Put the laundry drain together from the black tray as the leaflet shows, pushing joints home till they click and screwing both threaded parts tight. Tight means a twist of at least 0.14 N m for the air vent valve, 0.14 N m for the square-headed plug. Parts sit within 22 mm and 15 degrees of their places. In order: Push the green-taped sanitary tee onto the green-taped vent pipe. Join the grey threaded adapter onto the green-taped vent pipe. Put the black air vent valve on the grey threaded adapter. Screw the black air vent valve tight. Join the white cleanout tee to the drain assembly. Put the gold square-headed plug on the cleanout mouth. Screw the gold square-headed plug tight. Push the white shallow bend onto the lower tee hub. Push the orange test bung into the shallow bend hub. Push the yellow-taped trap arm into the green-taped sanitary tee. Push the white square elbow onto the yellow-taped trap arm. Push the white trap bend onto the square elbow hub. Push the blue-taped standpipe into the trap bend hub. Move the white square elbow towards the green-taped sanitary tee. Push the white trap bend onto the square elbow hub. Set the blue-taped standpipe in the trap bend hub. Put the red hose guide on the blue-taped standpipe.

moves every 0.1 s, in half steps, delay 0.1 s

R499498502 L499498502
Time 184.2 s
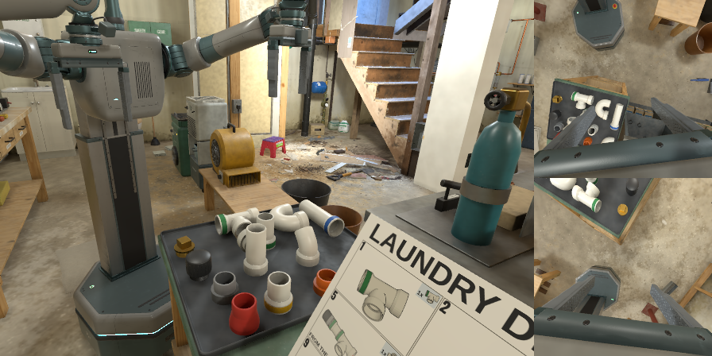C521 R401541437500600500434500425128e327488398 L516526480500600500566500575128e507472564

B502501498
B508505495
B516510489
B523515483
B530519479
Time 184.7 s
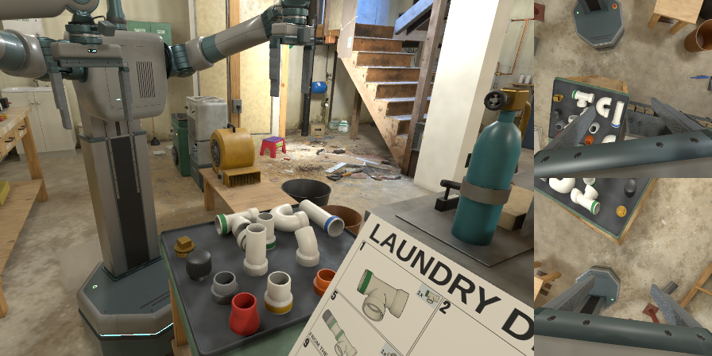C521 R402541436500600500433500426128e328488398 L519526476500600500568500574128e510472561

B537522475
B543525470
B547528467
B550530464
B553531463
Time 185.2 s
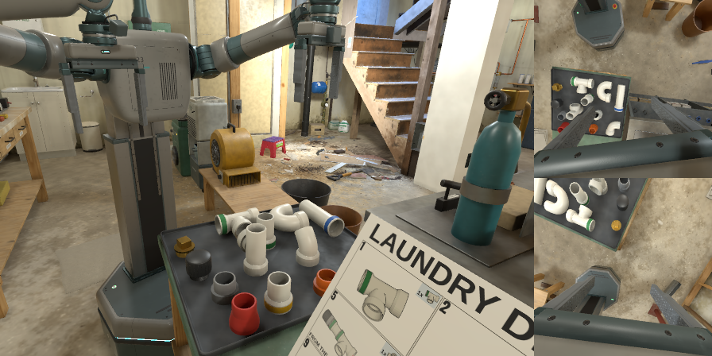C521 R415542426500600500425500434128e335488397 L535526453500600500575500566128e533472540

B554532462
B554532462
B553531463
B551530465
B547528467
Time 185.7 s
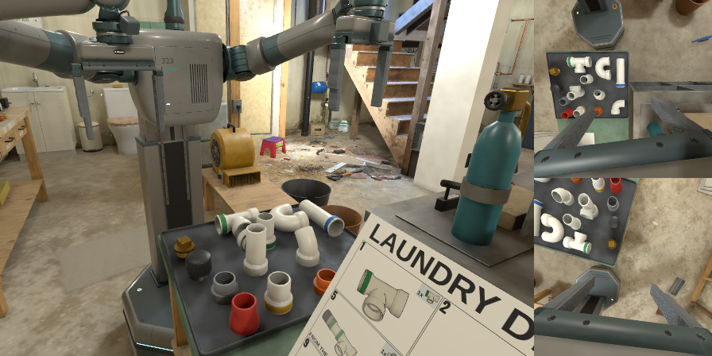C521 R428541412500600500416500445128e345488395 L551526422500600500584500555128e562472508

B543525469
B537522473
B531519478
B524515483
B516510488
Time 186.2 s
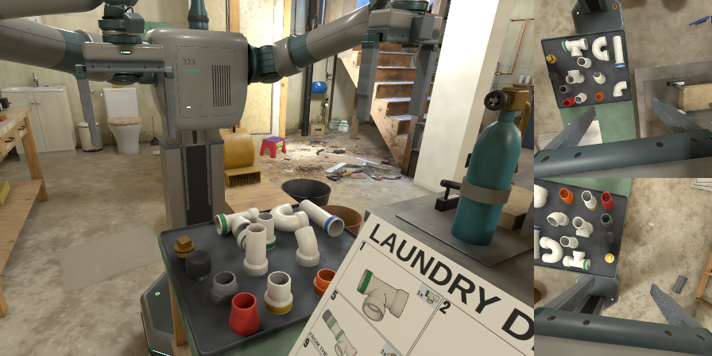C521 R436542400500600500411500454128e352488392 L559526398500600500589500546128e580472481

B508505494
hold
hold
hold
hold
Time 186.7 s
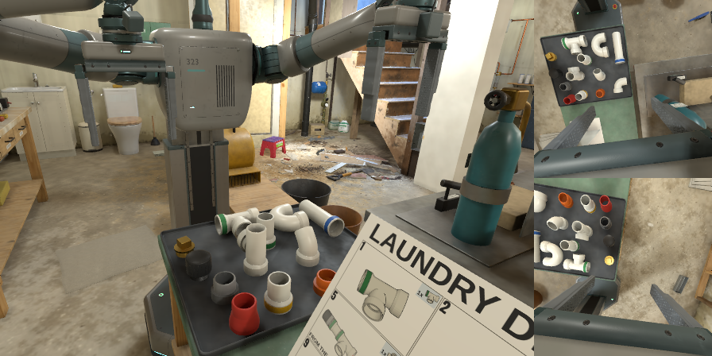C521 R437541399500600500410500456128e354488391 L560526394500600500590500544128e584471475

hold
hold
hold
hold
R505496490501508498500
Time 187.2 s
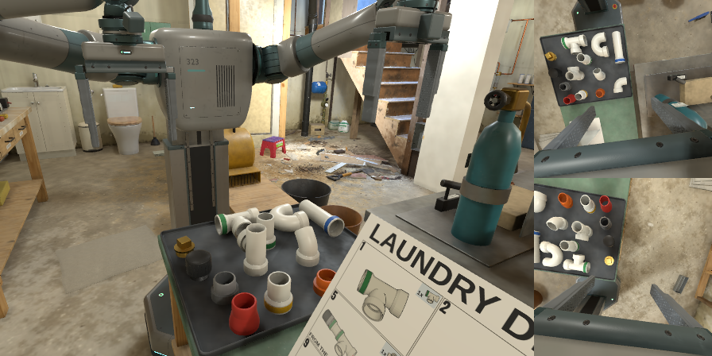C521 R437542399500600500410500456128e354488391 L560526394500600500590500544128e584472475

R513494473505516496500
R526492446508532493500 L501500502
R539488420511548488500
R550484395514562485500e522506489
R559482376518574482500e531504486
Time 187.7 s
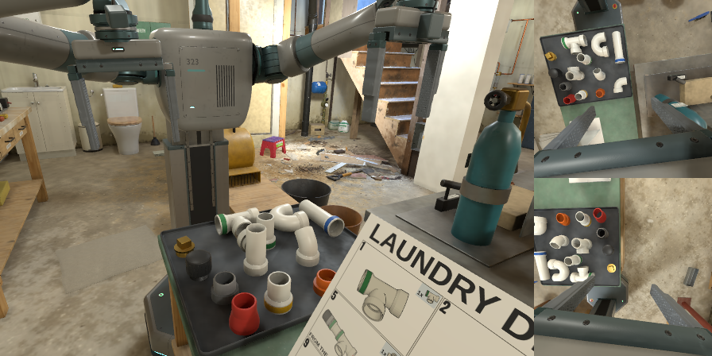C521 R442540389505600505403506475128e355489391 L560526394500600500590500544128e584472475

R564480364518580482500
R566478357517582480500
R567478355517584480500
R567478353519584480500
R567478353519584480500e570500477
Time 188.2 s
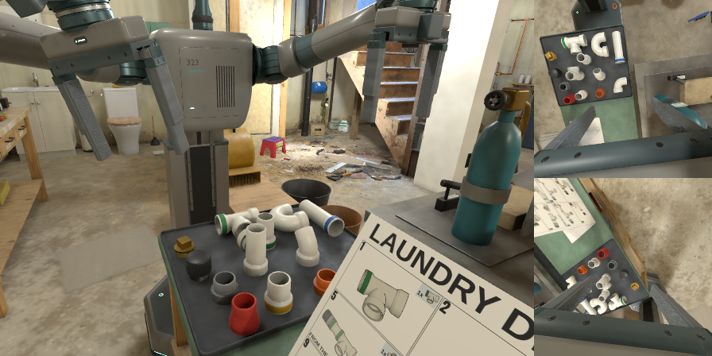C521 R455536360523597512407518533128e363490387 L560526394500600500590500544128e584472475

R567476353517584480500
R568474350517584480500
R566476351517584480500
R560478363516578483500
R552482380512568484500
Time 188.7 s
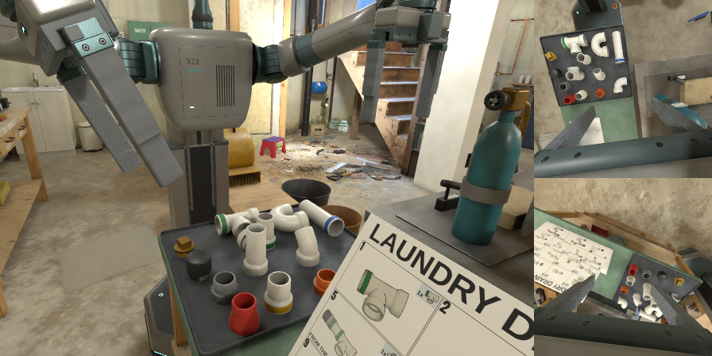C521 R469532328542591507446519582128e379490383 L560526394500600500590500544128e584472475

R540484409509552487500
R529488435506538492500
R516490464503522495500
hold
hold
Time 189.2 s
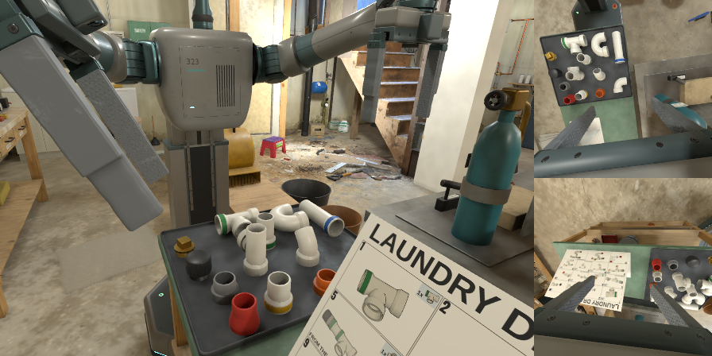C521 R476530312549587499475516595128e393489381 L560526394500600500590500544128e584471475

hold
hold
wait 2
R500496508
hold
hold
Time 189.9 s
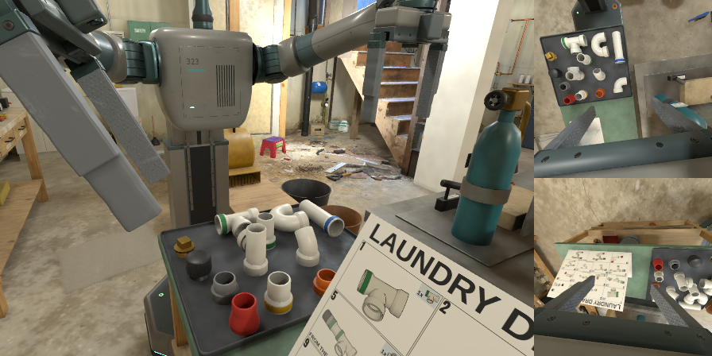C521 R476529312549587498475516596128e393489381 L560526394500600500590500544128e584471475

hold
hold
L490508509499494502460
L476518518497484505460
L455538530497470511460
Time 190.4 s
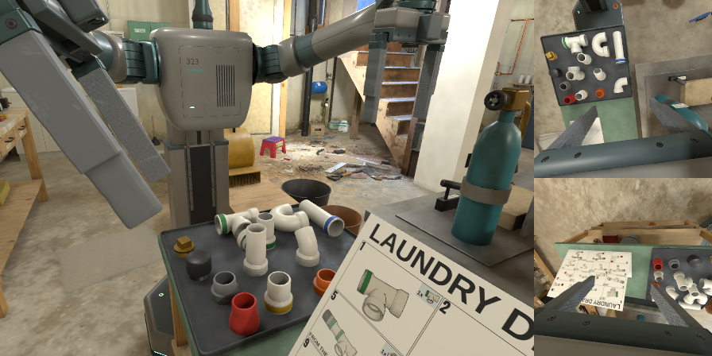C521 R476529312549587498475516596128e393489381 L559527394499600500589501546104e584472476

L435554540494458516473
L414572555495444525500
L398584564496436528500
L389592569497430532500e544550541
L386594572500428534500e539550539
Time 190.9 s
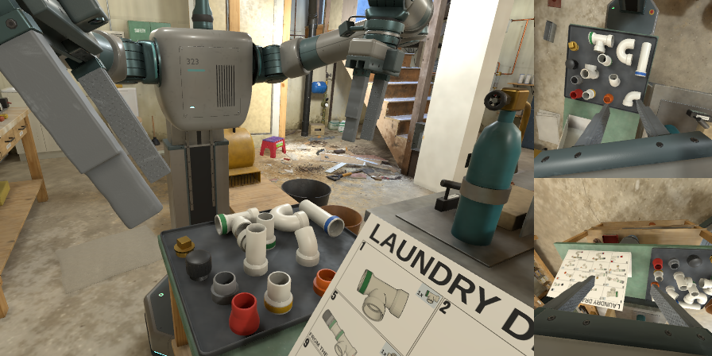C521 R476529312549587498475516596128e393489381 L544541404487599494566513574062e591478482

L386596572505426536500e536554535
L384596572507428538500e532558530
L383596570510428541500e525562522
L383594570512430540500
L384594572514432542500
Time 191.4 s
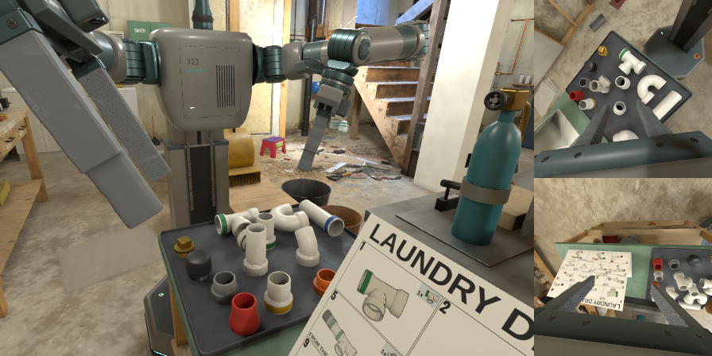C521 R476529312549587498475516596128e393489381 L520561418468594485516521597062e599488490

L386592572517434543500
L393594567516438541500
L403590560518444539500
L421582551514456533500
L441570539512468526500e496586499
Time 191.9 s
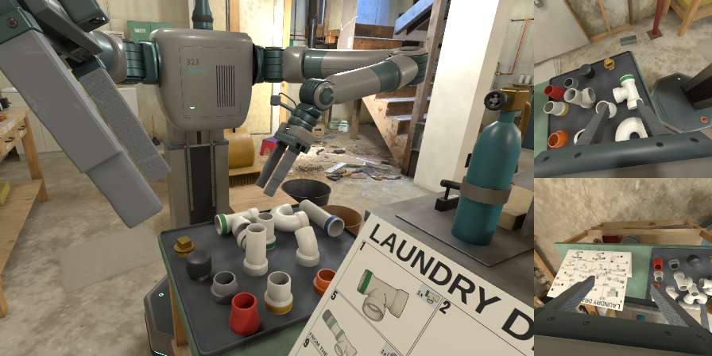C521 R476529312549587498475516596128e393489381 L498581431452584477467507594062e601504490

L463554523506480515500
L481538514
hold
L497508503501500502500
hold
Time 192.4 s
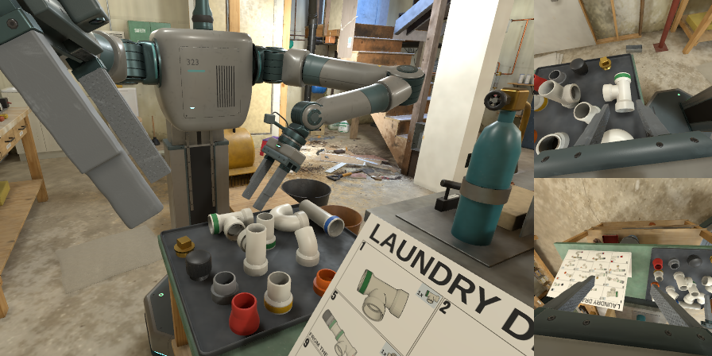C521 R476529312549587498475516596128e393489381 L491590435447581474456500590062e600517491

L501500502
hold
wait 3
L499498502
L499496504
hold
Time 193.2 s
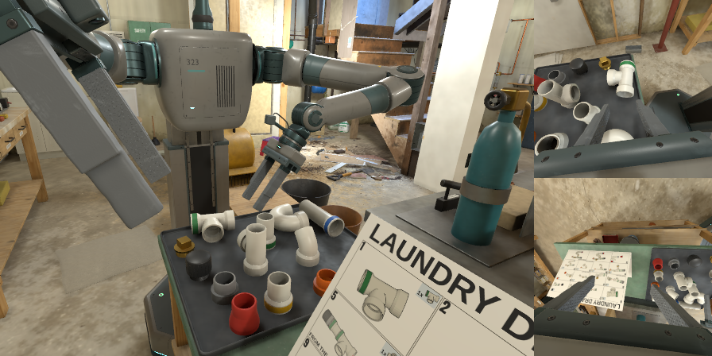C521 R476529312549587498475516596128e393489381 L492591435447581474456500590062e601518491

hold
hold
L487494498502504493512
L471492494504510486500
L450488488508520477500
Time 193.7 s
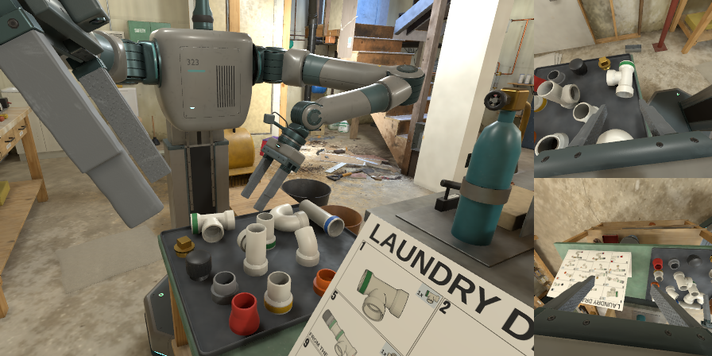C521 R476529312549587498475516596128e393489381 L491590435448582475457500590074e600517490

L439490485510524472500e415446375
L437496485510526470500e404442374
L444504487508522472500
L462512492507516481500
L480516497
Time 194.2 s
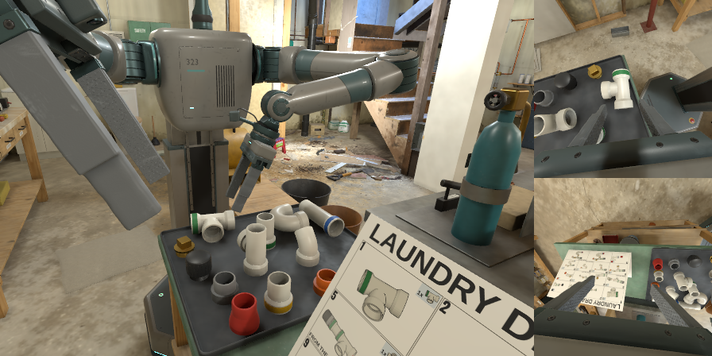C521 R476529312549587498475516596128e393489381 L479590431462592489473500596074e585507467

L494512502
hold
L501502502
hold
hold
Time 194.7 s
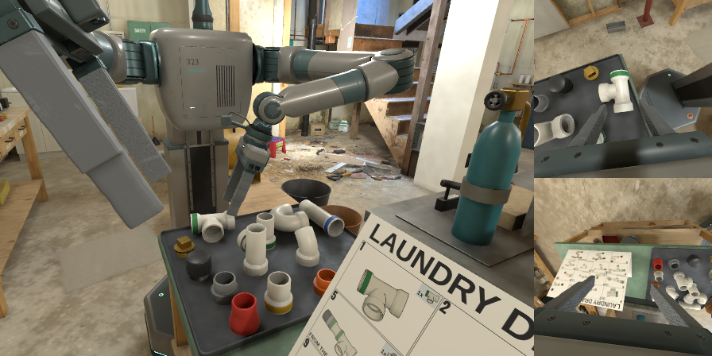C521 R476529312549587498475516596128e393489381 L478592431464593491475500597074e580507462

hold
L501508502
L501520504
L501540504
L501552504500502500500
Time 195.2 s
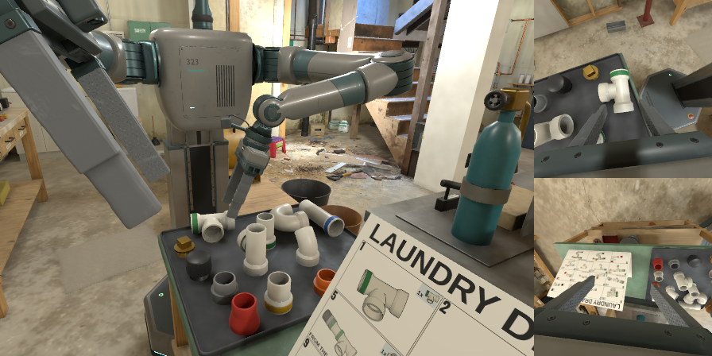C521 R476529312549587498475516596128e393489381 L477594431464593491475500597074e580508462

L501552502
L501540502
L501524502
hold
hold
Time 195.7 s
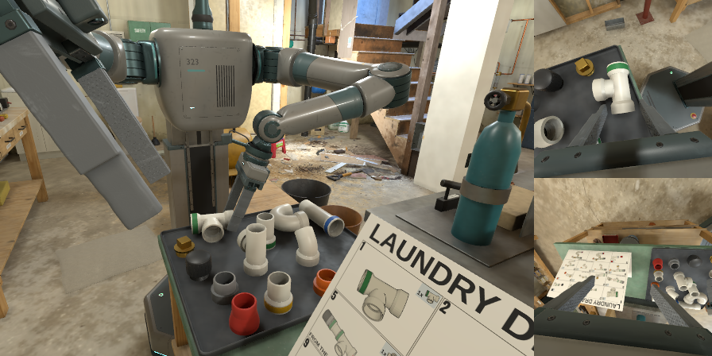C521 R476529312549587498475516596128e393489381 L478603431464593491476499597074e579516462

hold
L501498502498500501460
L501498502500500500460
L501498502500500500460
L501498502500500500490
L501498502500500500490
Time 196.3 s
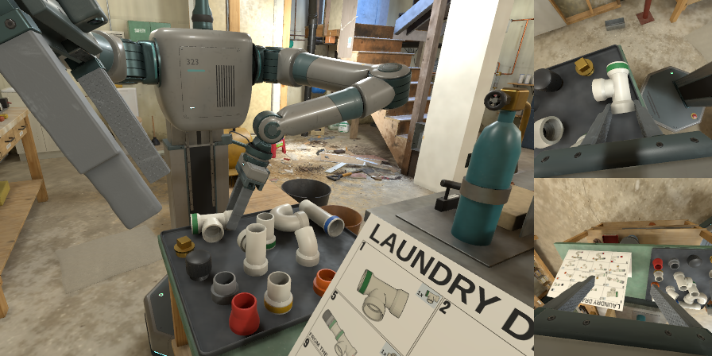C521 R476529312549587498475516596128e393489381 L478603431464593491476500597050e579516462

L501498504500500500490
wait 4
L501488502
L499476502500498500500e499476496
L499458504504494499500e499466496
L501444510510488497500e498452494
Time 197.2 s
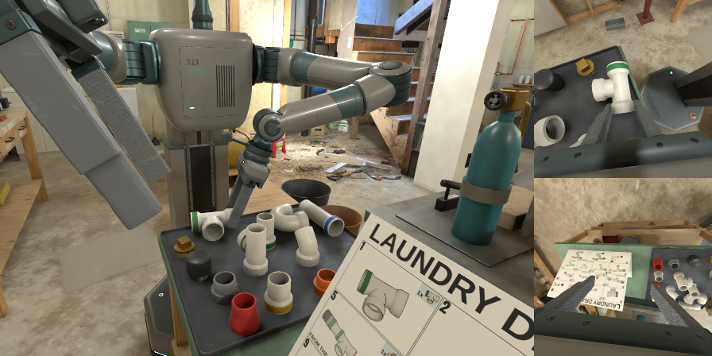C521 R476529312549587498475516596128e393489381 L478601431464593491475499597050e579515462

Re511496501 L505432515522478496500
L506428521534468494500
L507428525546458493500
L509434529556450492500
R501498504 L509440531562446490500
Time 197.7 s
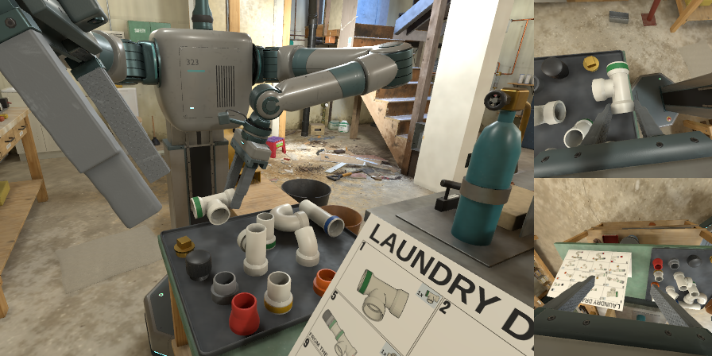C521 R476529312549587498475516596128e393488381 L479587434468595504455481587050e577503460

L510442528562442490500
L513442523562442490500
L513442517562442490500
L517444509564442489500
L519446501564442489500
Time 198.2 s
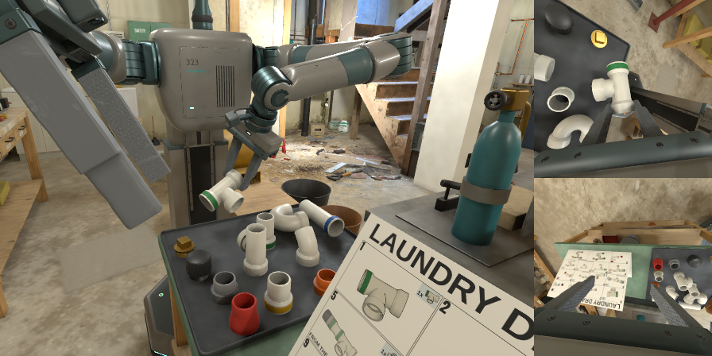C521 R476529312549587498475516596128e393488381 L481576438467588533424454546050e575498459

L523448493562442490500
L525452484562442490500
L529454477562442490500
L530456468562442490500
L534458459562442490500e496512495
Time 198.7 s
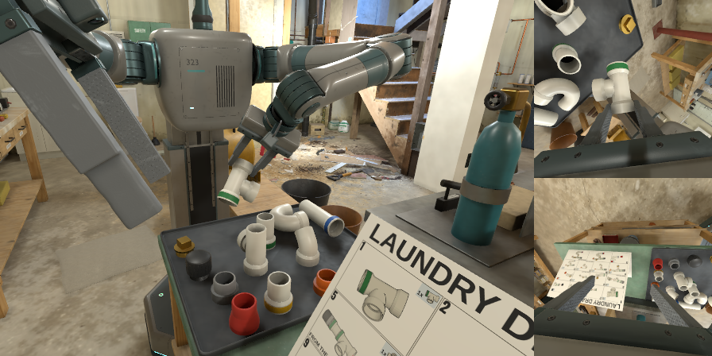C521 R476529312549587498475516596128e393488381 L486565435454571554413453487050e575498459

L536460452562442490500
L538462445562442490500
L541466442561444488500
L541472440557448489500
L537484443552452491500
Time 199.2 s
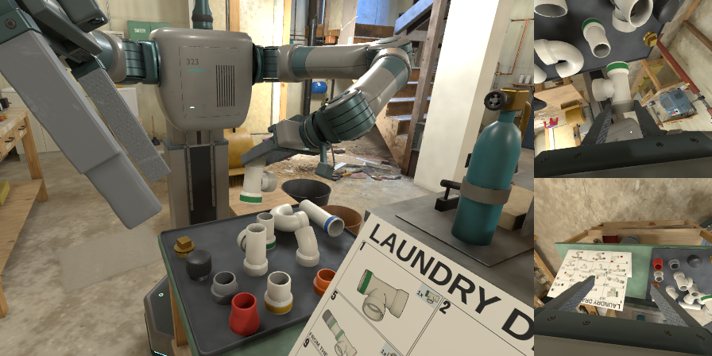C521 R476529312549587498476516596128e393488381 L494558424435549557427478436050e576501459

L529498452542460494500
L523510464532470495500
L513518480520482496500
L506518492
L502514499
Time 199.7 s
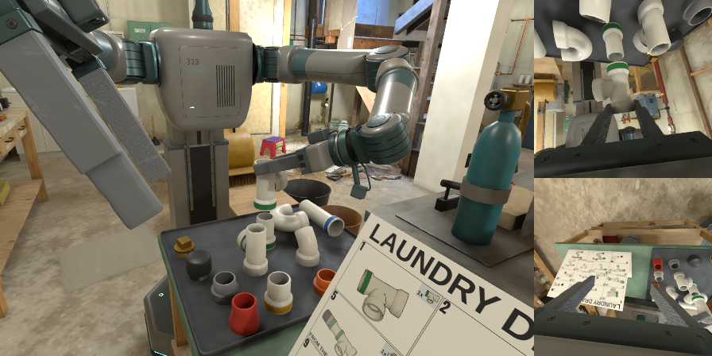C521 R476529312549587498475516596128e393488381 L499559415423538552444500417050e575506458

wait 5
L501498504
hold
hold
L502504506
L502512506
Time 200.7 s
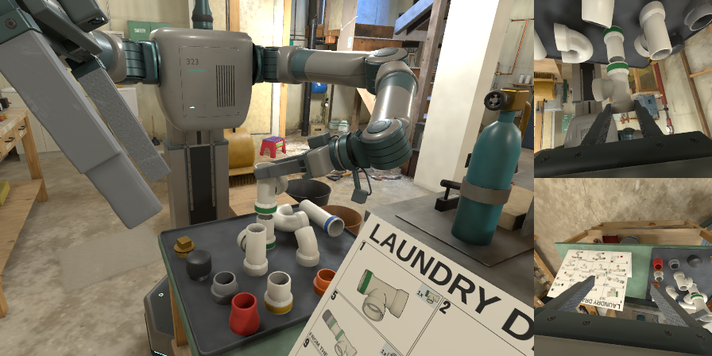C521 R476529312549587498475516596128e393488381 L500560415423538552444500417050e575507458

L502522506498500501500
L501528504
L501532504
L501532502
L501528502
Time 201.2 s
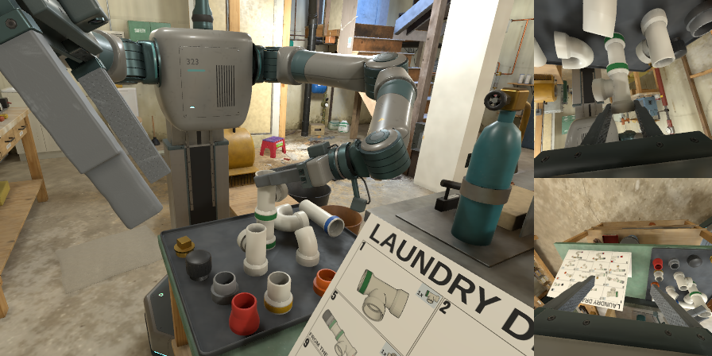C521 R476529312549587498475516596128e393488381 L500566415423538551444500417050e575510458

L501520502
L499512504
L499504504
hold
hold
L499510504499500498500
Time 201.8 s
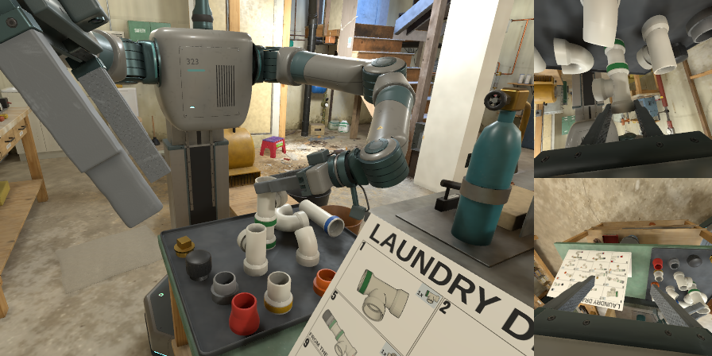C521 R476529312549587498475516596128e393488381 L500569415423538551444500417050e574513457

L499516504499500496500
L499524504
L499532504496500495500
L499538504e493512496
L498544507496500493500e491510492
hold
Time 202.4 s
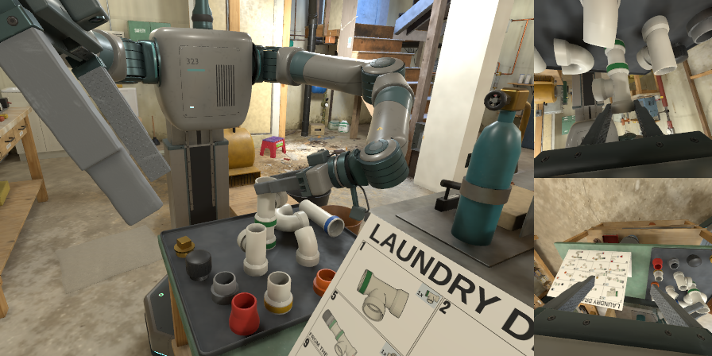C521 R476529313549587498475517596128e393488381 L500569415423538551444500417050e573513457

hold
L500534506496500495500
L500520506497500497500
L499508504
L499496504499500498500
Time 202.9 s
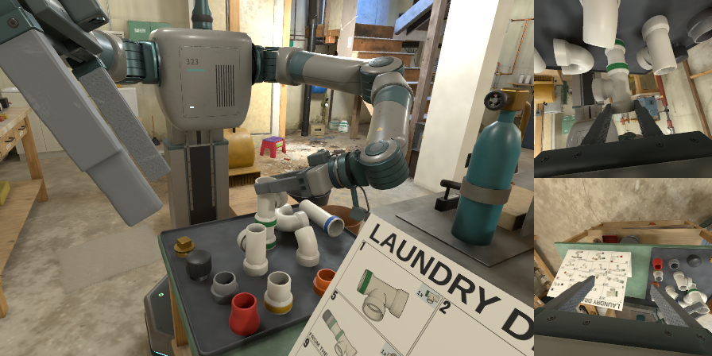C521 R476529313549587498475516596128e394489381 L500569415423537551444499417050e573513457

L499484504
L499472504
L500460506
L500460506
L501472504
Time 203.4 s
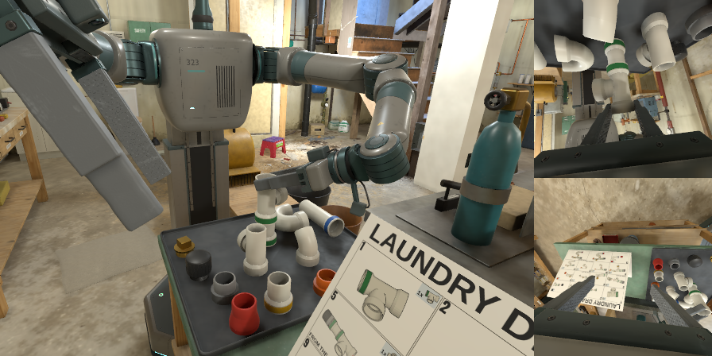C521 R476529312549587498475516596128e393488381 L500566415423538551444500417050e574510458

hold
hold
hold
hold
hold
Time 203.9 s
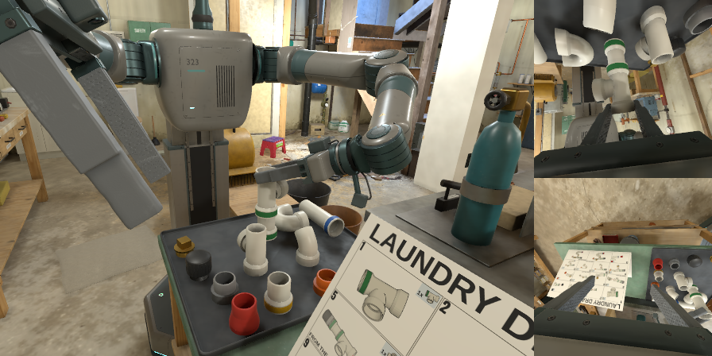C521 R476529312549587498475516596128e393488381 L500563415423538551444500417050e575508458

L499488504
L498474501
L495450491500494500500
L490428480500484500500
L480404462500472500500
L471386444501460502500e519440523
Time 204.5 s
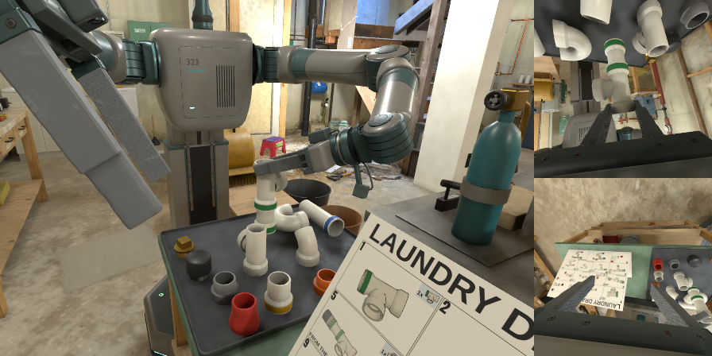C521 R476529312549587498475516596128e393488381 L499556413422538549447500415050e576505459

L462382422501446502500e521434527
L455392405501434502500e521436529
L452422389500426500500
L452454381500420500500
L453498378501418502500
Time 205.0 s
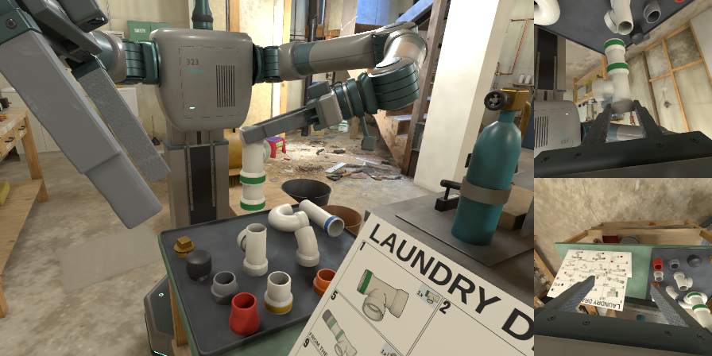C521 R476529312549587498475516596128e393488381 L491535397409538516483500401050e581491465

L457538383501420502500
L463570398500430500500
L472586419500444500500
L482588445500462500500
L491580469500476500500
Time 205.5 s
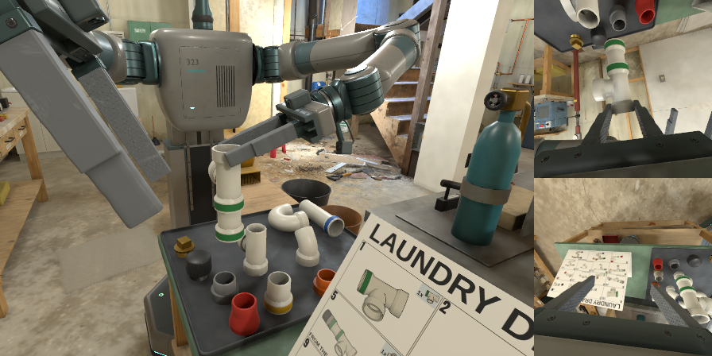C521 R476529312549587498475516596128e393488381 L482542373413538468535500406050e582491466

L496560487
L499540498
L499522502
hold
hold
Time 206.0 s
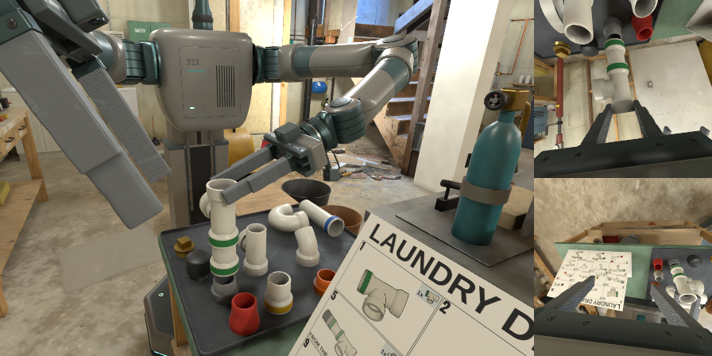C521 R476529312549587498475516596128e393488381 L481554369417538459544500410050e581500464

hold
hold
L501504504498500501500
L501512504
L501522502
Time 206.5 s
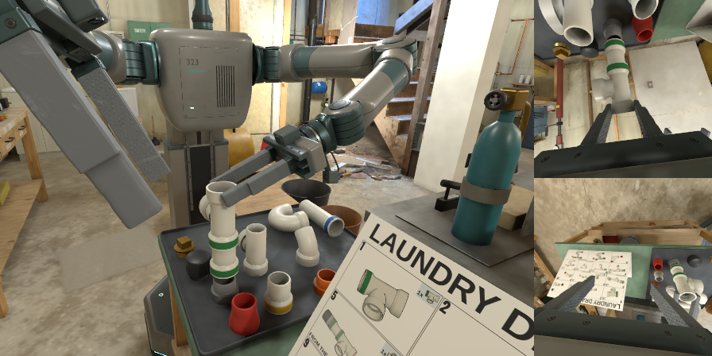C521 R476529312549587498475516596128e393488381 L481555369417538459544500410050e581500464

L501528502499500502500
L501532502
L501534504
L503526503
L501522504
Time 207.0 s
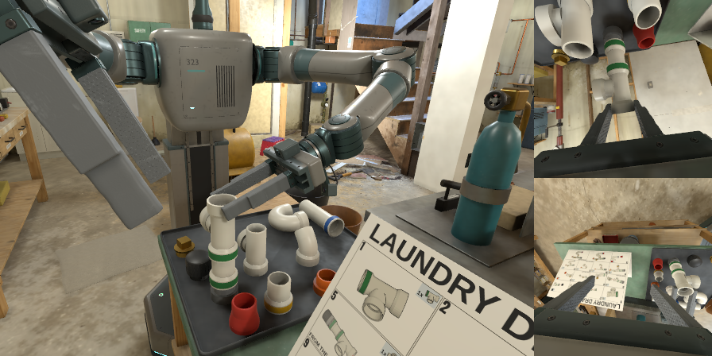C521 R476529312549587498475516596128e393488381 L481561369417536459544499410050e581506464

L501522502
hold
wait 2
L499520502
L499526502501500496500
L499534502
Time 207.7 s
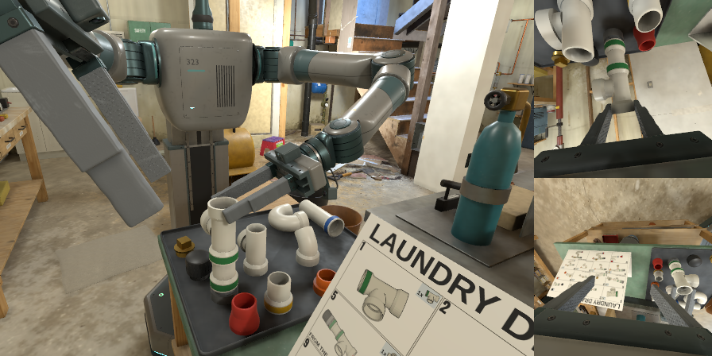C521 R476529312549587498475516596128e393489381 L481562369416536459544500410050e581508464

L499540502
L498546501503500495500
L498552501
hold
hold
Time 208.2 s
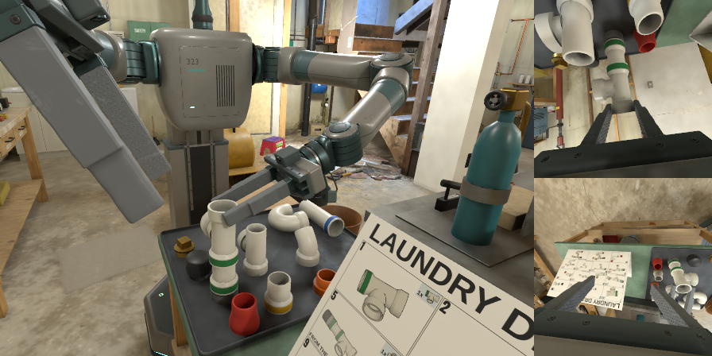C521 R476529313549587498475517596128e394489381 L481564369416535458544499410050e581510463

L501534502
L501522504503500495500
L501508504501500498500
L503496503
L501484504
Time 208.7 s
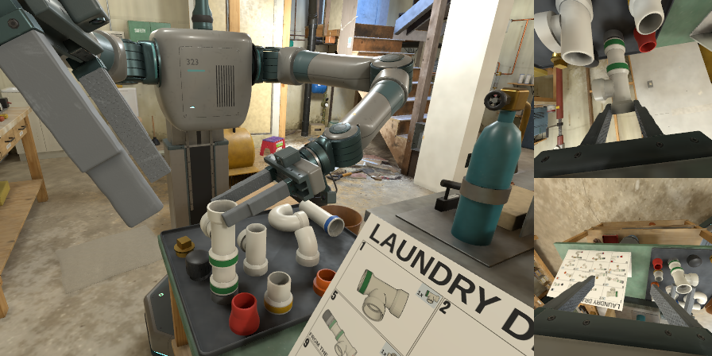C521 R476529312549587498476516596128e394489381 L481564369416535459544499410050e581511464

L501472504
L500462506
L500460506498500501500
L501472504
hold
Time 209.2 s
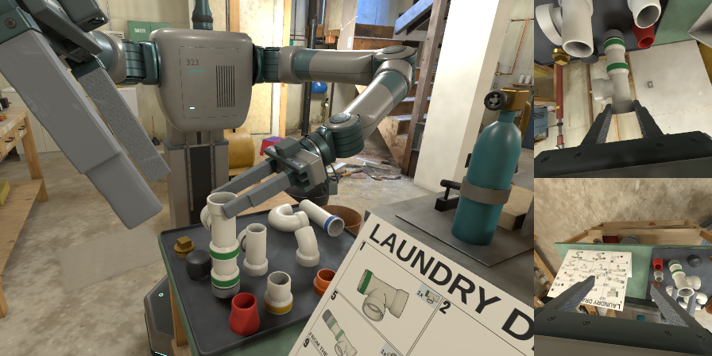C521 R476529312549587498475516596128e393488381 L481559369417536459544499410050e581505464

L501492502
hold
hold
hold
R498506515499498502460 L504486505501498502500
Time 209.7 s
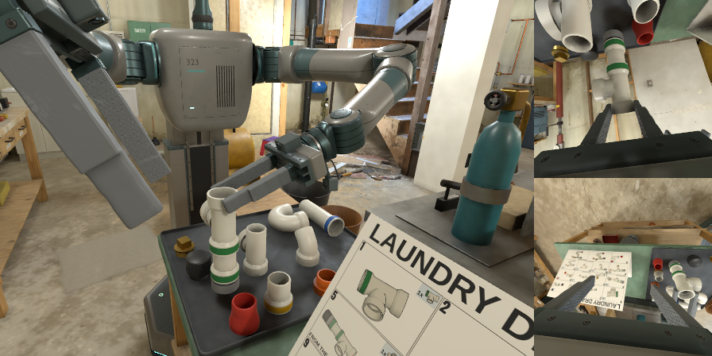C521 R476529312549587498475516596128e393488381 L481557369416536458544499410050e582504464

R496518528498496507460 L508474506504498505500
R493538552498492513460 L522450510510494514500
R491554574496488520483 L537432518518490524500
R489572595495482526500 L560416526527482536500
R487584610495478531500 L581412534537478547500
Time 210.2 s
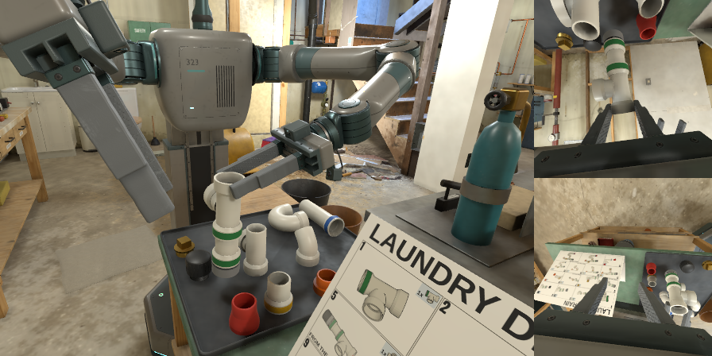C521 R475536320542591498470516594070e388490382 L485549370415532457548509413050e584502467

R485592619495476531500 L595422540544474556500
R485594624495476531500 L604444540545472562500
R484594622496476528500 L608478541548470563500
R484594622496474528500 L608512539548470563500
R484594622497474526500 L608548539547470561500
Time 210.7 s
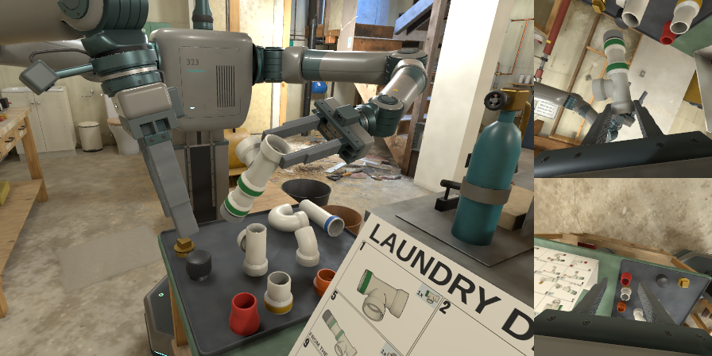C521 R472556345522598499451512586070e380493382 L505538378416512447550556433050e598506485

R484594622497472524500e505522496 L603574536547470559500
R484592622498472521500e513520496 L591586533541474555500
R486590621499470517500 L578586529535478546500
R487590612500472515500 L557572523527484534500
R488590602502476512500 L540550515518488524500
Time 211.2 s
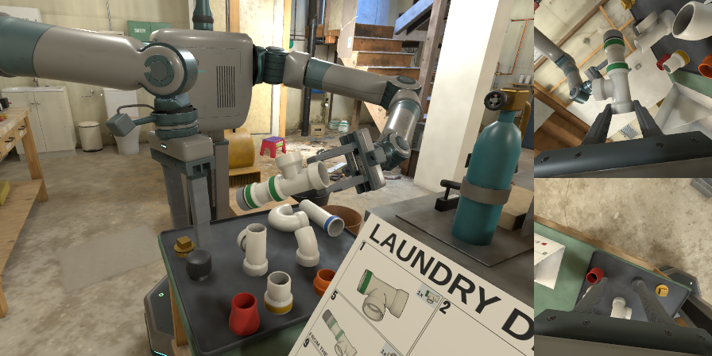C521 R469576370506600499433505574070e381497382 L525553384426499433531588464050e605526504

R490582580501480510500 L519528509510494514500
R492570559502486506500
R494552535501490504500
R495536518 L499498502
R498520509
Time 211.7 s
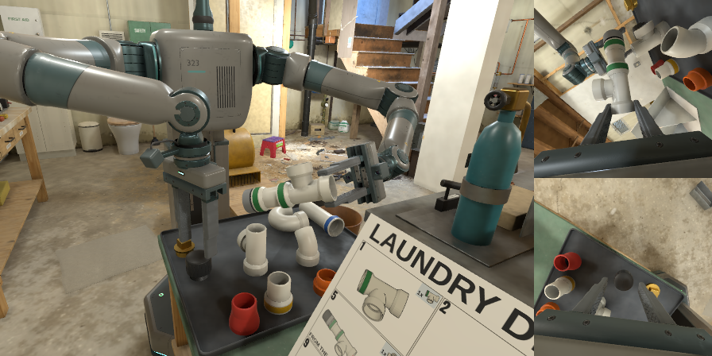C521 R467591383500600499425500566070e384505381 L529559386428497430525592471050e606531508

hold
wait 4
R498498501
R498498499 L496496499
hold
hold
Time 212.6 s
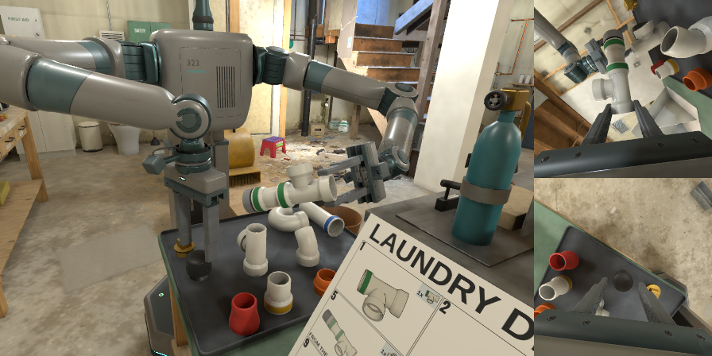C521 R468593384500600500424500565070e385506380 L529559386428498430525592471050e606531508

hold
hold
R497508503
R497518503
R497536503
R499546502
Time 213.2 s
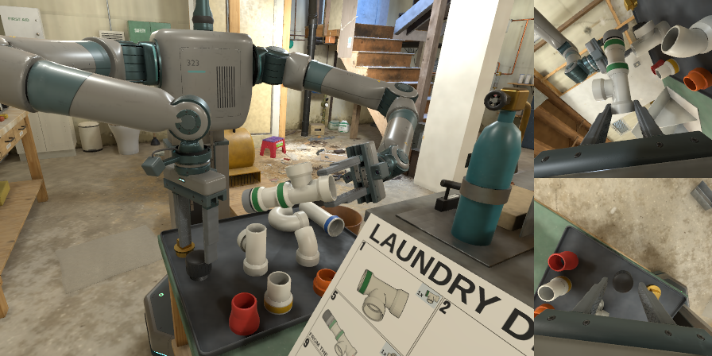C521 R467594383500600500424500565070e384507381 L529558386428497430525592471050e605531508

R501546502
R501536502
R499520502
R498508501
hold
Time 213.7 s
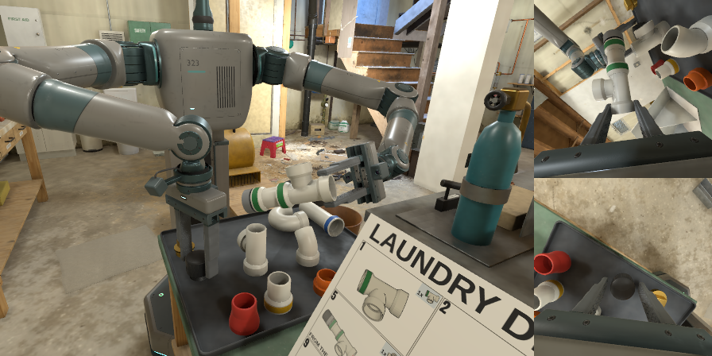C521 R467603384500600500424500565070e386512380 L529558386428498430525592471050e605531508

hold
R499498502500502500460
R499498502502502499460e502494499
R499498502500500500460
hold
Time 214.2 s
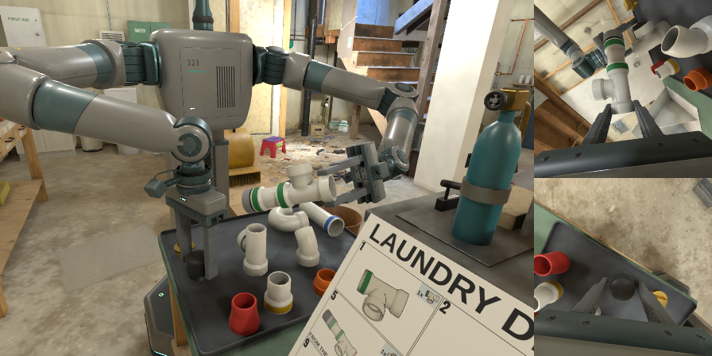C521 R467603384500600500425500566070e385512380 L529558386428497430525592471050e605531508

hold
R498498501500500500460
R498498501500500500490
R498498501500500500490
R499498502500500500490
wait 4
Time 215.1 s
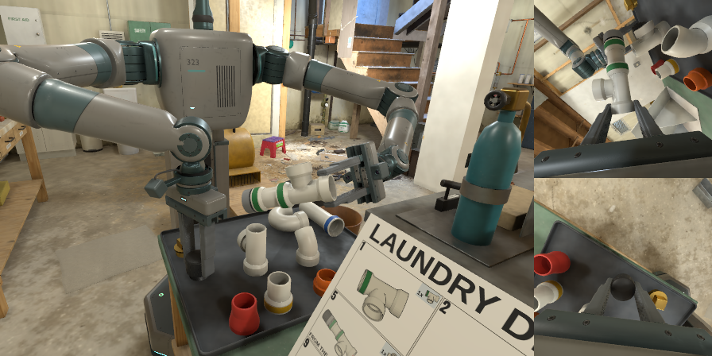C521 R467603384500600500425500566049e386511380 L529558386428498430525592471050e605531508

R498488501 L496500499506498507500
R498474499499500498500 L490502495514496512500
R492450494496494495500 L480506487526492524500
R483430486495486491500 L472510481536488535500
R471408473489472484500 L463514473545482547500
R459392460485460477500 L459518468552480555500
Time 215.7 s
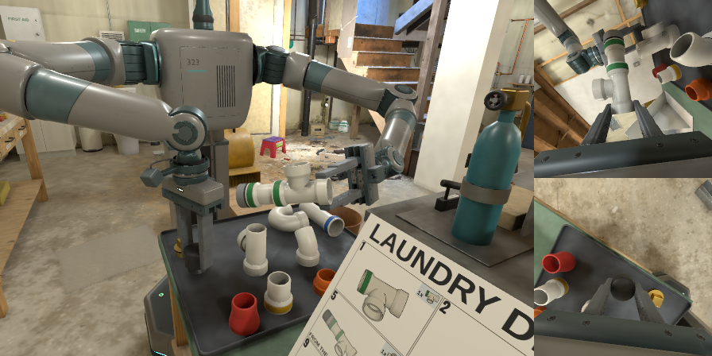C521 R466597382502600498423503563049e382508381 L526560383431498427516597483050e605533507

R452382450479446471500 L455520468556478561500
R450378444475436466500e360464548 L454522466554478563500
R457382448475434464500 L454520470550480562500
R468388455475436464500 L458518471545480562500e406666507
R485388465475436464500 L463516473540480559500
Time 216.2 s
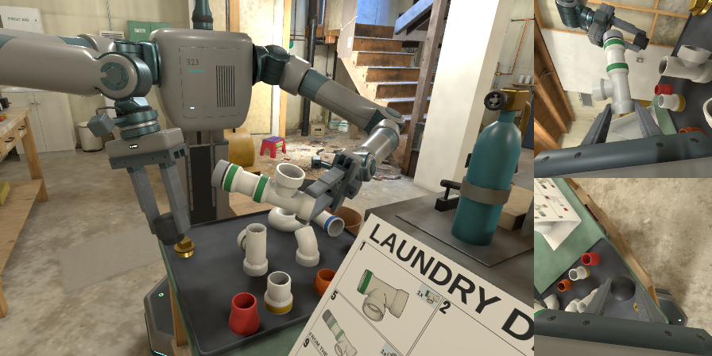C521 R458573372525596490408527528049e356500389 L517564376444502418474594520050e596554506

R500382473472432462500 L472516475537478556500
R517374480472428460500 L480516481531480547500
R532372488472426460500 L485512486522484537500
R548378498472430460500 L491506492513490523500
R560390505472434462500e512502492
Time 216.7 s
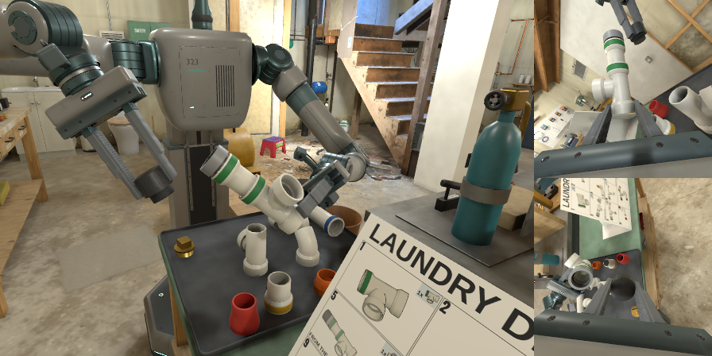C521 R458549366555583493418552476049e340499397 L511568371454506412439570537050e573584507

R564412510476444468500e525504484
R562438511482456476500e530502481
R549466510489472483500
R536488508
R521500506496494495500
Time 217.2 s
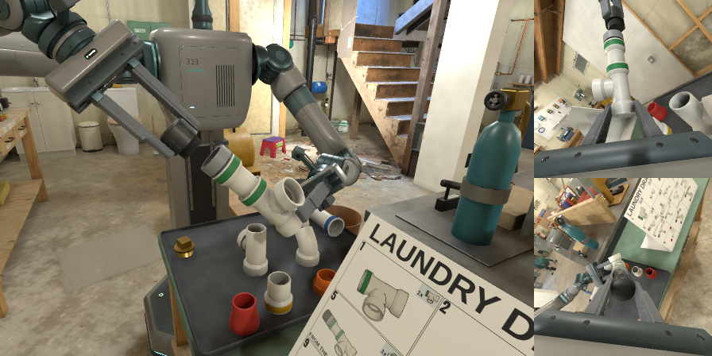C521 R470532367572569506447561441049e343500395 L511569370455506411435566537050e570587507

hold
hold
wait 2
R501498504
R503498503
R504498505 L501496504
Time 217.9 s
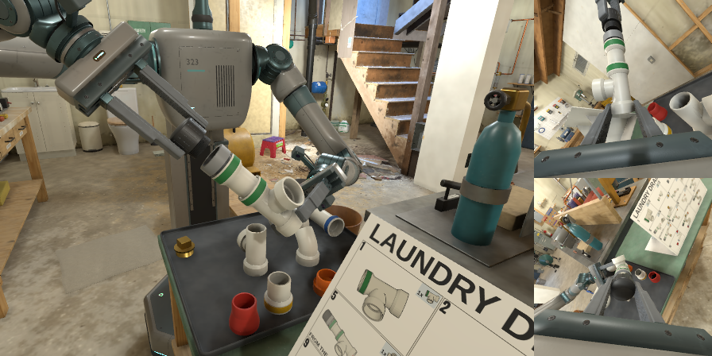C521 R472532367573568507450561439049e345500394 L510568370455506411435566537050e570587507

R504498505
hold
hold
R503498503
R505502503
R511508503
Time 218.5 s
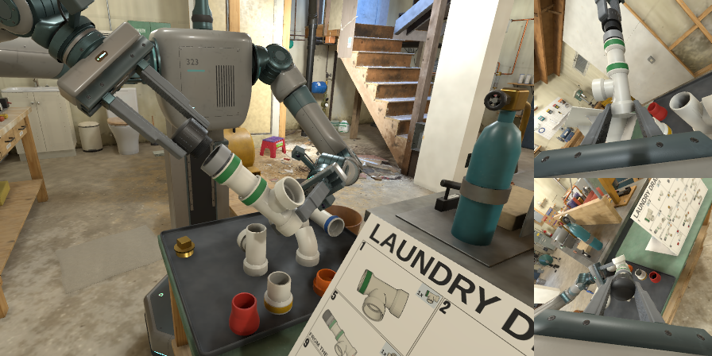C521 R473532368573568507450561439049e345500394 L511568370455506411435566537050e570587507

R518514503
R522518504
R520516504
R516512506
hold
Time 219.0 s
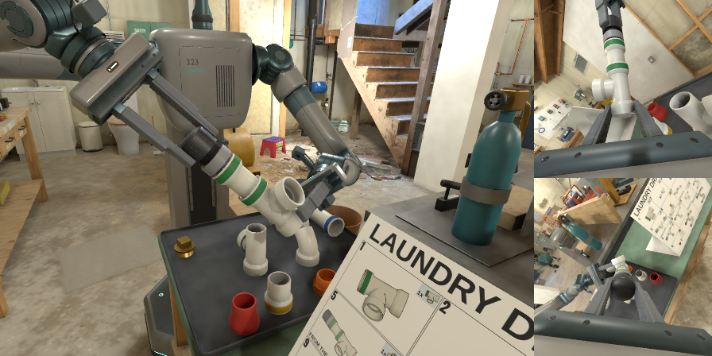C521 R476536368573568507450561439049e347501393 L511568370455506411435566537050e570587507

hold
R502500501500500500500
hold
hold
hold
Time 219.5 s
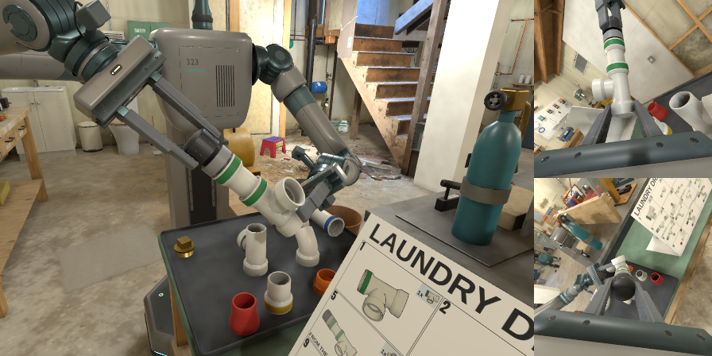C521 R477536368573567508450561439049e348502392 L511569370455507411435566537050e570587507

R501498504535532504500
R501500504567564509500
R501500504595588511500e506478498
R501500504602596512500
R501500504604598513500
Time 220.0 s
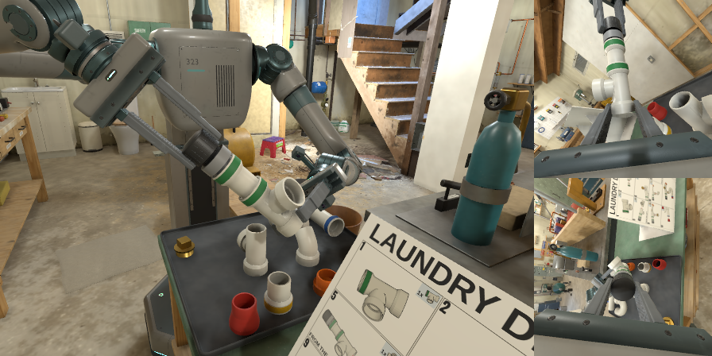C521 R477536368573568508434573486049e348500392 L511569370455507411435566537050e570587507

R501500504606598512500e504470501
R501500504606598512500
R501498504606598512500
R502498506606598512500 L501494502
R502498506606598512500
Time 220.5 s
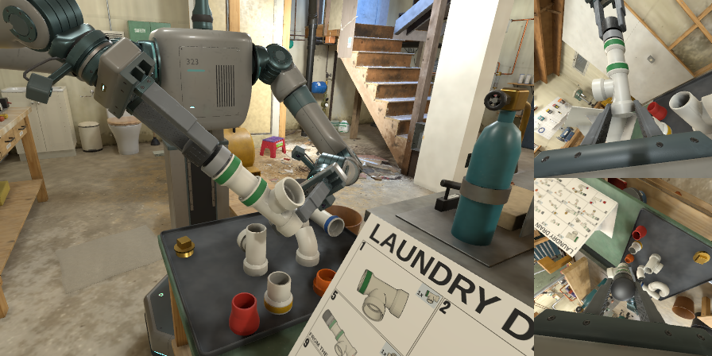C521 R477537368573568507454541578049e348494393 L511569370455507411435566537050e570587507

R502500506606598512500e512470498
R503500503606598512500
R501500504606598512500
R501500504608598512500e511460503
R501498504606598512500
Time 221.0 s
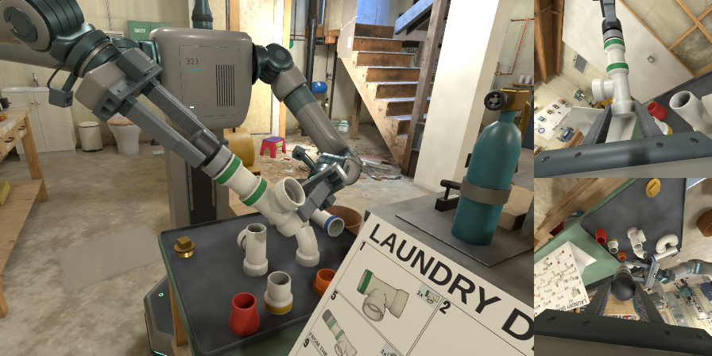C521 R477537368573568508521468592049e348488394 L511569370455507411436567537050e570586507

R501498504606598512500
R504498505606598512500
R501498504608598512500
R501498504608598512500
R501498504606598512500e523450506
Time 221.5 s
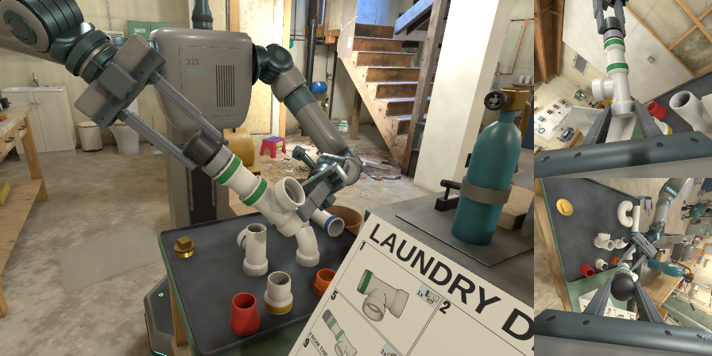C521 R477537368573568508567426512049e350480395 L511568370455507411436567537050e570586507

R501498504606598512500
R503498503606598512500
R503498503606598512500
R501498504606598512500
R501500504606598512500
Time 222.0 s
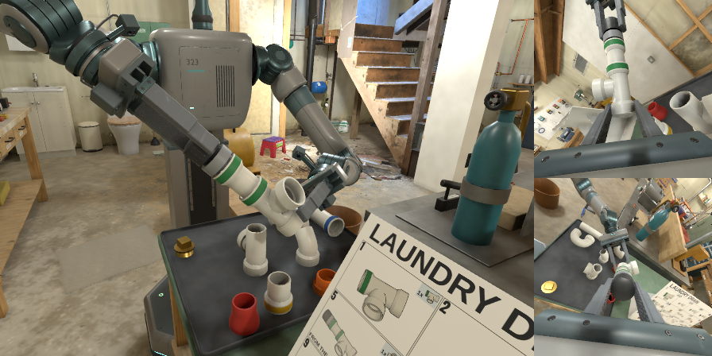C521 R477537368573568508545460420049e353469398 L511568370455506411435566537050e570586507

R501500504600592512500
R501498504571566508500
R501498504539536505500
hold
hold
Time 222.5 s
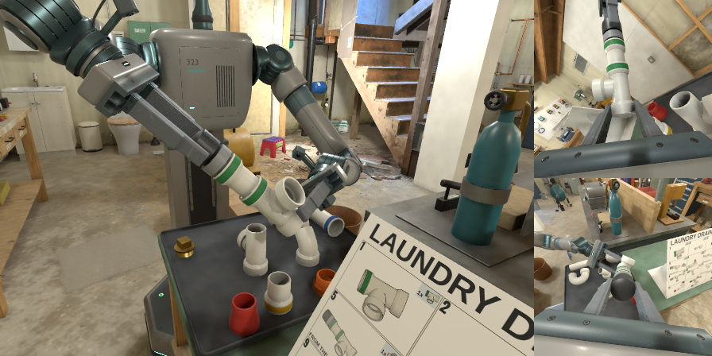C521 R477537368573567508499513401049e357459400 L511568370455506411435566537050e570587507

hold
hold
R501498504500500500510
hold
R501498502
R501498502
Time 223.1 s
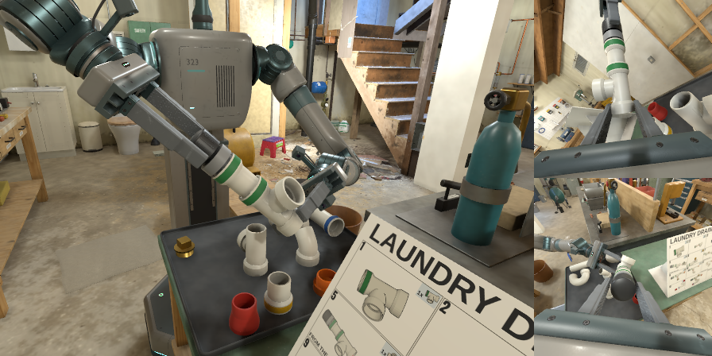C521 R477537368573567508498514401059e358459400 L511568370455506411435566537050e570587507

R501498502481482499500 L501498504499500502500
R500496506446450495500e478552483
R499496504416420492500e461594474
R496496501398406488500 L499496502
R495498497392402488500
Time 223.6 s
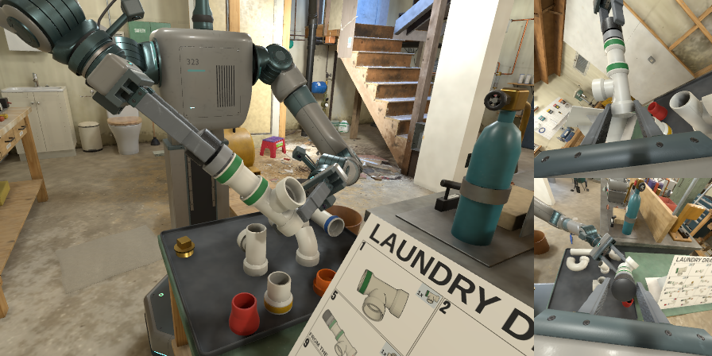C521 R478537369573568509528483406059e355466398 L511569370455506411435566537050e570587507

R498496499392400486500
R501496504390398487500
R501498504390398489500
R499498504390398489500
R499498504392398488500
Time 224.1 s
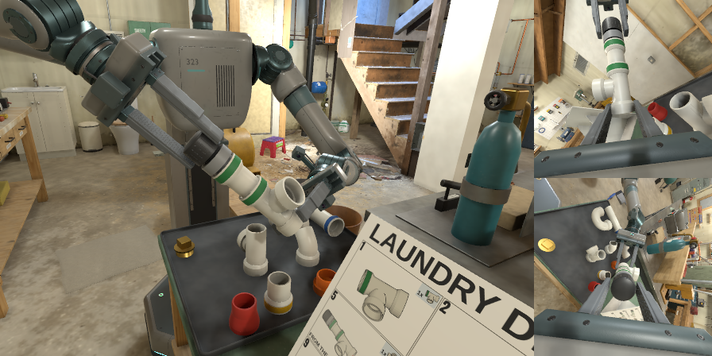C521 R477537368573568508569429484059e350480395 L511568370455506411435566537050e570587507

R501498504392398486500
R501498502392398486500e500538492
R501498502392398486500
R501498504390398489500
R501498504390398489500
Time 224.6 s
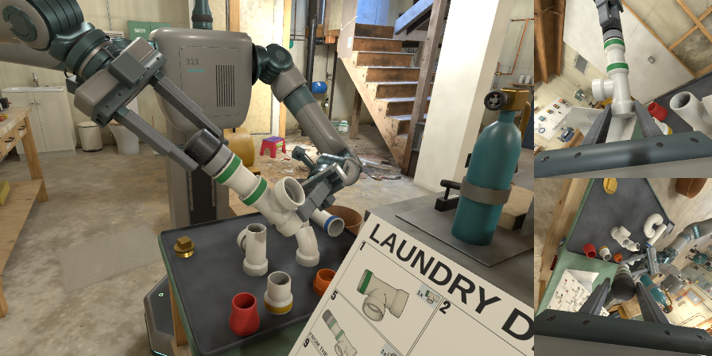C521 R477537368573568508537451579059e349489394 L511568370455506411435566537050e570587507

R501498504390398489500
R501498502392398488500e501528496
R499498502392398488500
R501498502392398488500
R501496504390398487500
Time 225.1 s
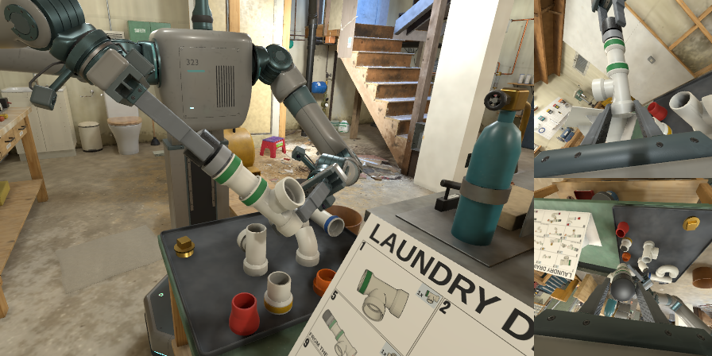C521 R477537368572568508466526590059e348495393 L511569370455506411435566537050e570587507

R501498504390398487500e507528494
R501498504390398489500
R501498502410416491460
R501498504444446494460
R501498502474476497460
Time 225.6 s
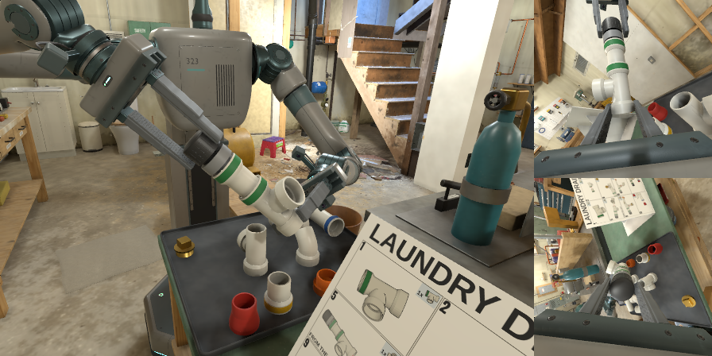C521 R477537368573568507432572512049e348501392 L510569370455506411435567537050e570586507

R499498504491492498490
R499498504517516501490
R499498504552548505490
R501498504584578510500e508478498
R501498504602594512500
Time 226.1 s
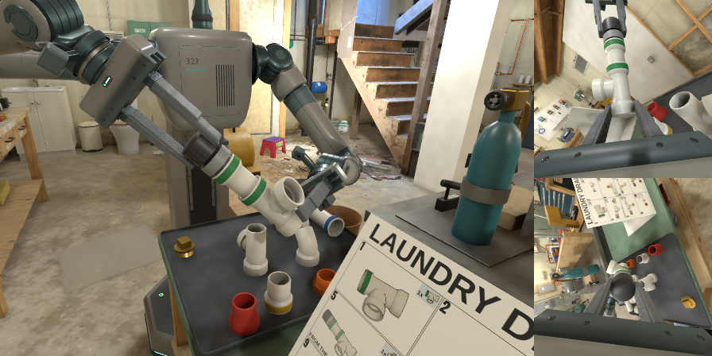C521 R477537368573568507433570525049e348502392 L511568370455506411436567537050e570586507

R501498504608600512500
R501498504608602512500e504470501
R501498504608602512500
R501496504608602514500
R501498504608602514500
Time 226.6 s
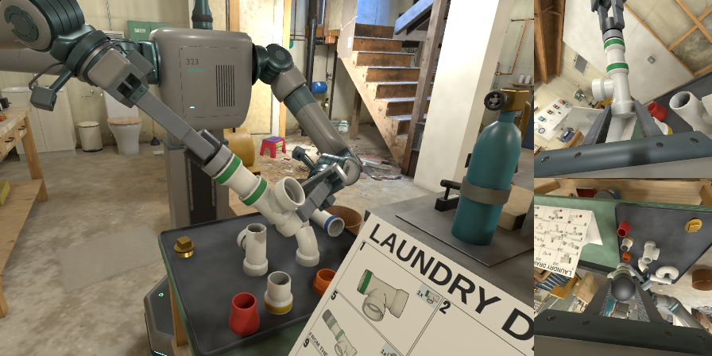C521 R477537368573568508478513597049e348496393 L511568370455506411435566537050e570586507

R501498504610602513500e505466503
R501498504610602513500
R501498504610602513500
R501498504608602514500
R501498504608602514500
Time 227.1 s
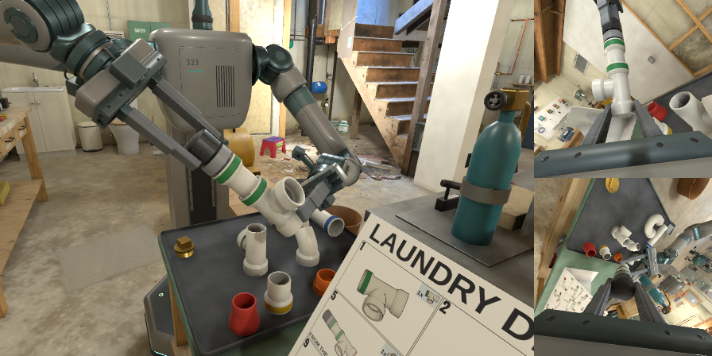C521 R477537368573568508547442566049e349489394 L511568370455506411435566537050e570587507

R501498504608602514500e511460503
R501498502610602513500
R501498502610602513500
R501498502610602513500e516452506
R501498504610600513500
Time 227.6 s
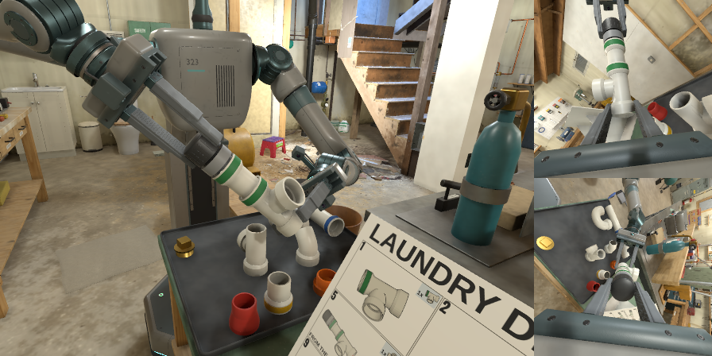C521 R477537368573567508565433465049e350482395 L511569370455507411435566537050e570587507

R501498504610600513500
R501498504610600513500
R499498504610600513500
R499500504591584511500
R499498504557552508500
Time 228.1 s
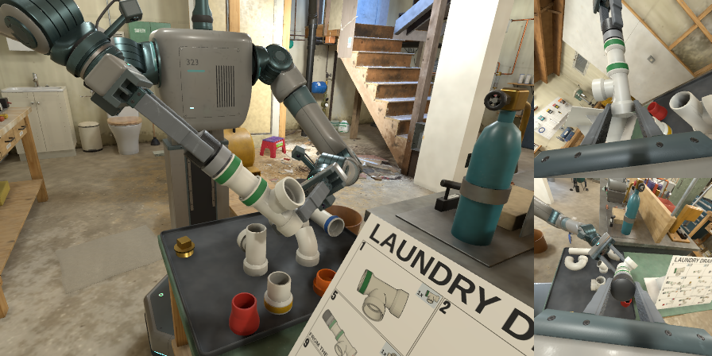C521 R478537368574567508514496401049e353471397 L511569370455507411435566537050e570587507

hold
hold
R499500502
hold
hold
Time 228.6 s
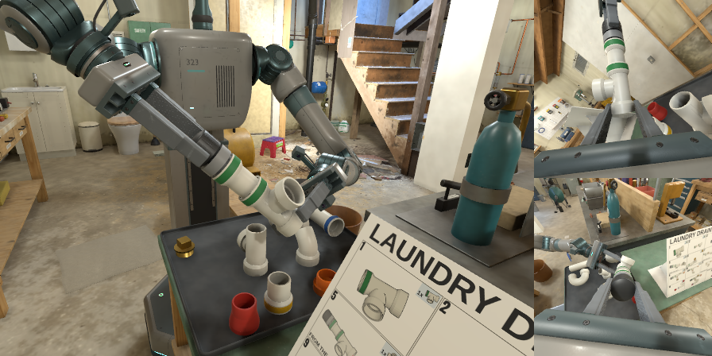C521 R478537368573568508498513401049e354467398 L511569370455507411435566537050e570587507

hold
R499498504500500500510
hold
hold
hold
R501496504481482499500
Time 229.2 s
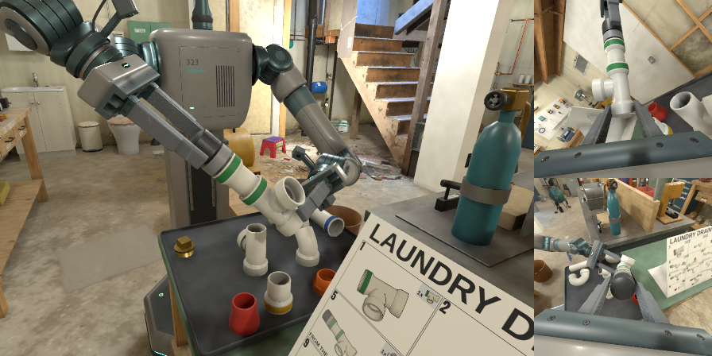C521 R477537368574567508498513401059e354467398 L511568370455506411435566537050e570587507

R501496504446450495500e494542485
R501498504416422492500
R501498502398406488500
R501498502392400488500
R501498502392398488500
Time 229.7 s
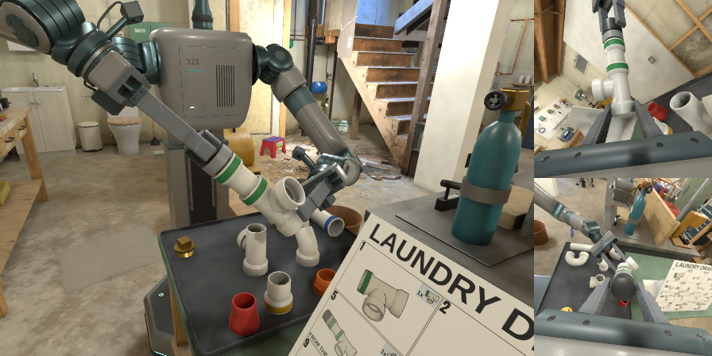C521 R478537368573568508534475409059e351474396 L511568370455506411435566537050e570587507

R501498502392398488500
R499498502392398488500
R499498504390398487500
R499498504390398487500e500538492
R501498504390398487500
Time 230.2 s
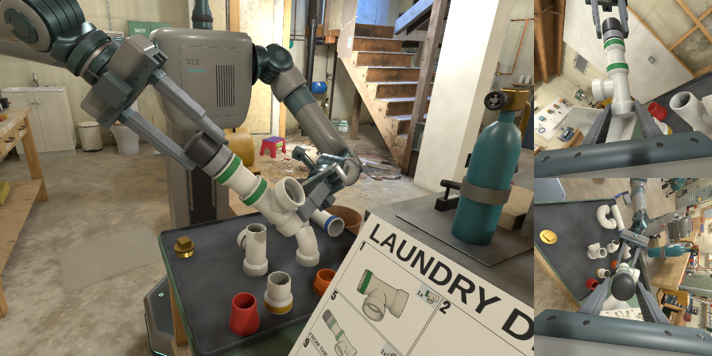C521 R477537368572568509569428494059e350485394 L511568370455506411435566537050e570587507

R501496504390398487500
R501498504392398488500
R501498502392398488500e504532493
R501498502392398488500
R501498504390398487500
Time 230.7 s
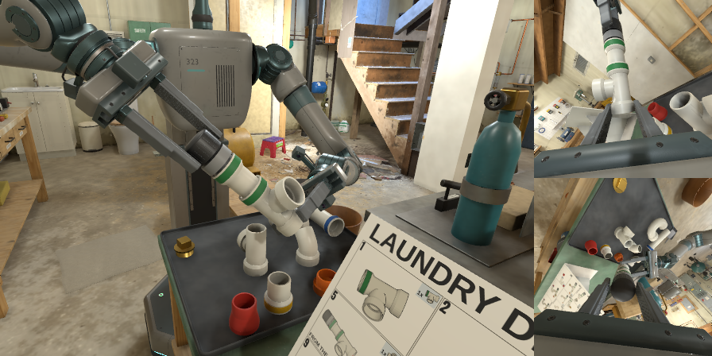C521 R477537368572569508530458585059e349492393 L511568370455506411435566537050e570587507

R501498504390398487500
R501498504390398487500e505528494
R501498502390398489500
R501498502390398489500
R501498502390398489500
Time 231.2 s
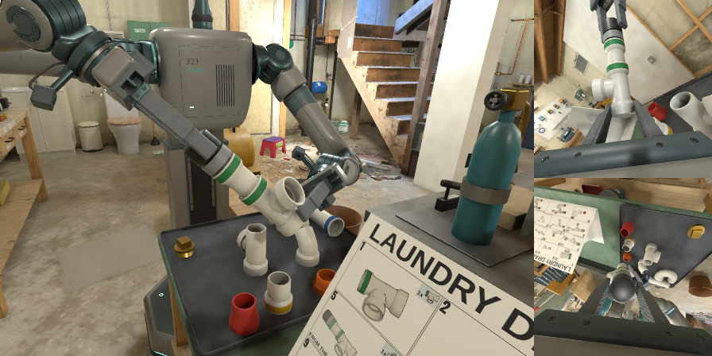C521 R477537368573568508460534585059e349498392 L511568370455506411435566537050e570586507

R501498504390398489500e503524497
R501498502410416491460
R499498504444446494460
R501496504474476497460
R499498504492492500490
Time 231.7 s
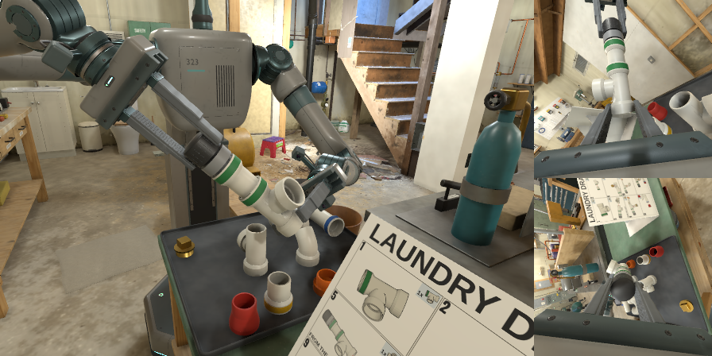C521 R477537368573568507432573507049e349503392 L511569370455506411435566537050e570587507

R501498504518516503490
R501498504554548505490
R501500504584578508500
R501498504602594512500e506476498
R501498504608600512500
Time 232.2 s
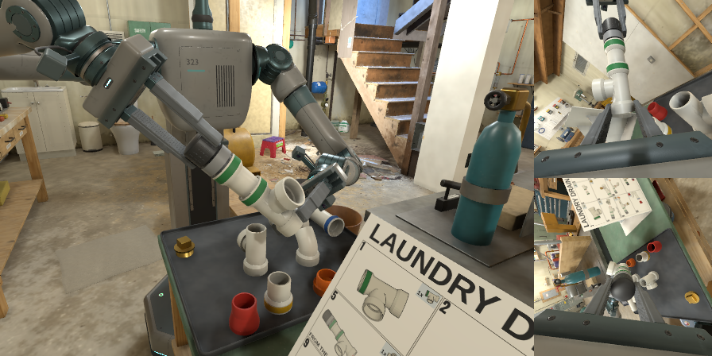C521 R477537368573568507434567534049e349502392 L511569370455506411435566537050e570587507

R501498504608602512500
R501500504610602511500e504472501
R501498504610602511500
R501498504610602511500
R501496504608602514500
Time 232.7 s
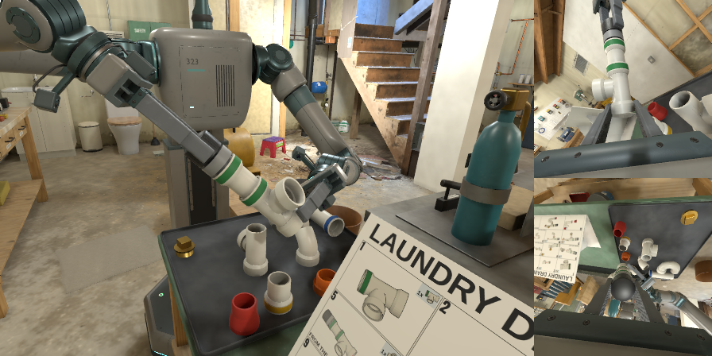C521 R477537368573568508485505599049e349496392 L511569370455506411435566537050e570586507

R501498504608602514500
R501498504608602514500e507464502
R501498504608602512500
R501498504608602514500
R503498503610602513500
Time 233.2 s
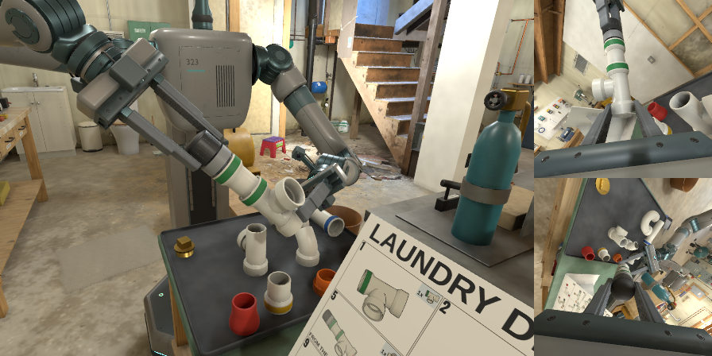C521 R478537368573568508552437558049e349490393 L511569370455506411435566537050e570587507

R502498501610602513500
R501500502610602513500e512454505
R501498502608602514500
R501498504608602514500
R501498504608602514500
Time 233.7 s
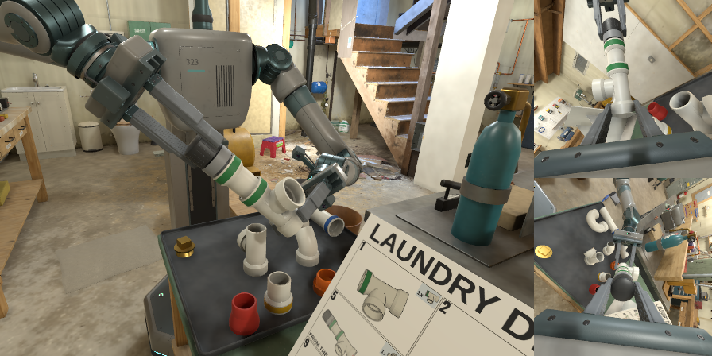C521 R478537368573567509563437455049e350481395 L511569370455507411435566537050e570587507

R501500504608602514500
R501500502610602513500
R501500502591584511500
R501500502557552508500
hold
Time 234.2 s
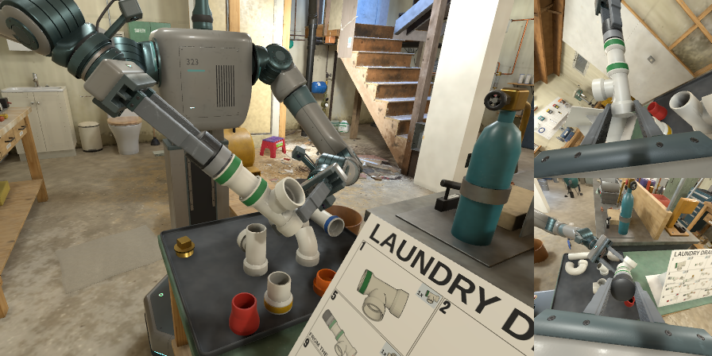C521 R478537368574567508509502400049e353471397 L511569370455506411435566537050e570587507

hold
R499498504502502501500
hold
hold
R501500504501500502510
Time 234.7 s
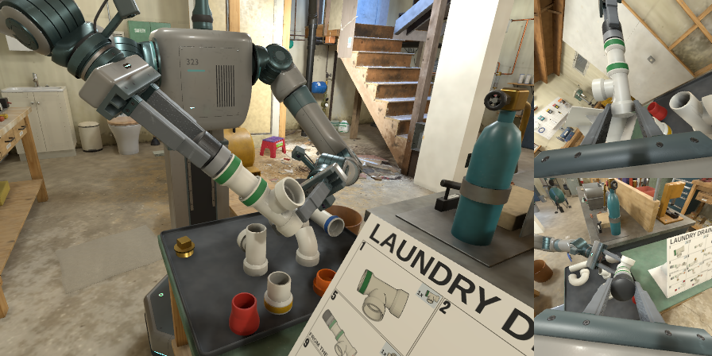C521 R478537368574567508498513401049e353469397 L511569370455506411435566537050e570587507

hold
hold
hold
R499496502494494500500
R499496504463466496500
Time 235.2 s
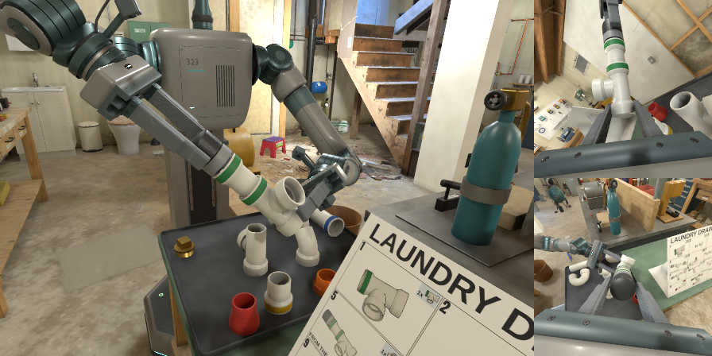C521 R478537368573568508498514401059e354469397 L511568370455506411435566537050e570587507

R501496504431434491500
R501498504405412489500
R501498502394402488500
R499498502392400488500
R499498504390398489500
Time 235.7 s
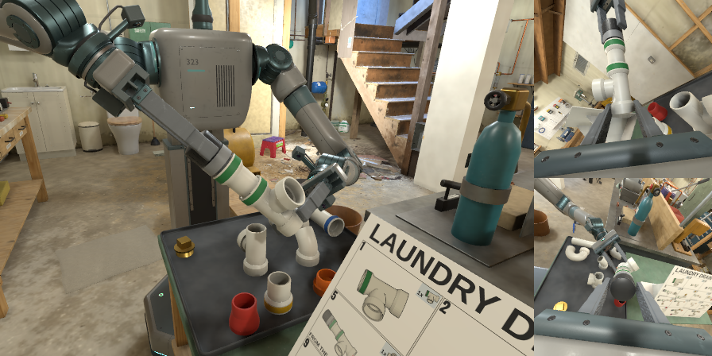C521 R478537368573568508540468414059e351477395 L511568370455506411435566537050e570587507

R501496502390398489500
R501498504390398487500e497542490
R501498504392398486500
R499498504392398486500
R499498502392398488500
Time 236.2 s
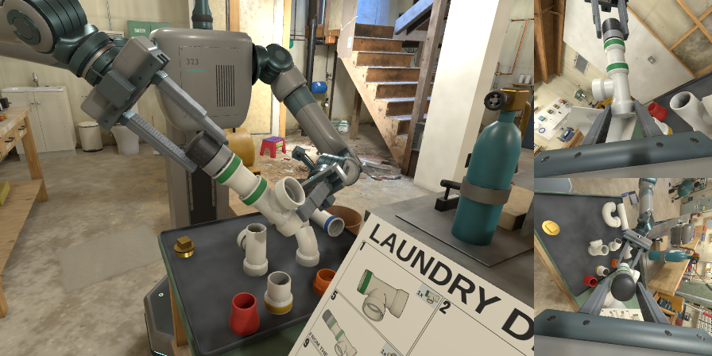C521 R478537368573568508568427505059e350486394 L511568370455506411435566537050e570586507

R501498502390398489500
R501498502390398489500e506532492
R501498504390398487500
R501498504390398487500
R501498504390398489500e503528495
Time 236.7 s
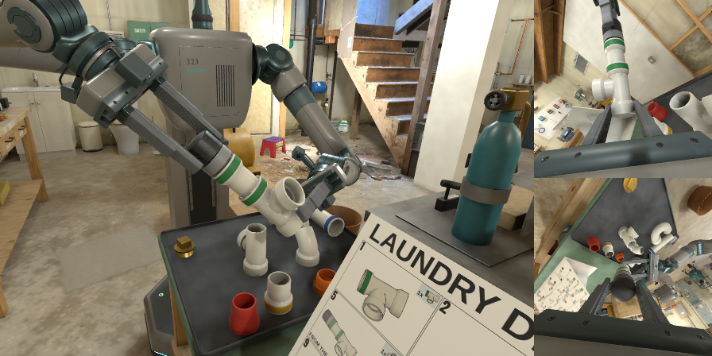C521 R478537368572569508524465590059e349494393 L511569370455506411435566537050e570586507

R501498502390398489500
R501498502392398488500
R501498504392398488500e507528494
R501496502390398489500 Le501498498
R501498504390398489500e503520497
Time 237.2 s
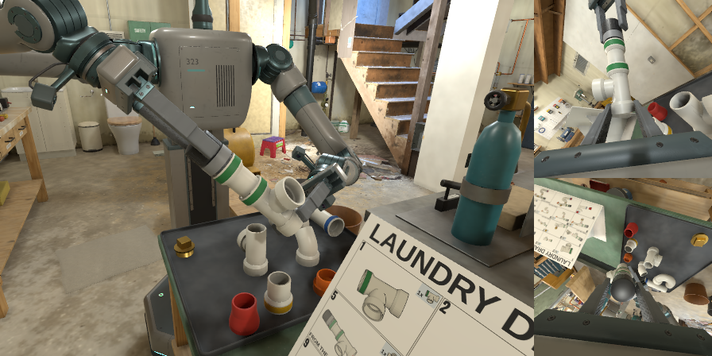C521 R478537368573568508454540579059e349500392 L511568370455506411435566537050e570586507

R501498504397402489500
R501496504427430493500
R501498502459462495500
hold
hold
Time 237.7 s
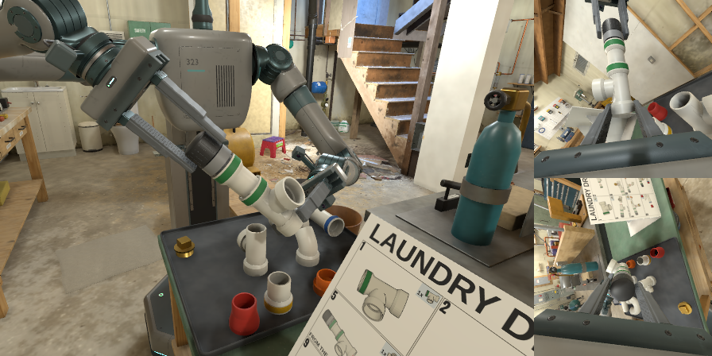C521 R478537368573568508432573505059e349503392 L511568370455506411435566537050e570587507

hold
hold
R501498504500500500497
hold
R501498504500500500497
hold
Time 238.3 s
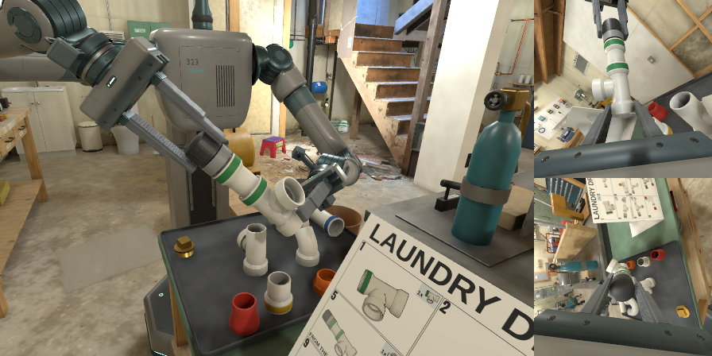C521 R478537368573568507432573503056e349503392 L511568370455506411435566537050e570587507

R499498504500500500497
hold
R499498504500500500497
hold
R501498504520518503497
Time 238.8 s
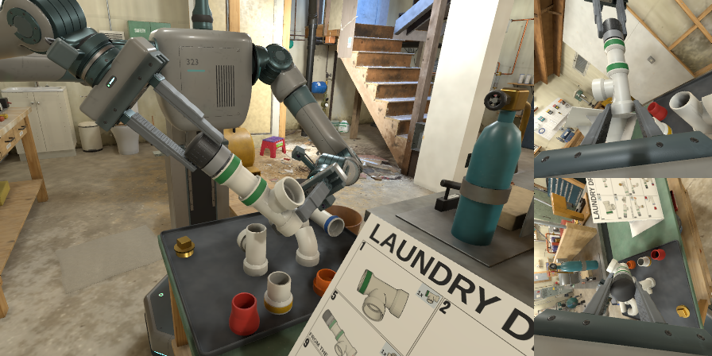C521 R478537368573568507432573503050e349504392 L511568370455506411435567537050e570586507

R501498504552548507497
R501498504584578510497
R501498504602594512497e506476498
R501498504608600512497
R501498504608602512497
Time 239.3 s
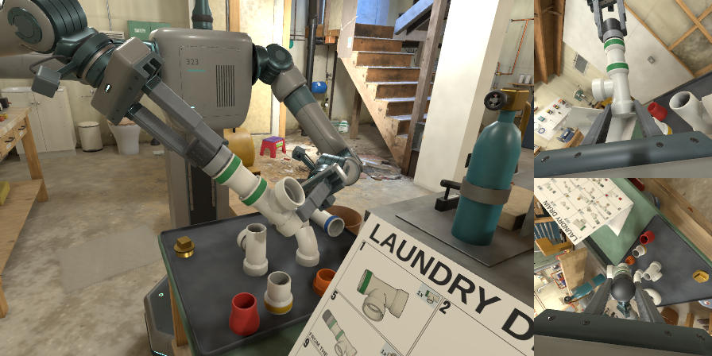C521 R478537368573568508443554562050e349501392 L511568370455506411435566537050e570586507

R501498504608602514500
R501498504608602514500e506470500
R501498504610602511500
R501498504610602511500
R501496504610602511500e508470500
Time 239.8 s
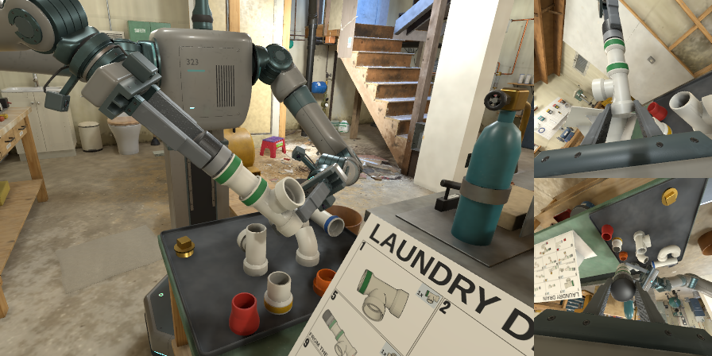C521 R478538368573568508507481598050e349496392 L511569370455506411435566537050e570587507

R501496504608602514500
R501498504608602514500
R501498504608602514497
R501498502610602511500e509464503
R501498502610602513500
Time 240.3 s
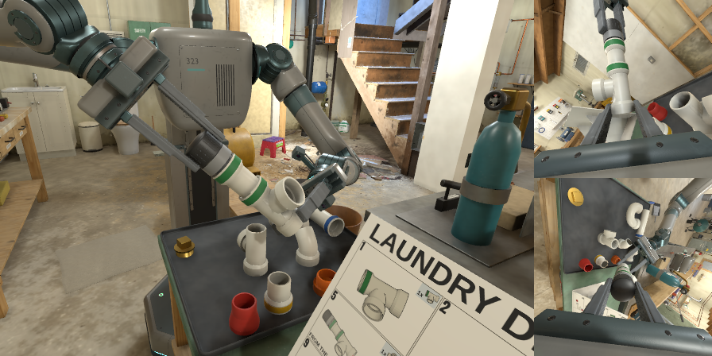C521 R478537368573568509563428529050e349489393 L511569370455506411435566537050e570586507

R501498502608602514500
R501498502608602514500
R501498502608602514500
R501498502610602513500
R501498502610602513500e523446506
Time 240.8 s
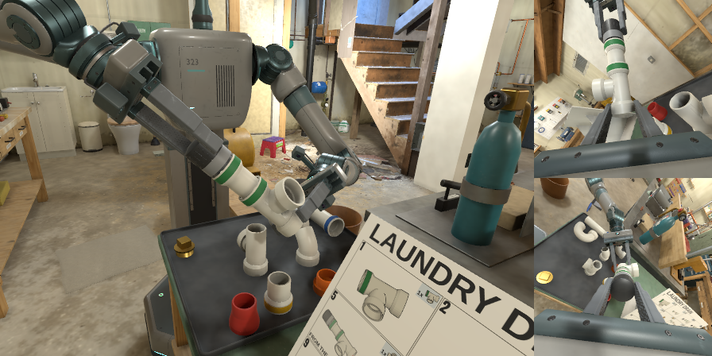C521 R478537368573567509552452429050e350481395 L511569370455507411435566538050e570587507

R501500502610602513500
R501498502591586512500
R501498502559556508500
R501498502528528504500
hold
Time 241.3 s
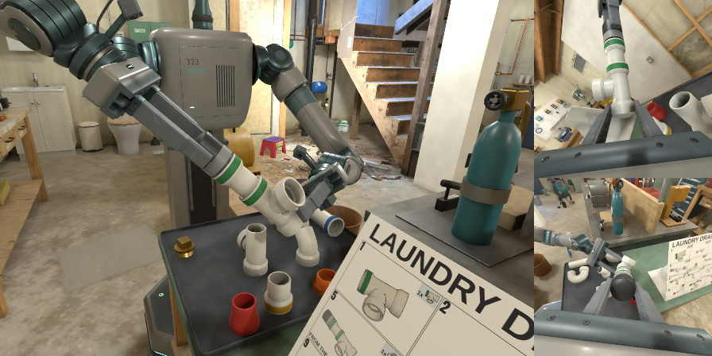C521 R478538368573568508501511401050e353471396 L511569370454507411435566539050e571585507

hold
R501498504502502499497
R501498504502502499490
R501498504500500500490
R501498502498498501490
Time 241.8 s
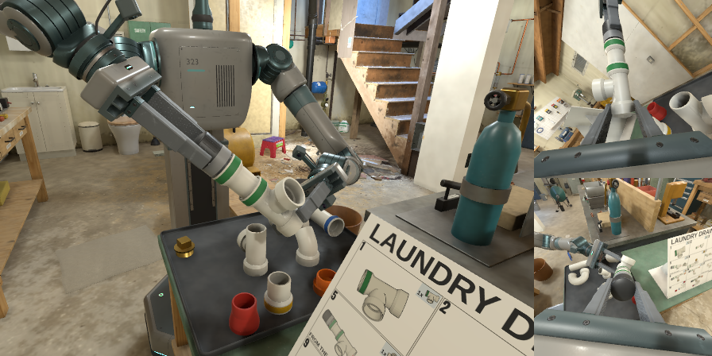C521 R478538368573568508499513401049e354470397 L511569370455507411435566538050e570586507

hold
hold
hold
L499496504498500501524
hold
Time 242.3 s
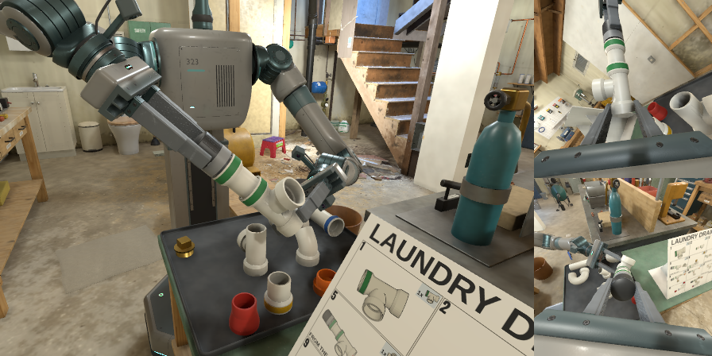C521 R478538368573568508500512401049e354470397 L511569370455506411435566537050e570587507

hold
hold
hold
hold
R501496504 L505498511
L511496522
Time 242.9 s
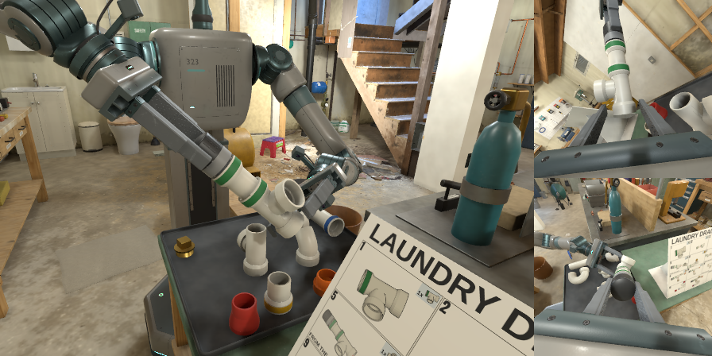C521 R478538368573568508500512401049e354470396 L511568370455506411435566537074e569587507

L520494538499500496500
R501496504498500499500 L526492546496500493500
R497494505495496504500 L530488545490500482500
R491490505490492509500 L531486535486500469492
R483484507483484520500 L529482512479500452500
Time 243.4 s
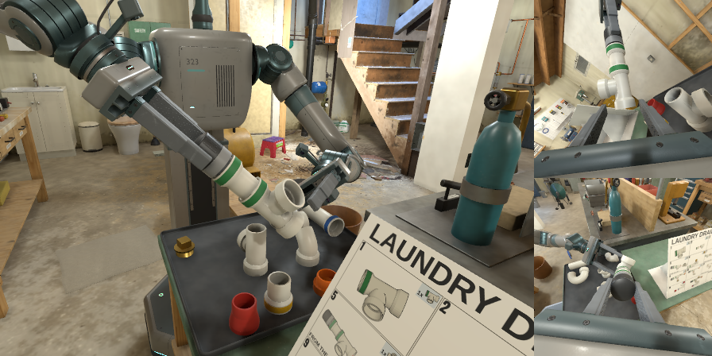C521 R478538368572569508501511401049e354470397 L515567377456506410437570535074e574586514

R480480510475476528500e531458505 L524478491473500437500
R482474518470464538500e549450502 L521476473470500428500
R489468526466458546500e572436504 L521474465469500424500
R509462537467452550500 L520474461468500422500
R531462549468450553500 L520474461468500420500
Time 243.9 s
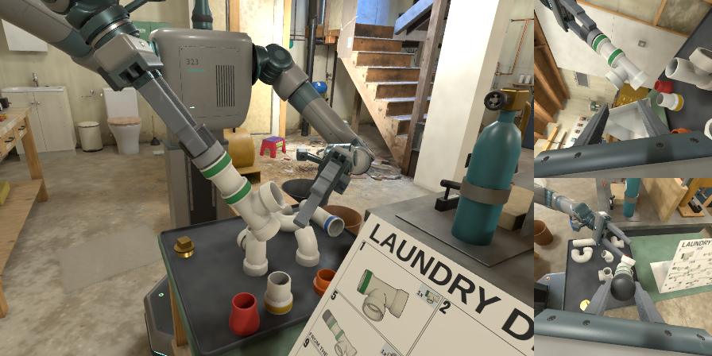C521 R475534370554584507519496402049e362460398 L520564374459508409474595520066e581578511

R558462562472448552500 L520474461470500419500
R577462571477450551500 L520474461472500421500
R586472572482454545500 L516476464474500426500e527440457
R583482569487460539500 L514478469479502435500e522444462
R569498557492468529500 L510482476483502451500e516456470
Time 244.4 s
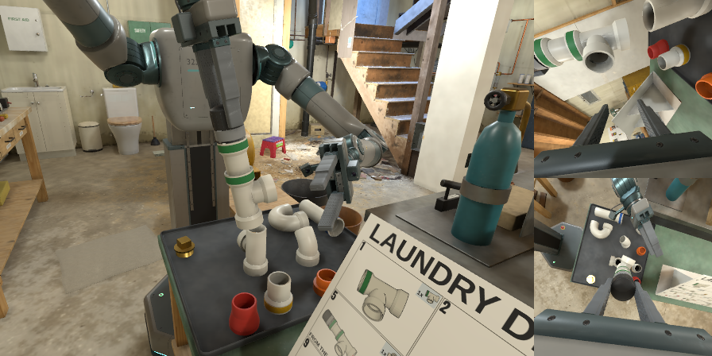C521 R486527382517599502555493417049e394442401 L524559366464510407531595499066e586567503

R550508543496478520500 L506486484490500465500e510468478
R528516525497488511500 L502494491494500479500e507482488
R512516511499494504500
R501512504 L496498501
hold
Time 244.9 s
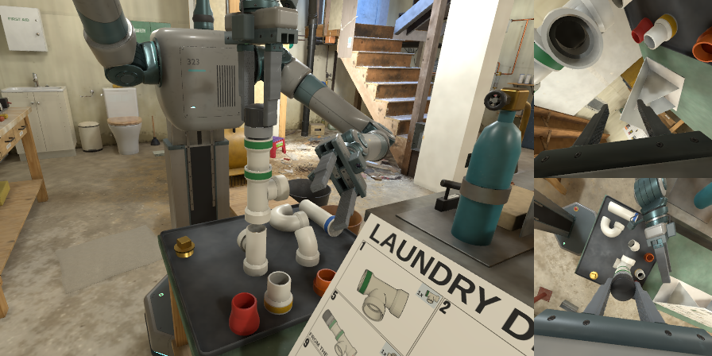C521 R497529390501600499569499427049e414440405 L526557362466511406554584491066e589561499

hold
hold
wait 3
R494498502 L496498501
hold
R494496500
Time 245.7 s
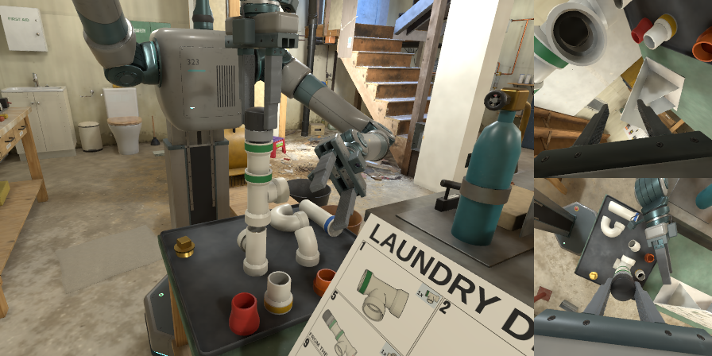C521 R497530390501600500569499427049e415441404 L526557362466511406554584491066e589561499

R496496501 L496498501
hold
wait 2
R499504502
R499512502
R499522502498502501500
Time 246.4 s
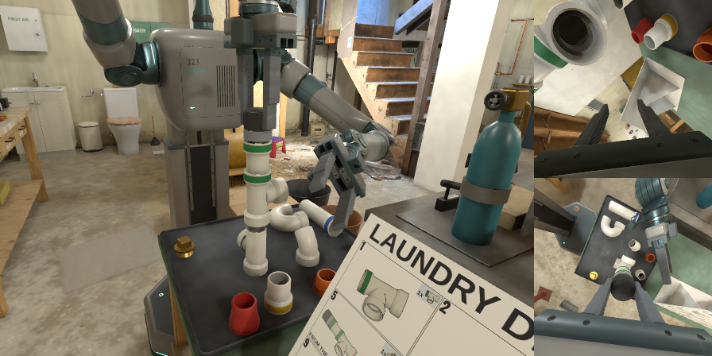C521 R496530390501600500569499427049e414441404 L525557362466511406554584491066e588562499

R499528502
R499530502
R499528502
R497524503
R497518503
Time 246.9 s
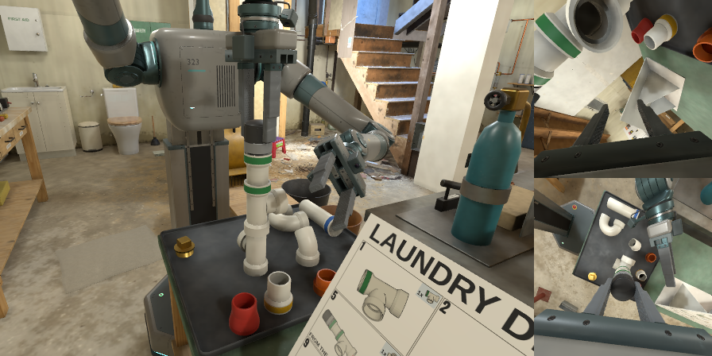C521 R497537390500600499568499427049e416442403 L525557362466511406554584491066e588562499

hold
hold
R498502501
hold
hold
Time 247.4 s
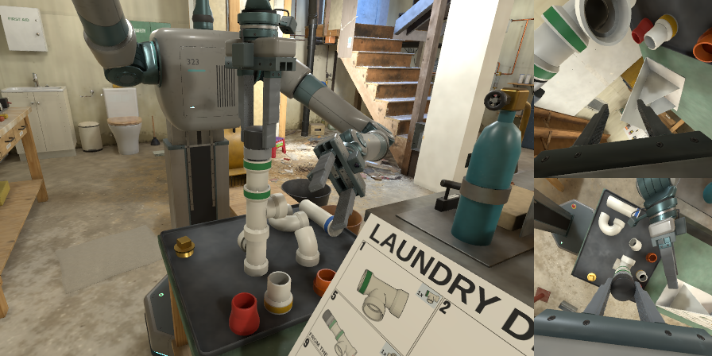C521 R496539390501600499568499427049e416443402 L525557362466511406554584491066e588562499

R498510501
R499520502
R499528502
R498536501
R498542501
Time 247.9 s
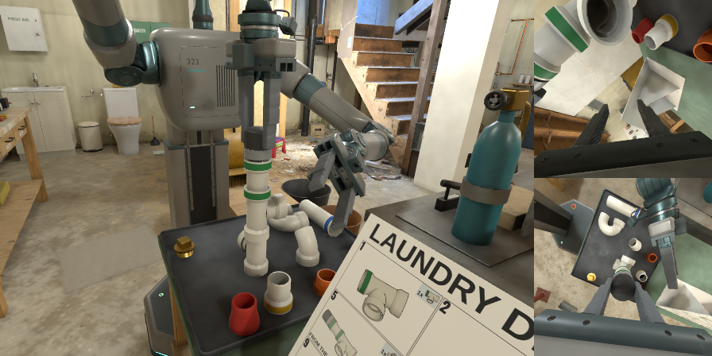C521 R497539390500600499568499427049e417444402 L525556362466511406554584491066e588561499

R496550501
R496552501
R496550501
R496538501
R496524501
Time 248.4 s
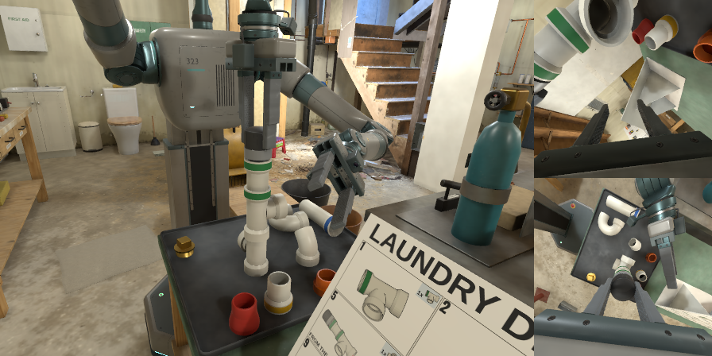C521 R497539390501600498568498427049e417444402 L525556362466511406554584490066e588561498

R496510501
R497498503500500500500
R495484506
R495472506
R497462505
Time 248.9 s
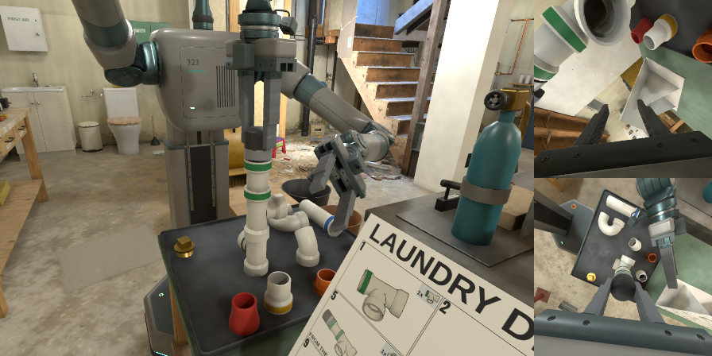C521 R497539390501600499568499427049e416444402 L525557362466511406554584491066e588562498

R497458505
R497470503
hold
R498492501
hold
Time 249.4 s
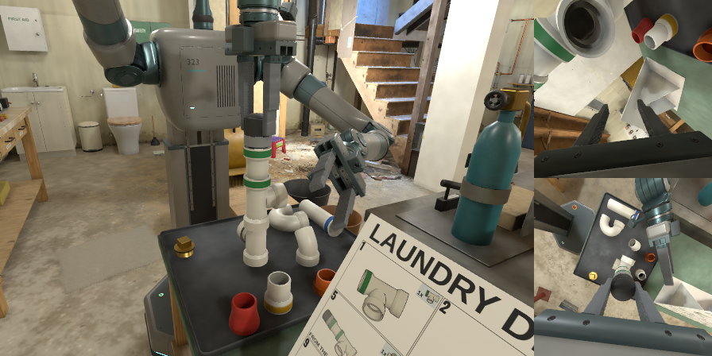C521 R496533390501600498568498427049e415441404 L525556362466511406554584491066e589561499

hold
hold
R499490502500498500500 L497496505498500494500
R498480501498494501500 L496492507495500485500
R498468501496484501500 L494488514489502470500
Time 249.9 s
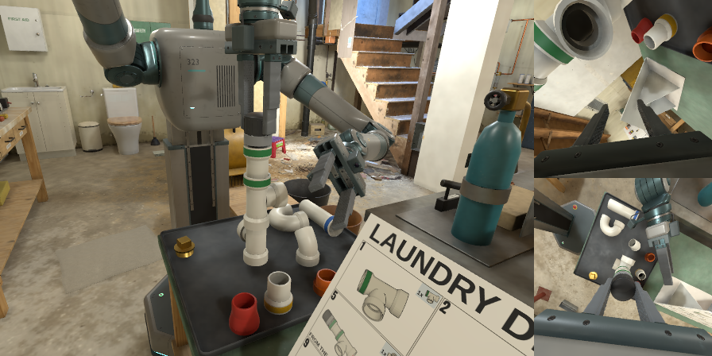C521 R496532390500600498569499427049e415441404 L525556362467511406555583490066e589561499

R500460500495470504500 L493484519483502457500
R502456499492454507500 L491484526479504444500
R504456499488440510500e517492509 L490486528476504434500
R506460498486428510500e517494509 L488492531473504429500
R508462498487422512500e517496508 L489502533472506427500
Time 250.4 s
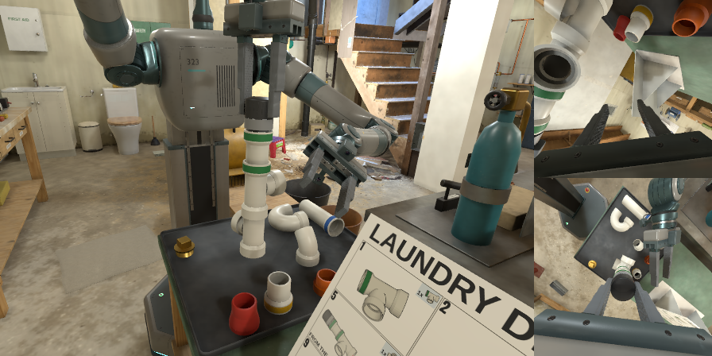C521 R497525389497600493587499450049e416439405 L524554366469511406580556480066e591558500

R507466496486420515500 L487512533471506425500
R507468496486420517500 L486522531471506425500
R506472498486420517500 L484536532472506427500
R506474498489420518500 L486546531470508428500
R506478498489420520500 L483552526472508433500e495520518
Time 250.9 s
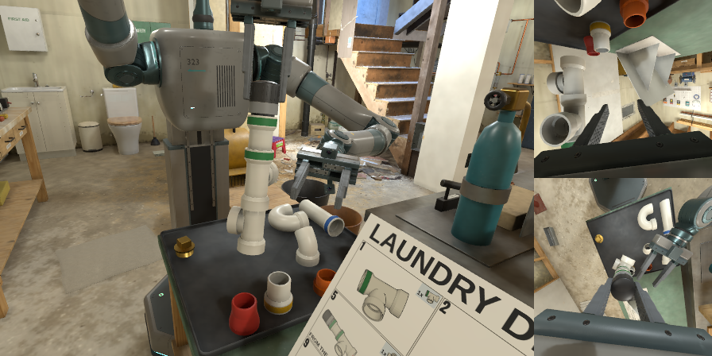C521 R499518388494598480600507506049e419438407 L522558373470508405595502470066e593557504

R507480496488420522500 L482552516476508440500e491522511
R507486496488420522500 L482544501482504453500e487520498
R508490498488420524500 L483534491485504465500e484518488
R508496498489420526500 L485520484e484512482
R508498498489422526500 L489510483
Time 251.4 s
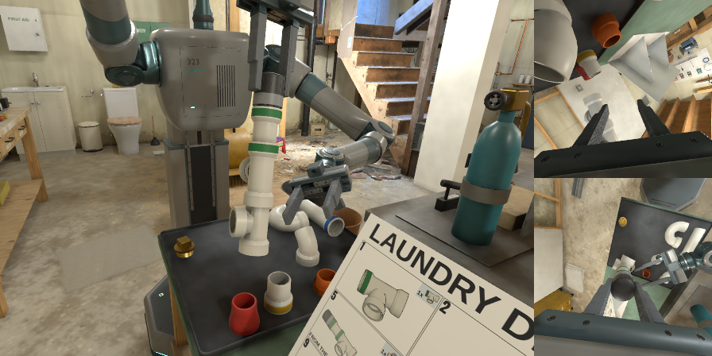C521 R501516387493595469578525558049e421439407 L518568374468505405587462468066e592561506

R508504498488422529500 L492500488499500496500
R506508498488424529500
R508512498488424531500e513510496
R508516498489424533500e513512496
R510520497487424533500e515514495
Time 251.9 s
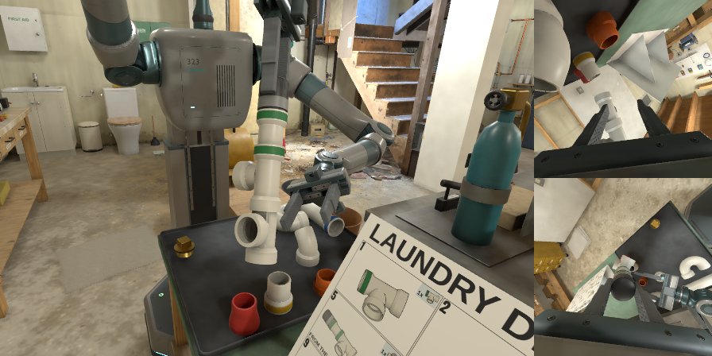C521 R503518386495590458528542586049e423440406 L518569372468504405586460469066e590562503

R508526498487424535500e514516492
R508530498487424535500e516516491
R508534500487426535500e516518491
R510538499486426536500e516518491
R510542499484426538500e519520492
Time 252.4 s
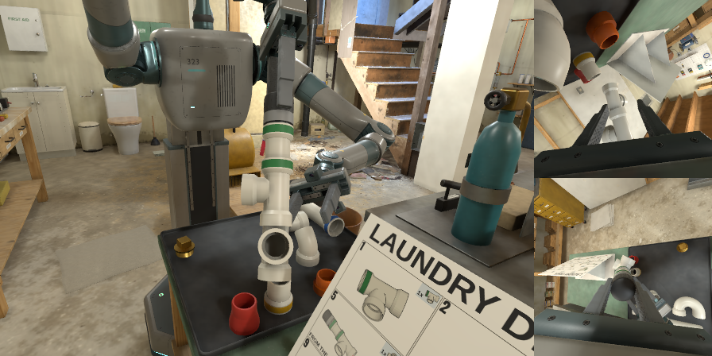C521 R506524386499585448468549581049e425443405 L518569372468505405586460469066e590562503

R510544499485428540500e521520492
R510548499485428540500e521520492
R510548499483430541500e523520493
R508550500483430541500e523520493
R508548500482436537500e524520495
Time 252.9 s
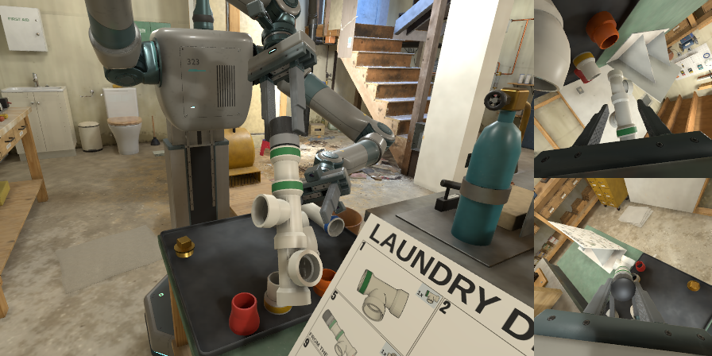C521 R508535385506580440420540545049e429446404 L518569372468505405586460469066e590562503

R506542500485444534500e520516496
R504532501487458525500e516514497
R502520501491470517500e512510498
R501510502495484510500
hold
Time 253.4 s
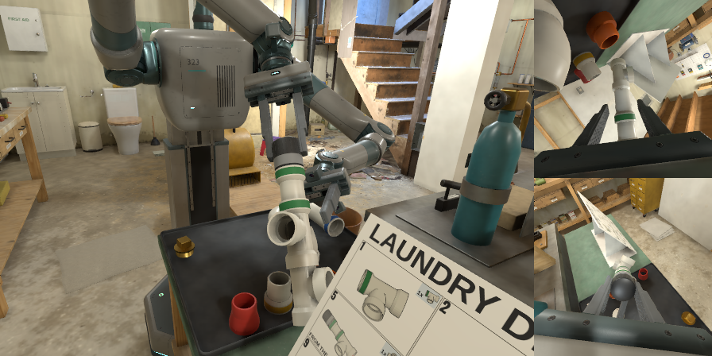C521 R510543385511576436404524511049e433449403 L518569372468505405586460469066e590562503

R498498501496498501500
hold
hold
hold
L494500493
L491500484
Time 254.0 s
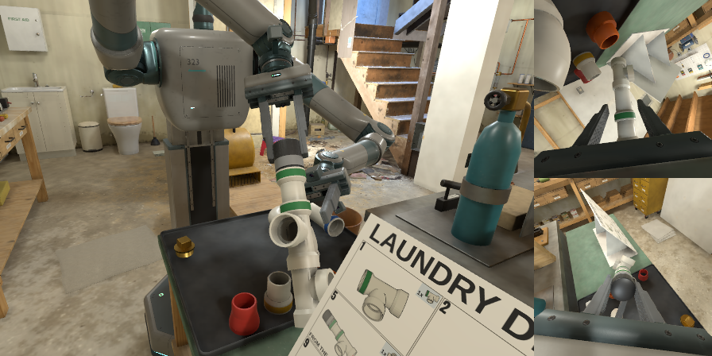C521 R510544385512576436403523509049e433450403 L518569372468505405586460469066e590562503

L486500467
R496496501 L482500453
L479502444
L477500442
L481500451
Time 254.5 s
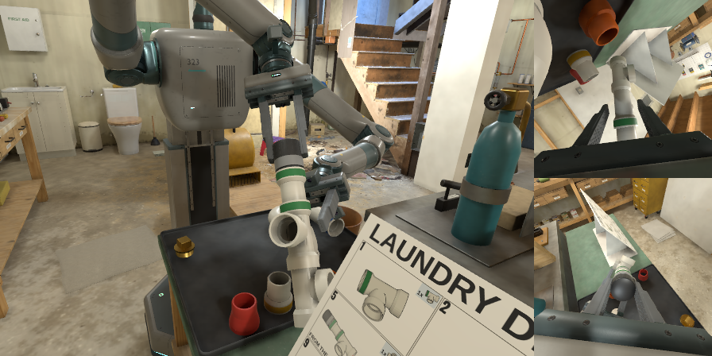C521 R510544385511576436403523510049e433450403 L515569365468504406586460469066e587563497

L485498465
L490498482
hold
L498498499
L498498501
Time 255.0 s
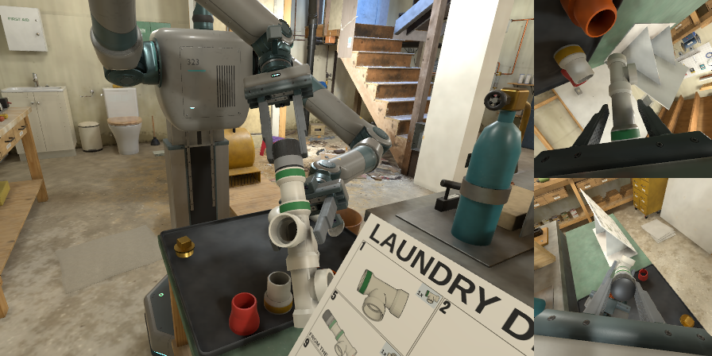C521 R510544385512576436403523510049e433450403 L513570357468505405586460469066e583563491

L498498501502500499460
L496498501502500499460
L499496502500500500460
L499498502500500500490
L499498502500500500490
L499498502500500500490
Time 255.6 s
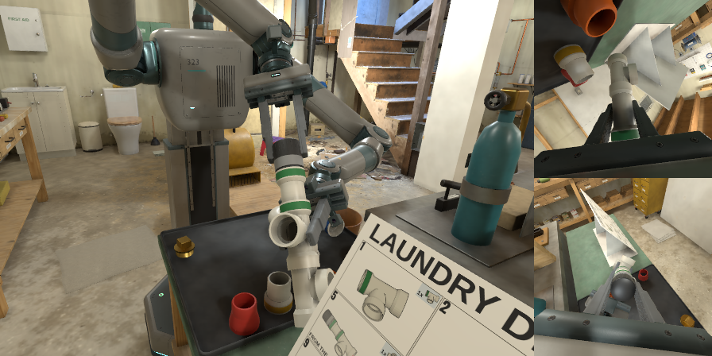C521 R510544385512576436403523509049e433450403 L513570357468505405586460468041e583562490

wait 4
R496496501500500500522
hold
L498496501
hold
R499500502 L496494501
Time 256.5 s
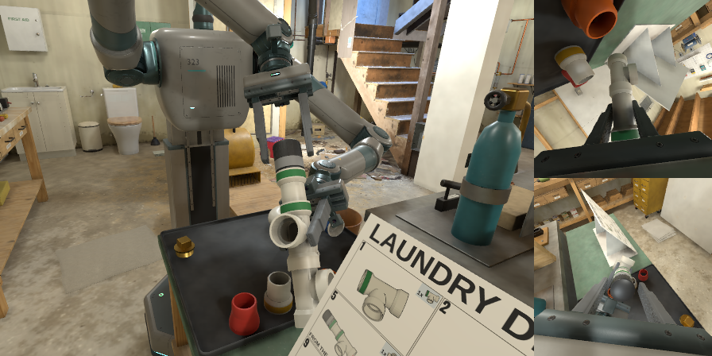C521 R510543384512576436403523509071e433449403 L513570357468505405586460468041e583563491

hold
hold
hold
R497490509
R494480516
R490466530500498500500
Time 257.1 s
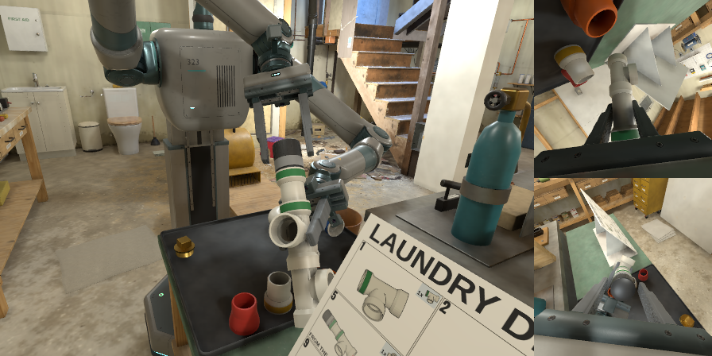C521 R510543385512576436403523509071e433449403 L513570357468505406586460468041e583563490

R481458541502496501500
R464466548508486506500
R441484549516476512476
R416516542525464520500e401502469
R395548533532454524500e379526452 L496496501499500498500
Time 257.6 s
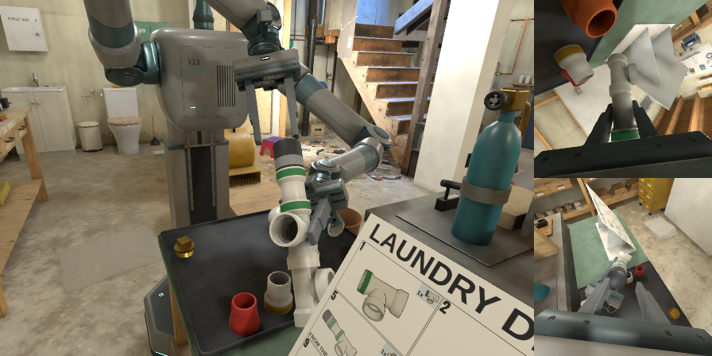C521 R504537394514580441402519501047e427444404 L513570357468505406586460468041e583563490

R383580528538446528500e370552441 L494494508498504492500
R378600526540444528500e369572439 L489490518494510487500
R380612525540444528500e383586443 L481484535488522474500
R386618523537448527500e397592449 L474480554485532463500
R392624522535450525500e416594456 L467476572479544452500
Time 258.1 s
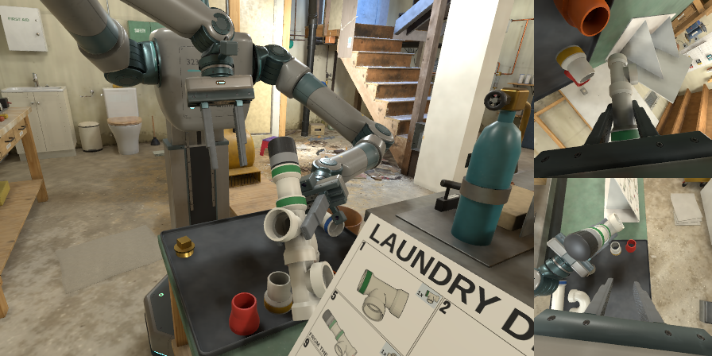C521 R480556399514594470406503467047e401454394 L511568360461504408579450464041e585561492

R397628520532452524500 L461478585477552444500
R406628520530456522500 L459486594475556438500
R415624517525462520500 L458496598475558437500
R433610514519470515500e469600474 L457508600477560436500
R449592511514478511500e477590480 L460522604477560438500
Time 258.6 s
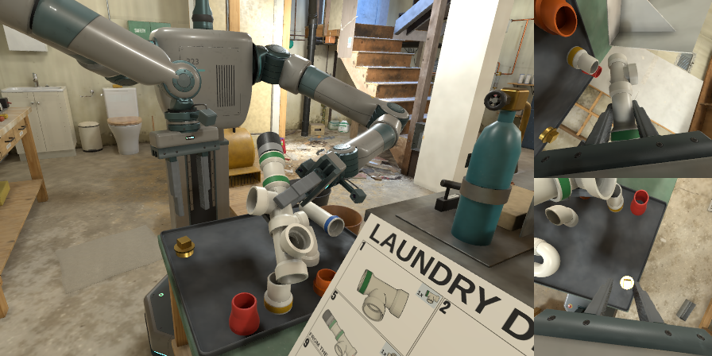C521 R460583402504600495421500439047e386473386 L502566378433512427535418454041e596545496

R471566507509488508500e489568484 L460536606477562438500
R485544505e499542490 L463550607480562439500
R495522504501498502500 L467554600483558444500
L472554590485552450500
L477544571489542462500
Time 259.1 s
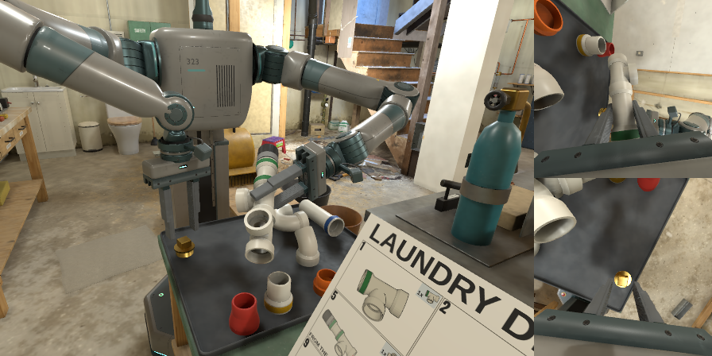C521 R455594403500600500426500433047e383486383 L495575399418536456479409465041e600530494

L484532551494530473500
L490518530
hold
L498502507499502498500
hold
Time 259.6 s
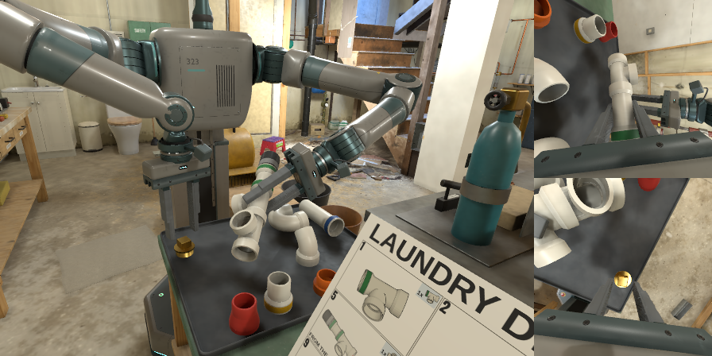C521 R455595403500600500426500433047e383487383 L492581407418547468460412474041e600523491

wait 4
R501498502
hold
hold
R500506500
R500514500
R500526500500498500500
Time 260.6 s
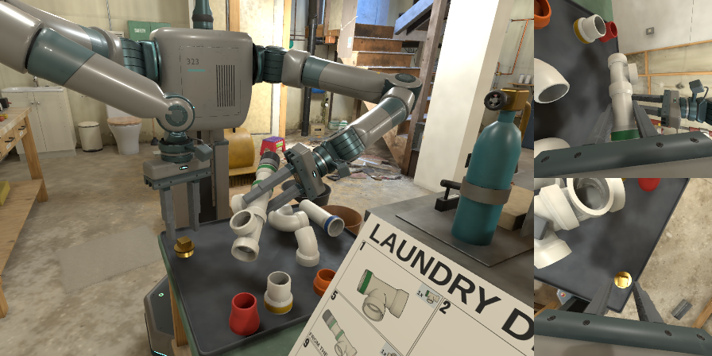C521 R455595403500600500426500433047e383487383 L492581407418547468460412474041e600523491

R501534502
R501534502
R499528502
R498516501
hold
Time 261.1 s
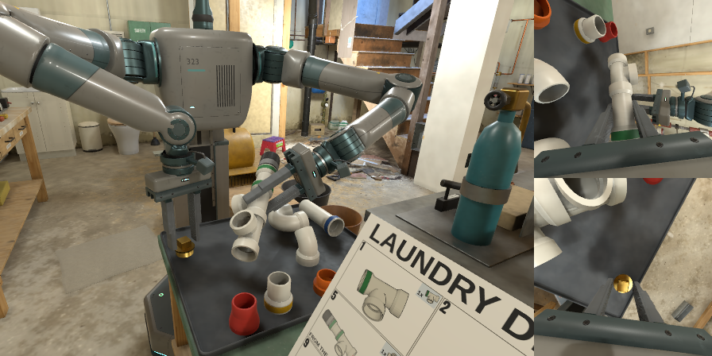C521 R455602403500600500427500432047e385491382 L492581407418547468460412474041e600523491

hold
hold
R499498502500500500460
R499498502500500500460
R501498502500500500462
hold
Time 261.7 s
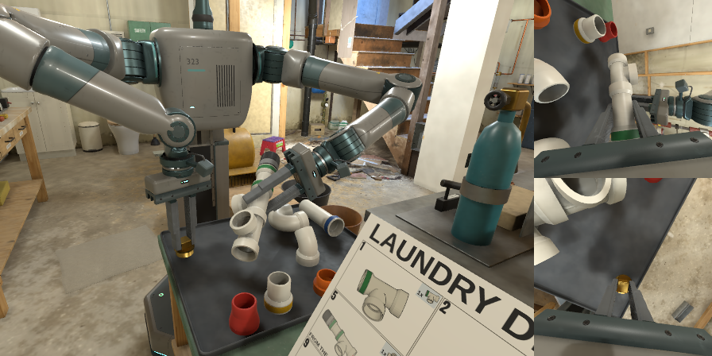C521 R455602403500600500427500432024e385492381 L492581407418547468460412474041e600523491

hold
R499498502
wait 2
R499488502 L489496499
R501474502 L479496494
R505448496501500498500e485466506 L467496487
R509424489504500493500e472454512 L459496483
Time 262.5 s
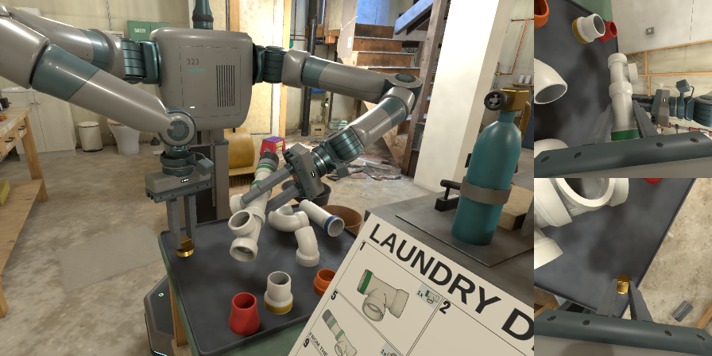C521 R455601403500600500427500432024e385491382 L491581407418547468460412474041e599523490

R520396475509498487500 L459496483
R530380462513498480500 L465498487502500499500
R544372443517496472500 L479498492
R557376431521496465500
R566394422523496460500e455514509 L496496501
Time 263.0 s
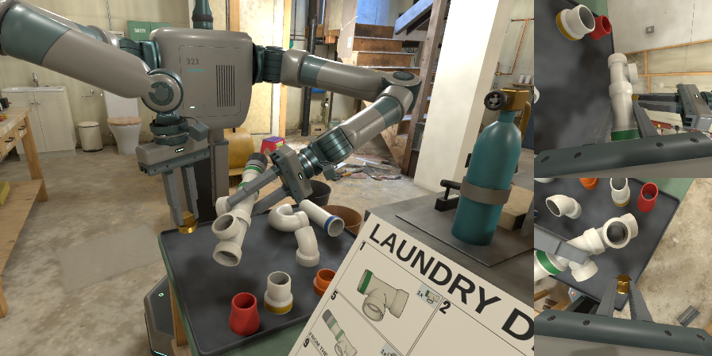C521 R460581396510599507428512432024e375482385 L483581403418548468459412474041e595521482

R570420421525496457500e471538500
R565454431522496462500e489548493
R555482448516498468500e503552489
R540504472509498481500e514536490
R526512490503500489500
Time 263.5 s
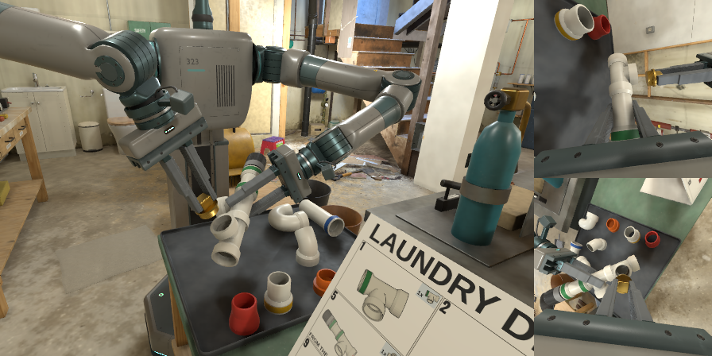C521 R474566381535590524437542434024e368489386 L483580403418548468459413473041e595521482

R513510500501500496500
hold
hold
hold
R501498502
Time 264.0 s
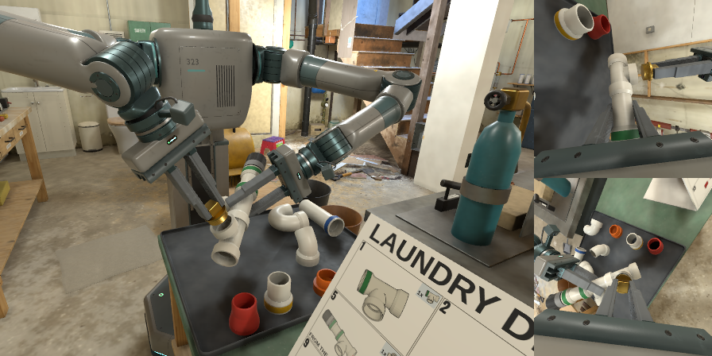C521 R477568379539588525440546435024e369491385 L483581403418548468459413473041e595521482

hold
L503496503
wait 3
L501498502
hold
hold
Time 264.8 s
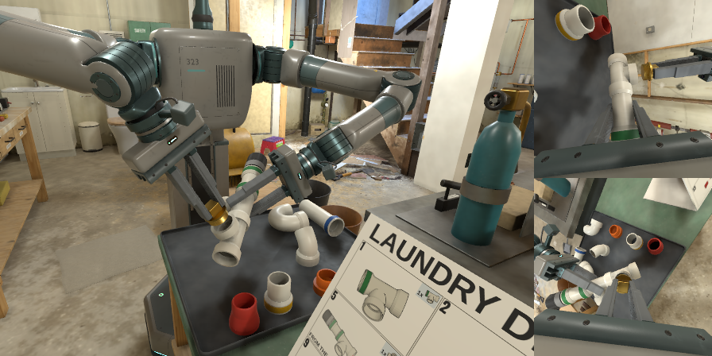C521 R477568379539588525440546435024e370491385 L483581403418548468459413473041e595521482

R504504505
R507510508
R511518509502500499500
R514522511
R512522511
R509516510499500498500
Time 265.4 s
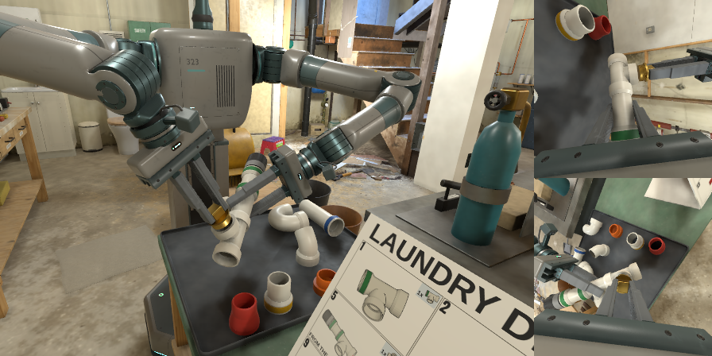C521 R478571380540588526440546435024e371493384 L484581403418548468459413473041e595521482

R504510507
hold
hold
hold
R501498502519542513500
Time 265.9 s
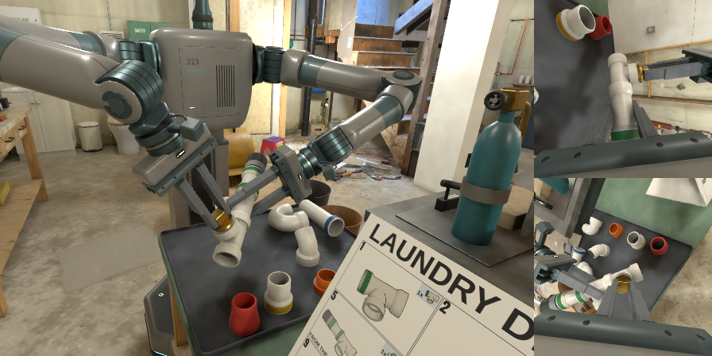C521 R479573381540588526440547435024e372494384 L484581403418548468459413473041e595521482

R501500502537584525500e515474500
R501500502552614535500
R499500502557624537500e521456502
R499500502558628539500
R499500502558628539500
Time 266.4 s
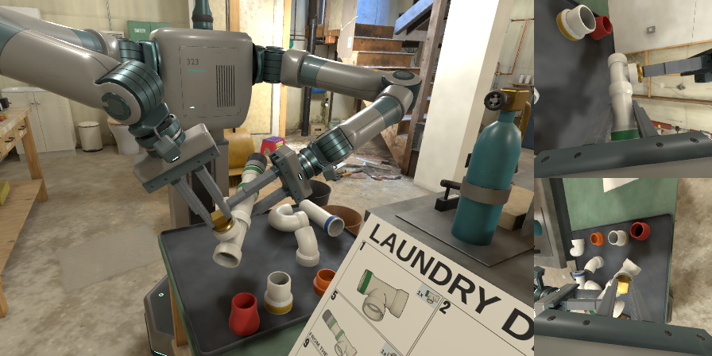C521 R479573381540588527411544489024e373489384 L484581403418548468459413473041e595521482

R499500504558628539500
R497500505558630539500e527450507 L499494502
R497500505558630539500
R499498504558630539500
R499498504558628539500e538446509
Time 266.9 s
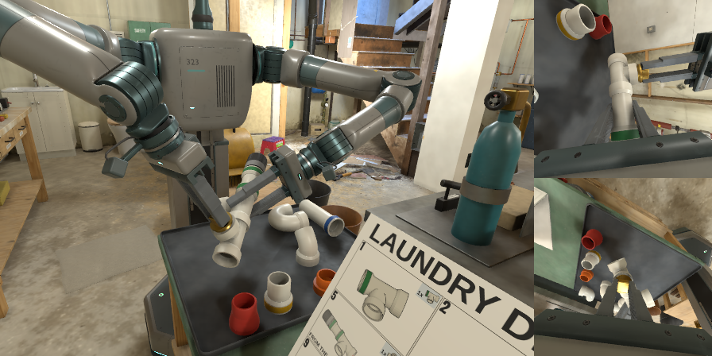C521 R479574381540587527438504579024e377479386 L483581403418548469459413473041e595521482

R500500506558628539500
R500500506558628539500
R500500506558628539500e552444514
R502498506558628539500
R502498506559630539500e541464511
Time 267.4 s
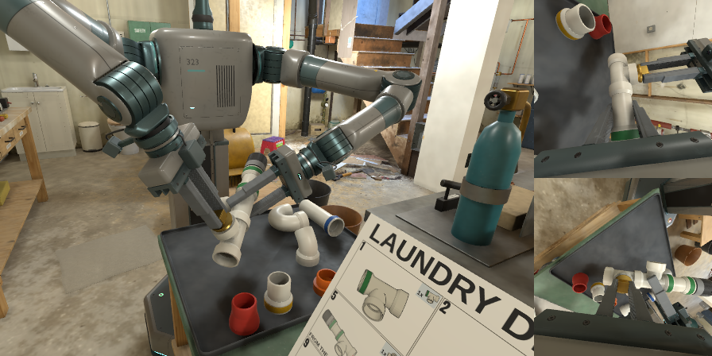C521 R479574382541587527529460587024e384467388 L483581403418548469459413473041e595521482

R502498506559630539500e525484505
R502498506559628539500e512500498 L498496501499500502500
R502500506559628539500e508504498 L498496501
R504500505559628539500e507506496
R504498505559628539500e507508496
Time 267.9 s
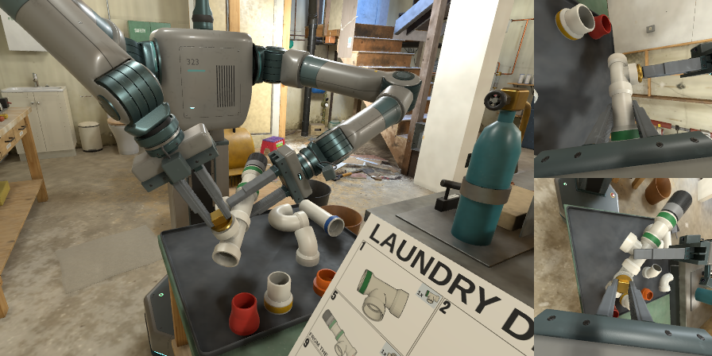C521 R479573382541588526590457506024e389462390 L483581403418548469459413473041e595522482

R504498505559628537500e505508496
R503498503559628537500e505508496
R503498503559628537500e507508496
R503498503559628537500e507510494
R503500503556622535500e505510494
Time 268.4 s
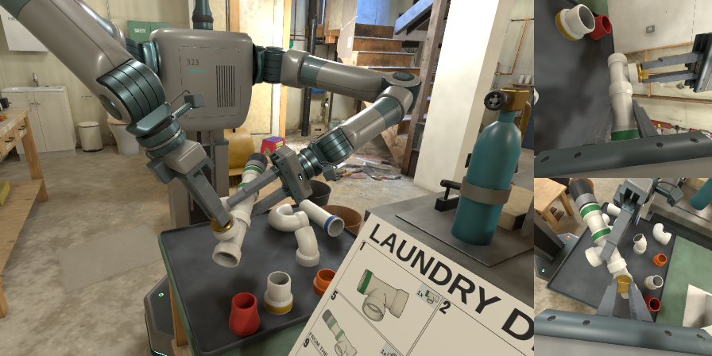C521 R480573382540588526558497418024e390461390 L484581403418548469459413473041e595522482

R503500503539588526500e505510494
R501500504521548515500
R501498504507518504500
hold
hold
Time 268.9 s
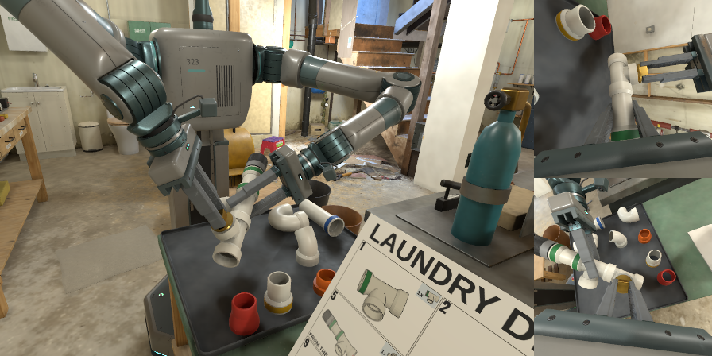C521 R480574381540588526503527404024e390462390 L484581403418547469460412473041e595522483

hold
R502500506500498500523
hold
hold
R501498502
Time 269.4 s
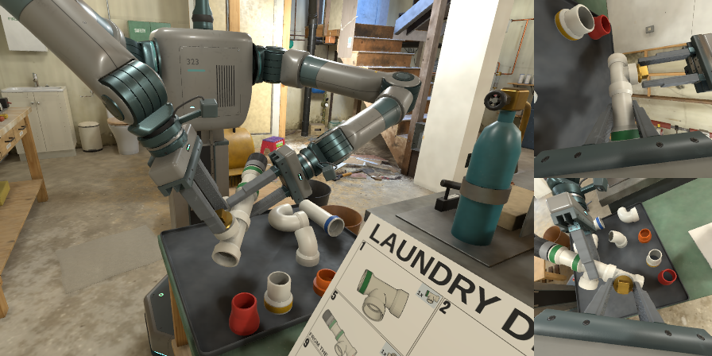C521 R480574382540588526503528404047e390462390 L483581403418547469460412474041e595522482

R499496502489478491500e480530489
R499496504471438479500e441578476
R497496505454402470500e418618468
R496496499444382465500
R494496495441374461500
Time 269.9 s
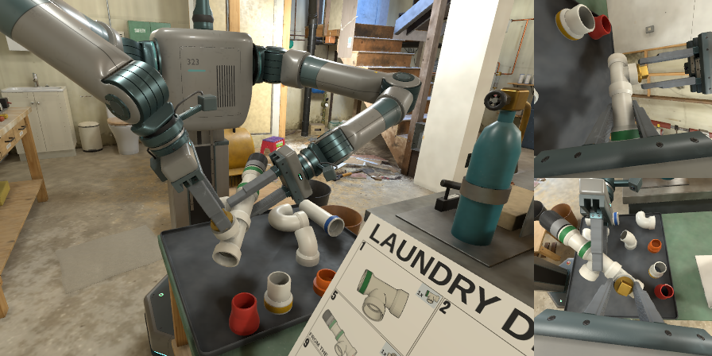C521 R480574383540588526540509409047e383471387 L484581403418547469460412473041e595522483

R496496499441372461500
R499498502441372461500
R499498504441372461500
R499498502441372461500
R497498503442370461500e488546495
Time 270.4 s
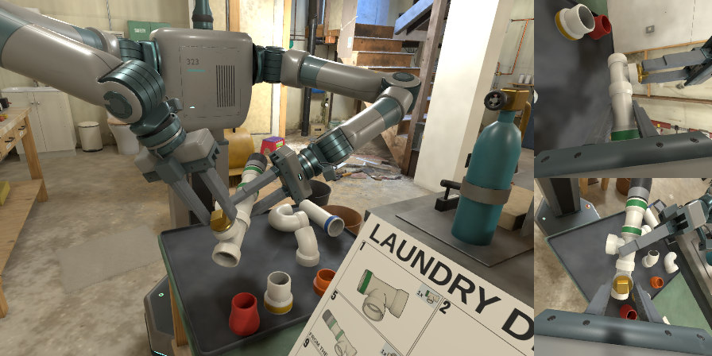C521 R479573382540588526591463483047e374487384 L483581403418547469460412473041e595522482

R497500503442370461500
R499500502441370461500
R498500501441372461500
R498498501441370461500
R498498501441370461500e497540497
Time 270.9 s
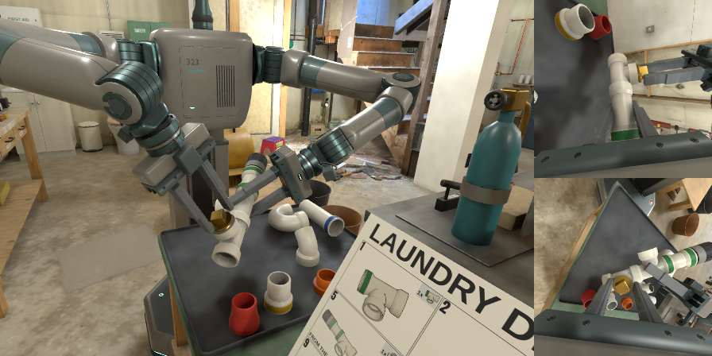C521 R479574382540588526548455575047e371496384 L483581403418547469460412473041e595522482

R500498500441370461500 Le498510501
R500500500441370461500e499532498
R501500502441370461500
R501498502441370461500
R501498502441370461500e505530496
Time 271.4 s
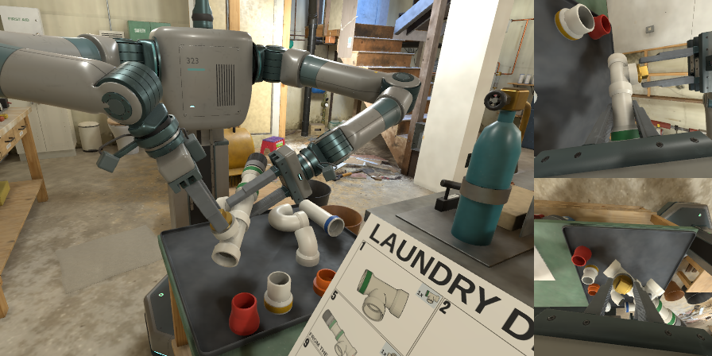C521 R479574381540588526454494589047e370503384 L483581403418547469460412473041e595522483

R502498501441370461500
R502496501441370461500
R502496501451394469460e506518498
R501498502469434480460
R501498502487470491460
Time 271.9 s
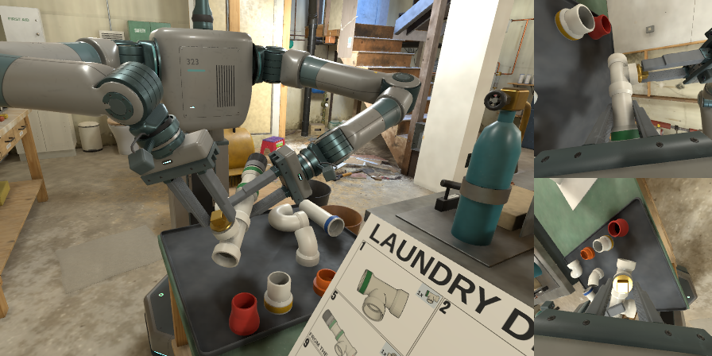C521 R479574381540588526409537517029e369509384 L483581403418547469460412473041e595523483

R501498504495490497490
R501498502511520507490 L499494502498500501500
R499498502528562519490
R499498502546600530500
R497498505555620536500e504478499 Le498508501
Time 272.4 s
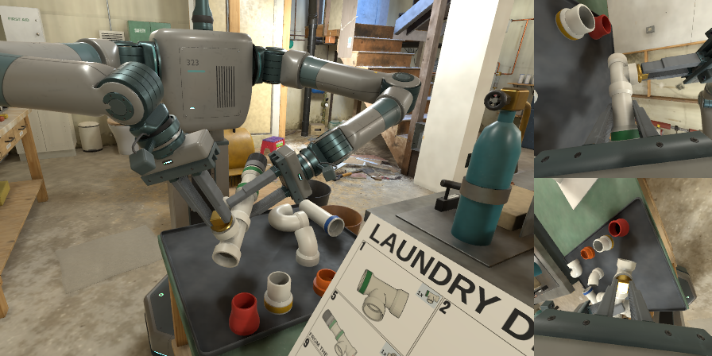C521 R479574381540588526410532530024e370508384 L483581403418547468460412473041e595523483

R497500505557626537500
R497498505559628539500 L501496504
R500500506559630539500e504476499
R500498506559630539500
R500498506559630539500e508466500
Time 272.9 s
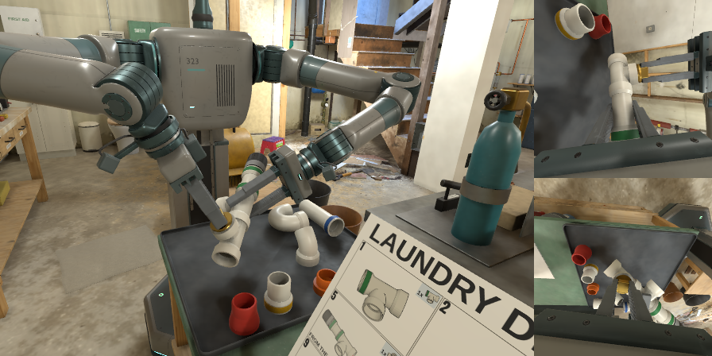C521 R479574382540588526470486594024e370504384 L483581403418548469459413473041e595522483

R500500506559630539500
R502498506559630539500
R501494504559630539500e515464500 L500492500
R501496504559630537500
R502498506559630537500
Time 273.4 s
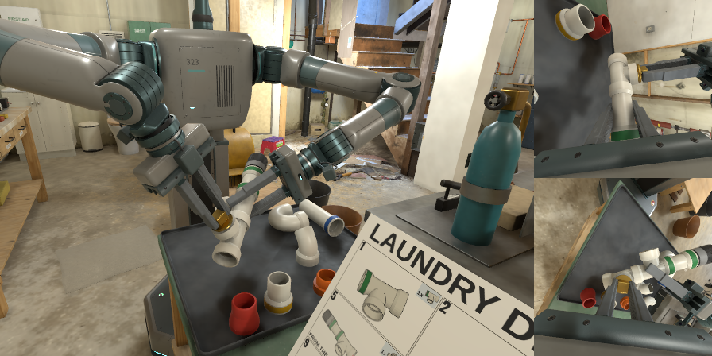C521 R479574382540588526562453563024e371496384 L484581403418548469459413474041e595523483

R502498506559630537500e517462501
R503498503559630539500
R503498503559630539500
R503498503559630539500
R503498503559630537500e528452504
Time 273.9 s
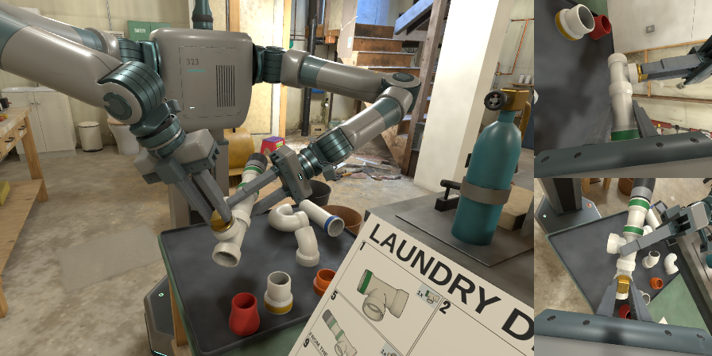C521 R480574382540588526589469466024e374487384 L484581403418548469459413474041e595523483

R503498503559630537500
R502498501559630539500
R502498501559630539500
R501498502549608531500
R501498502531568520500
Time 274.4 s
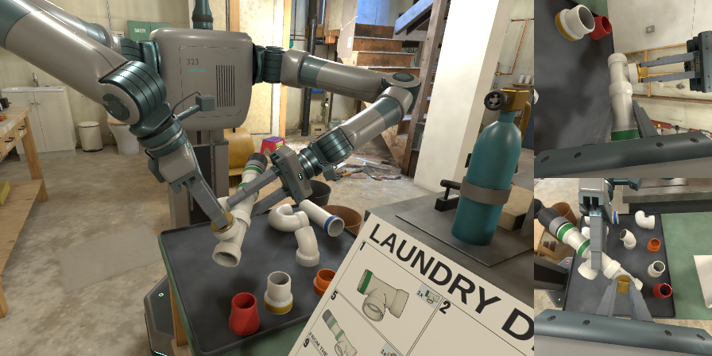C521 R480574382540588526524517404024e379476386 L484581403418548469459412474041e595522483

R501498504513530509500
hold
hold
hold
R501498504499500498523
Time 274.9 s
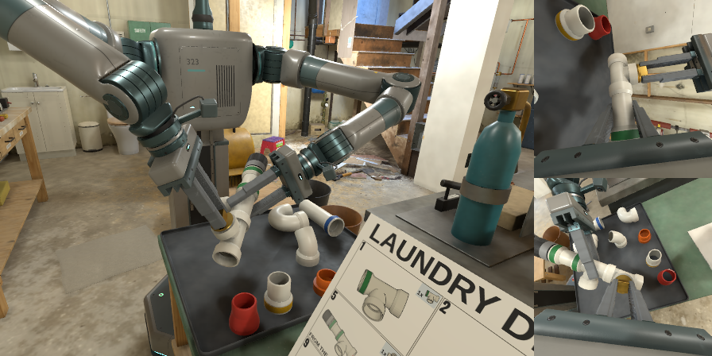C521 R480574382540588526502527404024e382473387 L484581403418547468460412474041e595523483

hold
R499500502
hold
R499498502496492499500
R499496504480458489500
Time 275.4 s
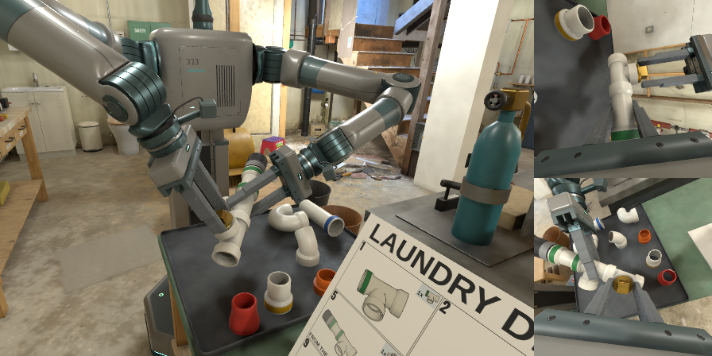C521 R480574382541588526503527404047e381473387 L483581403418547468460412474041e595523483

R499496504462418476500e478556488
R499498504449388467500
R497500503443376463500
R497498503441372461500
R497498503441372461500
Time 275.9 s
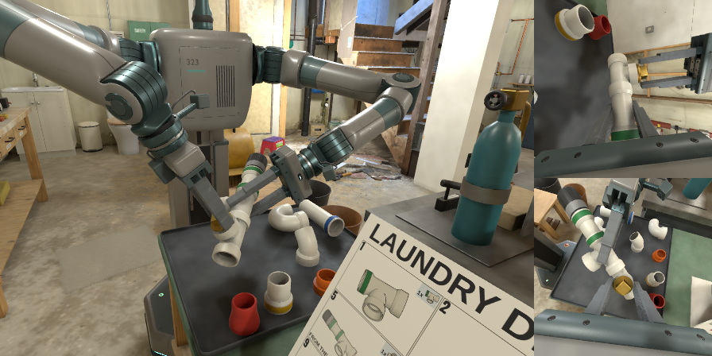C521 R480574382540588526564494423047e377481385 L483581403418547468460412474041e595523483

R499498502441370461500
R499498502441370461500
R499500502441370461500
R497500503441372461500e491544497
R497500503441372461500
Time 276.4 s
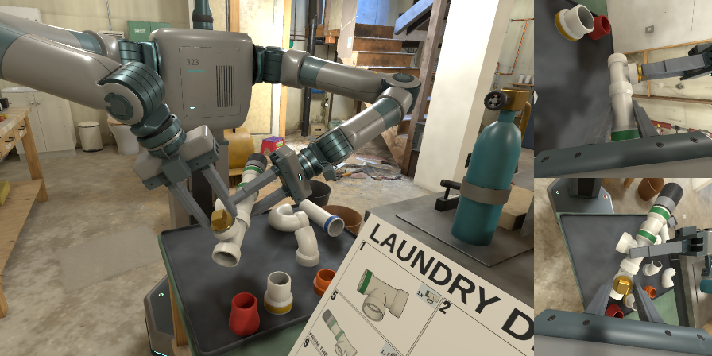C521 R479574382540588526588455515047e372493384 L483581403418547468460412474041e595523483

R499498502441370461500
R498498501441370461500
R500500500441370461500e501532498
R500500500442370461500
R500498500441370461500
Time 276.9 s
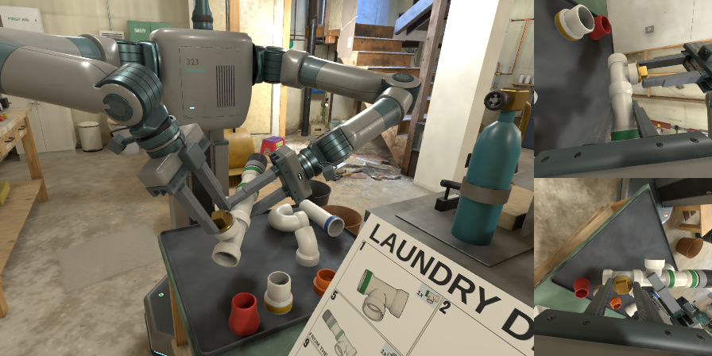C521 R479574382540588526521463591047e370501384 L483581403418547468460412474041e595523483

R500498500441372461500
R500498500441372461500
R501498502441370461500e506526498
R501498502441370461500
R502496501441370461500
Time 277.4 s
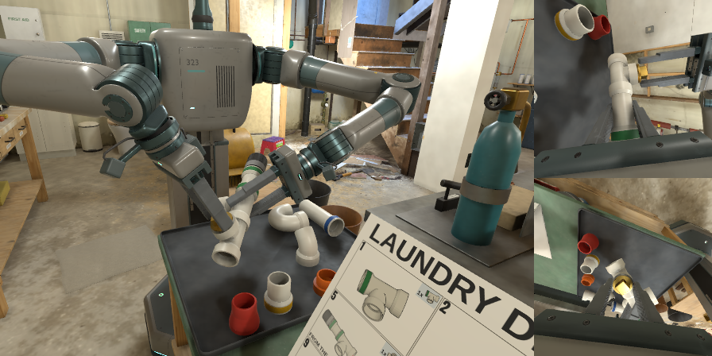C521 R479574381540588526432509573047e369507384 L483581403418547468460412474041e595523483

R502498501444378465460
R502498501459412475460
R501498504477452486464
hold
R499498502500502500500
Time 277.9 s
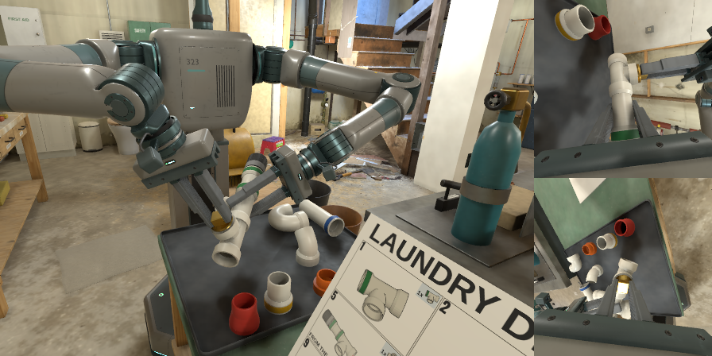C521 R480574381540588526408539509024e370511384 L483581403418547468460412474041e595523483

R499498502519542513500e508490498
R499500502537582525500
R499500502551612533500e506476498 Le498506499
R497500505557624537500
R497498505559628539500
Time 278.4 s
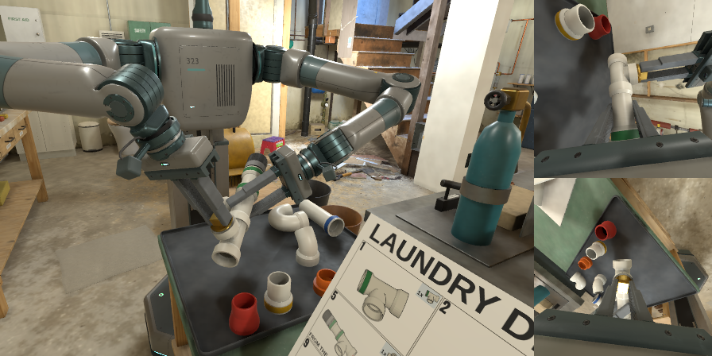C521 R479574381540588527419520555024e370509384 L483581403418547469460412474041e595523483

R497498505559630539500
R499498504559630539500e508474498 Le501508502
R500498506559630539500
R500498506559628539500
R500496506559628539500e510466499
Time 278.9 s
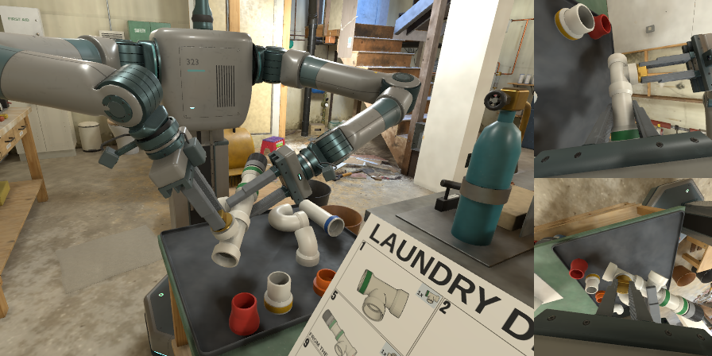C521 R479574382541588526499472596024e370504384 L483581403418547469460412473041e595523483

R500498506559630539500
R502496506561630538500
R502498506561630538500
R502498506561630538500
R501496504561630538500e521460500
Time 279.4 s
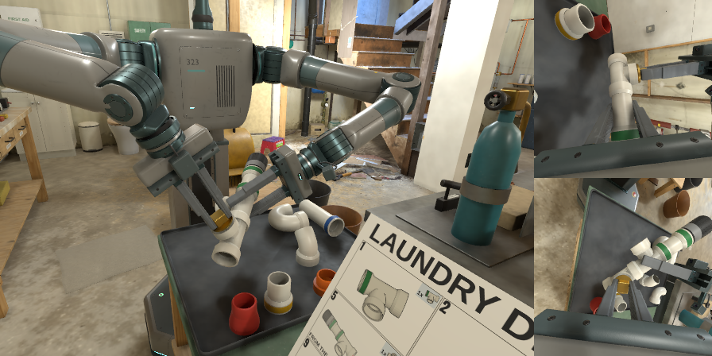C521 R479574382541588526580452537024e371496384 L483581403418548469459413474041e595523483

R503496503561630538500
R503496503559628539500
R503496503559628537500
R503498503559630537500
R503498503559630537500
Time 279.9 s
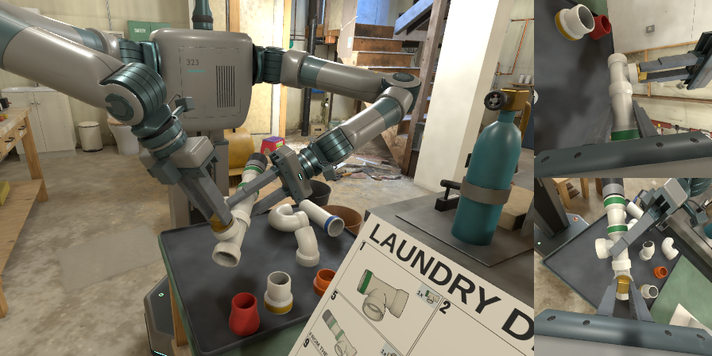C521 R480574382540588525578482440024e374487384 L484581403418548469459413474041e595522483

R501498502561630538500
R501498502556624535500
R501498502541588525500
R501498502520548513500
R501498504507518504500
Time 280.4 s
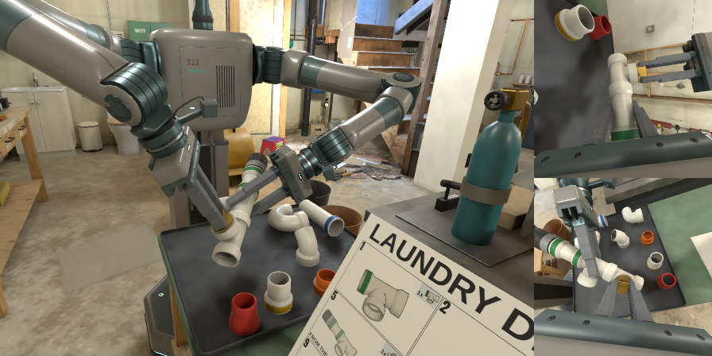C521 R480574382540588526507525403024e379478386 L484581403418548469459412474041e595522483

hold
hold
hold
R501498504499500498523
hold
hold
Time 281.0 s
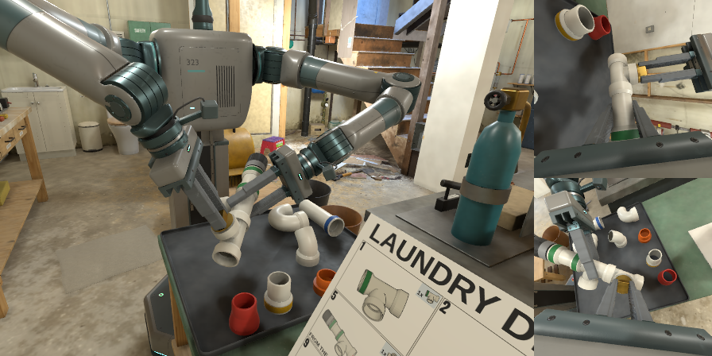C521 R480574382540588526502527404024e379477386 L484581403418548469459412474041e595523483

hold
R499498502489478493500
R499498502472438481500e494526493
R499498502454400472500
R499496504445380464500
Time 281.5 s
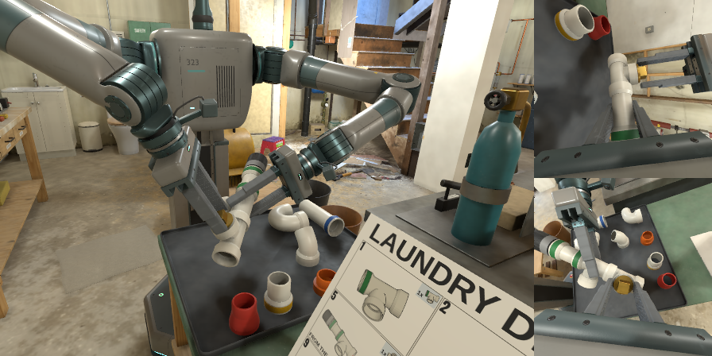C521 R480574382540588526515521403047e378479385 L483581403418547468460412474041e595523483

R497498505441374463500
R497498503441372461500
R497498503441370461500
R499498502441370461500
R499500502441370461500e493542496
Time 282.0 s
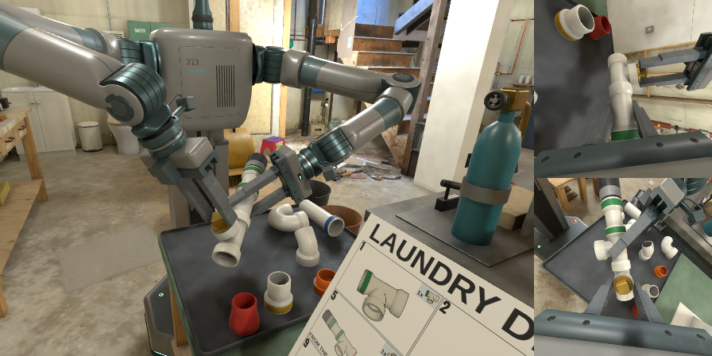C521 R480574382540588526585475454047e374489384 L483581403418547468460412474041e595523483

R499500502441372461500
R497500503441372461500
R499498502441370461500
R498500501441370461500
R498498501441370461500e499534498
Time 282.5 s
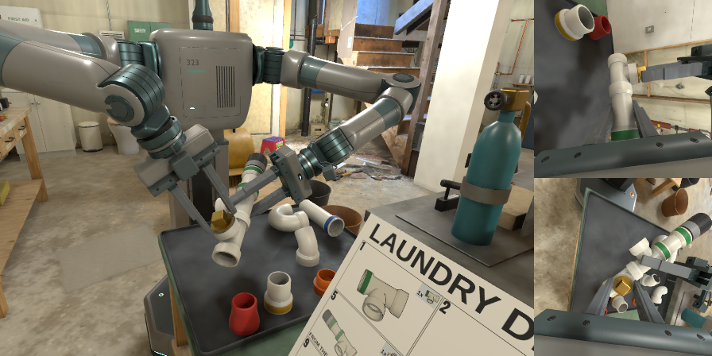C521 R479575382540588526570452552047e371497384 L483581403418547468460412474041e595523483

R498498501442370461500
R500498500441370461500
R500498500441370461500
R500500500441370461500e503530497
R501498502441370461500
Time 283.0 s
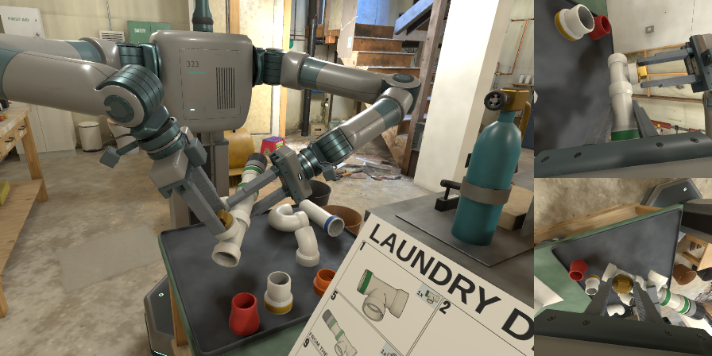C521 R479575382540588526482479596047e370505384 L483581403418547468460412474041e595523483

R501498502441370461500
R502498501441370461500
R502498501441370461500e506522498
R502496501451394469500
R501498504469434480500
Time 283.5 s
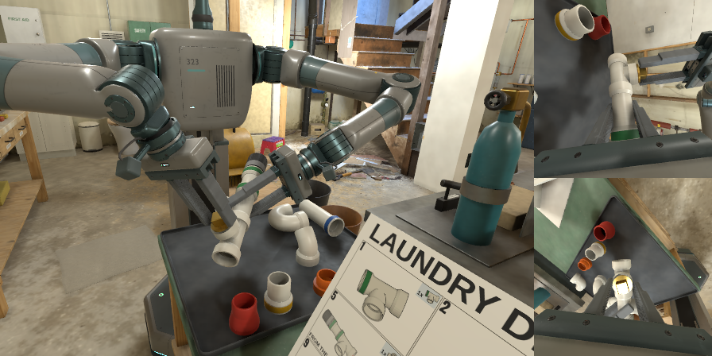C521 R480575381540588526412528539047e370510384 L483581403418547468460412474041e595523483

hold
hold
hold
hold
R501498502500500500497
hold
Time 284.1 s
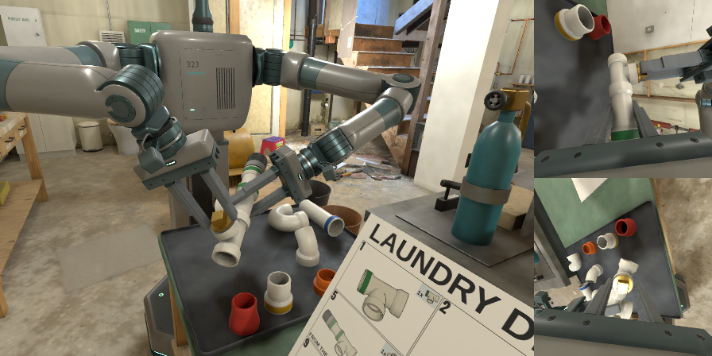C521 R480575382540588526408539508047e370511384 L483581403418547468460412474041e595523483

hold
R499498502500500500497
hold
R499498502500500500497
hold
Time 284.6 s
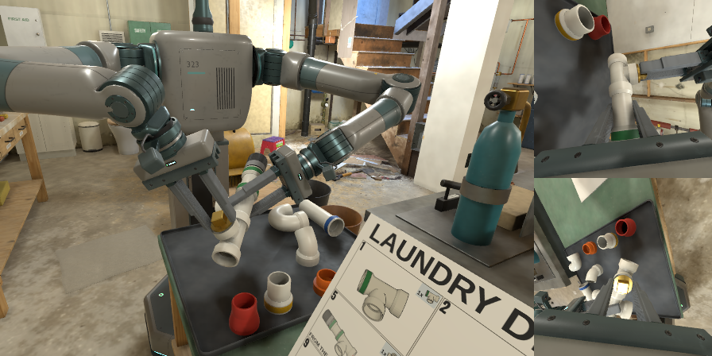C521 R480575381540588526408539508041e370511384 L483581403418547468460412474041e595523483

R501498502500500500497
hold
R501498504500500500497
hold
R499498504500500500497
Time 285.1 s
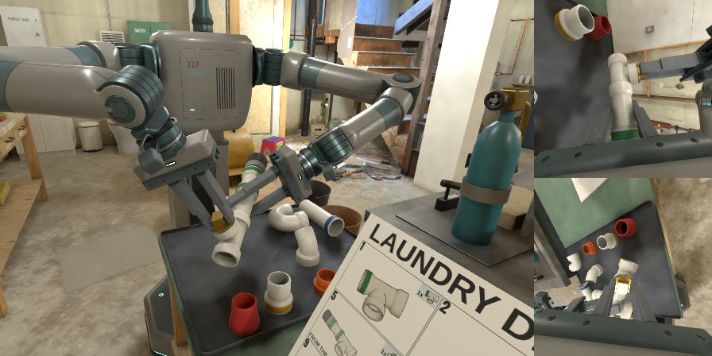C521 R480575381540588526408539509032e370511384 L483581403418547468460412474041e595523483

R499498502
R499498502500500500497
hold
R501496502498500501497
hold
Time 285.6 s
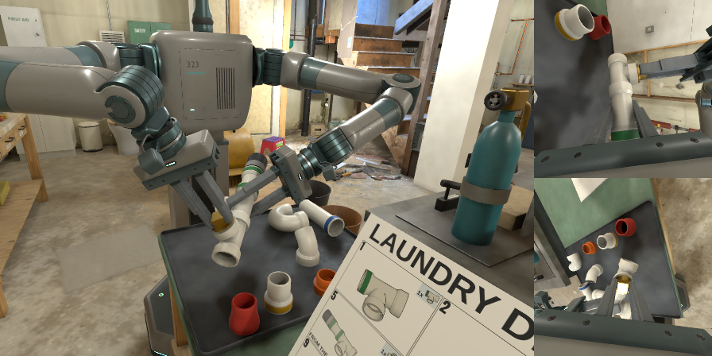C521 R480575382540588526408539509026e370511384 L483581403418547468460412474041e595523483

R499498502500500500497
R499498502
R499498502500500500500
R499498502502506501500
R499498502518540511500
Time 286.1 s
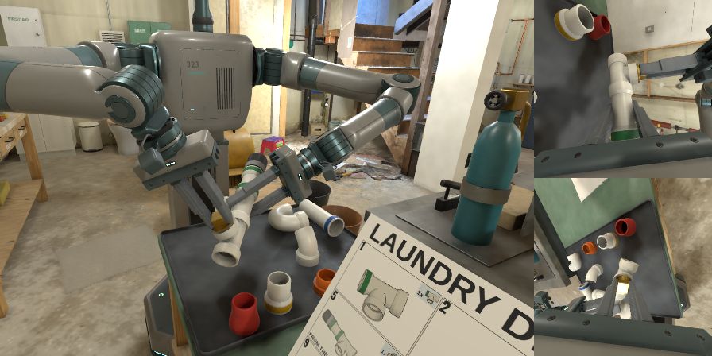C521 R480575382540588526408539509025e370511384 L483581403418547469460412474041e595523483

R499498502537578525500
R499498502550606533500e505480496
R499498502555618536500
R497498505555622538500
R497498505557624537500
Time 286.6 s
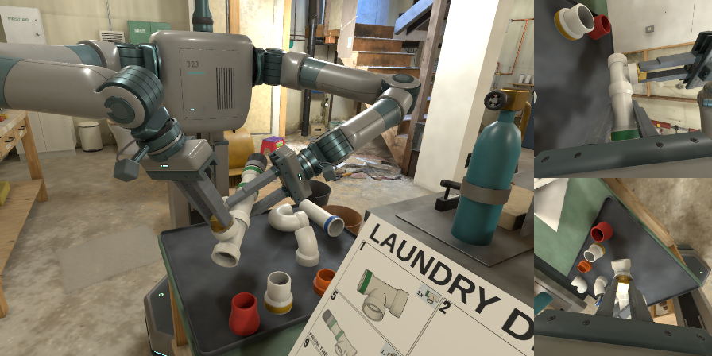C521 R480575382540588527423517561025e370508383 L483581403418547469460412474041e595523483

R497498505557624537500e506472500
R497496505557624537500
R499496504557624537500
R499494504557624537500
R500496506557624537500
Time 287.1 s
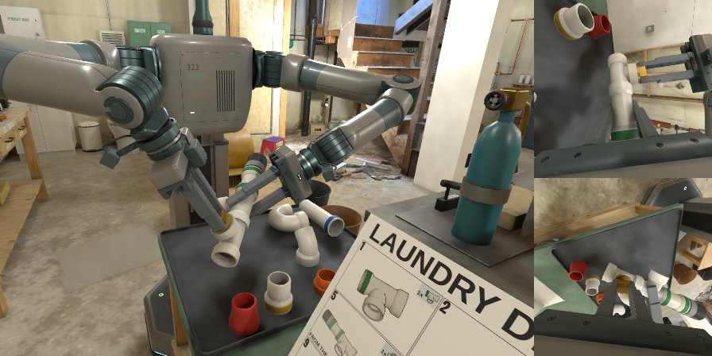C521 R479575382540588526502471596025e370503384 L483581403418547469460412474041e595524483

R500496506559624537500e512466498
R502496506559624537500
R501496504559624537500
R501498504557624537500
R501496504557622537500
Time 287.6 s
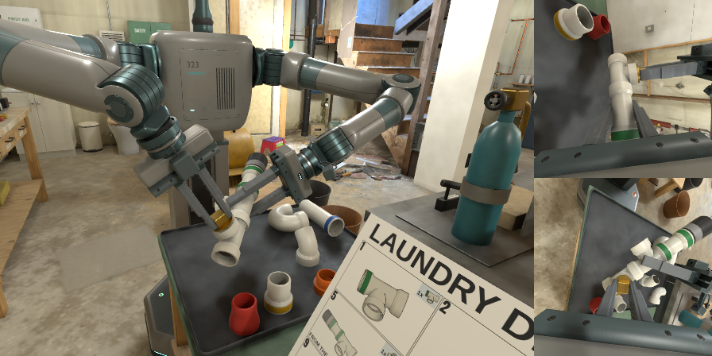C521 R480575382541588526579452538025e371495384 L483580403418547469460412474041e595523483

R501496504556622535500e521458502
R501496504558624535500
R501496504559624537500
R501496504556618533500
R501496502539584526500
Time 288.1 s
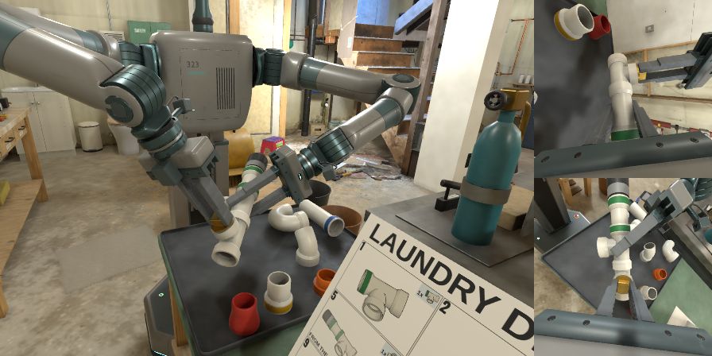C521 R480575382541588525580479444025e375486385 L483581403418547469459412474041e595523483

R501496502523546514500
hold
R502496501504508501497
hold
hold
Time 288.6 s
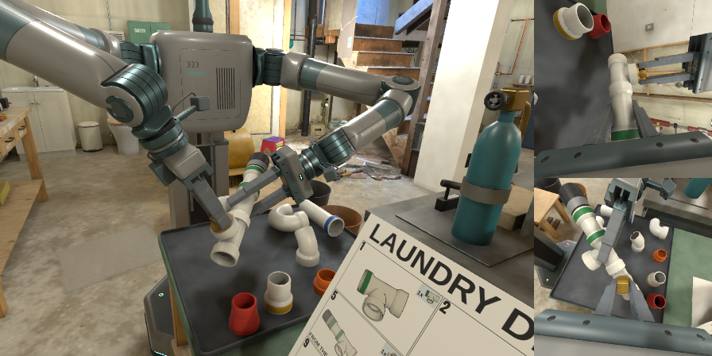C521 R480575382540588526557499418028e377482385 L484580403417547470460412474041e595525483

hold
hold
R501498502500504500524
hold
hold
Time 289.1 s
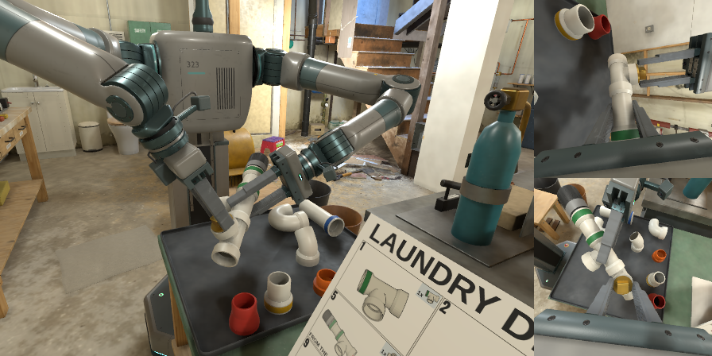C521 R480574382540588526556499417052e377482385 L484581403418547468460412474041e595524483

hold
hold
hold
R494488500
R491478497
R488460493500496500500
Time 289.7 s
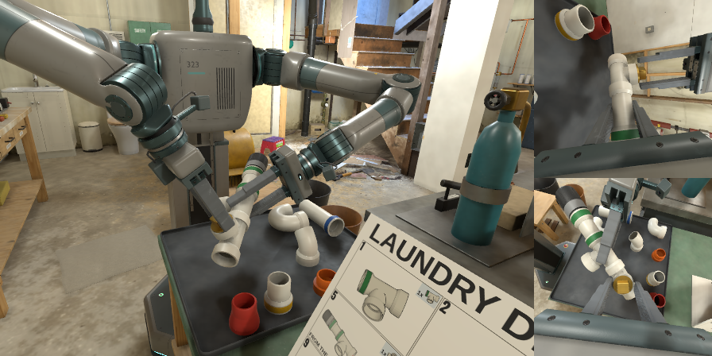C521 R480574382540588525555499416052e376482385 L484581403418547468460412474041e595523483

R490450495498490501500 L500496506
R502444499495478504500 L503492516500504494500
R521446508491464505512 L510488533500510487500
R552458522490448507500 L517478558499520477500
R575474534488434508500 L525472584499528469500
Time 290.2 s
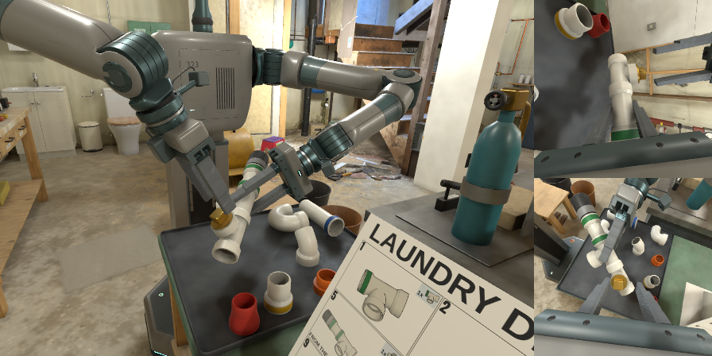C521 R480564381535589528566497425064e377479386 L484580406419551471455414475041e596520483

R592492542488424508500 L531466597499532463500
R599504546490418507500 L533466603501534460500
R602520547493416506500 L528470586500528465500
R602532547497414505500 L519476563500522473500
R601546545501414504500e690558523 L511486538
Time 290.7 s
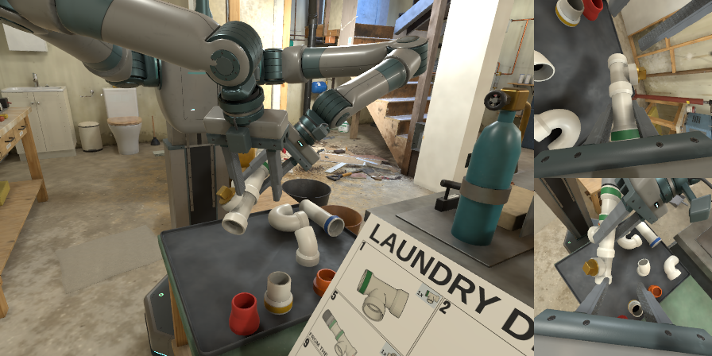C521 R500564389512593535596498472064e407480384 L490574424430570487431429488041e597498485

R599556546506416505500e691572537
R594566543507420502500
R585572539509428502500
R565572531508442500500
R547566524506458500500
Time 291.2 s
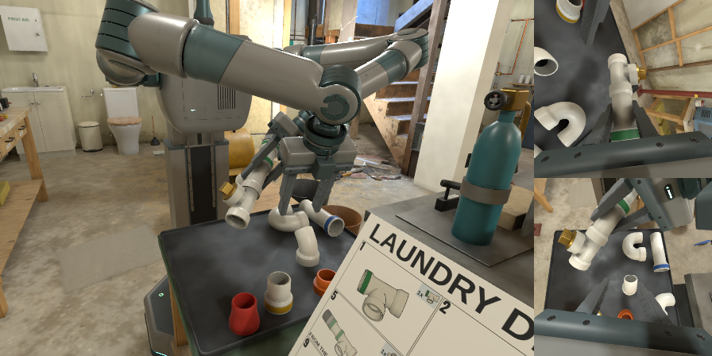C521 R520577398487591539595501530064e445494391 L492573427433573490427432490041e597493485

R525552513504476499500
R511536507502488499500
R501520504
R499508502
hold
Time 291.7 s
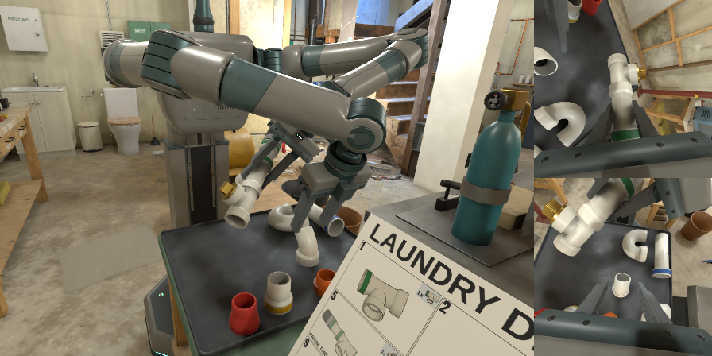C521 R525586400480590540590500544064e458505398 L491573427433573490427432490041e597493485

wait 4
L496496501
R494498500 L494496500
hold
hold
L496496501
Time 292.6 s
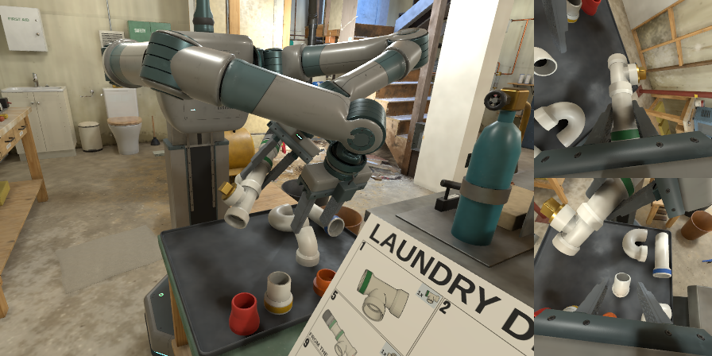C521 R525587400481590540590500544064e458505398 L491573427433573490427432490041e597493485

hold
R497496503
hold
R496500501
R496510501
R496524501
R498538501
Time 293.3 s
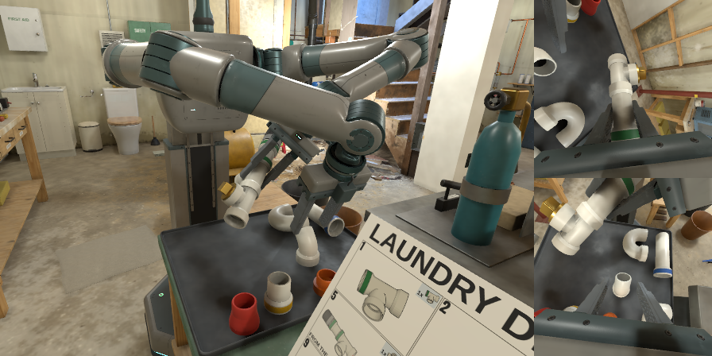C521 R525587400481590540590500544064e458506398 L491573427433573490427432490041e597493485

R498548501
R499554502
R497550503
R496538501498500499500
R496524501
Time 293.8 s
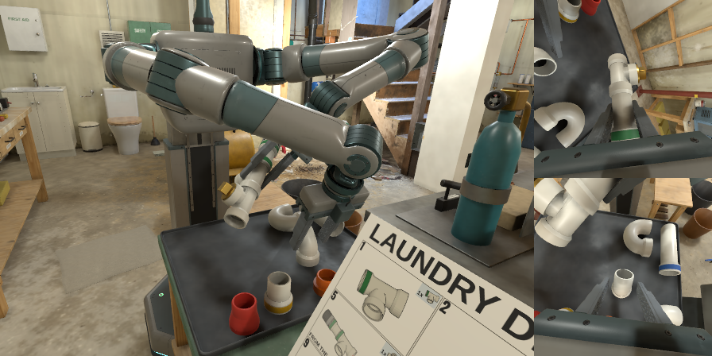C521 R525598400480590540590500544064e460512399 L491573427433573490427432490041e597493485

hold
hold
hold
R496498501500500500460
R496498501500500500460
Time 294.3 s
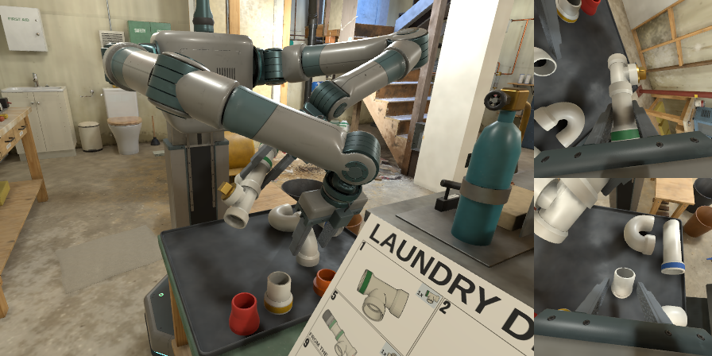C521 R525600400481590539590500544061e460514399 L491573427433573490427432490041e597493485

R496498501500500500460
R497498503500500500490
R497498503500500500490
R497498503500500500490
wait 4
R496488501
R494476500
R486462494500502500500
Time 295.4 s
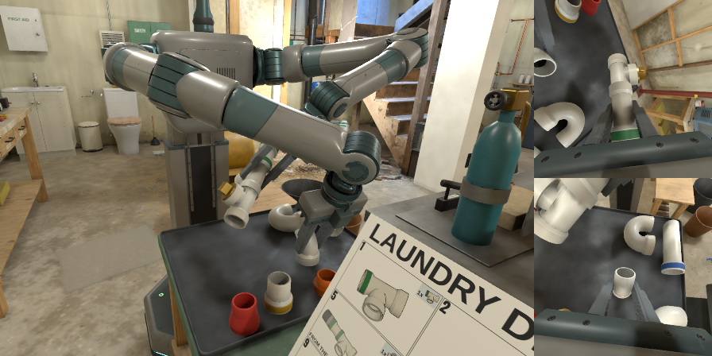C521 R525600400481590539590500544039e460514399 L491573427433573490427432490041e597493485

R473454485499506502500
R447454468497510505500
R423460452494514508500
R397474433493518511500
R379488421490524515500 L498496499499502498500
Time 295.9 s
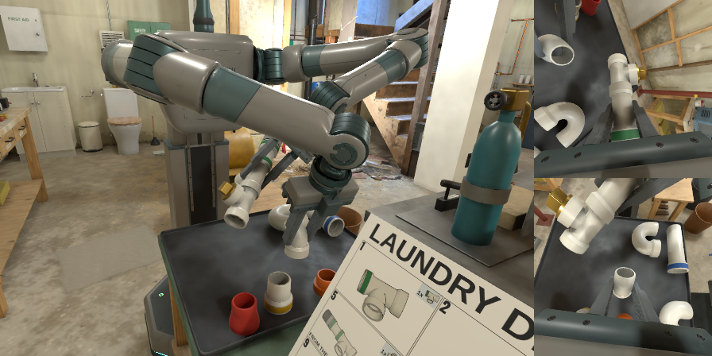C521 R516591394480590538592504539039e453507394 L491573427433573490427432490041e597493485

R372500413487530519500 L500492492500504494500
R376504412486536523500 L505488482500506485500
R397502420483540526500 L512478463500512471500
R420498434483542526500 L519470446500516458500
R450492459482536524500 L524464434500520452500
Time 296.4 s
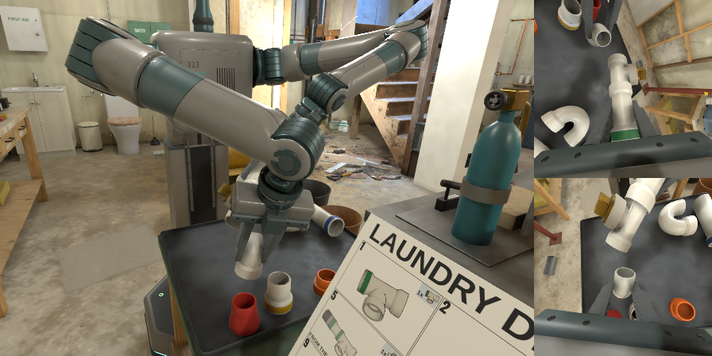C521 R492592376476591535597521514039e435503386 L492572423441580493420440494041e594489481

R473488481487528519500 L526464432502520449500
R492486500491518513500 L523468443500516458500
R500484513 L517474458499512469500
L510484478499506482500
L505490490
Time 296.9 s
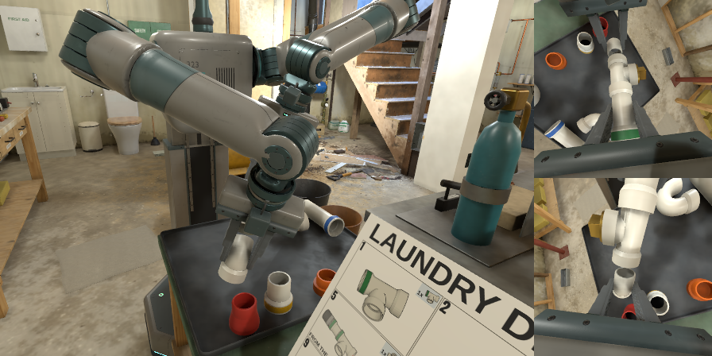C521 R488590373471590532595531496039e434500386 L497566411467594500406467504041e577474468

hold
hold
hold
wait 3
R501498504 L501496504
hold
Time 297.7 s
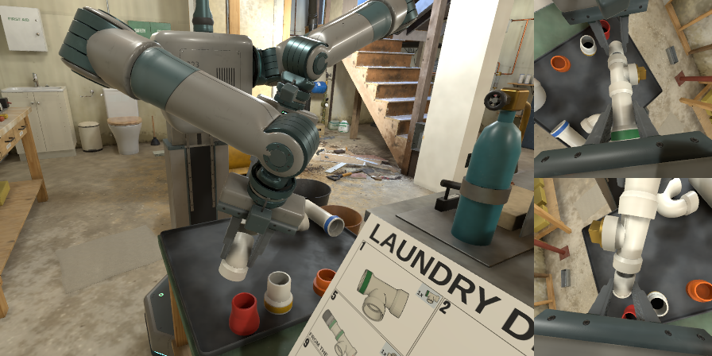C521 R488589373471590532595532496039e434500386 L497566410469595500405469505041e575472467

hold
R501496504
hold
L499494502
hold
R497496505 Le500500494
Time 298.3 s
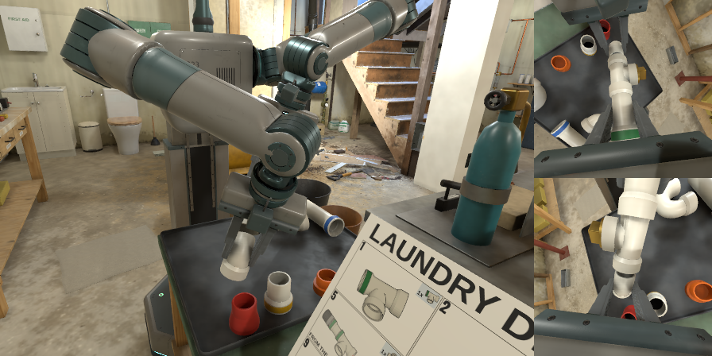C521 R489589374471590532595532496039e435500386 L498566410469595500405469505041e575472467

R498492509498500501500
R500488515
R504486520498502501500
R504482522
R504482522
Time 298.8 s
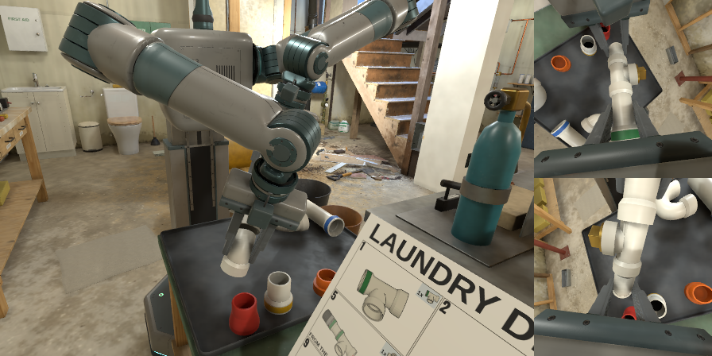C521 R489588375471590532595532496039e434497386 L498565410469595500405469505041e575471466

R504482522
R504484522 L499496502
R504484522
R504484522
R506484519
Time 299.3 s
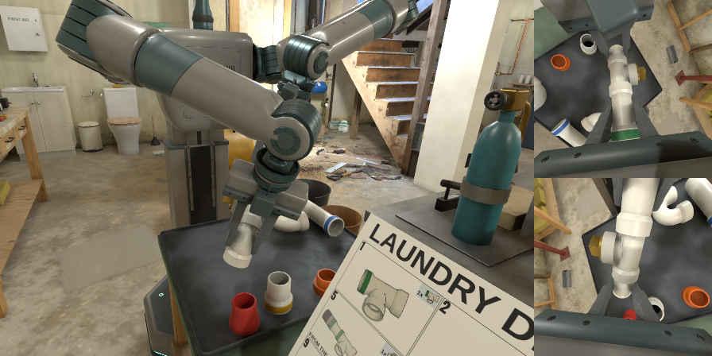C521 R490586378471591530595532495039e434495386 L498565411469595501405469505041e575471467

hold
hold
R503492512
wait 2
R505488515506500498500 L495504491
R506486519 L494510487
R507482523508502498500 L492514481
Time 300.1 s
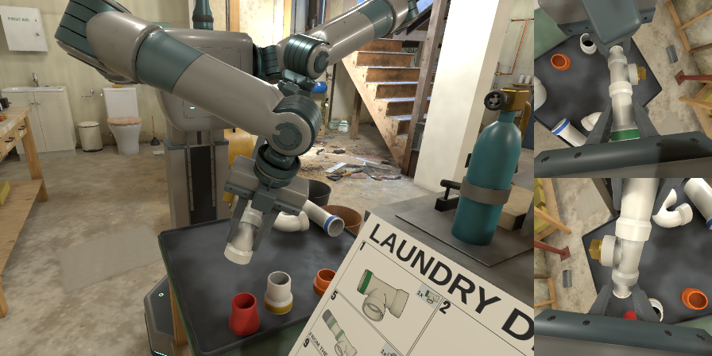C521 R490585380471591530595532495039e434494386 L498565411469595501405469505041e575471467

R508478527 L491516478
R512474532512504498500 L491520476494498500500
R513472536 L491522476
R515472537512502498500 L493522475
hold
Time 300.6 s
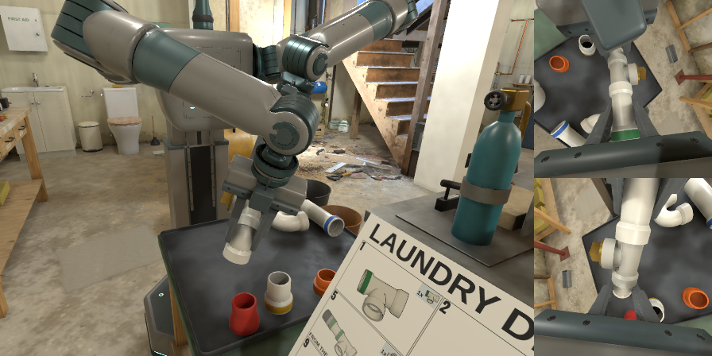C521 R489585380471591530595532494039e432493386 L497566410469595501405469505041e575472466

hold
hold
R514480531512500498500 L496510480
R512484526510500499500 L498504486494496500500
R510490518508500500500 L500498494496496499500
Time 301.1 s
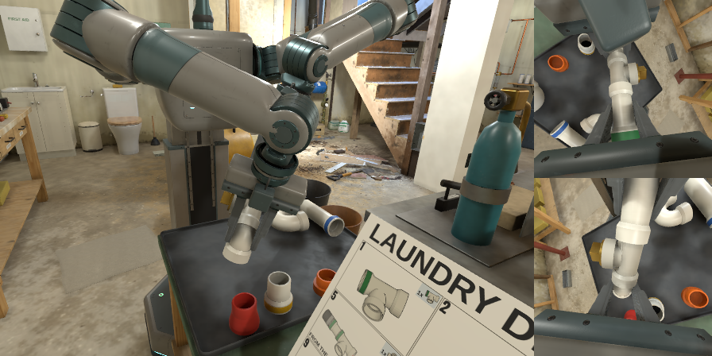C521 R489584379471591529595532494039e432493386 L497566410469595502405469506041e575473465

R505496511506500500500 L501494498
R502500506 L501492502
R499502502 L501490504
R498502501
hold
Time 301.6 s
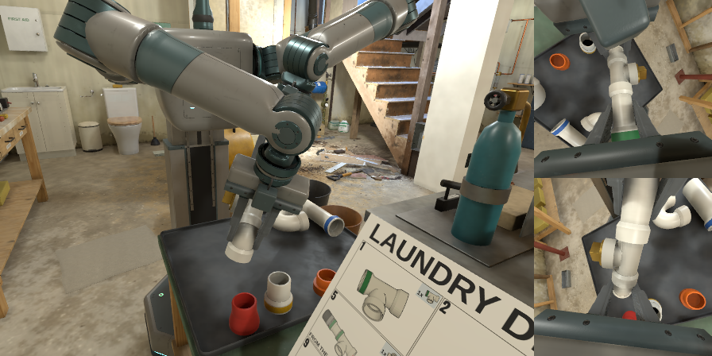C521 R490584380472591531595531495039e433494386 L498566410469595502405469504041e575472466

R496502501500500500500
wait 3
R496502501 L500492500
R497500503 L499494498
hold
hold
R506494505499502498500 L508486498498502499500
R516488504501504496500 L520478496497504497500
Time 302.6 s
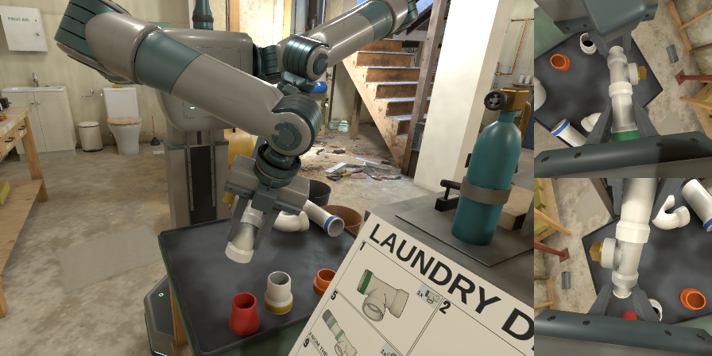C521 R490584380472590532595531495039e433494386 L498566410470595501405470504041e575472466

R532476501502510491500 L539466491498510492500
R548466498500514487500 L557454487499514490500
R568460497501520483500 L578446483499520484500
R584458494502524479500 L594442480499524482500
R596466494503528476500 L606448477499528477500e497476509
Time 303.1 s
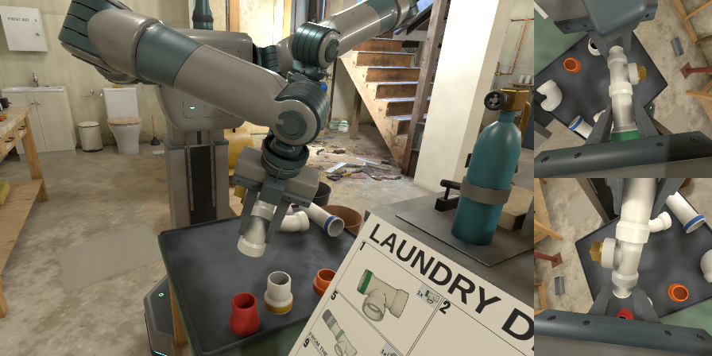C521 R498579379480591535596526488039e435494387 L506560409476597505404475512041e576469468

R602478493503530474500 L613460475499530477500e495482506
R607496493503530474500 L617478473499532475500
R608512493503530474500 L615494474499530475500
R600530493501528475500 L606512477499528477500
R587544497502524479500 L590526480499524482500
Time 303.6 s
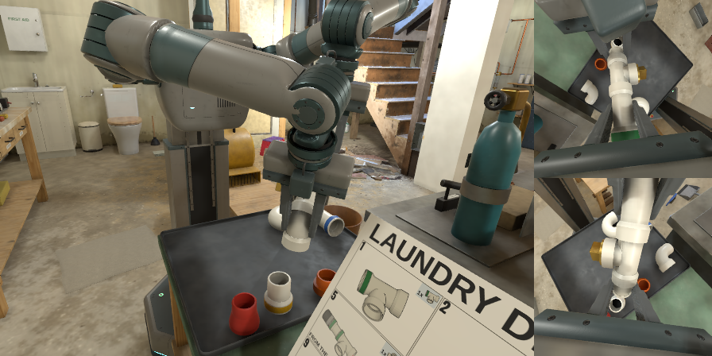C521 R519576377503592540594510468039e442497389 L530554404494599511406491532041e575466469

R564548498501518483500 L566534484498518486500
R544546500500512487500 L543534489499514490500
R523538501 L521528494
R509528503 L508520498
hold
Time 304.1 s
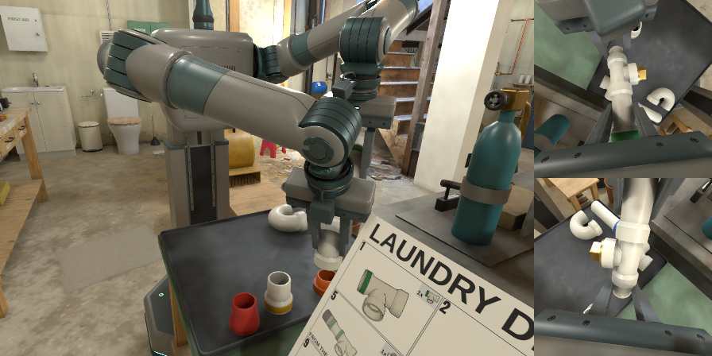C521 R532585376518590540590501456039e446506391 L544561401506599513410500543041e575471467

hold
L496496499
hold
hold
R497508505499500498500 L496500499
R500516506501500498500 L496508501500500500500
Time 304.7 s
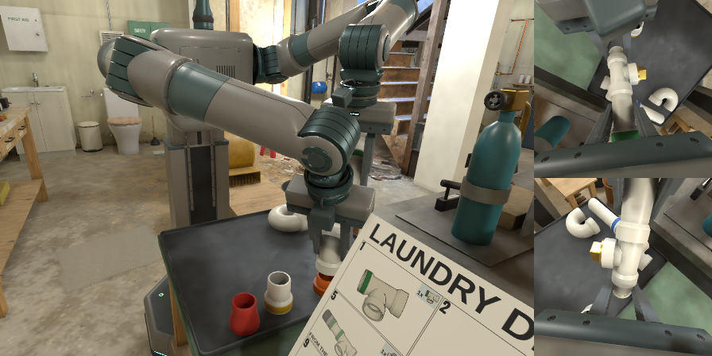C521 R532587375519590540590501456039e447508391 L545563400507599512410500544041e575472466

R500528508 L496518501
R500536506503500497500 L496526501500500500500
R500538506 L496530501
R499536504 L496528499
R500536506 L496526501
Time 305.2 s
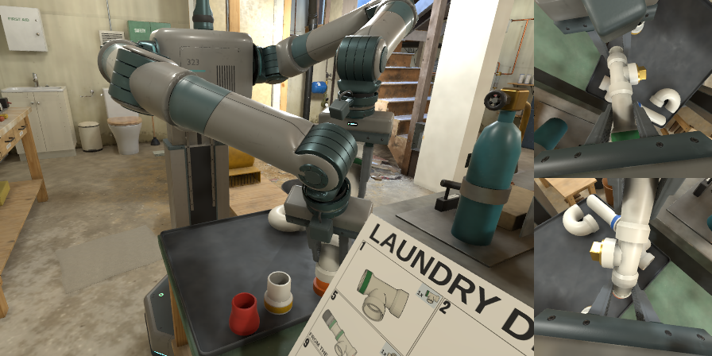C521 R532592376520589541590500456039e447512391 L544568400507599513410501544041e575474465

R500540506 L498530499
R502540506
hold
hold
hold
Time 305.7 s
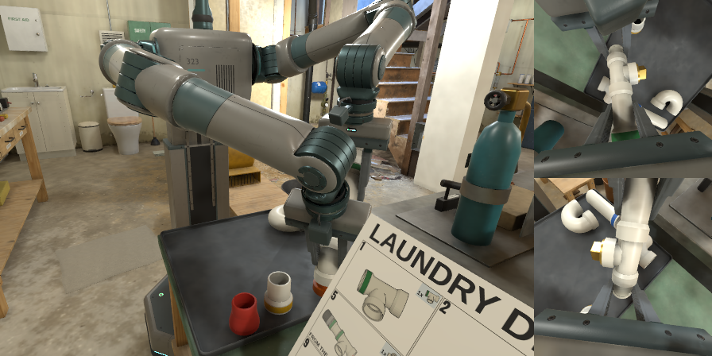C521 R533596376520589541590500456039e449515393 L545572401507599514410501544041e575477464

hold
hold
R498514507 L496494499499500502500
R500522506
R499530504 L498496499
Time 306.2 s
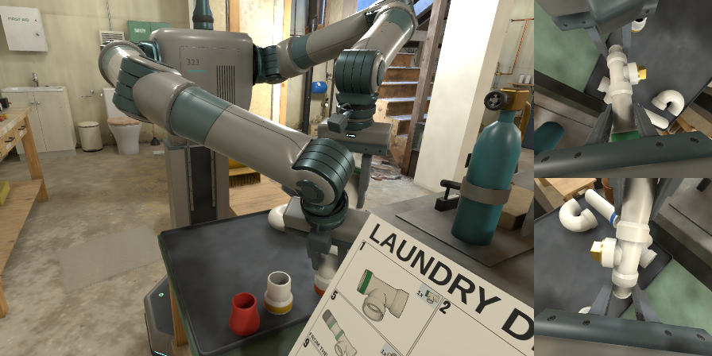C521 R533596376521589542590500456039e448515392 L545573401508599514410501544041e574477463

R499538504
R499546504496502501500 L499498498501500502500
R501552502
R501554502
R501552502
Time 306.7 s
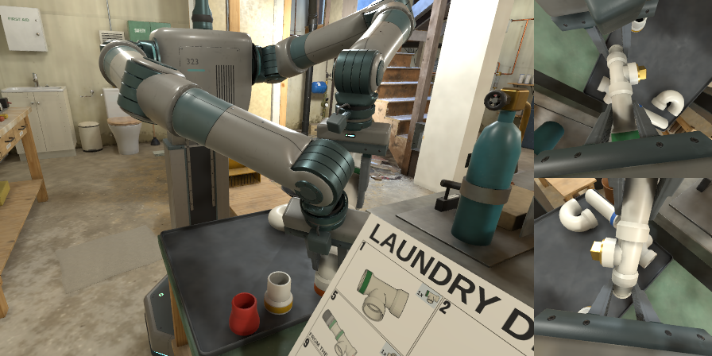C521 R533596376521588542590499456039e450517393 L544573401509599515410501544041e574478463

R501542502 L501496498
R499528502498502501500 L501494498
R498514501 L500492500
R498502501 L500488500
R498490501 L498478501
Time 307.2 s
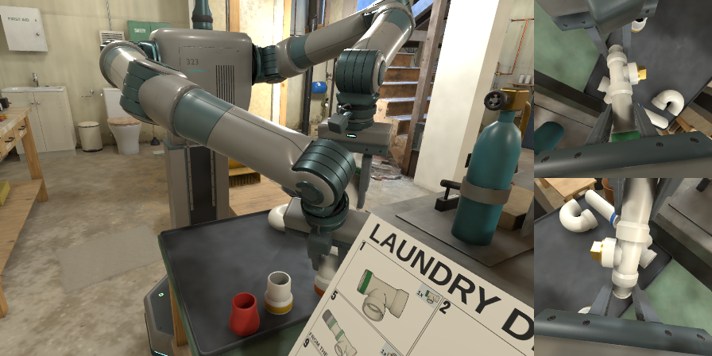C521 R533596375521588542590500456039e450517393 L545573400508599515410501544041e574478463

R499478502 L499468502498500501500e497480503
R497466503 L497456503
R495462504498500501500 L495454504
L495466504
R496490501 L496480501
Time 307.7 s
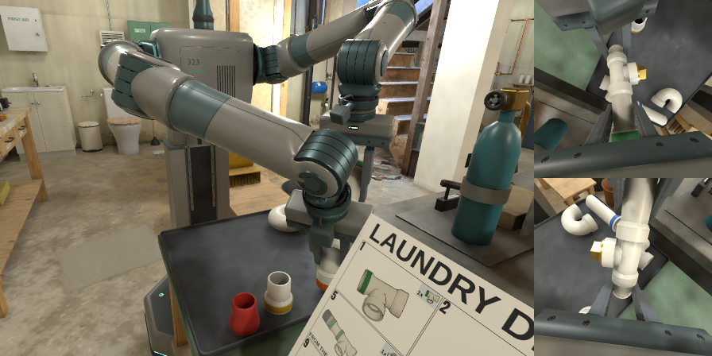C521 R533592375521588542590500456039e448513392 L545568400509598515410501544041e574474464

hold
hold
R494502502
hold
hold
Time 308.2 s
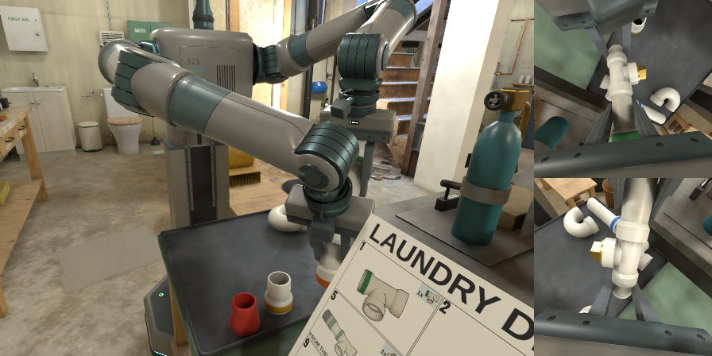C521 R533590375521588543590500456039e448512392 L545566400508598515410501544041e573473464

hold
R496502501498500501525
hold
hold
hold
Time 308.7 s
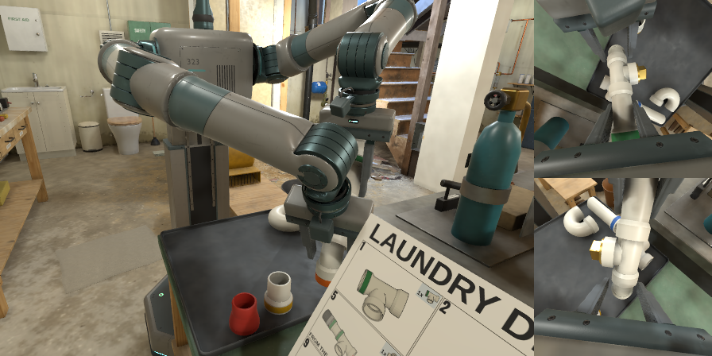C521 R533591375521588542590500456064e448512392 L545566400508599515410501544041e574473464

hold
hold
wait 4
R493488498
R489478493
R485458484
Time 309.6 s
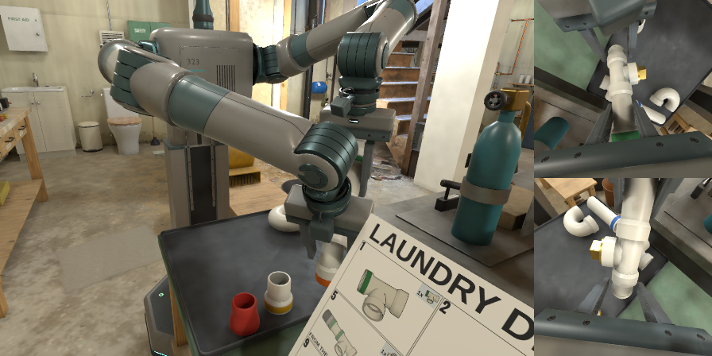C521 R533590375521588542590500456064e448512392 L545566400508599515410501544041e574473464

R476442476
R461424466 L496488499498500501500
R442412459500500500510 L489482493494500502500
R419406453 L472482475484498503500
R402404452e429440477 L453486454472498504500
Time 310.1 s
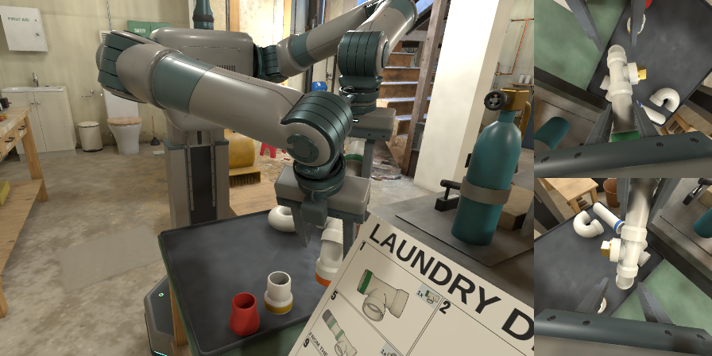C521 R527578369521588542590500456075e443505389 L545565400508599514410501544041e574472465

R391404449e422442477 L425500424457496509500
R387404450500500500500e423448481 L404512401446498516500
R395412454e434456488 L387524386438500525500
R407426461e448468493 L377530380436502531500
R431442471 L378532384440504537500
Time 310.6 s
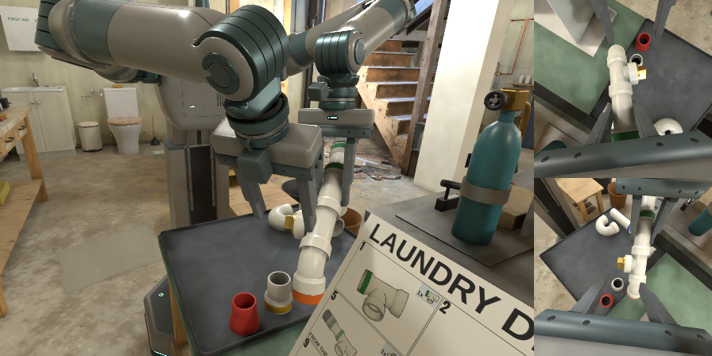C521 R506559358521589541590499456074e425492384 L530567384500599484409507541041e573473463

R451458481 L386536396446508537500
R471476492 L409538419458508533500
L432538441468508526500e498576478
L458532464480506518500e495556483
R499496504 L476526484e494538487
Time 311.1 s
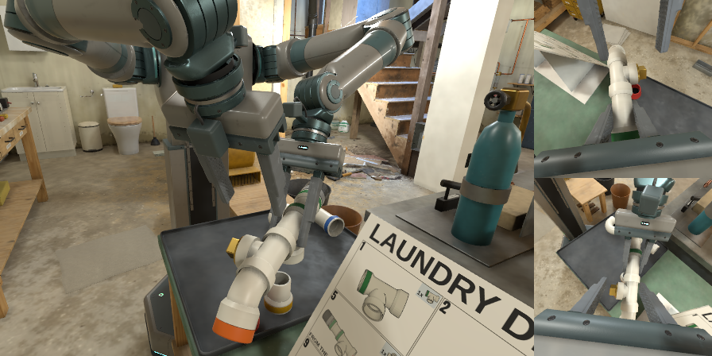C521 R496551353521588542590499456074e418488383 L508576363477584451410501543041e572487458

Le498522494
hold
hold
hold
hold
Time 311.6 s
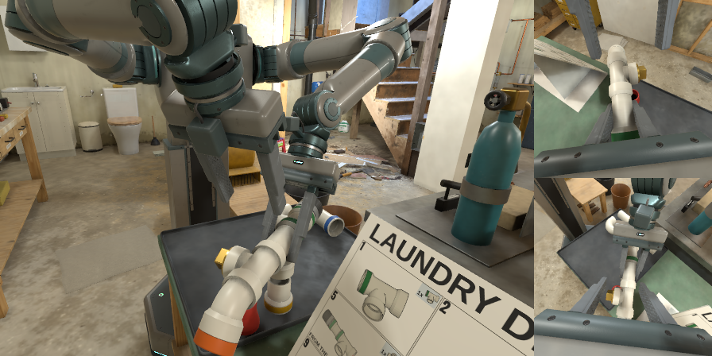C521 R496551353521588542590500456074e418488383 L505579360473581448410499544041e572491457

hold
hold
R502498506 L501494504
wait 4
L499502504
L499510504500500500500
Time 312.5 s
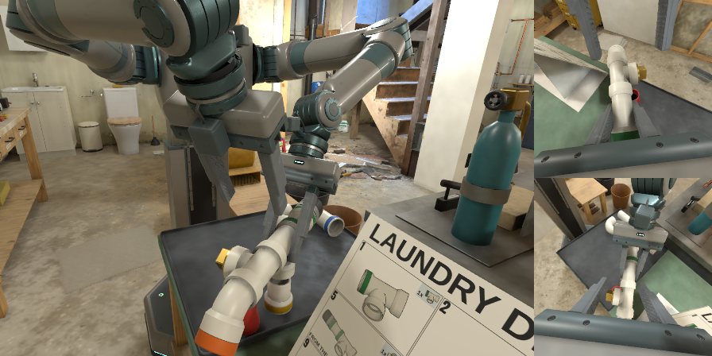C521 R496551353521588542590500456074e419488383 L506579360473581448410499544041e572491457

L499522504
L501528502502500499500
L501530502
L501528504
L499524504
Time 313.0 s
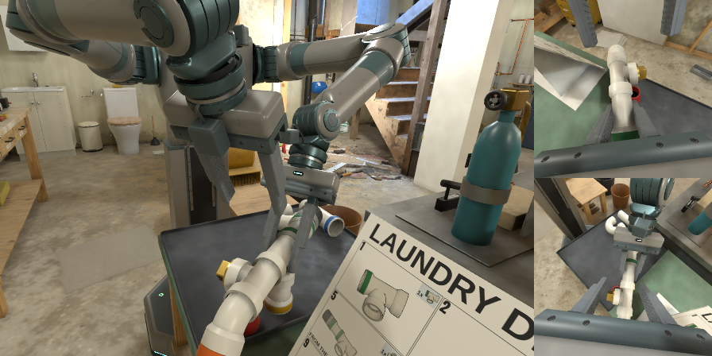C521 R496551353521588542590500456074e419488383 L506585360474582450410499544041e571494456

L499516504
L499508504
hold
hold
hold
L499508502
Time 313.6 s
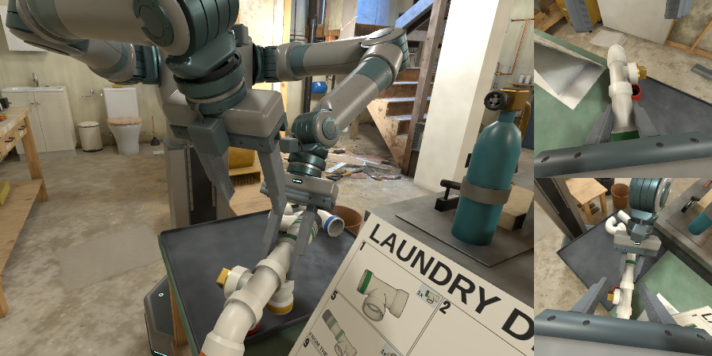C521 R496551353521588542590500456074e419488383 L506588360474582449410499544041e571497456

L499516502
L499524502
L498532501
L498540501
L498546499500500500500
L498548501
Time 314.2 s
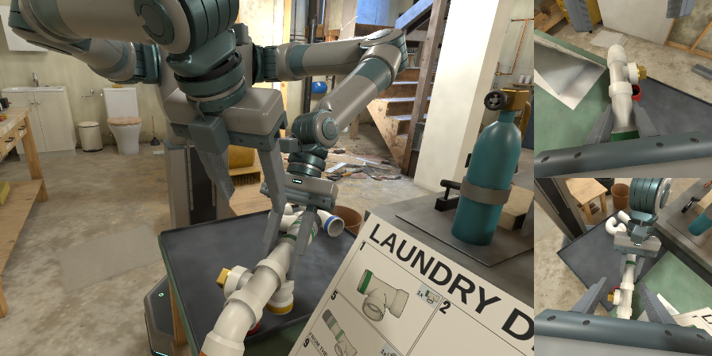C521 R496550354521589542590500456074e419488383 L506588360474582449410499544041e571498455

L500544500
L500534500
L501520502
L501508504e494498495
L501494504
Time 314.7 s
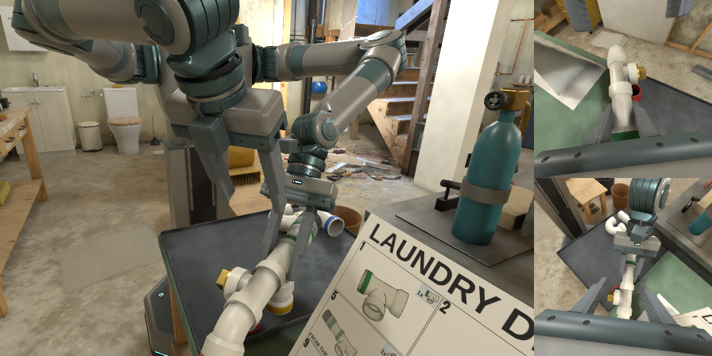C521 R496551354521589542590500456074e420489383 L506588360474582448410500544041e571498455

L499482504
L499470504500500500500
L499458504
L497454505
L499466504
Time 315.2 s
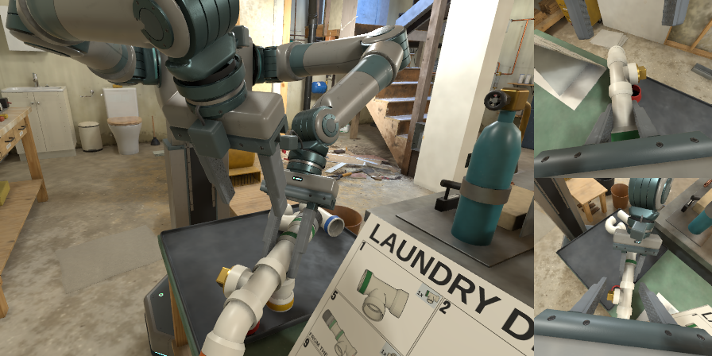C521 R496551353521588542590500456074e419488383 L506586360475582449410499544041e571495456

hold
hold
hold
L499494504
hold
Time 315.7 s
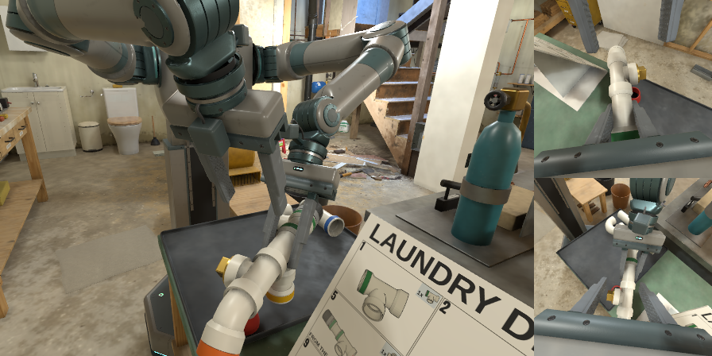C521 R496551353521588542590500456074e419488383 L506582360474582449410499544041e571493456

R499498504498496499500 L500490506
R500502506494490495500 L502482508
R502506508491478490500 L508472519501502502500
R505512509487464485500 L517462537501504504500
R508516512482450480500 L530456564504506505500
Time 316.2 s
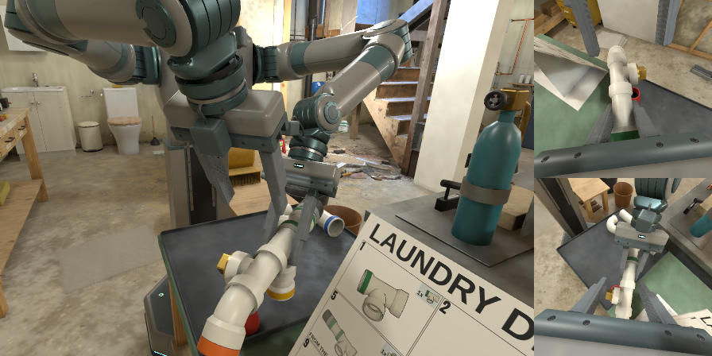C521 R496551353521589541592497461074e418488383 L506581361474582449410499544041e572492457

R512520513476438476500 L543454589506508507500e562476563
R515522516474428474500 L552454612509510508500e575472582
R515524516473424473500 L556454625511512507500e580480595
R515526516472422475500 L553456637511514509500e581488603
R515526514472422475500 L546454641513514509500e578496608
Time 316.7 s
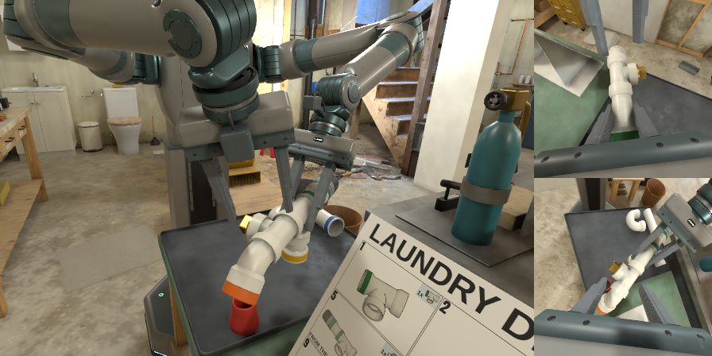C521 R499556355519592535597478506074e417490383 L515572378468584455413494550041e586485472

R517524516472420477500 L535452644514516511500e570498609
R520524517475420478500 L522450646515518510500e560502603
R522524518475420478500 L503446645516518512500e546498593
R525524520475420480500 L486442644519520513500e537496583
R527524521476418482500 L470442636517520514500
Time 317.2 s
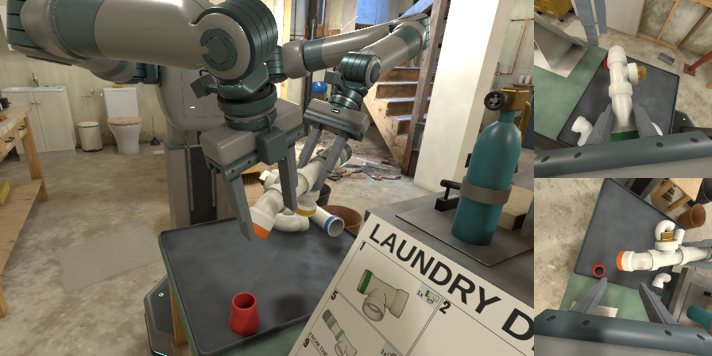C521 R503561358516595527572470562074e417492382 L522563408458585468420483558041e600483495

R529524521476418484500 L459446621516518512500
R532524522476418484500 L458456598514514511500
R534526523477418486500 L465466571511512507500
R537526525477418486500 L474478545
R541524525478418488500 L484486524
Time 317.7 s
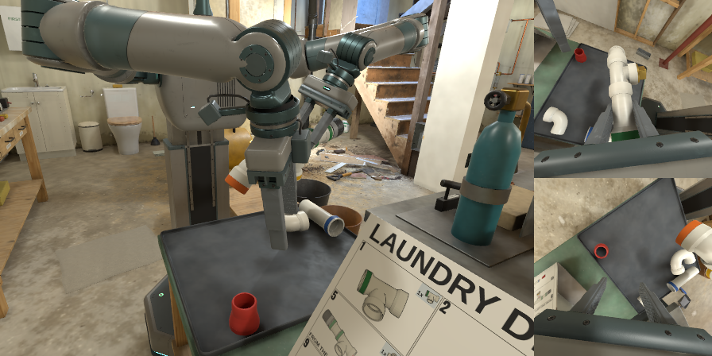C521 R510567362514597519520478595074e422495383 L516554431449584483429471565041e604482506

R543524527478416490500
R546522530479416492500e550508514
R550524533479416494500e557510516 L497494503501500502500
R551524533477416494500
R554524534480416496500
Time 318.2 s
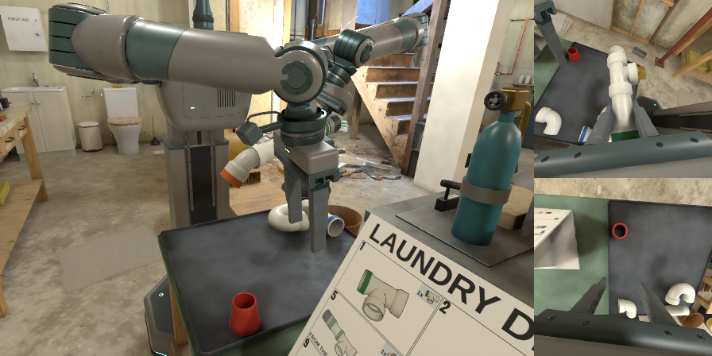C521 R519573368511599511460494591074e430498385 L514552434448584485431469565041e604481507

R556524535480416496500
R558522535480416497500
R561522538481416499500
R563522538482416501500
R566524539482416503500
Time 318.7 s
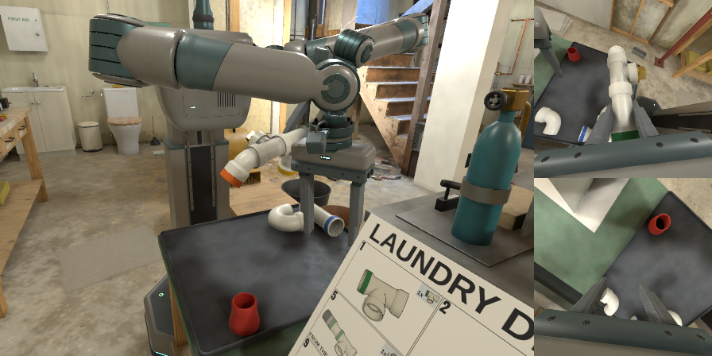C521 R532578375509600503414506551074e442501389 L514552434448584485431469565041e604481506

R566524541482416503500
R568524540483414505500
R566524539483418505500
R563528538483424507500
R553534532487434506500
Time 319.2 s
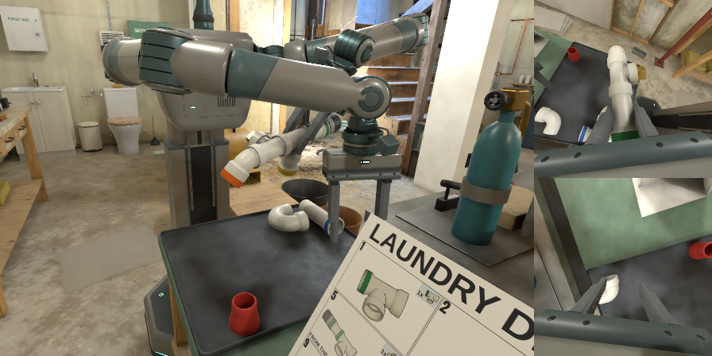C521 R547584383506600495401505491074e459504398 L514552434448584485431469565041e604481506

R541536525489448505500
R526534517492466502500
R511528509496482501500
R502522506
hold
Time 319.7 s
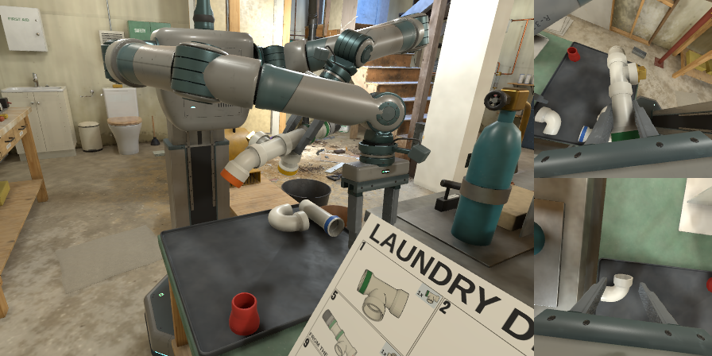C521 R556591388505599490410500457074e468509405 L514552434448584485431469565041e604481506

hold
hold
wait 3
R496496499 L494496500
R493496498
hold
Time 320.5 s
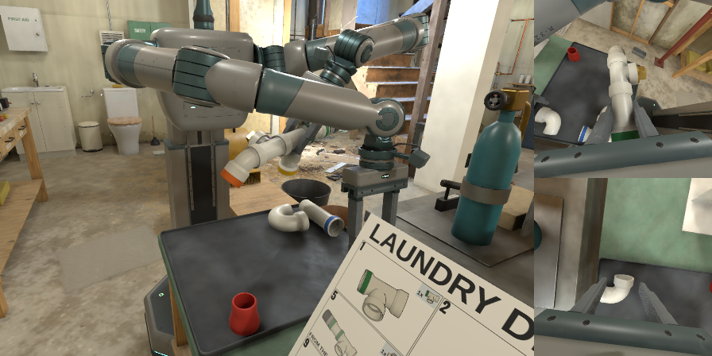C521 R556593388505599490410500457074e469510406 L514552434448584485431469565041e604481506

hold
hold
hold
R499504502
R497512503
R497528503
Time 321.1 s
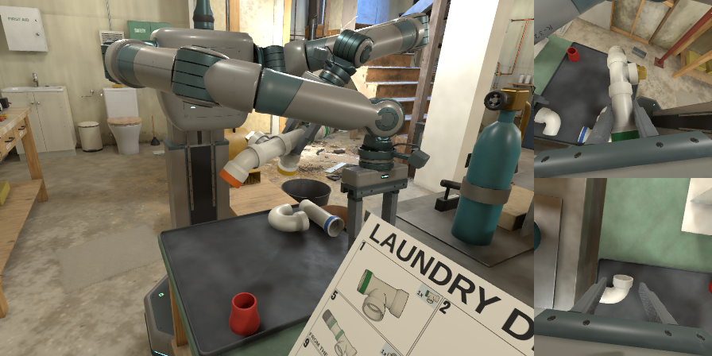C521 R555593387505599490410500457074e468510406 L514552433448584485431469565041e604481506

R496540501
R496548501
R496548501498498499500
R497538503
R497528503
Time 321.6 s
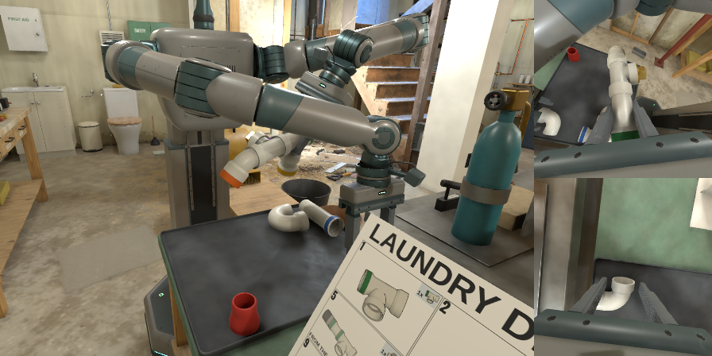C521 R555602387505599490410500456074e469515407 L514552433448584485431469565041e604481506

R497514503500500500500
hold
hold
hold
R496498501500500500460
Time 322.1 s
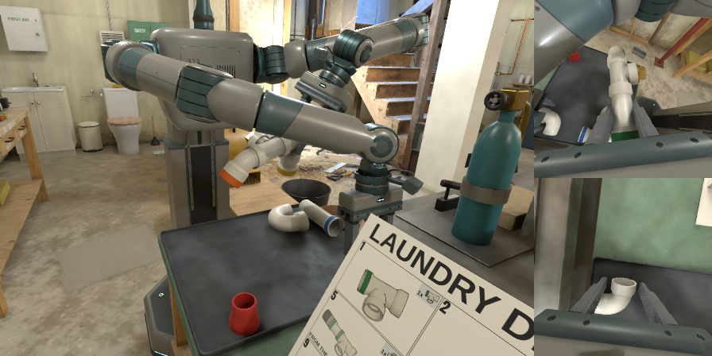C521 R555605388505599490410500456074e470518407 L514552433448584485431469565041e604481506

R496498501500500500460
R496498501500500500460
R496498501500500500490
R496498501500500500490
R496498501500500500490
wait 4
R496488501
R496474501499500498500
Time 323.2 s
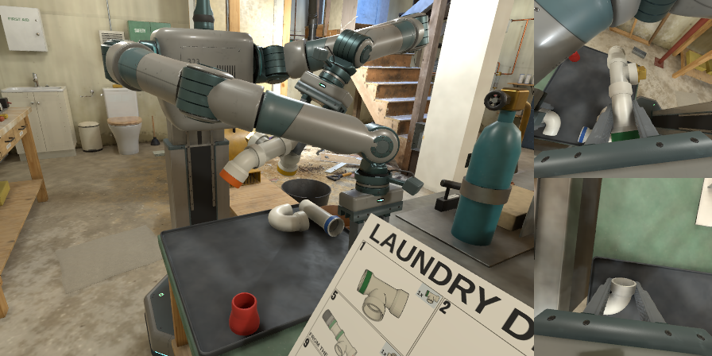C521 R555605388505599490410500456049e470518407 L514552433448584485431469565041e604481506

R490454501501500496500
R479438500504502493500
R457428494510504485500
R434424488516506476500e384454418 Le502504501
R407428482521508467500e335458401
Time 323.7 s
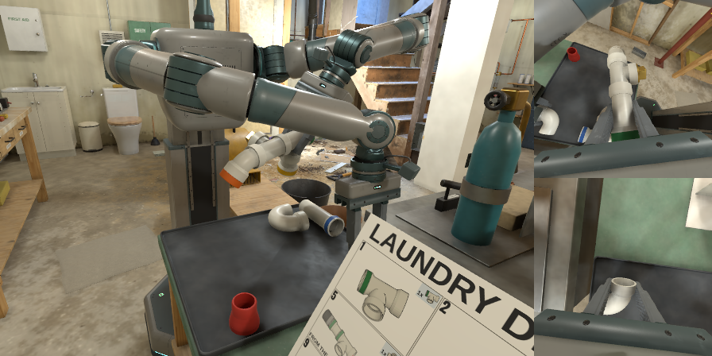C521 R553597387508599491410504457049e463512401 L514552433448584485431469565041e604481506

R387434477527512458500e299478401
R373440473534516452500e274506413
R366444471538520451500 L498494501501500502500
R364454472540526451500 L503484497504498505500
R363468476541534450500 L510472493507492510500e504504507
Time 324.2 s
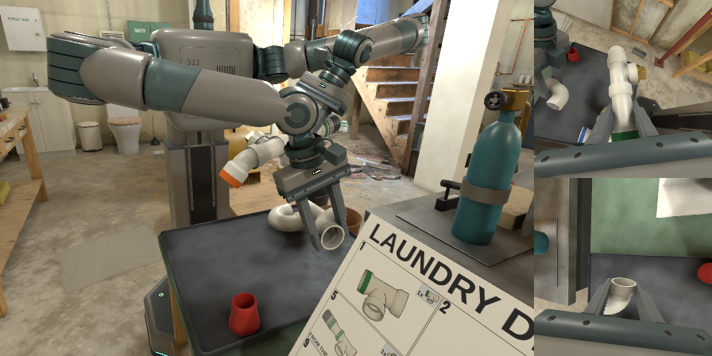C521 R531584382536593507412537469049e422508382 L514552433448584485431469565041e604482506

R369492487541544455500 L521452481515484521500e508508514
R376516504538552459500 L533434465519476530500
R391544526532556468500 L540428444526468538500
R407564546527556473500 L541432427531464541500
R428570559521552479500 L533454407532462536500
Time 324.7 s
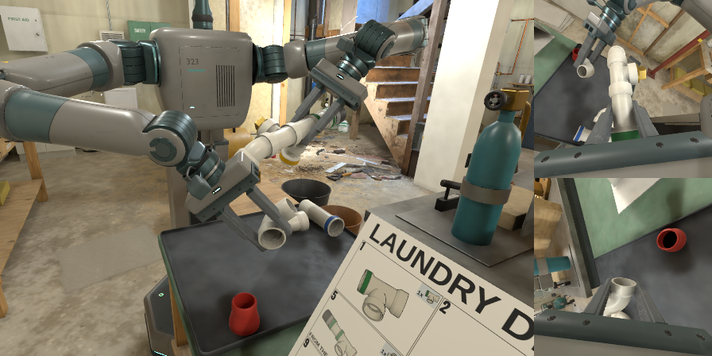C521 R504583380567573512426566510049e376521383 L518543428437577488430451552041e606484508

R445566562516546485500 L520484392531464528500
R465544552511536488500 L502520380526466517500e463516405
R485522534506526492500 L487552379521472508500e454516393
R498502515503516495500 L473576383516476499500e446518389
R507490502 L467590389510478493500e442526390
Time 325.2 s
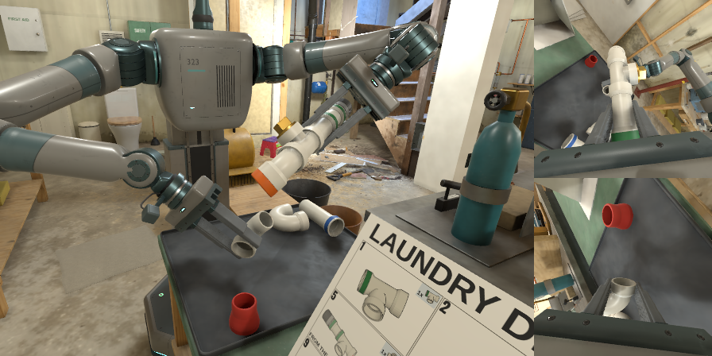C521 R494596390576565497441571539049e359535391 L522542405427567486432430521041e601488494

R508488498 L464590400507482489500e441526399
R506490498500502500500 L466584414505484488500e442526409
L470566434501488489500e452522429
L476548455500492492500e464522448
L486526475
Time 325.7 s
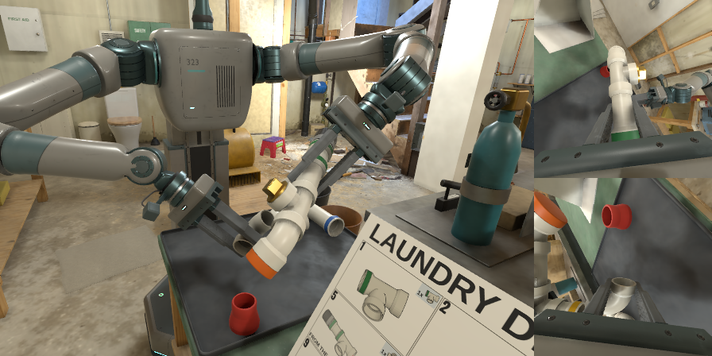C521 R495595390577564495443571541049e359537392 L516560384433573483426433506041e590492475

hold
L499500498
hold
hold
hold
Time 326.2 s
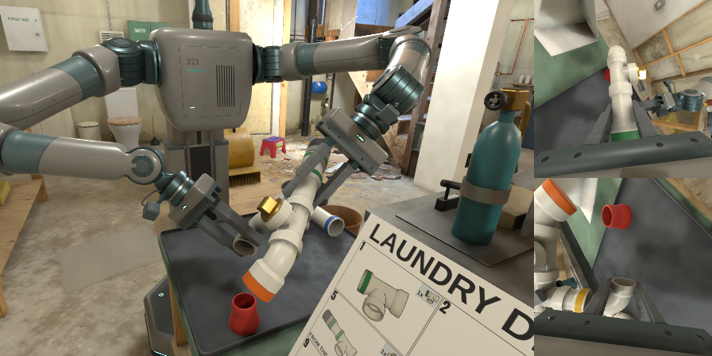C521 R495595390577564495443571541049e359537392 L514564381435574481424435505041e587494471

hold
R501496504
R503498503 L502494506
hold
R503498503
hold
L501494504
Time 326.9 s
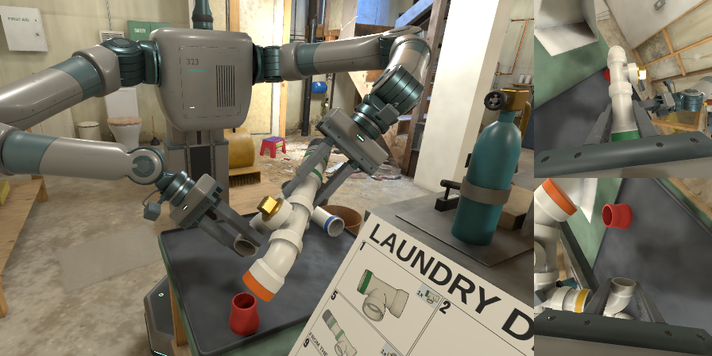C521 R495595390577564495443571541049e359537392 L514564381436574481424435505041e587494471

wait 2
R502494501
R506488498
R511482495502500499500
R514476492
R516474489
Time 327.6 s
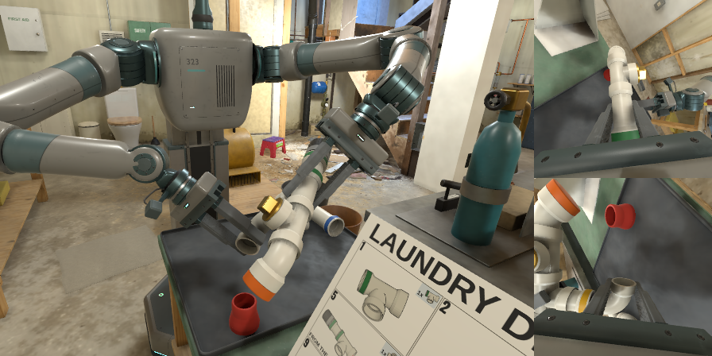C521 R496593389577564495443571542049e360536391 L514564381436574481424435505041e587493471

R517474489
R516476491
R513480494
R508486498
R504492499
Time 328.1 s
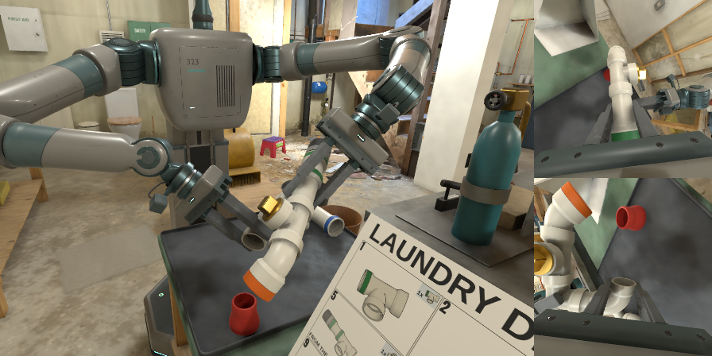C521 R499589387577564495443571542049e363533389 L514564381436574481424435505041e587493472

hold
hold
R504492499501502498500 L494502508
R508488498503504497500 L488508510501500502500
R511484495503506497500 L485512513
R515478494505508494500 L481518514
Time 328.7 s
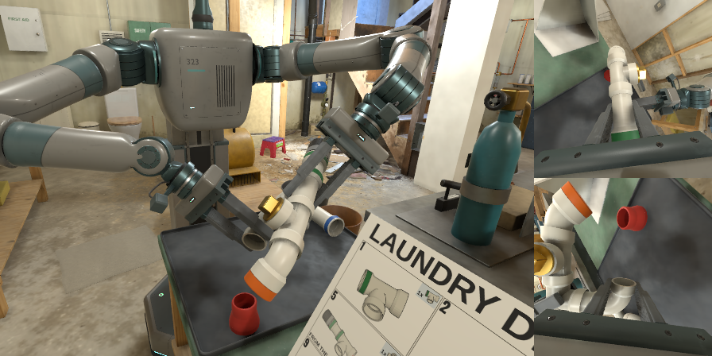C521 R500589386576564496443571542049e364533389 L514564381436574481424435505041e587493472

R516474491507510494500 L476522518
R517470489 L474526518
R519470488507510494500 L472524519
L474524518
hold
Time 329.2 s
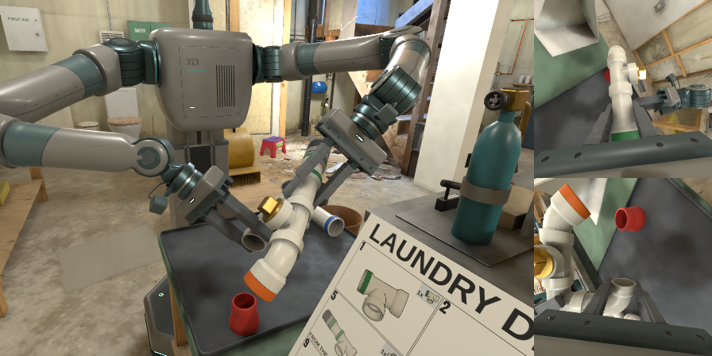C521 R499589386576565496443569544050e364533389 L514564381436574480424436505041e588493472

hold
R515472495502504493500 L479518515
R510478499500502494500 L484510511
R507484502497500497500 L490502509
R502492506495498497500 L497498505
R500496508 L499494504
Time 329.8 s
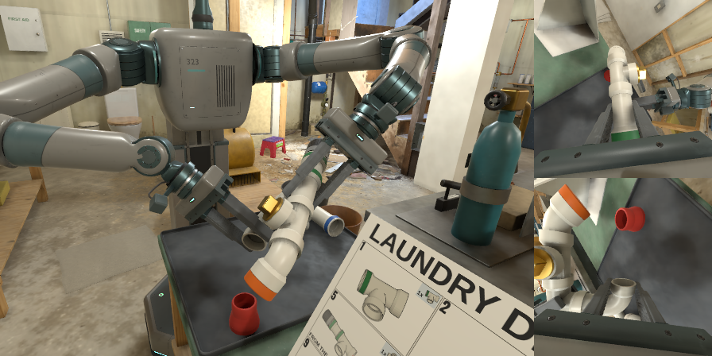C521 R499589386576565496443569544050e364533389 L514564381436574480424436505041e588493472

R498500507 L501494502
hold
R497500505
L502492501
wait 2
R499498504 L501492502
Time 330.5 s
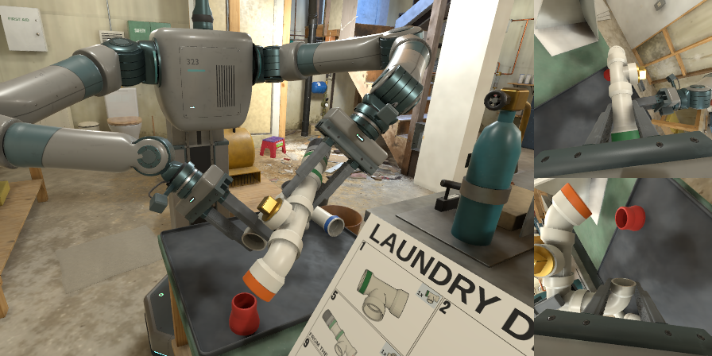C521 R499589386576565495443570543050e364534389 L514564381436574481424435505041e587494472

L499496502500500500523
R499496502
hold
hold
hold
L499500504
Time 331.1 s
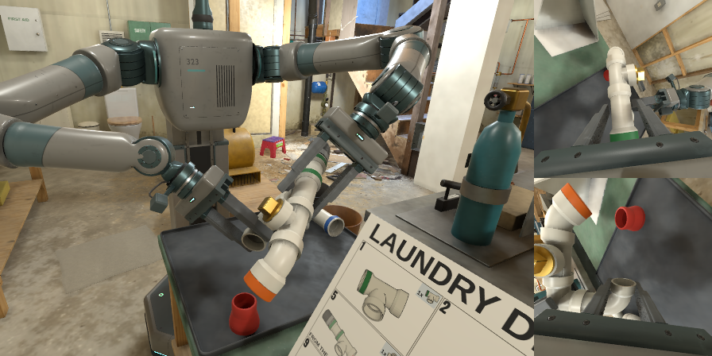C521 R499589387575565496442570543050e364533389 L514564381436574481424436505064e587493471

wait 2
R501494504
L501496504
L508490506
L515480508
L528466510
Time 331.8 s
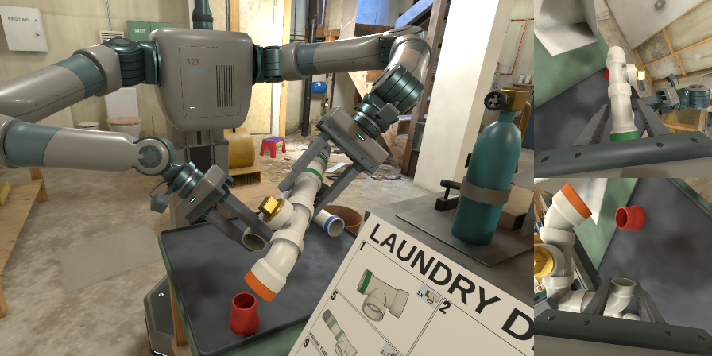C521 R499589387576565495442570542050e364533389 L515564381436574481424435505064e587493472

L539452513498502499500
L553444509494508495500
L557444504486516489489
L558454491480528481500
L555468482472540475500
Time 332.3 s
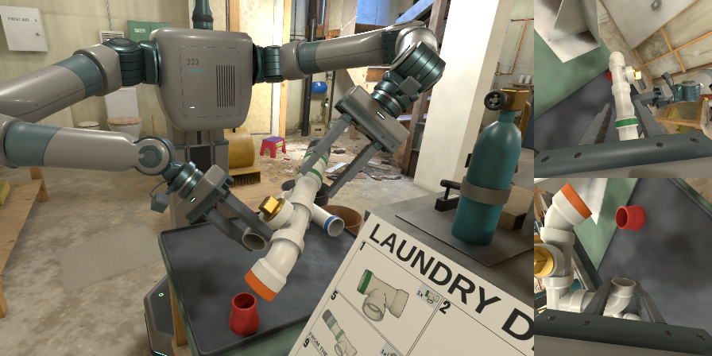C521 R500589387576565495442570542050e364533389 L524554382437576481422439512053e590490476

L545480476466552469500
R496492501 L537490477463560465500e472490469
R487488500498498494500 L525498486462564463500
R472480498498496492500 L515500495464568463500
R448464495497492488500e442466515 L503506512466570462500
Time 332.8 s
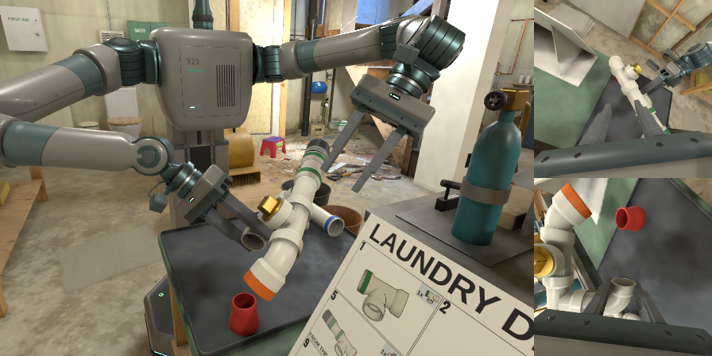C521 R499589386576565496442570542050e364533389 L533551378449584484425465556053e587487472

R427448494495488485500e417444523 L491510526468570464500
R410426493496484480500e400432534 L479516542471572465500
R403404496496482478500e391448549 L470520555473574464500
R411382502496482478500e396466556 L464526569477574465500
R428366509495484476500e412480555 L457534580480576466500
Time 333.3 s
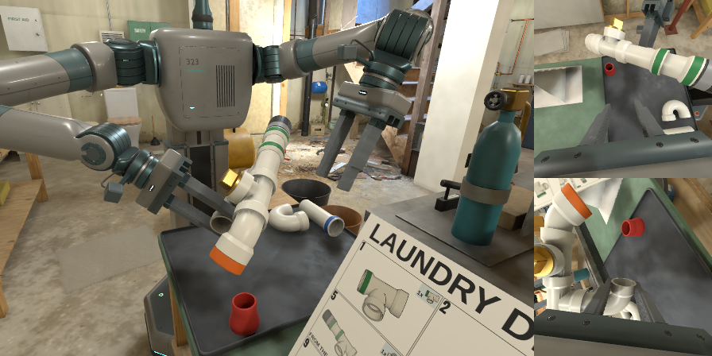C521 R482576385582557503446577534050e346523394 L530555384465593487460498592053e585484472

R454356520497484476500e435478542 L453540589485576469500
R479350527496484474500e460482528 L451544594486578469500
R510348535496482474500e489482505 L452550600489578470500
R535354540494484473500 L455554601491580471500e491498490
R553370538494486473500 L460560604494580473500e488500487
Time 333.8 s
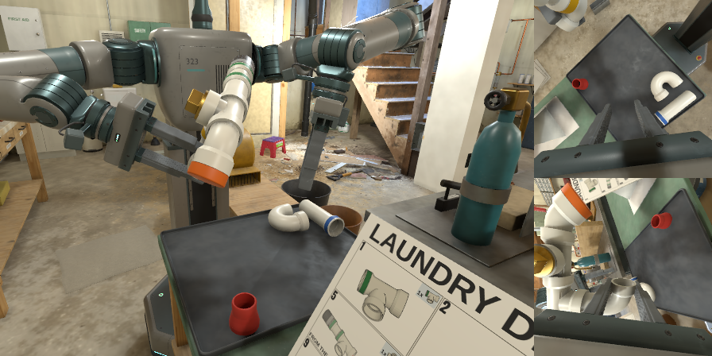C521 R475547389590543512456586526050e333518403 L520564402482598491517513598053e586481473

R560390534495488475500 L464562603496580474500
R554422526498490480500 L468568601500582473500
R543444518497492484500 L473570598503580474500
R526468511 L479572592503576476500
L483572582504568478500e473520464
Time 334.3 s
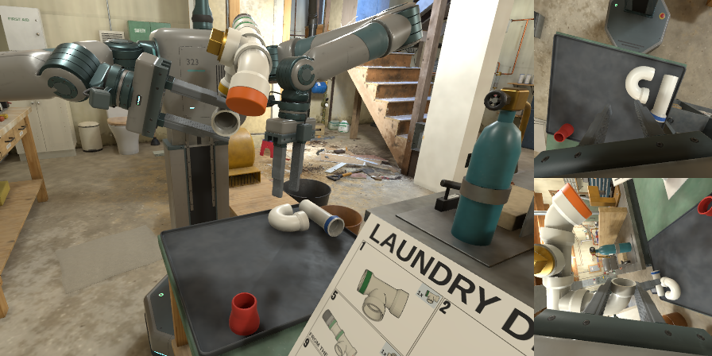C521 R486529394594530518466592521050e339516398 L512578423497600495570505571053e582481469

R506492507 L488568566506556484500
R504494505499500496500 L492562550505540488500
L496550530504524493500
L499536517
hold
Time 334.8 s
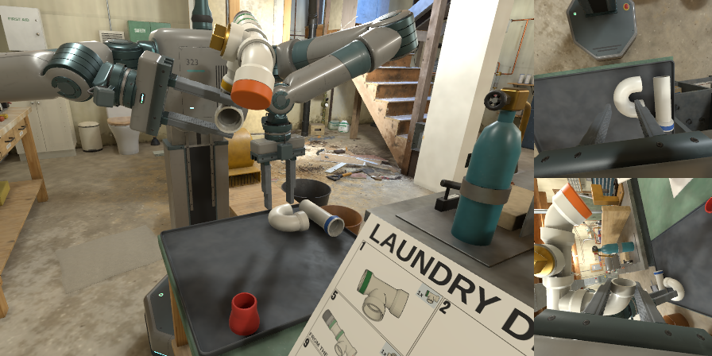C521 R487528394594529519468592520050e340517397 L510592434506600497590495544053e578487463

L500508506
hold
hold
L501498502
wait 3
R502494506 L502498501
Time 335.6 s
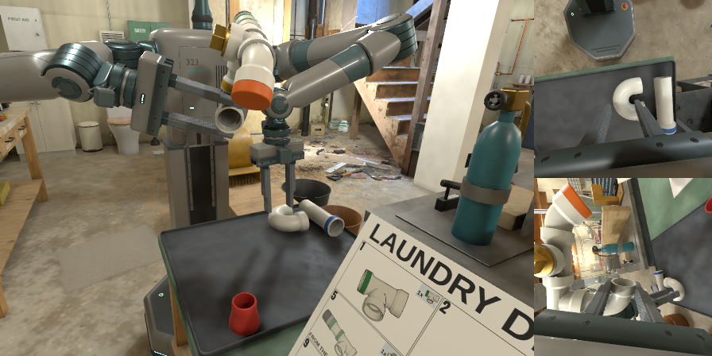C521 R487528394594529519468592520050e340517397 L510593434507600498590495543053e577488462

hold
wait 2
L501506504
L501514504
L501528504
L501540502498500501500
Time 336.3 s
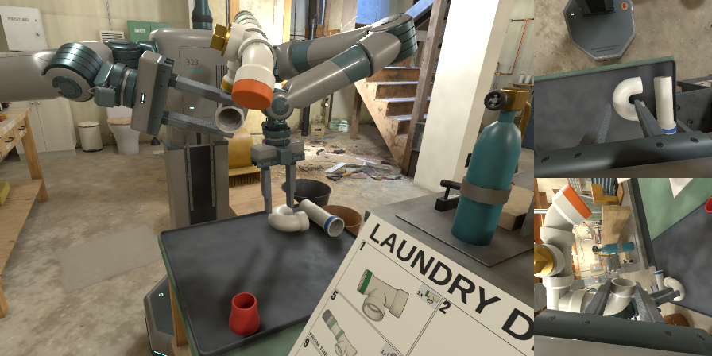C521 R487528395594529519468592520050e341517397 L511594434507600498590495543053e577489462

L499548504
L499550504
L501540504e493526490
L502538499e496526493
L502518499
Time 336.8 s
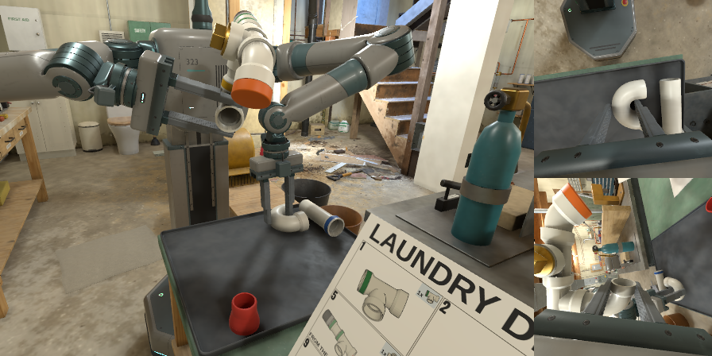C521 R487528395594529519468593520050e341517397 L510604435507600498590495544053e577496460

hold
hold
hold
L501498502500500500460
L501498502500500500460
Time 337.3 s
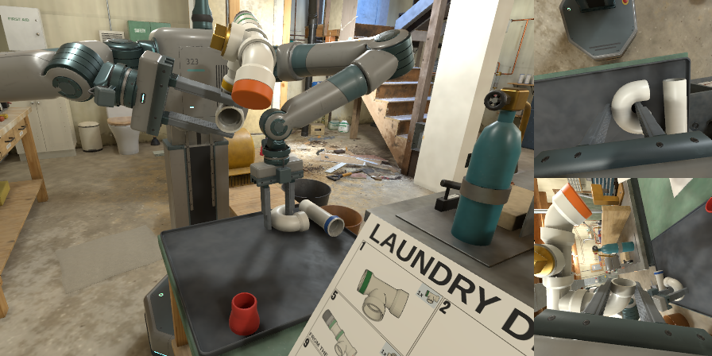C521 R487528395594529519468592520050e341517397 L510606434507600497590495543053e576498460

L501498502500500500460
L501498502500500500490
L501498504500500500490
L501498504500500500490
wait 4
L501488502
L501478502
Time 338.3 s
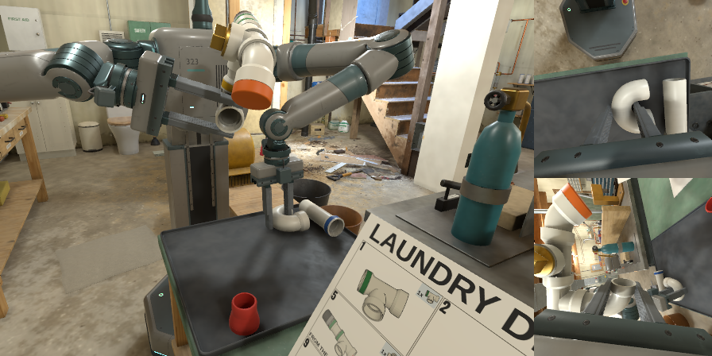C521 R487528394594529519468592520050e341517397 L511606434506600498590495543045e576498460

L499462498497496503500
L500452494497490509500
L502446485493480519500
L503446474492470529500
L506456465492460542500
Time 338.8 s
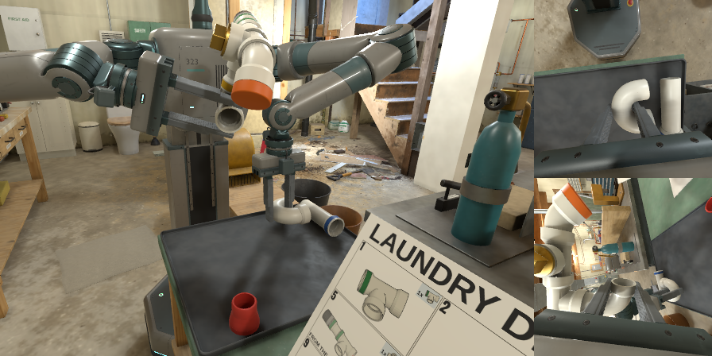C521 R487528394594529519468592520050e341517397 L510599433502600496588500548045e580494464

L506466457490452551500
L506472450494448558500e575548592
L505472448497446559500
L507470448500448563500
L507470448504450563500
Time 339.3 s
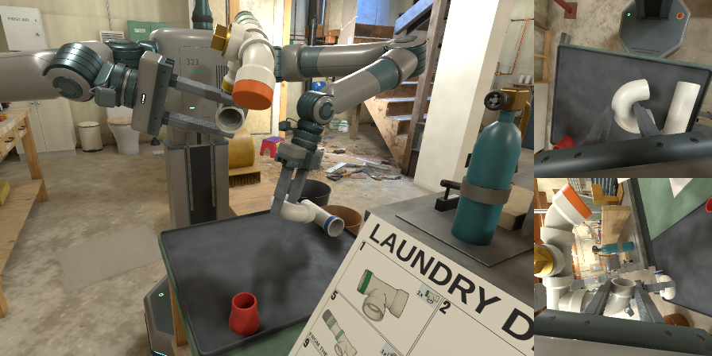C521 R487528395594529519468592520050e340517397 L511592424470595487562529573045e595500481

L508470450509452566500
R504496505499500496500 L510468449514454567500
R512498513500498492500 L510468449516456566500
R522504525498496488500 L510466449520460567500
R542516544498492480500 L510466449522464568500
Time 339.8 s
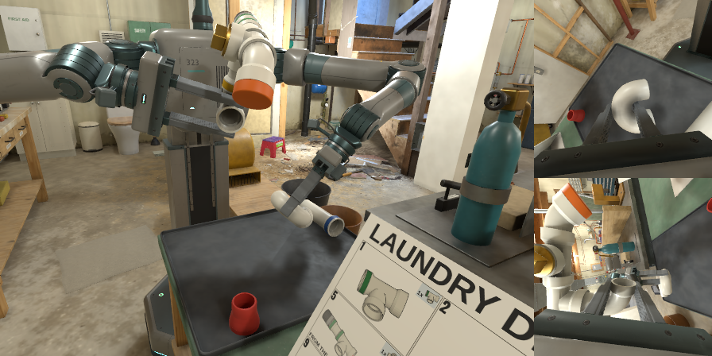C521 R488528395594527519469593520050e341518397 L513586412436573477515541590045e603516496

R559530560496490472500 L512464450525468570500
R572550573494488466500e562616492 L513466452527472569500
R575564578494488464500 L512466455528476567500
R572578574494488464500 L508466462526482561500
R567590570497490468500 L507468473525486555500
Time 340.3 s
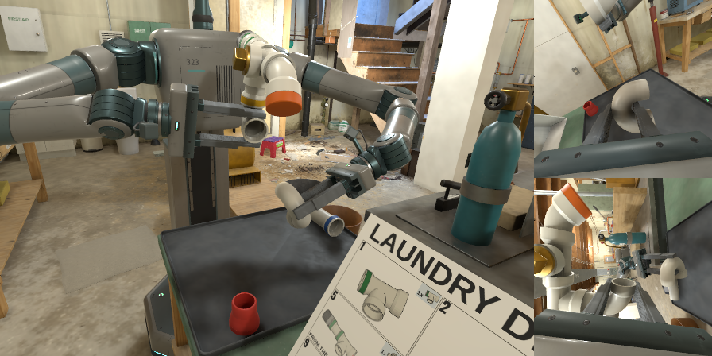C521 R500536406596510526486598515050e350536395 L515579402414541471477521595045e602535501

R560596561497490470500 L504472484522490548500
R553596557498492473500 L499476498520492538500
R543584548498494480500e571658598 L495482510512496528500
R532564536500498485500e557620587 L492488517507498517500
R519542523500498492500e542582565 L493492519
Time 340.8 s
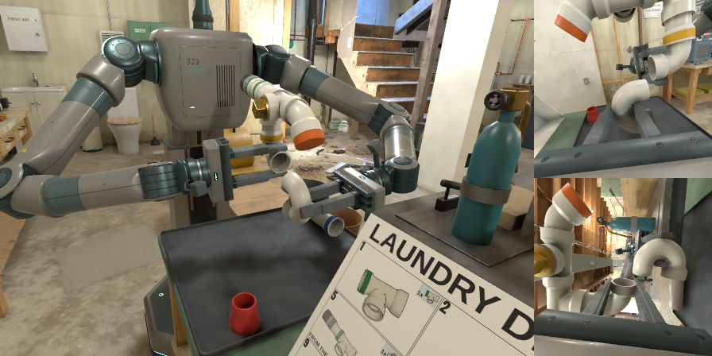C521 R513556419594490533506599512050e366576411 L516574398407516468467496594045e598546501

R510522514e525544536
hold
L497498503
hold
hold
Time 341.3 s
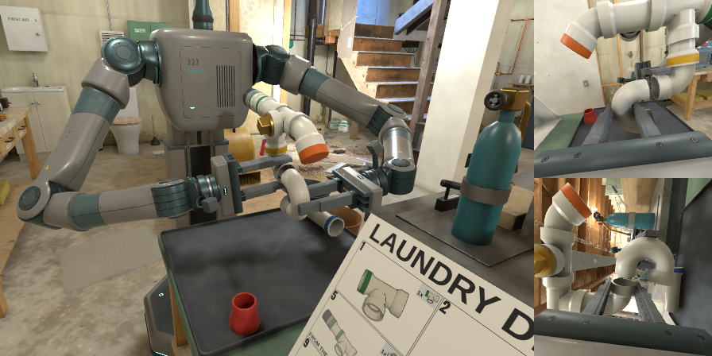C521 R515562422593487534510599512050e371586420 L516574400406513468467494594045e598547503

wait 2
R496496501
L496496501
R496496499
R496496501
hold
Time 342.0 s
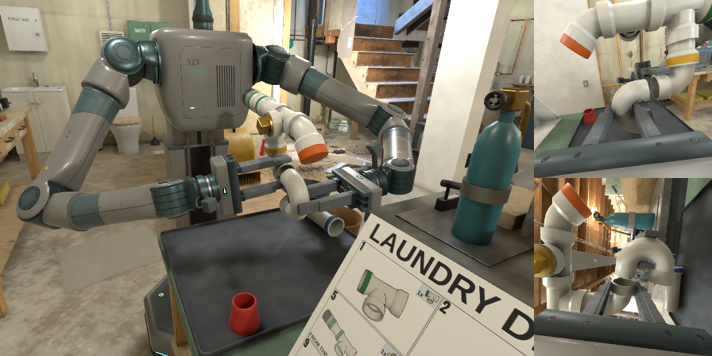C521 R515562421593487534510599512050e371586420 L515574400406513468467494594045e598547503

hold
L498496507499498498500
L498496513
L496494522497496497500e511490517
L493494527497496497500
L492494528
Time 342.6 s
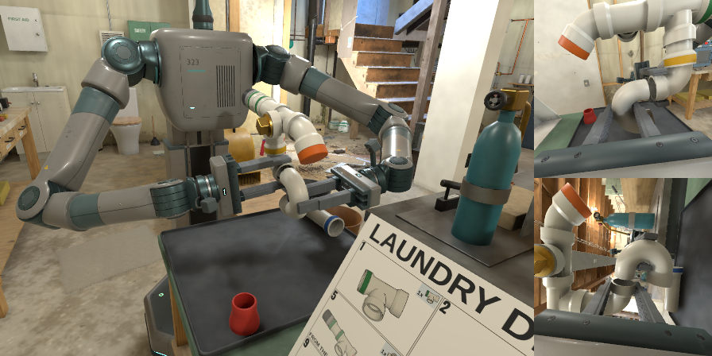C521 R515562421593487534510599512050e371586420 L515573402407514467466495594045e599546505

L491496526
L491496526
L488496524
L492496521
L492496517
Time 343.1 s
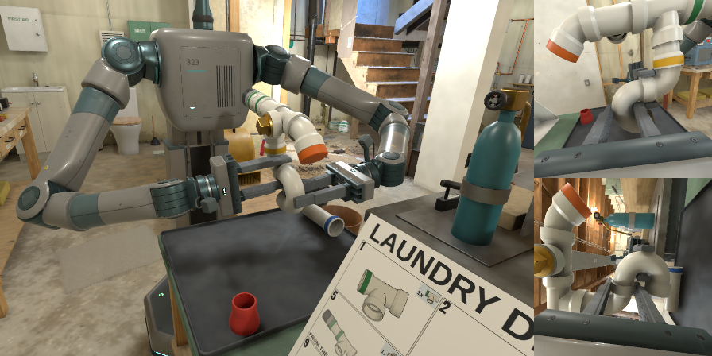C521 R515562421593487534510599512050e371586420 L514573407407515465465496593045e601545510

L495498512
R498496501498500501500
hold
hold
hold
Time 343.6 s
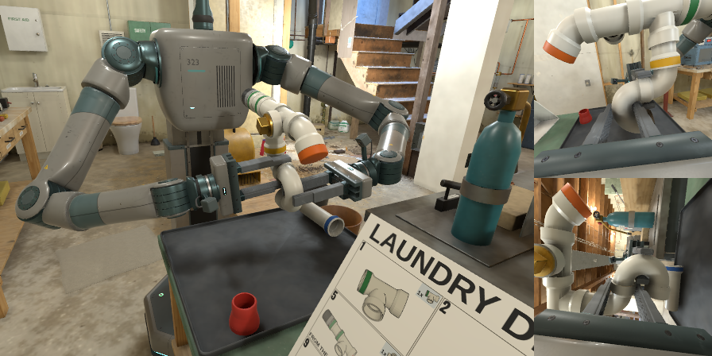C521 R515562422593487534509599513050e371586420 L513573408408514465464496593045e602545511

R502496491 L493498511498504499500
R504496486498504501500 L492498515
R506496479 L489498520495506497500
R507498473500506500500 L487498527495508497500
R509498468 L482498530493510498500
R509498462 L479496535491512498500
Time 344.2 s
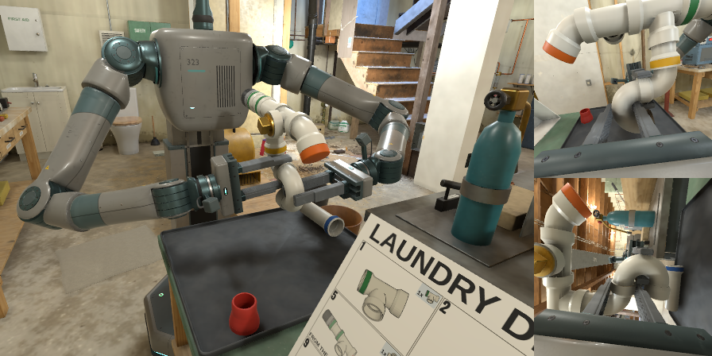C521 R515562422592487536509599512050e372586420 L514573408408515463462497593045e602545512

R509498460499510502500
hold
hold
hold
R504500470 L476498526493514498500
R499498477500510500500 L480498518496512499500
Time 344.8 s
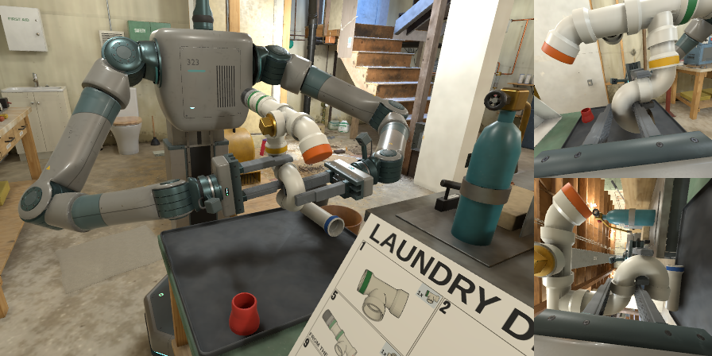C521 R516562422592487537509599513050e373587419 L514573409409515462461497592045e603545513

R498498486498508501500 L484498511498510501500
R496496493e499506511 L488498503500506500500
R496496499498504501500 L494498500
R495496506 L497500497
L499500496
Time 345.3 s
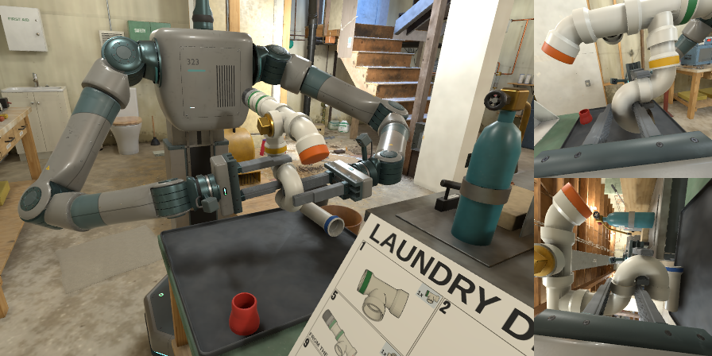C521 R515562421593487534509599512050e372587421 L513573408407514465464497593045e602546511

R496496507
hold
hold
R497494505 L500498500
R499496502500498500514 L501498502
hold
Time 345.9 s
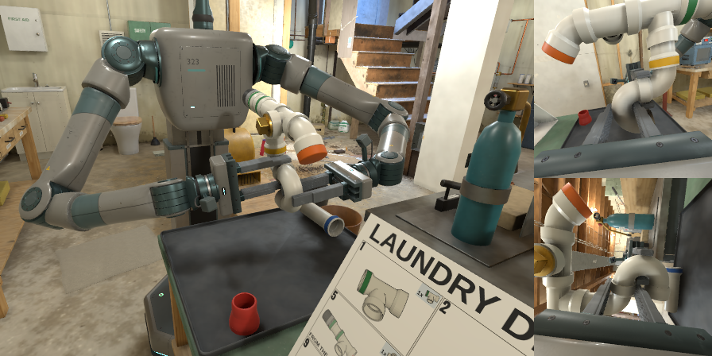C521 R515562421593487533509599512050e371588422 L513573408407514466465497594045e601546510

L499496502502500501500
hold
hold
hold
hold
R489500499
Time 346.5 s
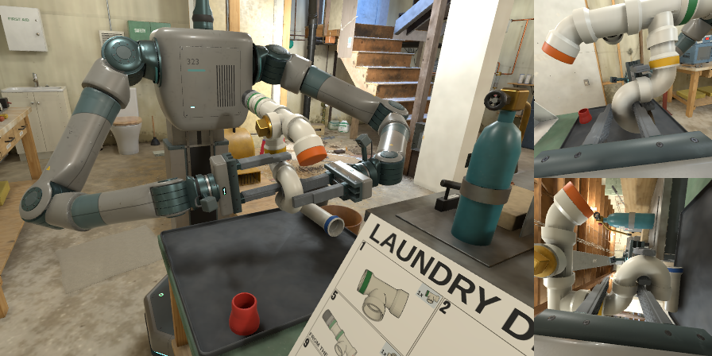C521 R515562421593487534509599512064e372587421 L513573408407516466465497594045e602545511

R478502496
R459504489
R445508483499500502500 L496492501
R438514481495498510500 L496482495
R443520484489498520485 L498466486503496503500
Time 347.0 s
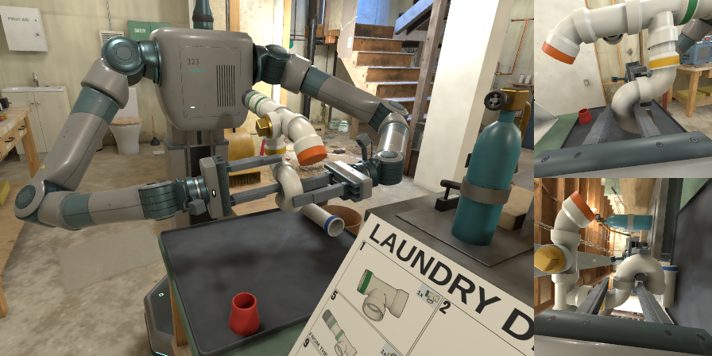C521 R508563419593488534508599511064e367587423 L513573408407515466465497594045e602545511

R460526491483496534500 L497442470505494503500
R477534501476496547500e465392410 L499420454507492502500e505454467
R497538509472496559500e496382397 L498398438509490503500e505440453
R508540514467496564500e529384395 L499384425510486505500e501430446
R520542519464496569500e572398397 L498382411512484505500e493428435
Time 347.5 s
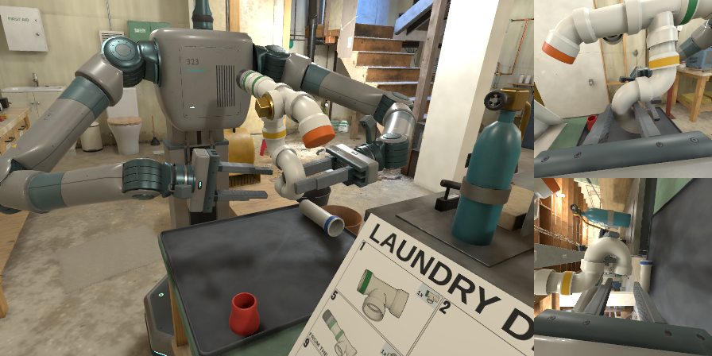C521 R503570419591521536479598497049e358571411 L513560399409517462460493591045e603538506

R529542521465496571500 L497388399512482505500
R543542525463496573500 L496406397512482505500
R554540528463498573500 L497424399512482505500
R567536536463498573500 L498448417509484503500
R578534544463498573500 L499464440507488502500
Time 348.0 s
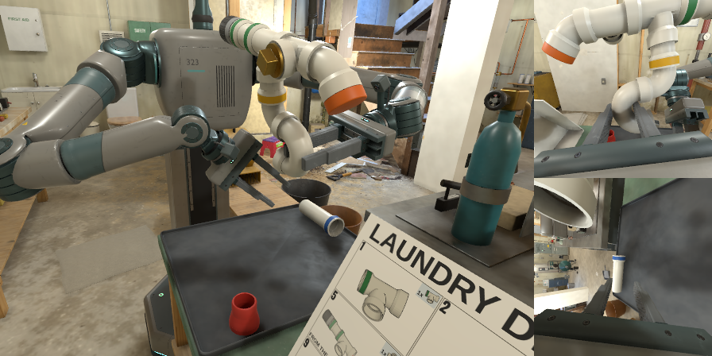C521 R511579424566570527435571473049e381553391 L512540378414520452449484584045e600523492

R586530552463496572500e769394487 L500480466
R592526556462494570500e773364513 L500488487
R591528554465496565500e755370543
R586530550467496558500e730402573
R571532542474498545500e681444582 L497494503499500504500
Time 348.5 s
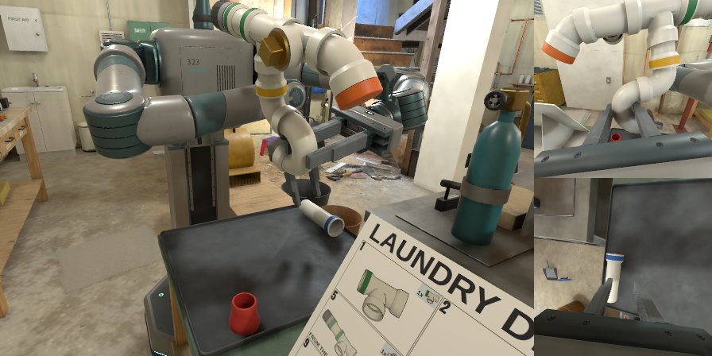C521 R530587434522597507412523458049e435530389 L513538372417521449446482582045e598518486

R551532533482498532500 L496494501
R531530520489498520500 L496494501499500504500
R514526511
R504518505
L496494501
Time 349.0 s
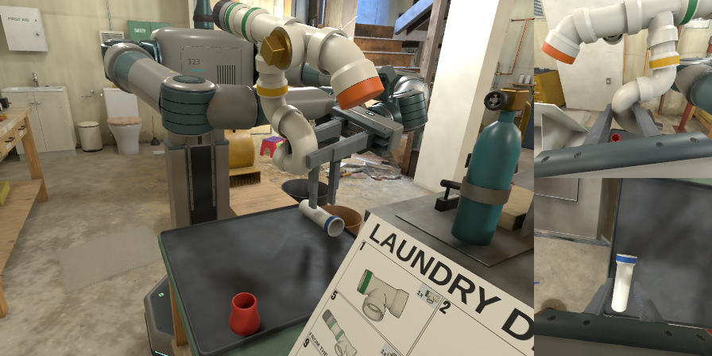C521 R539593439502600497410500456049e462523402 L513538372416520449446482582045e598519486

hold
hold
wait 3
L494494502
hold
hold
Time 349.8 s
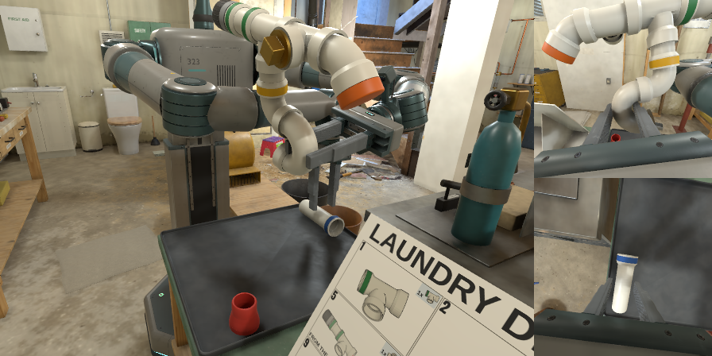C521 R540594439502600497410500456049e463524403 L512538371416520449446482582045e598519486

hold
R496506501
R496518501
R496534499
R496544499500502500500
R496544501
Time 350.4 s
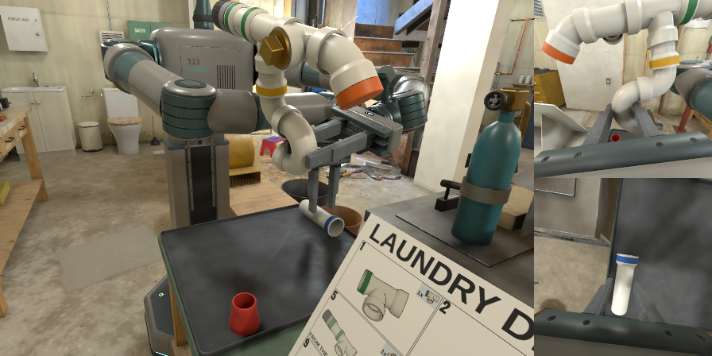C521 R539597439502600497410500456049e463526403 L512538371416520449446482582045e598519486

R497536503
hold
R496508501
hold
hold
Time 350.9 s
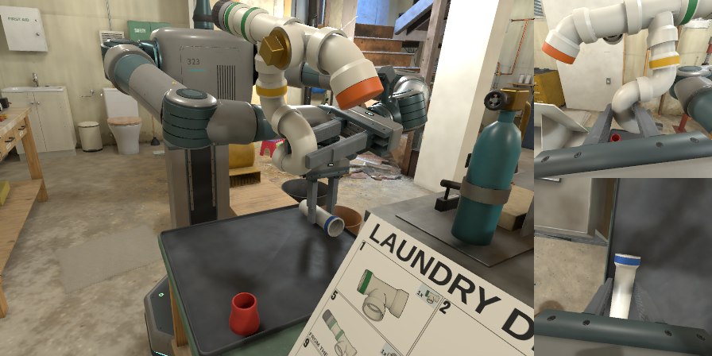C521 R539604439502600497410500456049e462529404 L512538371416520449446482582045e598519486

hold
R498498501500500500460
R499498502500500500460
R499498502500500500460
hold
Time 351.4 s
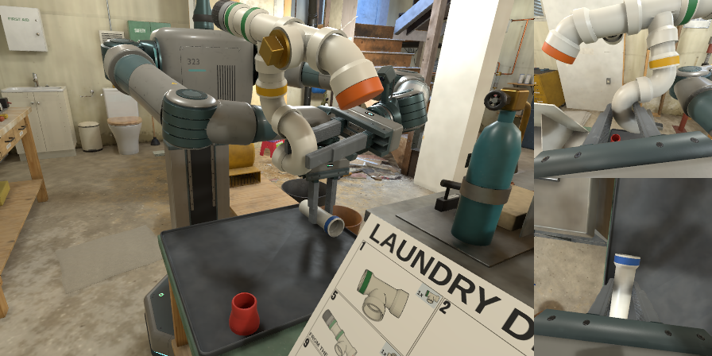C521 R539604439502600497410500456040e462530403 L512538371416520449446482582045e598519486

R496496501
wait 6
R496486501
R496474501
R492456507504504499500
R484442515510512499500
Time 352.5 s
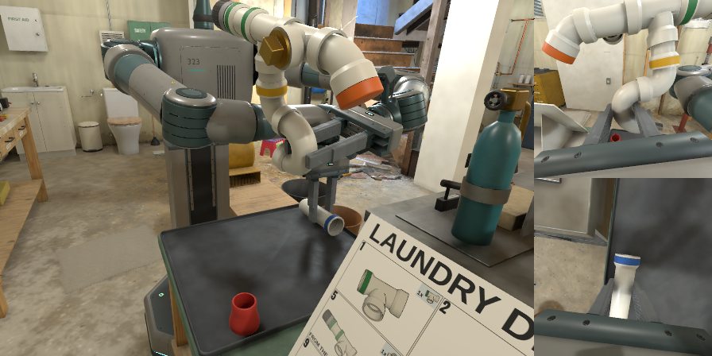C521 R539603439502600497410500457040e462529403 L512538371416520449446482582045e598519486

R470430532520524498500
R455424547531538499500
R443426561540550501500
R433430570549558502500 L495496504
R430434573552564505500 L495504510504498505500
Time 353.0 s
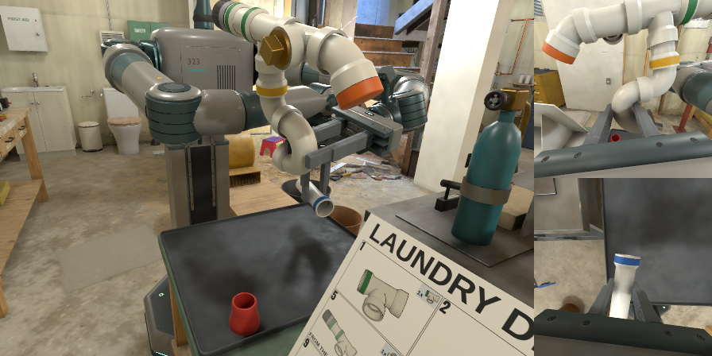C521 R533589445504599511403506475040e456527398 L512538371416520449446482582045e598519486

R428436574554566507500 L496518520507496510500
R429438571555566511500 L496540537515494516500
R433440568556566515500 L497564553521492521500
R435440561558566518500 L496586570527490527500
R437442556558564520500 L497602580532490532500e516574566
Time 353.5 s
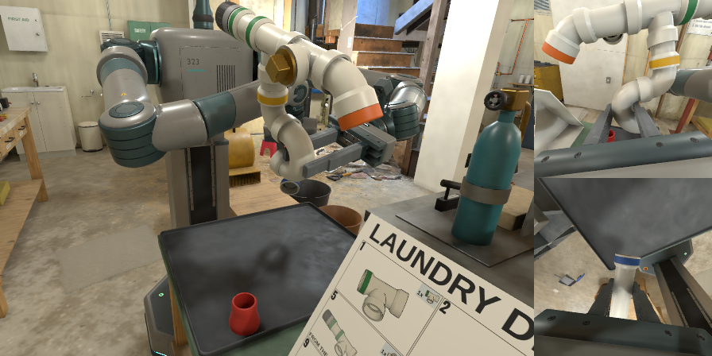C521 R519576460513589544403502524040e438536391 L512544376417518448445472578045e600524491

R441444549557562523500 L495610587535488533500e513576571
R444446542557560525500 L495612587535488533500e507580573
R447448532558558527500 L493606583532490530500e502578570
R451452525559556528500 L494592573528490525500e496574564
R455456518559554530500 L496568556520494519500
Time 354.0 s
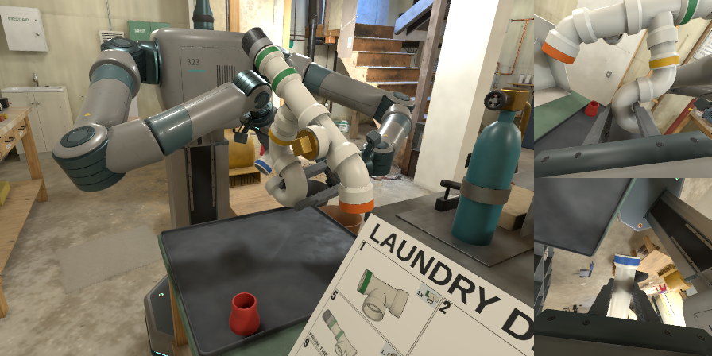C521 R507565470526568568425469559040e418547389 L512567393418513444448441562045e602539506

R459458508560554532500 L497546538514496512500
R460462499562552534500 L496524522
R464464492562550534500 L497508511
R470468482565546535500 L497498503496500499500
R474472474565544535500
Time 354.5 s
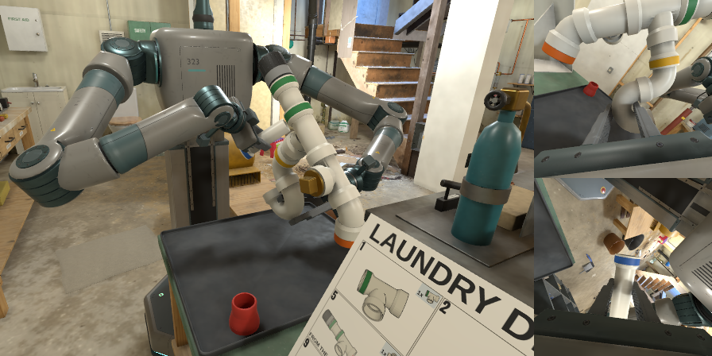C521 R499557471542543580462429559040e395557392 L512578401419512443453429552045e602547513

R477476465565542537500
R481480458565540537500 L499494502496500499500
R485484448568538538500
R487488441568536538500
R488492433570534538500
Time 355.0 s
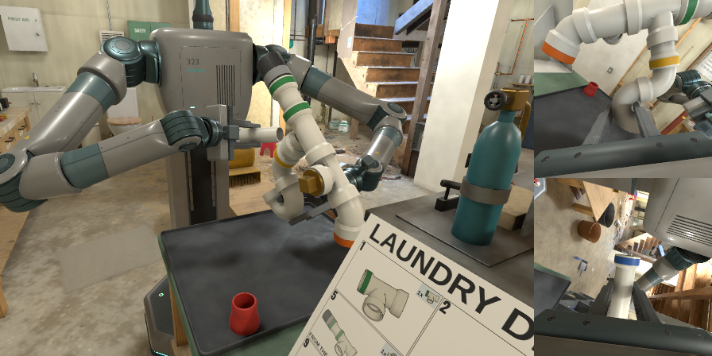C521 R495552463559519579499403524040e374563398 L512578401419512443452430553045e602547514

R491494428571532535500
R495496420571530535500
R498500415573528535500
R501504412569524534500
R504512415563520529500
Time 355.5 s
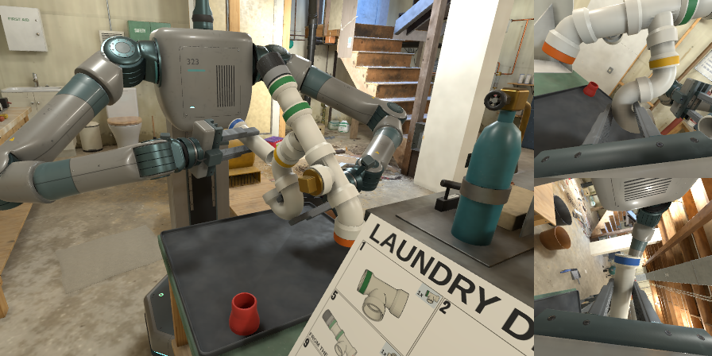C521 R493551447574499568526408470040e360565406 L512578401419512443452430553045e602547514

R509518426551516523500
R511520438538512516500
R513520459524508510500
R512516476
R507510489
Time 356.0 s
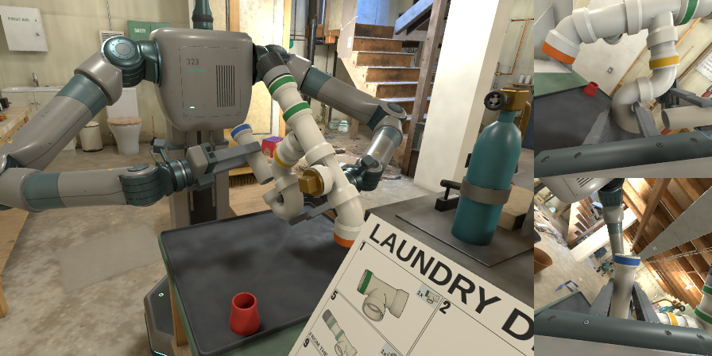C521 R495555432582489557534430437040e356568409 L512578401419512443452430553045e602547514

hold
hold
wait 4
R501498504 L501494502
hold
hold
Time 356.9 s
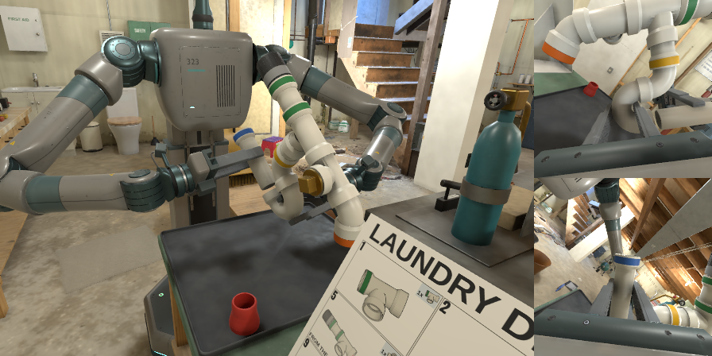C521 R496557430582489556534431436040e357569409 L512578401419512443452430553045e602547514

R499498502
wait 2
R502502499
R507508494502500499500
R510514491
R512518486
R512520486
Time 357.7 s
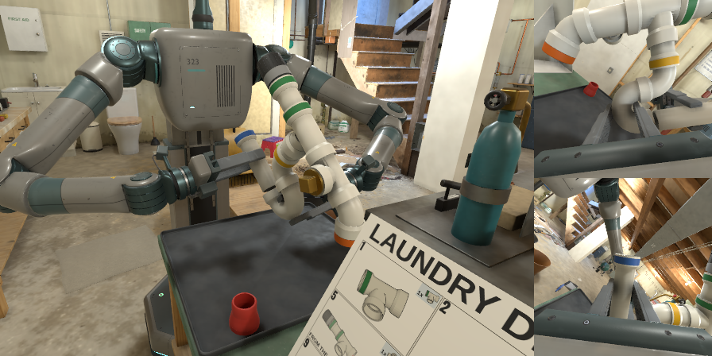C521 R497558429582488556534432435040e359570409 L512578401419512443452430553045e602547514

R512520486
R511518488
R508514491
R505508496501500502500
hold
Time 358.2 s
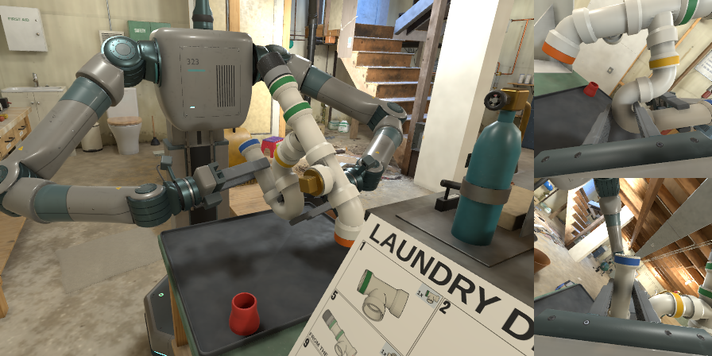C521 R500562426582488556534432435040e362572410 L512578401419512443452430553045e602547514

L497492503496500501500
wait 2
L495492504
R501502498 L493490506
R503506495 L490486509499500504500
R506510492499502502500 L489480512500502506500
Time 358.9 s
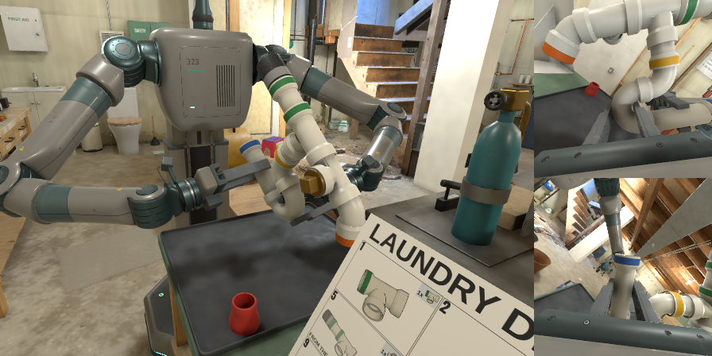C521 R500563426582488556534432435040e363572409 L512579401419512442451431553045e602547514

R507514489 L484476515502504508500
R511518486497506505500 L480470516
R512522484498508507500 L475466520503506512500
R512524484 L473466521
R511524482 L470466519
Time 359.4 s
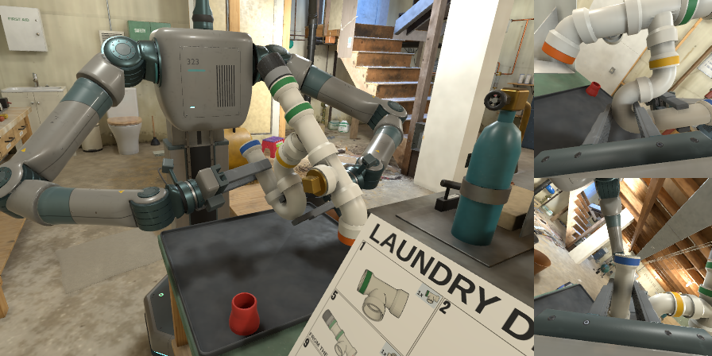C521 R501563426581487558535432436040e364573409 L513578401420513441450431552045e603546515

hold
R511524482497510509500
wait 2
R506518486498510507500 L473472514501506510500
R503512489498508507500 L478478509498506509500
R498506494497506505500 L480484504497504505500
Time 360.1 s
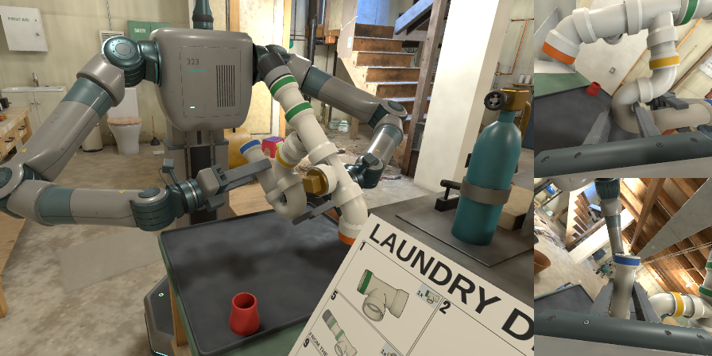C521 R501562426581486558534432436040e364573410 L513578401420513441450431552045e603546515

R498500499499504504500 L488490502495504504500
R495496504 L492496500
R495494506 L496498499
L499500498
hold
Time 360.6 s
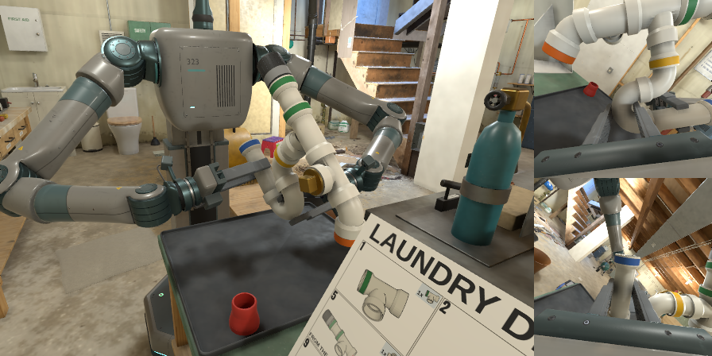C521 R500562426582488556534432435040e362572409 L512578401419511443453430554045e602547514

R495494506
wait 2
R497494505 L502496501
R499496502 L501496502499498498510
L501496502499498498508
R499498502
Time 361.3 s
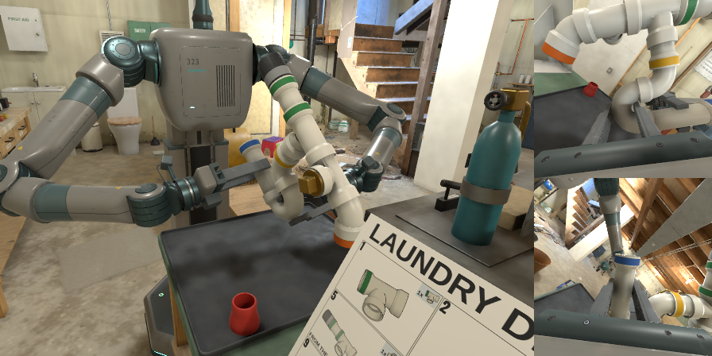C521 R500562426582488556535433435040e362571409 L512578401419511443452430553055e602548514

R499498502495500497500
hold
hold
hold
R494492500 L499490504
R484486496 L500482506
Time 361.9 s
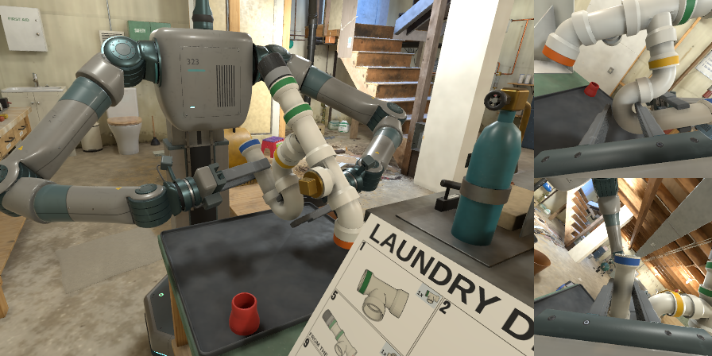C521 R500562426582488556535433434040e362572409 L512578401419512442452431553053e602547514

R472476490 L501470510
R461470480 L504460513
R451464475 L509452516
R446464472 L514450519
R454466480 L511460516
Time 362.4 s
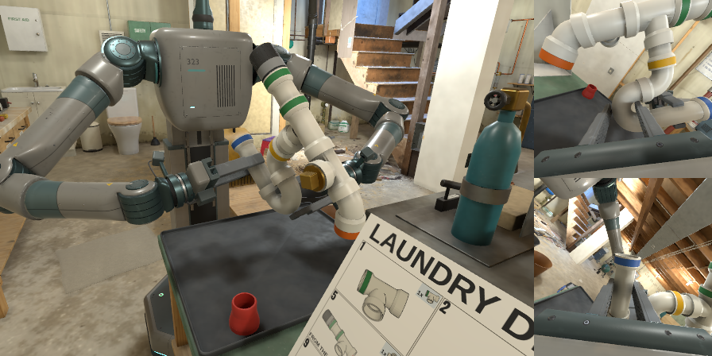C521 R495558424581488557536433435040e358568409 L512573402420512442451431553053e604543515

R467474487 L509470510
R482478495 L500484508
R494486500494498493500
R499488502
hold
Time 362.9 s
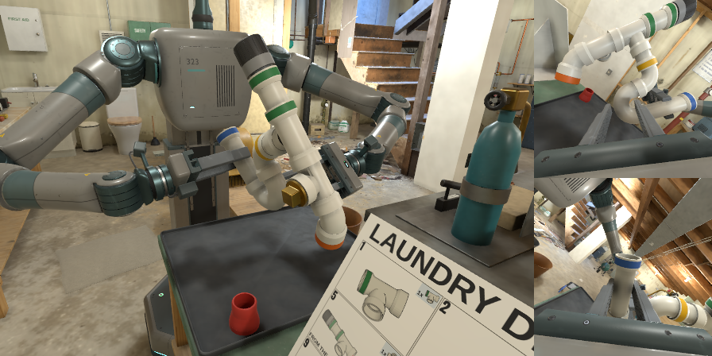C521 R489554420582489556536435433040e352564409 L513568404419512442452430553053e605540517

R499492504491500492500
R499494504489500491500
R499494504489500491500
R499494502489500491500
hold
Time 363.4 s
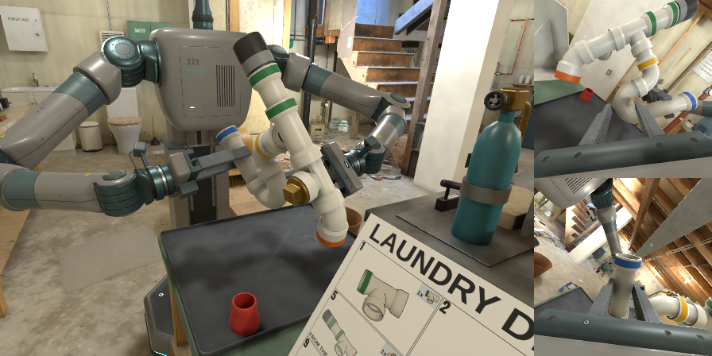C521 R489554420582488556535434434040e352564409 L513568404419512442452430553053e605540517

hold
hold
R499494504492500494500
R492494502 L496500495499498496513
R477490499 L490502482496494493500
R452486493 L479510458491486484500
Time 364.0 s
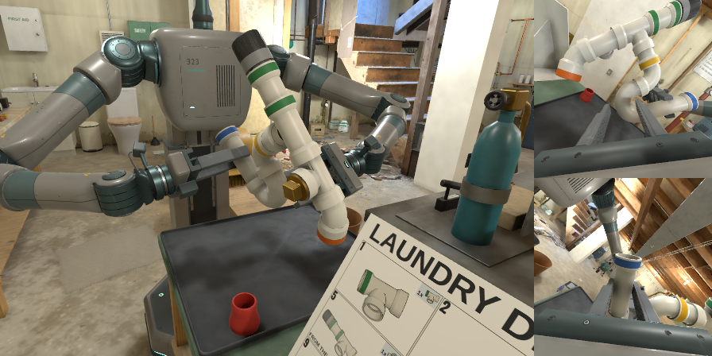C521 R488554420582488556535432435040e352564409 L513568403420512442451431553066e605540517

R421480488 L468518428486476473500
R395472492 L455526399482466461500
R379460500 L446532374479460452500
R386452517 L442536361479456444500e437448329
R410448533 L442538354482454439500
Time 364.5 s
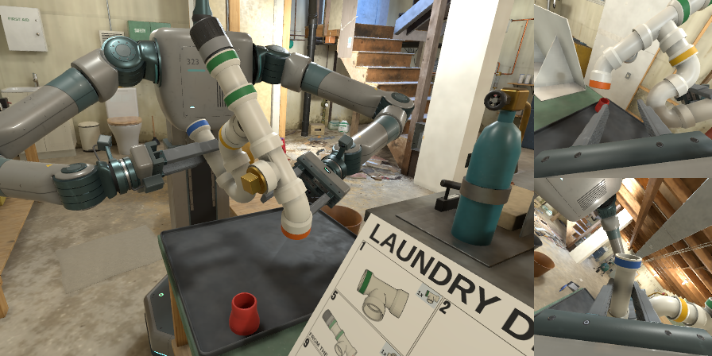C521 R470549418582488555534432435040e338557414 L505573384437522426427451548066e601538502

R442452544 L448542359486454438500
R474460545 L452544368488458439500
R494472535 L461546389492464446500
R502482522 L469546415496472457500
L480542446497480470500
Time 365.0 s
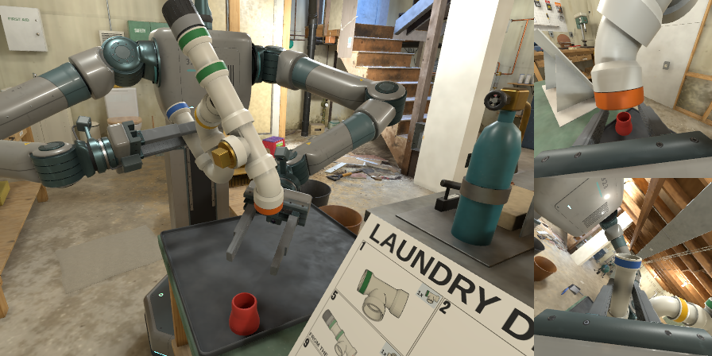C521 R460542425582488556535432435040e326548419 L494582356472532410404490526066e580528465

L490534472
L497522488500494492500
L500512500
hold
hold
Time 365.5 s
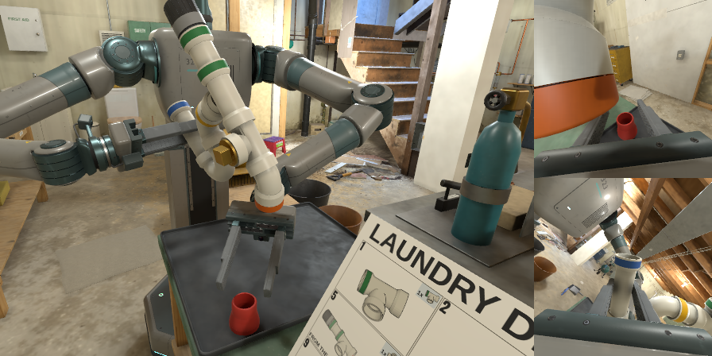C521 R461541426582488556535432435040e326548419 L492589351482534408402501519066e568529456

hold
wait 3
R502494506 L503498503
hold
hold
hold
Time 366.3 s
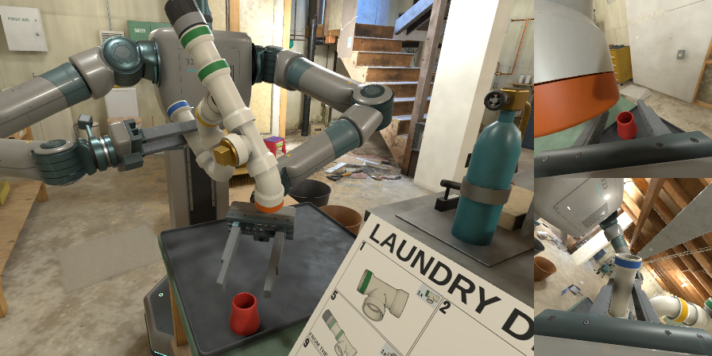C521 R461541426582488556535432435040e326548419 L492589351482534408402501519066e568529456

hold
L510492512499502498500
L519486521499506496500
L536478537496512495500
R504496505 L549470552495518491500
L565462570494522487500
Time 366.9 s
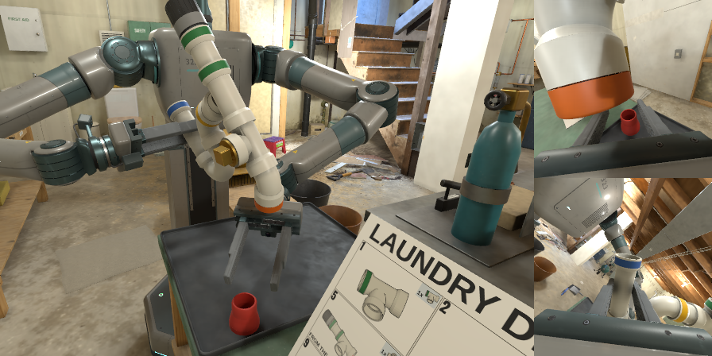C521 R460541426582488556535432435040e326548419 L496587354479534408403503523066e572528458

L573454583492528486496
L575452592492530486500
L571450600491534484500
L559448608490536482500
L546446614490538482500
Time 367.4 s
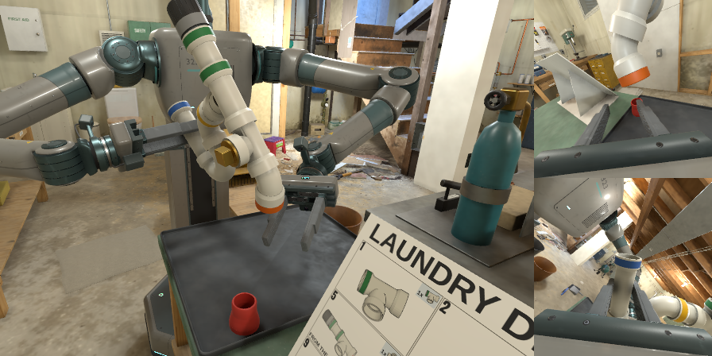C521 R461541426582488556535432435040e326548419 L511578372464532412410515542062e592519477

L526442615489540483500
L506440617489542483500
L479434613487542483500
L457430607485540486500
L437422596486538488500
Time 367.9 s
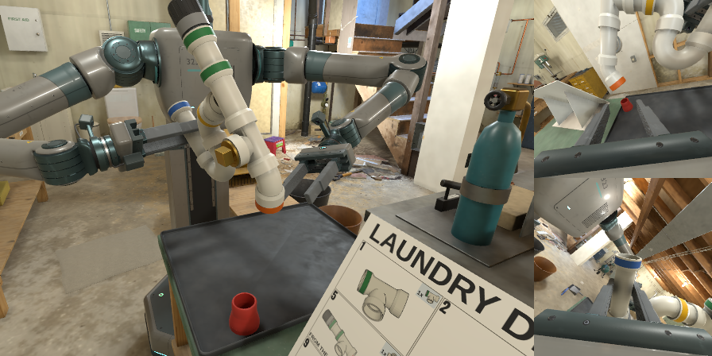C521 R461541426582488556535432435040e326548419 L513566395445531422428530563062e605510500

L425416585486536489500
L417410573486534489500
L414408561485530492500
L414410548486526494500
L417418535488522495500
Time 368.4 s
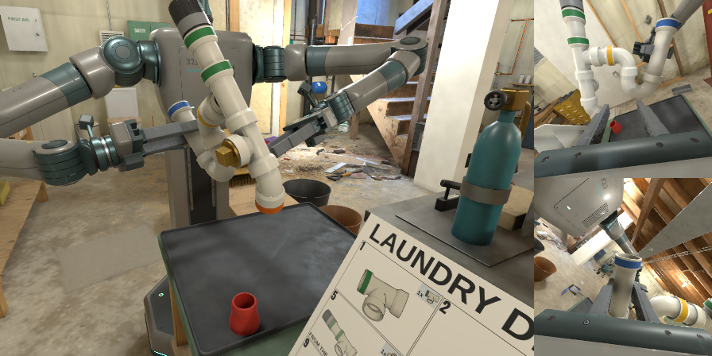C521 R461541426582488556535432435040e326548419 L498548411430528434448542574062e607498504

L425434520491518497500
L436452509493512498500
L452474500496508499500
L467488495
L484496494
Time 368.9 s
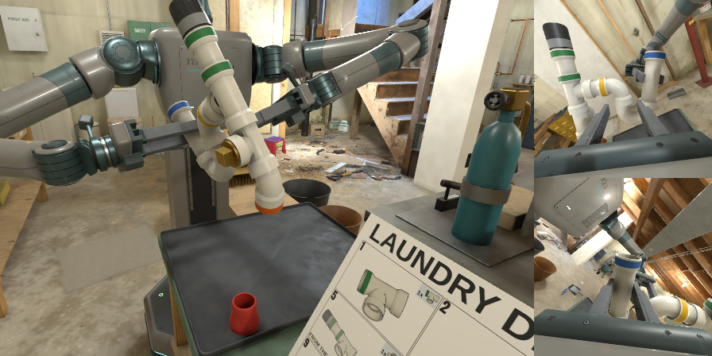C521 R461541426582488556535432435040e326548419 L484538413424527440456547577062e602487496

hold
hold
hold
L494500500
L486504494499500502500
L473508481499498504500
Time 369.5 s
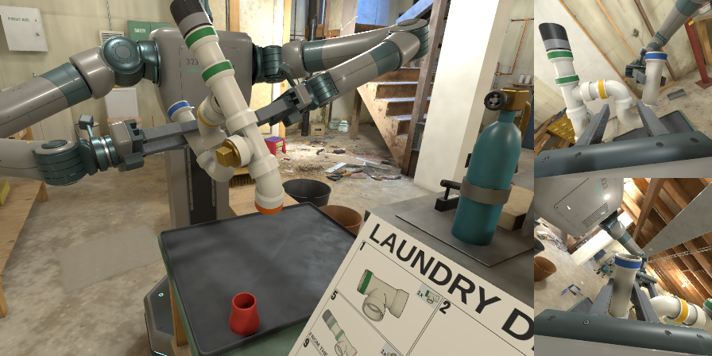C521 R461541426582488556535432435040e326548419 L482538412424527441457547577062e601487494

L463514473499498504500
L455516468499498504500
L452514466
L460510472
L472506481
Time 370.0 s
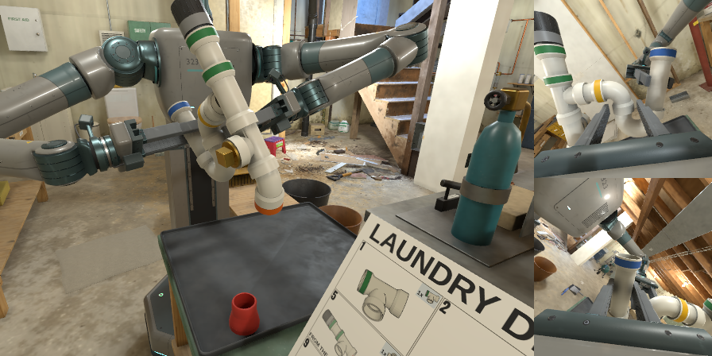C521 R461541426582488556535432435040e326548419 L475541406424524440455546576062e595491483

L485502490
L493500498500500500500
L499498502
hold
L501498504500500500460
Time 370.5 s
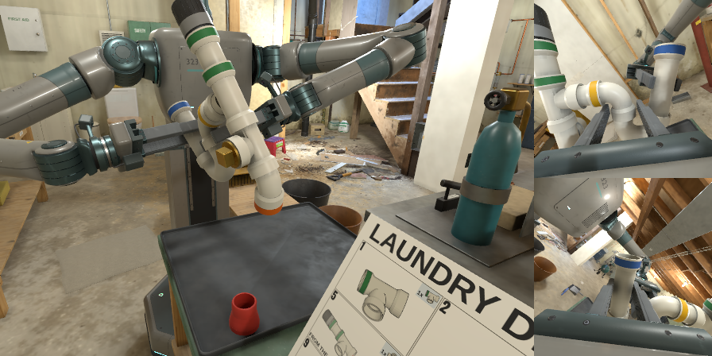C521 R461541426582488556535432435040e326548419 L471542403424524440454546576062e592492478

L499498504500500500460
L501498504500500500460
L501498504500500500490
L501498504500500500490
L501498504500500500490
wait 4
R501486502500498500500
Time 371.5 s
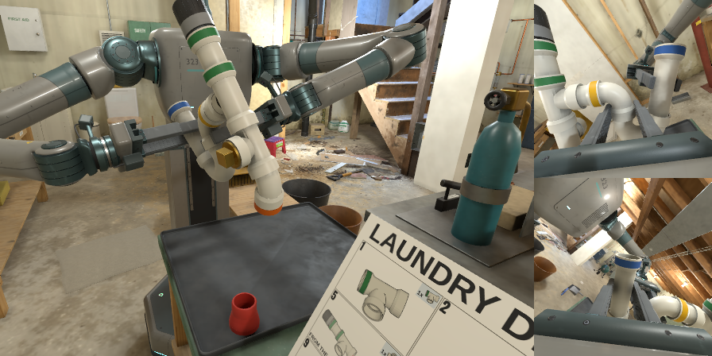C521 R461541426582488556535432435040e326548419 L471542403424524440454546576050e592492478

R500480500510496505500 L501496504498500499500
R499474498517496509500
R499474496520496513500
R500474494521496515500
R500476494520496513500 L501492504496500499500
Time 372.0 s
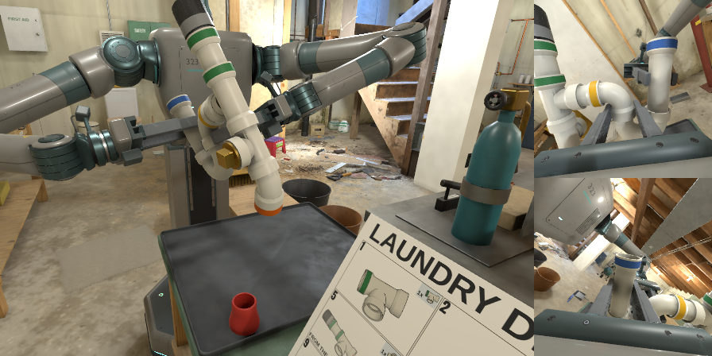C521 R461538425581488557542443429040e326546417 L471542403424525440454545577050e592491478

R505488494515498508500 L501492504
R509502495
R512514497
R512520497
R510518497
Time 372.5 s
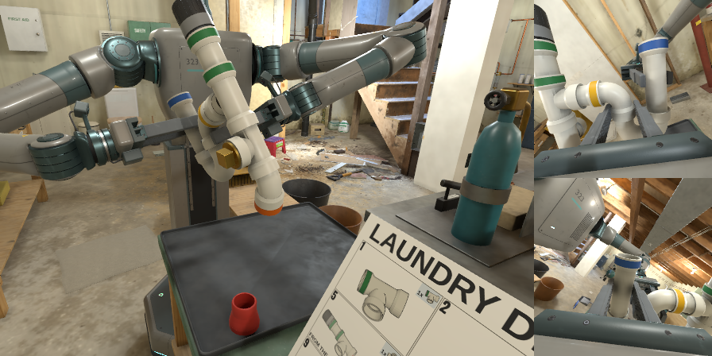C521 R462537424581488558546451426040e328545416 L471542403424525440454545577050e592491478

R508514500500500500500
hold
R505502503
hold
hold
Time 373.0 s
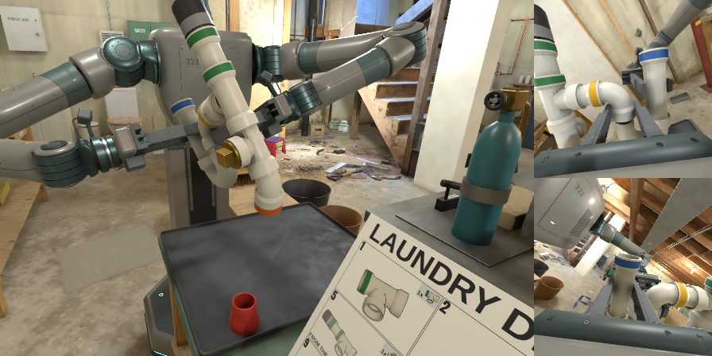C521 R463540423581488557546451425040e329547415 L471542403424525440454545577050e592491478

hold
R494504502
R487514500
R474530497498500501500
R466544498497500503500 L501496504
R461552503493500512500 L511498509494502502500
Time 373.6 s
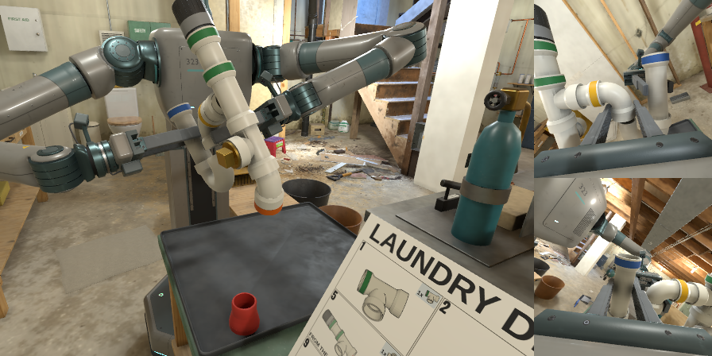C521 R460544422581488557546451426040e328547416 L471542403424525440454545577050e592491478

R462554511485498521500 L524502516495506504500
R471544521479498533500 L541506525493512506500
R481532528472498540500 L553512532492516509500
R490522528471498542500 L563518536493516511500
R497518524472496540500 L563522536491514511500
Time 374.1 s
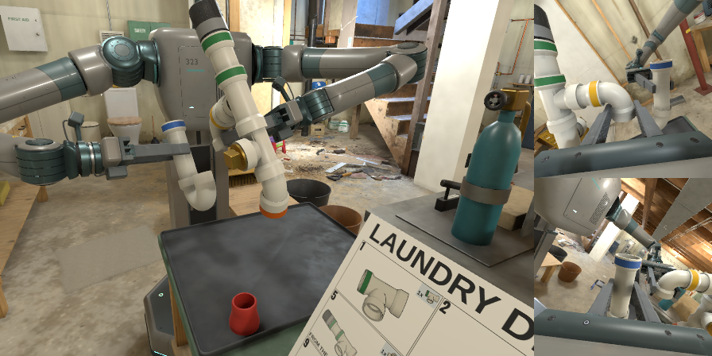C521 R454554425581511558556453432040e322538419 L477544407418521446459545579050e599503487

R501516518475496537500 L560522534491514511500
R503516516477498534500 L556520535491514511500
R506518513477498534500 L557520537489514512500
R512524511473498537500 L559522543485514513500
R519528507472498540500 L559524549480516516500
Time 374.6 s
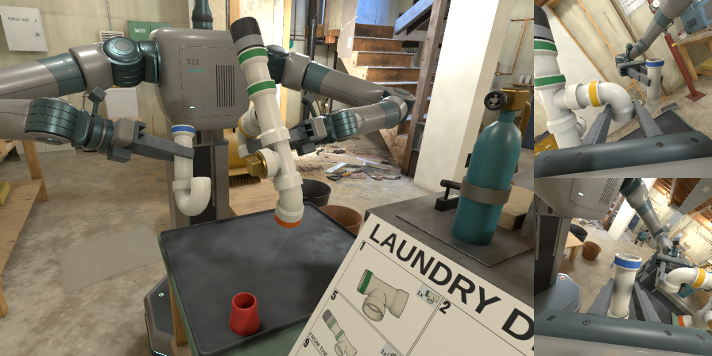C521 R454558428572543555569459441040e323530414 L489549414411512455465545582050e604535507

R525534501469498543500 L562526555476516518500
R538548495462496549500 L567528570468516520500e472600594
R550562487456496557500 L572526587462516520500e473584598
R563574481450498563500 L570518594459514516500e476562595
R572578474447500566500 L563506592460512514500e482542580
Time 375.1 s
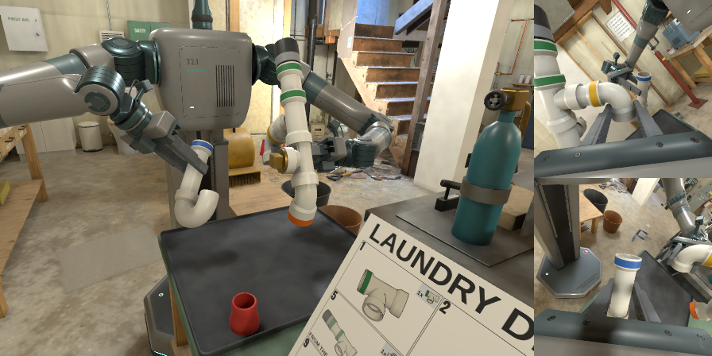C521 R461568428549577542584473453040e341530399 L503556428406493466468556576050e599558528

R576580473444500565500 L547496574469508509500
R578582475444500565500e771482436 L531490554476506505500
R573582480447500562500e765484465 L514488531
R566582484452500556500e742494493
R551574489461500543500e689504511
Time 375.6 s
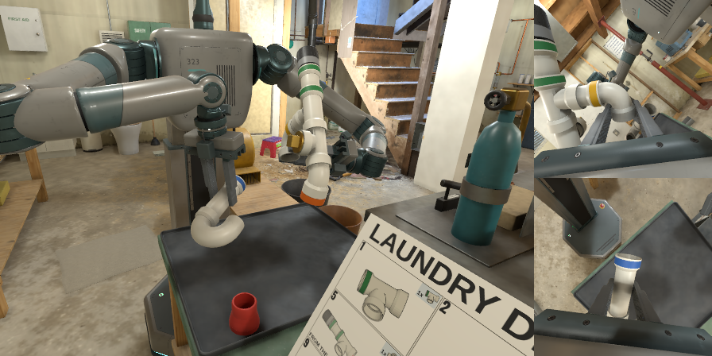C521 R477586422506600508591498458040e392528382 L512557440406482472468567567050e597563541

R536564494472500531500e635514518 L494494502496500499500
R518550499482500518500e580516516 L494494502
R506536500e541518513
R501520502e514512506
Re507506502
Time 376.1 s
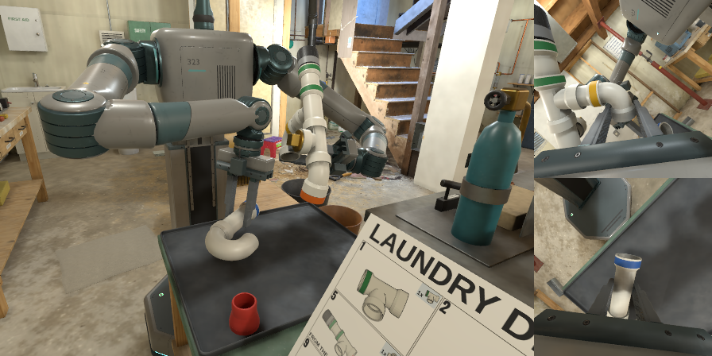C521 R484598421487599491590508458040e419529384 L512556441406482472468567567050e597563541

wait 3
L496496501
hold
L494496500
L491494498
hold
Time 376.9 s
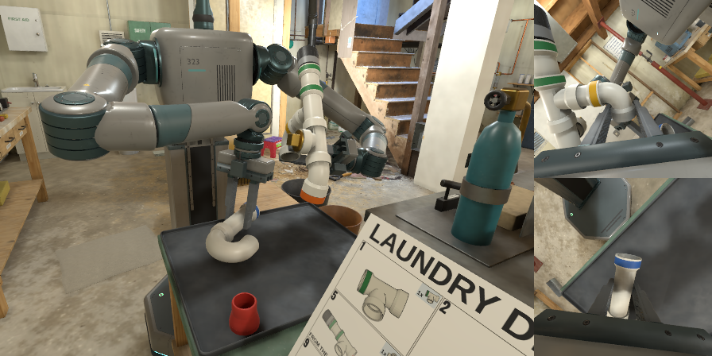C521 R484599421488599491590508458040e419530384 L512556441406482472468567567050e597563541

hold
hold
R498498501
R498502499
R498508499
R499516496
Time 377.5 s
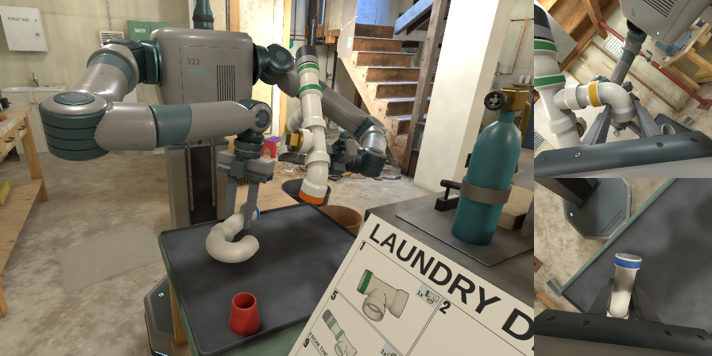C521 R484599421488599491590508458040e419530384 L511556440406482472468567567050e597563541

R499522496
R501520496498500501500
R499516496
R499508498
hold
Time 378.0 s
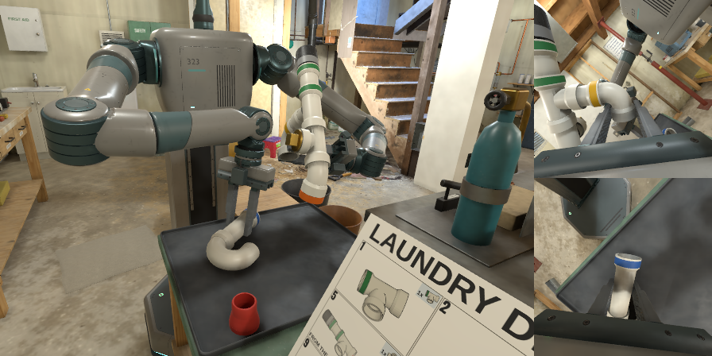C521 R484603420487599491590508458040e419533385 L511556440406482472468567567050e597563541

hold
hold
R498504501506500507524
hold
hold
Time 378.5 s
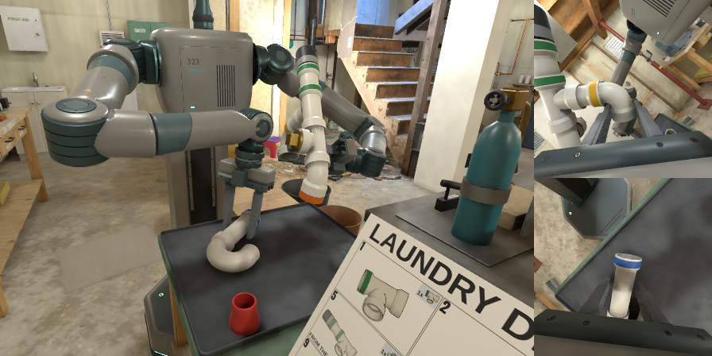C521 R485604420486599493590510458064e419533385 L511556440406482472468567567050e597563541

hold
hold
R496498501
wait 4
R494498500
hold
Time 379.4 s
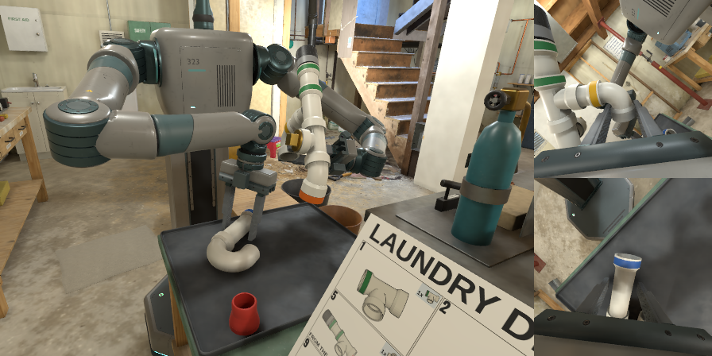C521 R485604420485599494590511458064e420533385 L511556440406482472468567567050e597563541

hold
hold
hold
R498490501 L505496496
R499476502 L517496489
R503454503 L536496475
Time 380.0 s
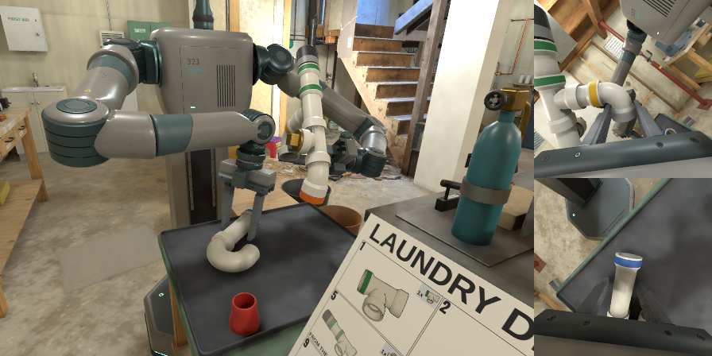C521 R484604419485599494590511458064e419533385 L512556440406482472468567567050e597563541

R505438503500498500500 L554496463
R504428499502490499500 L564494456
R503428491504480499500e503432489 L566494455
R498442480506464500500e489420484 L551494462
R494458466508448500489e475430485 L536494473
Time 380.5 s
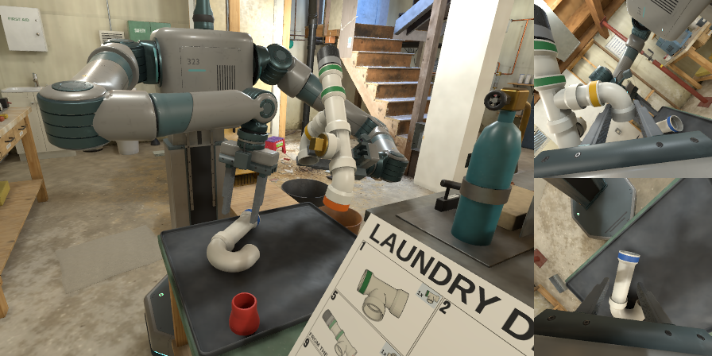C521 R485591419486599494593511465064e420526383 L524556432406482473468567567050e597563536

R489478455510434499500 L519494486
R487490448512424498500
R485498444514420498500
R487500443513418496500
R487502441513416496500
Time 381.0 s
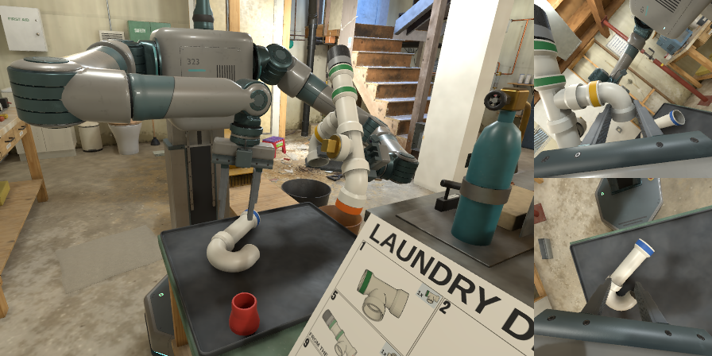C521 R484588409489599496598512515053e413516381 L528556429406482472468567567050e597562533

R485502442513416496500
R485502442514416498500
R483502442514416498500 L496496501
R486506446512420497500
R486512452512428497500
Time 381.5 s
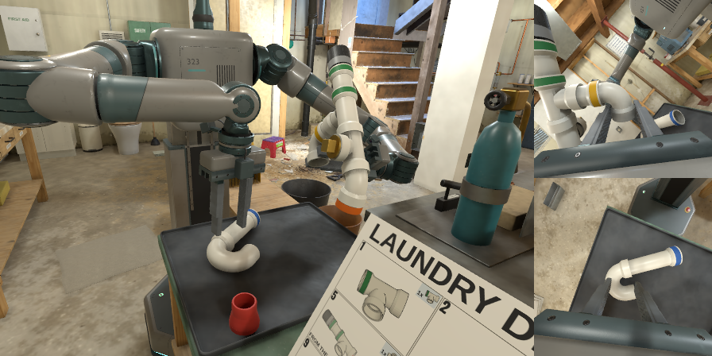C521 R481588396492600501572505569053e404516380 L528556429406482472468567567050e597562533

R489522462508442498500
R490526474506458498500
R494528485504474499500
R496522493
R497514497
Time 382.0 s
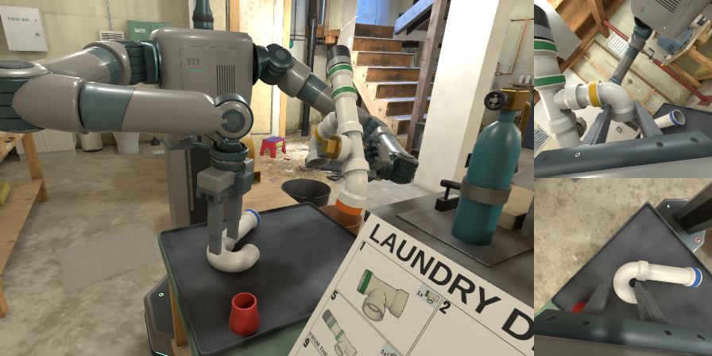C521 R480593389493600504544500590053e400518380 L528556429406482472468567567050e597562533

hold
hold
R497500503
hold
hold
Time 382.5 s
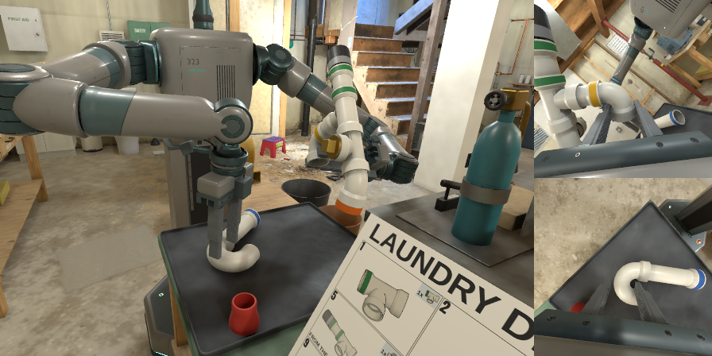C521 R480595389493600504543500590053e400519380 L528556429406482472468567567050e597562533

hold
R498508501
R498520501
R499538502498500499500
R501548502e503524503
R499548502e503522503
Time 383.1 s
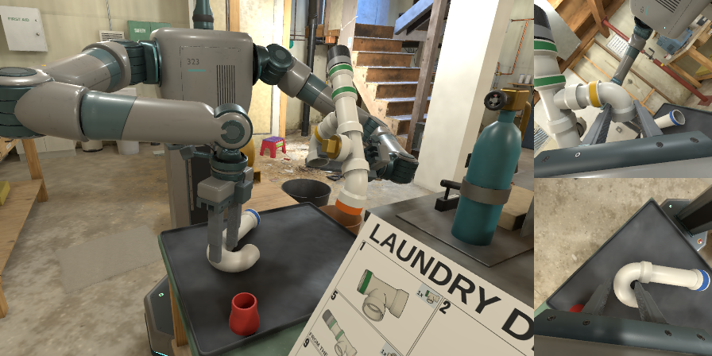C521 R479598389493600504543500590053e400521381 L528556429406482472468567567050e597562533

R497540503
R498524501499500498500
R498510501
hold
hold
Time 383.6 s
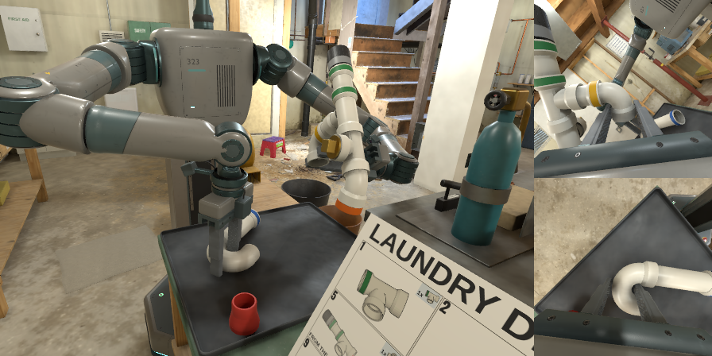C521 R480606389493600503543500590053e400525381 L528556429406482472468567567050e597562533

hold
R498498501500502500460
R498498501500500500460
R498498501500500500460
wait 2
R499496502500500500490
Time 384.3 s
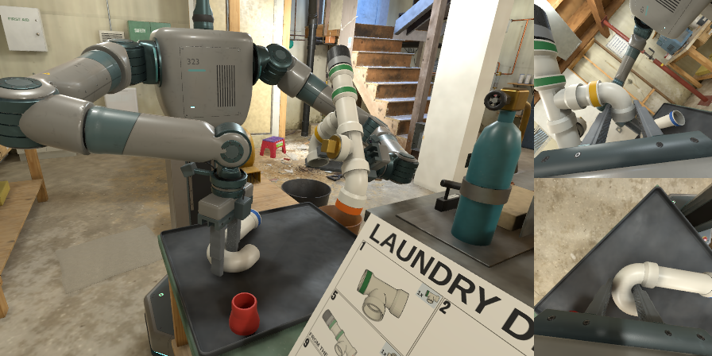C521 R480606389493600503543500590045e400525381 L528556429406482472468567567050e597562533

R499496502500500500490
R499498502500500500490
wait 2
R496488501
R498476501499500498500
R502460499500498494500
R508448500505496488500
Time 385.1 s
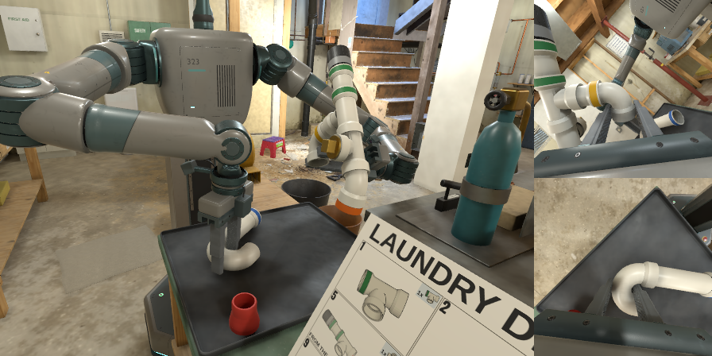C521 R480604389494600502543501590045e400524381 L528556429406482472468567567050e597562533

R518442497508490477500
R527442494512484463500
R538450493516478449500
R545458491517474439500 L494496500
R552462491519470432500 L485494492493494496500
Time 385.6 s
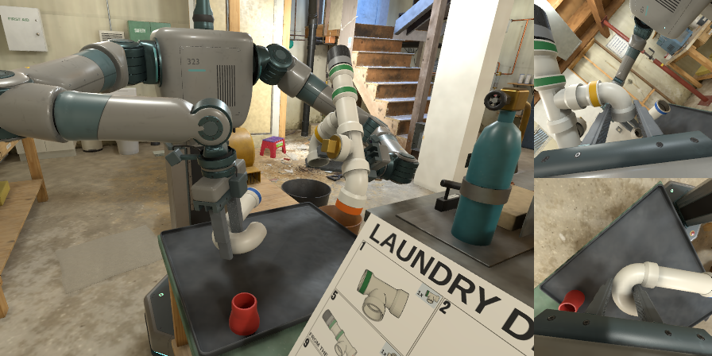C521 R485594388516598510532485593045e391522381 L528556429406482472468567567050e597562533

R553462490521470429500 L473492479486488494500
R553460490520468427500 L452486458476478488500e490516486
R551458489520470427500 L431484435468468482500e483526478
R548456488518470428500 L408480415460456477500e475532466
R548454488518472428500 L396476402454450470500
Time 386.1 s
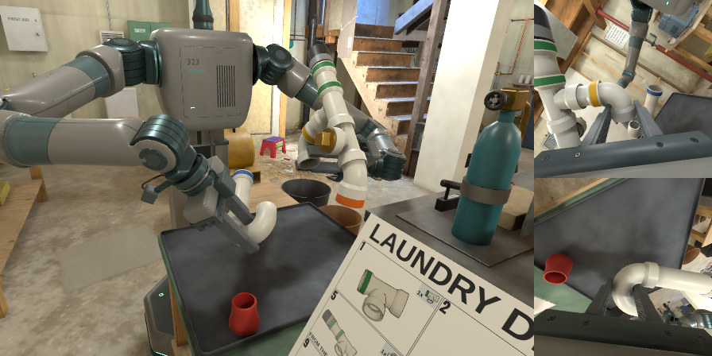C521 R497586386556576532497463593045e377534385 L520555421409485462465577553050e596564531

R547454488520470427500 L396474404455450468500
R545454491520470427500 L407474413458456471500
R542454494519472430500 L430476433468466476500
R540452501518474434500 L451482454476476482500
R537452512515478445500 L472486477485486490500
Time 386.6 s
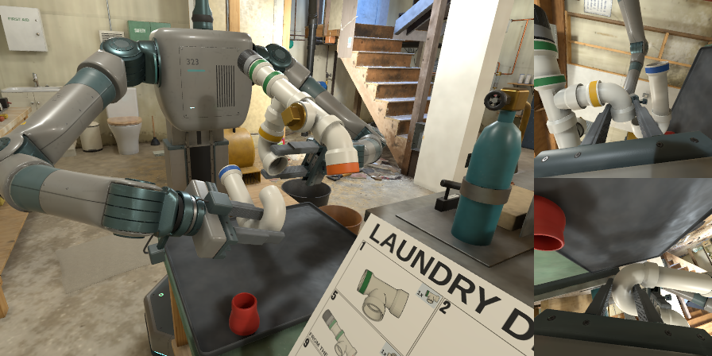C521 R506577383576535555458462582045e382552391 L501551402422489439471594520050e591569521

R534452523511484459500
R529454535507490473500
R525460541
R517468537
R510478528501498498500
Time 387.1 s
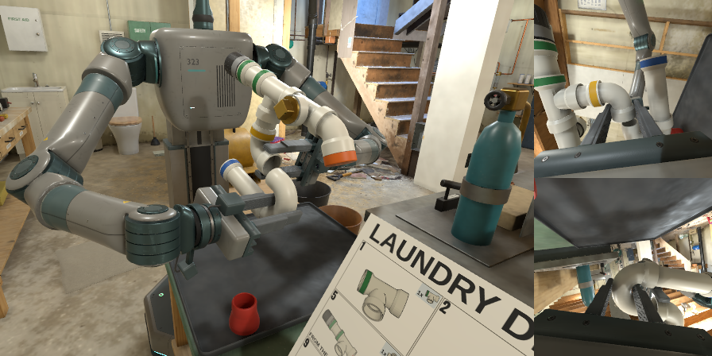C521 R513568389576513564442470575045e392561395 L499551400424488436473595514050e591569518

R505488517
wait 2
R499496502
hold
R499496502501500502500
hold
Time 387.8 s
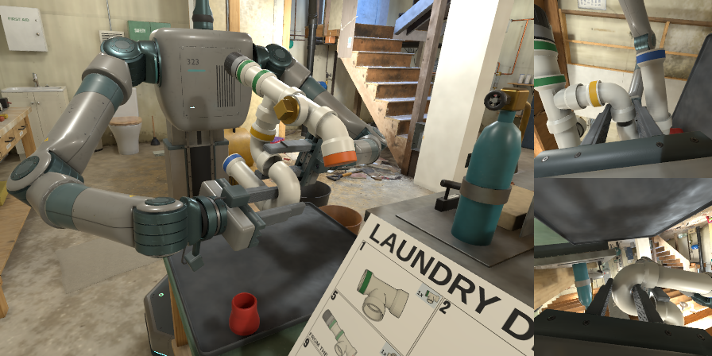C521 R514566391575512565441470575045e392562395 L499551400424488436473595514050e590569517

hold
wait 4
R499496502 L501496502
hold
hold
hold
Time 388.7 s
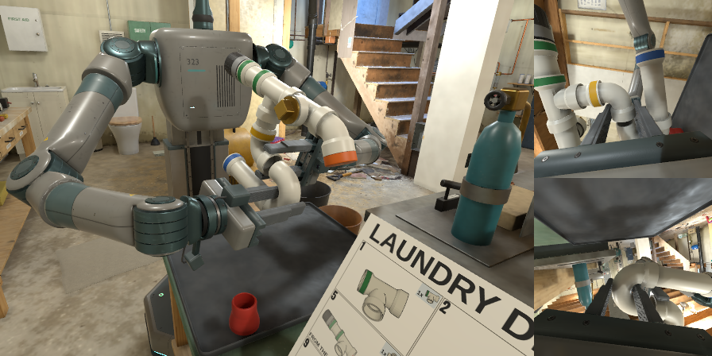C521 R514566391575513565441469575045e392561395 L499551400424488436473595514050e590569518

hold
R496494507499500498500 L497494503
R492492515498502499500
R485490521497502497500
R481488527
R481488527
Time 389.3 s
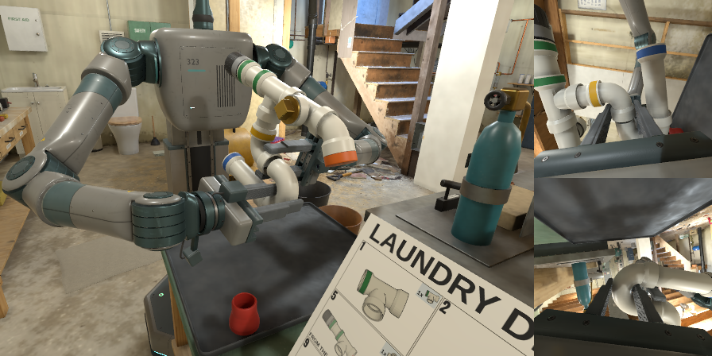C521 R513566393576513564441471576045e390562395 L499551400424488436473595514050e591569518

R481488527
R483490522
R487490519
hold
hold
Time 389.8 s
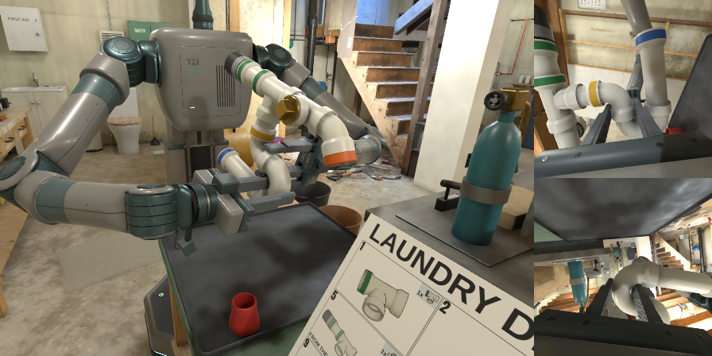C521 R510564397576513563441472576045e385562396 L499551400424488436473595515050e591569518

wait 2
R494496508500498500500 L505498494499498498500
R491494513498496499500 L507500489499496498500
R488492516497494497500 L512502486
R485492521496494495500 L517504480499494498500
R485490527494492493500 L522506477
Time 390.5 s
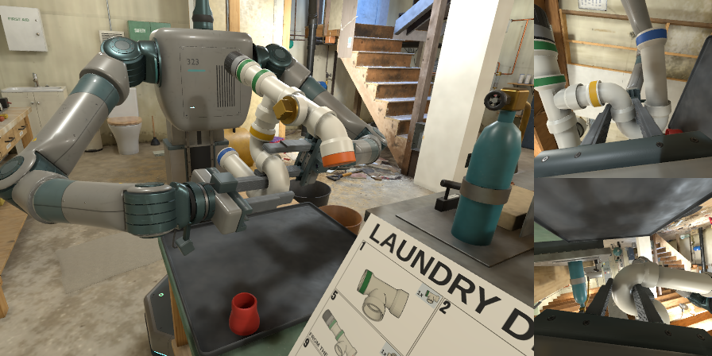C521 R509564397577513563442472576045e383562396 L498550400424488436473595515050e590569517

R484488530 L526506474
R484486532493488492500 L527506473499490498500
hold
hold
hold
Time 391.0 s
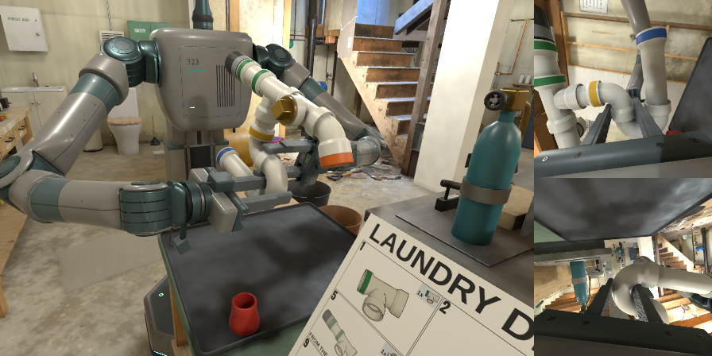C521 R509564397578513562443472578045e382562397 L498551400423488438472595515050e590570517

R493490527496488495500 L523504481
R498492521499490496500 L519502488499490496500
R502496514499492498500 L515500494499492496500
R504498507502496499500 L508498500
R505498503 L503496503497496497500
R506500498 L498494507
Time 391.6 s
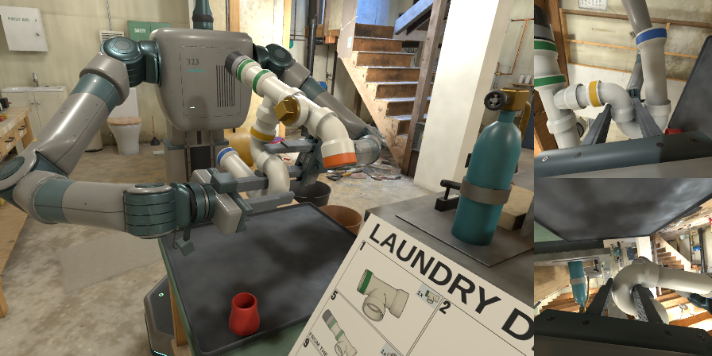C521 R510564397576513563441472576045e384563396 L499551400424488436472595515050e590569517

hold
hold
L493492506
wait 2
R500500500 L495494506
R501498502500500500510 L497494505498500501500
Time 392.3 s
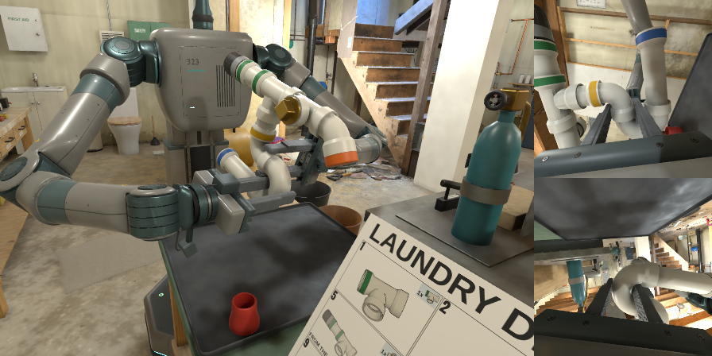C521 R510564397576512564440473575045e385563396 L499551400425489435473595515050e591568518

R501498502500500500505 L497494503
L499494502500498500500
hold
L499494502
hold
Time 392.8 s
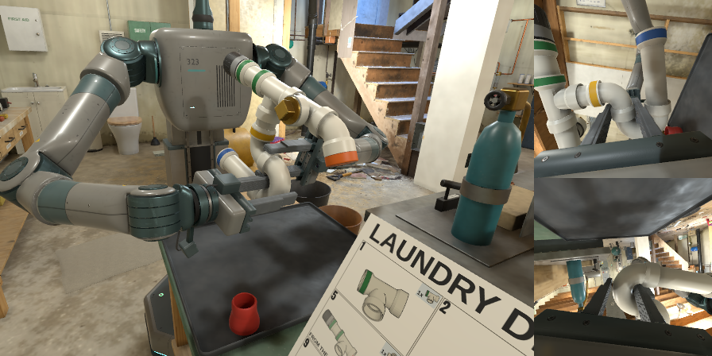C521 R510564397575512564440473575050e386563396 L499551400425489434473595515050e591568518

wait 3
R494498502
R489498499
R480496489
R469494480
R457492469e479484494
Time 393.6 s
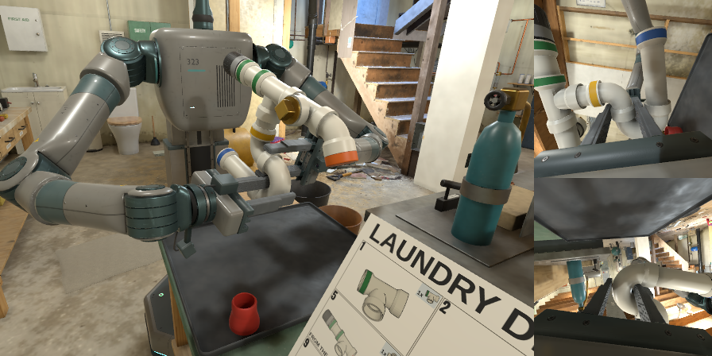C521 R509564396576512564440473575050e385563396 L499551400425489434473595515050e592568518

R449490463
R445490464506502505500
R446490474514502512500
R449492490528504525500
R452494508542506536512
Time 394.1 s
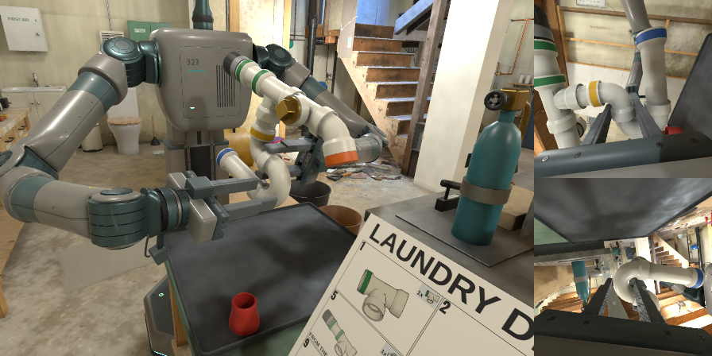C521 R499563389576512564442469575050e378559395 L499551400425489434473595515050e592568518

R456496521553508545500
R457498532560508549500
R461498537563508552500
R461500539564508554500
R466500539565508556500
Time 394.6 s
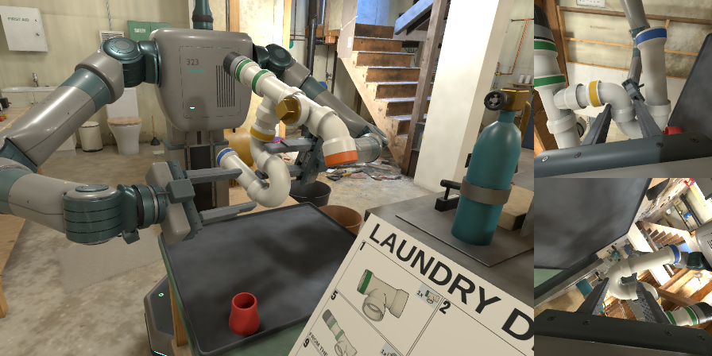C521 R490562393575512565461428558062e368555396 L499551400425489434473595515050e592568518

R467500543565508556500e458466500
R470500546564510554500
R472500548564510554500
R474500547562508553500
R478500544559508549500
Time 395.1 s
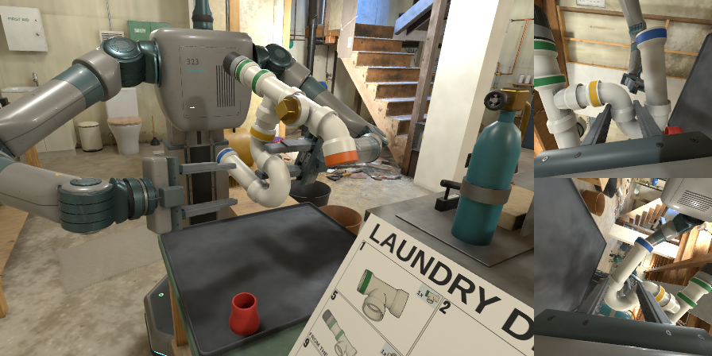C521 R484563401575511565499402518062e357549397 L499551400425489434473595515050e592568518

R482500537547506540500
R488500529536504529500
R493500519520502517500
hold
hold
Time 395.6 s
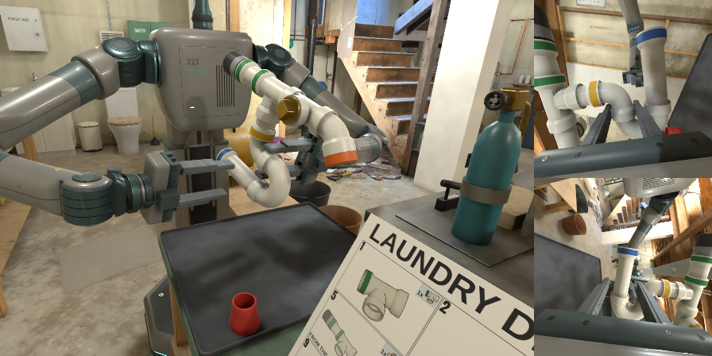C521 R480563408575511565526405485062e352545398 L499551400425489434473595515050e592568518

hold
R499498502500500500500
hold
R504498505
R509498510
R520500519
R534502530
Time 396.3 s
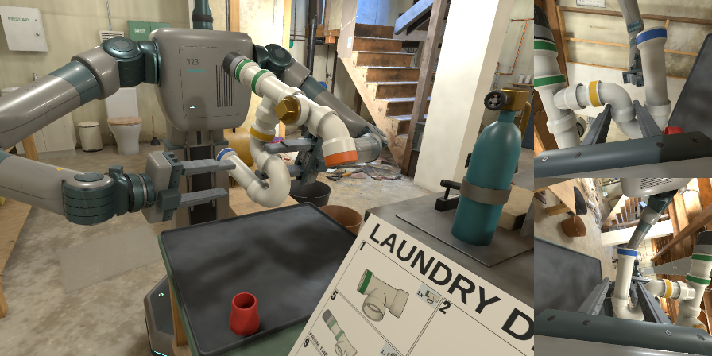C521 R481563409575511565527405484062e352545398 L499551400425489434473595515050e592568518

R542502537
R548504542
R543502539
R532502532
R521500523
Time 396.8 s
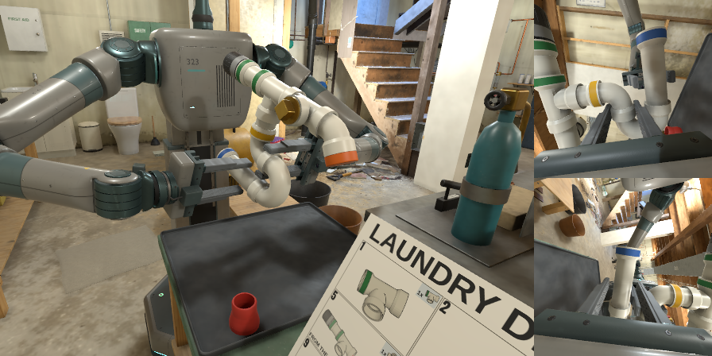C521 R490564416575511565527405484062e357547396 L499551400425489434473595515050e592568518

hold
hold
hold
R499498502500500500460
R499498502500500500460
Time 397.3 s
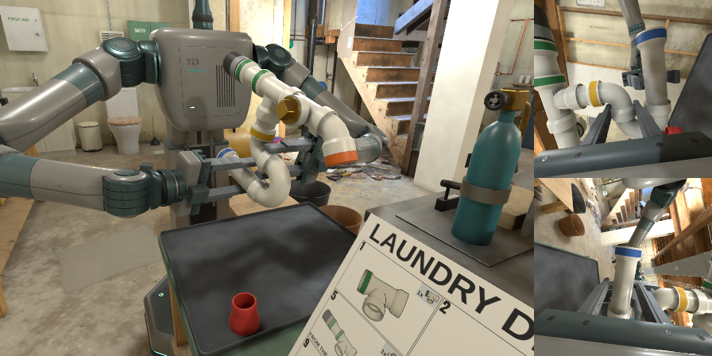C521 R492565418575511565527405484062e359548396 L499551400425489434473595515050e592568518

R499498502500500500460
R499498502499500498490
R499498502499500498490
R499498502500500500490
hold
hold
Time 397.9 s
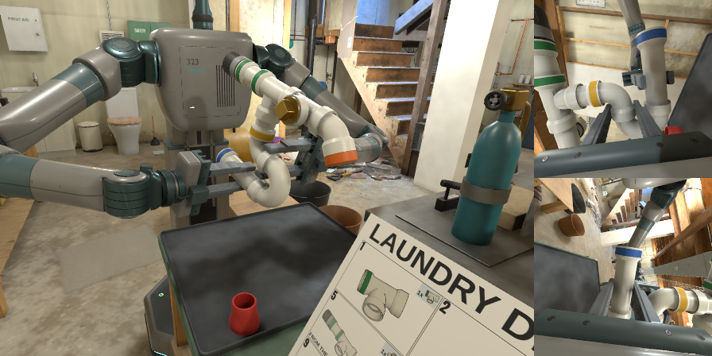C521 R492565418575511565527405484040e359548396 L499551400425489434473595515050e592567518

hold
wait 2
L499494502498500499511
hold
L499496502
hold
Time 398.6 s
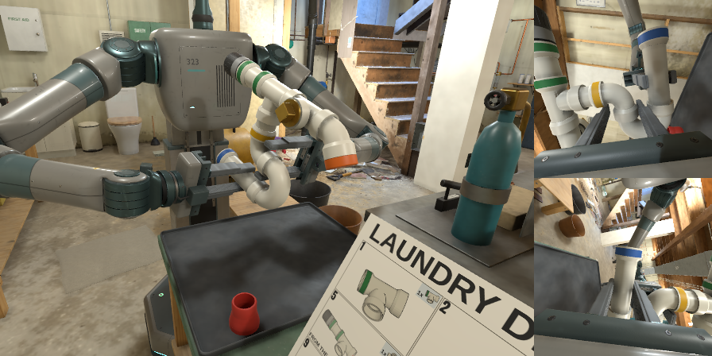C521 R491565418575511565529406483040e359548396 L499550400425489434474595514061e592567517

R501494502
hold
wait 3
L501500504
hold
hold
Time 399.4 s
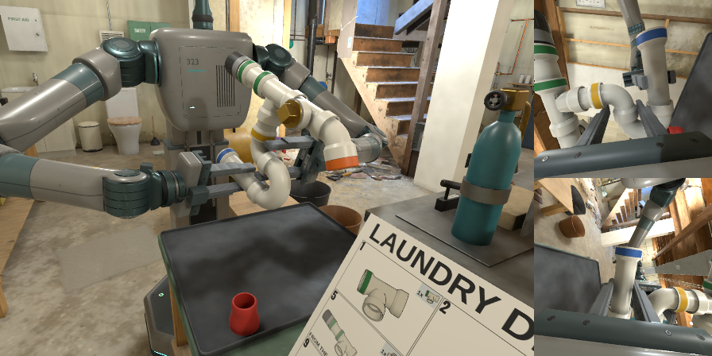C521 R492565418575511565529406483040e359548396 L499550400425489435474595514061e591568518

L499500502
hold
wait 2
L503502503
L507506504
L519506513
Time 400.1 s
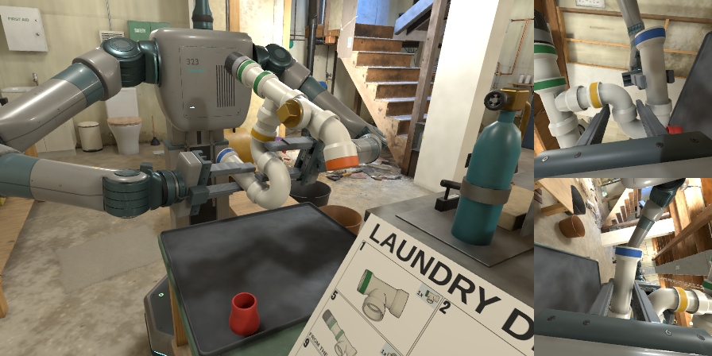C521 R492565418575511565529406483040e359548396 L499551400425489435474595514061e591568518

L528506523e503506530
L540504536e506504548
L547506545e507506558
L549504546
R499494502 L544504541
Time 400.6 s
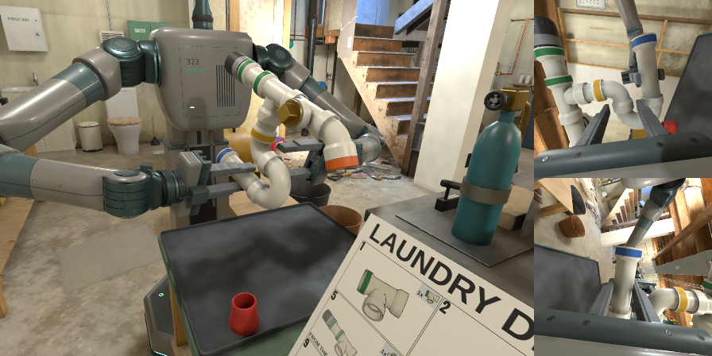C521 R492565418575511565529406483040e359548396 L506553406425489434474595514061e592569526

R496486495498500494500 L530502531e492516538
R489476484 L516500518e489518520
R482460468501500496500
R476442453503500497500 L499498502501500502500
R474420439505500494500e495464489 L496500495504498505500
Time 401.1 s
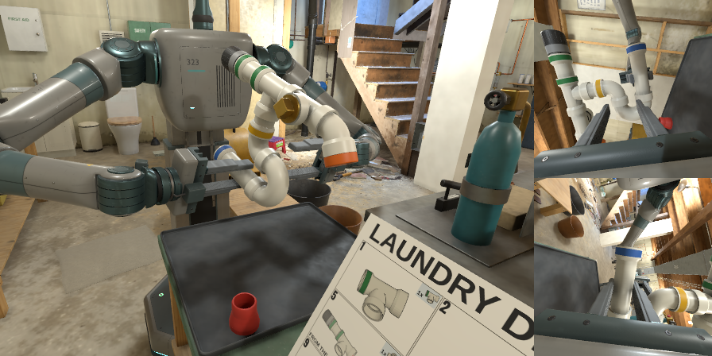C521 R490561414575510566529406482040e359547396 L512554410425489434474595514061e592571534

R475406430507500494500 L494504487507496510500
R487396429507500494500 L490508472515494521500
R501392433507498496500 L486514458522490531500
R523390443507498496500 L481520443528486540500
R542390452507498496500 L478526432536484545500
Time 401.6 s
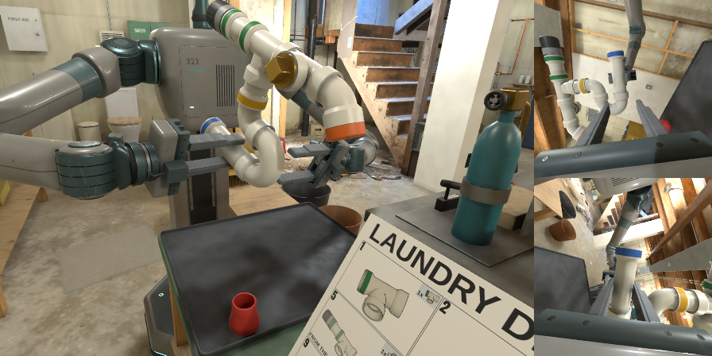C521 R487543400574505566529407475040e359538392 L510555405430486430461589521061e589574531

R563392465507500496500 L474530426539482547500
R574396474507500496500 L473532423543482548500
R576408484505500496500 L472534421545480547500
R572420489505500494500 L474534418547480545500
R557440496 L473538416548480542500e493472406
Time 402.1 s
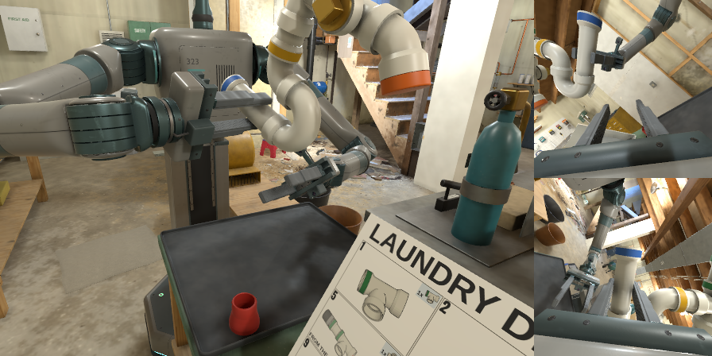C521 R500522392574501568530410468040e373531386 L504562388444486418430561537061e584577519

R539456499 L471542417551478539500e487470400
R521474502 L468546414553476537500e481468393
L468548414553474532500e470466386
R501492504 L467550410552470528500e460464380
L467552410553468524500e447466378
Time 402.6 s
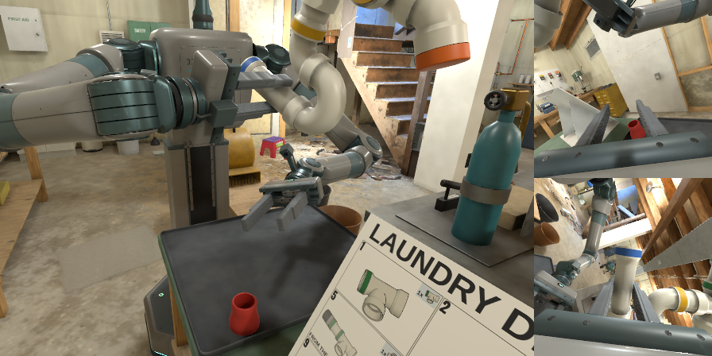C521 R507516392574499567529410467040e381528383 L498572369461505408411524539061e580572499

R499494502496500495500 L469556415549468519500e437472385
L472558427544468514500
L479554444534474509500
R500494506494500493500 L486550460523480506500
L494540479513488502500
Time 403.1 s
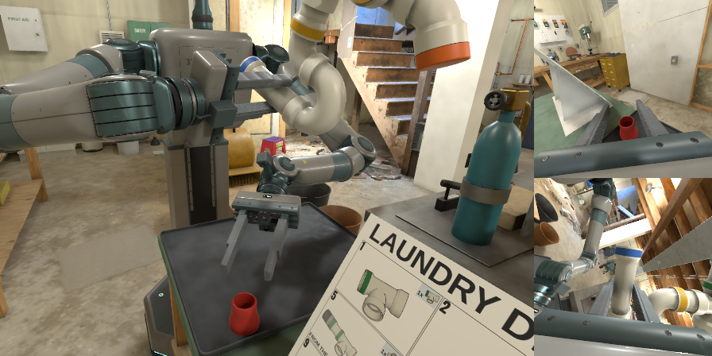C521 R507516391574499567529410467040e381528383 L493584353479530407403502523061e568568477

L498528492
R501494504 L500514500
hold
L499500502
hold
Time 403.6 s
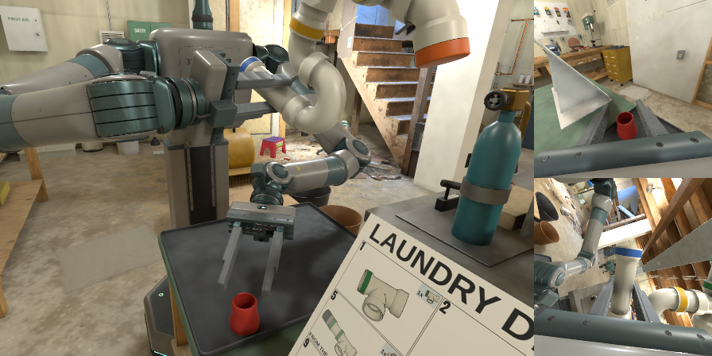C521 R507516392574499567528410467040e381529383 L492589350482534408402501519061e563569474

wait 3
L501496504
R502494506 L503494503
hold
hold
R502494506
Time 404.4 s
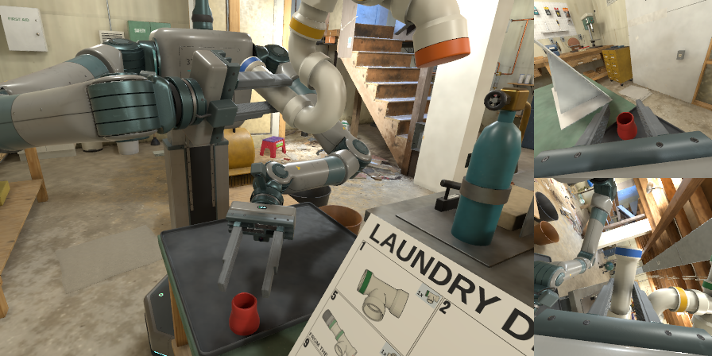C521 R507516392574499567528410467040e381529383 L492589350482534408402501519061e563569474

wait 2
L499506504
L499516504
L499534504
L501546502
L501556502
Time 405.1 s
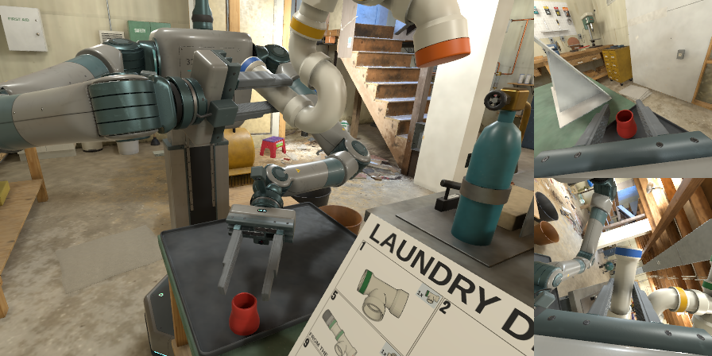C521 R507516392574499567528410467040e381529383 L492591351482534408402501519061e563571475

L501558504
L501550504
L501534504
L501520504
hold
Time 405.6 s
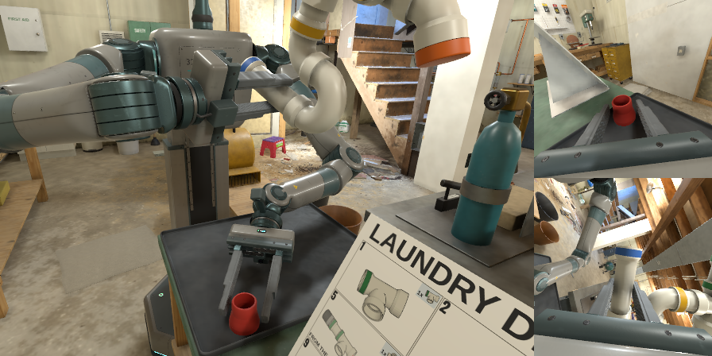C521 R507516392574499567528410467040e381529383 L492603351482534408402501519061e559576478

hold
hold
L501496502500500500460
L501496502500500500460
L501496502500500500460
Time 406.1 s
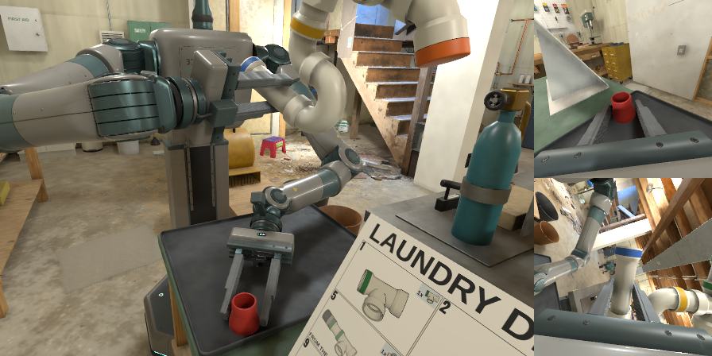C521 R507516392574499567528410467040e381529383 L492604351482534408402501519050e559577478

L499496504500500500490
L499496504500500500490
L499496504500500500490
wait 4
L501486502
L501476504501500502500
L500458515502500506500
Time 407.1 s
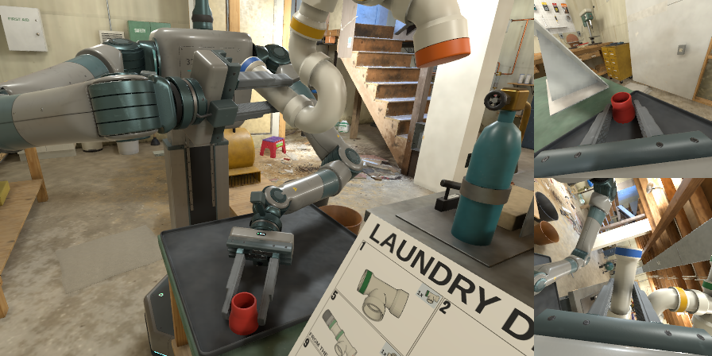C521 R507516392574499567528410467040e381529383 L492603351482534408402501519050e559576478

L498446530506502513500
L496440556512504528500
L491438582520508540500
L487440610529510554500e575470549
L482442630536510564500
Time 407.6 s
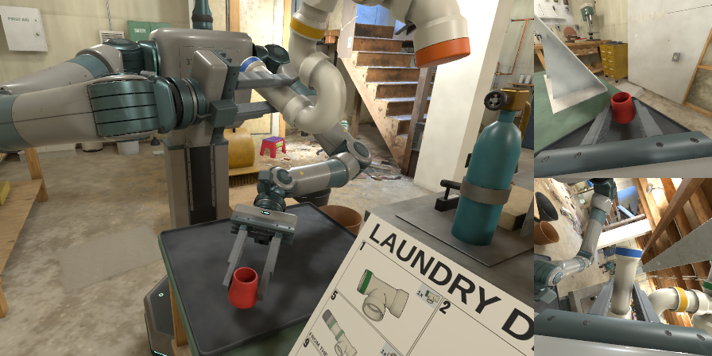C521 R507516392574498567528410467040e381529383 L491594358476537410403486520050e567571480

L476444645541510569500
R503496503497500497500 L470440651544510570500
R511504501498496499500 L463434651547508567500
R522514498501492502500 L461426649549506567500
R541536496502486508500 L459422644553506566500e547472546
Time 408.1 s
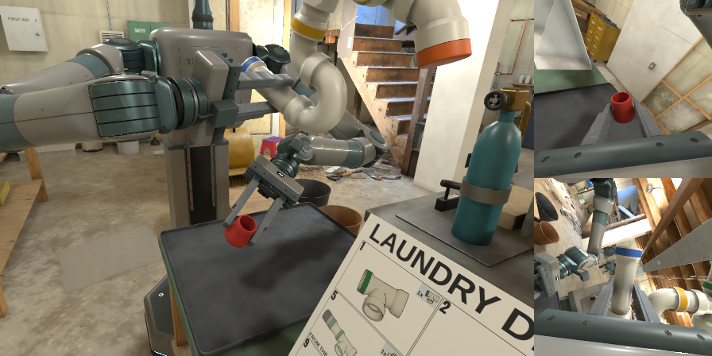C521 R508516392574499568528410467040e382529383 L487581386451543424422439515050e582566493

R557558496506480513500e607504493 L459418637555504565500
R565584501508478514500 L461414628556504563500
R564602512510478514500 L466412618558504562500
R547618532509482508500 L476414601560504561500
R525624549507486502500 L485420584561502559500
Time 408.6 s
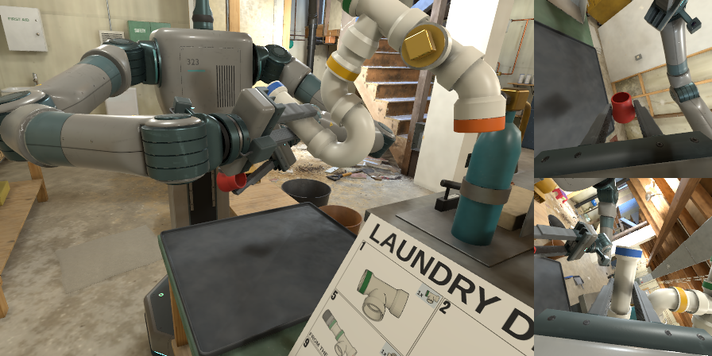C521 R519530391564501577543416466040e402531382 L479565414430542442458410486050e591561502

R499626565505492496500 L499426561563502558500
R479618575503498491500 L512434540565504556500
R466606575500502487500 L528446517563504550500
R460588570500504485500 L537460499557506544500
R467564556498504488500 L543474489546504534500
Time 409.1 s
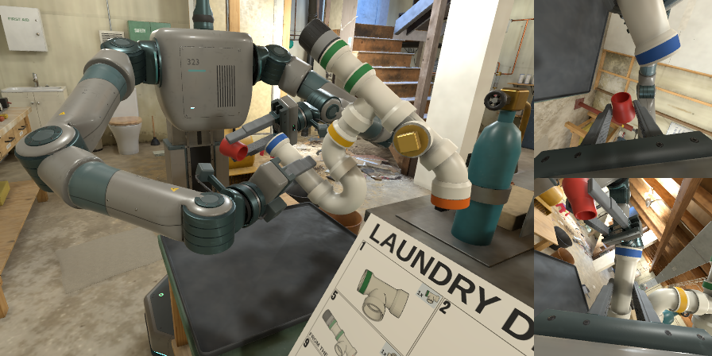C521 R520556403559497580546419463040e404548388 L480551426414532461494417445050e597554508

R475542541 L540488486533504526500
R485520525 L531500486520502517500
R491506513496500493500 L522506489
L513506494
hold
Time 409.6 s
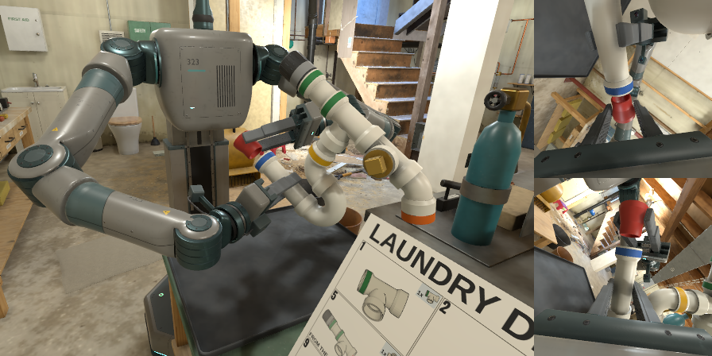C521 R515566411561494579543418461040e397556391 L488548423408524470507432427049e597556510

L500500500
hold
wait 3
R496494501 L496498501
L494498502
hold
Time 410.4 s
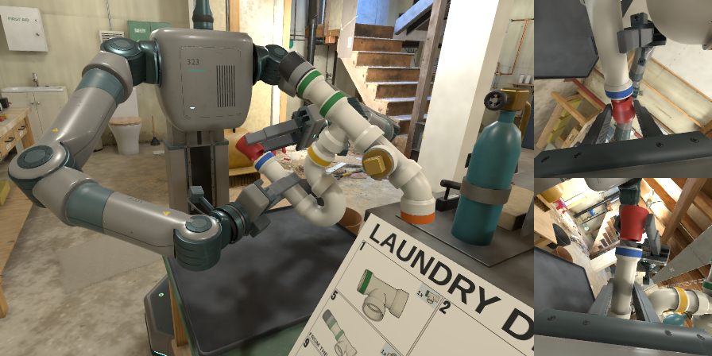C521 R515567411561494579542418461040e397556391 L489549422408524470507432427049e597556511

R496494501 L496498501
hold
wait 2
L502500501499500498500
L508504500
L515508495
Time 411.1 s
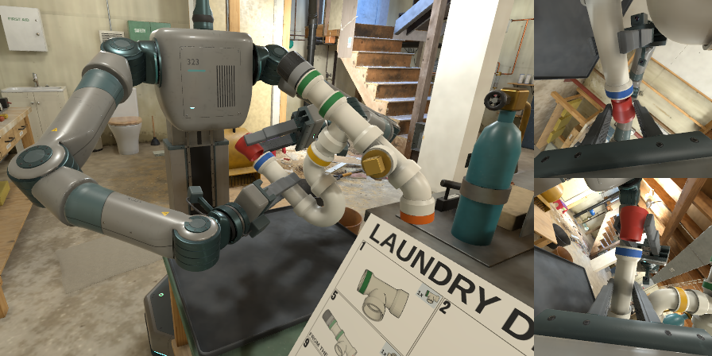C521 R515567411561494579542418461040e397556391 L489549422408524470506432427049e596556510

L519512492499500498500
L518512490
L516512491
L512510492
L509508495
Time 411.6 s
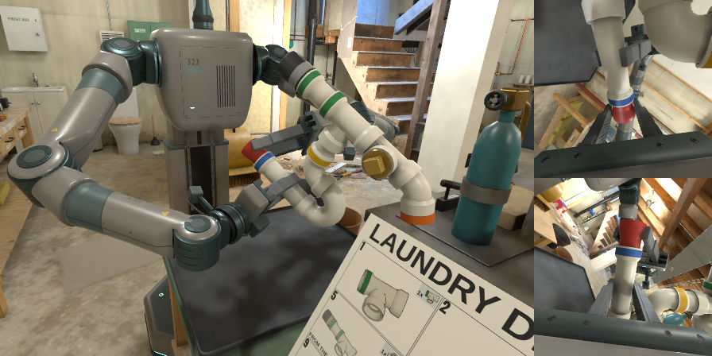C521 R515567411561494579542418461040e397556391 L493552420408525470506432427050e596557511

R497494503496500493500 L505504496
hold
hold
L499498502
hold
hold
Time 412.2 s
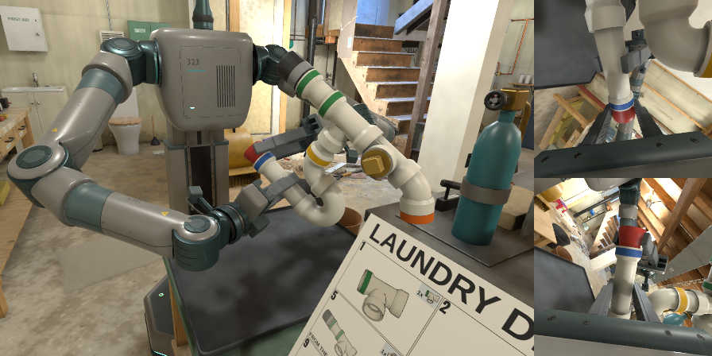C521 R515566411561494579542418461040e396556391 L494553419408525470506432427050e596558511

hold
L499498502500500500510
L499498502500500500509
R499494502
hold
L497498503
L493496504
L489494505
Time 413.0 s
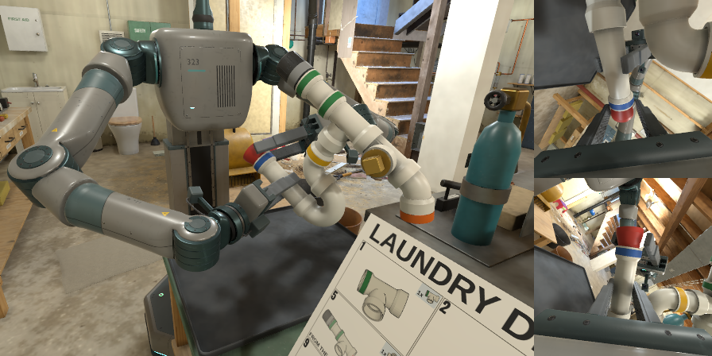C521 R515567411561494579542418461040e397556391 L494553419408525470506432427059e596558511

L483492507
L481490508
L481492508
L483492507500502500500
hold
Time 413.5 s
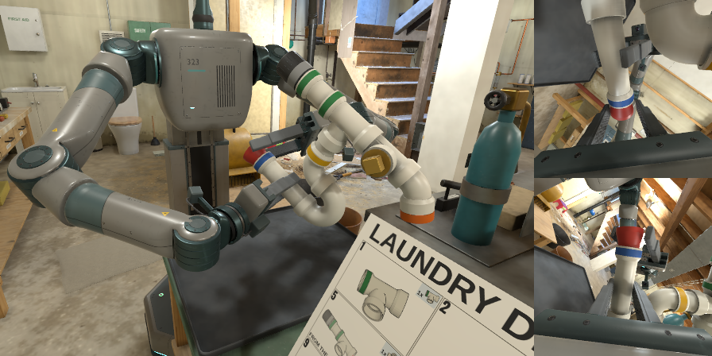C521 R515566411561494579542418461040e397556391 L491552420408525470506432427059e596558511

hold
hold
L497498503500500500460
L499498502500500500460
L498498501500500500460
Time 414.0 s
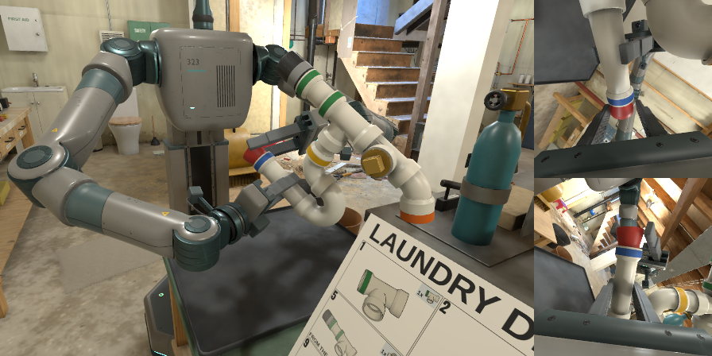C521 R515566411561494579542418461040e397556391 L490552420408525471505432427057e596558510

L498498501500500500490
L498498501500500500490
L499498502500500500490
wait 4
R495492506 L500500500499498498500
R492490507 L504502499
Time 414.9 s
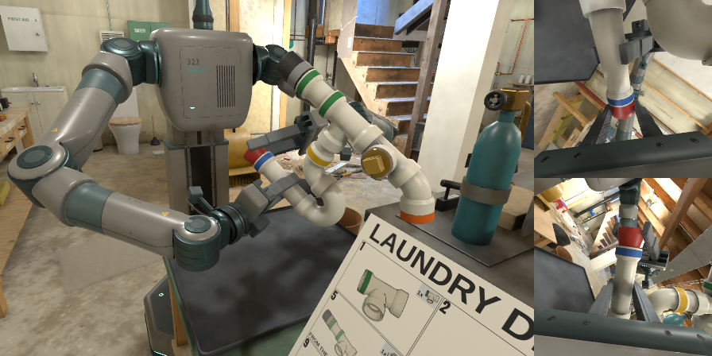C521 R515567411561494579542418461040e397556391 L490552420407524471505432427049e595558510

R488488510498498494500 L509506495
R486484510 L512508492
R485482513498496492500 L516512491501496496500
R486480515 L519514488
R486480515 L521514487500492494500
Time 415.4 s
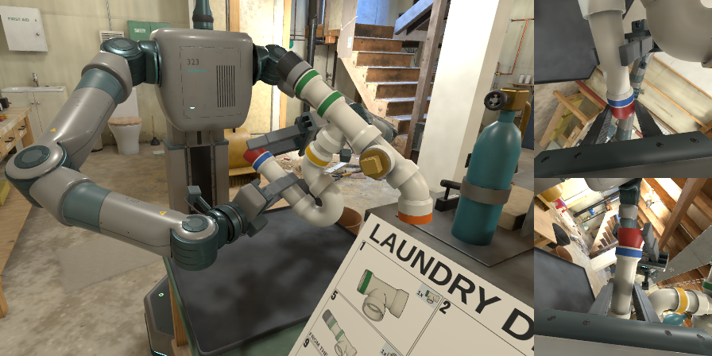C521 R514566411561494579542418461040e395556391 L490551420407523472505432427049e595559510

hold
hold
hold
R491482513 L516512489
R495486510498496494500 L512508492500492494500
R498488507498498494500 L507504496501494496500
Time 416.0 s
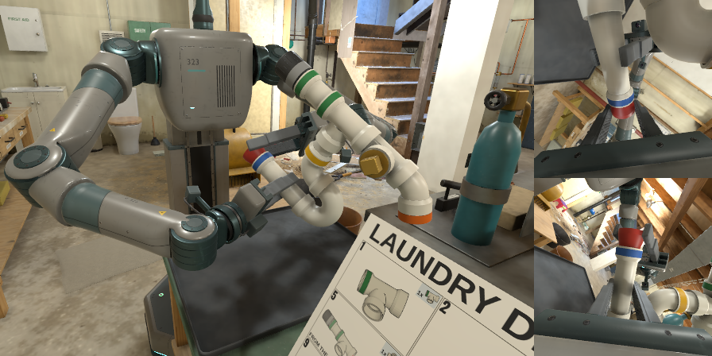C521 R514566411561494579541418461040e395556391 L490552420407523472505432427049e595559510

R501492504 L504502499
R503494503 L500500500
R504496501 L497498503
hold
R502498499
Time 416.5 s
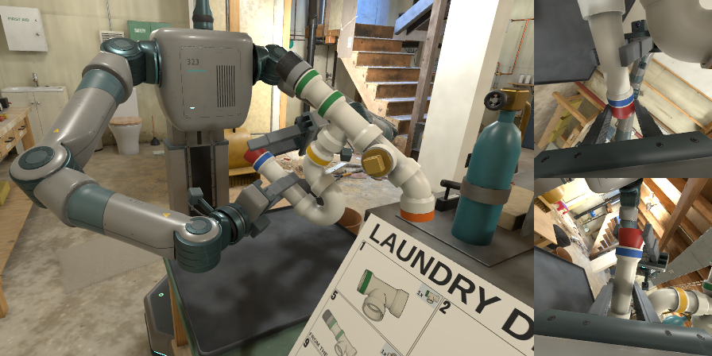C521 R515566411559493580541417462040e397556392 L491552420407524470506432427049e595559510

hold
hold
R500496500
R498494501 L497498503499500498523
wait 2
L498498501
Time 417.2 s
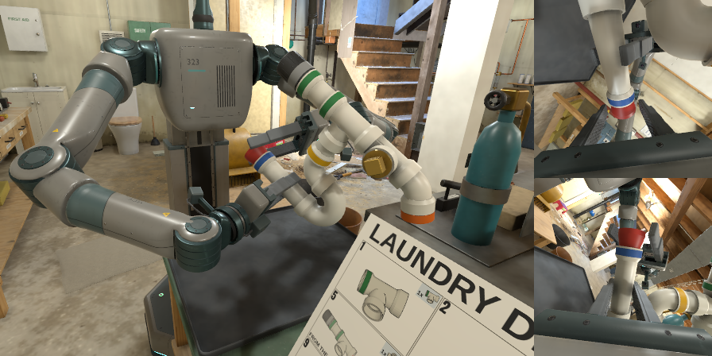C521 R515566411561493579542418461040e397556392 L490552420408524470506432427072e595558510

hold
hold
hold
L505492509
L515484516
L532470530
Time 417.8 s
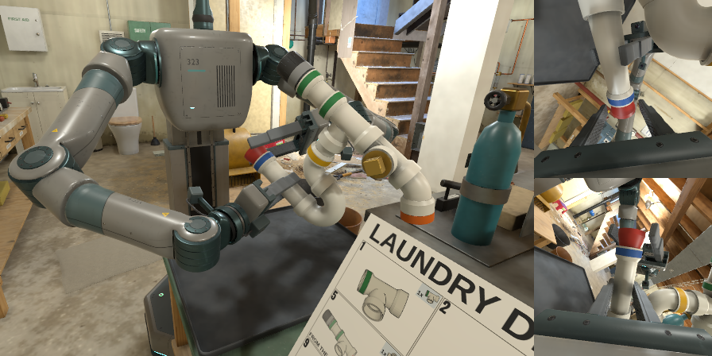C521 R515566411561493579542418461040e397556391 L491551420408525470505432427072e595558510

L546460543e528472546
L554454549e532464553
R497496503494500495500 L554454549
R494500495490496495500 L545464539
R490506486481492493500 L538478530
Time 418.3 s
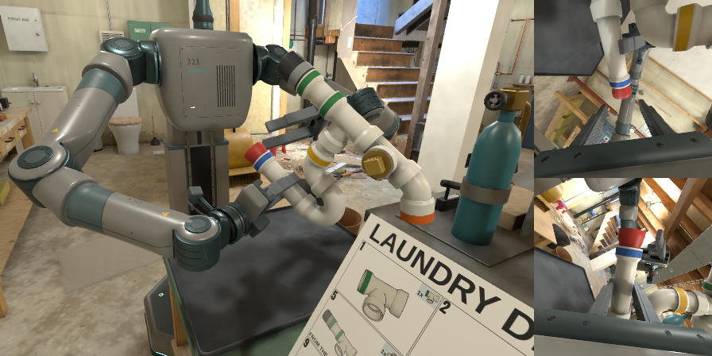C521 R515567411560494579542418461040e397556391 L501543429408525470506432427072e601552519

R483516472468486491500 L538490524
R475526457457478490500 L540496523
R466536443444472487500 L538498522
R463544432436466488500e582430475 L531498520
R459550425430462488500e585426479 L519498515
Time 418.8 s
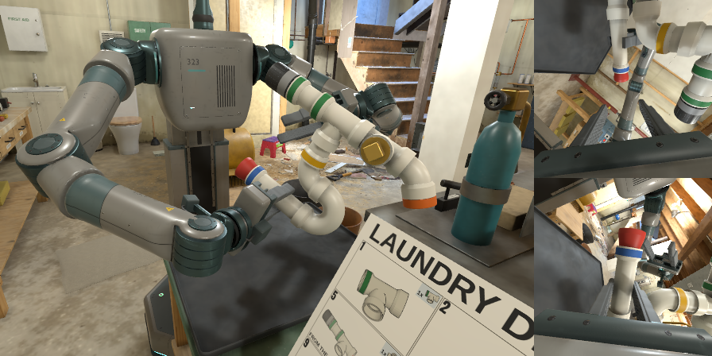C521 R510572403548513586542410490040e404549388 L510542433408525470506432427072e604549528

R459550418428462488500e585426483 L509498508
R458550414429462486500e576434488
R457548413431462487500e564440491
R458550414434464488500e552452493
R462550422440466489500e539460497 Le504508493
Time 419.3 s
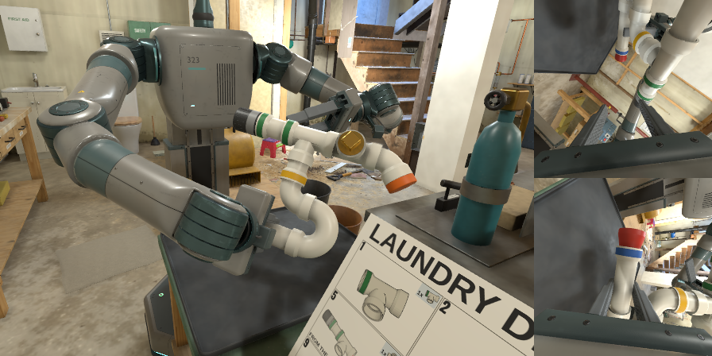C521 R502584385526555579531418548040e418534385 L512542434408525470506432427072e604548531

R468548434451472490500e529476498
R475544451464480490500e522492498 Le504510493
R485530469481488493500e521504502
R490524486492496494500e523512501
Re525510505 Le502506493
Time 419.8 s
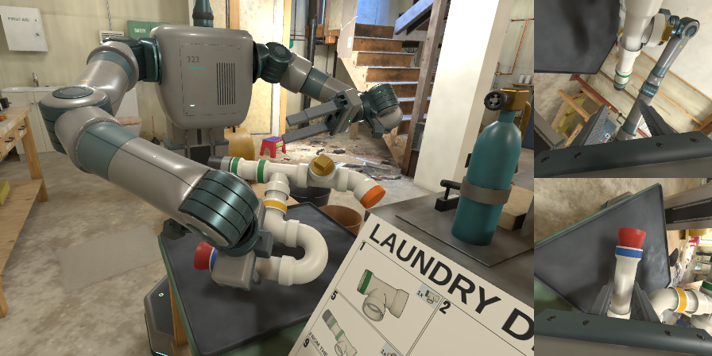C521 R498595373516578561517437576040e421528384 L512542434408525470505432427072e604548531

Re524508503 Le504508493
R495496506507500496500e523508501 Le505510490
R495494506512500497500e523510499
R497492503
hold
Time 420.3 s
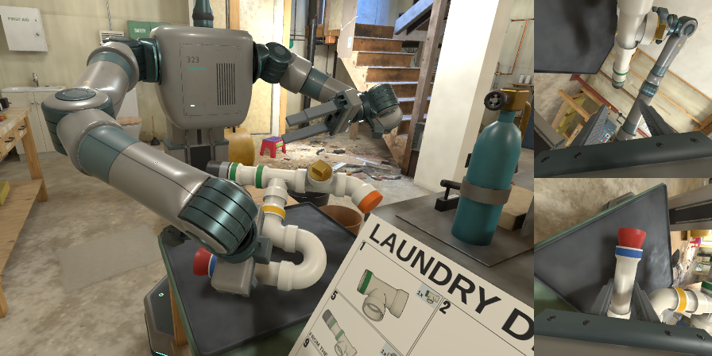C521 R497597373515577562517437575040e421529385 L512542434408525470505432427072e604549531

hold
hold
hold
R497492505508500498500
R495492506
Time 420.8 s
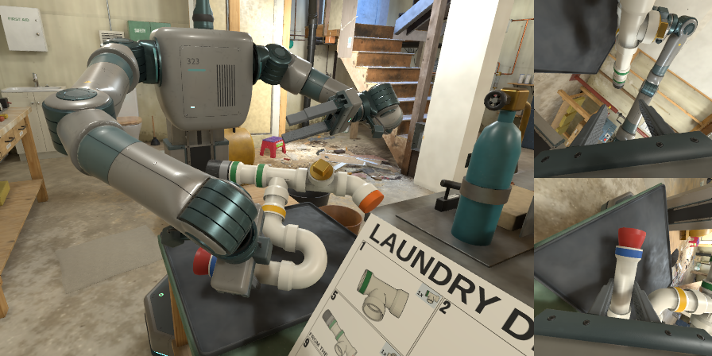C521 R497597373516577562517436575040e421529384 L512542435408525470505432427072e604549531

hold
R495492506
R495492506507500496500
hold
hold
hold
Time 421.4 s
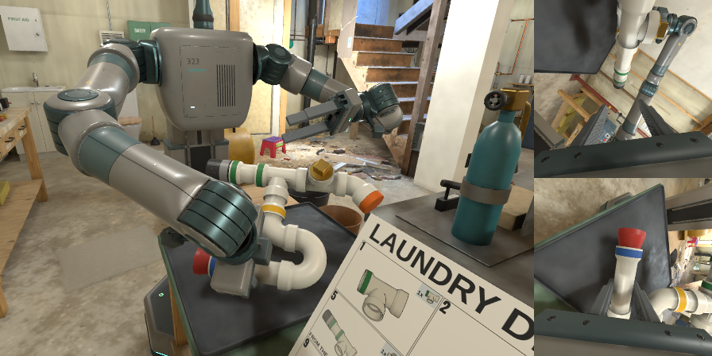C521 R497597373515576563517435574040e422529385 L512542434408525470505432427072e604549531

hold
R497492503503500497500
R497494503499502498500
R499498502491502498500
R498500501485502500500
R496502501480500502500
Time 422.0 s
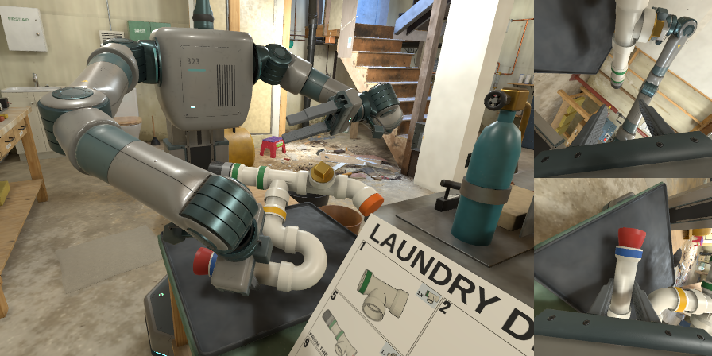C521 R497598373515580559519439577040e420528384 L512542434408525470505432427072e604549531

R496502499475500501500
R498504501473500502500
R498504499472500504500
R498504501472500504500
R498504499472500504500
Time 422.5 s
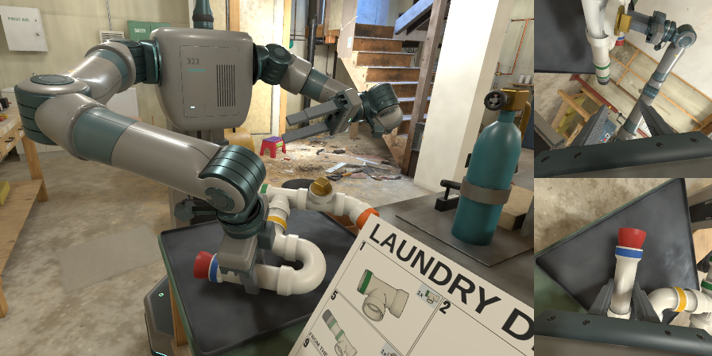C521 R497600372511592538522461589040e413523382 L512542434408525470505432427072e604549531

R496504501474500504500
R498504501476500503500
R496504501478500504500
R496506501482498503500
R499504502486498502500
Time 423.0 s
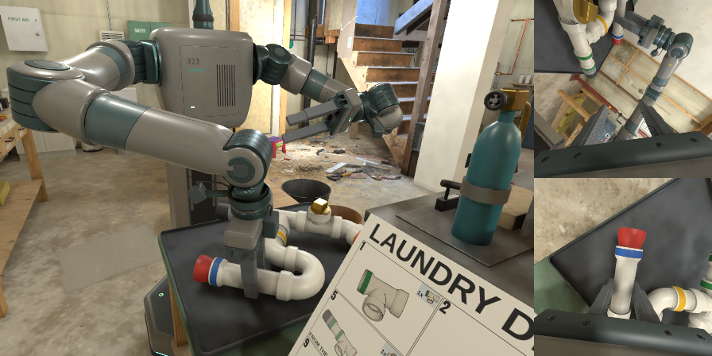C521 R497603371505599514524485596040e412518381 L512542434408525470505432427072e604549531

R499504504492498500500
R499500502496500499500
R497498503
hold
R497496503504500499500
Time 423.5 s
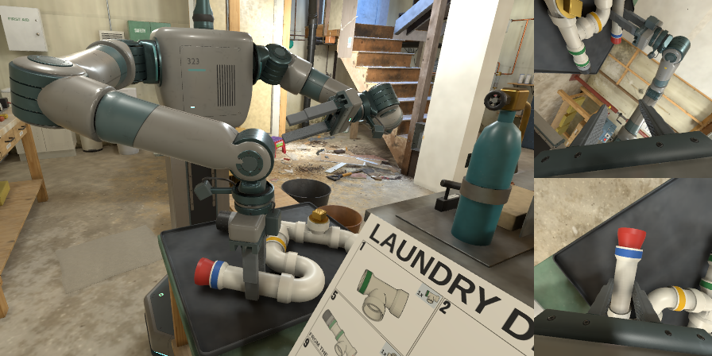C521 R497604371504600505523495597040e413516381 L512542435408525470505432427072e604549531

hold
hold
hold
R497500503497502505524
hold
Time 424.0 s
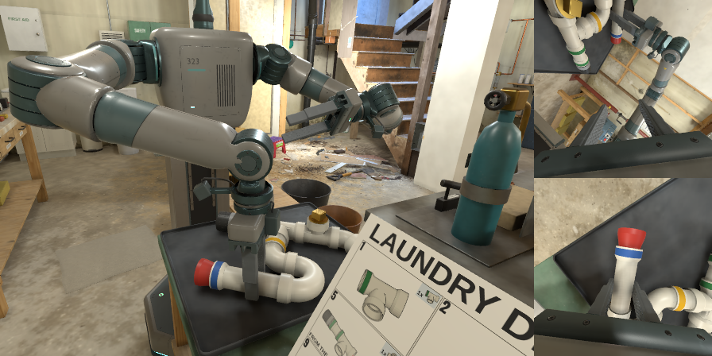C521 R497605371504600504523495597042e412516381 L512542434408525470505432427072e604549531

R497502503
hold
R496494501
R496484501
R497462503
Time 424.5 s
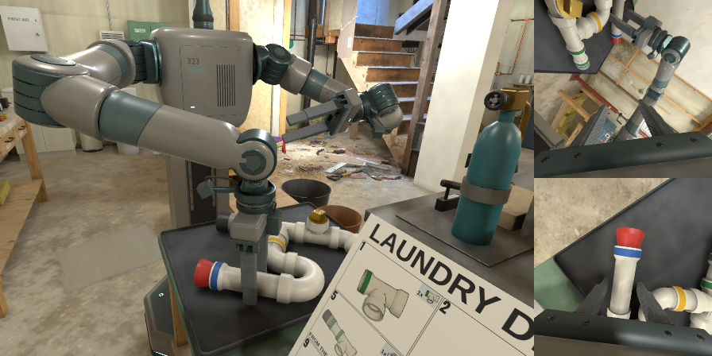C521 R497605371502600503524497597064e414516381 L512542434408525470505432427072e604549531

R497440505
R496414507
R493390512e491434497 Le501502496
R492376517
R490374522
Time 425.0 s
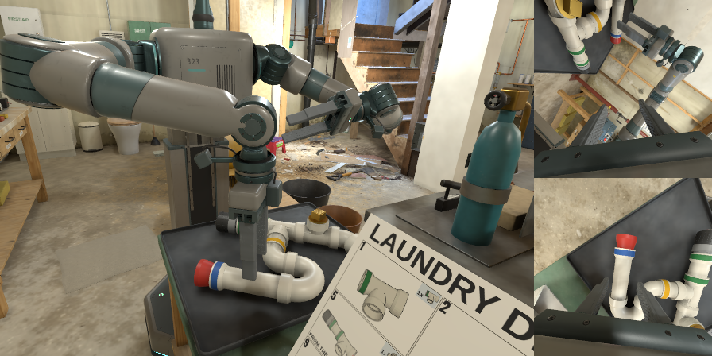C521 R496589372502600503524497597064e412508380 L512542434408525470505432427072e604549531

R490390522
R491416517
R493446512
hold
hold
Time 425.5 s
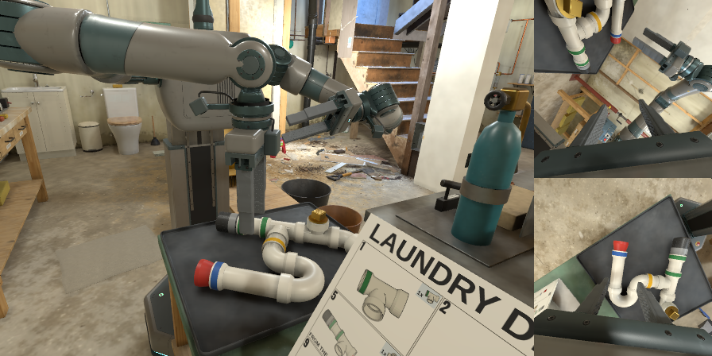C521 R495570376502600503524497597064e409496381 L512542435408525470505432427072e604549530

hold
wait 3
R498500499
hold
hold
hold
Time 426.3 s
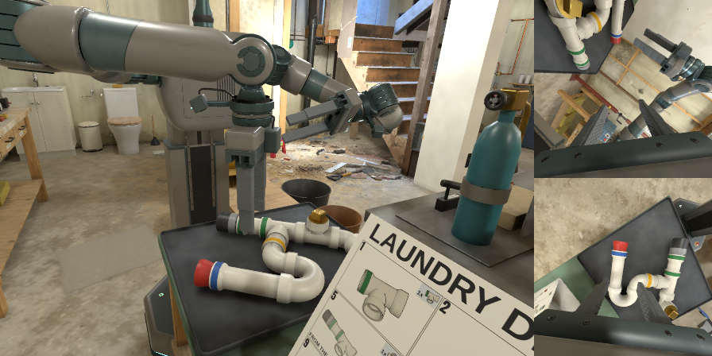C521 R495570375502600503524497597064e409496381 L512542435408525470505432427072e604549530

hold
hold
hold
hold
hold
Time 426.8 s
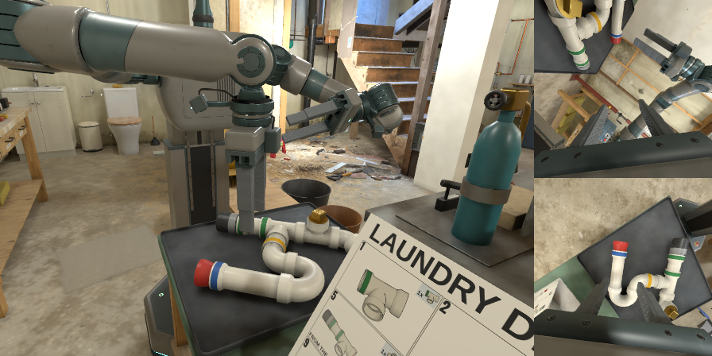C521 R495570375502600503524497597064e409496381 L512542435408525470505432427072e604549530

hold
hold
hold
hold
hold
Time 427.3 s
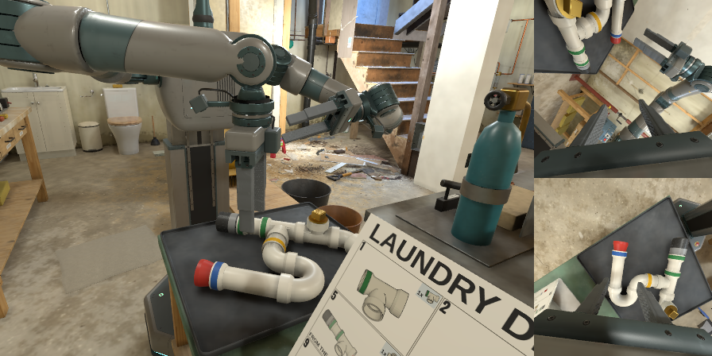C521 R495570375502600503524497597064e409496381 L512542435408525470505432427072e604549530

done
